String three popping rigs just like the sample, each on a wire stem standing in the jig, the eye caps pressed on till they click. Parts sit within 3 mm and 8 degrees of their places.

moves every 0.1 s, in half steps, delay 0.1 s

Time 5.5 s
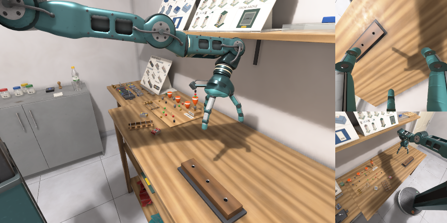C526 R543580399500600500568500574148t500416653i573542653m427542653e493505397

hold
R500498500t500506500i495497500m505497500
R500496500t500512500i490494500m510494500e502484501
R498496499t500511500i490494500m510494500
R500496500t500509500i491495500m509495500
R500498500t500506500i491495500m509495500
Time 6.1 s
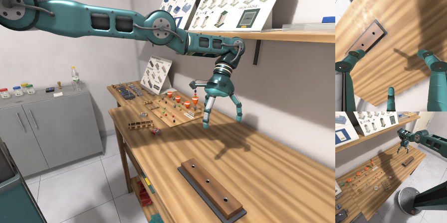C526 R543579399500600500568500574130t500427653i563537653m437537653e493502397

Rt500505500i491495500m509495500
Rt500505500i491495500m509495500
Rt500507500i491495500m509495500
Rt500508500i491495500m509495500
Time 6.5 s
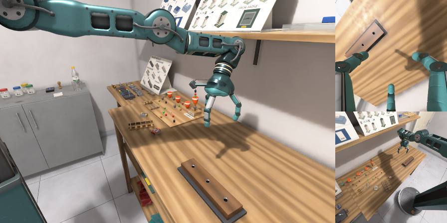C526 R543579399500600500568500574109t500434653i553531653m447531653e493502397

Rt500508500i490494500m510494500
Rt500508500i490494500m510494500
R501502503t500508500i490494500m510494500
R505504507500502496500t500508500i489494500m511494500
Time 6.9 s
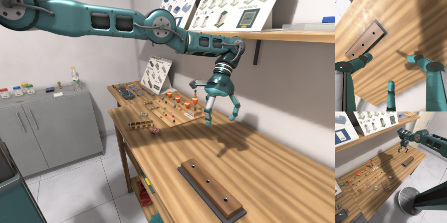C526 R543579399500600500568500574085t500444653i542524653m458524653e493502397

R512506516500506491500t500509500i489494500m511494500
R518506524501510487500t500512500i489494500m511494500
R521512532501512482500t500512500i489493500m511493500
R526514540501516478500t500513500i489493500m511493500
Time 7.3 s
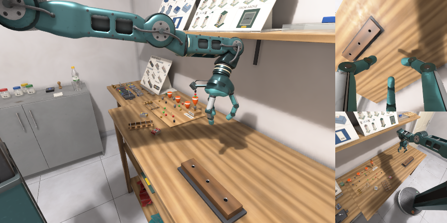C526 R544580401505600500570497571062t500453653i531518653m469518653e492505398

R530514549503520474500t500513499i488493499m512493499
R530514556505524471500t500513499i493496499m507496499
R530514561508526470500t500513500i495497500m505497500
R529510567511530467500t500512500i497498500m504498500
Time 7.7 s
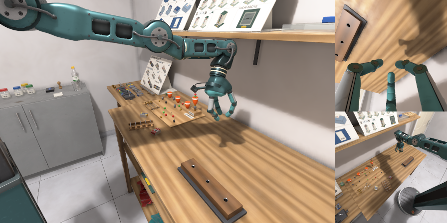C526 R552583413525597500578480559028t500472652i517510652m483510652e490509403

R523508573514534467500t500502499i495497498m505497498
R514506577516538468500t500511494i482490490m518490490
R508504580520542468500t500502500i499499500m501499500
R498502581526544471500t500510497i491495495m509495495
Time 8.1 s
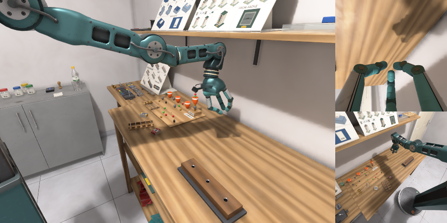C526 R557585428548588499582456535009t500482651i509505650m491505650e484519409

R484500581528546475500t500515493i482490487m518490487
R472500578532550479500t500498502i505503503m494503503
R460500579537550484500t500494504
R447500578540550490500
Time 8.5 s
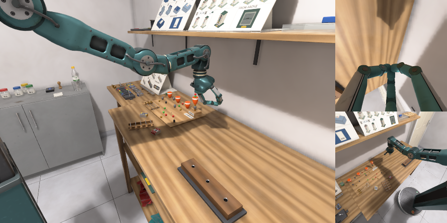C526 R555585446563578496577437495000t500491649i506504649m494504649e475530414

R432502576540550498500
R420504572542548503500
R411504569542546510500
R403502567544544516500
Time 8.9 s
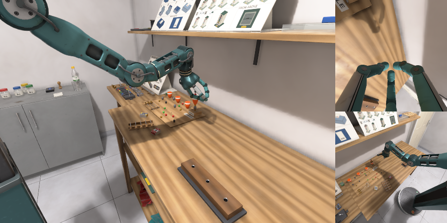C526 R540585463563577495565443449013t500485652i512507653m487507653e464541417

R395502565543542522500
R386500560542538528500
R384496554540532532500
R383494549537528532500
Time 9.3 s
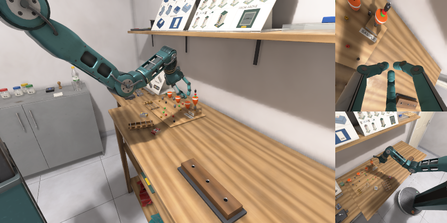C526 R517586477550587503549475417013t500485652i512507653m487508653e452551417

R383490544533524535500
R384488538529520537500
R391484530527518538500
R397482524523514536500
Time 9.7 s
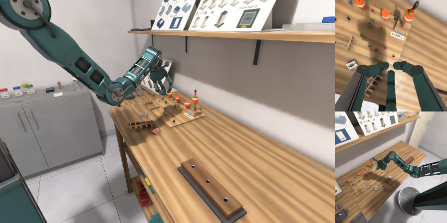C526 R490583488528594519535508407013t500485652i513507653m487508653e442557414

R406480520520510534500
R418480516517508530500
R431480509513506526500
R441484506511504522500
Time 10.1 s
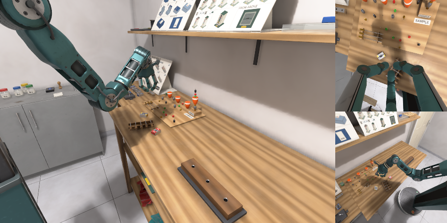C526 R469579493506594532521530407013t500485652i513507653m487508653e436561411

R456486505508502518500
R471492502505500512500
R486496501502500505500
hold
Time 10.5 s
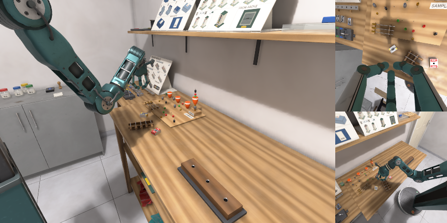C526 R458576494494592538515538409013t500485652i513507653m487508653e433563409

hold
R500500500
B495500505
B485500515
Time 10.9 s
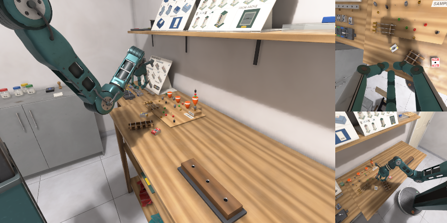C526 R458576494494592538515538409013t500485652i513507653m487508653e433563409

B471499529
R491494495 B459498543
B449498552
B443497557
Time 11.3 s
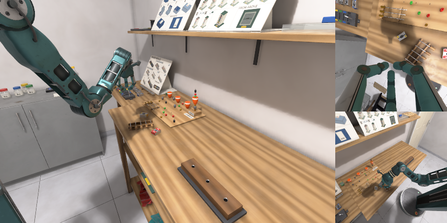C526 R435576489490593537524538411013t500485652i513507653m487508653e421563403

R498498496 B439497561
R501500498502500501500 B440497561
B443497557
B450497551
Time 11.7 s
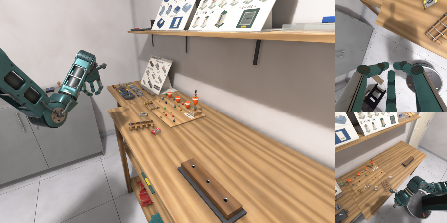C526 R395576472483592535540539417013t500485652i513507653m487508653e398563386

B460498540
R504502505 B472499527
R508504506 B485499513
B499500505
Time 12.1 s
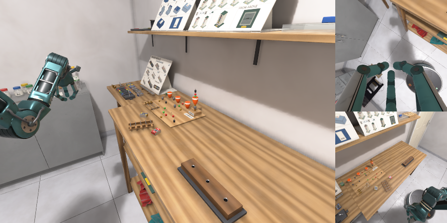C526 R372575458480592533549539422013t500485652i513507653m487508653e383563371

B511500507
R503504508 B522500515
B531500524
B540501532
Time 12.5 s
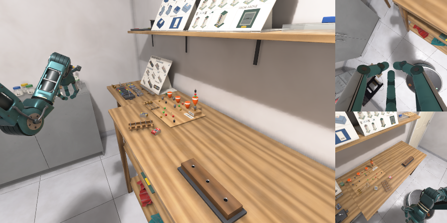C526 R371575465478592532550539423013t500485652i513507653m487508653e383563375

R498502504 B548502539
B554502542
B560502544
R499502503 B564503548
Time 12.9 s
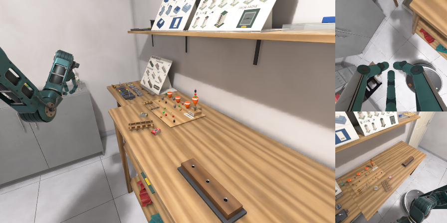C526 R360576485475592530559539429013t500485652i513507653m487508653e382563396

B567503551
B567503549
B567503549
B564503548
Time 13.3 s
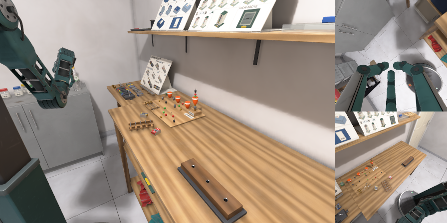C526 R342576510471592525569539439013t500485652i513507653m487508653e378563424

B560503545
B554502540
B548502534
B539501528
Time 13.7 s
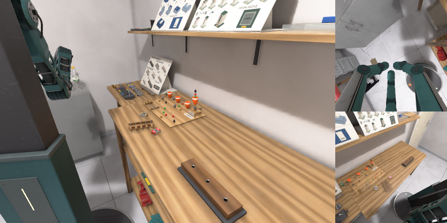C526 R323576529468592521577539449013t500485652i513507653m487508653e370563450

B531501522
B521501515
R503496495 B510501508
R503496495 B503501498
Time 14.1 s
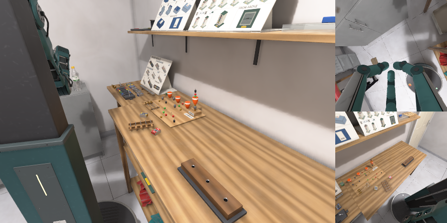C526 R314576538466592519580538454013t500485652i513507653m487508653e365563463

B500501490
B500501480
B501500471
R501502506 B502500462
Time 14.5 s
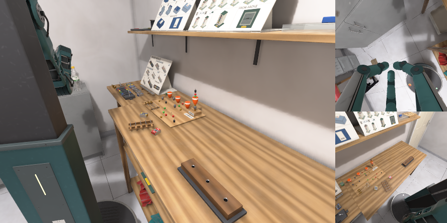C526 R319575539467592521578539451013t500485652i513507653m487508653e366563464

B503500453
R502500501 B504500445
B504500439
B503500433
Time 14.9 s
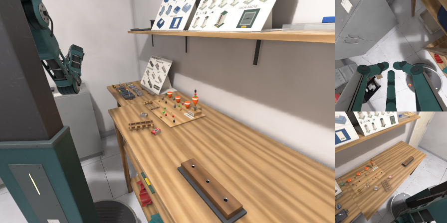C526 R340576549470592525570539440013t500485652i513507653m487508653e374563467

R502500499 B504500429
B504500425
B505500421
B505500419
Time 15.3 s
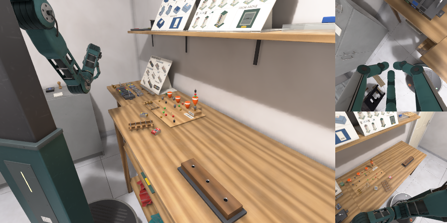C526 R372576555477592531555539426013t500485652i513507653m487508653e387563468

R502500499500502500500 B505500419
B504500419
B504500421
B504500425
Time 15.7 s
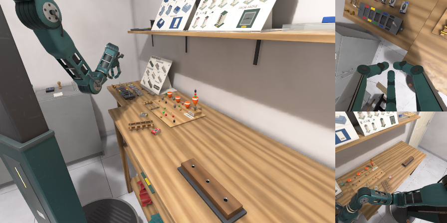C526 R408576554485592536534539414013t500485652i513507653m487508653e401563466

B505500429
B504500433
B504500440
B503500447
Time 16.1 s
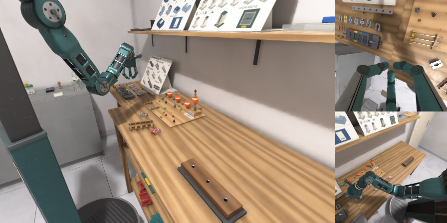C526 R438576547493592538516539409013t500485652i513507653m487508653e413563462

R497500501 B503500456
B502500464
B502500474
R497500501 B501501483
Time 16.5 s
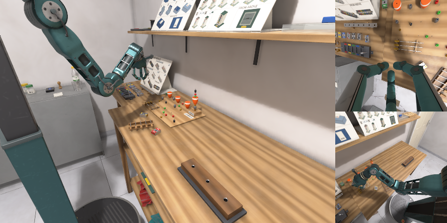C526 R454576540497592539505539408013t500485652i513507653m487508653e420563457

R497500501500498500500 B501501492
hold
hold
hold
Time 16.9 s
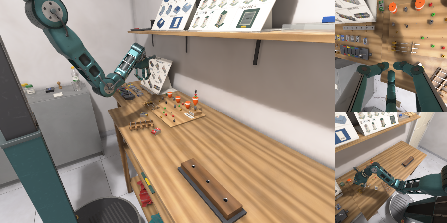C526 R458576538498592539503539408013t500485652i513507653m487508653e422563456

R490484503500498500500 B500500500
R478468506500494500500
R448462516500490500500
R417466525500486500500
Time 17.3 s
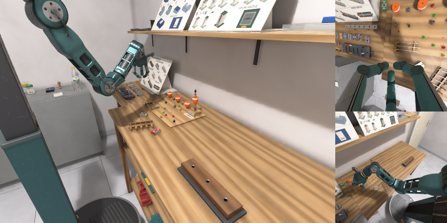C526 R456572538498592539505539408013t500485652i513507653m487508653e422563458

R394474533500480500500
R387484534500478500500
R382492534500476500500
R382496534500474500500
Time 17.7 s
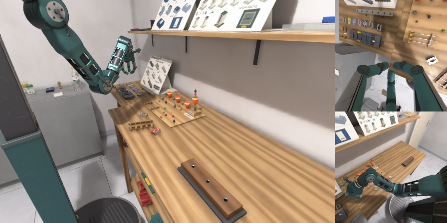C526 R431567546492592538519539410013t500485652i513507653m487508653e416562462

R385498533499474502500
R385502533499474502500
R386508536502474501500
R386514536502474501500
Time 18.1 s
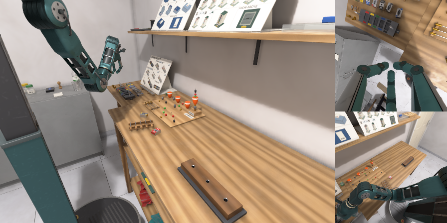C526 R405567553485592535536538415013t500485652i513507653m487508653e408562467

R388520532499476502500
R395526531500480500500
R419532525502486501500
R444534516501490503500
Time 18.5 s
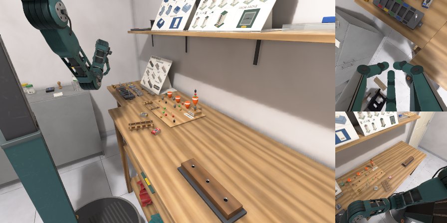C526 R382572560480593532550538422013t500485652i513507653m487508653e400560472

R471530508501494503500
R490520503502496501500
R500510500
R503502499500500500500
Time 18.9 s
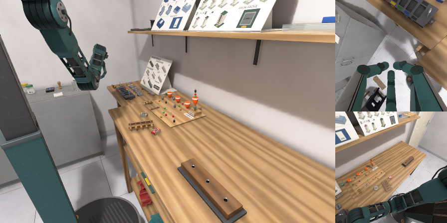C526 R376577562478592531553539425013t500485652i513507653m487508653e397560471

hold
R500500500
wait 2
B500500499
B499500492
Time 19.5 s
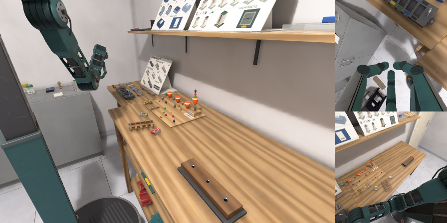C526 R376578562478592531553538424013t500485652i513507653m487508653e397560471

B498500479
R503498499 B497500464
B495500451
R504498499 B494500441
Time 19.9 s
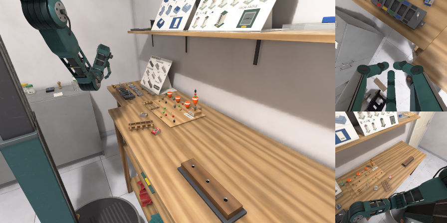C526 R387578561480592533547538420013t500485652i513507653m487508653e400560470

B493500434
B493500429
B493500428
B493500430
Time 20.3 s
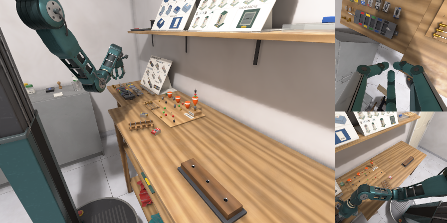C526 R414577555487592536530538413013t500485652i513507653m487508653e408560463

B494500436
B495500445
B496500457
B497500470
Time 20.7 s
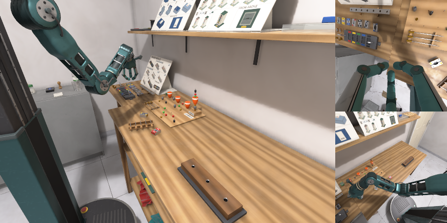C526 R437577545494592538513539409013t500485652i513507653m487508653e415560456

R498502502 B499500484
B505500490
R498500502 B516500484
B526500474
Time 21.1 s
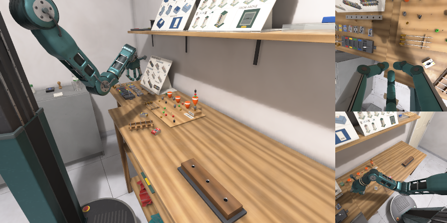C526 R444577542497592538509539408013t500485652i513507653m487508653e417560453

B526500472
B516500482
hold
hold
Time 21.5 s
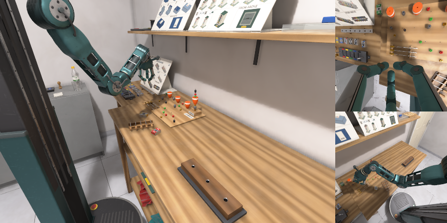C526 R464578539498592538502538408013t500485652i513507653m487508653e429560452

hold
hold
R508504500
hold
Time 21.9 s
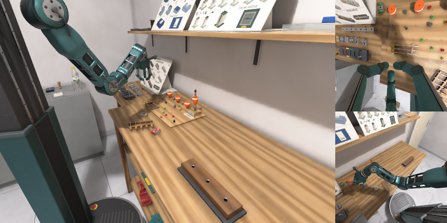C526 R460577539499592538503538408013t500485652i513507653m487508653e429560452

hold
hold
hold
hold
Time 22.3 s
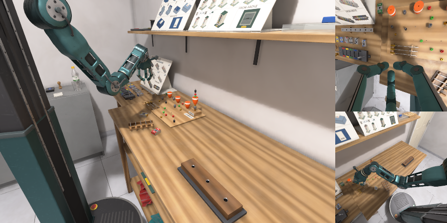C526 R461578539499592538503538408013t500485652i513507653m487508653e429560452

R502506500
R504518499e500516500
R502530500e500532502
R500540500e500542500
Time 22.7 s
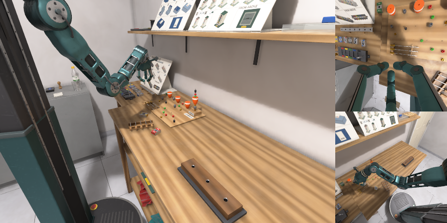C526 R461580539498592538503538408013t500485652i513507653m487508653e429562451

R498548500e500544498
R498550500e498544498
R500548500e500542498
R502542500e500540498
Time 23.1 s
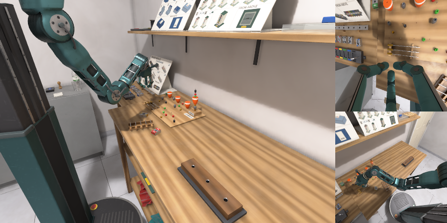C526 R461591539499592538503538408013t500485652i513507653m487508653e429571451

R502538500e500540500
R500536500e500540502
R500540500e500542500
R500542500e500542500
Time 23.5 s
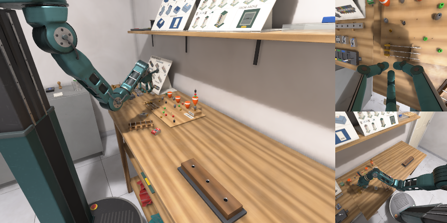C526 R461598539499592538503539408013t500485652i513507653m487508653e429580451

R500542500e500542500
R500542500e500542500
R500540500e500542500
R500532500e502540502
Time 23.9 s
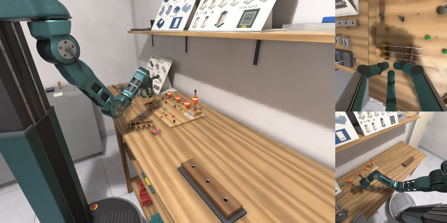C526 R461609539499592538503539408013t500485652i513507653m487508653e429589451

R500520500e503530504
hold
hold
hold
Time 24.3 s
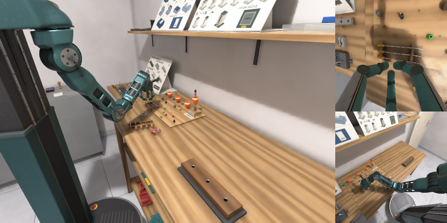C526 R461612539499592539503539408013t500485652i513507653m487508653e429595452

hold
hold
R500520502
R503540504
R505550503
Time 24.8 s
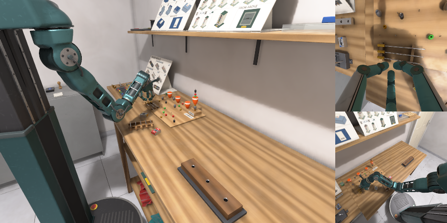C526 R461614539499592538503539408013t500485652i513507653m487508653e429595451

R507548503500502500500
R507542503
R505534503
R502522502
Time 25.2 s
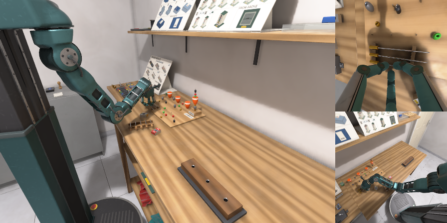C526 R462624540499592538502538408013t500485652i513507653m487508653e428597449

R502512502
hold
hold
Ri501501500
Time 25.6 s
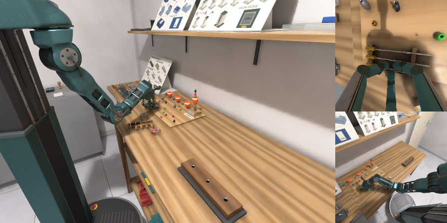C526 R463627540499592539502539408013t500485652i512507652m487507652e428597449

Rt500505500i496498500m504498500
hold
Rt500505500i496498500m504498500
Rt500505500i496497500
Rt500502499i497499499m503498499
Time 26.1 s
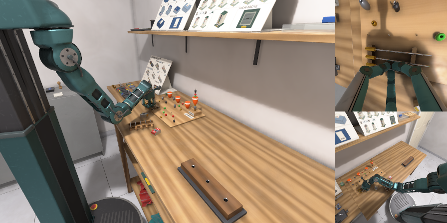C526 R463627540499592538502538408005t500489653i509505653m490506653e428597449

Rt500502498i496498497m504497497
hold
hold
Rm504498498
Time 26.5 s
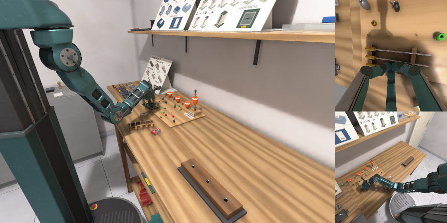C526 R463627540499592538502538408003t500491652i508505652m490506652e428597449

Ri497499499
Ri497499499
R498494500498500502500
R498482502497500507500
R497470507494500511500
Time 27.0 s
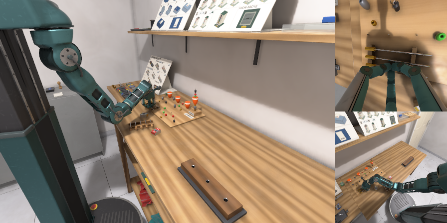C526 R463627540498593538502538407003t500491652i508505652m490506652e428597449

R496464511491500516500m505497498
R495464515489500518500
R491468518489500516500i497499498
R487470519489500508500i497499498
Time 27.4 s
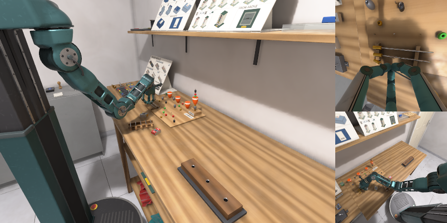C526 R462620543488594532498532405002t500491651i508505652m491505652e432592455

R486470521488500500500i497499499
R486470523487500494500i498500499m503498498
R485472525486500491500i498500499
R486474523486500491500i498500499
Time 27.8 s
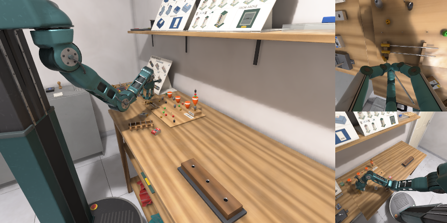C526 R459614547486596524497524403001t500491651i507504652m492505652e434586464

R488472523486500493500i498500499
R488472521491500494500m502499499
R491476516
R494484509
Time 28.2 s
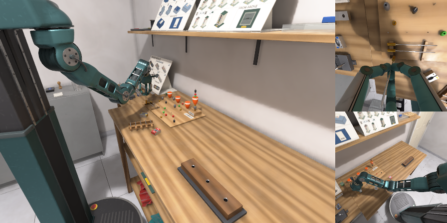C526 R456608552492599514498514401001t500491651i507504651m493504651e433580472

R497490505500500500500
R499494504
R498498502
hold
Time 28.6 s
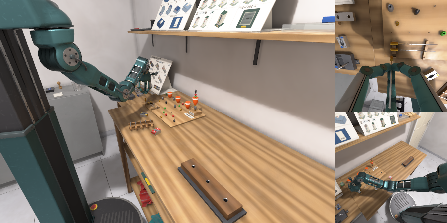C526 R455605553492599514498514401001t500491651i507504651m493504651e433578474

hold
hold
R502494498t500504498i495497497m505497497
R507486493t500507497i491495495m508494495
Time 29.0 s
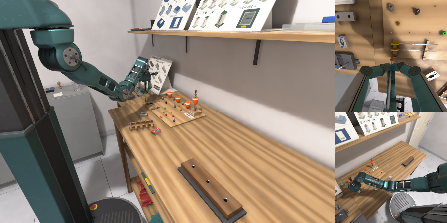C526 R455605553492599514498514401001t500491651i507504651m493504651e433578474

R524474477t500508496i491495494m509494494
R542464457498502500500i491495495m509494495
R562464433498508498500
R575468416498512498500t500508496i491494494m510494494
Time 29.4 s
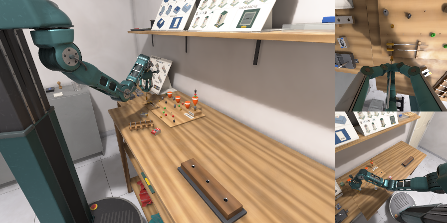C526 R460600548492599514498513401000t500492651i506503650m493504651e436578472

R579476405496514499500m509494494
R578478401496516499500m509494494
R574482400496518499500
R572486400496518499500
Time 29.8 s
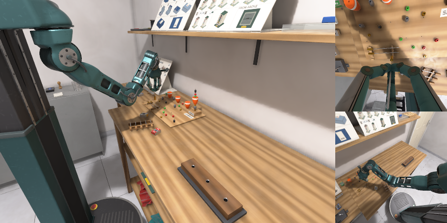C526 R477594528495599513487512402000t500492651i506503651m494504651e444580464

R569488397496518499500
R567488395496518499500
R564490393494520499500m509493494
R564490391494522499500
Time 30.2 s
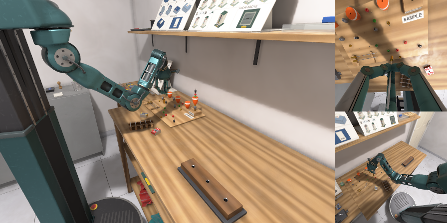C526 R492591506498599511474510404000t500492651i506503650m494504651e452582453

R560492390496522499500m509493494
R557492389496522499500m509493494
R555494389494522501500i491494495m509493494
R555494387494522501500i491494495m509493494
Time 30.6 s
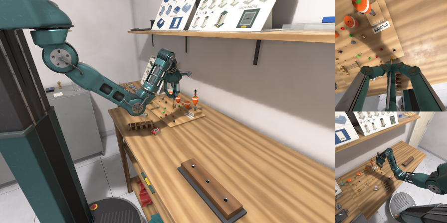C526 R505590482500600508458508409000t500492651i506503650m494504651e459583442

R553494386496522499500i491494495m509493494
R548496384496522499500i491494494m509493494
R546496385496522501500i491494494m509493494
R544496383496522501500i491494494m509493494
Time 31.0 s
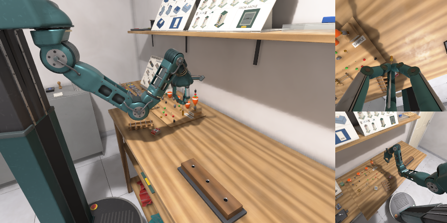C526 R517589456501600505444505417000t500492651i506503651m494504651e464582429

R542498384496522501500i491494494m509493494
R540498382496522501500t500508495i492494494m509493494
R537500380496522499500i492494494m509493494
R535500381496520499500i492494495m509493494
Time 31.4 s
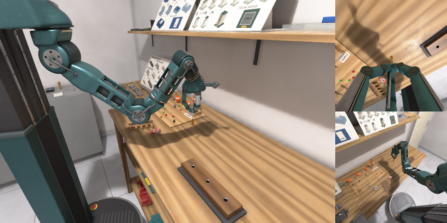C526 R526588431500600503431503428000t500492651i506503651m494504651e468579416

R533500379498520500500i492494495m509493494
R529502378498520500500t500508496i492494495m509493494
R527504378498520500500i491493494m509493494
R524504377498518500500i491493494m509493494
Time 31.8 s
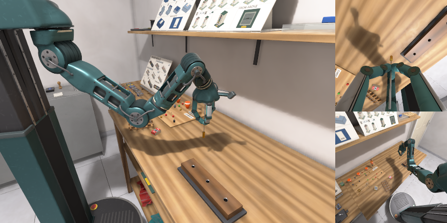C526 R534588404500600502420501440000t500492651i506504651m494504651e471575402

R521506378498518498500i491493494m509493494
R518508376498516498500i492493495m509492494
R516512376498516500500i492493495m509492494
R512514377498514500500i492493495m508492494
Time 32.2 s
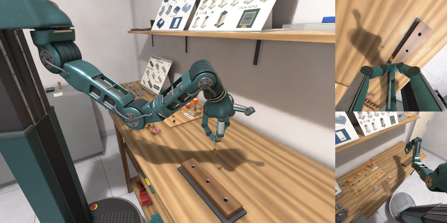C526 R538590380500600501414501450000t500492651i506503651m494504651e471568388

R507520382498512498500i491493494m508492494
R504526395498510498500i492493494m508492494
R501530424498506498500i492493494m508492494
R502530457i492493494m508492494
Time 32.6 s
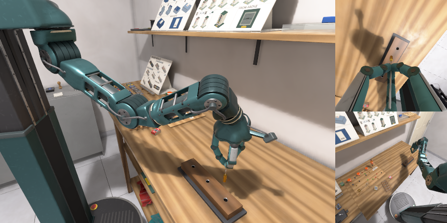C526 R540595351499600501409499459000t500492651i506503651m494504651e471559376

R501520484i492493495m508492494
R502508498i492493495m508492494
R500502502i492493495m508492494
Ri492493494m508492494
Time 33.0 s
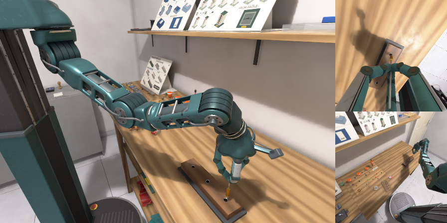C526 R540599345500600500408500460000t500492651i506503651m494504651e470557373

Ri492493494m508492494
Ri492493494m508492494
Ri492493494m508492493
Ri492493494m508492493
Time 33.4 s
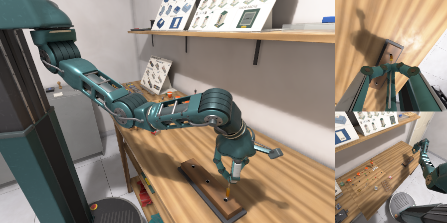C526 R540599345500600500408500460000t500492651i506503651m494504651e470557373

Ri492493494m508492494
Ri493493494m508492494
R500502500i493493494m508492494
R499512504t500509495i493493494m508492494
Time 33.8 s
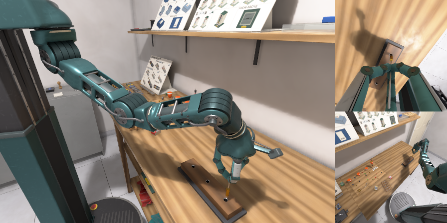C526 R540599345500600500408500460000t500492651i506503651m493504650e470557373

R497522507i493493495m508492494
R499524504i493493495m508492494
R500520502i492493495m508492494
R500516500i492493495m508492495
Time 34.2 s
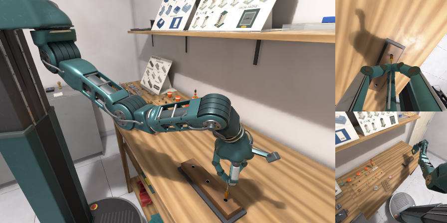C526 R540603346500600500408500460000t500492651i506504650m493504650e469559374

R500514500i492493495m508492495
Ri492492494m508492494
Ri492492495m508492494
Ri492492495m508492494
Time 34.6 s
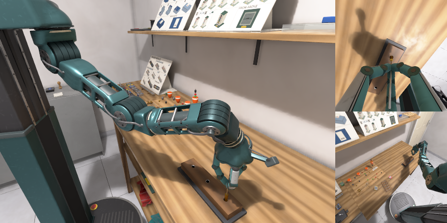C526 R540606346500600500408500460000t500492651i506504651m493504651e469560374

R498500500i492492494m508492494
Ri492492494m508492494
R500500500i492492494m508492494
Ri493492494m508492494
R500500500i493492494m508492494
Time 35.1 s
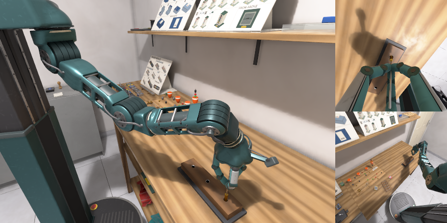C526 R540606346500600500408500460000t500492651i506503651m493504651e469560374

R500508500i493492494m508492494
R500514500i493492494m508492494
R500514500i493492494m508492494
R500510500t500507497i494494496m506494496
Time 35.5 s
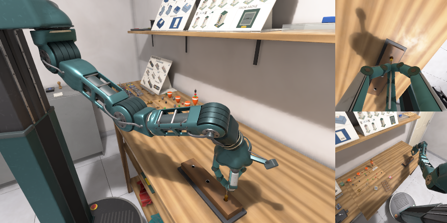C526 R540608346500600500408500460000t500492651i506504651m494504651e469561374

Rt500502499i498498499m502498499
Rt500499500i501500500m499500500
Rt500499500m499501500
Rt500498500i501501500m499501500
hold
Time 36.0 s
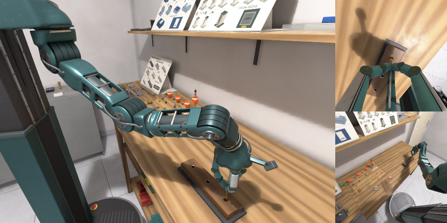C526 R540609346500600500408500460002t500491652i507504651m492505651e469561374

Rt500499499
hold
Rt500499500i502501500m499501500
Rt500498501i503502500m498501500
Ri503502501m497502501
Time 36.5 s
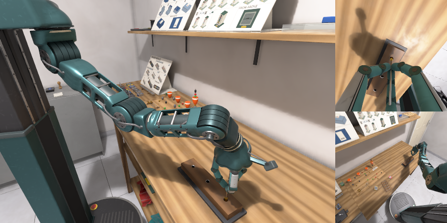C526 R540609346500600500408500460004t500489651i509505651m491505651e469561374

Rt500498501
hold
R500496500
R500480500
R500460500
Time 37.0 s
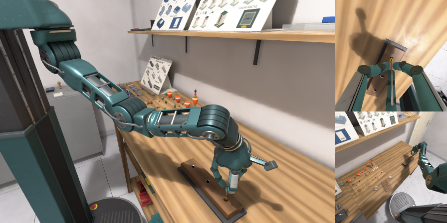C526 R540609346500600500408500460009t500487652i511506652m489507652e469561374

R500430502
R500412502
R500418500
R498440500t500498500i502501500m498501500
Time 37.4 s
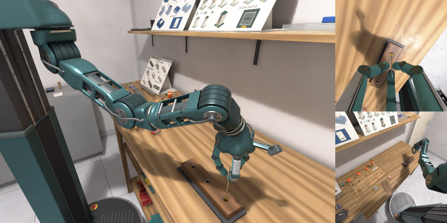C526 R540595346500600499408500460010t500487652i511506652m489507652e470557373

R498462502
R498476511
R495476538500498500500
R489476567500496500500
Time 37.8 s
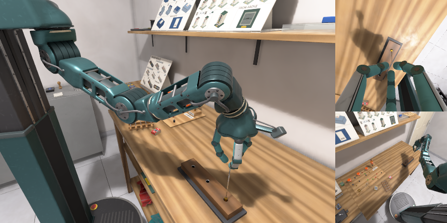C526 R540585347500600500408500460013t500485652i513507652m487508652e472553373

R482482595502490498500
R476492613501486496500
R473500620501484496500
R471504622504484497500
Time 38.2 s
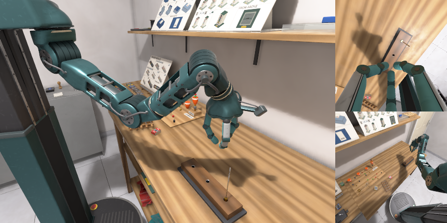C526 R536581366503600500411502454014t500485652i513508652m487508652e472563382

R469508620504482497500
R467510621503480495500
R465512621503478495500
R465514619505478495500
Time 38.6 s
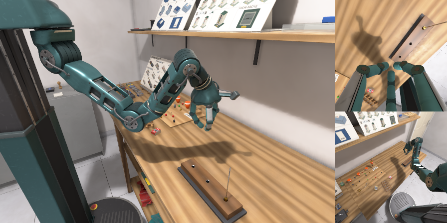C526 R529582392507600502418506443014t500485652i513508652m487508652e469575395

R462516618505478497500
R462516616505476497500
R462516616507476495500
R462516616507476495500
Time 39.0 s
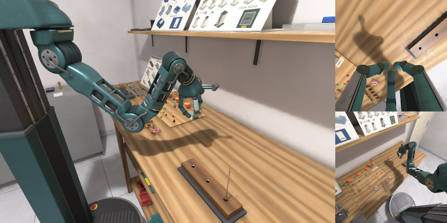C526 R521585418510599506430511430014t500485652i513508652m487508652e464583408

R460516616507476496500
R458518614507474496500
R457518613507474496500
R455518611509476496500
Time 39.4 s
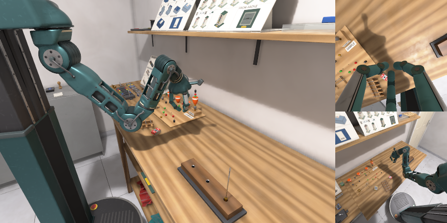C526 R513589444512598512444517419014t500485652i513508652m487508652e457589419

R455520611509476496500
R455520611509474496500
R453520611510474498500
R452520609510476498500
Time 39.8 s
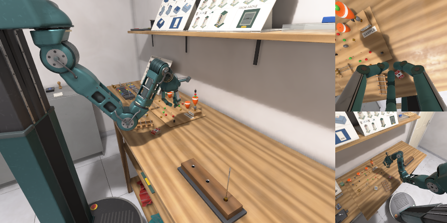C526 R503593469512597521461524411014t500485652i513508652m487508652e450593429

R450522608508478498500
R450522608508478500500
R448522608510478500500
R448522608510478500500
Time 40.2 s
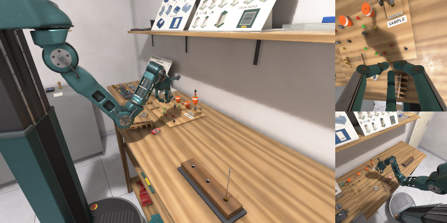C526 R492598493508596528478529407014t500485652i513508652m487508652e443595437

R446524607508480500500
R445524605508480500500
R443526605508482500500
R445528603508484500500
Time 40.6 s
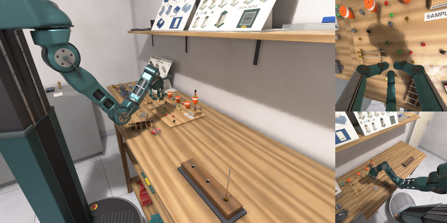C526 R480603517503594534493534406014t500485652i513508652m487508652e437595445

R446528596506486501500
R451528583504490501500
R465524558
R482518532
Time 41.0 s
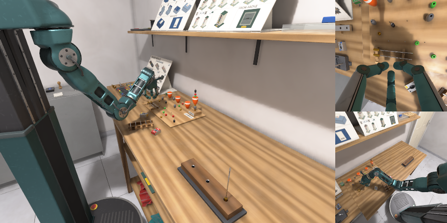C526 R469609536499593537501537407014t500485652i513508652m487508652e433593453

R494510513
R500504502502500500500
hold
hold
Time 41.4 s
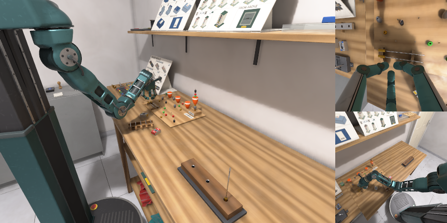C526 R465612542499593538502538407014t500485652i513508652m487508652e432593454

hold
hold
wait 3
R505518503
R507540505
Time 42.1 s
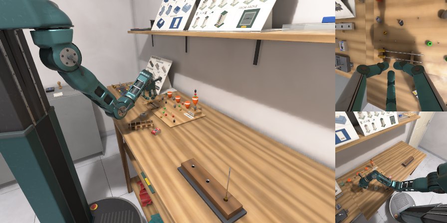C526 R465612542499592538502538408014t500485652i513508652m487508652e432593454

R509550504
R509548504502500500500
R509542504
R507534503
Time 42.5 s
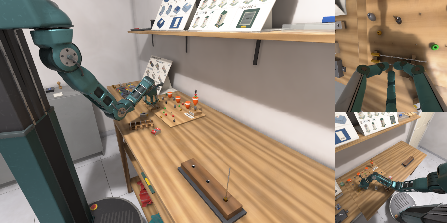C526 R467623543498592539502539408014t500485652i513508652m487508652e431594453

R504522501
R502512500
hold
Ri501501501
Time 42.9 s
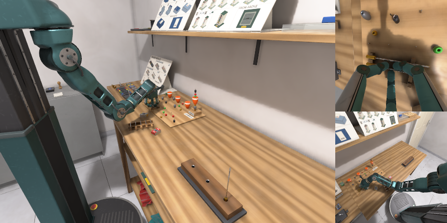C526 R468627543499592539502539408013t500485652i512507652m487508652e431594452

Rt500502500i500500501m502499500
Rt500504500i497499501m504498500
hold
Rt500504500i496498500m504498500
Rt500504500i496498500m504498500
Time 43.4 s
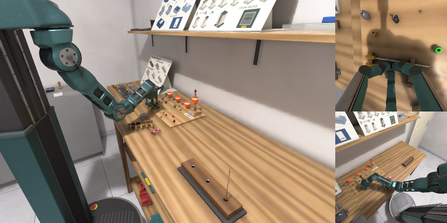C526 R468627543499592539502539408007t500489652i510506652m490506652e431594452

Rt500504500i500500499m499500500
Rt500501499i497498498m503498498
Rt500501498i495497497m505497497
hold
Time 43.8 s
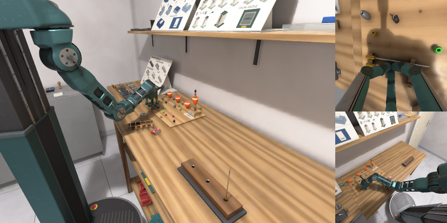C526 R468627543499592539502539408004t500491652i509505652m490506652e431594452

Ri497498499m504498498
Rm504498498
Rt500501500
hold
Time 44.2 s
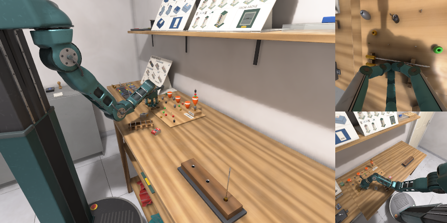C526 R468627543499592539502539408003t500491651i508505652m490506652e431594452

Ri498499499
Ri499500500m501499500
Rt500499500i501500500m499500500
Rt500498500i501501500m499501500
Rt500497500i502501500m498501500
Ri502501500m498501500
Ri502501500m498501500
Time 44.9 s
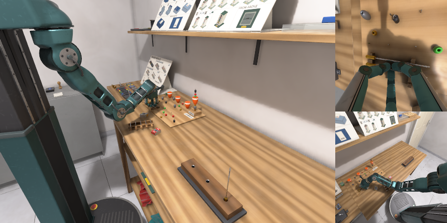C526 R468627543499592539502539408007t500488652i510505652m489506652e431594452

Ri502501500m498501500
Ri502501500m498501500
R500502500i502501500m498501500
Rt500501501i499499501m501500501
Rt500503501i497498501m503499501
R500504500t500504501
R500504500t500505500i495497500m504498500
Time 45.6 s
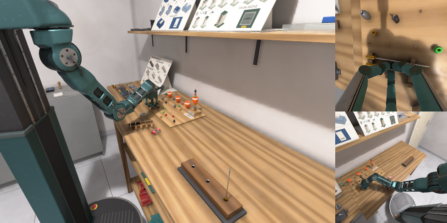C526 R468627543499592539502539408007t500488652i510506653m489507652e431594452

Rt500502500i499499500m501500500
Rt500503498i495497497m505497498
hold
hold
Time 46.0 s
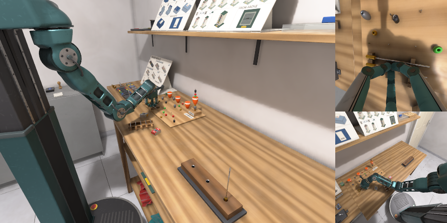C526 R468627543499592539502539408003t500491653i508504653m490506653e431594452

hold
R500490502497500505500
R499476506494500509500
R496466511493500514500
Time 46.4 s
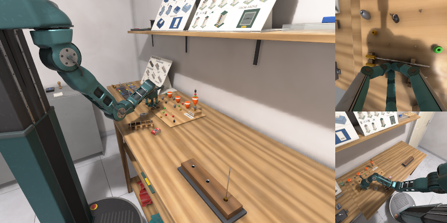C526 R468627543497592538502538408002t500491652i507504653m490506653e432594453

R494466511489500518500i497498498m504498497
R493466516489500516500
R491468518490500512500
R488470521489500504500
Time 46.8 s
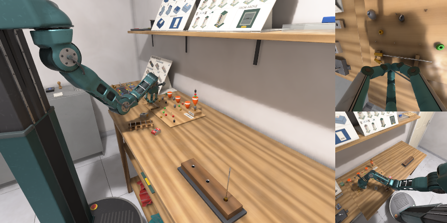C526 R466619546486594531498531405002t500492652i507504652m491505652e436588459

R486470523487500496500
R484472524486500491500
R484472524486500491500m503498499
R486472523486500493500
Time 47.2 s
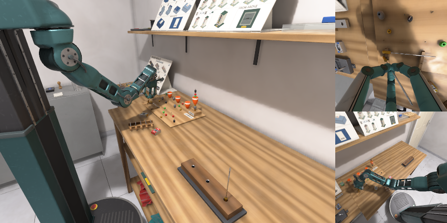C526 R463613550487597522498522403001t500492652i506504652m491505652e437582467

R488472523489500494500
R489476518493500495500
R493480514
R495486507
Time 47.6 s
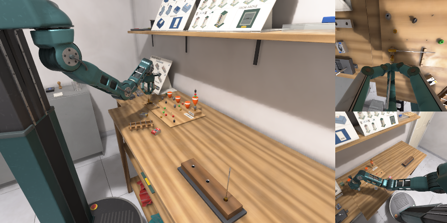C526 R461608555492599514499514401000t500492652i506504652m491505652e436575474

R497492505
R498496502500500500500
hold
hold
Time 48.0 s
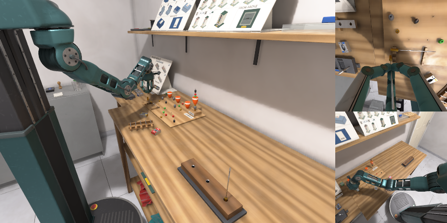C526 R460606556492599514499514401000t500492652i506504652m491505652e436574476

R502494498t500503499i496498498m504498498
R505486495t500506496i491495495m508495495
R520474480500502500500t500509495i488493493m512493493
R539466460500504500500i489494493
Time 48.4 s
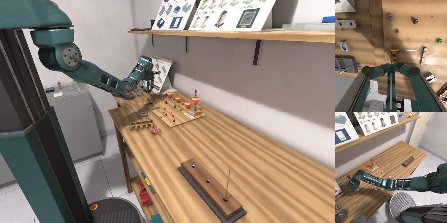C526 R460604556492599514499514401000t500493651i506503651m491505652e436574476

R559464435498508500500m512493492
R571466417498512498500
R575472408498514498500
R572480402496516501500
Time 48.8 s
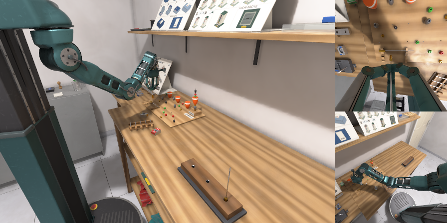C526 R472597543494599514493513401000t500494651i504503651m491505652e442575470

R570484400496518501500
R568484399496520499500
R565486397496520499500
R563488396496520499500
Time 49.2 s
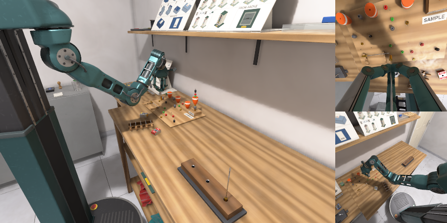C526 R488593521496599513480512403000t500494651i504503651m491505652e450579460

R560490392496522499500
R558492391496522499500i490496494m512492493
R554492391496522501500i490496494
R552492390494522501500i490496493
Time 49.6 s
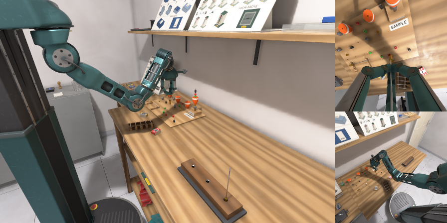C526 R501590498499599511464510407000t500494651i504503651m491505652e456581449

R549494388494524501500i490496493
R547494389496524499500t499507496i490496494
R542496386496524499500t499507496i490496494
R540496384496524501500t499507496i490496494m512492492
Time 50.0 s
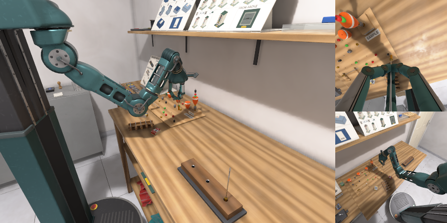C526 R512589473500600509448508415000t500494651i504503650m491505652e462582437

R538496384496522501500t499507496i490496494m512492492
R538498384494522501500t499507496i490497494m512492492
R534500383494522501500t499507496i489497494m512492492
R530500382496522501500t499507496i489497494m512492492
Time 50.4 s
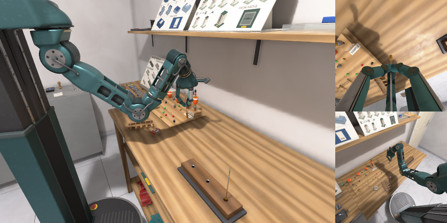C526 R521588448501600506434505425000t500494651i505503650m491505652e465581424

R525500381496522499500t499507496i489497494m512492492
R523500381496522501500t499507496i489497494m512492492
R521502380496520501500t499507496i489497494m512492492
R519504380496520501500t499507496i489497494m512492492
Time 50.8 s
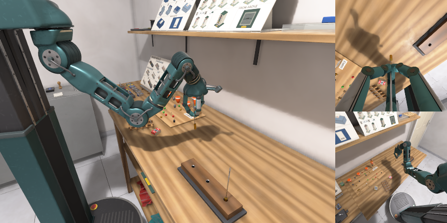C526 R526588421501600504422503437000t500494651i505503650m491505652e467580411

R515506379496520501500t499507496i489497494m513492492
R511508380498518500500t499507496i489497494m513492492
R506512378498516500500t499507496i489497494m513492492
R505516381496514501500t499507496i489497494
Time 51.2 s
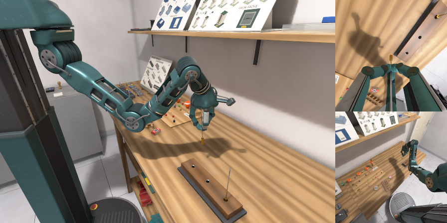C526 R530590395500600502414501449000t500494651i505503650m491505652e468577398

R500522388496512499500t499507496i489497494m513492492
R496530399498510500500t499507496i490498494m513492492
R496530429t499507496i490498494m513492492
R497528462498502498500t499507497i490498495m513492492
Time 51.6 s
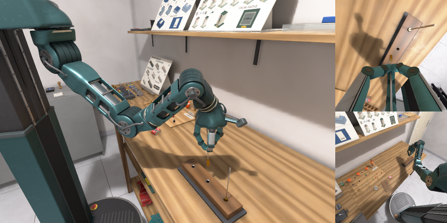C526 R530595370499600501410500457000t500494651i505503650m491505652e465574386

R497518486t499507497i490498495m513492492
R500508498t499507496i490498495m513491492
Rt499507496i489498495
Rt499507496i489498495
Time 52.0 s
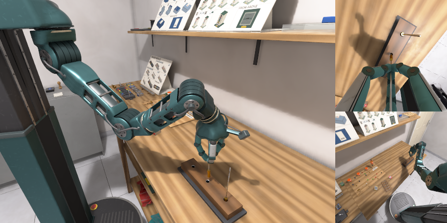C526 R530599365500600500409500458000t500494651i505503651m491505652e464575384

R500500500t499507496i489498494
Rt499507496i489498494
Rt499507496i489498494
Rt499507496i489498495m513492492
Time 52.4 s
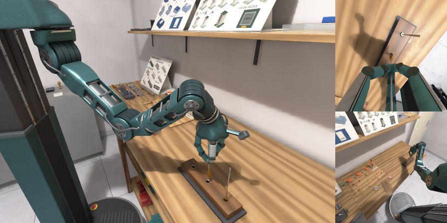C526 R530599365500600500409500458000t500494651i505503651m491505652e463575384

Rt499507496i489498495m513492492
Rt499507496i489498494m513492491
R500502500t499507496i489498494m513492491
R500512500503500504500t499507496i489498494m513492491
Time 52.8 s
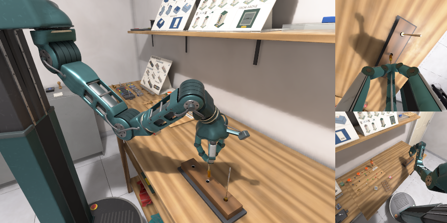C526 R530599365500600500409500458000t500494651i505503651m491505652e463575384

R500522498505500507500t499507496i490499494m512492492
R500522498503500505500t499507496i490499494m512492492
R500520500t499507496i490499494m512492492
R500516500t499507496i490499495m513492492
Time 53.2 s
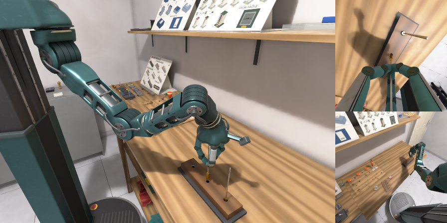C526 R529603364497600502409498458000t500494651i505503651m491505652e464575384

R500514500t499507496i490499495m513492492
Rt499507496i490499495m513492492
Rt499506496i489499495m513492492
R500500500t499506496i490499495m513492492
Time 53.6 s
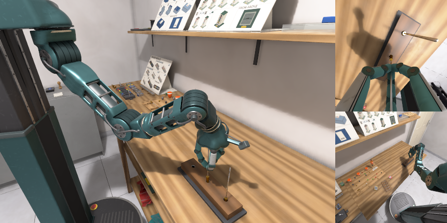C526 R529606364496600502409497458000t500494651i505503650m491505652e463576384

Rt499507496i490499495m513492491
Rt499507496i490499495m513491491
R500506500t499507496i489499495
R500514500t499507496i489499495m512492492
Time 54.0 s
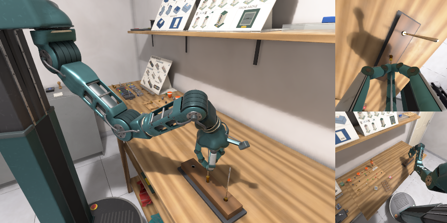C526 R529606364496600502409498458000t500494650i505503651m492505651e463576384

R500514500500500502500t499507496i489499495m512492492
R500510500t499505497i492499496m509494494
Rt500502499i497500499m503498498
R500502502t500499500i501500500m499500500
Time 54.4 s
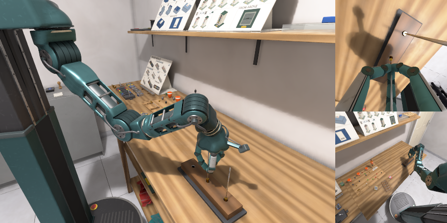C526 R529609364496600502409497458000t500494650i505503651m492505651e462577384

Rt500499500i501501500
Rt500498500i502501500m499501500
Rt500498500i502501500
hold
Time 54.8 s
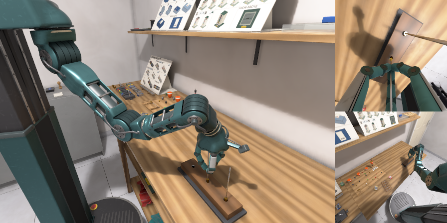C526 R529609365496600502409497458002t500492651i507504651m490506652e462577385

Rt500498500i502501500
Rt500497501i503502501
Rt500497501i503502501m499500500
Rt500497501
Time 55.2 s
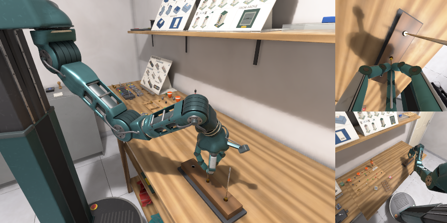C526 R529609365496600502409497458005t500489651i509505651m489506652e462577385

Ri502501501
hold
R500496500
R500480500
R500456500m499500501
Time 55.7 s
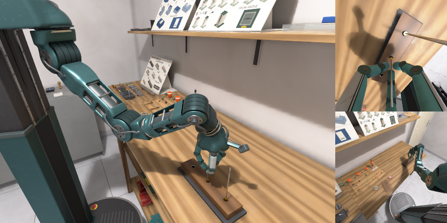C526 R529608365496600502409497458010t500487652i512507652m489507652e462577385

R500426500
R498408500
R498420500
R500444500t500498501i502501500m499501500
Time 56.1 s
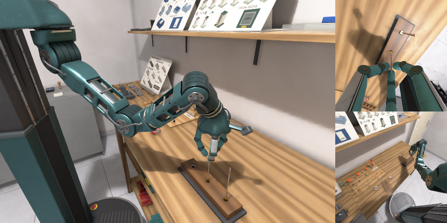C526 R529592365496600502409497458011t500487652i512507653m488507653e466571383

R501462506
R504470518t500499500
R508472549502496498500
R509474584502492498500
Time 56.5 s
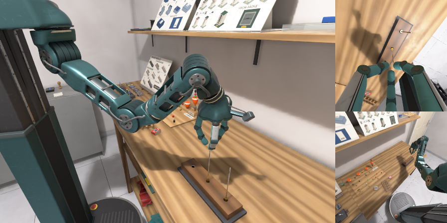C526 R530584367496600502409497458014t500485653i513508653m487508653e469566382

R506482611501488496500
R502490624501484496500
R499496629503480493500
R495500627505478493500
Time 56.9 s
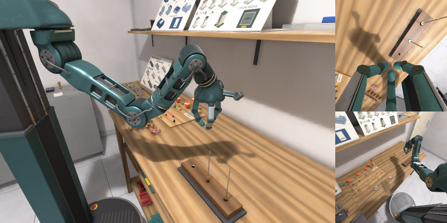C526 R531580388499600502413500450014t500485652i513508653m487508653e472569393

R490504626505478493500
R487508627505478493500
R482510626505476493500
R478510625507474495500
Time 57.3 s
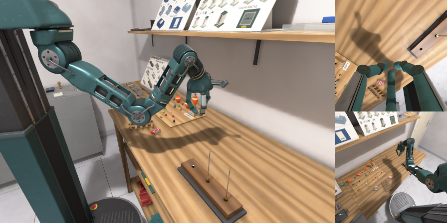C526 R529581420505600506425508435014t500485652i513508653m487508653e471575407

R476512623509474494500
R472512624509474492500
R467514623507474493500
R465516621507474495500
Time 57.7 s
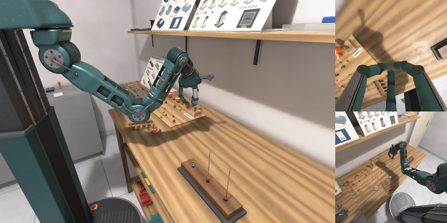C526 R524584444508599511438514423014t500485652i513508653m487508653e467580421

R461516620509474494500
R458518618511472496500
R454518617509472496500
R452520616509474496500
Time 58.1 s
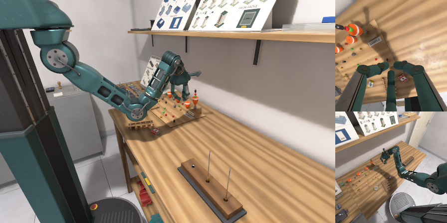C526 R514588474509598520458522412014t500485652i513508653m487508653e461584432

R449520614509476496500
R445522611509476496500
R440522610512476498500
R438524608510476498500
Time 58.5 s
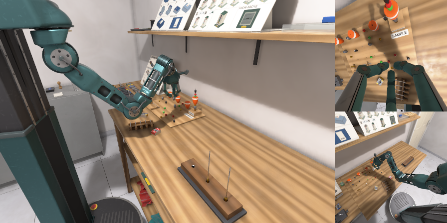C526 R503592499507596527475528407014t500485652i513508653m487508653e453587442

R436526607510478498500
R433528603510480500500
R430532600508480500500
R428536598508482498500
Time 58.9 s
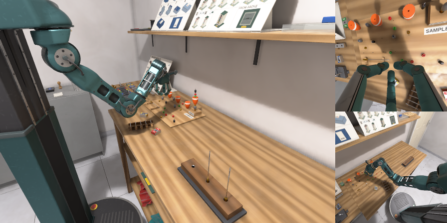C526 R488598523503594534491534407014t500485652i513508653m487508653e446588450

R426542590508484498500
R430544579506486501500
R448544557
R470538533502498500500
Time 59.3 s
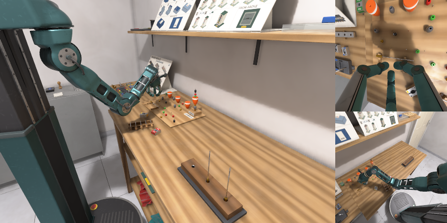C526 R472607542499593538502538407014t500485652i513508653m487508653e438589456

R486524513
R496510503
hold
hold
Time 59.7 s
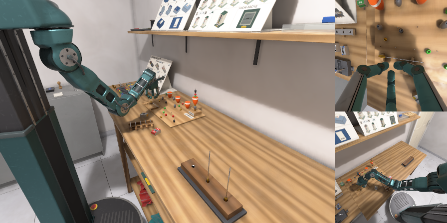C526 R470612545499592538502538408014t500485652i513508653m487508653e435590457

hold
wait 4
R504520501
R509540502
R511550504
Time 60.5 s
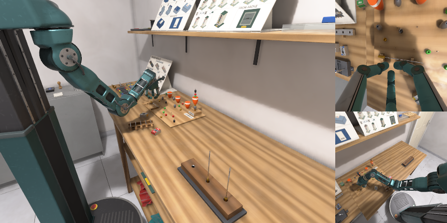C526 R470614545499592538502538408014t500485652i513508653m487508653e435590456

R511550506
R507542505
R505532503502500500500
R504522501
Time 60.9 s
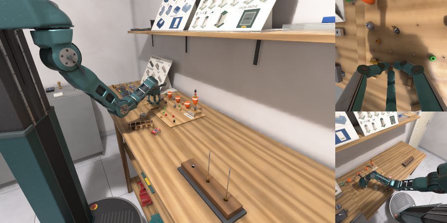C526 R472624546499592538502538408014t500485652i513508653m487508653e435591456

R502512502
hold
R500502500
Rt500502500i498499500m503498500
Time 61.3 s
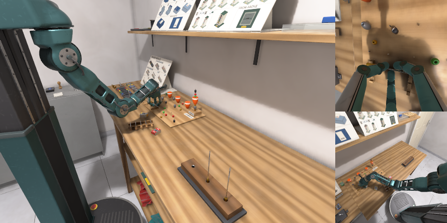C526 R473627546499592539502539408013t500485652i513508652m487507653e435591455

Rt500505500i496498500m504497500
Ri496498500m504497500
Rt500505500i496498500m505497500
Rt500505500i496497500m500500499
R500502500t500502499i497498498m503498498
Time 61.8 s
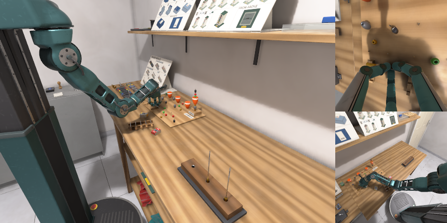C526 R473627546499592539502539408005t500490653i510506653m490506653e435591455

Rt500502498i496498497m505497497
hold
hold
Ri498499499
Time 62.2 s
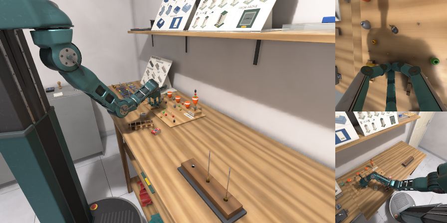C526 R472627546499592539502539408003t500491652i508505652m490506653e434591455

hold
R500498500
R498488502497500505500
R499474506496500509500
R498466511493500514500
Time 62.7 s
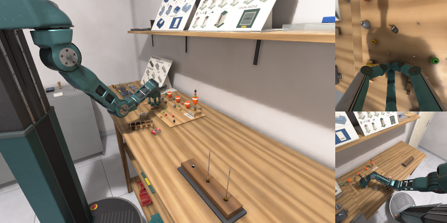C526 R472626546497592538502538408003t500491652i509505652m491505653e435591456

R494466511487500519500i497499498
R493466516489500518500i497499498m505497497
R491468518490500512500i497499499
R488470521489500504500i498500499
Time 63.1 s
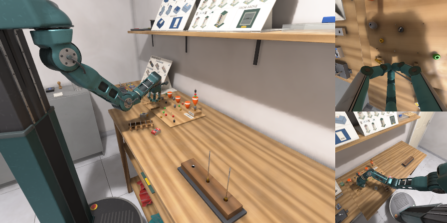C526 R471620548488594532498532405002t500492651i508505652m491505652e440584462

R484470524487500496500i498500499
R484472524486500491500i498500499
R484472524486500491500i498500499
R486472523486500493500i498499499
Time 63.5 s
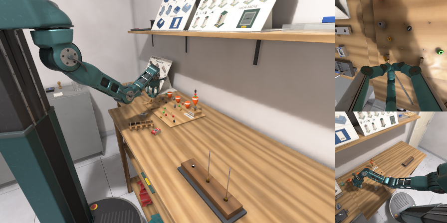C526 R468613553487597523498523403001t500492651i508505651m493504651e440578469

R490470522489500494500
R489474518493500495500
R492480512m502499499
R495488507
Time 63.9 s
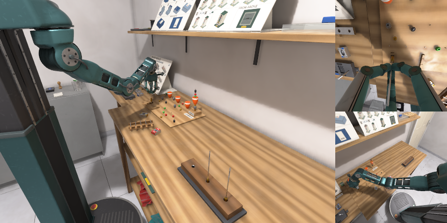C526 R466608557491599515499515401001t500492652i508505651m493504651e439571476

R497492505500500500500
hold
hold
hold
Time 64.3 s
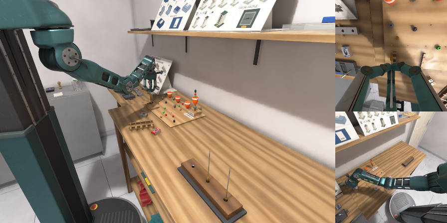C526 R465605559492599514499514401001t500492651i508505651m493504651e439570478

R502494498t500504498i494497497m505497498
R505486493t500508496i489494494m509494495
R515472475t500509495i489494493m510494493
R529464451
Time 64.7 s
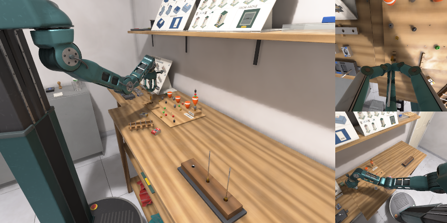C526 R465604558492599514499514401000t500492651i507504651m494504651e439570478

R542466422m510494494
R551470400
R555478389m509494495
R555484387
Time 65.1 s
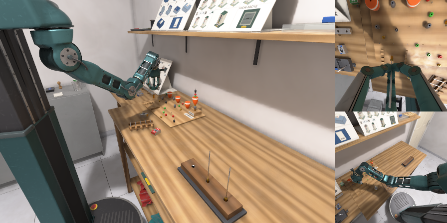C526 R472597546492599515499515401000t500493651i507504651m494503651e444575470

R553490386496502501500
R551492386496506501500
R546492385498514500500
R546494383496522499500
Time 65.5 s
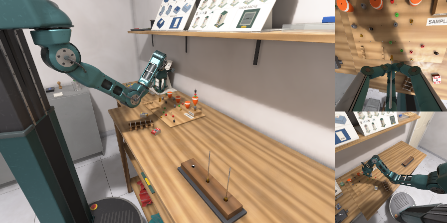C526 R485594518493599514496514401000t500493651i507504651m494503651e451580458

R544496383494528499500
R544498383494532501500
R542498382496534501500
R539500380494538499500
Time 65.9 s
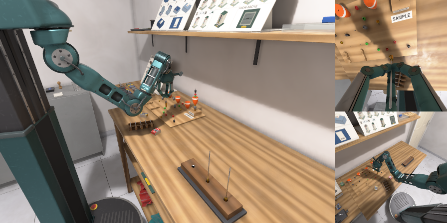C526 R495593493496599513477512403000t500493651i507504651m494503651e454585445

R537500380494540499500
R536500383494540501500
R535500381494542501500
R533502381494544501500
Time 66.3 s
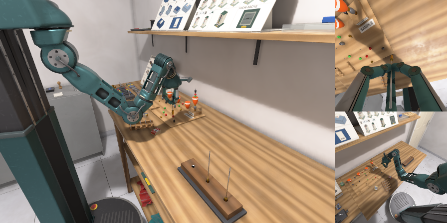C526 R503592467500599511450509414000t500493651i507504651m494503651e456588432

R531504380492544502500
R529504380492542502500
R529504380494542501500
R527504378494542501500
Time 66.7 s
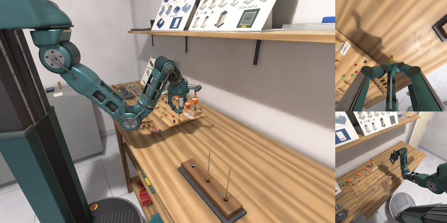C526 R509593443501600507427506432000t500493651i507504651m494503651e457589421

R525504379494542501500
R523506379494540501500
R521508378495536503500
R519510380496534503500
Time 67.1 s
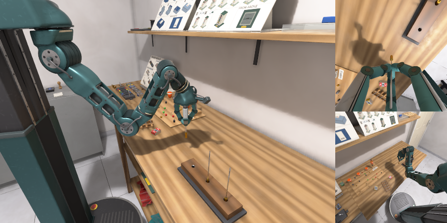C526 R515594417502600503409503458000t500493651i507504651m494503651e458589409

R516514387496530501500
R511516400496524501500i490493494m510494494
R507516431498516500500
R503514463498510500500i490493494
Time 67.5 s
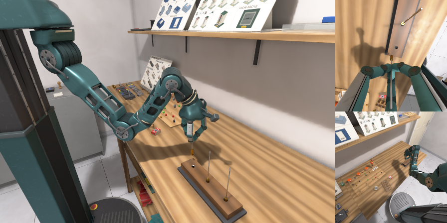C526 R519597388500600501401500483000t500493651i507504651m494503651e458587399

R501508485i490493494m509494494
Ri490493494m509494494
Ri490493494m509494494
Ri490493493m509494494
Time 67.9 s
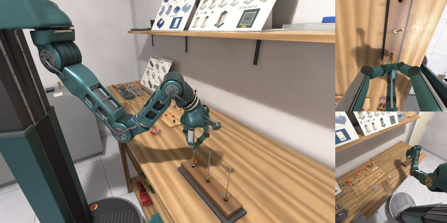C526 R520599383500600500401500487000t500493651i507504651m494503651e457587397

R500502500i490492493m509494494
Ri490492493m509494494
Ri490493494m509494494
Ri490492494m509494494
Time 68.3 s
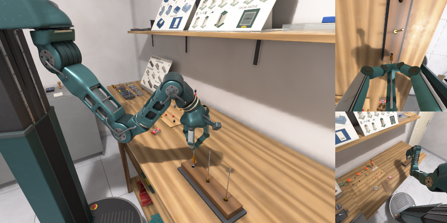C526 R520599383500600500401500487000t500493651i507504651m494503651e457587397

Ri490492494m509494494
Ri490492493m509494494
Ri490492493m509494494
R498510502i490492493m509494494
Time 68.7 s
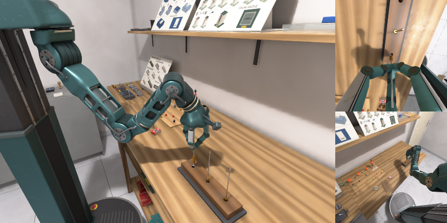C526 R520600383500600500401500487000t500493651i507504651m494503651e457587397

R496522503i490492493m509494494
R498524502i490492493m509494494
R500520500i490492493m509494494
R500516500i490492493m509494494
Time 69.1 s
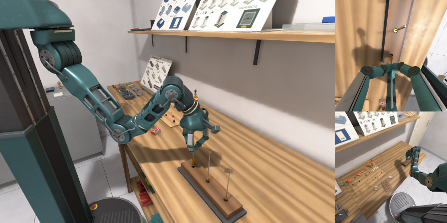C526 R519603384500600500401500487000t500493651i507504651m494503651e455589398

R500514500i490492493m509494494
R500508500i490492493m509494494
Ri490492493m509494494
Ri490492493m509494494
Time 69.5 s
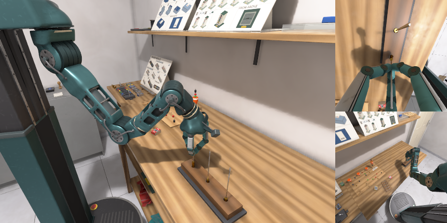C526 R519606384500600500401500487000t500493651i507504651m494503651e454590398

Ri490492493m509494494
R500500500i491492493m509494494
R500506500i491492493m509494494
R500514500i491492493m509494494
R500514500i491491493m509494494
R500510500t500506497i493493495m507495496
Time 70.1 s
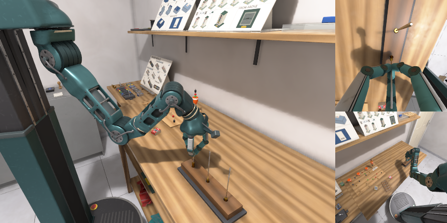C526 R519608384500600500401500487000t500493651i507504651m494503651e453590399

R500506500t500502499i498498499m502498499
Rt500499500i501500500m499500500
Rt500499500i501501500m499501500
Rt500498500i501501500m498501500
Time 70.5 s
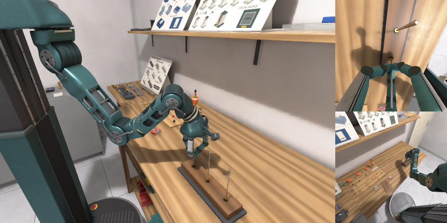C526 R519609384500600500401500487000t500492651i508504651m494504652e452591399

Ri501501500
hold
Rt500498500m498501500
Ri501501500m497501500
Rt500497501i502501501
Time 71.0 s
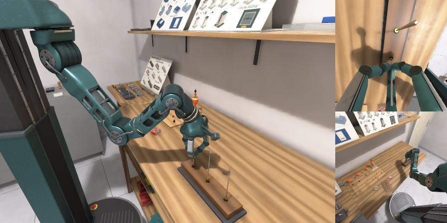C526 R519609384500600500401500487005t500489651i510506652m491505652e452591399

Rm498501501
hold
hold
R500480500
R500454500
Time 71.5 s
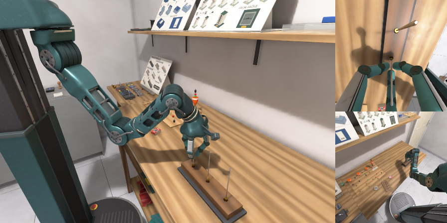C526 R519609384499600500401500487010t500487652i511506652m488507653e452591399

R500426500
R498408500500500500500
R500416502t500499500
R503440505t500497500i503502500m498501500
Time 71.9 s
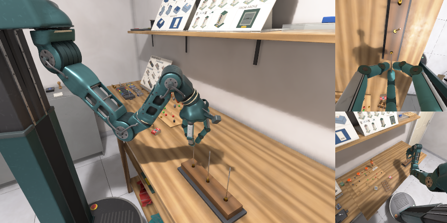C526 R519592384500600500401500487010t500487652i511506652m488507653e459585396

R514456528500496502500t500493500i506504500m494503500
R525464554500492500500
R537470584500488500500
R542474608500484500500
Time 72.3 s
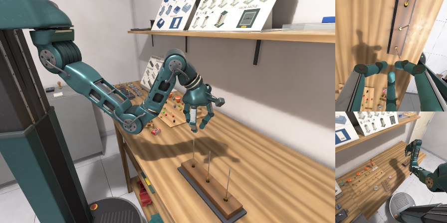C526 R523582392500600500401500483021t500480652i516509652m484509652e466578398

R538478621500482500500
R533484624500480500500
R527490625500478500500
R521496624500478500500
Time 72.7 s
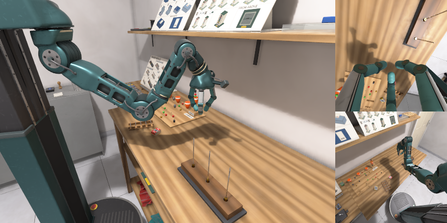C526 R531578418499600500405499469023t500480652i517510652m483510653e473573412

R515500626502478498500
R511506626502476498500
R505510627502476500500
R499514627502476500500
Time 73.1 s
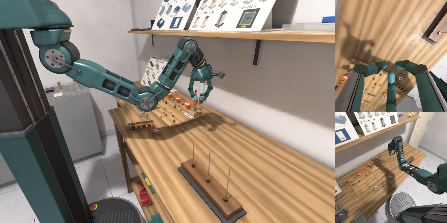C526 R534579446500600500412500453023t500480652i517510652m483510653e475570427

R492518626502474500500
R488522625500474498500
R482526624500474498500
R477532621502474500500
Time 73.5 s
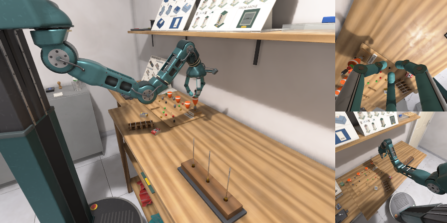C526 R532583474500600499422499437023t500480652i517510652m483510653e472567442

R473536620502476500500
R468540616502476500500
R461544614502476500500
R459548610502478500500
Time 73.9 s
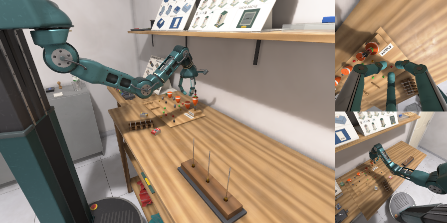C526 R527590497500600499434499425023t500480652i517510652m483510653e467566454

R454554605502480498500
R451558602502480498500
R449564594502482500500
R452566585502484500500
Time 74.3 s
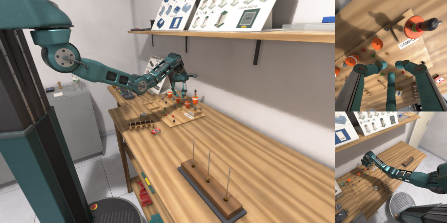C526 R515604523500600499449499414023t500480652i517510652m483510653e460565464

R461562563502486500500
R473552540502492500500
R485536519502496500500
R495522505
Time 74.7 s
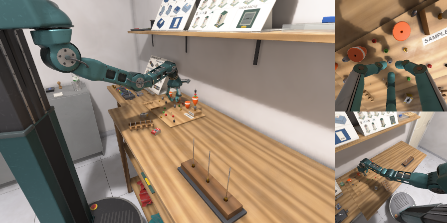C526 R508616535500600499456499410023t500480652i517510652m483510653e456563471

R500510500502498500500
R500504500
R500502500
hold
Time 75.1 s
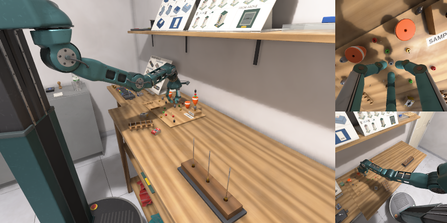C526 R507618535500600500457500410023t500480652i517510652m483510653e455563471

hold
R500514500
R502530502
R500534502
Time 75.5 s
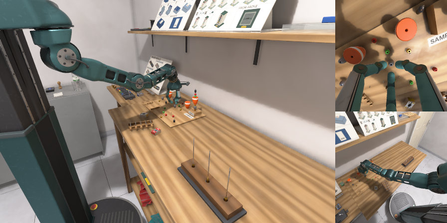C526 R507621535500600500457500410023t500480652i517510652m483510653e455563471

R500530500
R500522500
R500514500
hold
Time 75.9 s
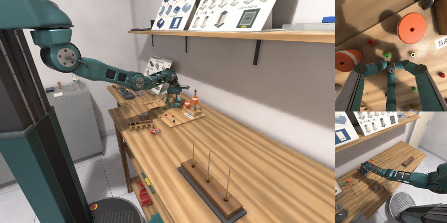C526 R507627536500600500457500410023t500480652i517510652m483510653e456562471

R500502498
Rt500502500i498499500m503498500
Rt500504500i496498500m505497500
Rt500504500i496498500
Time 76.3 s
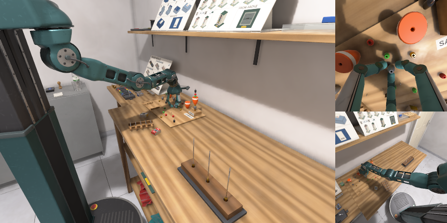C526 R507627536500600500457500410021t500481652i517510652m484509653e455563471

Rt500504500i496497500m505497500
Rt500504501i498499500m501500500
Rt500501500m502499499
Rt500503498i494497497m507496496
Rt500505497i492495496m509495495
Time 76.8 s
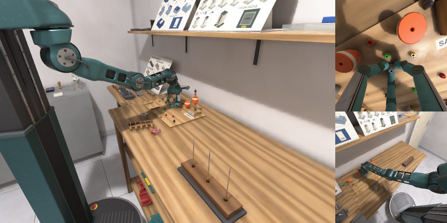C526 R507627536500600500457500410015t500484653i514508653m486508653e455563471

hold
Rt500504498
hold
hold
R500480500
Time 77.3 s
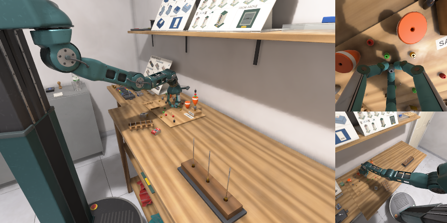C526 R507627536500600500457500410014t500485652i513508653m487507653e455563471

R501460496
R505446475500504500500
R509440445500506500500
R513440414500508500500
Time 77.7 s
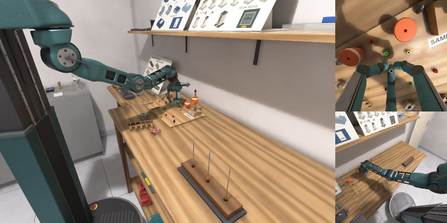C526 R508620534500600500456500410014t500485652i513508653m487507652e455566469

R517444393498510502500
R521452380498512502500
R521458378498512500500
R521462378498512500500
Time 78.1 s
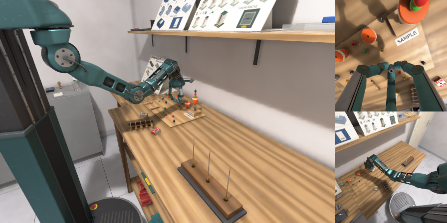C526 R512608512501600501450501414014t500485652i513508653m487507652e456576458

R521464378498512502500
R520466376498514502500
R522468375498514502500
R522470375498514502500
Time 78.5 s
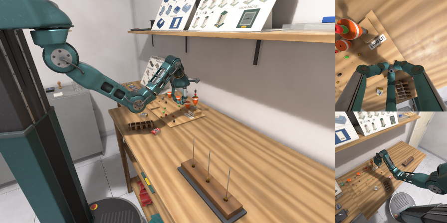C526 R516600485501600501441501419014t500485652i513508653m487507652e459581445

R522470375498514500500
R522470375498516500500i493496496m507496497
R522472375498516502500
R522472373498516502500
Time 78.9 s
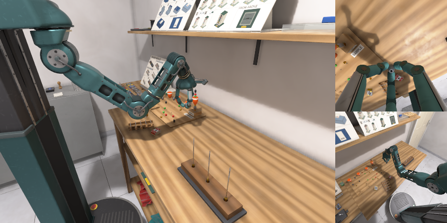C526 R520593458501600501433501426014t500485652i513508653m487507652e463582432

R522474375498516500500
R522474375500514500500t500503499i495497498m505497498
R520476376500514500500
R520478376498516500500
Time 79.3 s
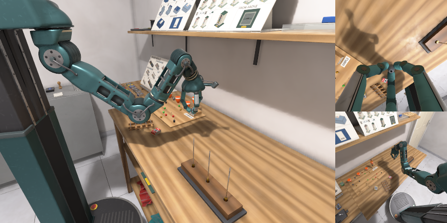C526 R525587431500600501425501434014t500485652i513508652m487508653e468579417

R522478375498516500500t500503498i495497497
R522478375500514500500
R520480376500514500500
R520482376498514500500
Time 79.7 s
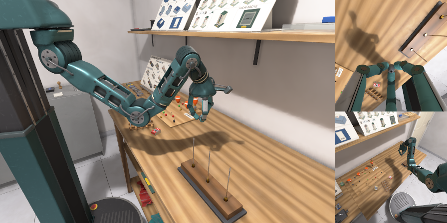C526 R529583407500600500418500442014t500485652i513508653m487508653e472573402

R522484375498514498500
R522486373500512498500t500504498i494496497m506496496
R520488374500512498500m507496496
R521494378498510498500i493496496
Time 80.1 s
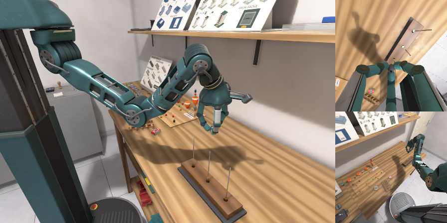C526 R534579379500600500413500451014t500485652i513508652m487508653e473564386

R522502384498510500500i493496497
R516512407498508498500
R511520435500506498500
R507520464
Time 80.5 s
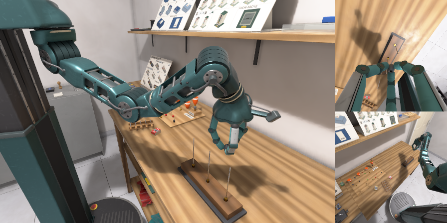C526 R538580351499600500409500459014t500485651i513508652m487507653e473553374

R503514485
R502510498498500498500t500504499i494497497m506496497
Rt500503499i495497498m505497498
R500502502
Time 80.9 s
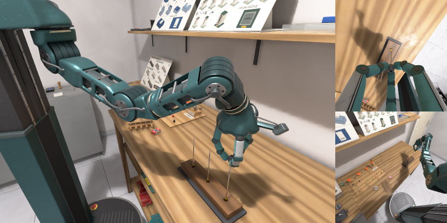C526 R539583346500600500408500460014t500485652i513508652m487507653e472551372

hold
hold
hold
R500508500504500499500
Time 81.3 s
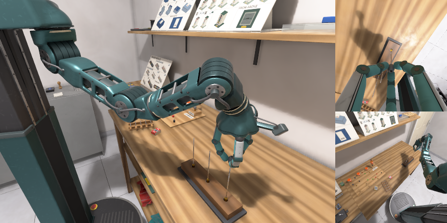C526 R539584346500600500408500460014t500485652i513508653m487508653e472552372

R500516498506500499500
R500520498
R500524500
R500536500
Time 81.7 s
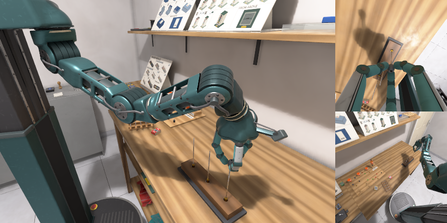C526 R540587346501600503408502460014t500485652i513508653m487508653e471552371

R500548500
R500558500
R500566500
R500568500
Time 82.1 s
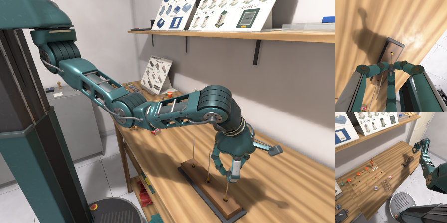C526 R539598346500600503408502460014t500485652i513508653m487508653e470556372

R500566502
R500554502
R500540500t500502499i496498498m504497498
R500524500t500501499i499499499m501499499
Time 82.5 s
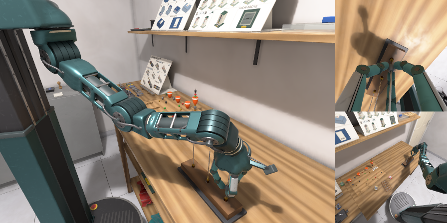C526 R540612346500600503409502460014t500485652i513508653m487508653e468560373

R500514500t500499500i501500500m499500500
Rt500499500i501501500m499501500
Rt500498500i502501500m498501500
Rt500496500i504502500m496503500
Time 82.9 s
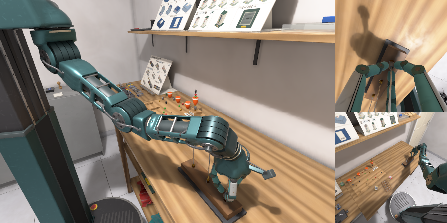C526 R540614346501600503409502460016t500484652i514508653m486508653e468561373

Ri504502500m495503500
Rt500497501m497502500
hold
R500496500
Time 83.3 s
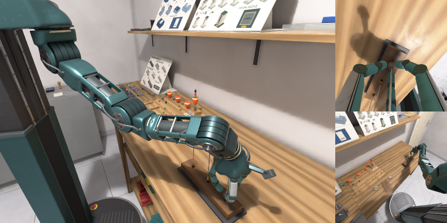C526 R540614346501600503409502460025t500479652i518510653m481511653e468561374

R500482500
R500462500
R500434500
R500414500
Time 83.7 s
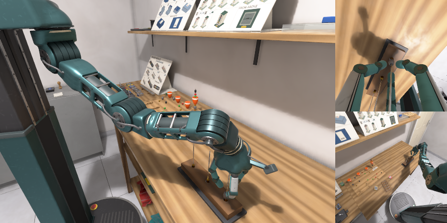C526 R540609346501600503408502460026t500479653i518511653m481511653e468561373

R498418500
R498438500
R500462500
R502478500
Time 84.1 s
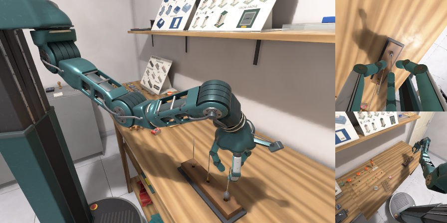C526 R539593346501600502409502460026t500479653i518511653m481511653e470556372

R500488500
hold
hold
hold
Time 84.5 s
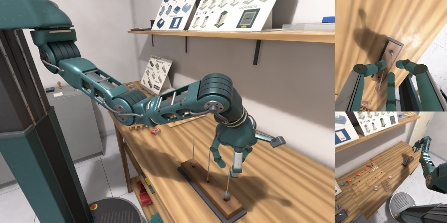C526 R539591346501600503408502460026t500479653i518511653m481511653e471554372

Rt500497501i503502501m497502501
Rt500482504i516509504m484509504
R500498500t500461505i535520505m465520504
Rt500449500i546527500m454527499
Rt500457495i539523495m461523495
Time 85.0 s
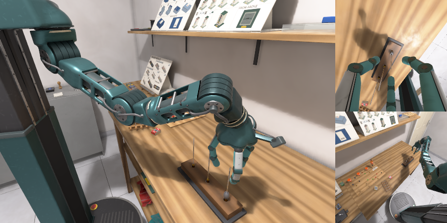C526 R540590346501600503408502460080t500451658i541524658m459524658e471554372

Rt500474494
Rt500488497
hold
hold
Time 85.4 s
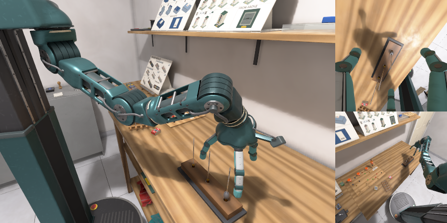C526 R540590346501600503408502460148t500416652i572541653m428542653e471554372

hold
Rt500501500
R500492508t500509500i495497500m505497500
R500478518500498500500t500513500i490494500m510494500
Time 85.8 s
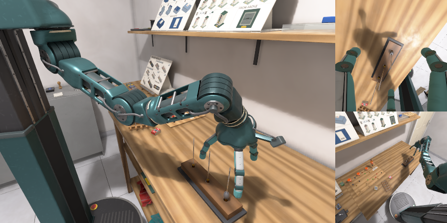C526 R540590346501600503408502460148t500415653i572542652m428542652e471554372

R496472544500494500500t500511500i490494500m510494500
R489476580500490500500t500508500i490494500m510494500
R485486609500488500500t500505500i490494500m510494500
R481496622500486500500t500505500i490494500m510494500
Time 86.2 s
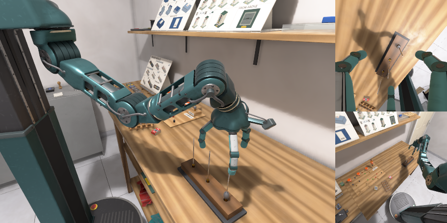C526 R538585355501600502410502456124t500429653i561535653m439535653e471558376

R478506625500484502500t500505500i490494500m510494500
R476512623500482502500t500507500i490494500m510494500
R473514622500482502500t500508500i490494500m510494500
R469516620500482502500t500509500i490494500m510494500
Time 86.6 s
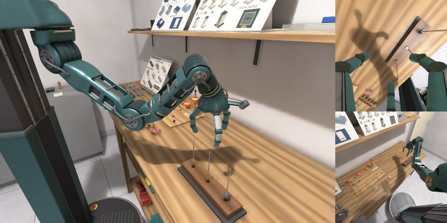C526 R534586382501600502416502446101t500436653i549528653m451528653e471570390

R467518619500480502500t500509500i490494495m510494495
R467520619500480502500t500509499i490494490m510494490
R465522619502480502500t500508500i489494486m510494486
R462524618502478500500t500510497i490494489m510494489
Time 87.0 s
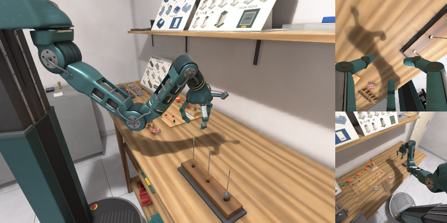C526 R527589408501600501425501434072t500447653i535520648m465520648e467579404

R460524616500478500500t500512492i490494493m510494493
R459524614500478502500t500512489i491495498m509495498
R458526614500480502500t500512487i491495499m509495499
R455528613500480500500t500511492i495497500m505497500
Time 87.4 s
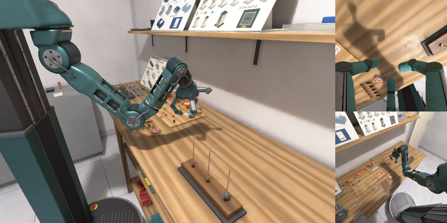C526 R517595437500600501438501421041t500464643i522513637m478513637e462585418

R453528611500480500500t500508495i495497499m505497499
R452530609500480500500t500506499
R450532608500480500500t500505500i498499500m502499500
R448534606500480500500t500505500
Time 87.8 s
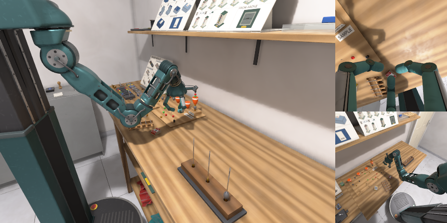C526 R507602461500600500451500413026t500474637i516509636m484509636e454590430

R446538607502482500500t500502499
R445540605502484500500t500504498i495497497m505497497
R444544599500484500500t500502500i501500500m501500500
R445548594500486500500t500502500i498499499m502499499
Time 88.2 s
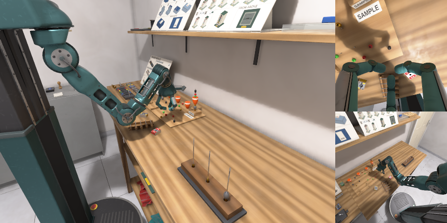C526 R495610484500600500463500407019t500479636i514508635m486508635e445593439

R452548577502488500500t500505498i495497497m505497497
R465544552502492500500t500502500i501501501m498501501
R479534529502494500500t500501501
R491524514
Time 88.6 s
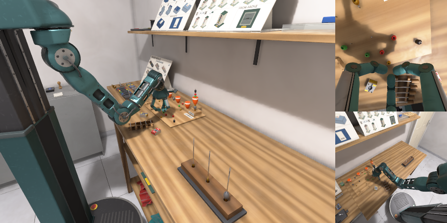C526 R486621499500600499471500404015t500482635i513507635m487507635e438595444

R499514504
R500508500
hold
hold
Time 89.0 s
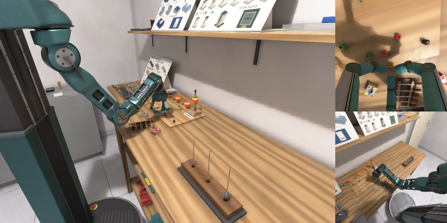C526 R485624500500600500472500404019t500482636i515509636m484509636e436596444

hold
hold
R498516498
R498532498
R498538498
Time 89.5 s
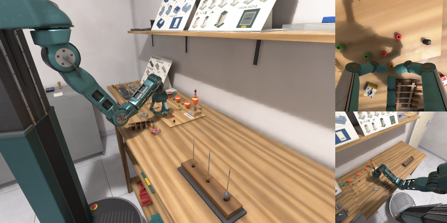C526 R485626500500600500471500404019t500482636i515509636m484509636e436596443

R500532500
R500522500
R500514500
hold
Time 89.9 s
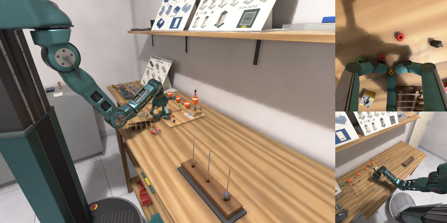C526 R485632500500600500472500404019t500482636i515509636m484509636e434598442

R500502500
Rt500503500i498499500m502499500
Rt500505500i496498500m504498500
Rt500505500
Rt500504500i496498500m504498500
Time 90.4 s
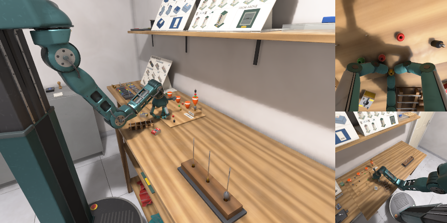C526 R485632500501600500472501404015t500484636i514508636m486508636e433598441

Rt500504500i496498500m504498500
Rt500499500i499500500m501500500
Rt500500499i498499498m502499498
hold
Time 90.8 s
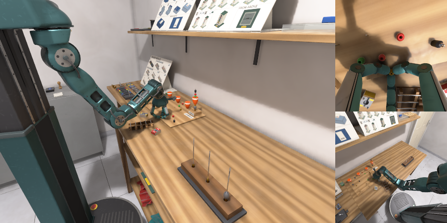C526 R485632500501600500472501404009t500488637i511507637m488507637e433598441

hold
Ri499499499
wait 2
R500482500
R504462497
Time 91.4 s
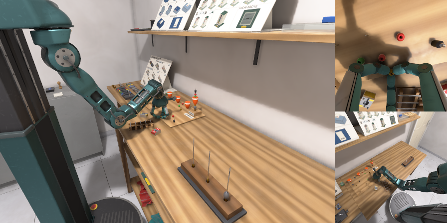C526 R485632500500600500472501404009t500487636i511506635m488507636e433598441

R519444484500502500500
R538436466498506502500
R559432446498510502500
R573436428500510500500
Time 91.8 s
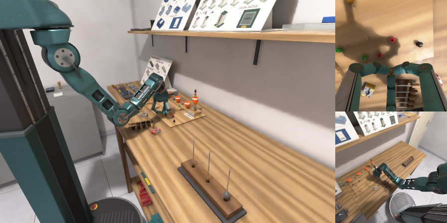C526 R489621496500600500470500405010t500487636i511507636m488507636e438595443

R575440418500512500500
R574444412500514500500
R571446408498514500500
R567450405498514500500
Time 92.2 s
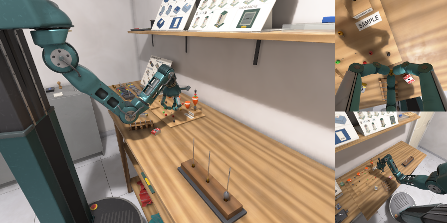C526 R505608479500600501461501408010t500487636i511507636m489507636e451590439

R564452402498516500500
R561452398500516500500
R557452397500516500500
R553456396500516500500
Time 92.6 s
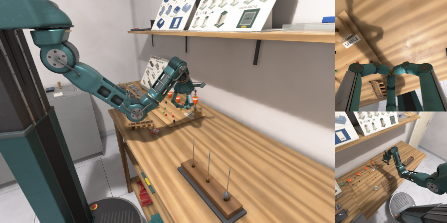C526 R519597458500600500450500413010t500487636i511507636m489507636e462583430

R550456392498516500500
R548456391498518498500i499499499
R543458387500518498500i499499499
R539460386500516500500i499499499
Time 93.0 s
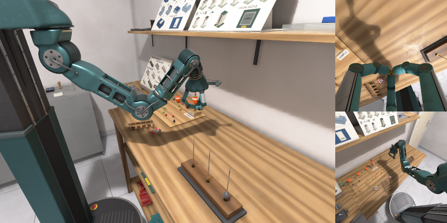C526 R530587434500600500440500420010t500487636i511507636m489507636e472575418

R534460385498516500500i499498499
R530460384498518500500
R526462383500518500500i499498499
R521464382500516498500i499498499
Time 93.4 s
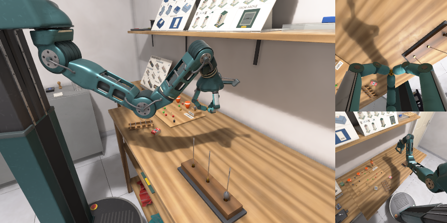C526 R538579409499600500430500429010t500487636i511507636m489507636e478565404

R517466378500514498500i499498499
R512468377498514498500i499498499
R506472378498514500500i499498499
R502476377500514500500t500501499i499498499
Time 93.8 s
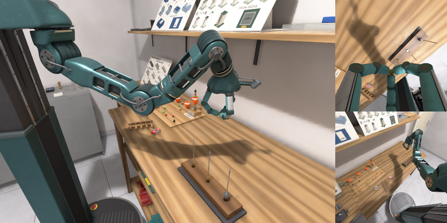C526 R541572385500600501423500436010t500487636i511507636m489507636e479554388

R498484378500512498500i499498499m501499499
R493490383498510498500i499498499m501499499
R490502406498508498500i499498499m501499499
R489512435500506498500i499498499m501498499
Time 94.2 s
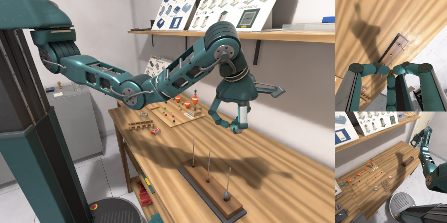C526 R541568355499600501417500445010t500487635i511507636m488507636e477542374

R495516466i499498499
R499514486498502500500i499498499
R500510498i499498499
R500506500i499498499
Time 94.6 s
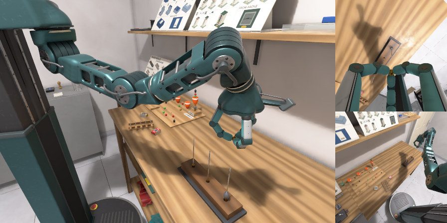C526 R540570346500600500415500447010t500487635i511507636m488507636e475540369

Ri499498499
Ri499498499
Ri499498499
Ri499498499
R500502502i499498499
R500510502i499498499m501498499e498512500
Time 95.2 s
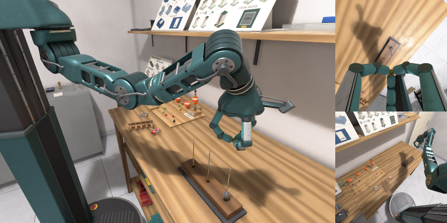C526 R540571346500600500415500447010t500487635i511507636m488507636e475540370

R500524500i499498499m501498499e500528500
R500540500t500501500i499498499m501498499e500542500
R500550500i499498499m501498499e498550500
R500552500i499498499m501498499e498552500
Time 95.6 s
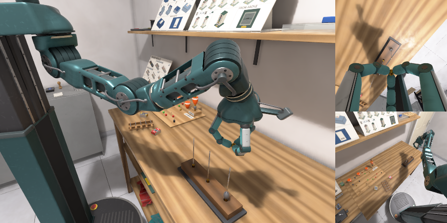C526 R540577346500600500415500447010t500487635i511507636m488507636e475546370

R500550500i499498499m501498499e498548500
R500540500i499498499m501498499e500542500
R498526500i499498499m501498499e500532500
Ri499498499m501498499
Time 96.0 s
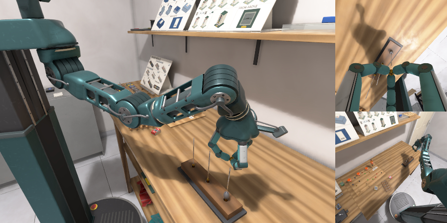C526 R540587346500600500415500447010t500487636i511507636m488507636e474556370

R500500500i499498499m501498499
Ri499498499
Ri499498499
Ri499498499
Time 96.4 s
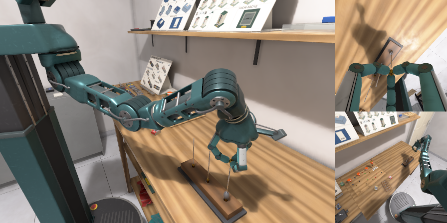C526 R540589346500600500415500447010t500487636i511507636m488507636e475558370

R500504500t500501499i499498499
R500514500i499498499
R498522500i499498499
R498526500i499498499
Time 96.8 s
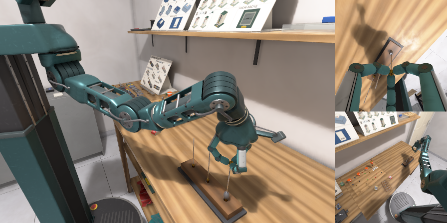C526 R540591346500600500415500447009t500487635i511507636m488507636e474559370

R500530500i499498499
R500542500i499498499
R500558502i499498499
R500568502i499498499
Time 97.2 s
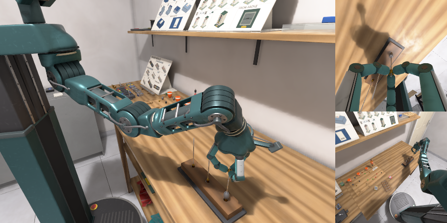C526 R539599346500600500415500447009t500487635i511507636m488507636e473563370

R500566500i499498499
R500554500i499498499
R500540500i499499500m501499500
R500524500i500499500m500499500
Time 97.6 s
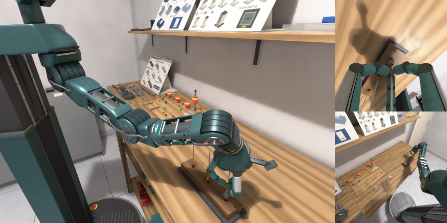C526 R540612346500600500415500447009t500487635i511507636m488507636e472570372

R500512500t500499500i501500500m499500500
R500504500t500498500i501501500m499501500
Rt500497500i502501500m498501500
Rt500497500i503502500m497502500
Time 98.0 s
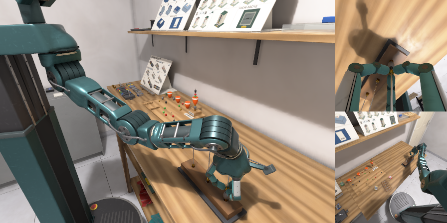C526 R540614346500600500415500447012t500486636i512507636m487507636e471571372

Rt500496500i503502500
Rt500497501
R500494500m499501500
R500476500
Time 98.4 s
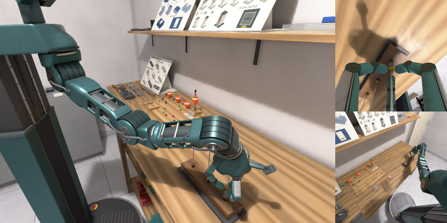C526 R540614346500600500415500447019t500482636i515509636m485509636e471571372

R500448500
R500414500i501500500
R498396502
R499402506
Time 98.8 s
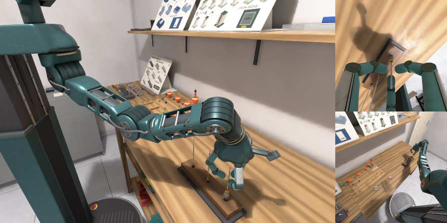C526 R540603346500600500415500447020t500481637i516509636m484509636e472567371

R500420522502500500500t500496500i503502500m496502500
R503442558502500498500t500491500i508505500m492505500
R504460593503500495500t500487500i511506500m489507500
R505480615503500495500
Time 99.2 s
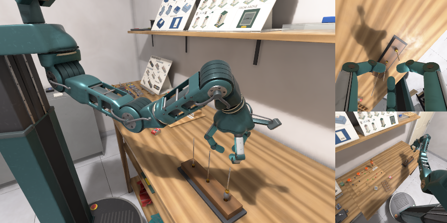C526 R540584355502600501415502447032t500475637i521512636m479512636e475561372

R505492626503500495500
R503502630505500495500
R503506628505498495500
R505510627505498495500
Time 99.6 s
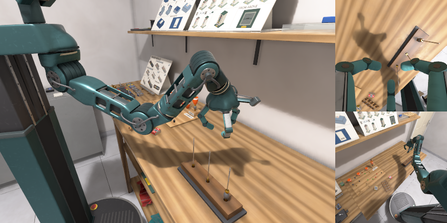C526 R541583382507600503415507447047t500468637i527516636m472516636e478571386

R505514627507500493500
R505518627507500493500
R505520627505498493500
R503524628505498493500
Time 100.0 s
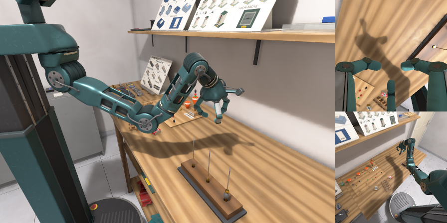C526 R542586410512599507416514447047t500468637i527516636m472516636e478580401

R505526626505500493500
R504530624505500493500
R504536622505500493500
R503544618505500495500
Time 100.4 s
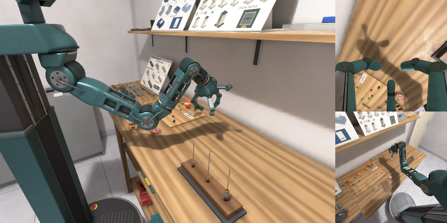C526 R543592438517598510417520447047t500468637i527516636m472516636e476587418

R505548605503498495500
R503550577503498495500
R501544547
R500530522502500498500
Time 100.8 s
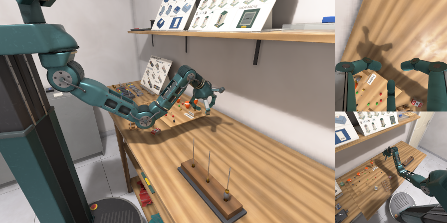C526 R544603458519597512418523447047t500468637i527516636m472516636e470592430

R500520508
R500510502
R500506500
hold
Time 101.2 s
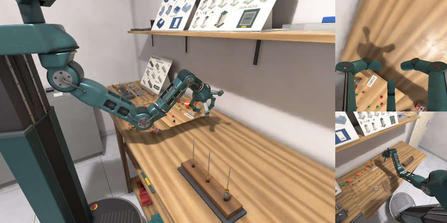C526 R544606460520597513418524447047t500468637i527516636m472516636e468595431

hold
hold
B498500502
B488500512
B473499529
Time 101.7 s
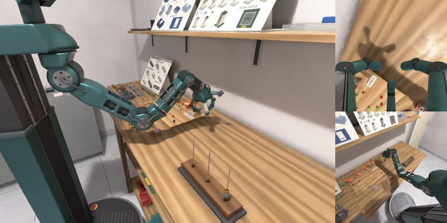C526 R544607460520597513418524447047t500468637i527516636m472516636e467595431

R492494502 B459498546
B454498552
B458498546
B470498534
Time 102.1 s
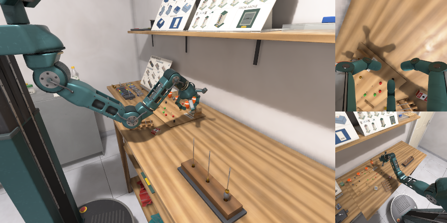C526 R523606474519597515424524439047t500468637i527516636m472516636e450595437

B487499518
R512508500 B502499512
R510506500 B512499521
R504504502 B519500538
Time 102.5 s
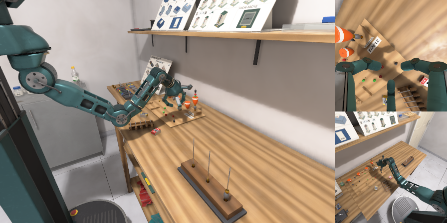C526 R510606483518597516429524434047t500468637i527516636m472516636e440595441

R498500504 B524500553
R498500506 B527501561
B529501566
B528501563
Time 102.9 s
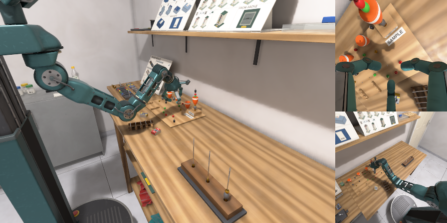C526 R507606508515597519440524424047t500468637i527516636m472516636e444595456

B524500555
B518500543
B512500529
R497496495
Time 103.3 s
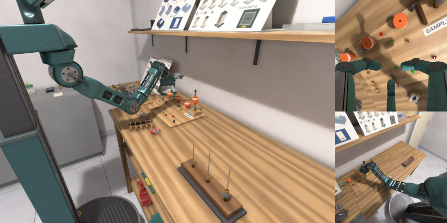C526 R499607535512597521453524415047t500468637i527516636m472516636e445595473

R502498494
hold
hold
hold
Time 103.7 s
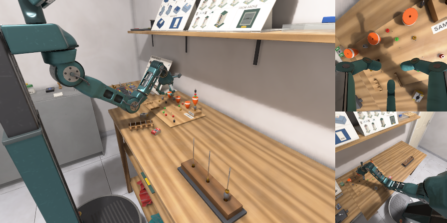C526 R497606538511597521455524414047t500468637i527516636m472516636e445595475

hold
hold
hold
R511496512
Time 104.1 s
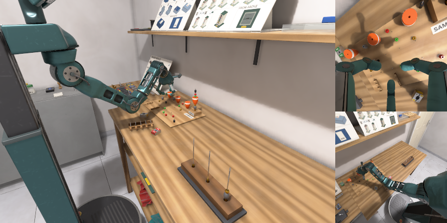C526 R497606538511597521455524414047t500468637i527516636m472516636e445595474

R526496530
R548512554
R563530571
R560538568
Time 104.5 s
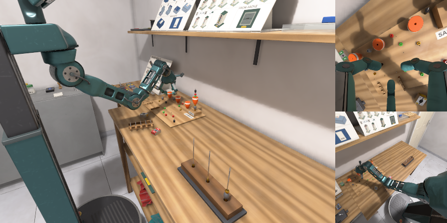C526 R503607544511597521455524414047t500468637i527516636m472516636e448589478

R546536551503500499500
R528528530
R513518513
R505510504
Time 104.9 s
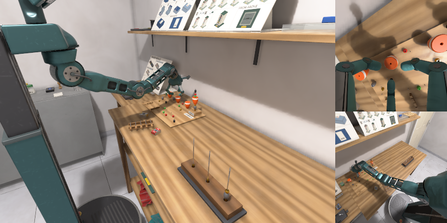C526 R513614555510597521455523414047t500468637i527516636m472516636e453577483

R501506503
hold
hold
hold
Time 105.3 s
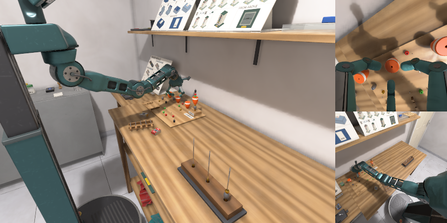C526 R514616556511597521455524414047t500468637i527516636m472516636e453577483

R503514503
R504528508
R504532506
R501530503
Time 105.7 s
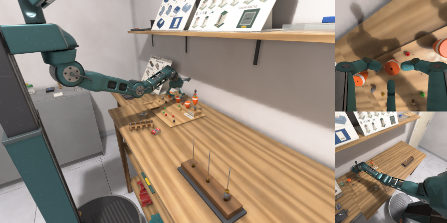C526 R514619557511597521455524414047t500468637i527516636m472516636e453577484

R500522500
R500514500
hold
R500502500
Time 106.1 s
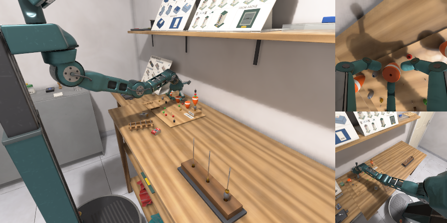C526 R514624557511597522455524414047t500468637i527516636m472516636e453577484

hold
Rt500505500i496498500m504498500
hold
Ri496498500m504498500
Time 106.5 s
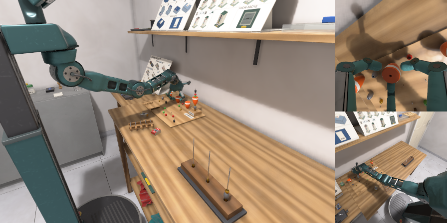C526 R514625557511597522455524414043t500470637i526515636m474515636e453577484

Rt500505500i496498500m504498500
Ri496498500m504498500
Rt500504500i496498500m504498500
Rt500499499i499499499m502499499
Rt500501498i496498497m504498497
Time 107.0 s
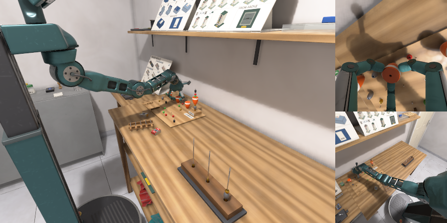C526 R514625557511597522455524414034t500475637i522513637m478513637e453577484

Rt500502497i495497496m505497496
Rt500503498i495497497
Rm504498498
Ri496498498
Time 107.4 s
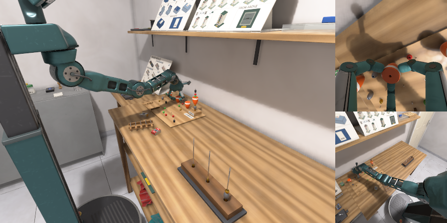C526 R514625557511597522455524414034t500475635i522512635m478512636e453577484

hold
hold
R500482500
R501462496
R504448476500502500500
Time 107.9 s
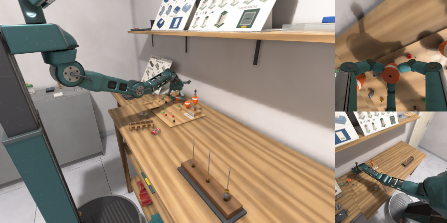C526 R514623557511597522455524414034t500475635i522513635m478513636e453577484

R506444449500506500500
R510446419500508500500
R511450396499510502500
R513456384499512502500
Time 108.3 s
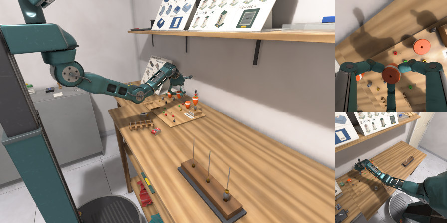C526 R516610544513597522451525416034t500475635i522513635m478513636e453582479

R514460382497512501500
R514464380497512501500
R514468380499514502500
R515470379499514502500
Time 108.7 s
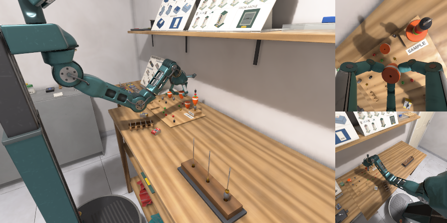C526 R519602518515597520444525421034t500475635i522512635m478513636e456590467

R515470379497514501500
R515470379497516501500
R515472379499516502500
R515474377499516502500
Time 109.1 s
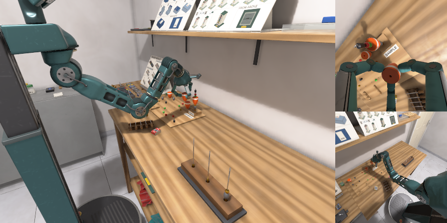C526 R522595492517597518435525428034t500475635i522512635m478513636e459593455

R517474377497516501500
R517474379497516501500
R515476379499516502500
R515476379500518500500t500501500i496497498m504497498
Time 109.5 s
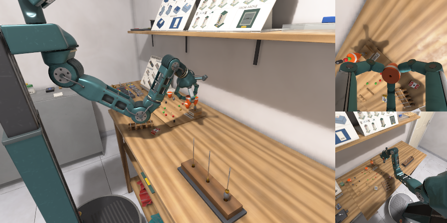C526 R526589465518597516427524437034t500475635i522512635m478513636e464592441

R515476379500518500500
R515478379499516502500
R515480379497516501500i496497498m504497498
R515480379498518499500i496497498m504497498
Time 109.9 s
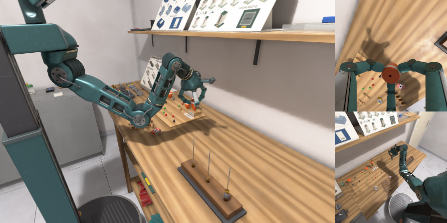C526 R529584438520597514419524447034t500474636i522512635m478513636e467589426

R515480379500516500500i496497498m504497498
R515480379500516500500i496497498m504497498
R513482378498516499500i496497498m504497498
R515484379498516499500i496497498m504497498
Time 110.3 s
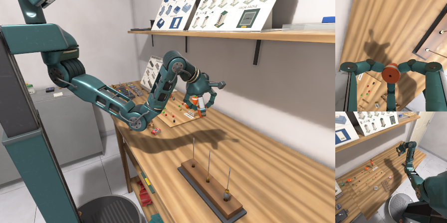C526 R532580411521597511413524457034t500474636i522512635m478513636e468583410

R515484379498516499500i496497498m504497498
R515486379500514500500i496497498m504497498
R515488379501514498500i496497498m504497498
R515490377499514497500i497497498m504497498
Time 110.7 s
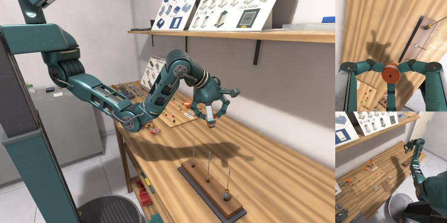C526 R536577384522597509409524467034t500474636i522512635m478513636e467575396

R514492376498512499500i497496498m504497498
R514498380498512499500i497496498m504497498
R514506389499510497500i497496498m504497498
R510514413499508497500i497496498m504497498
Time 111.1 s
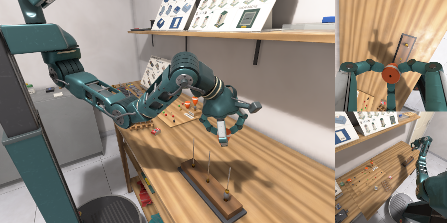C526 R539576358523597507406524476034t500474636i522512635m478513636e465563383

R507518439498506499500t500502499i497496498m504497498
R506518468i497496498m504496498
R504514489i497496498m504496498
R503510499i497496498m504496498
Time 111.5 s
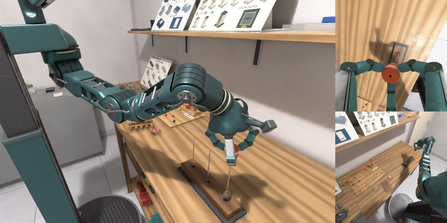C526 R540580346523597506405524479034t500475636i522512635m478513636e463555377

R502506501498502499500i497496498m504496497
Ri497496498m504496497
Ri497496498m503496497
Ri497496498m503497498
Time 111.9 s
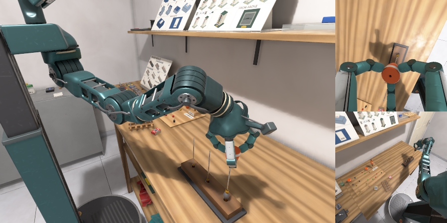C526 R540581346523597505405524479034t500475636i522513635m478512635e463556377

Ri497496498m503497498
Ri497496498m503496498
Ri497496498m503496498
R500502500i497496498m503496498
R500512500i497496498m503496498
R500522500i497496498m503496498
R500526500i497496498m503496498
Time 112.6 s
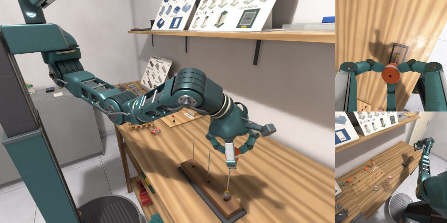C526 R540583346523597505405524480034t500475636i522512635m478513635e463557377

R500526500i497496498m503496498
R500538500i497496498m503496498
R500554500i497496498m503496498
R499566502i497496498m503496498
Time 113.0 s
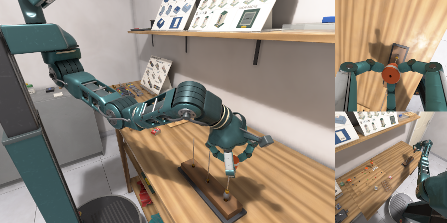C526 R540591346523597505405524480034t500475636i522512635m478513635e462561378

R499570502i497496498m503496498
R500558500i497496498m503496498
R500542500i498497499m502497499
R500528500t500501500i499499500m501499500
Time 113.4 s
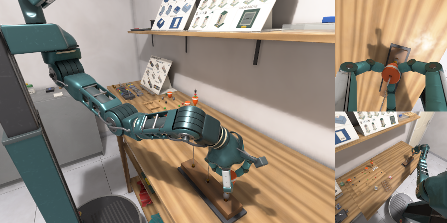C526 R540604346523597505405524479034t500475636i522512635m478513635e461568380

R500516500t500499500i501500500m499500500
Rt500498500i501501500
Rt500498500i502501500m498501500
Rt500497500i502501500m498501500
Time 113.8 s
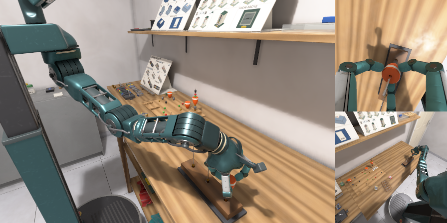C526 R540607346523597505405524479036t500473636i523513636m477513636e460570380

Rt500495501i505503501m495503501
hold
Rt500497501
R500498500t500498501i502501501m498501501
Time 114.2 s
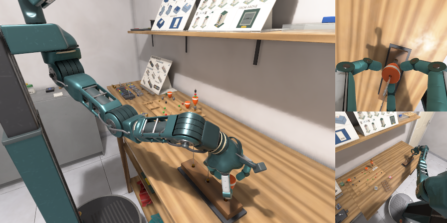C526 R540607346523597505405524479046t500468637i527516637m473516636e460570380

R500482500
R500460500
R500434500
R500420500
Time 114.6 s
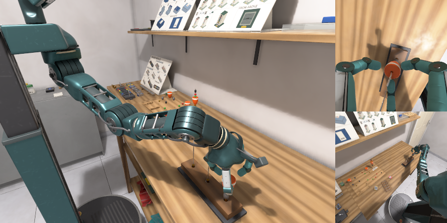C526 R541601346523597505405524480049t500467638i528516637m472516637e461568380

R497438501
R497464501
R499476504
R498478514t500503499i498499499m502499499
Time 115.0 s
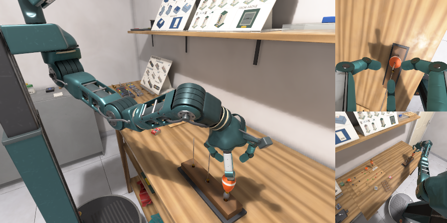C526 R540589346523597505405524480049t500467638i528516637m472516637e462562378

R493478542500498500500t500509499i493496499m507496499
R483478570502496501500t500512499i490494499m510494499
R477484596502492501500t500502499i496498499m504498499
R473490613502490501500t500503498i495497497m505497497
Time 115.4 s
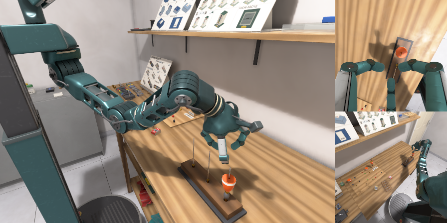C526 R538585354524597505405524478036t500475637i523513637m477513636e463567382

R470498623501488503500t500503500i497498500m503498500
R470502623501486503500t500501500i498499500m502499500
R472506623501486503500t500502499i496498499m503498499
R472508623501484503500t500499501i500500501m499500501
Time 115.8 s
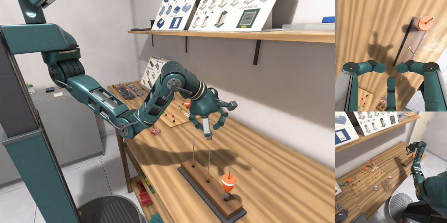C526 R531584383523597508408524469027t500478636i519511636m481511636e463580393

R470510623503484503500t500501500i498499500m502499500
R471510621503484503500t500501501i501500501m500500501
R473512622501482503500t500501500i498499500m501499500
R472512623501480503500i501500501m499500501
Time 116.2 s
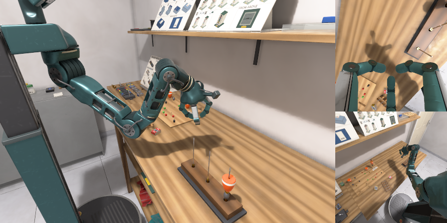C526 R525586409521597511412523459024t500478636i517510636m483510636e463588406

R471514621501482503500
R471514619501482503500t500501500
R471514619501480503500
R471514619500480500500
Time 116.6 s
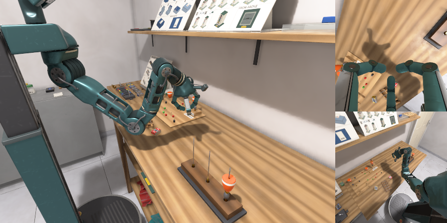C526 R519589436518597513418522447025t500479636i518510637m482510636e463594421

R471516619500480500500
R471516619502480501500
R471518619502480501500
R471518619500480500500
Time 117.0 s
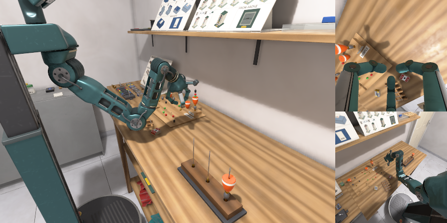C526 R512593462516597516427522435024t500480636i518510637m482510636e460598436

R471518619500480500500
R471518619500480500500
R471518619502480501500
R471520619503480499500
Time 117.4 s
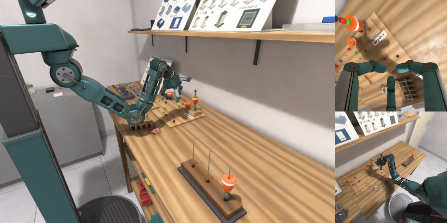C526 R506597488513598517438522425024t500480636i518510637m482510636e455600450

R472520617501480498500
R472522617501480498500
R472522617503482499500
R472524617503482499500
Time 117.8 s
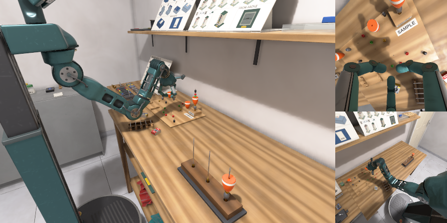C526 R499601515510598519450522416024t500480636i518510637m482510636e449599463

R472524617503482499500
R472524617503484499500
R474528618503484497500
R474530618503484497500
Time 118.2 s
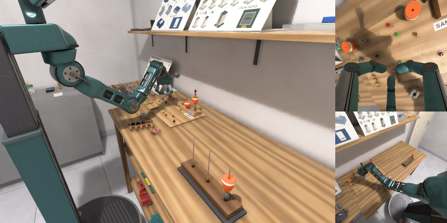C526 R493607540508597521461522411024t500480636i518510637m482510636e445595474

R473534613503486499500
R474536611503488499500
R478542598503490499500
R483542578503494499500
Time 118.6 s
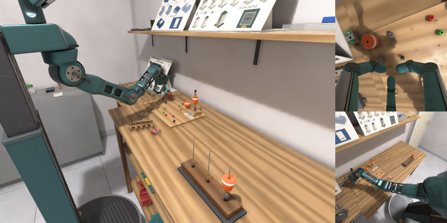C526 R487615565506597522471523407024t500480636i518510637m482510636e441588486

R491534547
R498524520
R503514505
R502506501503500499500
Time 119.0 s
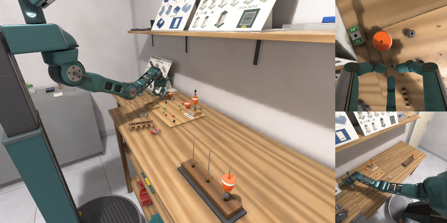C526 R485622574506597522473523407024t500480636i518510637m482510636e440582491

hold
hold
hold
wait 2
R501514503
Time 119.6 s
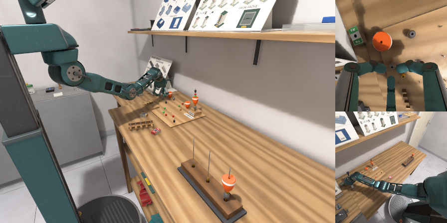C526 R485622574507597523473524407024t500480636i518510637m482510636e439583491

R503528505
R501534504
R499530502
R500522500
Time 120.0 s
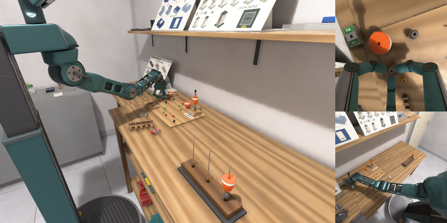C526 R485626575507597523473524407024t500480636i518510637m482510636e439582491

R500514500
hold
hold
Rt500502500i497498500m502499500
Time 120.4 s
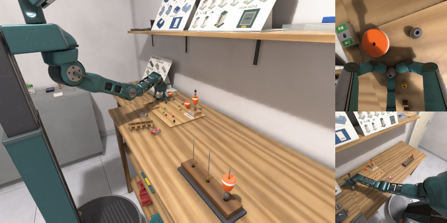C526 R485631575507597523473524407024t500480636i518510637m482510636e439583491

Rt500505500i495497500m504498500
Rm504497500
Rt500504501i495497500m504497500
Rt500501501i498499500m504497500
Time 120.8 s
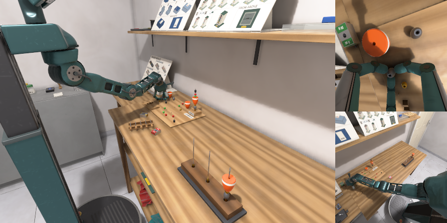C526 R485631575507597523473524407017t500484636i514508637m485509637e439583491

Rt500500499i498499498m502499499
Rt500502497i496497496m504498496
hold
Rt500501499i497498498m502499498
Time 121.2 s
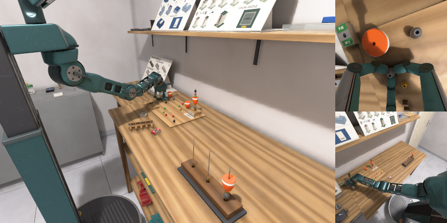C526 R485631575507597523473524407015t500484636i513508637m486508637e439583491

hold
hold
R500482500
R501462496
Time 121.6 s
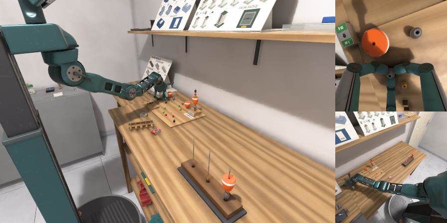C526 R485631575507597523473524407015t500484636i513507636m486508636e439583491

R509448478500502500500
R520444452500504500500
R532444422500506500500t500502499m503498498
R541450400499506502500i497498498m503498498
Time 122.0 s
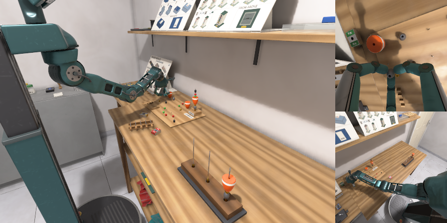C526 R488619568508597524471525407015t500484636i513507636m486508636e440585488

R543456388499508502500i497497498m503498498
R542460385497508501500m503497498
R538464384497508501500i497497498
R538468384499508502500i497497498
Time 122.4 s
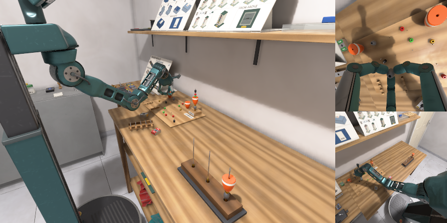C526 R497609544509597523466525409014t500484636i513507636m486508636e445593477

R537470382499510502500i497497498
R538470380497510501500i497497498
R535472381497510501500i497497498m503497498
R535472381498510499500i497497498m503497498
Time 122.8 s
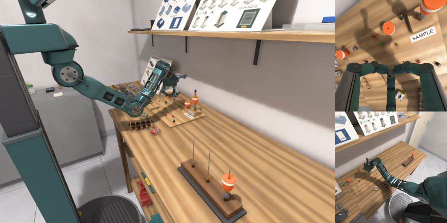C526 R504604522510597523460525412014t500484636i513507636m486508636e451596466

R533474380498510499500
R532476378499510502500
R530476377499512502500
R530474377497512501500
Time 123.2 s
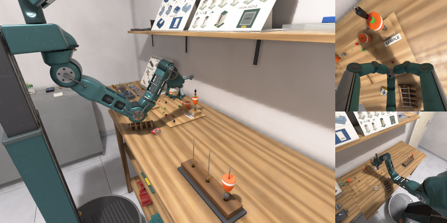C526 R511598496512597522454525415014t500484636i513507636m487508636e457597453

R527476378497512501500
R527478378500512500500
R526478378500510500500
R524478377499510502500
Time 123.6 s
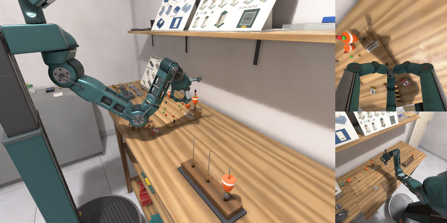C526 R518592466514597521445525420014t500484636i513507636m487508636e462595438

R523480379499512502500
R521480379498512499500
R519480378498510499500i497497498m503497498
R518482375500510500500i497497498m503497498
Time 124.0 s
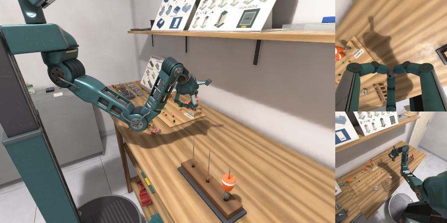C526 R523588439516597519439525425014t500484636i513507636m487508636e466591422

R518484375500510500500t500502498i497497498m503497498
R517484377498510499500i497497498m502497498
R515486377498510499500i497497498m502497498
R514488376500510500500t500502499i497497498m503497498
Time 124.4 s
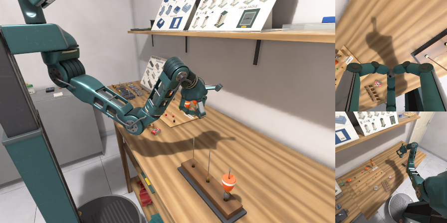C526 R527584411517597518433524430014t500484635i513507636m486508636e466584406

R512490375500510500500i497497498m503497498
R510492375498508499500i497497498m503497498
R507498378498508499500i497497498m503497498
R505504384498508499500i497497498m503497498
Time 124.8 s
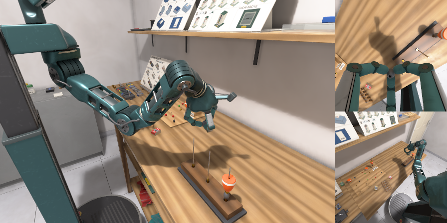C526 R530582384517597517429524434014t500484635i513507636m486508636e465575391

R503514408i497497498m503497498
R502518437498504499500i497497498m503497498
R502518467i497497498m502497498
R501514485i497497498m502497498
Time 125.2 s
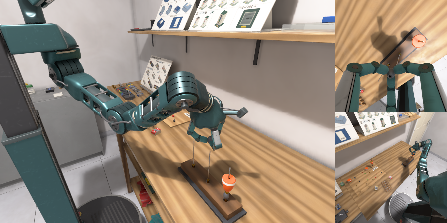C526 R530585366518597516426524437014t500484635i513507636m486508636e462567381

R501510498i497497498m502497498
R500506500i497497498m503497498
Ri497497498m503497498
Ri497497498m502497498
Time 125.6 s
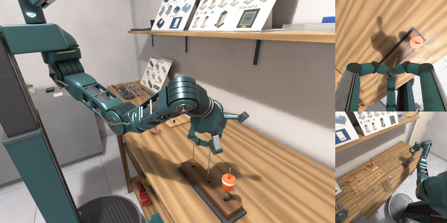C526 R530588365518597516426524437014t500484635i513507636m486508636e461567380

Ri497497498m502497498
Ri497497497m502497498
Ri497497497m502497498
Ri497497498m502497498
R500502500i498497498m503497498
R499510502499500502500i498497498m503496498
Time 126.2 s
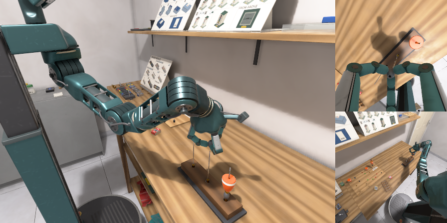C526 R530587365518597516426524437014t500484635i512507636m486508636e461568380

R497520501497500503500i498497498m503496498
R497524501497500503500i497497498m502497498
R500528500i497497498m502497498
R500544500i497497498m502497498
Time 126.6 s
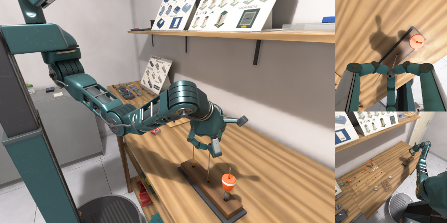C526 R530591365516598514426522437014t500484635i513507636m487508636e461569381

R500562500i497497498m502496498
R500572500i498497498m502496498
R500572500i498496498m502496498
R500562500i498496498m502496498
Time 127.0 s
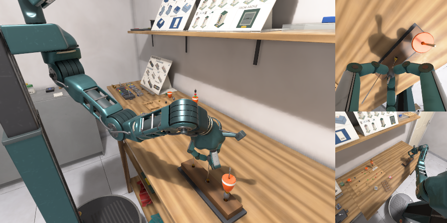C526 R530604365516598514426521437014t500484635i513507636m486508636e459576383

R500548500i498497498m502497498
R500532500t500501500i499499500m501499500
R497518501t500499500i501500500m499500500
R500506500t500498500i501501500m499501500
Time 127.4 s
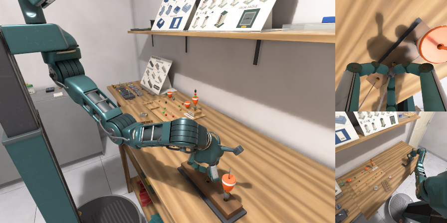C526 R530615365516598514426521437014t500484635i513507636m486508636e457580384

Ri502501499m498501499
Rt500497500i502501500m498501500
Rt500496500i505503500m496502500
hold
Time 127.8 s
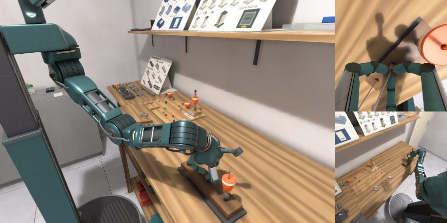C526 R530616365516598514426521437019t500482635i515508636m484509636e457580384

Rt500498501
R499496502
R500480500
R500456500
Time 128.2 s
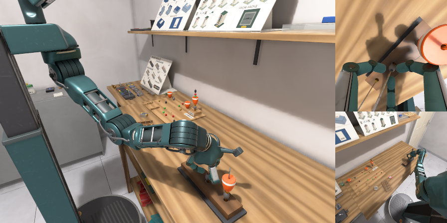C526 R530615365516598514426521437026t500478636i519511636m482511636e457580384

R500422500
R497400501
R499398502
R498414506
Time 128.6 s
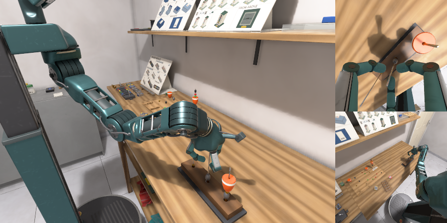C526 R530600365516598514426521437027t500478636i519511636m481511636e460574382

R496438530502498501500
R494458561t500501500
R490476594500496500500i499499500m501500500
R486488618502494501500
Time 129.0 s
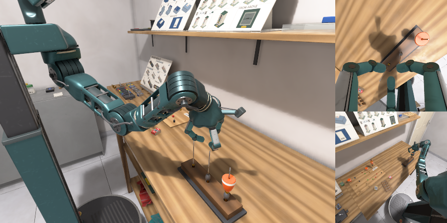C526 R529585371516598515426522436027t500478636i519511636m481511636e463570384

R485498628503494499500
R486504626503494499500
R486508626502494501500
R486510626504494501500
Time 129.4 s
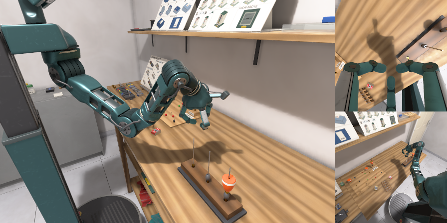C526 R526584398517597516429523433025t500479636i518510636m482510636e464581397

R485512628504492499500
R485512628503492499500
R486514626503492499500
R486516626503492499500
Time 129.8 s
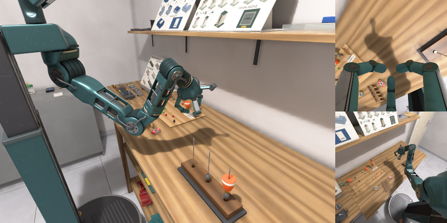C526 R523587426517597518433524430025t500479636i518510636m482510636e465589412

R485516623503492499500
R485518623503492499500
R486520626503492497500
R486518626503492497500
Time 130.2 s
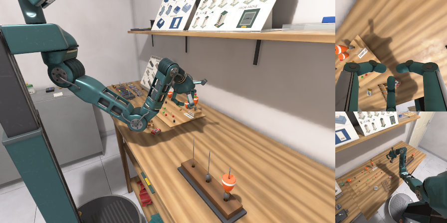C526 R520590453516597520437526426025t500479636i518510636m482510636e463594429

R484520625503492499500
R486520624504492499500
R486522624505492497500
R485524623503492497500
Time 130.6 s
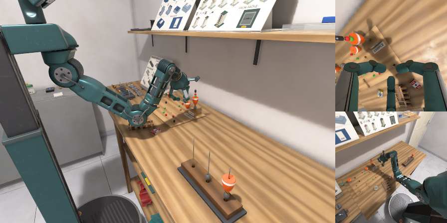C526 R517594477516596523442528424025t500479636i518510636m482510636e459597445

R485524623503492497500
R486524624503492497500
R486524624503492497500
R487526622503492497500
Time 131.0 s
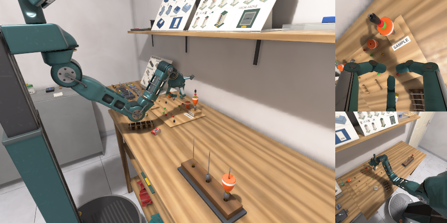C526 R513600508516595526447530421025t500479636i518510636m482510636e454597458

R485528621503494499500
R487530622503494499500
R487532622503494497500
R488536620503494497500
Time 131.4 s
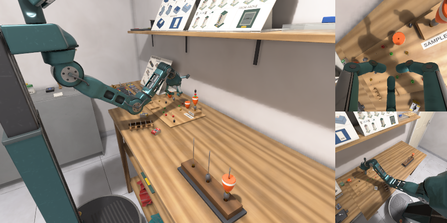C526 R510605532515595527451531418025t500479636i518510636m482510636e450594471

R486540618503494497500
R490542608503496497500
R491542584
R494538555504498499500
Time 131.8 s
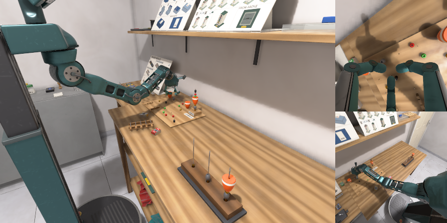C526 R507615561515595529456533416025t500479636i518510636m482510636e447585483

R499528529
R503518511
R504508501501500498500
R503504499
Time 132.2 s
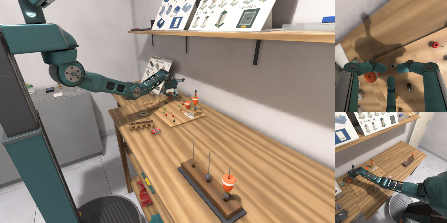C526 R506622569515594530457534416025t500479636i518510636m482510636e447580487

hold
hold
hold
R505514504
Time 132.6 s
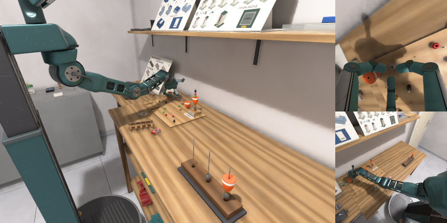C526 R506622569516594530457534416025t500479636i518510636m482510636e447580487

R506528508
R504532508
R501530504
R502522501
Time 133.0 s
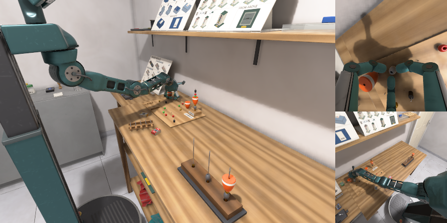C526 R507628570516594530457534416025t500479636i518510636m482510636e448578488

R501514498
R501506498
hold
hold
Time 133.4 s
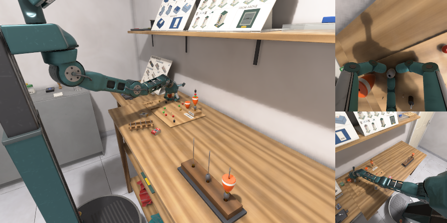C526 R507631570516594530457534416025t500479636i518510636m482510636e448577488

Rt500502500i498499500m502499500
Rt500505500i496498500m504498500
hold
Rt500504500i496498500m504498500
Rt500504500i496498500m504498500
Rt500499500i496498500m499500500
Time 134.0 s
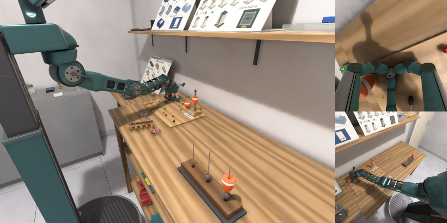C526 R507631570516594530457534416016t500484637i514508636m485508636e448577488

Rt500500498i498499498m502499498
Rt500502498i497498497m504498497
Ri498499498m504498498
Rt500502500
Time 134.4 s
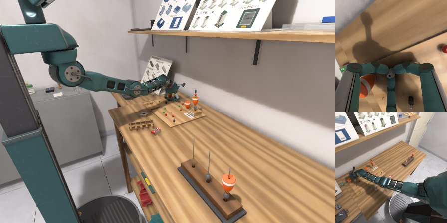C526 R507631570516594530457534416015t500484636i513507636m486508636e448577488

hold
Rt500501499
hold
R500498500
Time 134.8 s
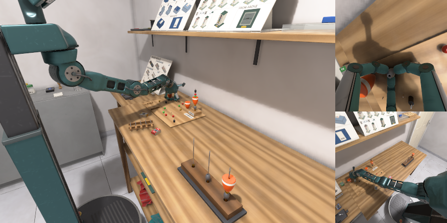C526 R507631570516594530457534416015t500484636i513508636m486508636e448577488

R500482500
R501462496
R502446475
R502440448500502500500
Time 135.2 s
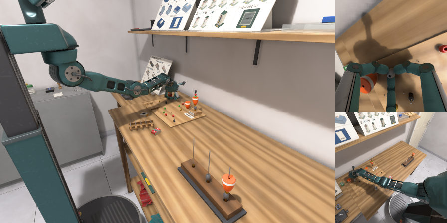C526 R507627570516594530457534416015t500484636i513508636m486508636e448578488

R504442417502506501500
R507446395500506500500i498498498m503498498
R507452382499506502500t500502499i497498498m503497498
R508458380499508502500
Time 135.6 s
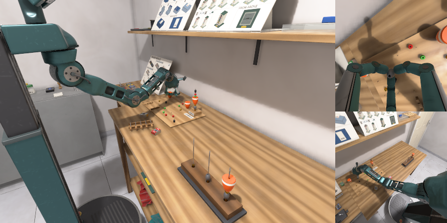C526 R508614554518594531455535418015t500484636i513508636m486508636e447590478

R508462380497508501500m504497497
R508464380497508501500m504497497
R508466379499508502500m504497497
R509468377499508502500m503497498
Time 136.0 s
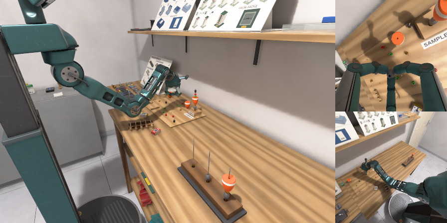C526 R510605528519593530450536421014t500485636i513507636m486508636e448598466

R509470377497508501500m503497498
R509470377497508501500m503497498
R509472377497510501500
R509472377499510502500
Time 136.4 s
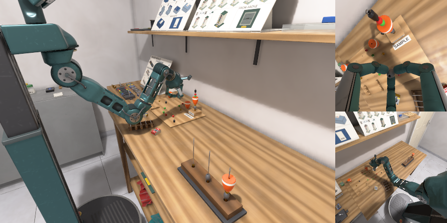C526 R512598501521593529445536424014t500485636i513507636m486508636e451601454

R510474375499510502500
R510474375497510501500
R509474377497508501500
R509476377499508502500
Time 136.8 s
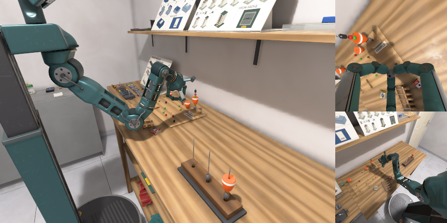C526 R514593474523594527439535429014t500485636i513507636m486508636e456601440

R510478375499510502500
R510478375499510502500m503497497
R509478377500508500500m503497497
R507480376500508500500m503497497
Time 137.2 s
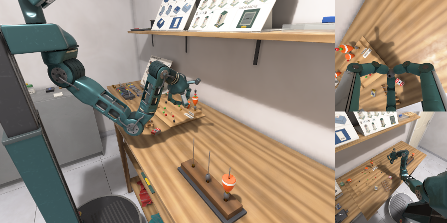C526 R516588447524594525434535433014t500485636i513507636m486508636e459598424

R507482376499508502500m503497498
R509484377497508501500m503497498
R509488377498508499500m503497498
R507492376500508500500m503497498
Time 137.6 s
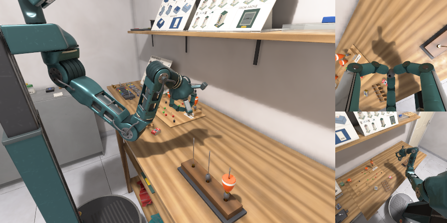C526 R517584423525594524431535437014t500485636i513507636m486508635e460593406

R509496379500508500500i497498497m503497498
R508504387498506499500m503497498
R505512409498504499500m503497498
R504518438500504500500i497498498m503497498
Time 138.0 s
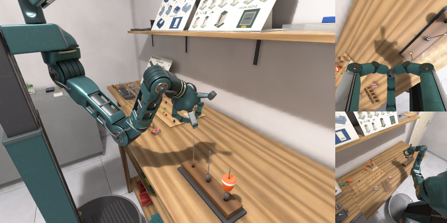C526 R520583393526594522427534441014t500485636i513507635m486508636e457587392

R502520467i498498499m502497498
R502516488498502499500t500501500i499499500m502497499
R501510498m502497499
R500504500m502497499
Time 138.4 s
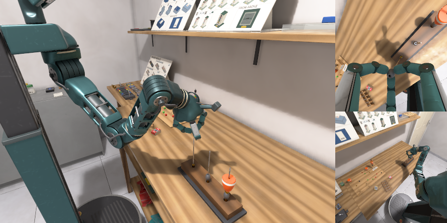C526 R520587384527594522426535442014t500484636i513508636m486508636e455587388

Rt500501499m502497498
Rm502497498
R499500502m502497498
Ri498498498m502497498
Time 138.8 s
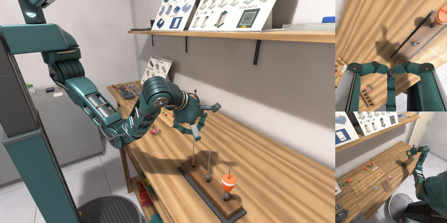C526 R520588383527594521426534442015t500484636i513508636m486508636e455587388

Ri498498498m502497498
Ri498498498m502497498
R500502500m502497498
R500510500m502497498
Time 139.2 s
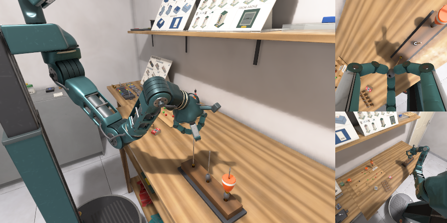C526 R520588384527594521426534442015t500484636i513508636m486508636e455587388

R499520502499500502500i499498499m502497498
R499524502i499498499m502497498
R499528502i499498499m502497498
R500542500i498498499m502497498
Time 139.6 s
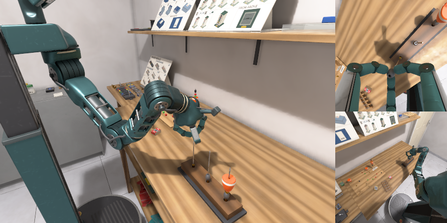C526 R520591384526594521426533442015t500484636i513508636m486508636e454589389

R500556500t500502499i498498499m502497498
R498566499m502497498
R500568500m502497498
R500558500i498498498m502497498
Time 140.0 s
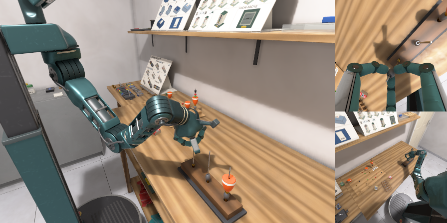C526 R520603384526594521426534442014t500484636i513508636m486508636e450595392

R499544502i498498499m502497499
R500526500t500501500i499499500m501499500
R500514500t500499500i501500500m499500500
Rt500498500i501501500
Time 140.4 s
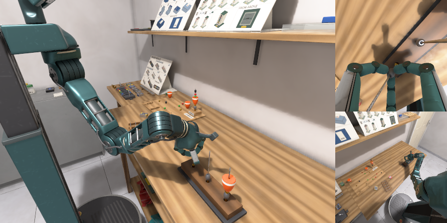C526 R520613384526594521426534442015t500484636i513508636m486508636e447600395

R498502499t500498499i502501499m498501499
Rt500497500i502501500m498501500
Rt500496500i504502500m497502500
hold
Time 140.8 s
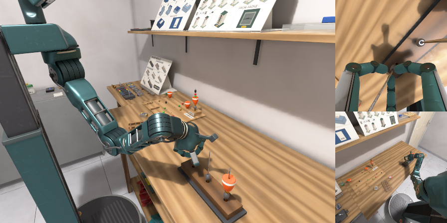C526 R520614384526594521426534442019t500482636i515509636m484509636e446600395

Rm498501500
hold
R500492500
R500474500
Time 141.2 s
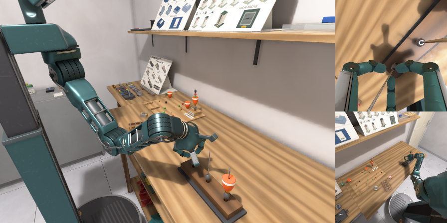C526 R520614384526594521426534442025t500479636i518510636m482510636e446600395

R500448500
R499418502
R499404502
R500416500
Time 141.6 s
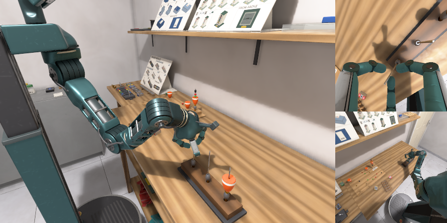C526 R520600384527594521426534442026t500479636i518511636m482511636e450595392

R500440500
R500466500
R500480506
R496480520
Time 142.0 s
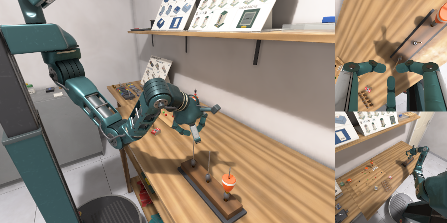C526 R520589384526594521425533442026t500479636i518511636m482511636e454588389

R491474541500498500500t500501500
R484478575500492500500t500503500i497498499m503499499
R479486603502486501500t500501500i499500500m501500500
R474496616501484503500i499499500
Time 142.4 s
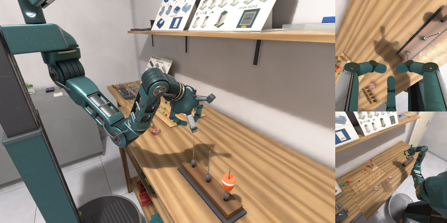C526 R517584396526594522428534439023t500481636i517510636m483510636e456588392

R473502620501482503500t500502499i497498499m503498499
R473508622501480503500t500499500i500500501m500500501
R473510620501478503500t500502499i498499499m502499499
R475514620503476503500t500499500i500500501m500500501
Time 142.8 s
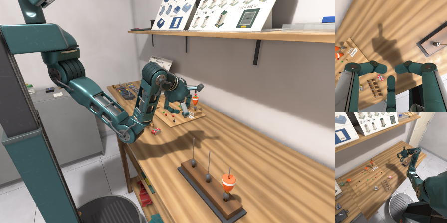C526 R511585422521594525437533430021t500481636i516509636m484509636e459594405

R475514620501476503500t500502500i497498499m503499499
R473516620501476503500t500502499i496498498m504498498
R473518620501474503500t500500501i501501501m500500501
R473518620499474502500m498501501
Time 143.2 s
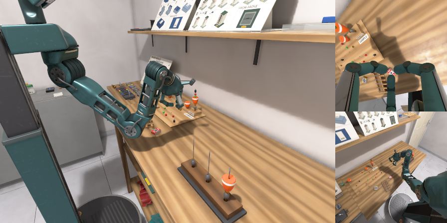C526 R505588449514595529450532420015t500483635i513507635m487508635e459598420

R476518618497474501500
R475520620497472501500i501501500
R475522620497472501500
R474524618497474501500
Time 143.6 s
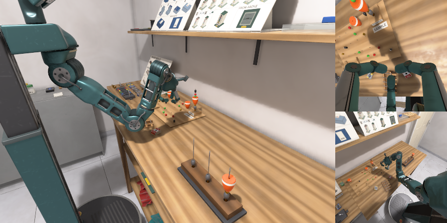C526 R500592472508595529465530411020t500481636i516509637m484509636e458600436

R474524618497472501500
R473524620497472501500
R474524618496474499500
R476526618496474499500
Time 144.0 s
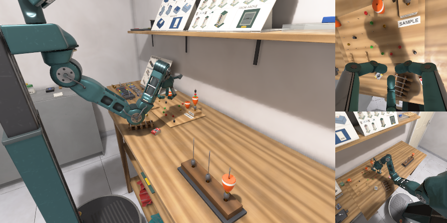C526 R493598501500596526486526404020t500481636i516509636m484509636e454600452

R476528618496474499500
R474528618497474497500
R474530618497476497500
R476532616497478497500
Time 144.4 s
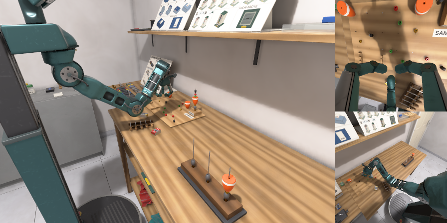C526 R488605527496597522506522403020t500481636i516509636m484509636e451596466

R476536616497478495500
R477540615497480495500
R478546606497484495500
R481550590499488497500
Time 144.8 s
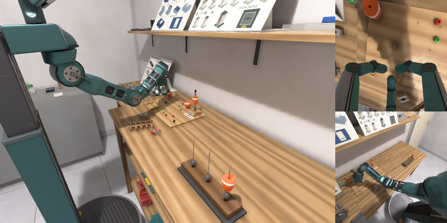C526 R483612550495598518520519404020t500481636i516509636m484509636e447588480

R486546567501492498500
R496534537
R502522513
R503510503503500499500
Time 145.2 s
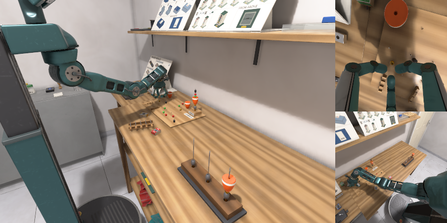C526 R479623565495599516527517405020t500481636i516509636m484509636e446580488

hold
hold
hold
R501500498
hold
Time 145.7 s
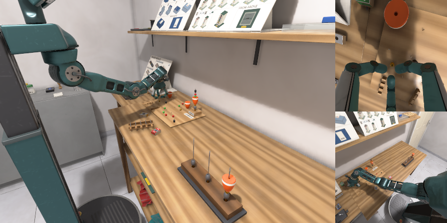C526 R479623565495598517527517405020t500481636i516509636m484509636e445580488

hold
hold
R499516502
R498532506
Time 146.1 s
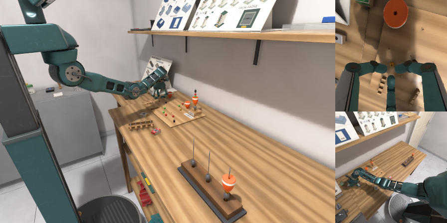C526 R479624565495598517527518405020t500481636i516509636m484509636e445580488

R497536503
R499530502
R500522500
R500514500
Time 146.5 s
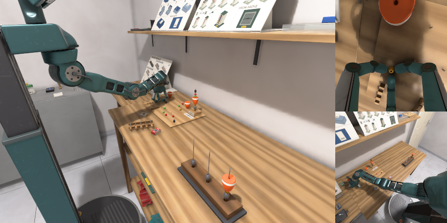C526 R479631566495599517527517405020t500481636i516509636m484509636e445581488

hold
hold
Rt500503500i498499501m502499501
Rt500505500i496498501m503498501
Rt500505500m504498501
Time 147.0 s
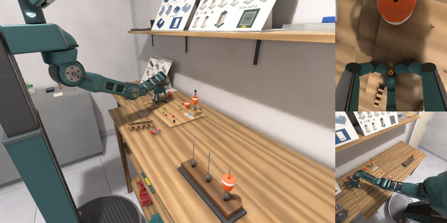C526 R479632566496598517527517405018t500483636i515509636m485509636e445581488

Rt500504500i496498500m504498500
Rt500504500i496497500m504498500
Rt500504500i496497500m504498500
Rt500500499i498499499m502499499
Rt500500498i498499497m502499497
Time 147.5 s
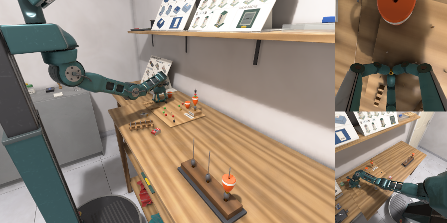C526 R479632566496598517527518405008t500488637i511506637m489506637e445581488

Rm502499497
hold
Ri499499499m501499499
hold
hold
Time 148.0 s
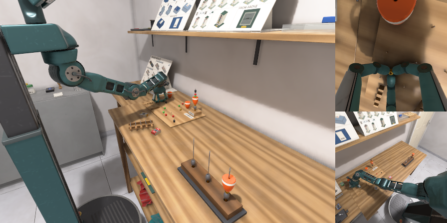C526 R479632566495598517527517405009t500487636i511506635m489506635e445581488

R500484500
R500470500
R502472501
R503482497
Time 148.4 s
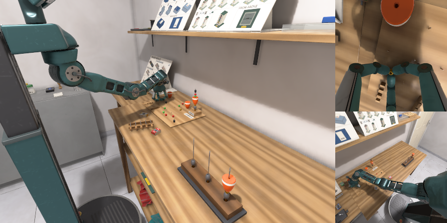C526 R479629566495598517527517405009t500487636i511506635m489506635e445581488

R511474487
R521462473500502500500
R541452446499508502500
R558450420501516503500
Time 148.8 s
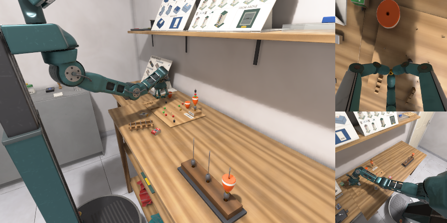C526 R482622561496598517526518405009t500487636i511506635m489506635e446581487

R566452404501520503500
R563456399501520503500m501499500
R560460395499522502500m501499500
R557462392499524502500m501499500
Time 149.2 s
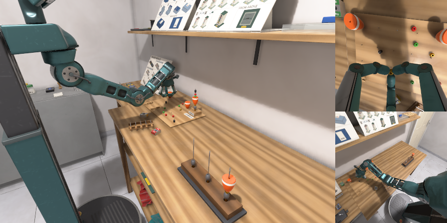C526 R496611540497598519512519403009t500487636i511506635m489506636e453586476

R553464389499526502500i499499500m502498499
R550466386501528503500i499499500
R546468385501528503500
R545468384500530500500i498498499
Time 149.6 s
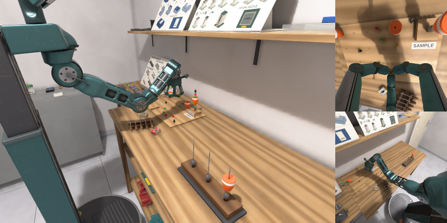C526 R508603516500598521491521403009t500487636i511506636m489506636e458589464

R541468383498530499500i498498499m501499499
R537472382499530502500m501499499
R533474380499532502500i499499499m501498499
R531474380497532501500i499499499m501498499
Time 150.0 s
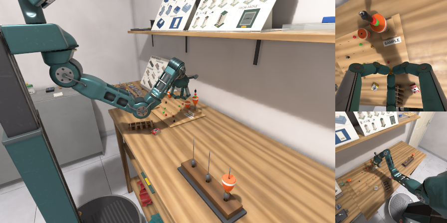C526 R516597493504598521472521406008t500487636i511506636m489506636e463590451

R527474378498532499500i499499499m501498499
R523474379498532499500i499498499m501498499
R520476376497532501500m501498499
R515476377497532501500t500501500m501498499
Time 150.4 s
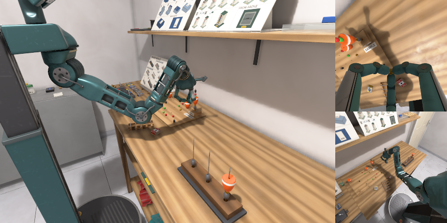C526 R522592466509598519450521416009t500487636i511506636m489506636e466590437

R512478375498530499500i499498499m501498499
R510478375498530499500i499498499m501498499
R504480373497530501500i499498499m501498499
R500482374497528501500i499498499m501498499
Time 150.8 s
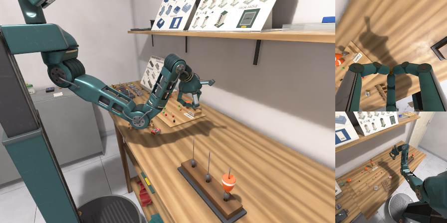C526 R525586435513598515429520432008t500487636i511506636m489506636e468588422

R497486375497526501500i499498499m501498499
R493490375496526501500i499498499m501498499
R489494374496524501500i499498499m501498499
R484498377497522501500i499498499m501498499
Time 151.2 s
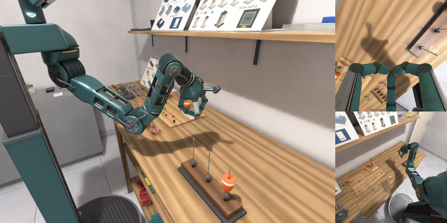C526 R524584407515598510417518447008t500487636i511506636m489506636e466585407

R481508391498516499500i499498499m501498499
R481518412498512499500i499498499m501498499
R487522445i499498499m501498499
R493520477i499498499m501498499
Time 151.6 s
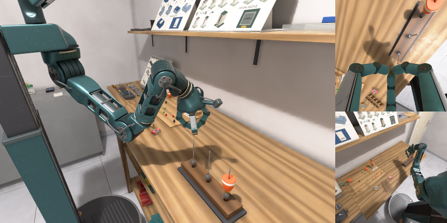C526 R520586385516598508411518457008t500487636i511506636m489506636e461584394

R497514495i499498499m501498499
R500506500i499498499m501498499
Ri499498499m501498499
Ri499498499m501498499
Ri499498499m501498499
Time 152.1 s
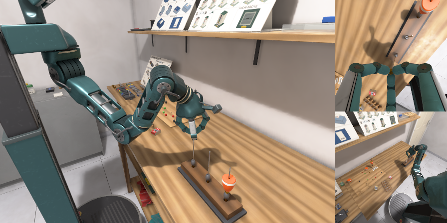C526 R520588383516598508412518457008t500487636i511506636m489506636e459586393

Ri499498499m501498499
Ri499498499m501498499
Ri499498499m501498499
Ri499498499m501498499
Ri499498499m501498499
R500502500i499498499m501498499
R500510500i499498499m501498499
R498520499i499498499m501498499
R498526499i499498499m501498499
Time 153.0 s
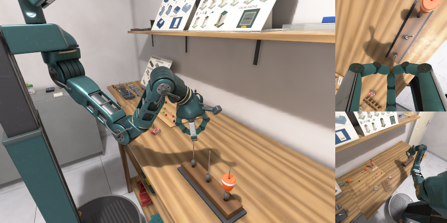C526 R520590384516598508412517457008t500487636i511506636m489506636e459586393

R501530498i499498499m501498499
R500544500i499498499m501498499
R498562499i499498499m501498499
R500570500i499498499m501498499
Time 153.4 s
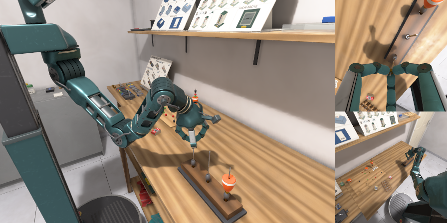C526 R519599383516598508412517457008t500487636i511506636m489506636e456591395

R500570500i499498499m501498499
R500560500i499498499m501498499
R500546500i499499499m501498499
R500528500i500499500m500499500
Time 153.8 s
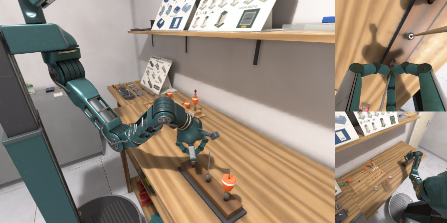C526 R519613383515598508412517457008t500487636i511506636m489506636e450598398

R499516502t500499500i501500500m499500500
Rt500498500i501501500m499501500
Rt500497500i502501500m498501500
R500502500t500496500i504502500m496502500
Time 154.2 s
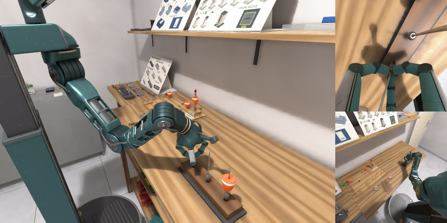C526 R519615383516598508412518457011t500486636i512507636m488507636e449600399

Rt500496500i505503500m496503500
hold
R500498500t500498500i502501500
R500482500
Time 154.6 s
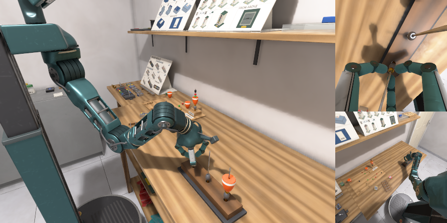C526 R519615383516598508412518457020t500482636i516509636m485509636e449600399

R500458500
R500424500
R500400500
R500404500
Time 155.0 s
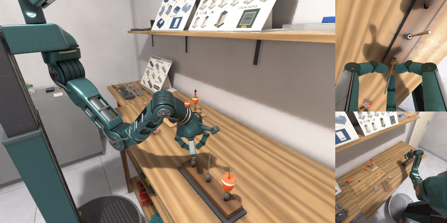C526 R519603383516598508412518457021t500481636i516509636m484509636e452596397

R500422500
R500450500
R500472500
R500486500
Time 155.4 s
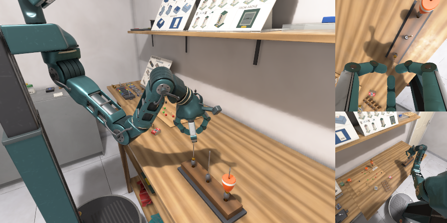C526 R519589383516598508412518457021t500481636i516509636m484509636e459586393

hold
R499498502
hold
R500498500
hold
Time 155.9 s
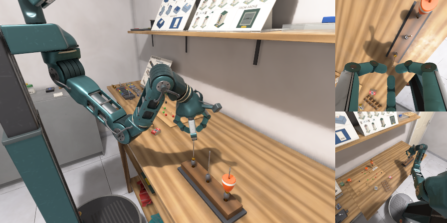C526 R519587383516598508412517457021t500481636i516509636m484509636e459585393

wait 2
Rt500498503i502501503m497501503
Rt500484512i514508512m486508512
Rt500466517i534520518m465520518
Rt500447513i548528513m452528513
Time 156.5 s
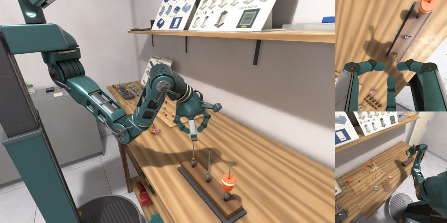C526 R519587383516598508412517457039t500471645i524514645m476514644e459585393

Rt500455505i543525504m457525504
Rt500469499
hold
hold
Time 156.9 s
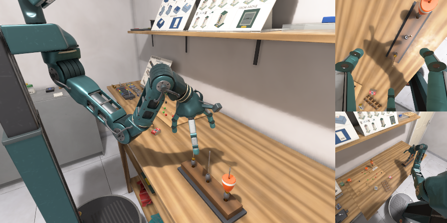C526 R519587383516598508412517457144t500421654i570541654m430541654e459585393

Rt500499499
R501496509t500510499i495497499m505497499
R502486526t500513500i490494500m510494500
R503478554500496500500t500511500m509495500
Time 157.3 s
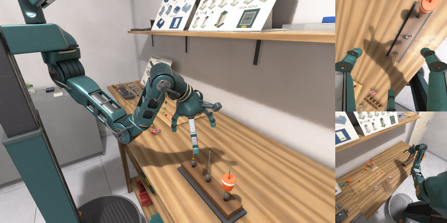C526 R519587385516598508411518457143t500422653i570540653m430540653e460585393

R505478586500494500500t500507500i491495500m509495500
R506484609500494500500t500505500i491495500m509495500
R506488622500494500500t500504500i491495500m509495500
R507490625500492500500t500505500i491495500m509495500
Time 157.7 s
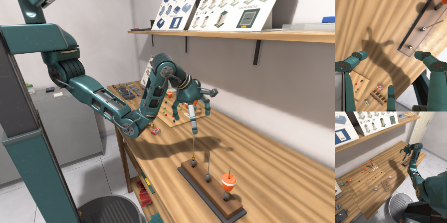C526 R521582404516598508413518453117t500432653i558533653m442533653e464585402

R507490625503490499500t500506500i491495500m509495500
R507492626503490499500t500507500i491495500m509495500
R507496626503490499500t500508500i491495500m510494500
R509498627501490498500t500508500i490494500m510494500
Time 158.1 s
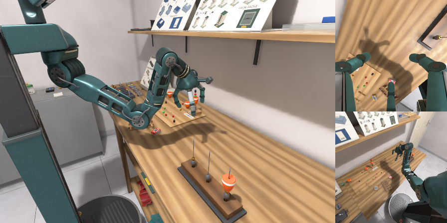C526 R522581432516598510417519447096t500440653i547527653m453527653e468586419

R509498625501490498500t500508500i490494500m510494500
R507500625503488499500t500508500i490494500m510494500
R507502625503488499500t500508500i489494500m511494500
R508504623501490498500t500511499i490494499m506497499
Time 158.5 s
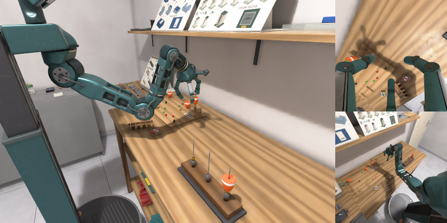C526 R524581460515598512422520441071t500450653i536521653m465520653e469585436

R507506625501490498500t500512499i494497499m505497499
R505510624503490499500t500512500i497498500m504498500
R505514624503490499500t500502500i496498499m504498499
R508518623501490496500t500511497i483490494m518490494
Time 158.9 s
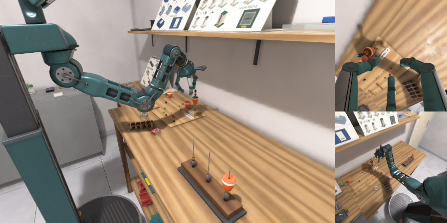C526 R526583487515598514426520435051t500464652i528516653m471516652e468583453

R508522623501490496500t500504500i499500500m501500500
R509532621503490499500t500509498i493496497m508496497
R508542616503492499500t500499502i509505503m492505503
R507560601501492496500
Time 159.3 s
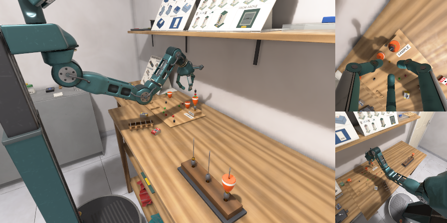C526 R527588514514598515432521430034t500471651i520512650m480512650e464579466

R505578582501494496500
R503584554503496499500
R503578522
R503560503503498499500
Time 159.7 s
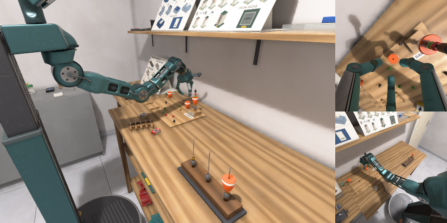C526 R528605530514598516435521427046t500468653i527516653m473516652e460579473

R501538496
R501520498
R501510498
hold
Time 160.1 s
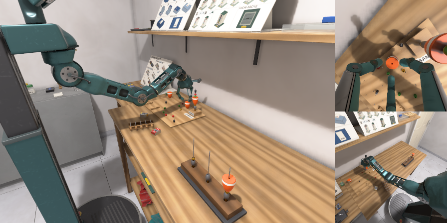C526 R528612530515597517435522427047t500468653i527516653m473516652e458583472

hold
R500500500
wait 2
R503514503
R505530504
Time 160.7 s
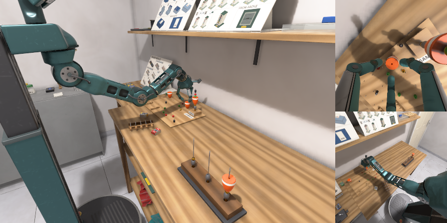C526 R528613530515597517435522427047t500468653i527516653m473516652e458584472

R503534503
R499530502
R500522500
R500514500
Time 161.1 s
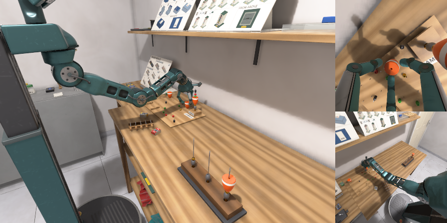C526 R529619530514598517435522427047t500468653i527516653m473516652e457585471

hold
hold
Rt500504500i497499500m502499500
Rt500506500i496497500m504498500
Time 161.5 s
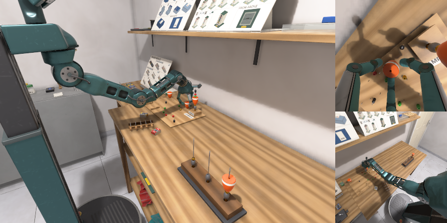C526 R529621530515597517435522427047t500468653i527516653m473516652e457586471

Rt500506500m504497500
Rt500506500i495497500m504497500
Rt500506500i495497500m504497500
Rt500501500i498499500m501500500
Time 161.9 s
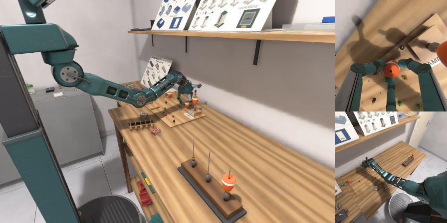C526 R529621530515597517435522427036t500475653i523513653m477514653e457586471

Rt500504498i496498498m505497498
Rt500507497i491495496m509495496
Rt500508497i491495496
Rt500507497
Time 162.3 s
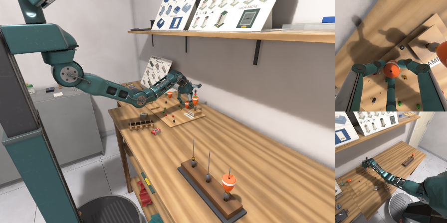C526 R529621530515597517435522427033t500476653i522513653m478513652e457586471

hold
hold
R500480500
R500458500
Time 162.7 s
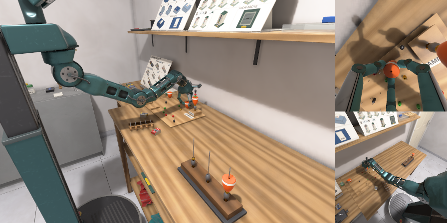C526 R529621530515597517435522427033t500477652i522513652m478513652e457586471

R500428500
R500410500
R500416500
R500438494
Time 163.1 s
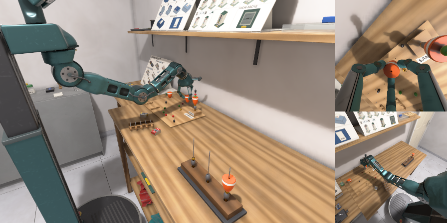C526 R529609530515597517435523427033t500477652i522513652m478513652e459581473

R498454474500504500500
R497464446500506500500
R494470416500508500500
R493470393500510500500
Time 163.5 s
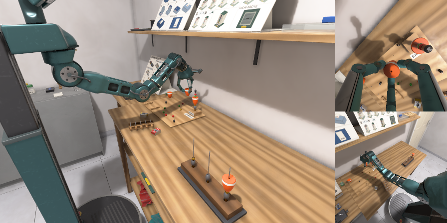C526 R528595525516597517434523429033t500477652i522513652m478513652e461579472

R491474381499512502500
R490476379499512502500
R492478377497514501500
R492478377497516501500
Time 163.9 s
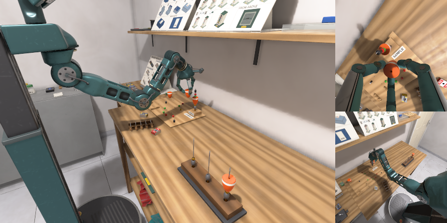C526 R527590503517597516429524434033t500477652i522513652m478513652e463586460

R491480379499516502500
R492480377499516502500
R491482375499516502500
R491482375499518502500
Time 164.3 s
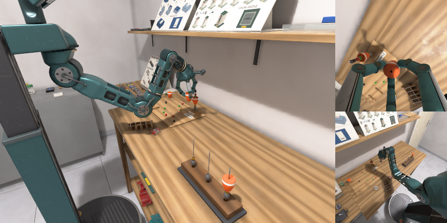C526 R525584473519597514421524444033t500477652i522513652m478513652e466588447

R493482375497518501500
R492482377497516501500
R491484379499516502500
R491484379499516502500
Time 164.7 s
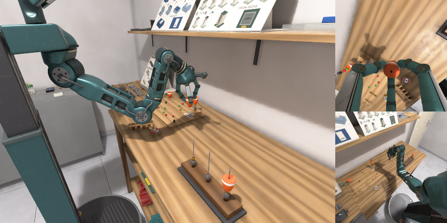C526 R523581446520597511414523454033t500477652i522513652m478513652e468588431

R492484377499516502500t500506498i491496496m509496496
R492486377500516500500i491496496m509496496
R492488377500514500500i491496496
R491488379498514499500i491496497m509496497
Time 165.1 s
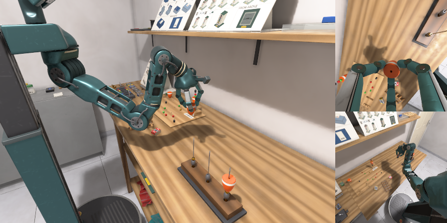C526 R521577419521597509409523465033t500477652i522513652m478513652e468586414

R491492381498514499500i491497497m509496497
R493496388500510500500i491497497m509496497
R493500411500508500500i491496497m509496497
R495504437498506499500i491496497m509496497
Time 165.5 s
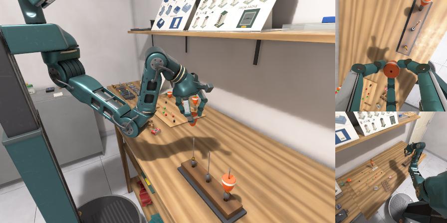C526 R519576393522597507406523474033t500477652i522513652m478513652e464583398

R497506463i491496497m509496497
R499506483i491496497m509496497
R500506494500502500500i491497497m509496497
Ri491497497m509496497
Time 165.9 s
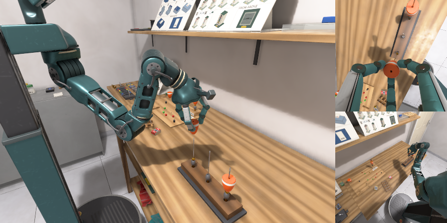C526 R519577383522597505406523476033t500477652i522513652m478513652e462582392

R500502500i491497497m509496497
Ri491497497m509496497
Ri491497496m509496496
Ri491497496m509496496
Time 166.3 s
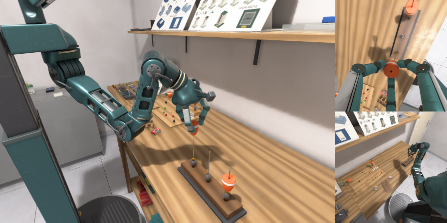C526 R519577383522597505405523477033t500477652i522513652m478513652e461583393

Ri491497497m509496497
Ri491497497m509496497
R500502500i491497497m509496497
R502510501499500504500i491497497m509496497
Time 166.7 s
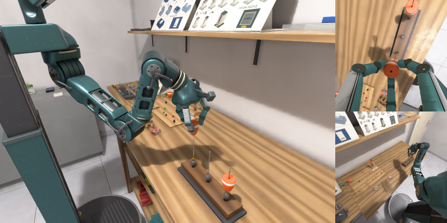C526 R519577383522597505405523477033t500477652i522513652m478513652e461583393

R502520501i491497497m509496497
R501526503499500502500i491497497m509496497
R502528501i491497497m509496497
R500540500i491497497m509496497
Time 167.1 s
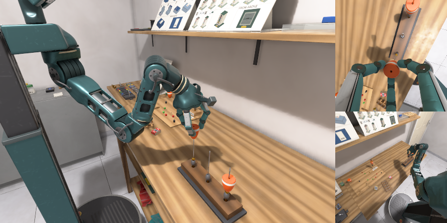C526 R519582383520598505405521477033t500477652i522513652m478513652e461584394

R500554500i490497497m509496497
R500566500i490497497m509496497
R500568500i491497497m509496497
R497558501i491497496m509496496
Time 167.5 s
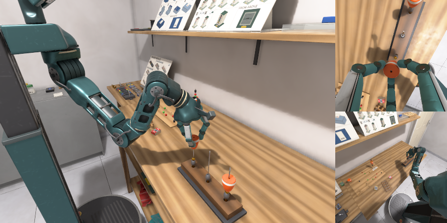C526 R519594383520598505405521477033t500477652i522513652m478513652e456592397

R498542499t500504498i493498497m507497497
R500528500t500501499i498499499m502499499
R500516500t500499500i501500500m499500500
R500506500t500499500i501501500m499501500
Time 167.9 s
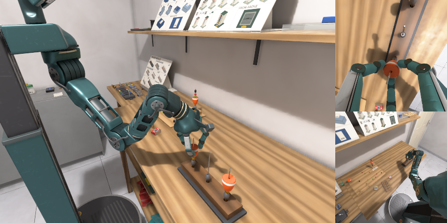C526 R519603383520598505405521477034t500476652i522513652m477513652e452598399

Rt500498500i502501500m498501500
Rt500498500i502501500m498501500
Rt500494500i505503500m495503500
Rt500493500
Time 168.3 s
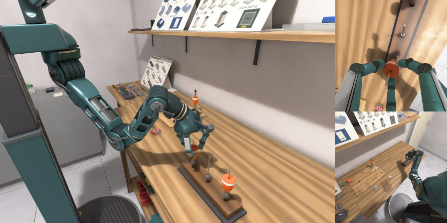C526 R519603383520598505405521477039t500473652i525514652m475514652e451598399

hold
R500496500
R500482500
R499464502
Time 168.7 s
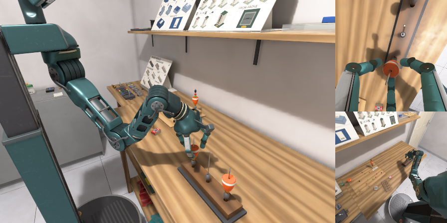C526 R519602383520598505405521477049t500467652i528516652m471517652e451598399

R499450502
R500446500
R500460500
R500476500
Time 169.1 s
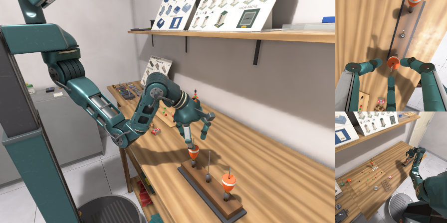C526 R519593383520598505405521477050t500467652i529516652m471517652e456593397

R500488500
R500494500
hold
hold
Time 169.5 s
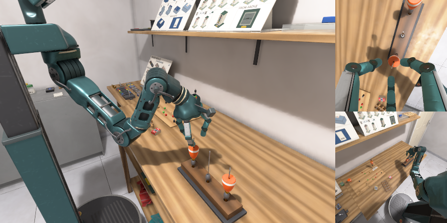C526 R519590383520598505405521477050t500467652i529516652m471517652e457590396

hold
Rt500498501i502501501m498501501
Rt500485504i513507504m488507504
Rt500469504i529517504m472516504
Rt500460501i538522500m462522500
Rt500467497i532518496m468519496
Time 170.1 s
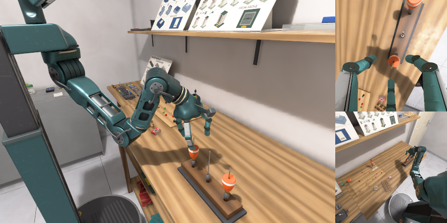C526 R519590383520598505405521477093t500444657i548528657m453527657e457590396

Rt500478495
Rt500488497
hold
hold
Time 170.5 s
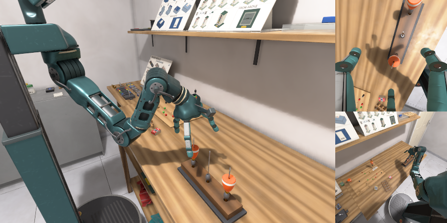C526 R519590383520598505405521477148t500415653i572542653m428542653e457590396

Rt500501500
R499496510499498502500t500510500i495497500m504497500
R500488525t500514500i491495500m509495500
R500486552499496502500i490494500m510494500
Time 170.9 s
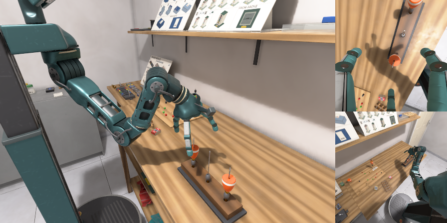C526 R519589385519598505405520476144t500420653i569540653m430540653e457590396

R500490584497492503500t500508499i491495499m509495499
R500498608496490507500t500505500i491495500m509495500
R498504620496488507500t500505500i490494500m509495500
R498508621496486507500t500505500i489494500m510494500
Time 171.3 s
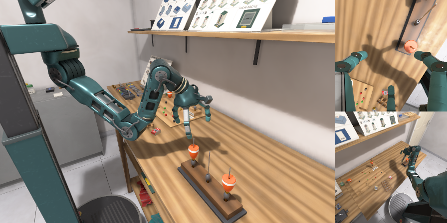C526 R519588404516599503406516470118t500431653i557533653m442533653e461591405

R500510622497486509500t500507500i490494500m510494500
R500510622497484509500t500508500i490494500m510494500
R500510622495484509500t500508500i490494500m510494500
R498514621495484509500t500508500i490494497m510494498
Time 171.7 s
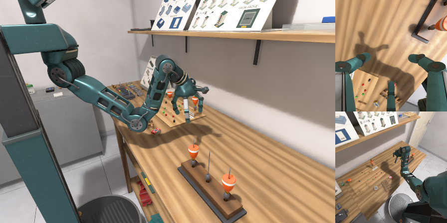C526 R519590427510599502409510461096t500439653i546527653m453527653e465592423

R500514622495482509500t500508500i490494492m510494493
R500514622495482509500t500509500i490494487m510494488
R498516620495482509500t500510499i490494487m511494486
R498518620495482509500t500512493i490494491m510494490
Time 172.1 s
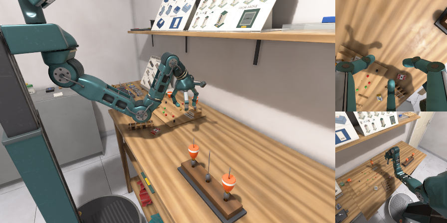C526 R518593457502600498415501447065t500451653i531518642m468518644e465590440

R500520620495484509500t500512489i491495496m509495495
R500522622496484507500t500512486i491495499m509495499
R498522620496484507500t500511490i496497500
R498524620497484508500t500509495i496498500
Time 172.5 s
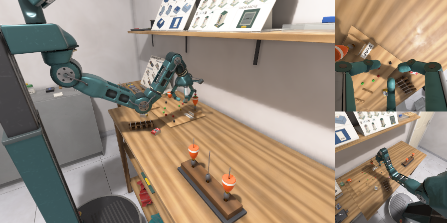C526 R518598484496600493423492437037t500467640i520512636m479512637e464587456

R499528618497484508500t500507499i496498500m504498500
R499534618498486506500t500505500
R500538616498488506500t500505500
R500546603498488506500t500506500
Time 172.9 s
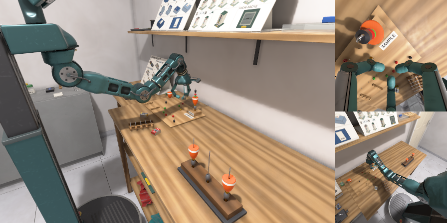C526 R517605509490599489431485429025t500476637i516509636m483510637e462579470

R501556580499490504500t500505500
R502560551500494500500t500502498i496498498m504498498
R501556521t500502500i501500500m501500500
R503546503503500499500t500501500i501500500
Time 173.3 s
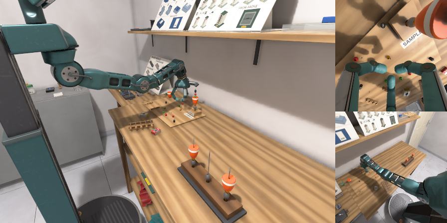C526 R517615524488598486436481425020t500481636i515509636m485509636e461569479

R503532499m498501501
R503518499
R500510500
hold
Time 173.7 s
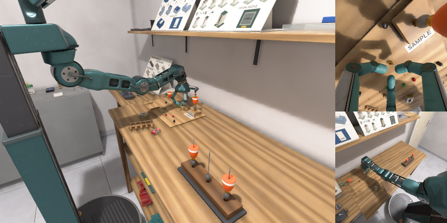C526 R517623525488598487436482425020t500482636i516509636m484509637e461571479

hold
hold
hold
R499516497
R497532495
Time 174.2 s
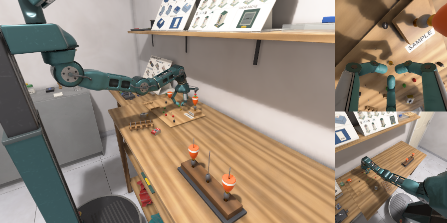C526 R517623525488598487436482425020t500482636i516509636m484509637e461571479

R497536495
R499532497
R500522500
R500514500
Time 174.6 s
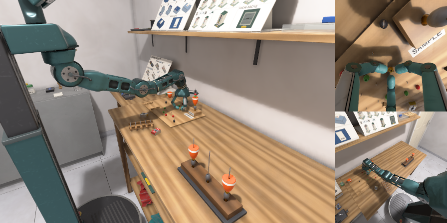C526 R516631524488598487436482425020t500482636i516509636m484509637e460574478

hold
hold
Rt500502501i498499501m503498500
Rt500504501i496498501m505497500
Rt500504501i496498500
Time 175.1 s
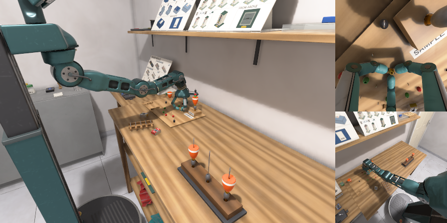C526 R517632524489598487436483425019t500483636i516509636m484509637e460574478

Rt500504501i495497500m505497500
R500502500t500504501i495497500m505497500
Rt500499500i499499499m501499499
Rt500500499i497498497m503498497
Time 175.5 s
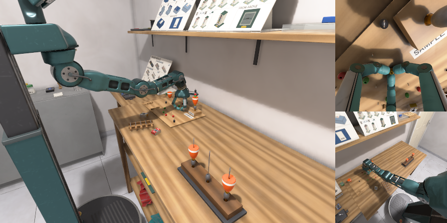C526 R516632524489598487436483425008t500488637i511507638m489506638e460574478

hold
Ri498499498m502499498
hold
hold
R500482500
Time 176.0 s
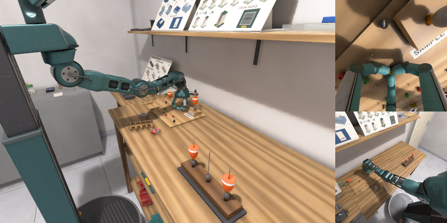C526 R516632524488598487436482425008t500487636i511507636m490506636e460574478

R500458500
R501426498501500498500i498499499m502499499
R503404491501502498500
R511402468503504497500t500501501i500500502m500500502
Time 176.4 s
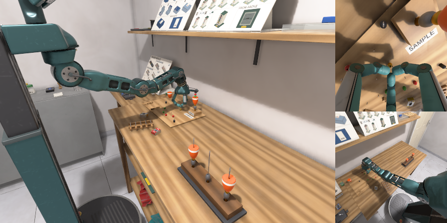C526 R517623524489599487436483425006t500488636i510506635m491505635e460574478

R511440468503502497500t500504501i497498502m503498502
R504482482i497498501m503498501
R501500498t500505500i495497500m504497500
Rt500501499i499499499m501499499
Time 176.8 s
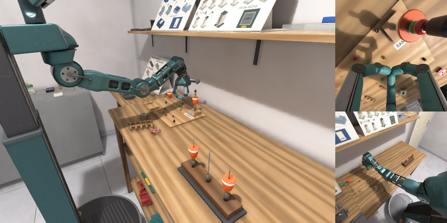C526 R518609519491599489434486426001t500491637i508504637m493504637e462573476

Rt500503498i496498497m504498497
Ri495497497m505497497
Rm505497497
R500492500
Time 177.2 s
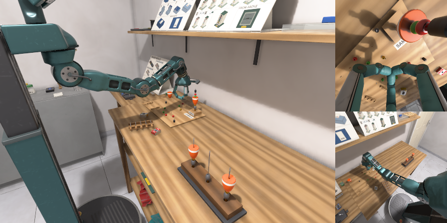C526 R518610519491599489434486426000t500492637i508504637m493504637e462573476

R499482502
R497502509503500497500t500501499i497499497m503498497
R492536516509498492500t500496499i503501498m497502498
R491562520511498491500t500491500i507504498m492505498
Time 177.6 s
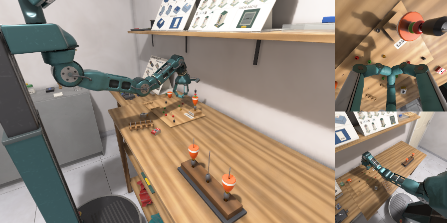C526 R518608520492599490434487426000t500492637i507504638m493504638e461573476

R494568519514498490500t500491500i508505499m491505499
R496554513511500491500
R496534505506500494500m497502501
R499516502
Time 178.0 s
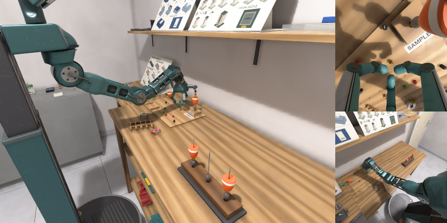C526 R517621524499600498435498424017t500483637i515508636m485508636e456584474

R500508500
R500502500502500501500
hold
R501500498
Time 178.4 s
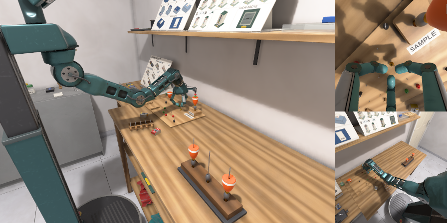C526 R517624524500600500435500424020t500482636i516509636m484509637e455586473

hold
hold
R501516498
R501532498
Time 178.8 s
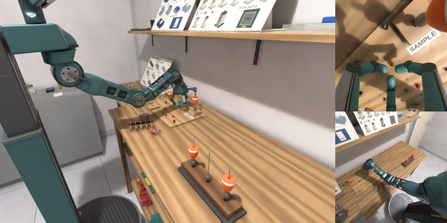C526 R517624524500600500435500424020t500482636i516509636m484509637e455586473

R499538497
R500532500
R500522500
R500514500
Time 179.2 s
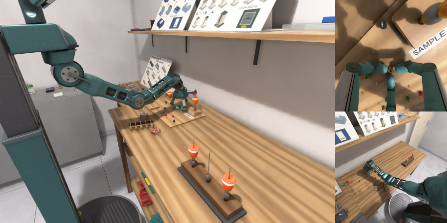C526 R517631524500600500435500424020t500482636i516509636m484509637e454588472

hold
hold
Rt500503500i498499500m502499500
Rt500505500i496498500m504498500
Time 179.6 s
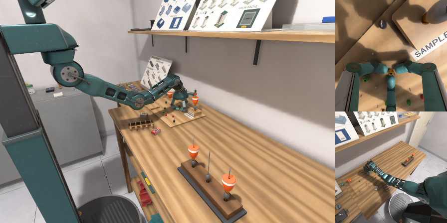C526 R517632524500600500435500424019t500482636i516509636m485509636e454589472

Rt500505500
Rt500504500i496498500m504498500
Rt500504500i496498500m504498500
Rt500499500i500500501m500500501
Rt500500499i498499498m502499498
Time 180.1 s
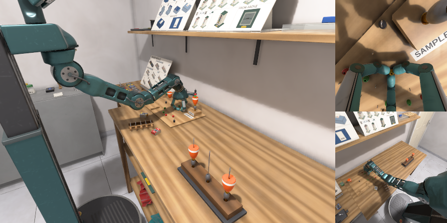C526 R517632524500600500435500424009t500488637i512507636m489507637e454589472

hold
hold
Ri499499499m501499499
hold
hold
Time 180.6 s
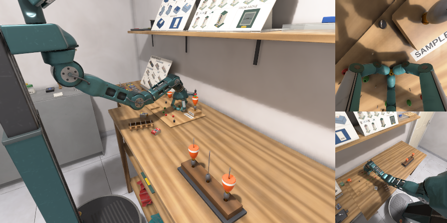C526 R517632524500600500435500424009t500487636i511507635m489507635e454589472

R500482500
R500458500
R501426498
R503404492
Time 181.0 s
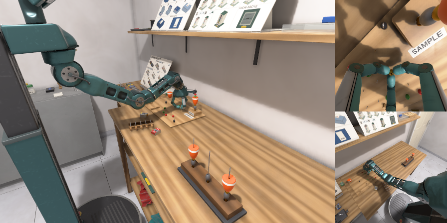C526 R517626524500600500435500424010t500487636i512507635m489507635e454588472

R513394468500504500500
R519402441
R525416418499504502500
R528428402499506502500
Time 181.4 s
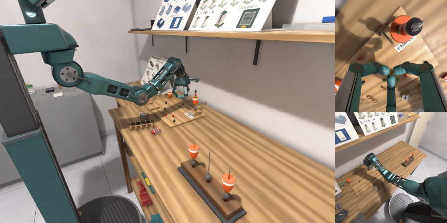C526 R519607517501600501433501425010t500487636i512507635m489507635e459582471

R529440392498506499500
R529448387498506499500
R526456384499506502500
R524460384499506502500
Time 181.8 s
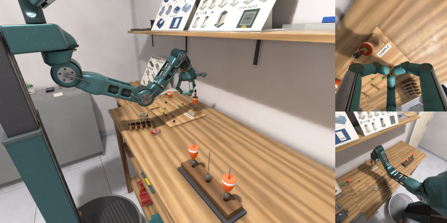C526 R526592491501600500430501429010t500487636i512507635m489507635e467579461

R521464380499506502500m501499500
R519466380499506502500m501499500
R517470379500508500500m501498499
R515472379498508499500i499499500m501498499
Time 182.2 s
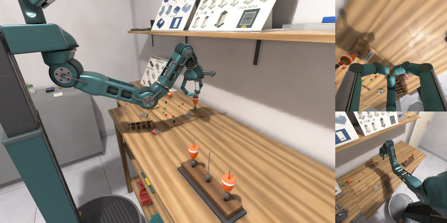C526 R530584465500600501427500432010t500487636i512507635m488507636e473576446

R512474380497506501500m501498499
R510476379499506502500m501498499
R509478377500508500500i499499499m501498499
R507480376500508500500i499499499m501498499
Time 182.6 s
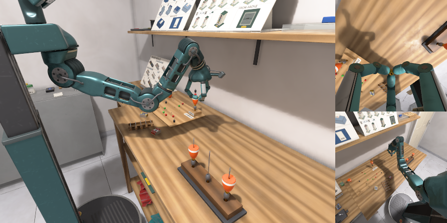C526 R533579438500600500423500436010t500487636i512507636m488507636e477572430

R503482377498506499500i499499499m501498499
R501482376498506499500i499499499m501498499
R499486375500506500500i499499499m501498499
R497488375500506500500i499499499m501498499
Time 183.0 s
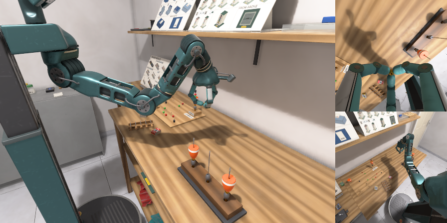C526 R534575411500600500420500440010t500487636i512507636m488507636e477567413

R495492376500506500500i499499499m501498499
R493496375498506499500i499499499m501498499
R488502378498506499500i499499499m501498499
R486510384500506500500i499499499m501498499
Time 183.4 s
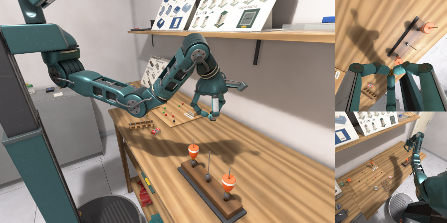C526 R532574383500600500417500444010t500487636i512507636m488507636e474560396

R487526405i499499499m501498499
R490538436498502499500i499499499m501498499
R494550468i499499499m501498499
R499554491i499499500m501498499
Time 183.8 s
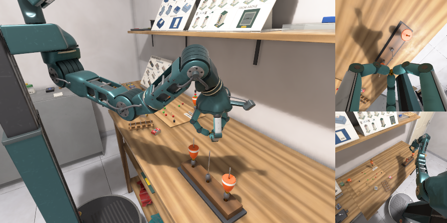C526 R529580365500600500416500446010t500487636i512507636m488507636e469558386

R502542501i499499500m501498499
R501526503i499499500m501498499
R499514502i499498499m501498499
Ri499498499m501498499
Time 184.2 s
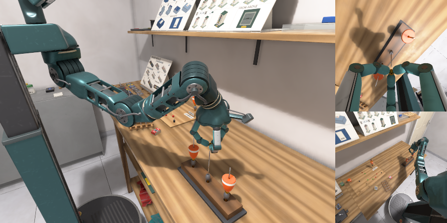C526 R530588365500600500416500446010t500487636i512507636m488507636e467564386

R500502500i499498499m501498499
Ri499498499m501498499
Ri499498499m501498499
Ri499498499m501498499
Ri499498499m501498499
Ri499498499m501498499
Ri499498499m501498499
R497510501i499498499m501498499
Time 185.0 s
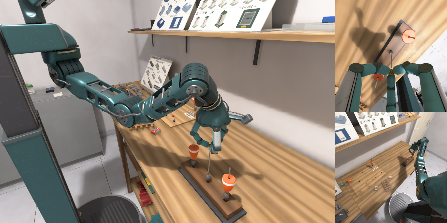C526 R530589364500600500416500446010t500487636i512507636m488507636e467564386

R497520501i499498499m501498499
R498524499i499498499m501498499
R500526500i499498499m501498499
R500540500i499498499m501498499
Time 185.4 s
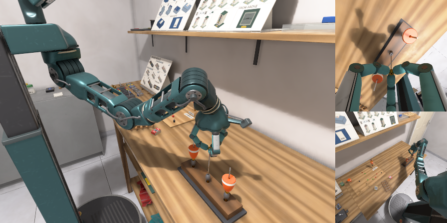C526 R529592365500600500416500446010t500487636i512507636m488507636e466567386

R499556502i499498499m501498499
R500566500i499498499m501498499
R500566500i499498499m501498499
R500556500i499498499m501498499
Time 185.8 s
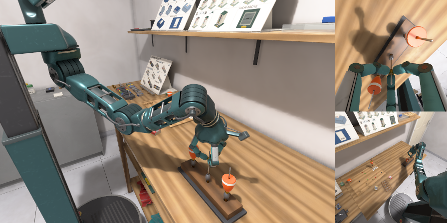C526 R529604365500600500416500446010t500487636i512507636m488507636e464573388

R500542500i499499499m501499499
R500526500i500499500m500499500
R499514502t500499500i501500500m499500500
R499506502t500498500i501501500m499501500
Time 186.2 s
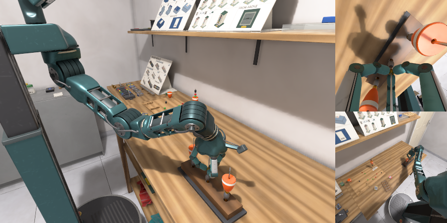C526 R529613364500600500416500446010t500487636i512507636m488507636e462577389

Rt500497500i502501500m498501500
Rt500497500i503502500m497502500
Rt500496500i503502500m497502500
hold
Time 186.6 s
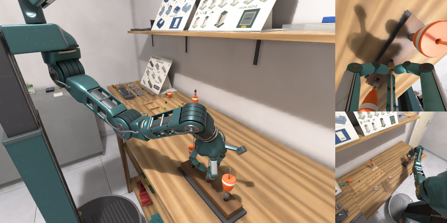C526 R529614365500600500416500446015t500484636i514508636m486508636e462578389

R500496500
R500480500
R500458500
R500428500m499500500
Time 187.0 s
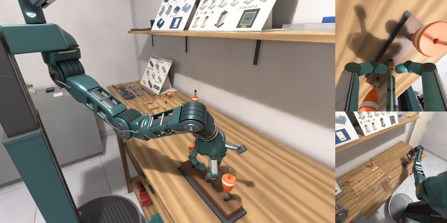C526 R529612365500600500416500446020t500481636i516509636m484509636e462577389

R498408499
R498412499i501500500
R500432500
R500456500
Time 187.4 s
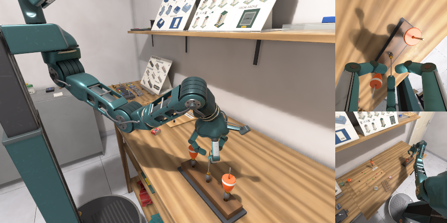C526 R529595365500600499416500446020t500481636i516509636m484509636e465569387

R499476502
R500488500
R500494500
R500498500
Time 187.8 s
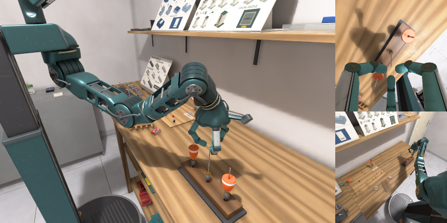C526 R529588365500600500416500446021t500481636i516509636m484509636e467564386

hold
hold
Rt500497503i502501503m498501503
Rt500484512i514508512m486508512
Rt500462518i534520518m465520518
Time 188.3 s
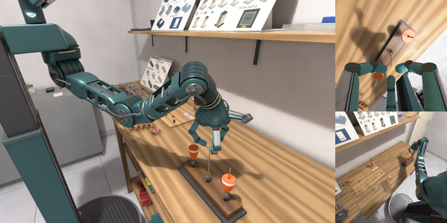C526 R529588365500600500416500446024t500479638i518510638m483510638e467564386

Rt500447514i548528513m451528513
Rt500453504i543525504m457525504
Rt500471498
hold
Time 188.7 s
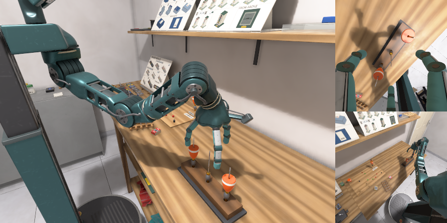C526 R529588365500600500416500446128t500428655i563536655m437536655e467564386

hold
hold
hold
R503484511503500499500t500510500i495497500m505497500
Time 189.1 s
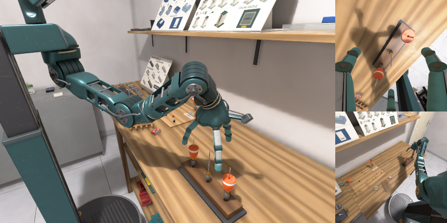C526 R529588365500600500416500446148t500416653i573542653m427542653e467564386

R507470530503498499500t500513500i490494500m510494500
R515464562501496498500t500511500
R520466593503494497500t500507499i492495499m509495499
R522472613505494497500t500505499i491495499m509495499
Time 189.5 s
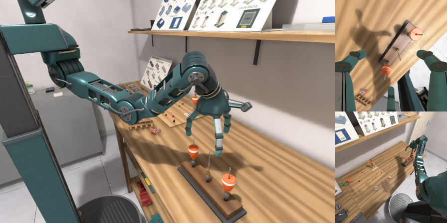C526 R532582374501600501417502444128t500429653i563536653m437536653e469563389

R521480621505494497500t500504500i491495500m509495500
R516488623505492497500t500505500i490494500m510494500
R512494624506490496500t500507500i490494500m511494500
R509496625506490496500t500508500i490494500m510494500
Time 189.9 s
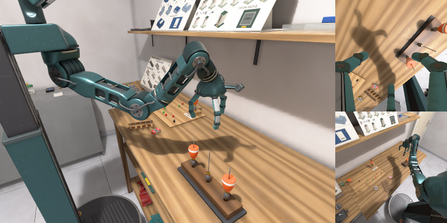C526 R536578401504600504420506440106t500435652i552530653m448530653e474566402

R507498626506490496500t500508500i490494500m510494500
R505500626506490496500t500508500i490494500m510494500
R502502623506490496500t500508500i490494500m510494500
R499504624508490496500t500508500i490494500m510494500
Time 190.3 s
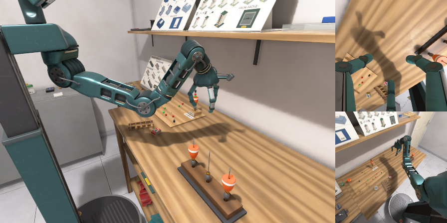C526 R537578428507599509425511434081t500445652i540523653m461523653e476571416

R497506625508490496500t500510500i490494500m510495500
R493508624508490494500t500512500i495497500m505497500
R491510623506490494500t500512500i496498500m504498500
R486512624506488494500t500511500
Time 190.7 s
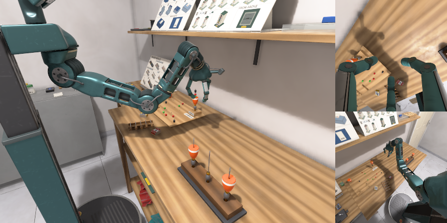C526 R536579456510598514431517430058t500458652i530517653m470517653e476575431

R485512623508488494500t500506498i488493496m512493496
R481514622508490494500t500501500i499499500m501500500
R479516621506490496500t500503500i496498499m503498499
R477516621506488496500t500501501i505503502m495503502
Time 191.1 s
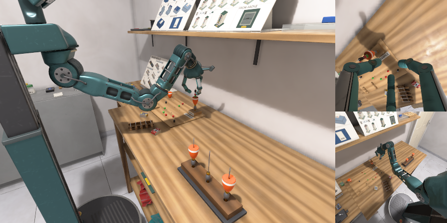C526 R533582483512597520438523425044t500465652i524514651m476514651e472579446

R475518620508488494500
R473522620508490494500
R469522618506490494500
R467522618506490494500
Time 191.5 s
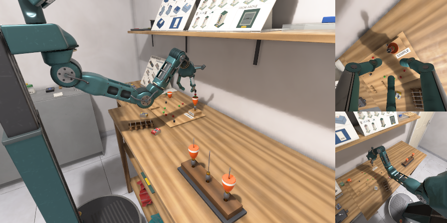C526 R527587510514596525445529421048t500467652i528516653m472516653e466581459

R464526616506490494500
R462528616508490494500
R460528615508490496500
R457530612506490496500
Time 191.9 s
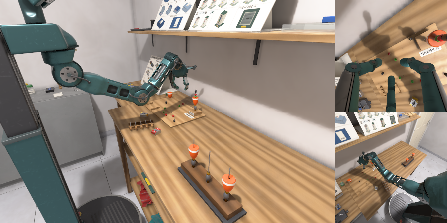C526 R519592535515594531453534419049t500467652i528516653m472516653e459582471

R455532611506490494500
R451536610506492494500
R450538606506492496500
R450544599506492496500
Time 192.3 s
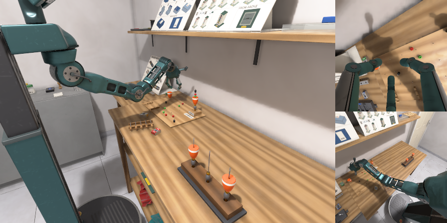C526 R509600560516592535460539417049t500467652i528516653m472516653e451582482

R453548592506494496500
R462544570505496497500
R472538546
R486526523503498499500
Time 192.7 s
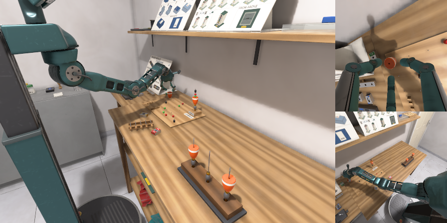C526 R499610578516591538464541416049t500467652i528516653m472516653e445579490

R495516509
R499510502
R500506500
hold
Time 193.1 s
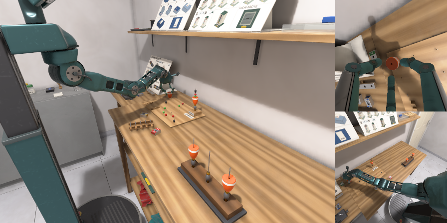C526 R498613580516591539465542416049t500467652i528516653m472516653e443579491

hold
hold
hold
R504512508
R506526515
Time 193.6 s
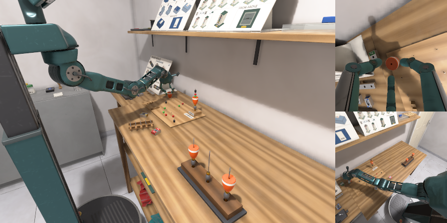C526 R498614580516591539465542417049t500467652i528516653m472516653e443579491

R503532511
R501534503
R500526500
R500514500
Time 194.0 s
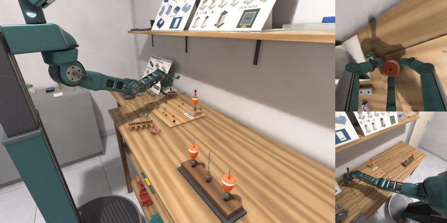C526 R499620582516591539465542416049t500467652i528516653m472516653e444576492

R500506500
hold
hold
Rt500502500i497498500m503498500
Rt500504500i495497500m505497500
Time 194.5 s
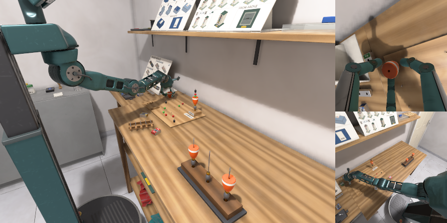C526 R499622582516591539465542416049t500467652i528516653m472516653e444577492

Rt500504500
Rt500504500i495497500m505497500
Rt500504500i495497500m505497500
Rt500504500i495497500m505497500
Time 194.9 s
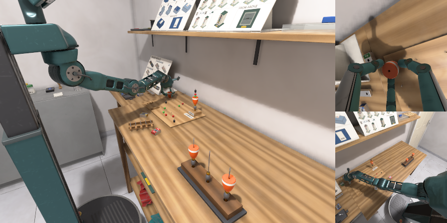C526 R499622582516591539465542416037t500472652i523513653m478513653e444577492

Rt500500501i498499499m501499499
Rt500503499i494497497m506497497
Rt500507497i490494495m510494495
Ri491495496
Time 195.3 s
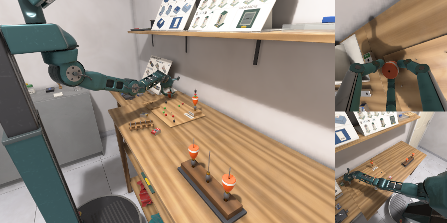C526 R499622582516591539465542416034t500473653i521512653m479512653e444577492

hold
Rt500505498
hold
hold
R500480500
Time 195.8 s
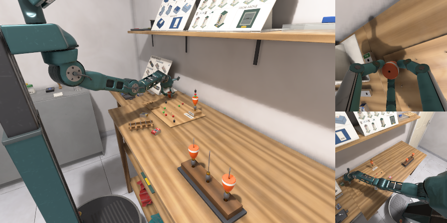C526 R499622582516591539465542416033t500474652i521512652m479512652e444577492

R501460496
R504448474
R507446446500502500500
R511446415
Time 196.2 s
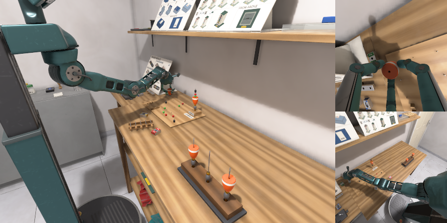C526 R500613578517590539465543417033t500474652i521512652m479512652e444579490

R514450393500504500500
R516456381
R515462377497504501500
R515466377497506501500
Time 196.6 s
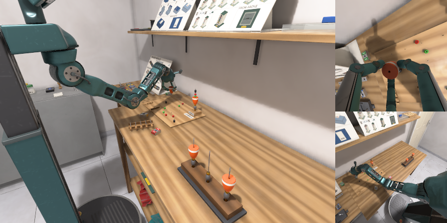C526 R503603555518590539463544418033t500474652i521512652m479512652e445591479

R518468375499506502500
R518468375499504502500
R518470375497504501500
R518472375497506501500
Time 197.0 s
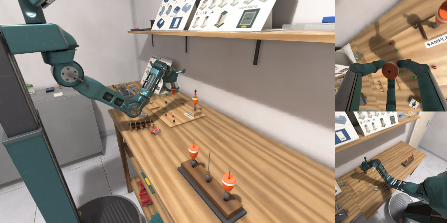C526 R506595528520590539459544420033t500474652i521512652m479512652e449597467

R518474375499506502500
R516474375499506502500
R516474375497506501500
R519476373497506501500
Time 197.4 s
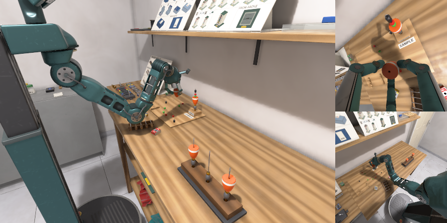C526 R510590504522590538456544422033t500474652i521512652m479512652e454599454

R519476373499504502500
R519476373499506502500
R518478375499506502500
R518478375499506502500
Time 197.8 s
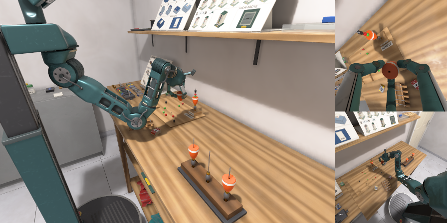C526 R514584473523590536452543424033t500474652i521512652m479512652e459598438

R516478375498506499500
R516480375498506499500
R518482375499506502500
R518482375499506502500
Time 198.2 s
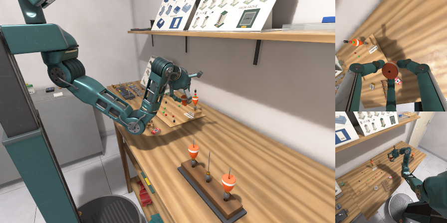C526 R518580446525590535448543426033t500474652i521512652m479512652e463594420

R516482375500506500500
R516484375500506500500
R518484375498506499500
R518486375498506499500
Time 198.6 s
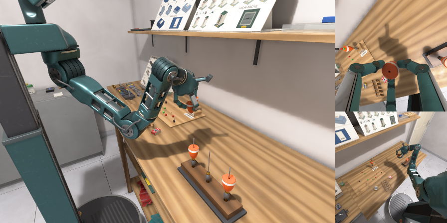C526 R521576418526590534445543428033t500474652i521512652m479512652e463587403

R516488375500506500500i491496496m509495496
R517490373500506500500i491496496
R519494373498506499500i491496496
R518500375i491496497m509496497
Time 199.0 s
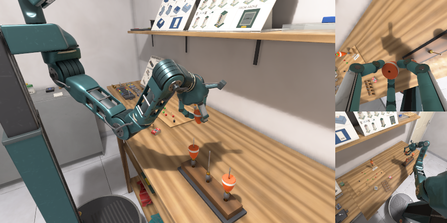C526 R525574390527590533442543431033t500474652i521512652m479512652e461577387

R515504383498504499500i491497497
R512512407498504499500i491497497
R509520435498504499500i491496496m509495496
R506520464i491497496
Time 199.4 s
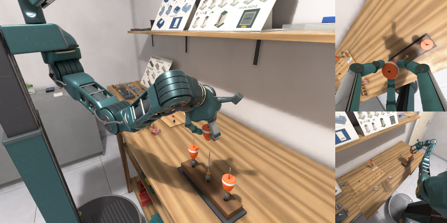C526 R528576367528590533440543432033t500474652i521512652m479512652e459564376

R505514485i491497496
R503510497i491497497m509496496
R500506500i491497497
Ri491497497
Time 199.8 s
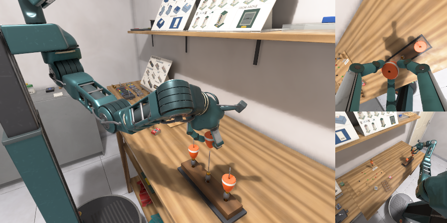C526 R529579364528591532440543432033t500474652i521512652m479512652e458562374

Ri491497497m509496497
Ri491497497m509496497
Ri491497497m509496497
Ri491497497m509496496
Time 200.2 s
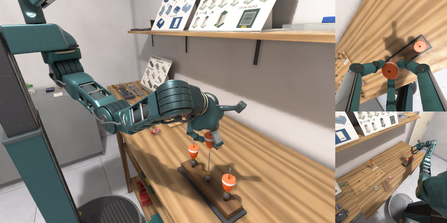C526 R529579364528591532440542432033t500474652i521512652m479512652e458562374

Ri491497497m509496496
R500502500i491497497m509496496
R501508503497500503500i491497497m509496497
R501514503492500506500i491497497m509496497
R501520503494500506500i491497497m509496497
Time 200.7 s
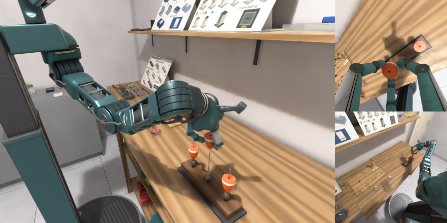C526 R529580364527591531440541432033t500474652i521512652m479512652e459562374

R501526503497500503500i491497497m509496496
R502536501i491497497m510496496
R500548500i491497497m510496496
R500564500i490497496m509496496
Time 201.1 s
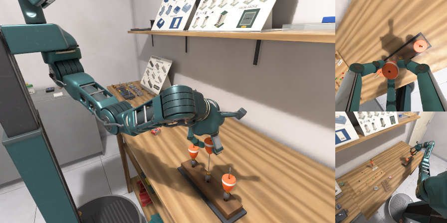C526 R529586364525593528439537430033t500474652i521512652m479512652e459565376

R500570500i491497497m509496497
R500566500i491497497m509496497
R500552500t500504499i493498498m507497498
R500534500t500501499i498499499m502499499
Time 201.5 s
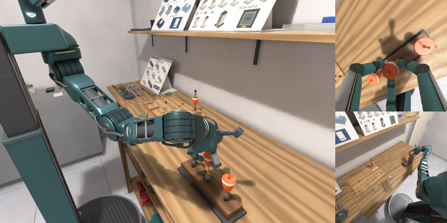C526 R529600364525593528439537430032t500474652i521512652m479512652e457572378

R499518502t500499500i501500500m499500500
Rt500499500
R500502500t500498500i501501500m499501500
Rt500498500i502501500m498501500
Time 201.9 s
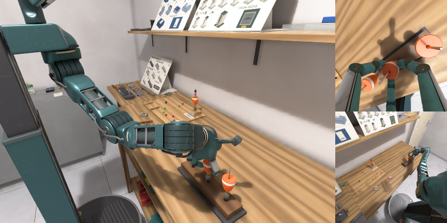C526 R529605364525593528439537430035t500473652i522513652m478513652e456574378

R500500500t500494500i506504500m493504500
Ri506504500
hold
R500496500
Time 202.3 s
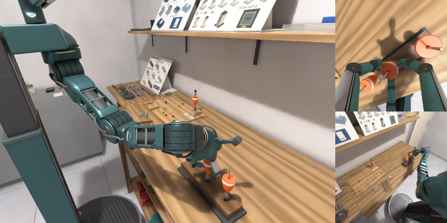C526 R529605364525593528439537430046t500468652i527515652m473516653e456574378

R500478500
R500458500
R500434500
R499420504
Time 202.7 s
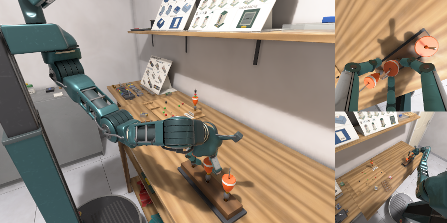C526 R529600364525593528439537430050t500467652i529517652m471517653e457572378

R497426522
R497448547499500502500
R494470582497498503500
R493482611494496504500t500502501i498499500m503498500
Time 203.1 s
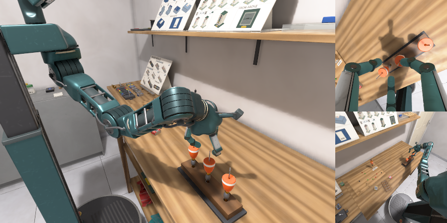C526 R529586367525593528439537430050t500467652i529517652m471517653e459569378

R492494628494496504500t500507501i493496500m507496500
R491502630496498505500t500511500i490494500m511494500
R489508629496498505500t500513500i489494500m511494500
R490510627496496505500t500504499i496498499m504498499
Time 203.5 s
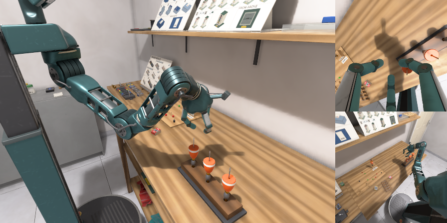C526 R527583395521595524439532428037t500473653i524514653m477513653e463580392

R490514627494496504500t500507497i492495496m508495496
R490516627494496506500t500501500i499500500m501500500
R492516628494496506500t500504499i496498499m504498499
R492516628494496504500t500505499i494497498m506497498
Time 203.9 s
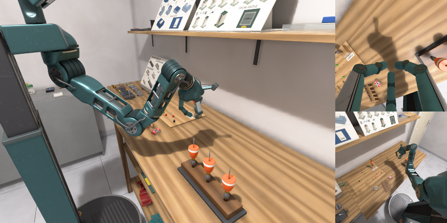C526 R524586423517596520440526425019t500482651i515509651m485509651e465588410

R490518627494496504500t500500501i500500501m500500501
R490520625494496506500t500499501i500500501m500500501
R490522625494496506500t500497501i503502502m496502502
R490524627494496506500t500499501i502501501
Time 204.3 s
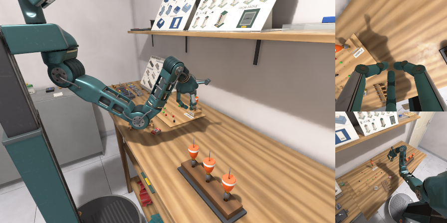C526 R522590450513598515441520422016t500483652i514508651m486508651e466591429

R490524627492496504500
R492524626492496504500
R490524625494496504500
R491526623494496504500
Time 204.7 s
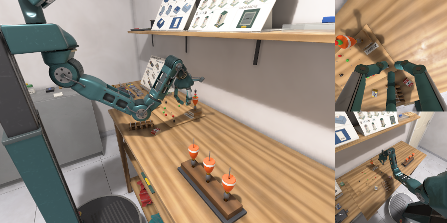C526 R520596478508599510442512419020t500482653i516509652m484509652e464591447

R491530623494496504500
R491532623495496503500
R491534623495496503500
R491536623495498503500
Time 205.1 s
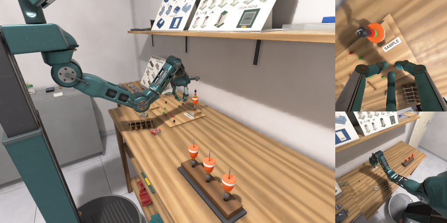C526 R518603505504600505444506417020t500482653i516509652m484509652e460587463

R493542618497498503500
R494548608497498501500
R494546582498498499500
R496540556500498500500
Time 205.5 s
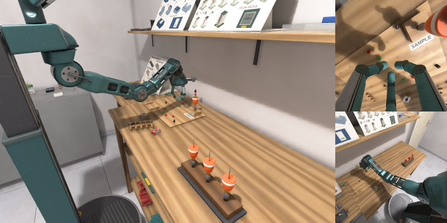C526 R516612531500600500446500416020t500482653i516509652m484509652e458578477

R501530530
R503518511
R501510503
R500506500
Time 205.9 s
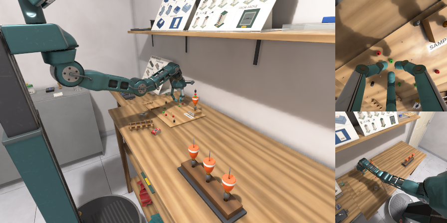C526 R515619539500600500447500415020t500482653i516509652m484509652e457574482

hold
hold
hold
R501516498
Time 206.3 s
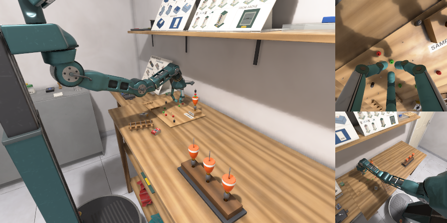C526 R515619539500600500447500415020t500482653i516509652m484509652e457574481

R501532498
R500536500
R500530500
R500522500500500500500
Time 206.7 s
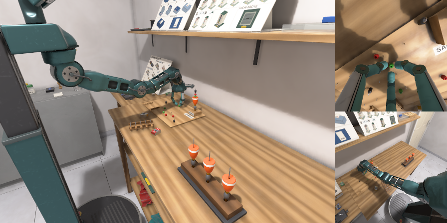C526 R515626539500600500447500415020t500482653i516509652m484509652e456576481

R500514500
hold
Rt500499500
Rt500503500i498499500m502499500
Rt500505500i496498500m504498500
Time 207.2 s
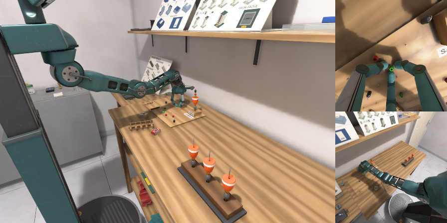C526 R515628539500600500447500415019t500483652i516509652m484509652e456576481

hold
Rt500505500i496498500m504498500
Rt500505500i496498500m504498500
Rt500501500i499500500m501500500
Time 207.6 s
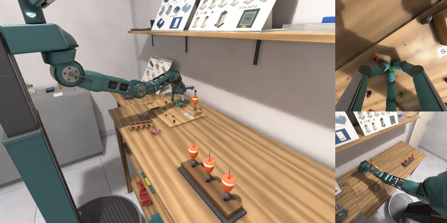C526 R515628539500600500447500415011t500488653i512507653m487507653e456576481

Rt500503498i496498497m504498497
hold
hold
hold
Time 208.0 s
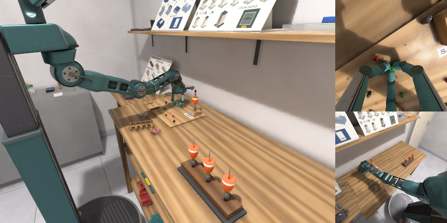C526 R515628539500600500447500415009t500488652i512507652m488507652e456576481

hold
R500486500
R500474500
R502472501
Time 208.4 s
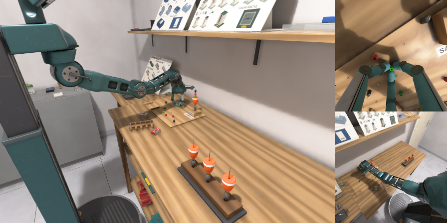C526 R515626539500600500447500415009t500488652i512507652m488507652e456576481

R501482498m503498499
R502476488
R503466472i497498499
R507454441
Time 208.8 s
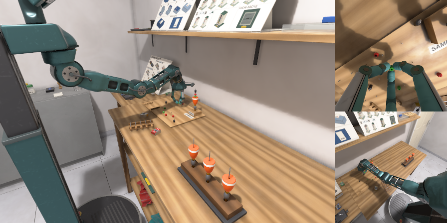C526 R515621537500600500447500415010t500488652i512507652m488507652e456576480

R512448413
R514450395
R514456387
R515460383
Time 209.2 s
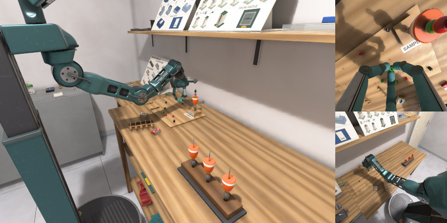C526 R518610518501600501447501415010t500488652i512507652m488507652e459582472

R515464383
R514466380497504501500
R514466380499510502500
R516470381499516502500
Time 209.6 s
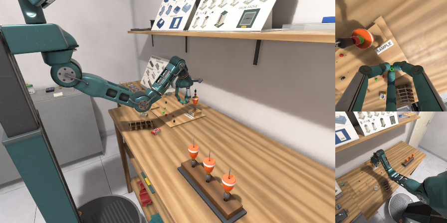C526 R521602492501600501445501417010t500488652i512507652m488507652e463586459

R516472381499520502500
R516472381499524502500
R514472380497526501500
R514472380497528501500
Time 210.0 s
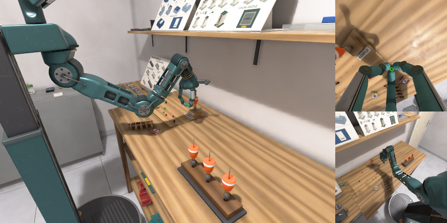C526 R524596466500600501432501427010t500488652i512507652m488507652e467586446

R516472381499530502500
R516474381499530502500
R514476380498532499500
R514478380498532499500
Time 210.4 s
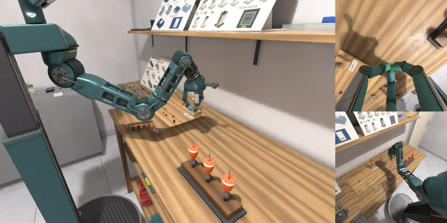C526 R528590440500600501417500444010t500488652i512507652m488507652e471583432

R516476381500532500500
R516478381500534500500
R515480379498534499500
R514482380498532499500
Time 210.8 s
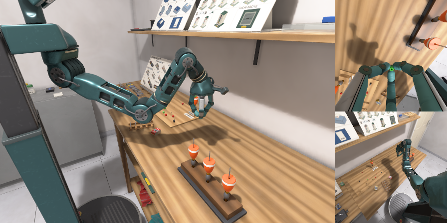C526 R531585413500600501406500466010t500488652i512507652m488507652e473578417

R516482381498532499500
R514482380500532500500
R514484380498532499500
R515486379498530499500
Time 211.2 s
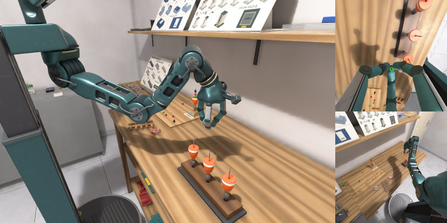C526 R534581387499600501400499490010t500488652i512507652m488507652e473570403

R517490379498526499500
R517494379499524497500
R515502383499524497500
R512512399498520499500
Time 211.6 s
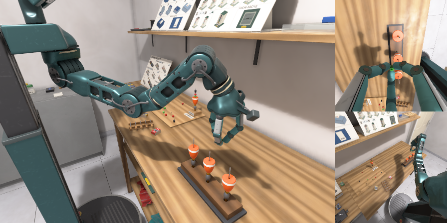C526 R538580360499600501401499511010t500488652i512507652m488507652e472558391

R511518423498514499500
R508520456497508497500
R506518483
R503512497
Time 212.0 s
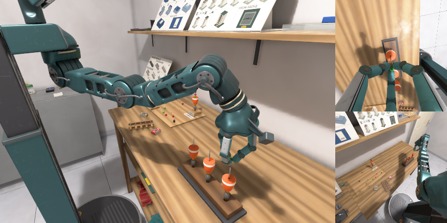C526 R539584346500600500402500520010t500488652i512507652m488507652e470546384

R502506501
R502502501
hold
Ri496499498m504499498
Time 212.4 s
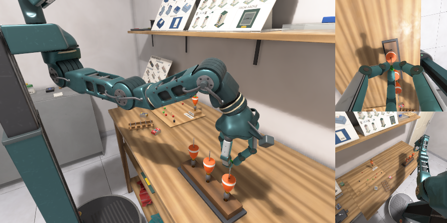C526 R540585346500600500402500520010t500488652i512507652m488507652e469547384

hold
hold
R502512501
R502522501
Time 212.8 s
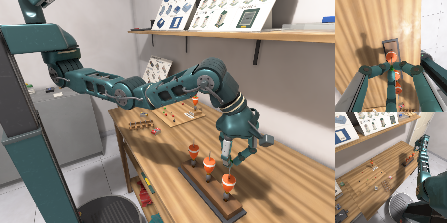C526 R540585346500600500402500520009t500488652i512507652m488507652e469547384

R502530501
R500532500i496499499m504499499
R499540502i496499499m504499499
R500542500t500502499i497499499m503499499
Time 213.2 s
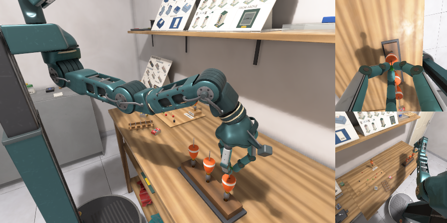C526 R540592346500600500402500520010t500488652i512507652m488507652e469551384

R500534500t500501499i499500499m501500499
R500520500t500499500i500500499m500500499
Rt500499500i501501500m499501500
Rt500498500i502501500m498501500
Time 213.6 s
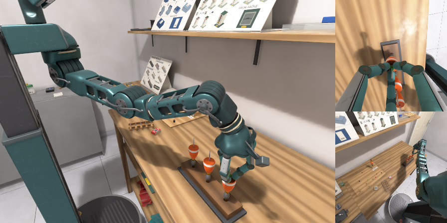C526 R540598346500600500402500520011t500488652i512507652m487507652e469555384

Rt500497500i502501500m498501500
Rt500494500i504502500m496502500
Rm497502500
hold
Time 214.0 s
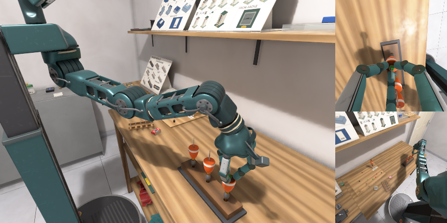C526 R540598346500600500402500520019t500483652i515509652m485509652e469555384

R500496500
R500482500t500499500
R500466500
R500454500
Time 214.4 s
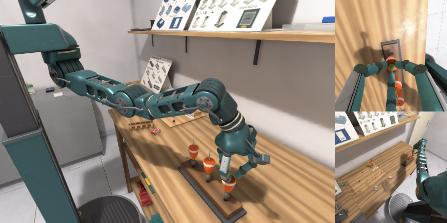C526 R540595346500600500402500520022t500481652i517510652m483510652e469554384

R499450502
R497462501
R500478500
R500490500
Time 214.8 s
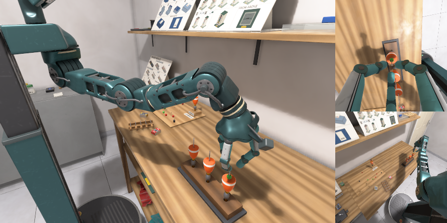C526 R540587346500600500402500520023t500480652i517510652m483510652e469548384

R500494500
hold
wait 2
Rt500497501i503502501m497502501
Rt500482505i516509505m484509505
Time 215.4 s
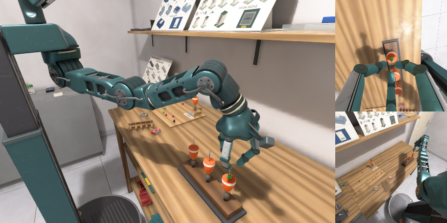C526 R540586346500600500402500520023t500480652i517510652m483510652e469547384

Rt500459506i536521506m464521506
Rt500445500i548528500m452527500
Rt500458496i541524495m459524495
Rt500473494
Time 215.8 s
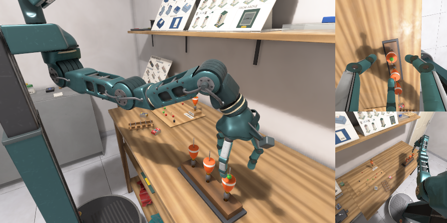C526 R540586346500600500402500520098t500441659i549528659m451528659e469547384

hold
hold
hold
Rt500501500
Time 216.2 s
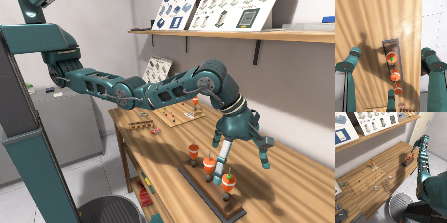C526 R540586346500600500402500520148t500415653i573542653m427542653e469547384

R500498500t500508500i495497500m505497500
R500496500t500513500i490494500m510494500
R502488507i490494500m510494500
R504480520t500508499i491495499m509495499
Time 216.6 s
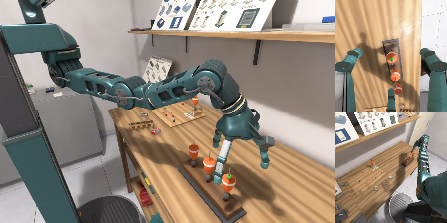C526 R540585346500600500402500520139t500422653i568539653m432539653e470547384

R508476547500496500500t500506500i491495500m510494500
R511480582502490501500t500506500i490494500m510494500
R512488609502482501500t500506500i490494500m511494500
R510498621502478501500t500507500i490494500m510494500
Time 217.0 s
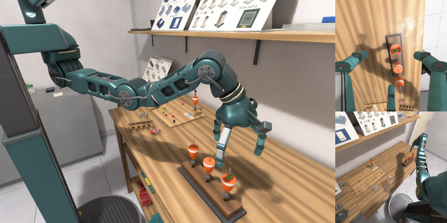C526 R542581356501600500401501516114t500432653i556532653m445532653e472551388

R505506626501474503500t500508500i490494500m510494500
R499510624501472503500t500508500i490494500m510494500
R495514623502470501500t500508500i490494497m510494496
R491516623502468501500t500509500i490494492m510494491
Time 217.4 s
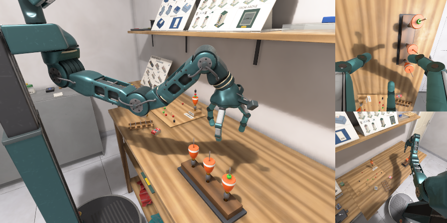C526 R543581383500600500400500498089t500441653i544525653m457525653e475562401

R486518624502466501500t500509500i490494488m510494487
R483520623501464503500t500510498i489494487m510494488
R479522620501464503500t500512492i490494491m510494492
R476522618502464501500t500512489i491495496m509495497
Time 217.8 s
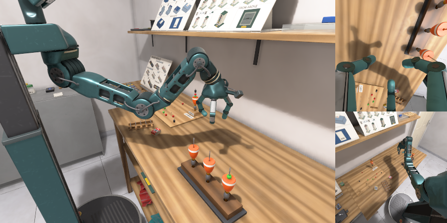C526 R540585410500600501404500472060t500453652i530517641m471517640e475572414

R471524619502462501500t500512487i492495499m509495499
R469524618502462501500t500511491i495497500m505497500
R466526617502462501500t500509495i495497500m505497500
R462526616501462503500t500507499
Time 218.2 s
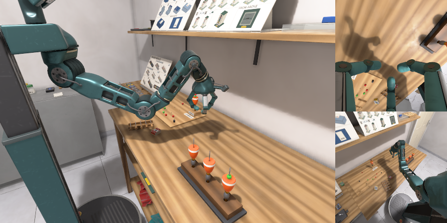C526 R535590433500600501414500449036t500467640i521512637m480512637e473580427

R459528613499462502500t500505500
R455528611500462500500t500504500
R449530610502462501500t500502499m501500499
R448530607502464501500t500504498i495497497m504497497
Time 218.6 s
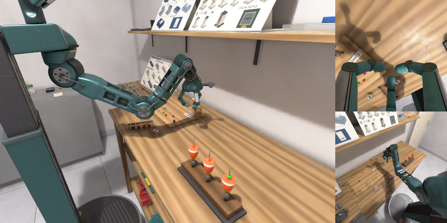C526 R525597461499600500435500424025t500476637i517510637m484509637e469586441

R446532606500466500500t500502500i499500500m500500499
R442534605500466500500t500502499i497499498m502499499
R437536601502466501500t500505498i495497497m505497497
R434538598502468501500t500502501i502501501m498501502
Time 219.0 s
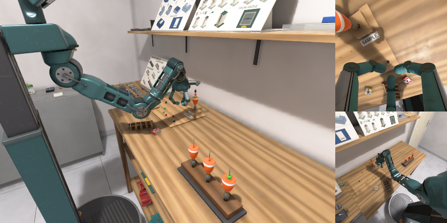C526 R513604484499600500457499410020t500479636i515508636m485508635e461592453

R433540596501472498500m497502502
R432544591501474498500
R433548581500478500500
R439552568502484501500
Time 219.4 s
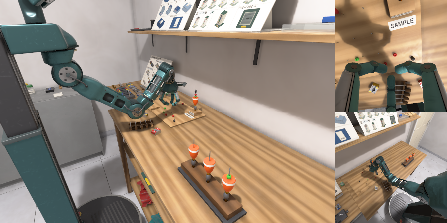C526 R500611503500600500476500403019t500481637i515509636m485509636e451597462

R455546546502490501500
R475534523
R491520508
R499508502
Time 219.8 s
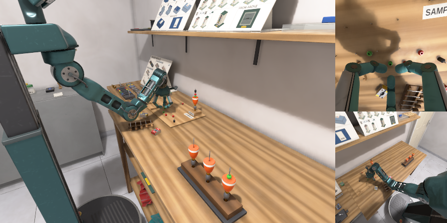C526 R488622516500600500487500401021t500481637i516509636m484509636e443602465

hold
hold
hold
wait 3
R498518499
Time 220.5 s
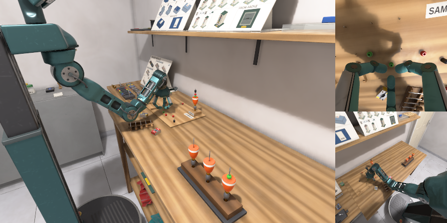C526 R488623516500600500487500401021t500481637i516509636m484509636e443603465

R496534499
R496538499
R498534499
R500526500
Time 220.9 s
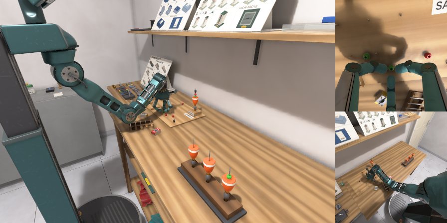C526 R488629516500600500487500401021t500481637i516509636m484509636e441605464

R500514500
hold
hold
Rt500503500i498499500m502499500
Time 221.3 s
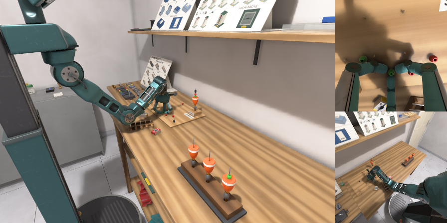C526 R488632516500600500487500401021t500482637i516509636m484509636e440606463

Rt500505500i496498500m504498500
Rt500505500
R500504500t500504500i496498500m504498500
Rt500504500i496498500m504498500
Rt500499500i499500500m501500500
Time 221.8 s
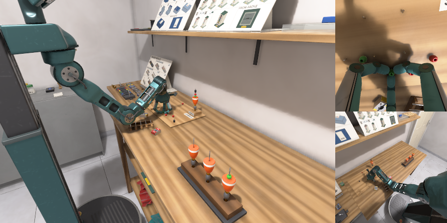C526 R488632516500600500487500401012t500487636i513508636m487508636e440606463

Rt500500499i498499498m502499498
hold
hold
hold
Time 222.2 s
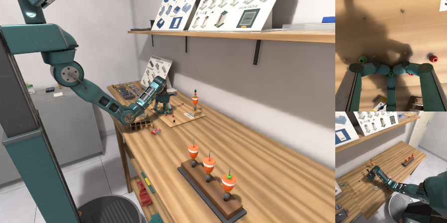C526 R488632516500600500487500401010t500487636i512507635m488507635e440606463

R501484498
R504462495
R519444481500504500500i499499500
R538438462500508500500
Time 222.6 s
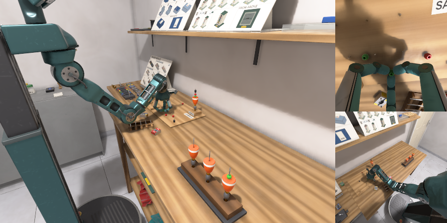C526 R489627515500600500486500401010t500487636i512507635m488507635e441605463

R559438437500512500500
R571442418500514500500i498499499m501499500
R573448406500516500500
R571452401498516499500
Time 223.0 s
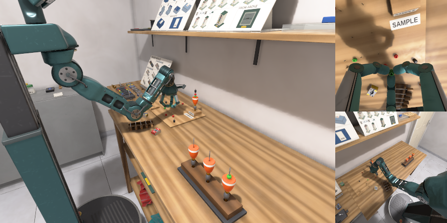C526 R500615503500600501479501402011t500487636i512507636m488507636e451599460

R565456397497518501500
R562460396499520502500
R557460390500520500500m502499499
R554462387498520499500
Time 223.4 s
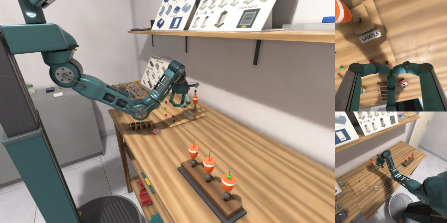C526 R514606481500600501465500406011t500487636i512507636m488507636e462592450

R548464385498522499500
R545466384500522500500
R539466382500522500500
R535468381498522499500
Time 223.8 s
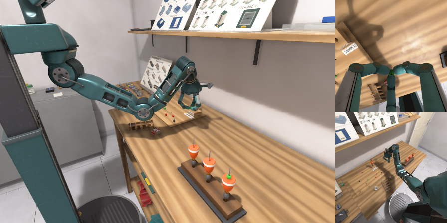C526 R526597453499600501449500414011t500487636i512507636m488507636e469586436

R529470379498522499500
R526470378498522499500
R520472376500522500500
R516474375501520498500
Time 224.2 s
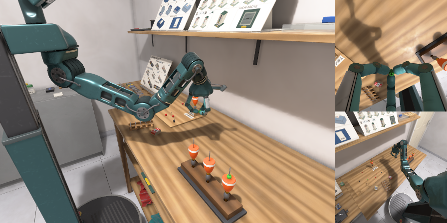C526 R533590426499600500435500424011t500487636i512507636m488507636e473578421

R510478375499520497500
R504480373498520499500m501498499
R498482373498518499500m501498499
R493486374498518499500m501498499
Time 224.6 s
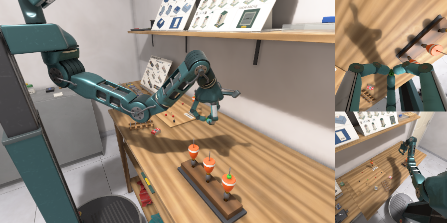C526 R534585398500600501424500434011t500487636i512507636m488507636e473571405

R486492375500516500500m501498499
R483500381500514500500m501498499
R481510403498512499500m501498499
R484520434498508499500m501498499
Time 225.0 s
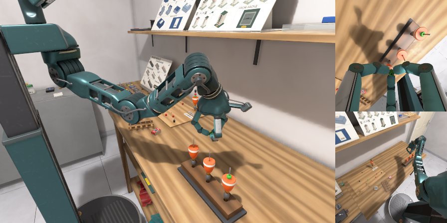C526 R531585371500600501417500444011t500487636i512507636m488507636e470563390

R490520465m501498499
R496516486498502499500m501498499
R499510497m501498499
R500506500m501498499
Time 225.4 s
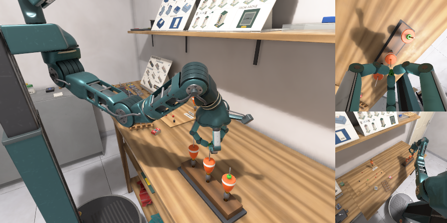C526 R529588364500600500416500446011t500487636i512507636m488507636e467564386

Ri499498499m501498499
Ri499498499m501498499
Ri499498499m501498499
Ri499498499m501498499
Ri499498499m501498499
Ri499498498m501498498
R499502502i499498498m501498498
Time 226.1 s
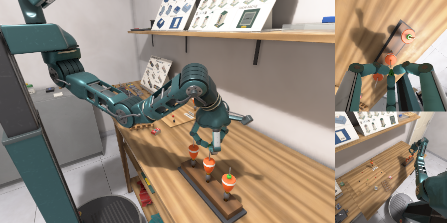C526 R530589364500600500416500446011t500487636i512507636m488507636e467564386

R499512502i499498499m501498499
R501522504i499498499m501498499
R501528504i499498499m501498499
R499532502i499498499m501498499
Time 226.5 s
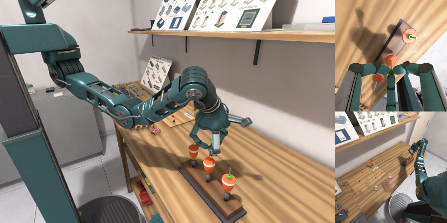C526 R529592365500600500416500446011t500487636i512507636m488507636e466566386

R500540500i499498499m501498499
R500544500i499499499m501499499
R500534500i500499500m500499500
R500520500t500499500i501500500m499500500
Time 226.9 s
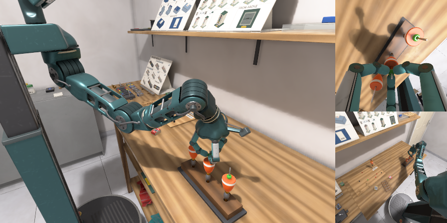C526 R530600365500600500416500446011t500487636i512507636m488507636e465571387

Rt500498500i501501500m499501500
Rt500497500i502501500m498501500
Rt500497500i503502500m497501500
Rt500496500i503502500m497502500
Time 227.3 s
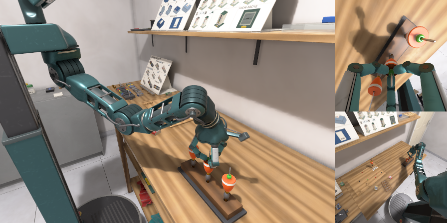C526 R530602365500600500416500446014t500485636i513508636m487508636e464573388

hold
R500496500i502501501
R500480500t500499501m499501501
R500462500
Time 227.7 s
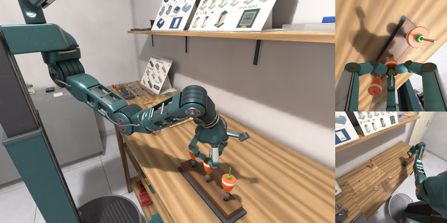C526 R530602365500600500416500446021t500481636i516509636m484509636e464572388

R500448500
R499444502
R499460502
R501478504
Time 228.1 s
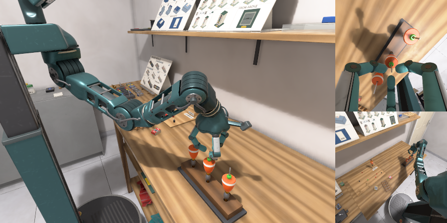C526 R530592365500600500416500446022t500481637i517510636m483510637e466567387

R506480521
R513472544500496500500i499500500
R516476579502490501500
R519486607503484499500
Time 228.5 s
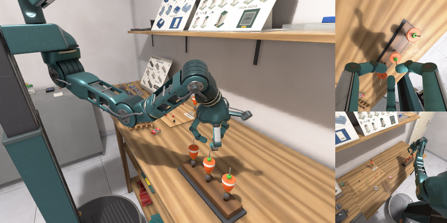C526 R531587370500600500416500445022t500481637i517510637m483510637e468565389

R517496621503478499500
R514502625503476499500
R507508625503474499500
R504510623503472497500
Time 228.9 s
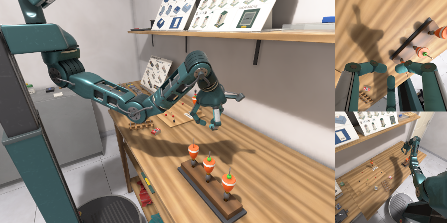C526 R535585395501600501425502433022t500481637i516509636m483510637e473569401

R499514624505470497500
R493516622505470497500
R489518623505468497500
R486518624505468497500
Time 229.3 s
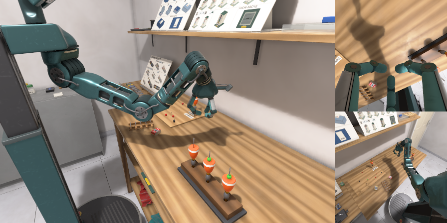C526 R534588422503600504442505419022t500481637i516509636m483510637e474575415

R483518623504468499500
R477522621504466499500
R473524620505466497500
R469524618507466498500
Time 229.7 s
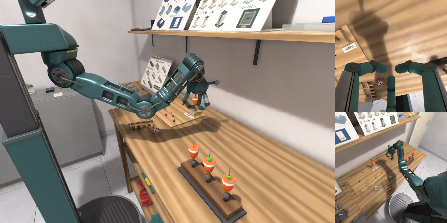C526 R531592449503600507464508407022t500481637i516509636m483510637e473580429

R466524615506468500500
R462526614506468500500
R458528615504468499500
R452528613504468499500
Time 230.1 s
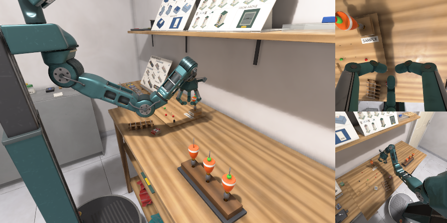C526 R523598475501599512488512401022t500481637i516509636m483510637e470584442

R449530610506470500500
R448532607506472500500
R445534604504472501500
R441534603504474501500
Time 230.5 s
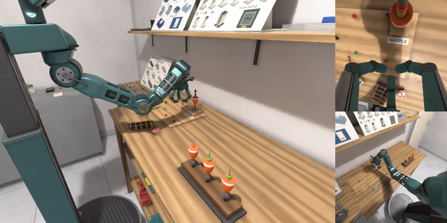C526 R512605499498599515511515402022t500481637i516509636m483510637e464587454

R436538599506476500500
R435544594506478500500
R437548582504482501500
R445550566502488501500
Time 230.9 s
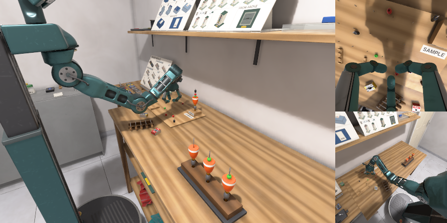C526 R498613521495598517530518406022t500481637i516509636m483510637e457591465

R463542541502494501500
R483530520m501500500
R496516505
R500506500
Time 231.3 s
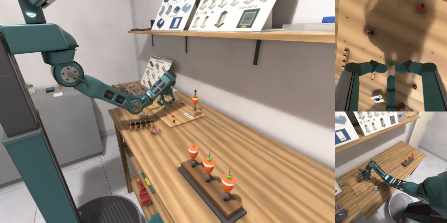C526 R490622531493598518535519408022t500481637i516509636m483510637e451594469

hold
hold
hold
hold
hold
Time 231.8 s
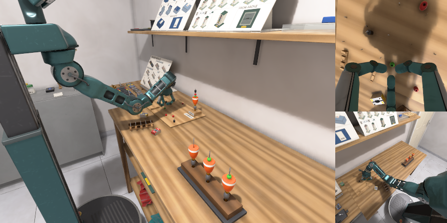C526 R490623531493598518535519408021t500481637i516509636m484509637e450594469

R499516504
R496532505
R497538503
R499532502
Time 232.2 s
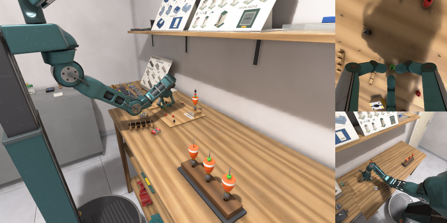C526 R489628532493598518535519408021t500481637i516509636m484509637e450595468

R500522500
R500514500
hold
R500504500
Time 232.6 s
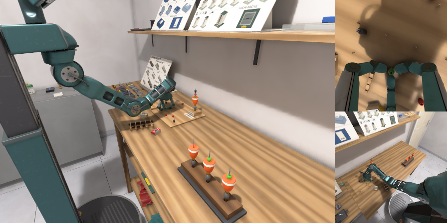C526 R489632532493598518535519408021t500481637i516509636m484509636e449597468

Rt500503499i498499500m502499500
Rt500505499i496498500m504498500
Rt500505500
Rt500504500i496498500m504498500
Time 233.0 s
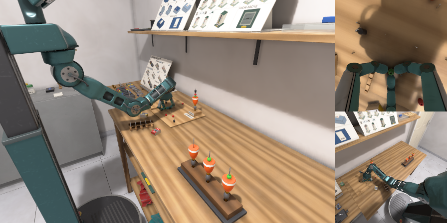C526 R490632532493598518535519408015t500484636i514508636m487508636e449597468

Rt500504501i496498501m504498501
Rt500499500i499499501m501499501
Rt500501499i499499499m501499499
Rt500501498i498499498
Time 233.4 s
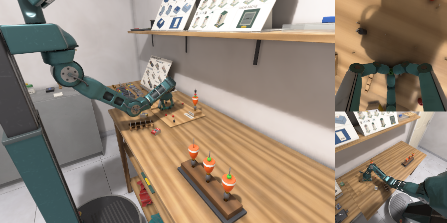C526 R490632532493598518535519408010t500487637i511507637m489507637e449597468

hold
Ri499499499
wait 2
R500482500
R501462496
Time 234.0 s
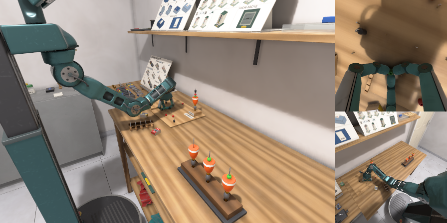C526 R489632532493598518535519408010t500486636i511507636m489507636e449597468

R513442475500504500500
R526434447500512500500
R536436421500522500500
R543446401500530500500
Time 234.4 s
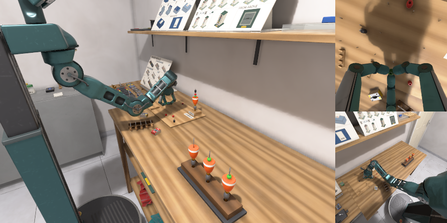C526 R493619525495598519529519406010t500486636i511507636m489507636e451595466

R545452389500536500500
R542458385499540502500
R538462384499542502500
R537464382497546501500
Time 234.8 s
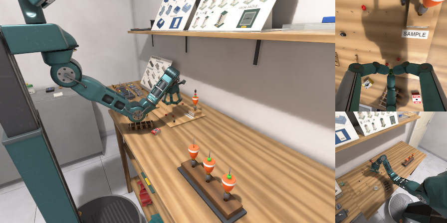C526 R503609500500598520502520402010t500486636i511507636m489507636e455597454

R535466381497548501500
R533470380498548499500
R529472379498550499500m501499499
R527470378500552500500m501499499
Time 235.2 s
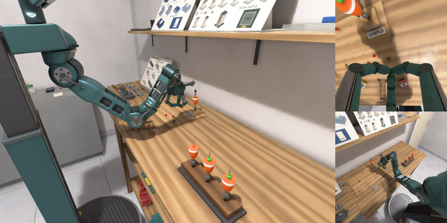C526 R511602474507598518467520408010t500486636i511507636m489507636e458599442

R526472378499550502500m501499499
R524474377497550501500m502499499
R522474377498550499500
R518474375498550499500
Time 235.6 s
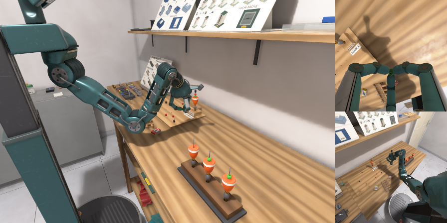C526 R516596450512598515438519424010t500486636i511507636m489507636e460597429

R515476377498548499500
R514476376500546500500
R510478375500542500500
R508482374498540499500
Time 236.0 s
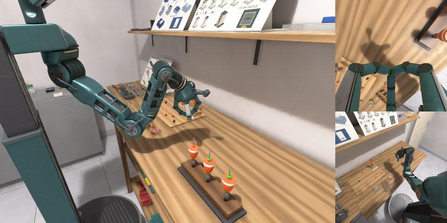C526 R520590419517598510413520456010t500486636i511507636m489507636e462594416

R503484375498536499500
R500488380497532501500
R498494403497522501500i499499499
R498500430498512499500i499499499
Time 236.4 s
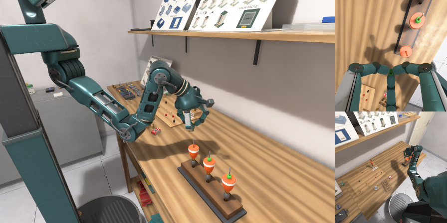C526 R520587392518598505404519479010t500486636i511507636m489507636e461590402

R497504457498506499500i499499499
R499506479i499499499
R499504491i499499499
R499504497i499499499
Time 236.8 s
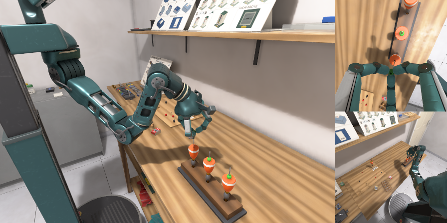C526 R520588384518598503403519483010t500486636i511507636m489507636e459589397

Ri499499499m501498499
Ri499499499m501498499
Ri499499499m501498499
Ri499499499m501498499
Ri499499499m501498499
Ri499499499
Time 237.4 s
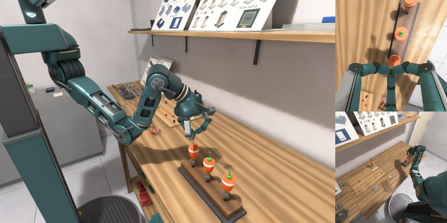C526 R520588384519598503403519483010t500486636i512507635m489507636e459589397

R500502500i499499499m501498498
R500512500i499499499m501498498
R500522500i499499499m501498499
R500528500i499499499
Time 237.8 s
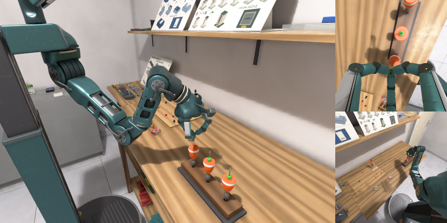C526 R520590383519598503403519483010t500486636i512507635m489506635e458590397

R500534500i499499499
R500540500i499499499m501498499
R500544500t500501500i499499500m501499499
R500534500t500501500i500499500m500499500
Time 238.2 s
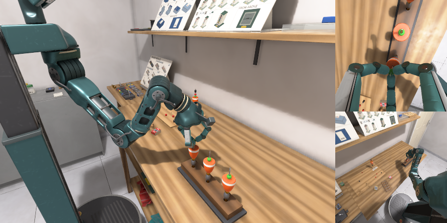C526 R520598383518598503403519483010t500486636i512507635m489507635e455594399

R500520500t500499500i501500500m499500500
R500508500t500498500i501501500m499501500
Rt500497500i502501500m498501500
Rt500497500i503501500m497501500
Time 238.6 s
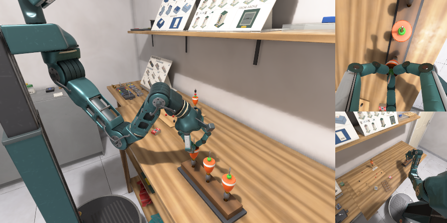C526 R520602383519598503403519483012t500485636i513507636m488507636e453597400

Rt500496500i503502500m497502500
Rm497502501
R500496500i502501501
R498480499
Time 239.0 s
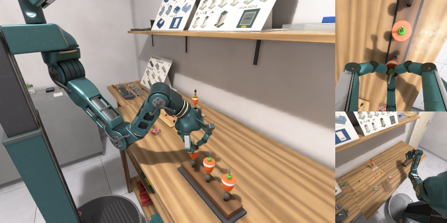C526 R520602383519598503403519483020t500481636i516509636m484509636e453597400

R497458501
R499438502
R503428509500498500500
R507438536500494500500
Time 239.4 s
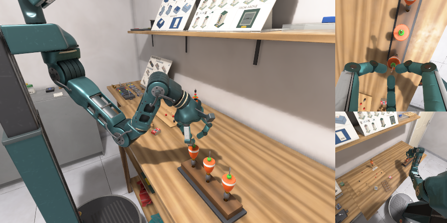C526 R520592384519598503403519483021t500481636i516509636m484509636e456593398

R511460569499488502500
R513484601499484504500
R513500620496482505500
R509512627496480505500
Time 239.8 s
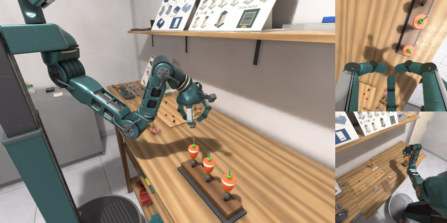C526 R522585401517599504405517473021t500481636i516509636m484509636e463587404

R502518627498478506500
R497524625498476506500
R493528624498474506500
R491532623497472503500
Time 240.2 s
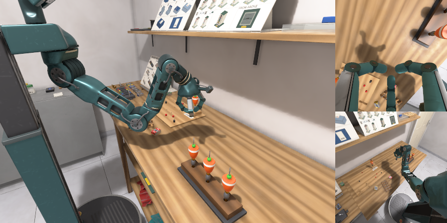C526 R522589429512599504411512457021t500481636i516509636m484509636e466590420

R487534622497472503500
R481534622498474506500
R478538619498474506500
R474540618498474506500
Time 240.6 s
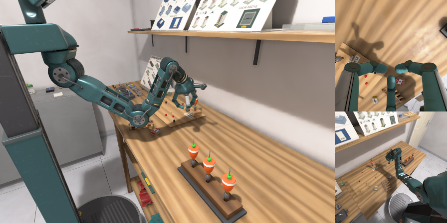C526 R519597455508600503421508439021t500481636i516509636m484509636e463594436

R470544616498474506500
R467548613496476505500
R466550611497478503500
R462556603499480504500
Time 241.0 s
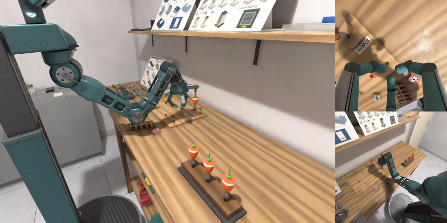C526 R512607481503600501434503425021t500481636i516509636m484509636e457597450

R460560594499482504500
R469556570499486502500t500501500
R479548546502490501500
R489534522502494501500
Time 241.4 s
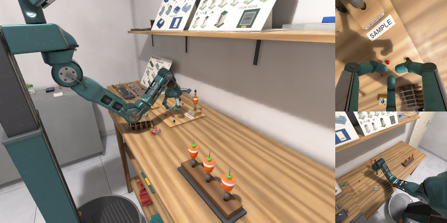C526 R505618498501600500443500418021t500481636i516509636m484509636e449601458

R496520507
R499512502
hold
R500502500
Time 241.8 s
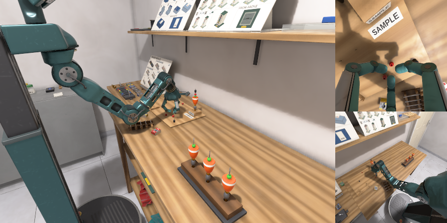C526 R503623501500600500445500417021t500482636i516509636m484509636e447603459

hold
hold
hold
R500514500
R500530500500498500500
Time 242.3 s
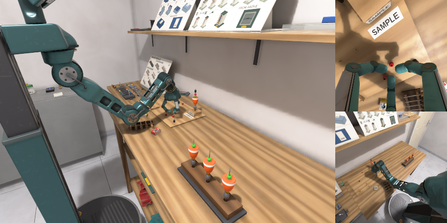C526 R503624501500600500445500417021t500482636i516509636m484509636e446603458

R501536498
R501534498
R500524500
R500514500
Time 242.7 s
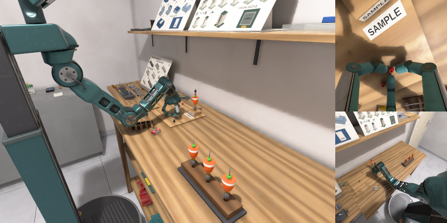C526 R503630500500600500446500416021t500482636i516509636m484509636e444606457

R500506500
hold
Rt500503500i498499500m502499500
Rt500505500i496498500m504498500
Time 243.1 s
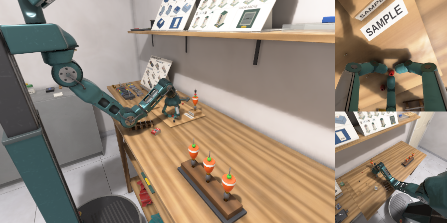C526 R503632501500600500446501416020t500482636i516509636m484509636e444606457

hold
Rt500504500i496498500m504498500
Rt500504500i496498500m504498500
Rt500499500i499500500m500500501
Rt500500499i498499498m502499498
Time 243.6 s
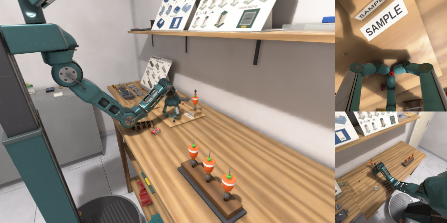C526 R503632500500600500445501416011t500487637i512507637m488507636e443606457

hold
hold
hold
R500482500
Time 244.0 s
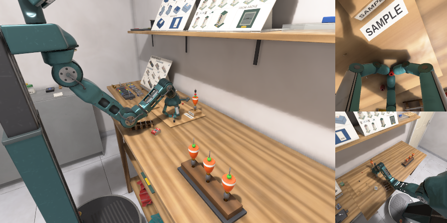C526 R503632500500600500445500416010t500487636i512507636m488507636e443606457

R501464496
R511446480500502500500
R522436459500506500500
R533436431499508502500
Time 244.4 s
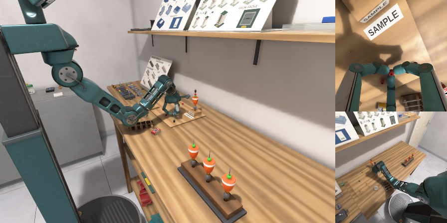C526 R504625499500600500445500416010t500487636i512507636m488507636e446604457

R540442410499508502500
R544450399500508500500
R543456396500508500500
R540460393500510500500
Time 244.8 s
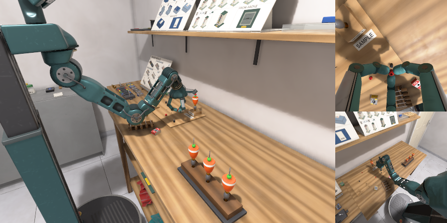C526 R512613481500600501440501420010t500487636i512507636m488507636e455599450

R536464390500510500500
R533466389497510501500
R531466388497512501500
R529468387500512500500
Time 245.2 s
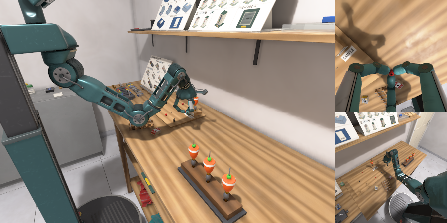C526 R520605460500600501435501424010t500487636i512507636m488507636e463594438

R525470386500512500500
R523472385498512499500
R522472383498512499500
R520474382500512500500t500501499
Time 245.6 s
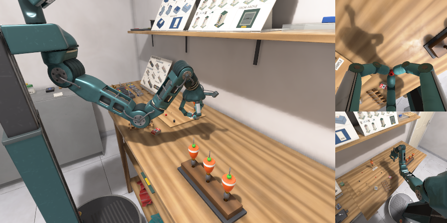C526 R526598432500600500428500431010t500487636i512507636m488507636e468588424

R515474383500512500500
R512476382498510499500
R509476383498510499500
R507478382500510500500
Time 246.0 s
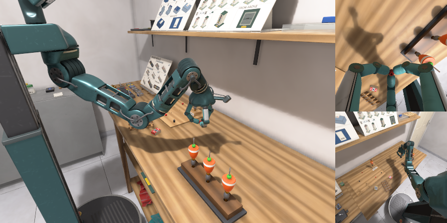C526 R530593409500600500422500437010t500487636i512507636m488507636e470580408

R505480382500510500500
R500484384498508499500
R497488394498508499500
R496494417
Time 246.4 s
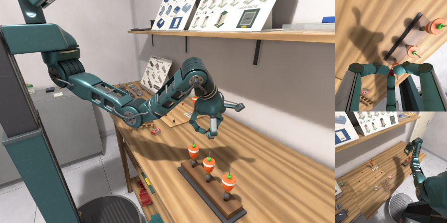C526 R531588380499600500418500443010t500487636i512507636m488507636e469569394

R494500441499504497500
R497504465
R499506483
R500504494
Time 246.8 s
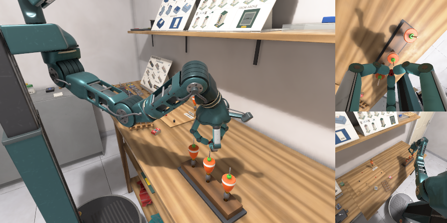C526 R530588366500600500416500446010t500487636i512507636m488507636e467564386

R501504498m501498499
Rm501498499
Rm501498499
R499500502m501498499
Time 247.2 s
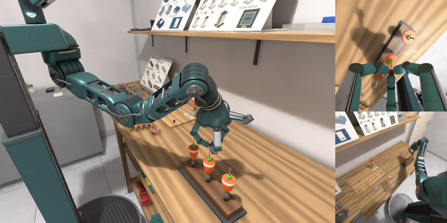C526 R530589365500600500416500446010t500487636i512507636m488507636e467564386

Ri499498499m501498499
Ri499498499m501498499
Ri499498499m501498499
R500502500i499498499m501498499
R498510499i499498499m501498499
R497520501i499498499m501498499
R497524501i499498499m501498499
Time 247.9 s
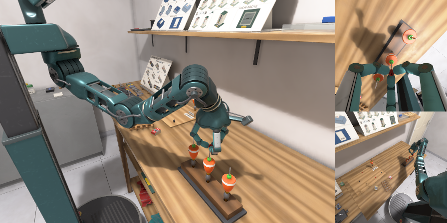C526 R530590365500600500416500446010t500487636i512507636m488507636e467565386

R500524500i499498499m501498499
R500530500i499498499m501498499
R500534500i499499500m501499500
R500524500i500499500m500499500
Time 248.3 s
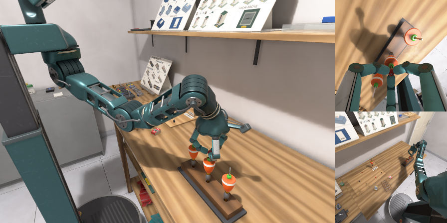C526 R530597365500600500416500446010t500487636i512507636m488507636e465569387

R500514500t500499500i501500500m499500500
Rt500498500
Rt500497500i502501499m498501499
Rt500497500i502501500m498501500
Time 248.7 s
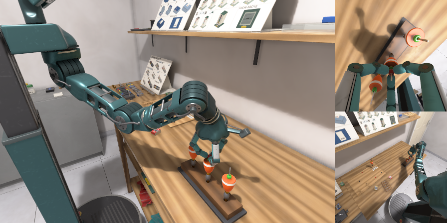C526 R530599365500600500416500446013t500486636i513507636m487507636e465571387

R499500502t500496500i503502500m497502500
hold
R500496500t500498501i502501501
R500478500m499501501
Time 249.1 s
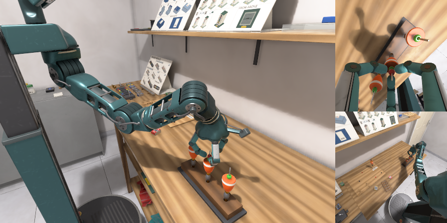C526 R530599365500600500416500446020t500481636i516509636m484509636e465571387

R499460502
R500448506
R504444518500498500500
R515454551500496500500
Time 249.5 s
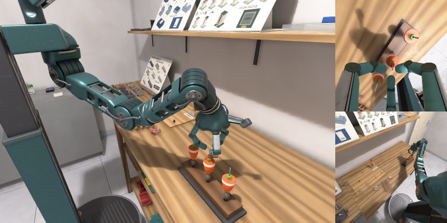C526 R530590366500600500416500446021t500481637i516509637m484509637e466567387

R524470588500494500500
R524488613499492502500
R520498625501490503500
R513506626502488501500
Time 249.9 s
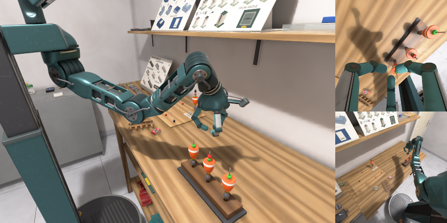C526 R534585386500600500419500441021t500481637i516509637m484509637e471566395

R505512626500488500500
R498516626500488500500
R492520626502488501500
R486522626502488501500
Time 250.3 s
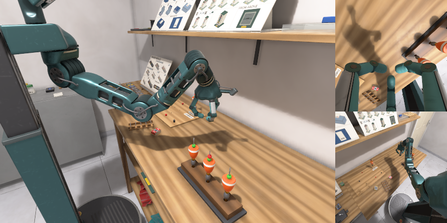C526 R535588413500600500425500434021t500481637i516509637m484509637e474573411

R483524623500488500500
R477526621500486500500
R471528621502486501500
R465528619502486501500
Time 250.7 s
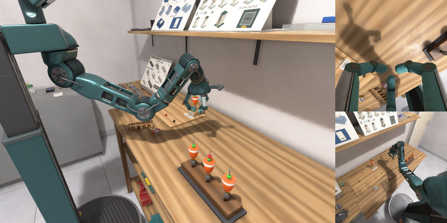C526 R531593440500600500432500427021t500481637i516509637m484509637e472581427

R459530617500486500500
R454532615500486500500
R448534611502488501500
R443536608502488501500
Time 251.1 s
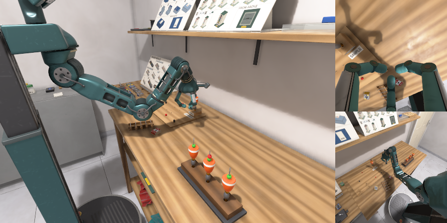C526 R521600466500600500440500420021t500481637i516509637m484509637e466589442

R440538605500488500500
R435540603500488500500
R430542597500488500500
R428548590502490501500
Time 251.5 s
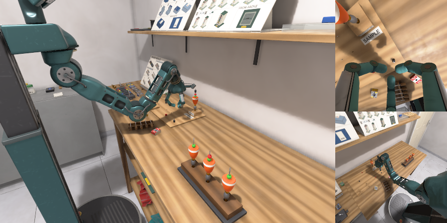C526 R510607486500600500446500416021t500481637i516509637m484509637e457596454

R429552580502492501500
R445548560500494500500
R462542538500496500500
R479530520
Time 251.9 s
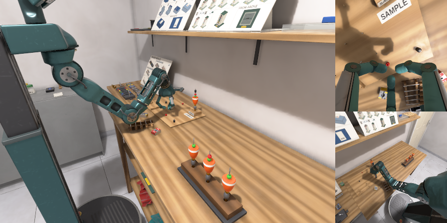C526 R494619505500600500452500412021t500481637i516509637m484509637e445604461

R491520508502498501500
R497512501
hold
R500502500
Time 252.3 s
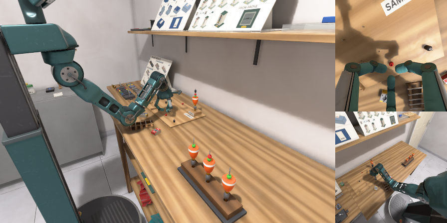C526 R492623506500600501453501412021t500481637i516509637m484509637e441606461

hold
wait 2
R500516500
R500532500497500501500
R500536500
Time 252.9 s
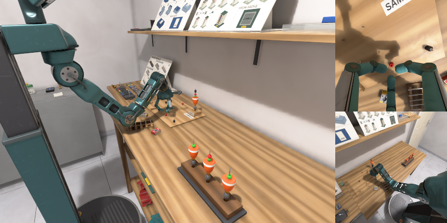C526 R492625506500600501453501412021t500481637i516509637m484509637e440607460

R500532500
R500524500
R500514500
hold
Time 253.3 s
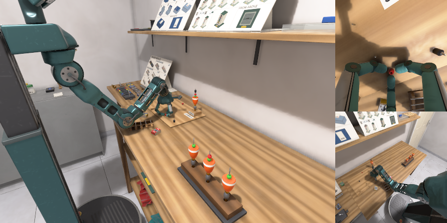C526 R492632506500600499453499412021t500481637i516509637m484509637e438609459

hold
Rt500503500i497499500m503499500
Rt500505500i496497500m504497500
Rt500505500
Rt500504500i496497500m504497500
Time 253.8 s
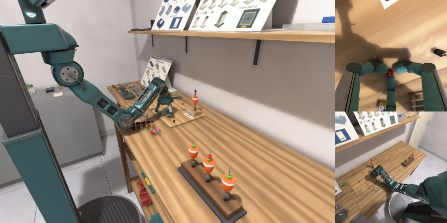C526 R492632506500600500453499412016t500484636i514508637m486508637e438609459

Rt500504500i496497500m504497500
Rt500500499i499500499m501500499
Rt500501499i498499498m502499498
hold
Rt500501499
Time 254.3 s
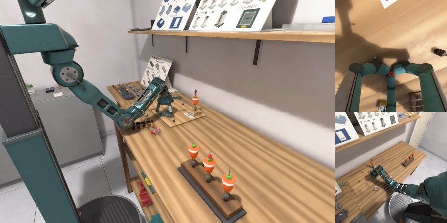C526 R492632506500600500453499412011t500486636i512507636m488507636e438609459

hold
hold
R500486500
R500470500
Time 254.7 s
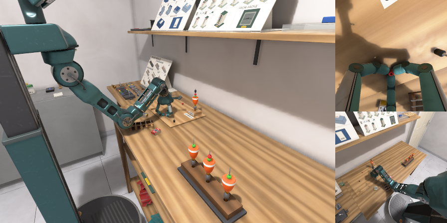C526 R492632506500600500453499412010t500486636i512507636m488507636e438609459

R502472501
R503482499
R511474491
R524460478
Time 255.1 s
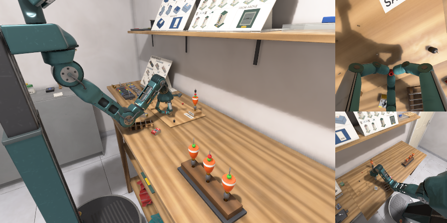C526 R492627506500600500453499412010t500486636i512507636m488507636e440607460

R547448454
R564444433
R572446416
R571450407500502500500
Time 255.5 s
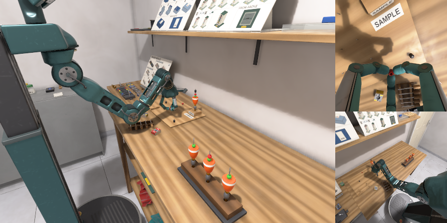C526 R502617497500600500453500412010t500486636i512507636m488507636e449602458

R567454400500510500500
R562458396500520500500
R555460392500528500500
R548462387498534499500
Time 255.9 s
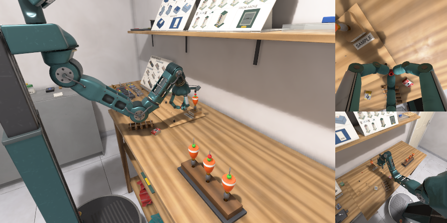C526 R516607476500600500446500416010t500486636i512507636m488507636e461594448

R541464383498538499500
R534466383500542500500
R527468380500544500500
R519468378498544499500
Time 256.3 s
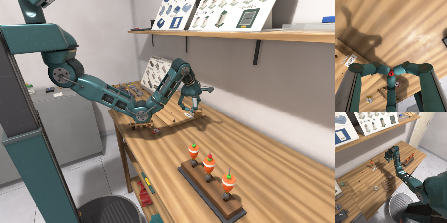C526 R526599450499600500425500434010t500486636i512507636m488507636e467589435

R509470377498544499500
R503472377498544499500
R496474377498544499500
R488476376498542499500
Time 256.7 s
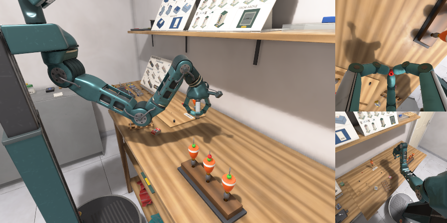C526 R528592423500600500407500463010t500486636i512507636m488507636e470585421

R478480377498540499500
R472482379500536500500
R469490395500528500500
R469500416497520501500
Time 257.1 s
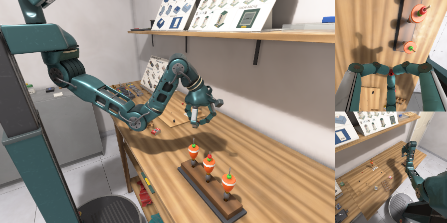C526 R524587396500600500400500492010t500486636i512507636m488507636e468582407

R479506449497512501500
R490508478500506500500
hold
hold
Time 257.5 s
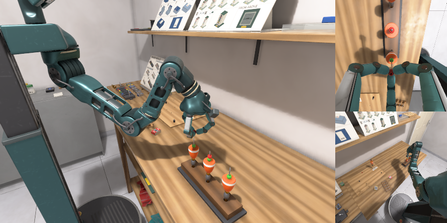C526 R520588383500600500400500503010t500486636i512507636m488507636e465583400

hold
R500500500
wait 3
R498510499
R498522499
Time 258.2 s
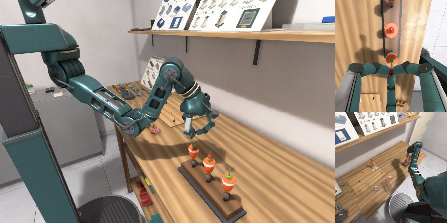C526 R520588383500600500400500503010t500486636i512507636m488507636e465583400

R498526499
R500526500
R500528500
R500532500i499499499m501499499
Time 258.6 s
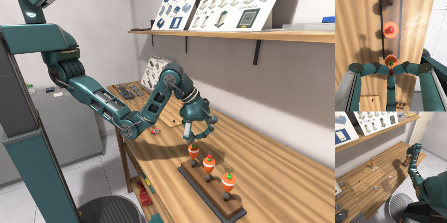C526 R519594383500600500400500503010t500486636i512507636m488507636e463586401

R500524500i500499500m500499500
R500516500t500499500i501500500m499500500
Rt500498500i501501500m499501500
Rt500497500i502501500m498501500
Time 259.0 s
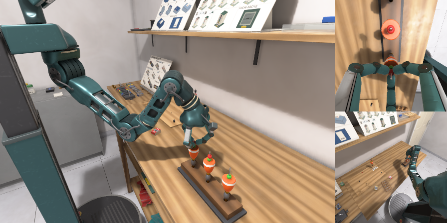C526 R519599383500600500400500503011t500486636i512507636m488507636e461590402

Rt500497500i502501500m498501500
Rt500497500i504502500m496502500
Rt500497500
R500496500
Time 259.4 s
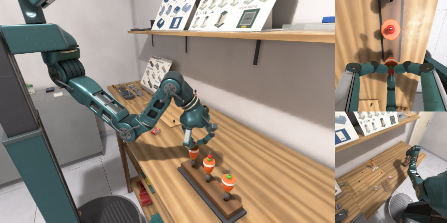C526 R519599383500600500400500503017t500483636i514508636m485508636e461590402

R500478500
R499460502
R504446508500498500500
R511444518500494500500
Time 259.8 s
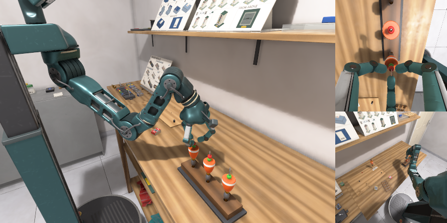C526 R519595383500600500400500503022t500481636i517510636m483510636e463587401

R528456549500488500500
R545476582500484500500
R549494607500478500500t500502499i497498498m503498498
R543508619500474500500t500502500i499499500m501499500
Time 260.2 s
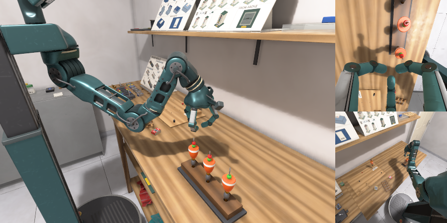C526 R524586391500600500400500497022t500481636i517510636m483510636e469580406

R533520624500470500500t500502500i498499499m502499499
R520526625500468500500i499499499
R508532623500466500500t500500501i500500501m500500501
R497536623501466498500
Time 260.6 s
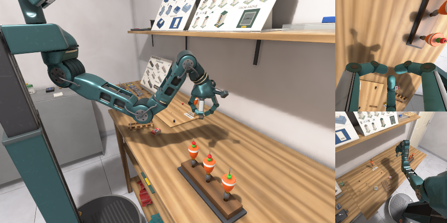C526 R533589420499600500404499473018t500483636i515508635m485509635e472580421

R485538621501466498500
R475540620502466501500
R464544615502466501500
R454546609500468500500
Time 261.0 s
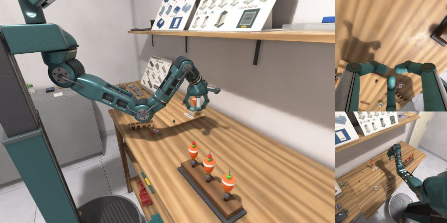C526 R530597447500600500414500449019t500482637i515509637m485509637e469587435

R445548604500468500500
R436552599502470501500
R430558591502472501500
R429560580502476501500
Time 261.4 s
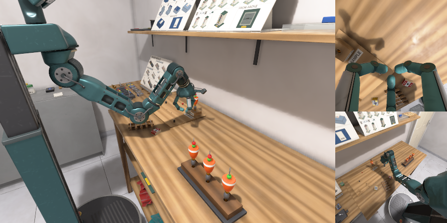C526 R518608470500600499429500430019t500482637i515509637m485509637e459596446

R443554557502482501500
R461548536500488500500
R479534518500492500500
R491522508
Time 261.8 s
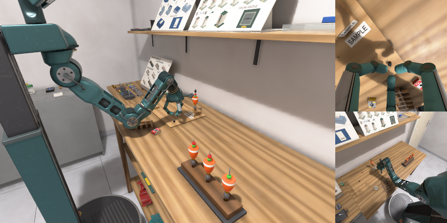C526 R506620483500600499439500420019t500482637i515509637m485509637e448605451

R497512501
R498506499
hold
hold
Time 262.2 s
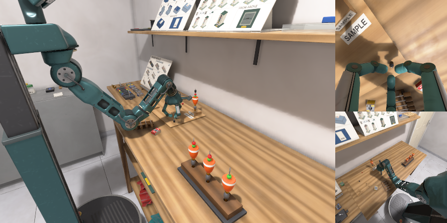C526 R504623484500600500441500419019t500482637i515509637m485509637e446607450

R501500498500498500500
hold
R500500500
hold
R500502500
R500514500
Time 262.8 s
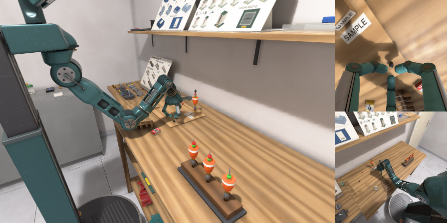C526 R504623484500600500442500419019t500482637i515509637m485509637e446607450

R501530498
R501534498
R498532499
R500522500
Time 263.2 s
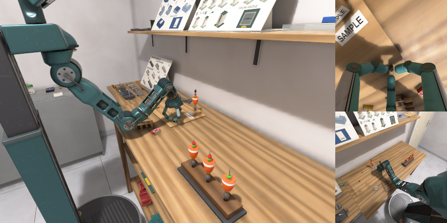C526 R504628484500600500441500419019t500482637i515509637m485509637e444608449

R500512500
R500506500
hold
hold
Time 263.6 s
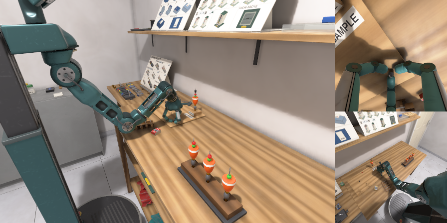C526 R504632484500600500442500419019t500482637i515509637m485509637e443609449

Rt500503500i497499500m503498500
Rt500505500i495497500m505497500
Rt500505500
Rt500505500i495497500m505497500
Rt500500499i499499499m501499499
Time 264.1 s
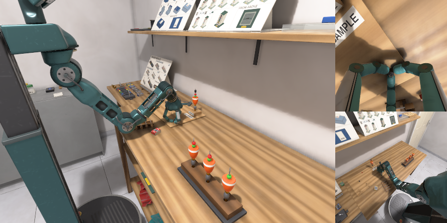C526 R504632484500600500441500419010t500487637i512507637m488507637e443609449

Rt500502497i496497496m504497496
Rt500505495i492495493m508495493
Rt500507495i490494492m510494492
hold
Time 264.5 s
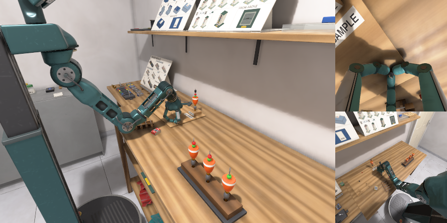C526 R504632484500600500441500419008t500487635i510506636m490506636e443609449

hold
R500482500
R501466496500502500500t500506497
R510458482500506500500
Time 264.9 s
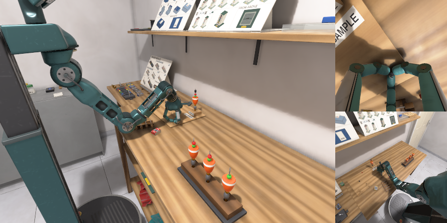C526 R504631484500600500441500419007t500488635i510506636m490506636e443609449

R520456465500510500500
R531452437499516502500
R542446411499524502500
R545446397500528500500
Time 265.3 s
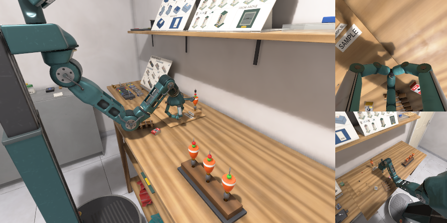C526 R509621476500600500435500424007t500488635i510506636m490506636e449605447

R541448389500532500500
R533450387500534500500
R529450385500536500500
R525452386498538499500
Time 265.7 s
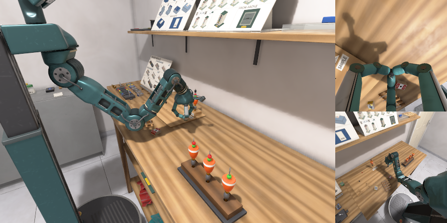C526 R517609452500600501419500441007t500488635i510506636m490506636e458599437

R522454383498538499500
R515456383498536499500
R510456381500536500500
R504458379499536502500
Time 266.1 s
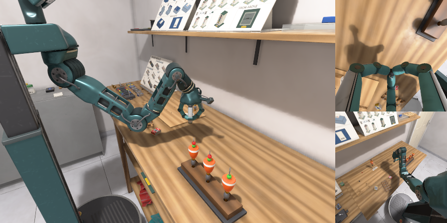C526 R522600430500600500407500463007t500488635i510506636m490506636e464593424

R498460379497534501500
R493464380498532499500
R489468387498528499500
R486478407498520499500
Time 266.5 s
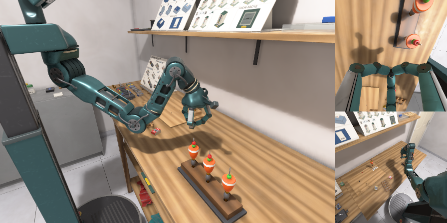C526 R522591404500600500401500489007t500488635i510506636m490506636e467586410

R488488433498512499500
R492498460500506500500
R496504480500504500500
R498506493
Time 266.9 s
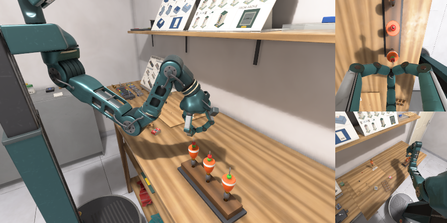C526 R520587385500600500400500502007t500488635i510506636m490506636e466582401

R499504497
hold
hold
hold
R500512500
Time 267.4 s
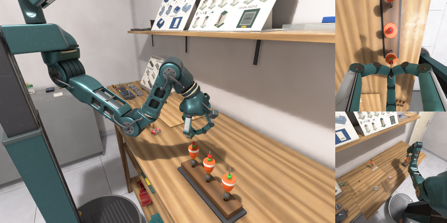C526 R519588383500600500400500504007t500488635i510506636m490506636e465583400

R498522499
R499522497
R501518498
R500514500
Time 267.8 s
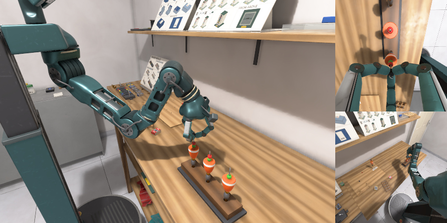C526 R519592383500600500400500504007t500488635i510506636m490506636e464585401

R499514502
R499514502
R500512500
hold
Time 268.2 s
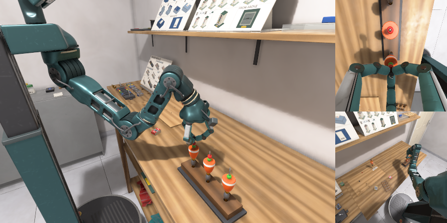C526 R519595383500600500400500504007t500488635i510506635m490506635e462587401

hold
hold
R500504500
R500500500t500504498i493496496m507496496
R500498500t500501499i498498499m502498499
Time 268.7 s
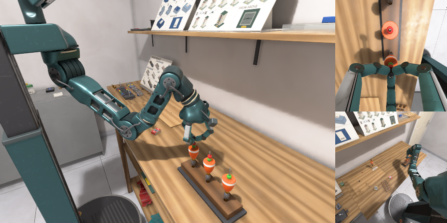C526 R519595383500600500400500503007t500488635i510506635m490506635e462587401

R500496500t500499500i501500500m499500500
Rt500499500
Rt500498499i501501499m498501499
Rt500498499i502501499m498501499
Rt500496500i503502500m497502500
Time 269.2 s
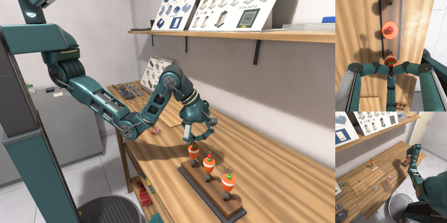C526 R519594383500600500400500504011t500486635i512507636m488507635e463587401

Rt500497500i503502500
Rt500498501m498501501
R500496500i502501501
R500480500m499501501
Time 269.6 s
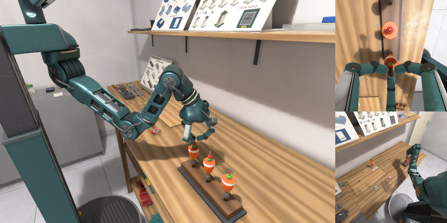C526 R519594383500600500400500504017t500482635i515508635m486508636e463587401

R500464500
R500464500
R499472502t500499500m499501500
R502480507
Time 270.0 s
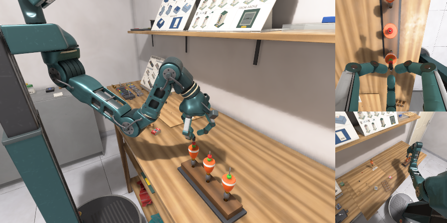C526 R519588383500600500400500503019t500482636i516509636m485509636e465583400

R506486515
R512486542500496500500
R517482575500490500500
R522482604499482497500
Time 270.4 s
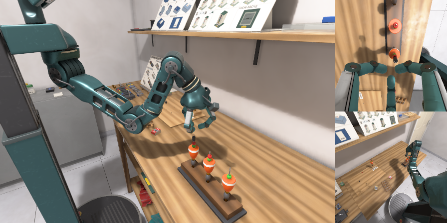C526 R521584389500600500400500501020t500481636i516509636m484509636e467581402

R524486619499476497500
R521492627501472498500
R519494628501470496500
R517496628501466496500
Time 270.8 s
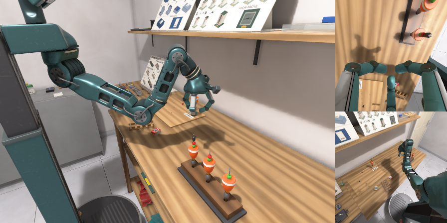C526 R526582416502600500402502483020t500481636i516509636m484509636e472580416

R515496627503464497500
R512498628503464497500
R509500627504464495500
R507500626504464495500
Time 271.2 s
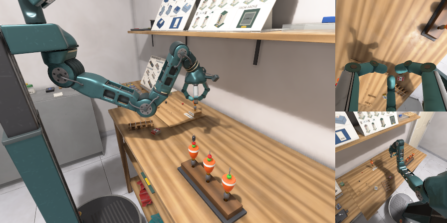C526 R529581444504600502410504457020t500481636i516509636m484509636e474579432

R504500628504464495500
R502504629504464495500
R500506628506464496500
R498508626506464496500
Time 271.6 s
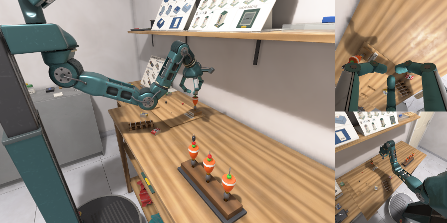C526 R530582472506600505425508434020t500481636i516509636m484509636e473577446

R497510625506466496500
R494512627506468496500
R492514626506470496500
R488518627508472496500
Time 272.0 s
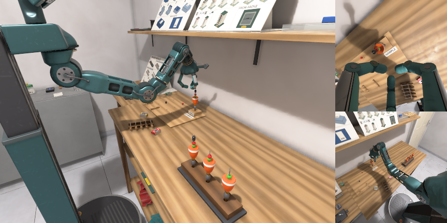C526 R529584497507599510442512419020t500481636i516509636m484509636e470574459

R486522624507472498500
R485530621505474497500
R484538619506478496500
R482552612505480497500
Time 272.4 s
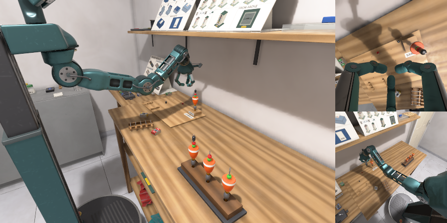C526 R525590527506599515462516409020t500481636i516509636m484509636e467568471

R482564599505482497500
R486568567503488497500
R493564535
R499546515503498499500
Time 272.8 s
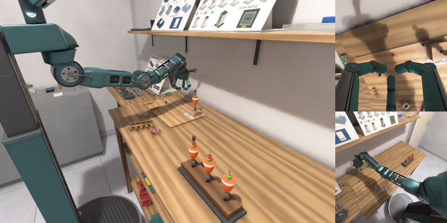C526 R522603546505598517473518405020t500481636i516509636m484509636e463564480

R501530503
R503528499
R501534498
R500530500
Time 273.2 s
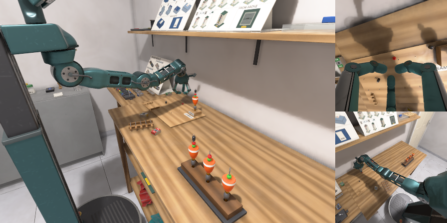C526 R522611547505598518474519405020t500481636i516509636m484509636e462565480

R500518500
R500508500
R500504500
R500502500
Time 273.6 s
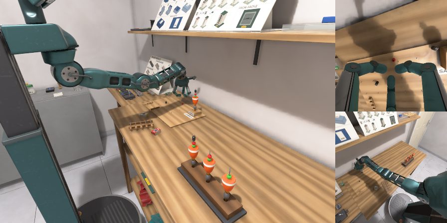C526 R522615547505598518474519405020t500481636i516509636m484509636e462567480

hold
hold
R500504500
R500518500e500518500
R500534500e500536500
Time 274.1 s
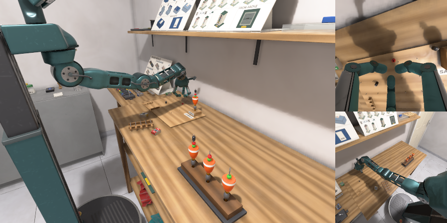C526 R522615547505598518474519405020t500481636i516509636m484509636e462567480

R500540500e500544500
R502532501e500536500
R500518500
hold
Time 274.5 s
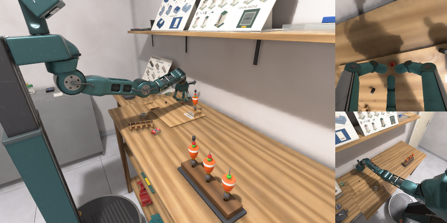C526 R522623547505598518474519405020t500481636i516509636m484509636e462575480

hold
hold
hold
R501518503
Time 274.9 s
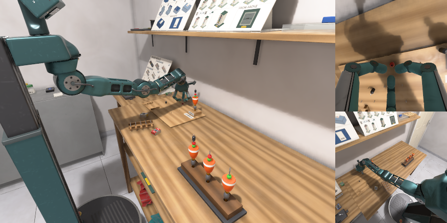C526 R522623547505598518474519405020t500481636i516509636m484509636e462575480

R501532504
R499534504
R499530502
R500524500
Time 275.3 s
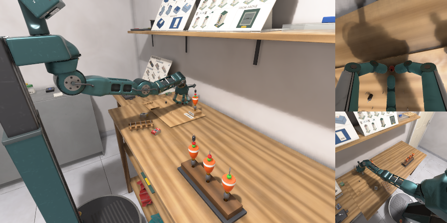C526 R522630548505598518474519405020t500481636i516509636m484509636e462574480

R500512500
R500506500
R500506500500502500500
Ri501501501
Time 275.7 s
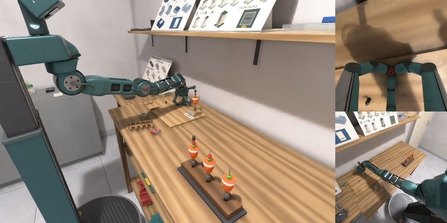C526 R522632548505598518474519405020t500481636i516509636m484509636e462574480

Rt500503501i498499501m502499501
Rt500505501i496498501m504498501
Rt500505500
Rt500505499i496498500m504498500
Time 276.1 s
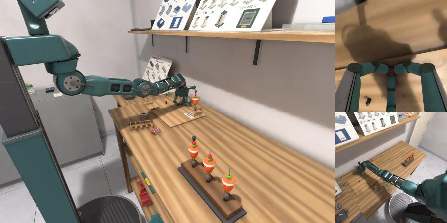C526 R522632548505598518473519406016t500484637i514508636m486508636e462575480

Rt500505500i496497500m504498500
Rt500500499i499500500m501500500
Rt500500498i498499498m502499498
hold
hold
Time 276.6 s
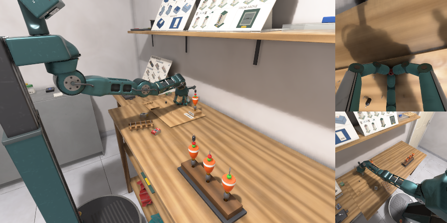C526 R522632548505598518473519406010t500486636i511506636m488507636e462575480

hold
R500488500t500501500m501499500
R500474500
R500472500
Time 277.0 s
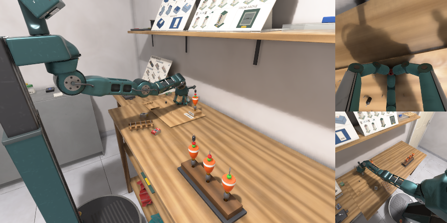C526 R522630548505598518473519406010t500486636i511506636m488507636e462575480

R499478496m502499499
R497470482
R495458463
R494452435500506500500
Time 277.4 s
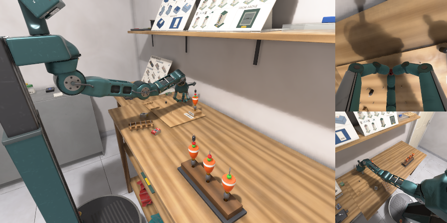C526 R521624545505598518473519406010t500486636i511506636m488507636e462578479

R492448409499512502500
R491450394499514502500
R491452386499516502500
R493458380499518502500
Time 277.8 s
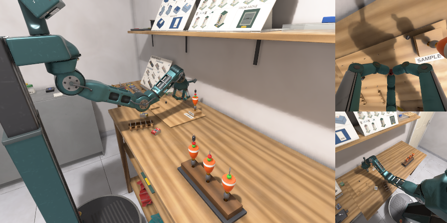C526 R520613525507598519465520408010t500486636i511506636m488507636e460591470

R498462379499520502500
R498464379499520502500
R498466377499520502500
R501468376499522502500
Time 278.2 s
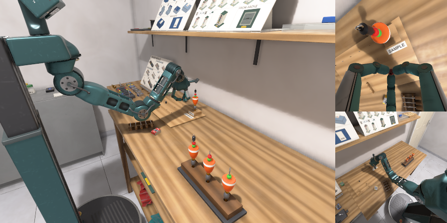C526 R519604499510598518452521415010t500486636i511506636m488507636e461598458

R503468377499524502500m502498498
R505472375499524504500
R505474375499524502500i499499500
R507474376499524502500i499499500m501498499
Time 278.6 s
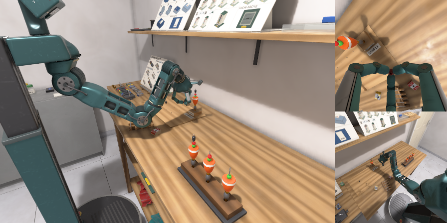C526 R519598472512598517438521425010t500486636i511506636m489507636e464600444

R507476376499524502500
R509478377497526501500i498498499
R511480377498526499500i498498499
R513480378498524499500i498498499
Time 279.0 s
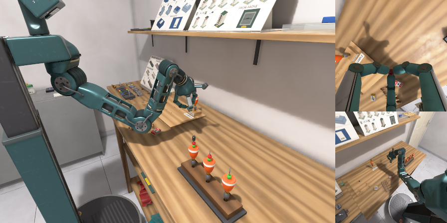C526 R521593445515598514424520438010t500486636i511506636m489507636e467598429

R514482376499524502500i499498499m501498499
R515484377499524502500m501498499
R515486377498524499500i499498498m501498499
R517486377498524499500i499498498
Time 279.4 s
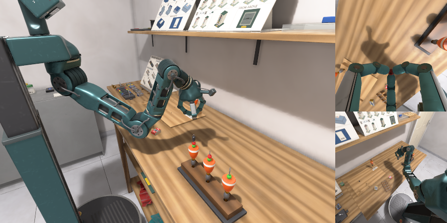C526 R524589421516598511415520451010t500486636i511506636m489507636e468594413

R517488377498524499500
R521488379498522499500i499498499
R522490377498520499500i499498499
R523494379498520499500i499498499
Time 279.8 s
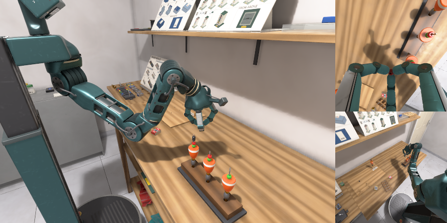C526 R529586391518598508407519468010t500486636i511506636m489507636e467587399

R525496380498520499500i499498499
R527498378498518499500i499498499m501498499
R529500379498516499500i499498499m501498499
R528506389498512499500i499498499m501498499
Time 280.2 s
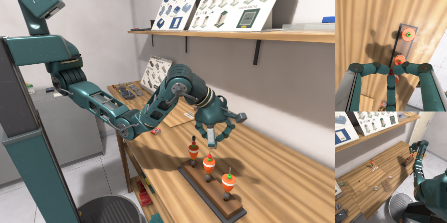C526 R534586364518598505404518481010t500486636i511506636m489507636e465577387

R526510408497508497500i499498499m501498499
R520512439497504497500i499498499m501498499
R512510470i499498499m501498499
R505506491i499498499m501498499
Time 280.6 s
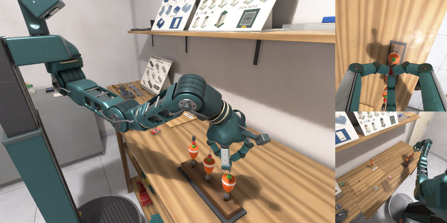C526 R539588347518598504403519486010t500486636i511506636m489507636e464564379

R503504499i499498499m501498499
R502502501t500502499i499498499m501498499
Ri499498499m501498499
Ri499498499m501498499
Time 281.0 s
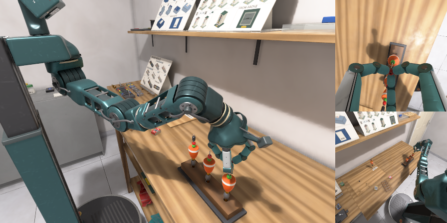C526 R539589345519598503403519486010t500487636i511506636m488507636e464563378

Ri499498499m501498499
Ri499498499m501498499
Ri499498499m501498499
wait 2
R501510503
R503520503
R503524503
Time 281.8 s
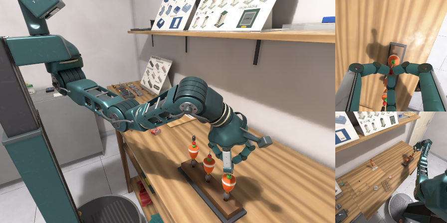C526 R540589346519598503403519486010t500487636i511506636m488507636e464564378

R502524501
R500530500
R500532500t500501499i499498499m501499499
R500524500i500499500m500499500
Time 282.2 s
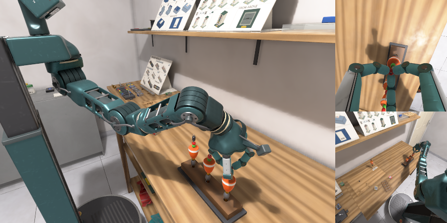C526 R540595346519598503403519486010t500487636i511506636m488507636e464567379

R500514500t500499500i501500500m499500500
Rt500498500i501501500m499501500
Rt500498500i502501500m498501500
Rt500497500i502501500m498501500
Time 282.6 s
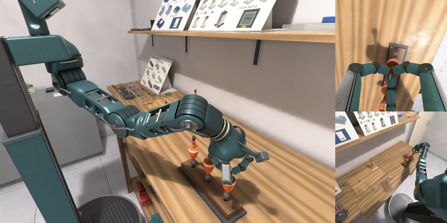C526 R540599346519598503403519486012t500486636i512507636m488507636e463570379

R499500502t500496500i504502500m497502500
Rt500496500m497502500
hold
R500496500i502501500
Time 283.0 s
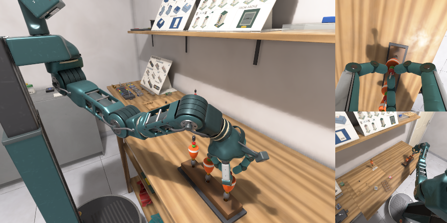C526 R540599346519598503403519486019t500482636i515509636m485509636e463570380

R500478500
R500458500m499500501
R500440500
R498434499
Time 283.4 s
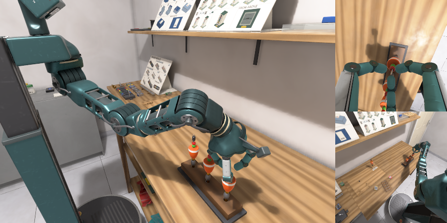C526 R540594346519598503403519486022t500481636i517510636m483510636e464567379

R498446499
R500468500
R500486500
R500492500
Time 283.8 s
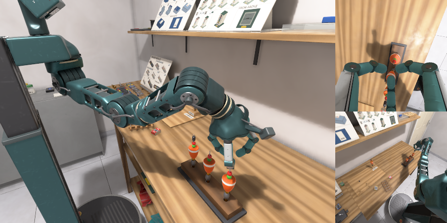C526 R540583346519598503403519486023t500480636i517510636m483510637e465559378

hold
hold
R499500502
hold
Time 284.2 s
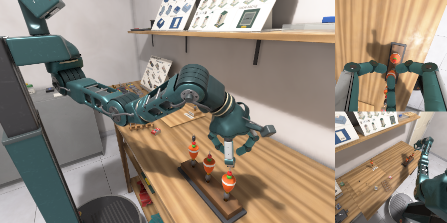C526 R540582346519598503403519486023t500480636i517510636m483510637e465558378

hold
Rt500500501i500500501
Rt500492507i506504507m493504506
R500500500t500477515i523513516m476514516
Rt500456517i540523517m460523517
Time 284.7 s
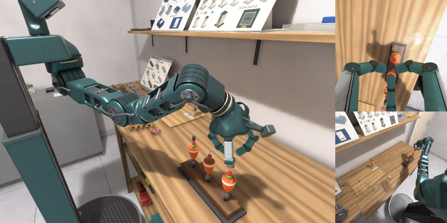C526 R540582346519598503403519486026t500479638i518511638m482511638e465559378

Rt500450510i547527509m454527509
Rt500463502i532518501m469518501
Rt500478497i519511497m482511497
Ri507504498
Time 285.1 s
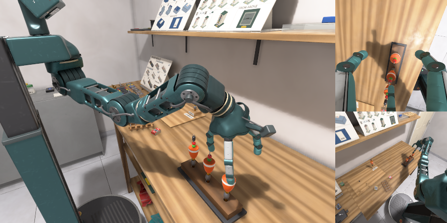C526 R540582346519598503403519486134t500425655i566538655m434538655e465558378

hold
hold
hold
R499482508t500506500i498499500m502499500
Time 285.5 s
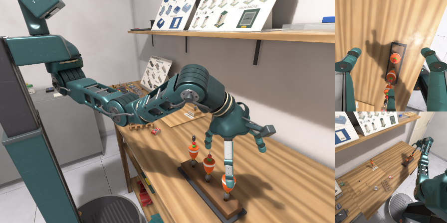C526 R540582346519598503403519486148t500416652i572542653m428542653e465558378

R501464523t500513500i493496500m507496500
R500450557498494499500t500512500i490494500m510494500
R498448588496488501500t500509500i491495500m509495500
R498454607496484501500t500505500i491495499m509495499
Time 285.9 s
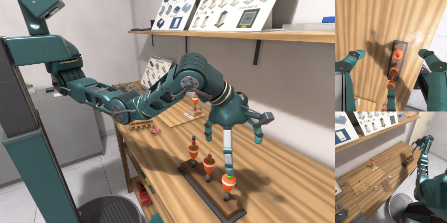C526 R540576352519598503403520484133t500427653i566538653m434538653e467558380

R499460618496480499500t500504500i491495500m509495500
R499470624496476501500t500504500i491495500m509495500
R498476626494474500500t500506500i490494500m510494500
R498482626494474500500t500507500i490494500m510494500
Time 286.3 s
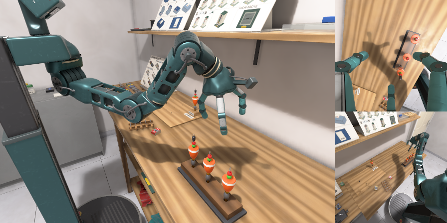C526 R540567377520598501407519469112t500434653i555532653m445532653e473562391

R498488628494472500500t500508500i490494500m510494500
R500492628494472500500t500508500i490494500m510494500
R498498626494470500500t500508500i490494500m510494500
R498502626494470498500t500508500i490494500m510494500
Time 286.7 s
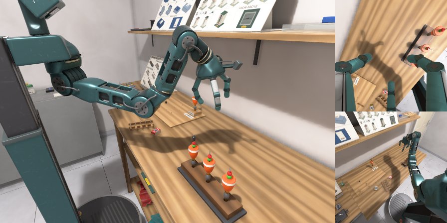C526 R540564404521598500415518450087t500443653i543525653m457525653e478566406

R498504626494470498500t500508500i489494500m511494500
R498508626494468500500t500511500i489494500m511494500
R498514626492468499500t500512500i489494500m511494500
R498518626492468497500t500512500i489494500m511494500
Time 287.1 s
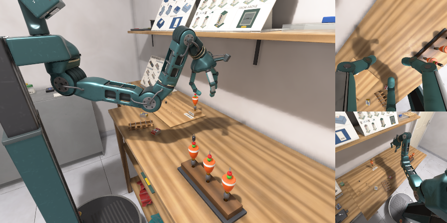C526 R539565432522598499430515431061t500454653i530517653m470517653e481568423

R499520624492468497500t500513500i489493500m511494500
R499524624494470498500t500513500i495497500m505497500
R499528624494470498500t500513499i494497499m505497499
R498534620492470497500t500512499m504498499
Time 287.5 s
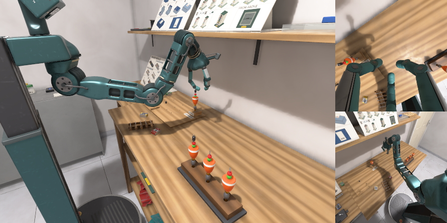C526 R539569459524597499448512415032t500470653i518511653m481511653e480570440

R499540618492470497500t500507497i488493495m512493495
R499544618494472498500t500501500i499499500m502499500
R497548617494472498500t500501500i499499499m501499499
R498554613494474498500t500511496i488493493m511493493
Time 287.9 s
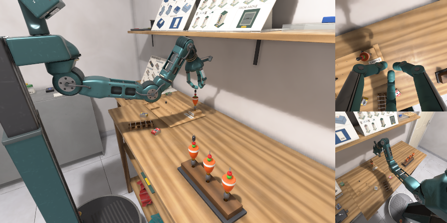C526 R539578485525597498468507405013t500481651i511506650m489506650e476571456

R500560609494476498500t500500501i502501501m498501501
R500570603495478496500t500500501i500500501m500500501
R498578594497478497500t500496503i508505504m492504504
R498594583498482499500t500498502
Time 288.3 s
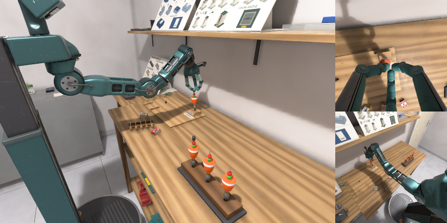C526 R539591509526596498486502401010t500484651i510506650m490506650e471571468

R500600565499486497500m496502502
R499596534
R504584512
R504548501m499500500
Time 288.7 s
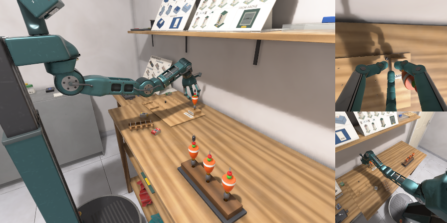C526 R538611523527596499497499400018t500482653i515509652m485508652e468573473

R501524498
R501510498
R499508497
hold
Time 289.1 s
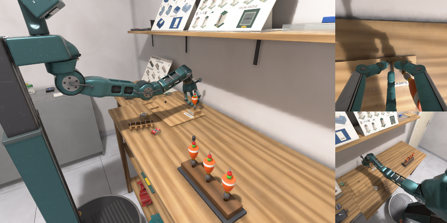C526 R538618523528596500497500400019t500482653i515509652m485509652e467576472

hold
hold
R500498500
hold
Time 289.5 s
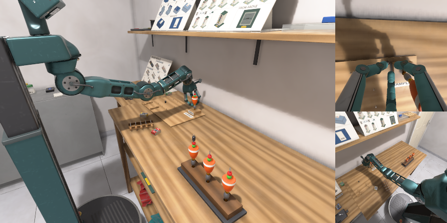C526 R538619523528596500497500400019t500482653i515509652m485509652e467576472

hold
R501512509
R503524518
R501532515500498500500
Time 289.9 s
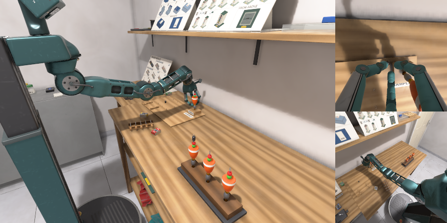C526 R539620524528596499497500400019t500482653i515509652m485509652e467576473

R500534506
R500526500500500500500
R500514500
R500506500
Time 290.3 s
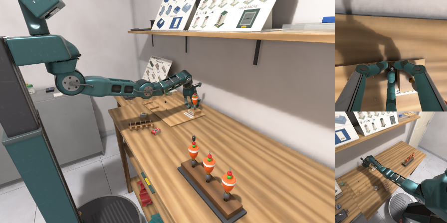C526 R539626526527596499497500400019t500482653i515509652m485509652e467574473

hold
hold
Rt500504499i498499500m502499500
Rt500506499i496498500m503498500
hold
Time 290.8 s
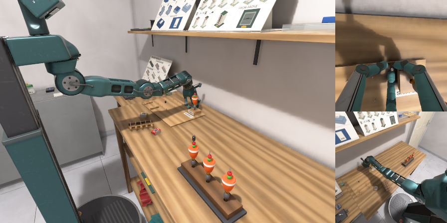C526 R539627526527596499497500400017t500483653i515509652m486508652e467574473

Rt500504500i496498500m503498500
Rt500504501i499500500m499500501
Rt500504500
Rt500502498i495497497m504498498
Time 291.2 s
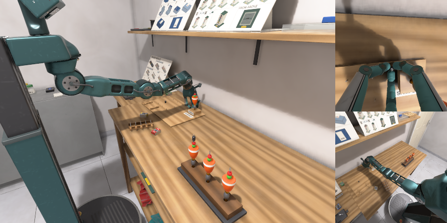C526 R539627526527596499497500400010t500489653i512507653m488507652e467575473

Ri494497497
Rt500503498i493496497m506497497
Ri494497498m506497498
hold
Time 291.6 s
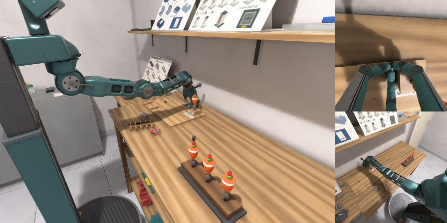C526 R539627526527596499497500400009t500489652i512507652m488507652e467575473

hold
hold
R499490502
R494478504
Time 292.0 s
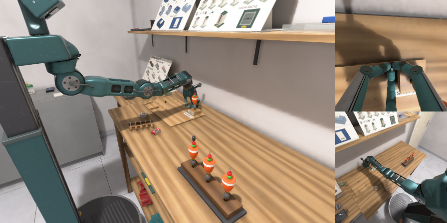C526 R539627526527596499497500400008t500490652i512507653m489507653e467575473

R472476514
R447480520
R426488513
R413492496
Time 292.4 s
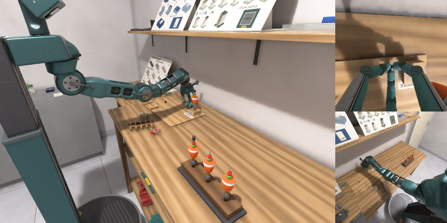C526 R533623528528596500497500400008t500490652i512507653m488507653e463581475

R417502464
R433508436
R457514431
R480520447
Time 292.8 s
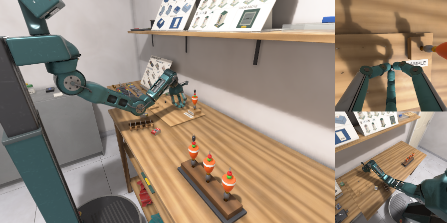C526 R516622522528596500498501400008t500490652i511507653m488507653e453599470

R493522470
R499518491
R500512500
R500508500t500502499i495498498m505498498
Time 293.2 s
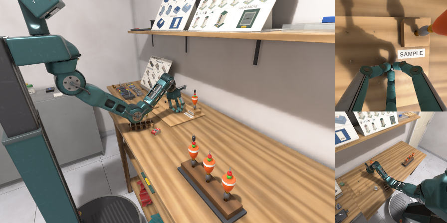C526 R513626515528596500497500400008t500490652i511507653m488507653e450605466

Rt500501500i498499499m502499499
Rt500499500i501500500m499500500
Rt500499500i501501500m499501500
Rt500498500i502501500m498501500
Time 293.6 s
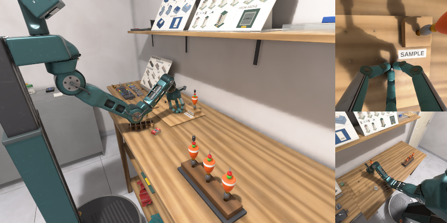C526 R513627515527596499497500400009t500489652i512507653m488507653e450606466

Rt500497500i502501500m498501500
Rt500494500i504502500m495503500
Rt500493500i504503499m492504500
Rm492505500
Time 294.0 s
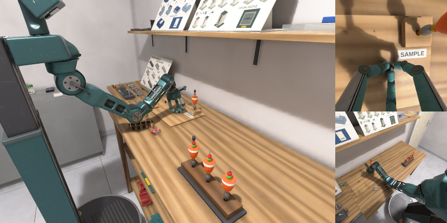C526 R513627515527596499497500400015t500485652i515508653m487508652e450606466

Rm493504501
Rt500499500
hold
Rm496502502
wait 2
R500488500
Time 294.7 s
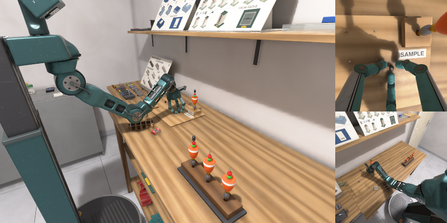C526 R513627515527596499497500400025t500480652i518510652m481511652e450605466

R500474500m496502502
R502472501501502504500m501500501
R503480499500504513500m504498499
R505484497501508523500
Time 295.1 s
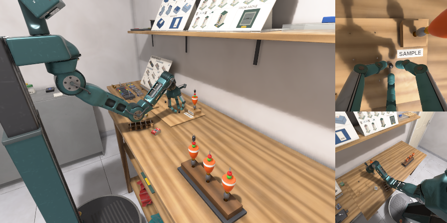C526 R513623515526597499497500400027t500480652i518510652m478513653e452603467

R505486497503510530500t500503500i498499500m504498499
R505488497504510527500t500502499i498499499m503498499
R503490499502508520500t500503498i496498498m504497498
R503492499500504513500t500499500i501500500m501500500
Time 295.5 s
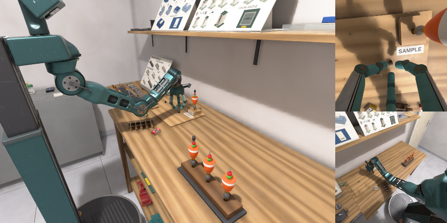C526 R513620514507600500490500400022t500482652i517510652m483510652e458596467

R503496499499502508500t500502500i497498499m503498499
R500500500501502504500t500502500
hold
R500500500t500499501i501501501m499500501
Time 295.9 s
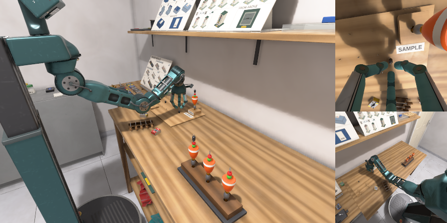C526 R513619514500600499488499401016t500484651i514508651m486508651e461592467

Rt500501500i500500501m501500500
Ri499499500m502499500
Rt500499501i501500501m499500501
Rt500498501
hold
R500502500
R501516503
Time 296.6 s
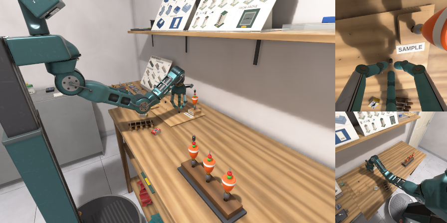C526 R513619514500600500487500401017t500483653i515508652m486508652e461592467

R501530503
R499534502
R500530500
R500522500
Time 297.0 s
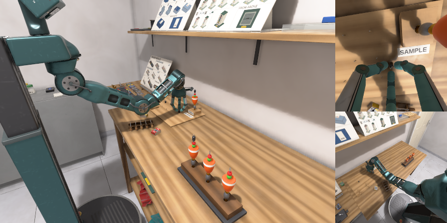C526 R514625514500600500488500401017t500483653i515508652m485508652e460594467

R500514500
hold
hold
Rt500503500i498499500m502499500
Rt500505500i496498500m504498500
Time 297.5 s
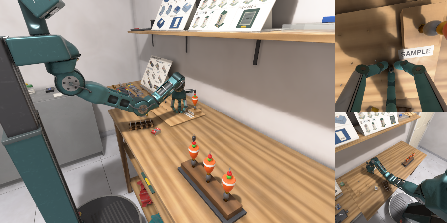C526 R514628514500600500487500401017t500483653i515508652m485508652e459595466

Rt500505500
Rt500505500i496498500m504497500
Rt500505500i496497500m505497500
Rt500504498i494497497m506497497
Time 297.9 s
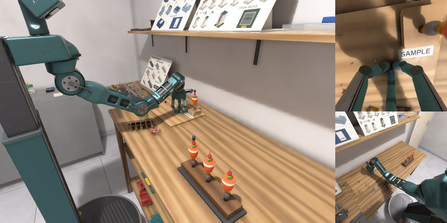C526 R514628515500600500488500401009t500488653i512507653m488507653e459595466

Rt500509494i488493492m512493492
Rt500513492i483490488m517490488
Ri484491490m516491490
hold
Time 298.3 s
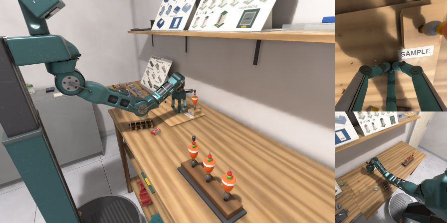C526 R514628514500600500487500401006t500489652i510506652m490506652e459595466

hold
R500480500
R500460500
R500446500
R500444500
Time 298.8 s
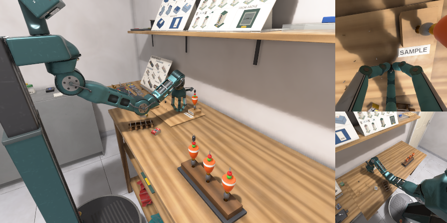C526 R514623514500600500488500401006t500489652i510506652m490506652e460594467

R500460500
R501478498
R507478485
R514464469500504500500
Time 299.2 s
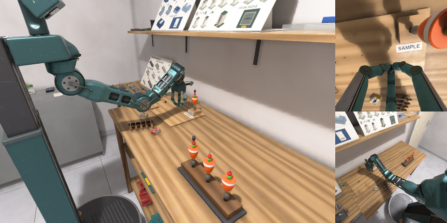C526 R513615514500600500488500401006t500489652i510506652m490506652e462590468

R524452439500512500500
R533448412499520502500
R536452396499526502500
R536456390499530502500
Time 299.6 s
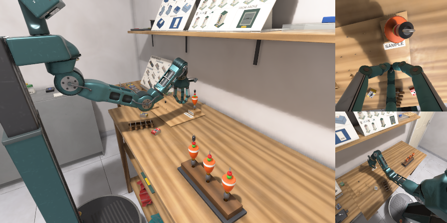C526 R518605502500600500479500402006t500489652i510506652m490506652e467587462

R535462387499532502500
R534464385499534502500
R532468384499536502500
R530470384497538501500
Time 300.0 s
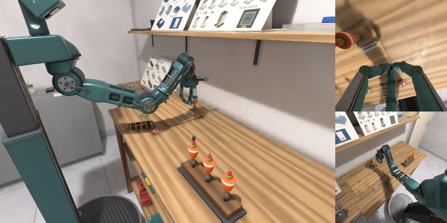C526 R525598481499600500460500409006t500489652i510506652m490506652e473584449

R526472382498540499500
R524472382500540500500
R524474382499540502500
R522476381497542501500
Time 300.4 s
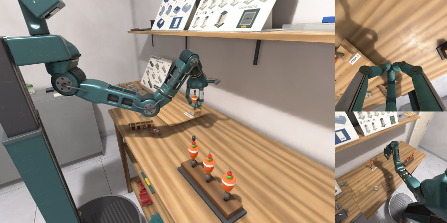C526 R532590451498600501432499427006t500489652i510506652m490506652e477581435

R521476380498542499500
R519478380498540499500
R515478379498540499500
R515480379498540499500
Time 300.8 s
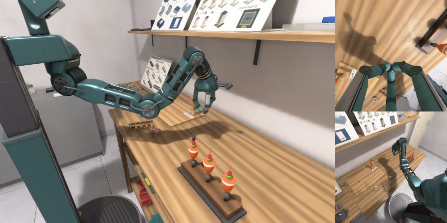C526 R536586428498600501414499448006t500489652i510506652m490506652e478576421

R512482380498540499500
R510482379499538497500
R509484379499536497500
R507486376498534499500
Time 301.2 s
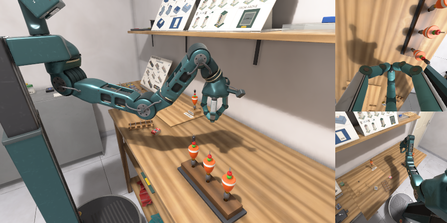C526 R540581398498600501402499480006t500489652i510506652m490506652e478569407

R503488377498532499500
R501492376497532497500
R500498378497530497500
R497504381498524499500
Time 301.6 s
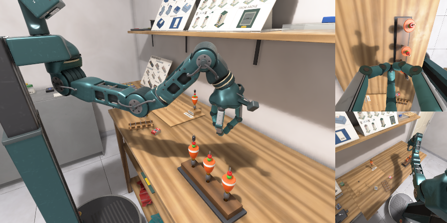C526 R541579371499600501400499505006t500489652i510506652m490506652e475559394

R496514398498518499500
R497522421497512497500
R499524453
R500520481
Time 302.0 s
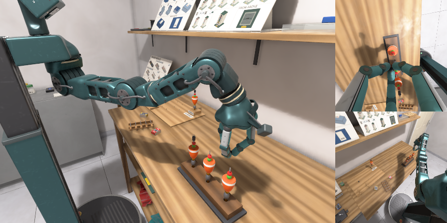C526 R540582349499600501402499520006t500489652i510506652m490506652e471547385

R501512496
hold
hold
R500500500
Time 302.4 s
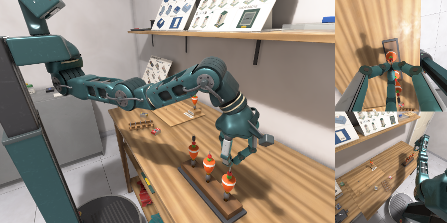C526 R540584346500600500402500520006t500489652i510506652m490506652e470548383

hold
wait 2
R500510500
R500518500
R500520500
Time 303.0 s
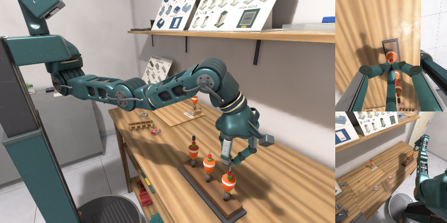C526 R540585346500600500402500520006t500489652i510506652m490506652e470549384

R502518501
R500514500
R500512500
R500512500
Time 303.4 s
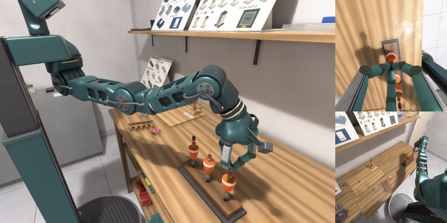C526 R540589346500600500402500520006t500489652i510506652m490506652e470552384

R499512502
Rt500511494i485491490m516492490
R500508500
hold
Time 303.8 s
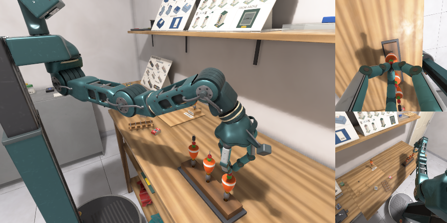C526 R540590346500600500402501520006t500489652i510506652m490506652e470553384

hold
R500502500
R500500500t500508496i489493493m512494493
R500498500t500503499i496498498m504498498
R500496500t500499500i501500500m499500500
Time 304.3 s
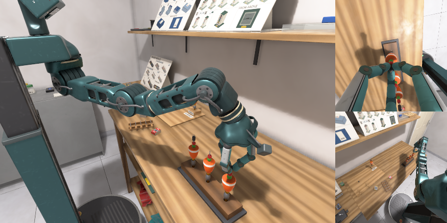C526 R540590346500600500402500520006t500489652i510506652m490506652e470553384

hold
Rt500498500i501501500m499501500
Rt500498499i502501499m498501499
Rt500496499i503502499m497502499
Rt500497500
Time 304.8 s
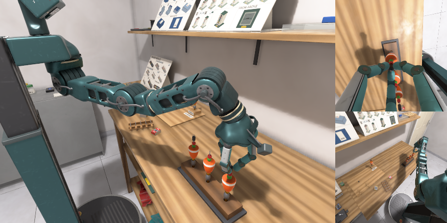C526 R540590346500600500402500520012t500486652i513507652m488507652e470552384

Rt500497501i502501501m497501501
hold
R500494500
R500482500t500499500
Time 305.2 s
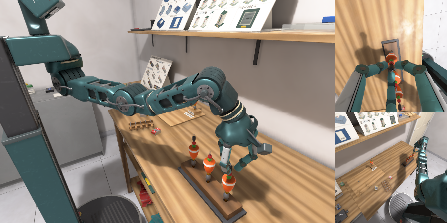C526 R540590346500600500402500520019t500482652i516509652m485509652e470552384

R499474502
R500474506496496501500
R504464525487484500500t500501500m501500500
R510444554475468500500
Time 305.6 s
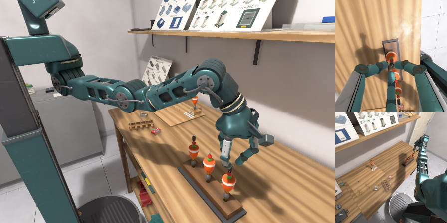C526 R540584347500600497402500517019t500482652i515509652m484509653e470550384

R511430582462456500500
R511430601454448500500
R508438610449446500500
R505446611448444500500
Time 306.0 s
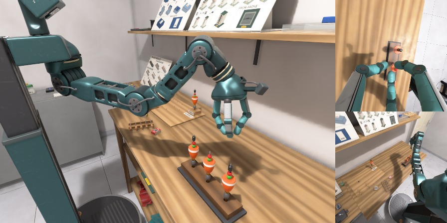C526 R543570364507595469402502483018t500483652i515509652m485509653e475559395

R502454610446442499500
R500460608446444499500
R498466609444444498500
R495470606442444498500
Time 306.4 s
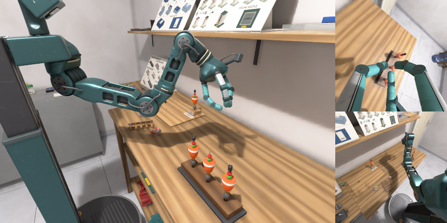C526 R544559387529575441417488445018t500483652i515509652m485509653e479570414

R493476603442446498500
R492480601442448498500
R490484600441448495500
R489488597439448494500
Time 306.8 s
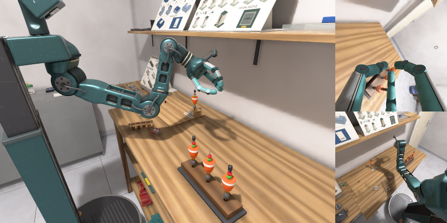C526 R543553409558544432444461427018t500483652i515509652m485509653e477581432

R488492595439450494500
R486494592439450494500
R484496592439450493500
R483500591437450492500
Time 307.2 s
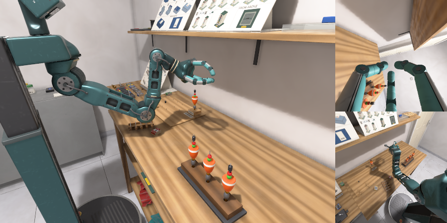C526 R540551431584512447469430436018t500483652i515509652m485509653e469593445

R483504589437452492500
R481506589437452492500
R479506588437452494500
R480510586437452494500
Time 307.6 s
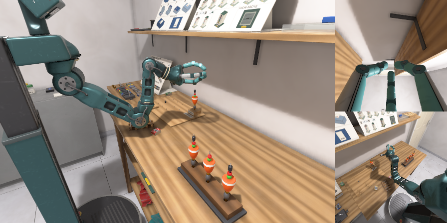C526 R537551451598488482483408466018t500483652i515509652m485509653e460603450

R480512586435450491500
R478514585436450489500
R476516585438452490500
R477518583437452492500
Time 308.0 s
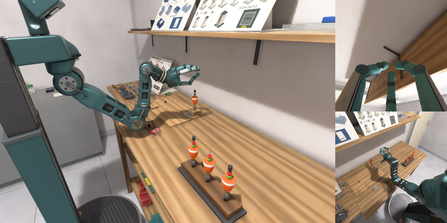C526 R532553471595484525481402507018t500483652i515509652m485509653e455608451

R477520583435450491500
R475522582436450489500
R473526582436450489500
R473528582438450490500
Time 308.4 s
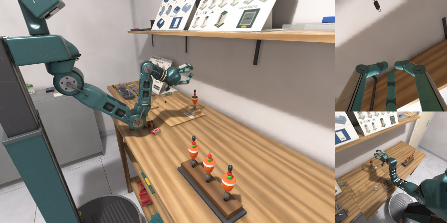C526 R527558488581496559468413538018t500483652i515509652m485509652e455607453

R473530582438450490500
R471532581438450490500
R470534579438448490500
R470538579440448491500
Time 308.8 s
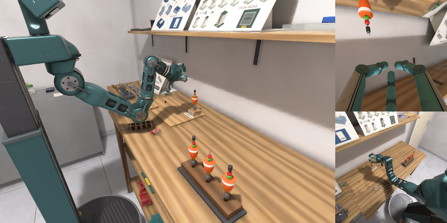C526 R519566509551529581440444557018t500483652i515509652m485509652e457602460

R467540580441448489500
R465544579441448487500
R465548579443446488500
R463552580442446489500
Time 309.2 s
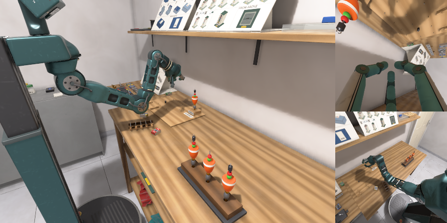C526 R511577526522562575415474546018t500483652i515509652m485509652e457594471

R461558580443446488500
R459564579445444488500
R457570579447444489500
R456578576447444487500
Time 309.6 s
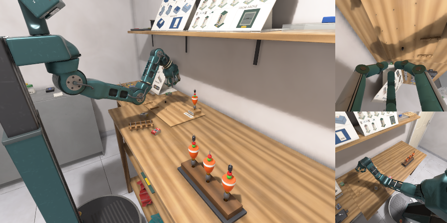C526 R502591543501588547401495513018t500483652i515509652m485509652e452587483

R457586572449446487500
R460594565453448489500
R467588550461456489500
R480570529475468492500
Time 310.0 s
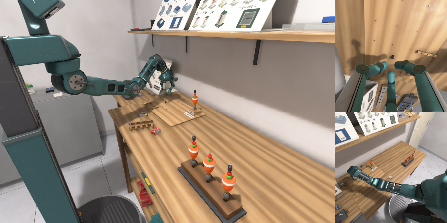C526 R492610557497599510404500473018t500483652i515509652m485509652e444580495

R491546514487480496500
R499522504494492498500
R500506500
R500502500501500498500
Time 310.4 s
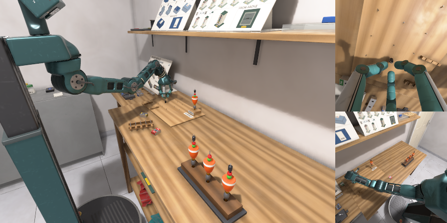C526 R491618559499600500408499461018t500483652i515509652m485509652e441577498

hold
hold
hold
hold
R501516498
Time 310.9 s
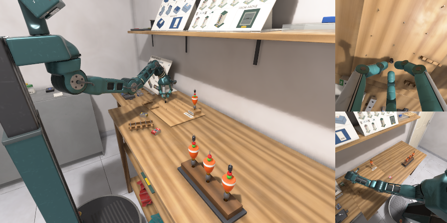C526 R491619559500600500408500461018t500483652i515509652m485509652e440577498

R501532498
R503538499
R503534499
R500522500
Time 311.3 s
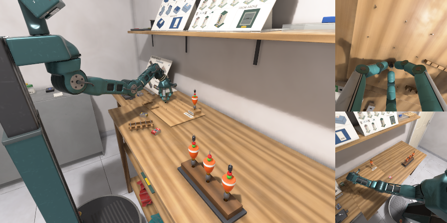C526 R491625559500600500408500461018t500483652i515509652m485509652e440579497

R498512499
R500506500
hold
R500500500
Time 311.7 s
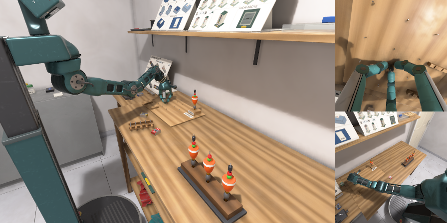C526 R491628559500600500408500461018t500483652i515509652m485509652e440581497

Rt500503500i498499500m502499500
Rt500505500i496498500m504497500
Rt500505500
Rt500505500i496498500m505497500
Rt500505500i496498500m505497500
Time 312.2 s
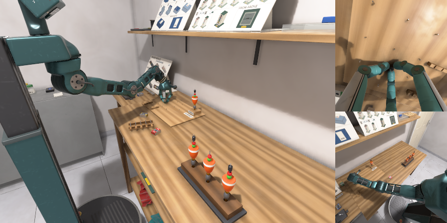C526 R491628559500600500408500461011t500487652i513507652m488507653e440581497

Rt500502499i497498498m504498498
Rt500507496i490494494m510494494
Rt500511493i485491490m515491489
Rt500513493i484491490m516491489
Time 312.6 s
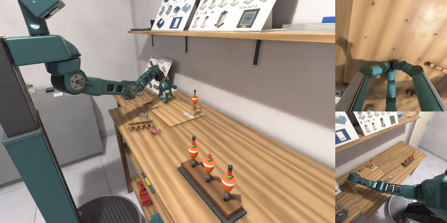C526 R491628559500600500408500461009t500488653i512507653m489506653e440581497

Rt500512493
hold
hold
R500484500t500511494
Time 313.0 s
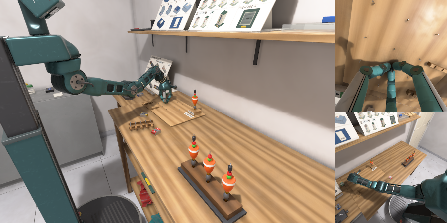C526 R491628559500600500408500461006t500490652i511506652m490506652e440581497

R500470500
R500472500
R503480497
R511472485
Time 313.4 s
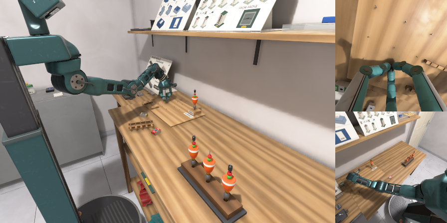C526 R491623559500600500408500461006t500490652i511506652m490506652e440580497

R523460468500502500500
R540454442500508500500
R555452417499514502500
R560454402499518502500
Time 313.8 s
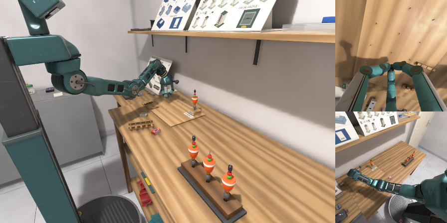C526 R496615552501600500407501463006t500490652i511506652m490506652e444581495

R559458397500520500500
R556462394500522500500
R552466393497522501500
R551468390497524501500
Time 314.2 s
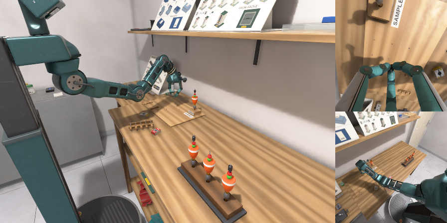C526 R507607533500600501403501475006t500490652i511506652m490506652e452584485

R547468389498526499500
R544470386498526499500
R542470385497526501500
R538472384499528502500
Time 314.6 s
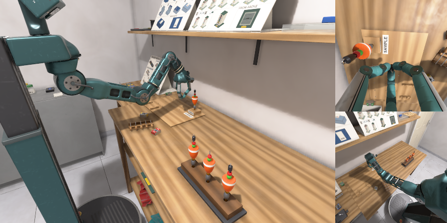C526 R518600508500600500400500494006t500490652i511506652m490506652e461585475

R536472384500528500500
R533474382498528499500
R531474382498528499500
R527476380499528502500
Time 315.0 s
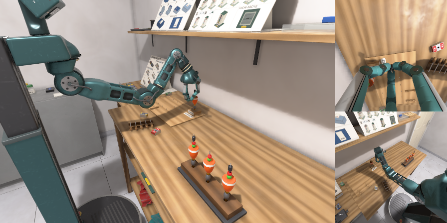C526 R527593480500600500402500517006t500490652i511506652m490506652e468583463

R523476379499528502500
R521476380498528499500m515492491
R519478380498528499500
R515478379500528500500
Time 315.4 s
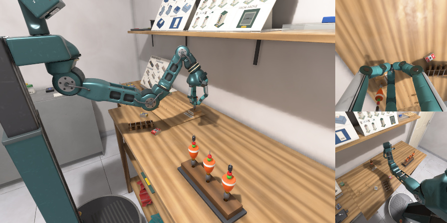C526 R533588453500600500408500538006t500490652i511506652m490506652e475580449

R512480375500528500500
R507482376498526499500
R505482377498526499500
R503482377500526500500m515493490
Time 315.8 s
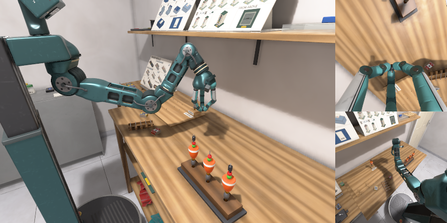C526 R535584426500600500417500556006t500490652i511506652m490506652e478576434

R498486377500524500500m515493490
R495488376498522499500m515493491
R490490377498520499500i484491490m515493491
R486494377500518500500m515493491
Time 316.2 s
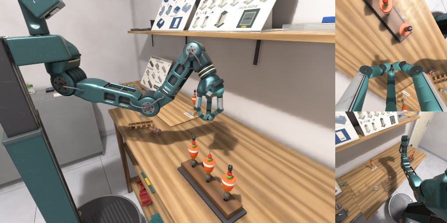C526 R535580399500600500429499571006t500490652i511506652m490506652e479572418

R483500379500518500500m515493491
R482508389498514499500m516493491
R480516407498510499500m516493491
R485522442m515493491
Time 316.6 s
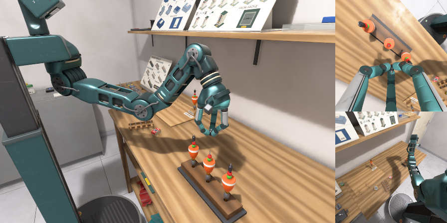C526 R532580373500600500439499579006t500490652i511506652m490506652e476568402

R492520474m516493491
R498514493m516493491
R501506498m516493491
Rm516493491
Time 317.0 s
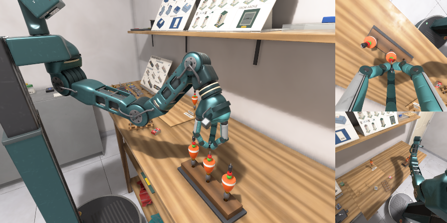C526 R529584364500600500441500580006t500490652i511506652m490506652e474570398

Rm516493491
Rm516493491
Rm516493491
Rm516493491
Rm516493491
Rm516493491
Rm516493491
R499502502m516493491
R499510502503500499500m516493491
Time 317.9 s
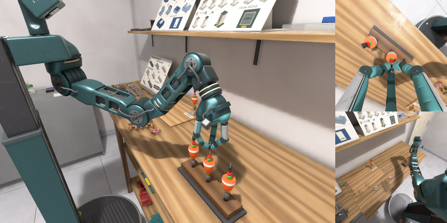C526 R530585364500600500441500580006t500490652i511506652m490506652e474571398

R501520503504500499500m516493491
R502522501503500499500m516493491
R500520500m516493491
R500518500m516493491
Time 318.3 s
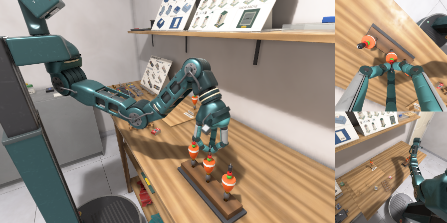C526 R530589365501600502441499580006t500490652i511506652m490506652e473573398

R500516500m516493491
Rm516493491
Rm516493490
Rm516493490
Rm516493491
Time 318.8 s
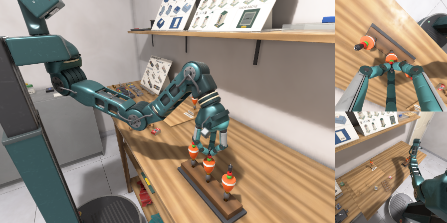C526 R530590364501600502441499580006t500490652i511506652m490506652e472575398

Rm516493491
R500502500m516493491
R500500500t500508496i488493493m512495494
R500498500t500503499i496498498m504498498
R500496500t500499500i501500500m499500500
Rt500499500
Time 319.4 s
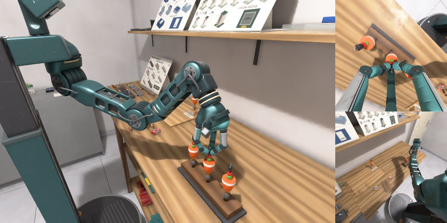C526 R530590364501600502441499580008t500489652i512507652m489506652e472575398

Rt500498500i501501500m499501500
Rt500498499i502501499m498501499
Rt500496499i503502499m497502499
Rt500496500
Rt500496501i502501501m498501501
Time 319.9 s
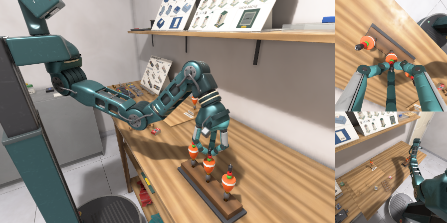C526 R530590364501600502441499580013t500486651i514508651m487508652e472574398

R499496502m498501501
R499480502
R500460500t500499500
R500432500
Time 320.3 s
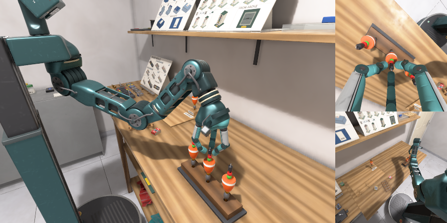C526 R530588365501600502441499580019t500482652i516509652m484509652e473573398

R500412500t500497500i502501500m497502500
R500418500t500491500i507504500m493504500
R500440500t500486500i512507500m488507500
R500462500t500483500i515509500m485508500
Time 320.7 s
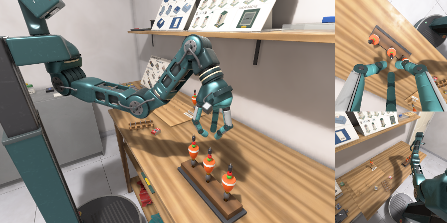C526 R530572364501600502440499580026t500478652i518510652m482511652e476560396

R500480500
hold
hold
hold
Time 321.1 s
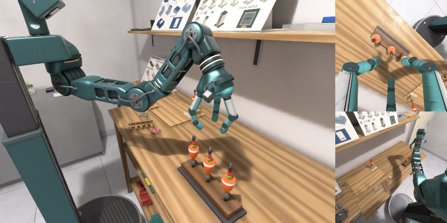C526 R530566364501600502441499580058t500462652i532519652m468519652e476555396

hold
hold
hold
hold
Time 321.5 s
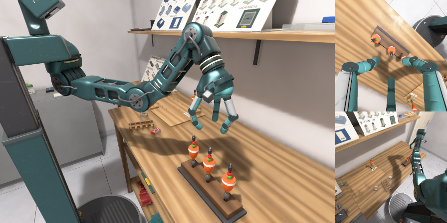C526 R530567364501600502441499580060t500462652i533519652m467519652e476555396

hold
hold
hold
hold
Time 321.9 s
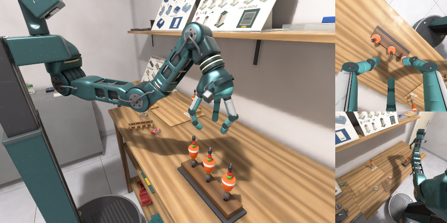C526 R530567364501600502441499580060t500462652i533519652m467519652e476555396

done
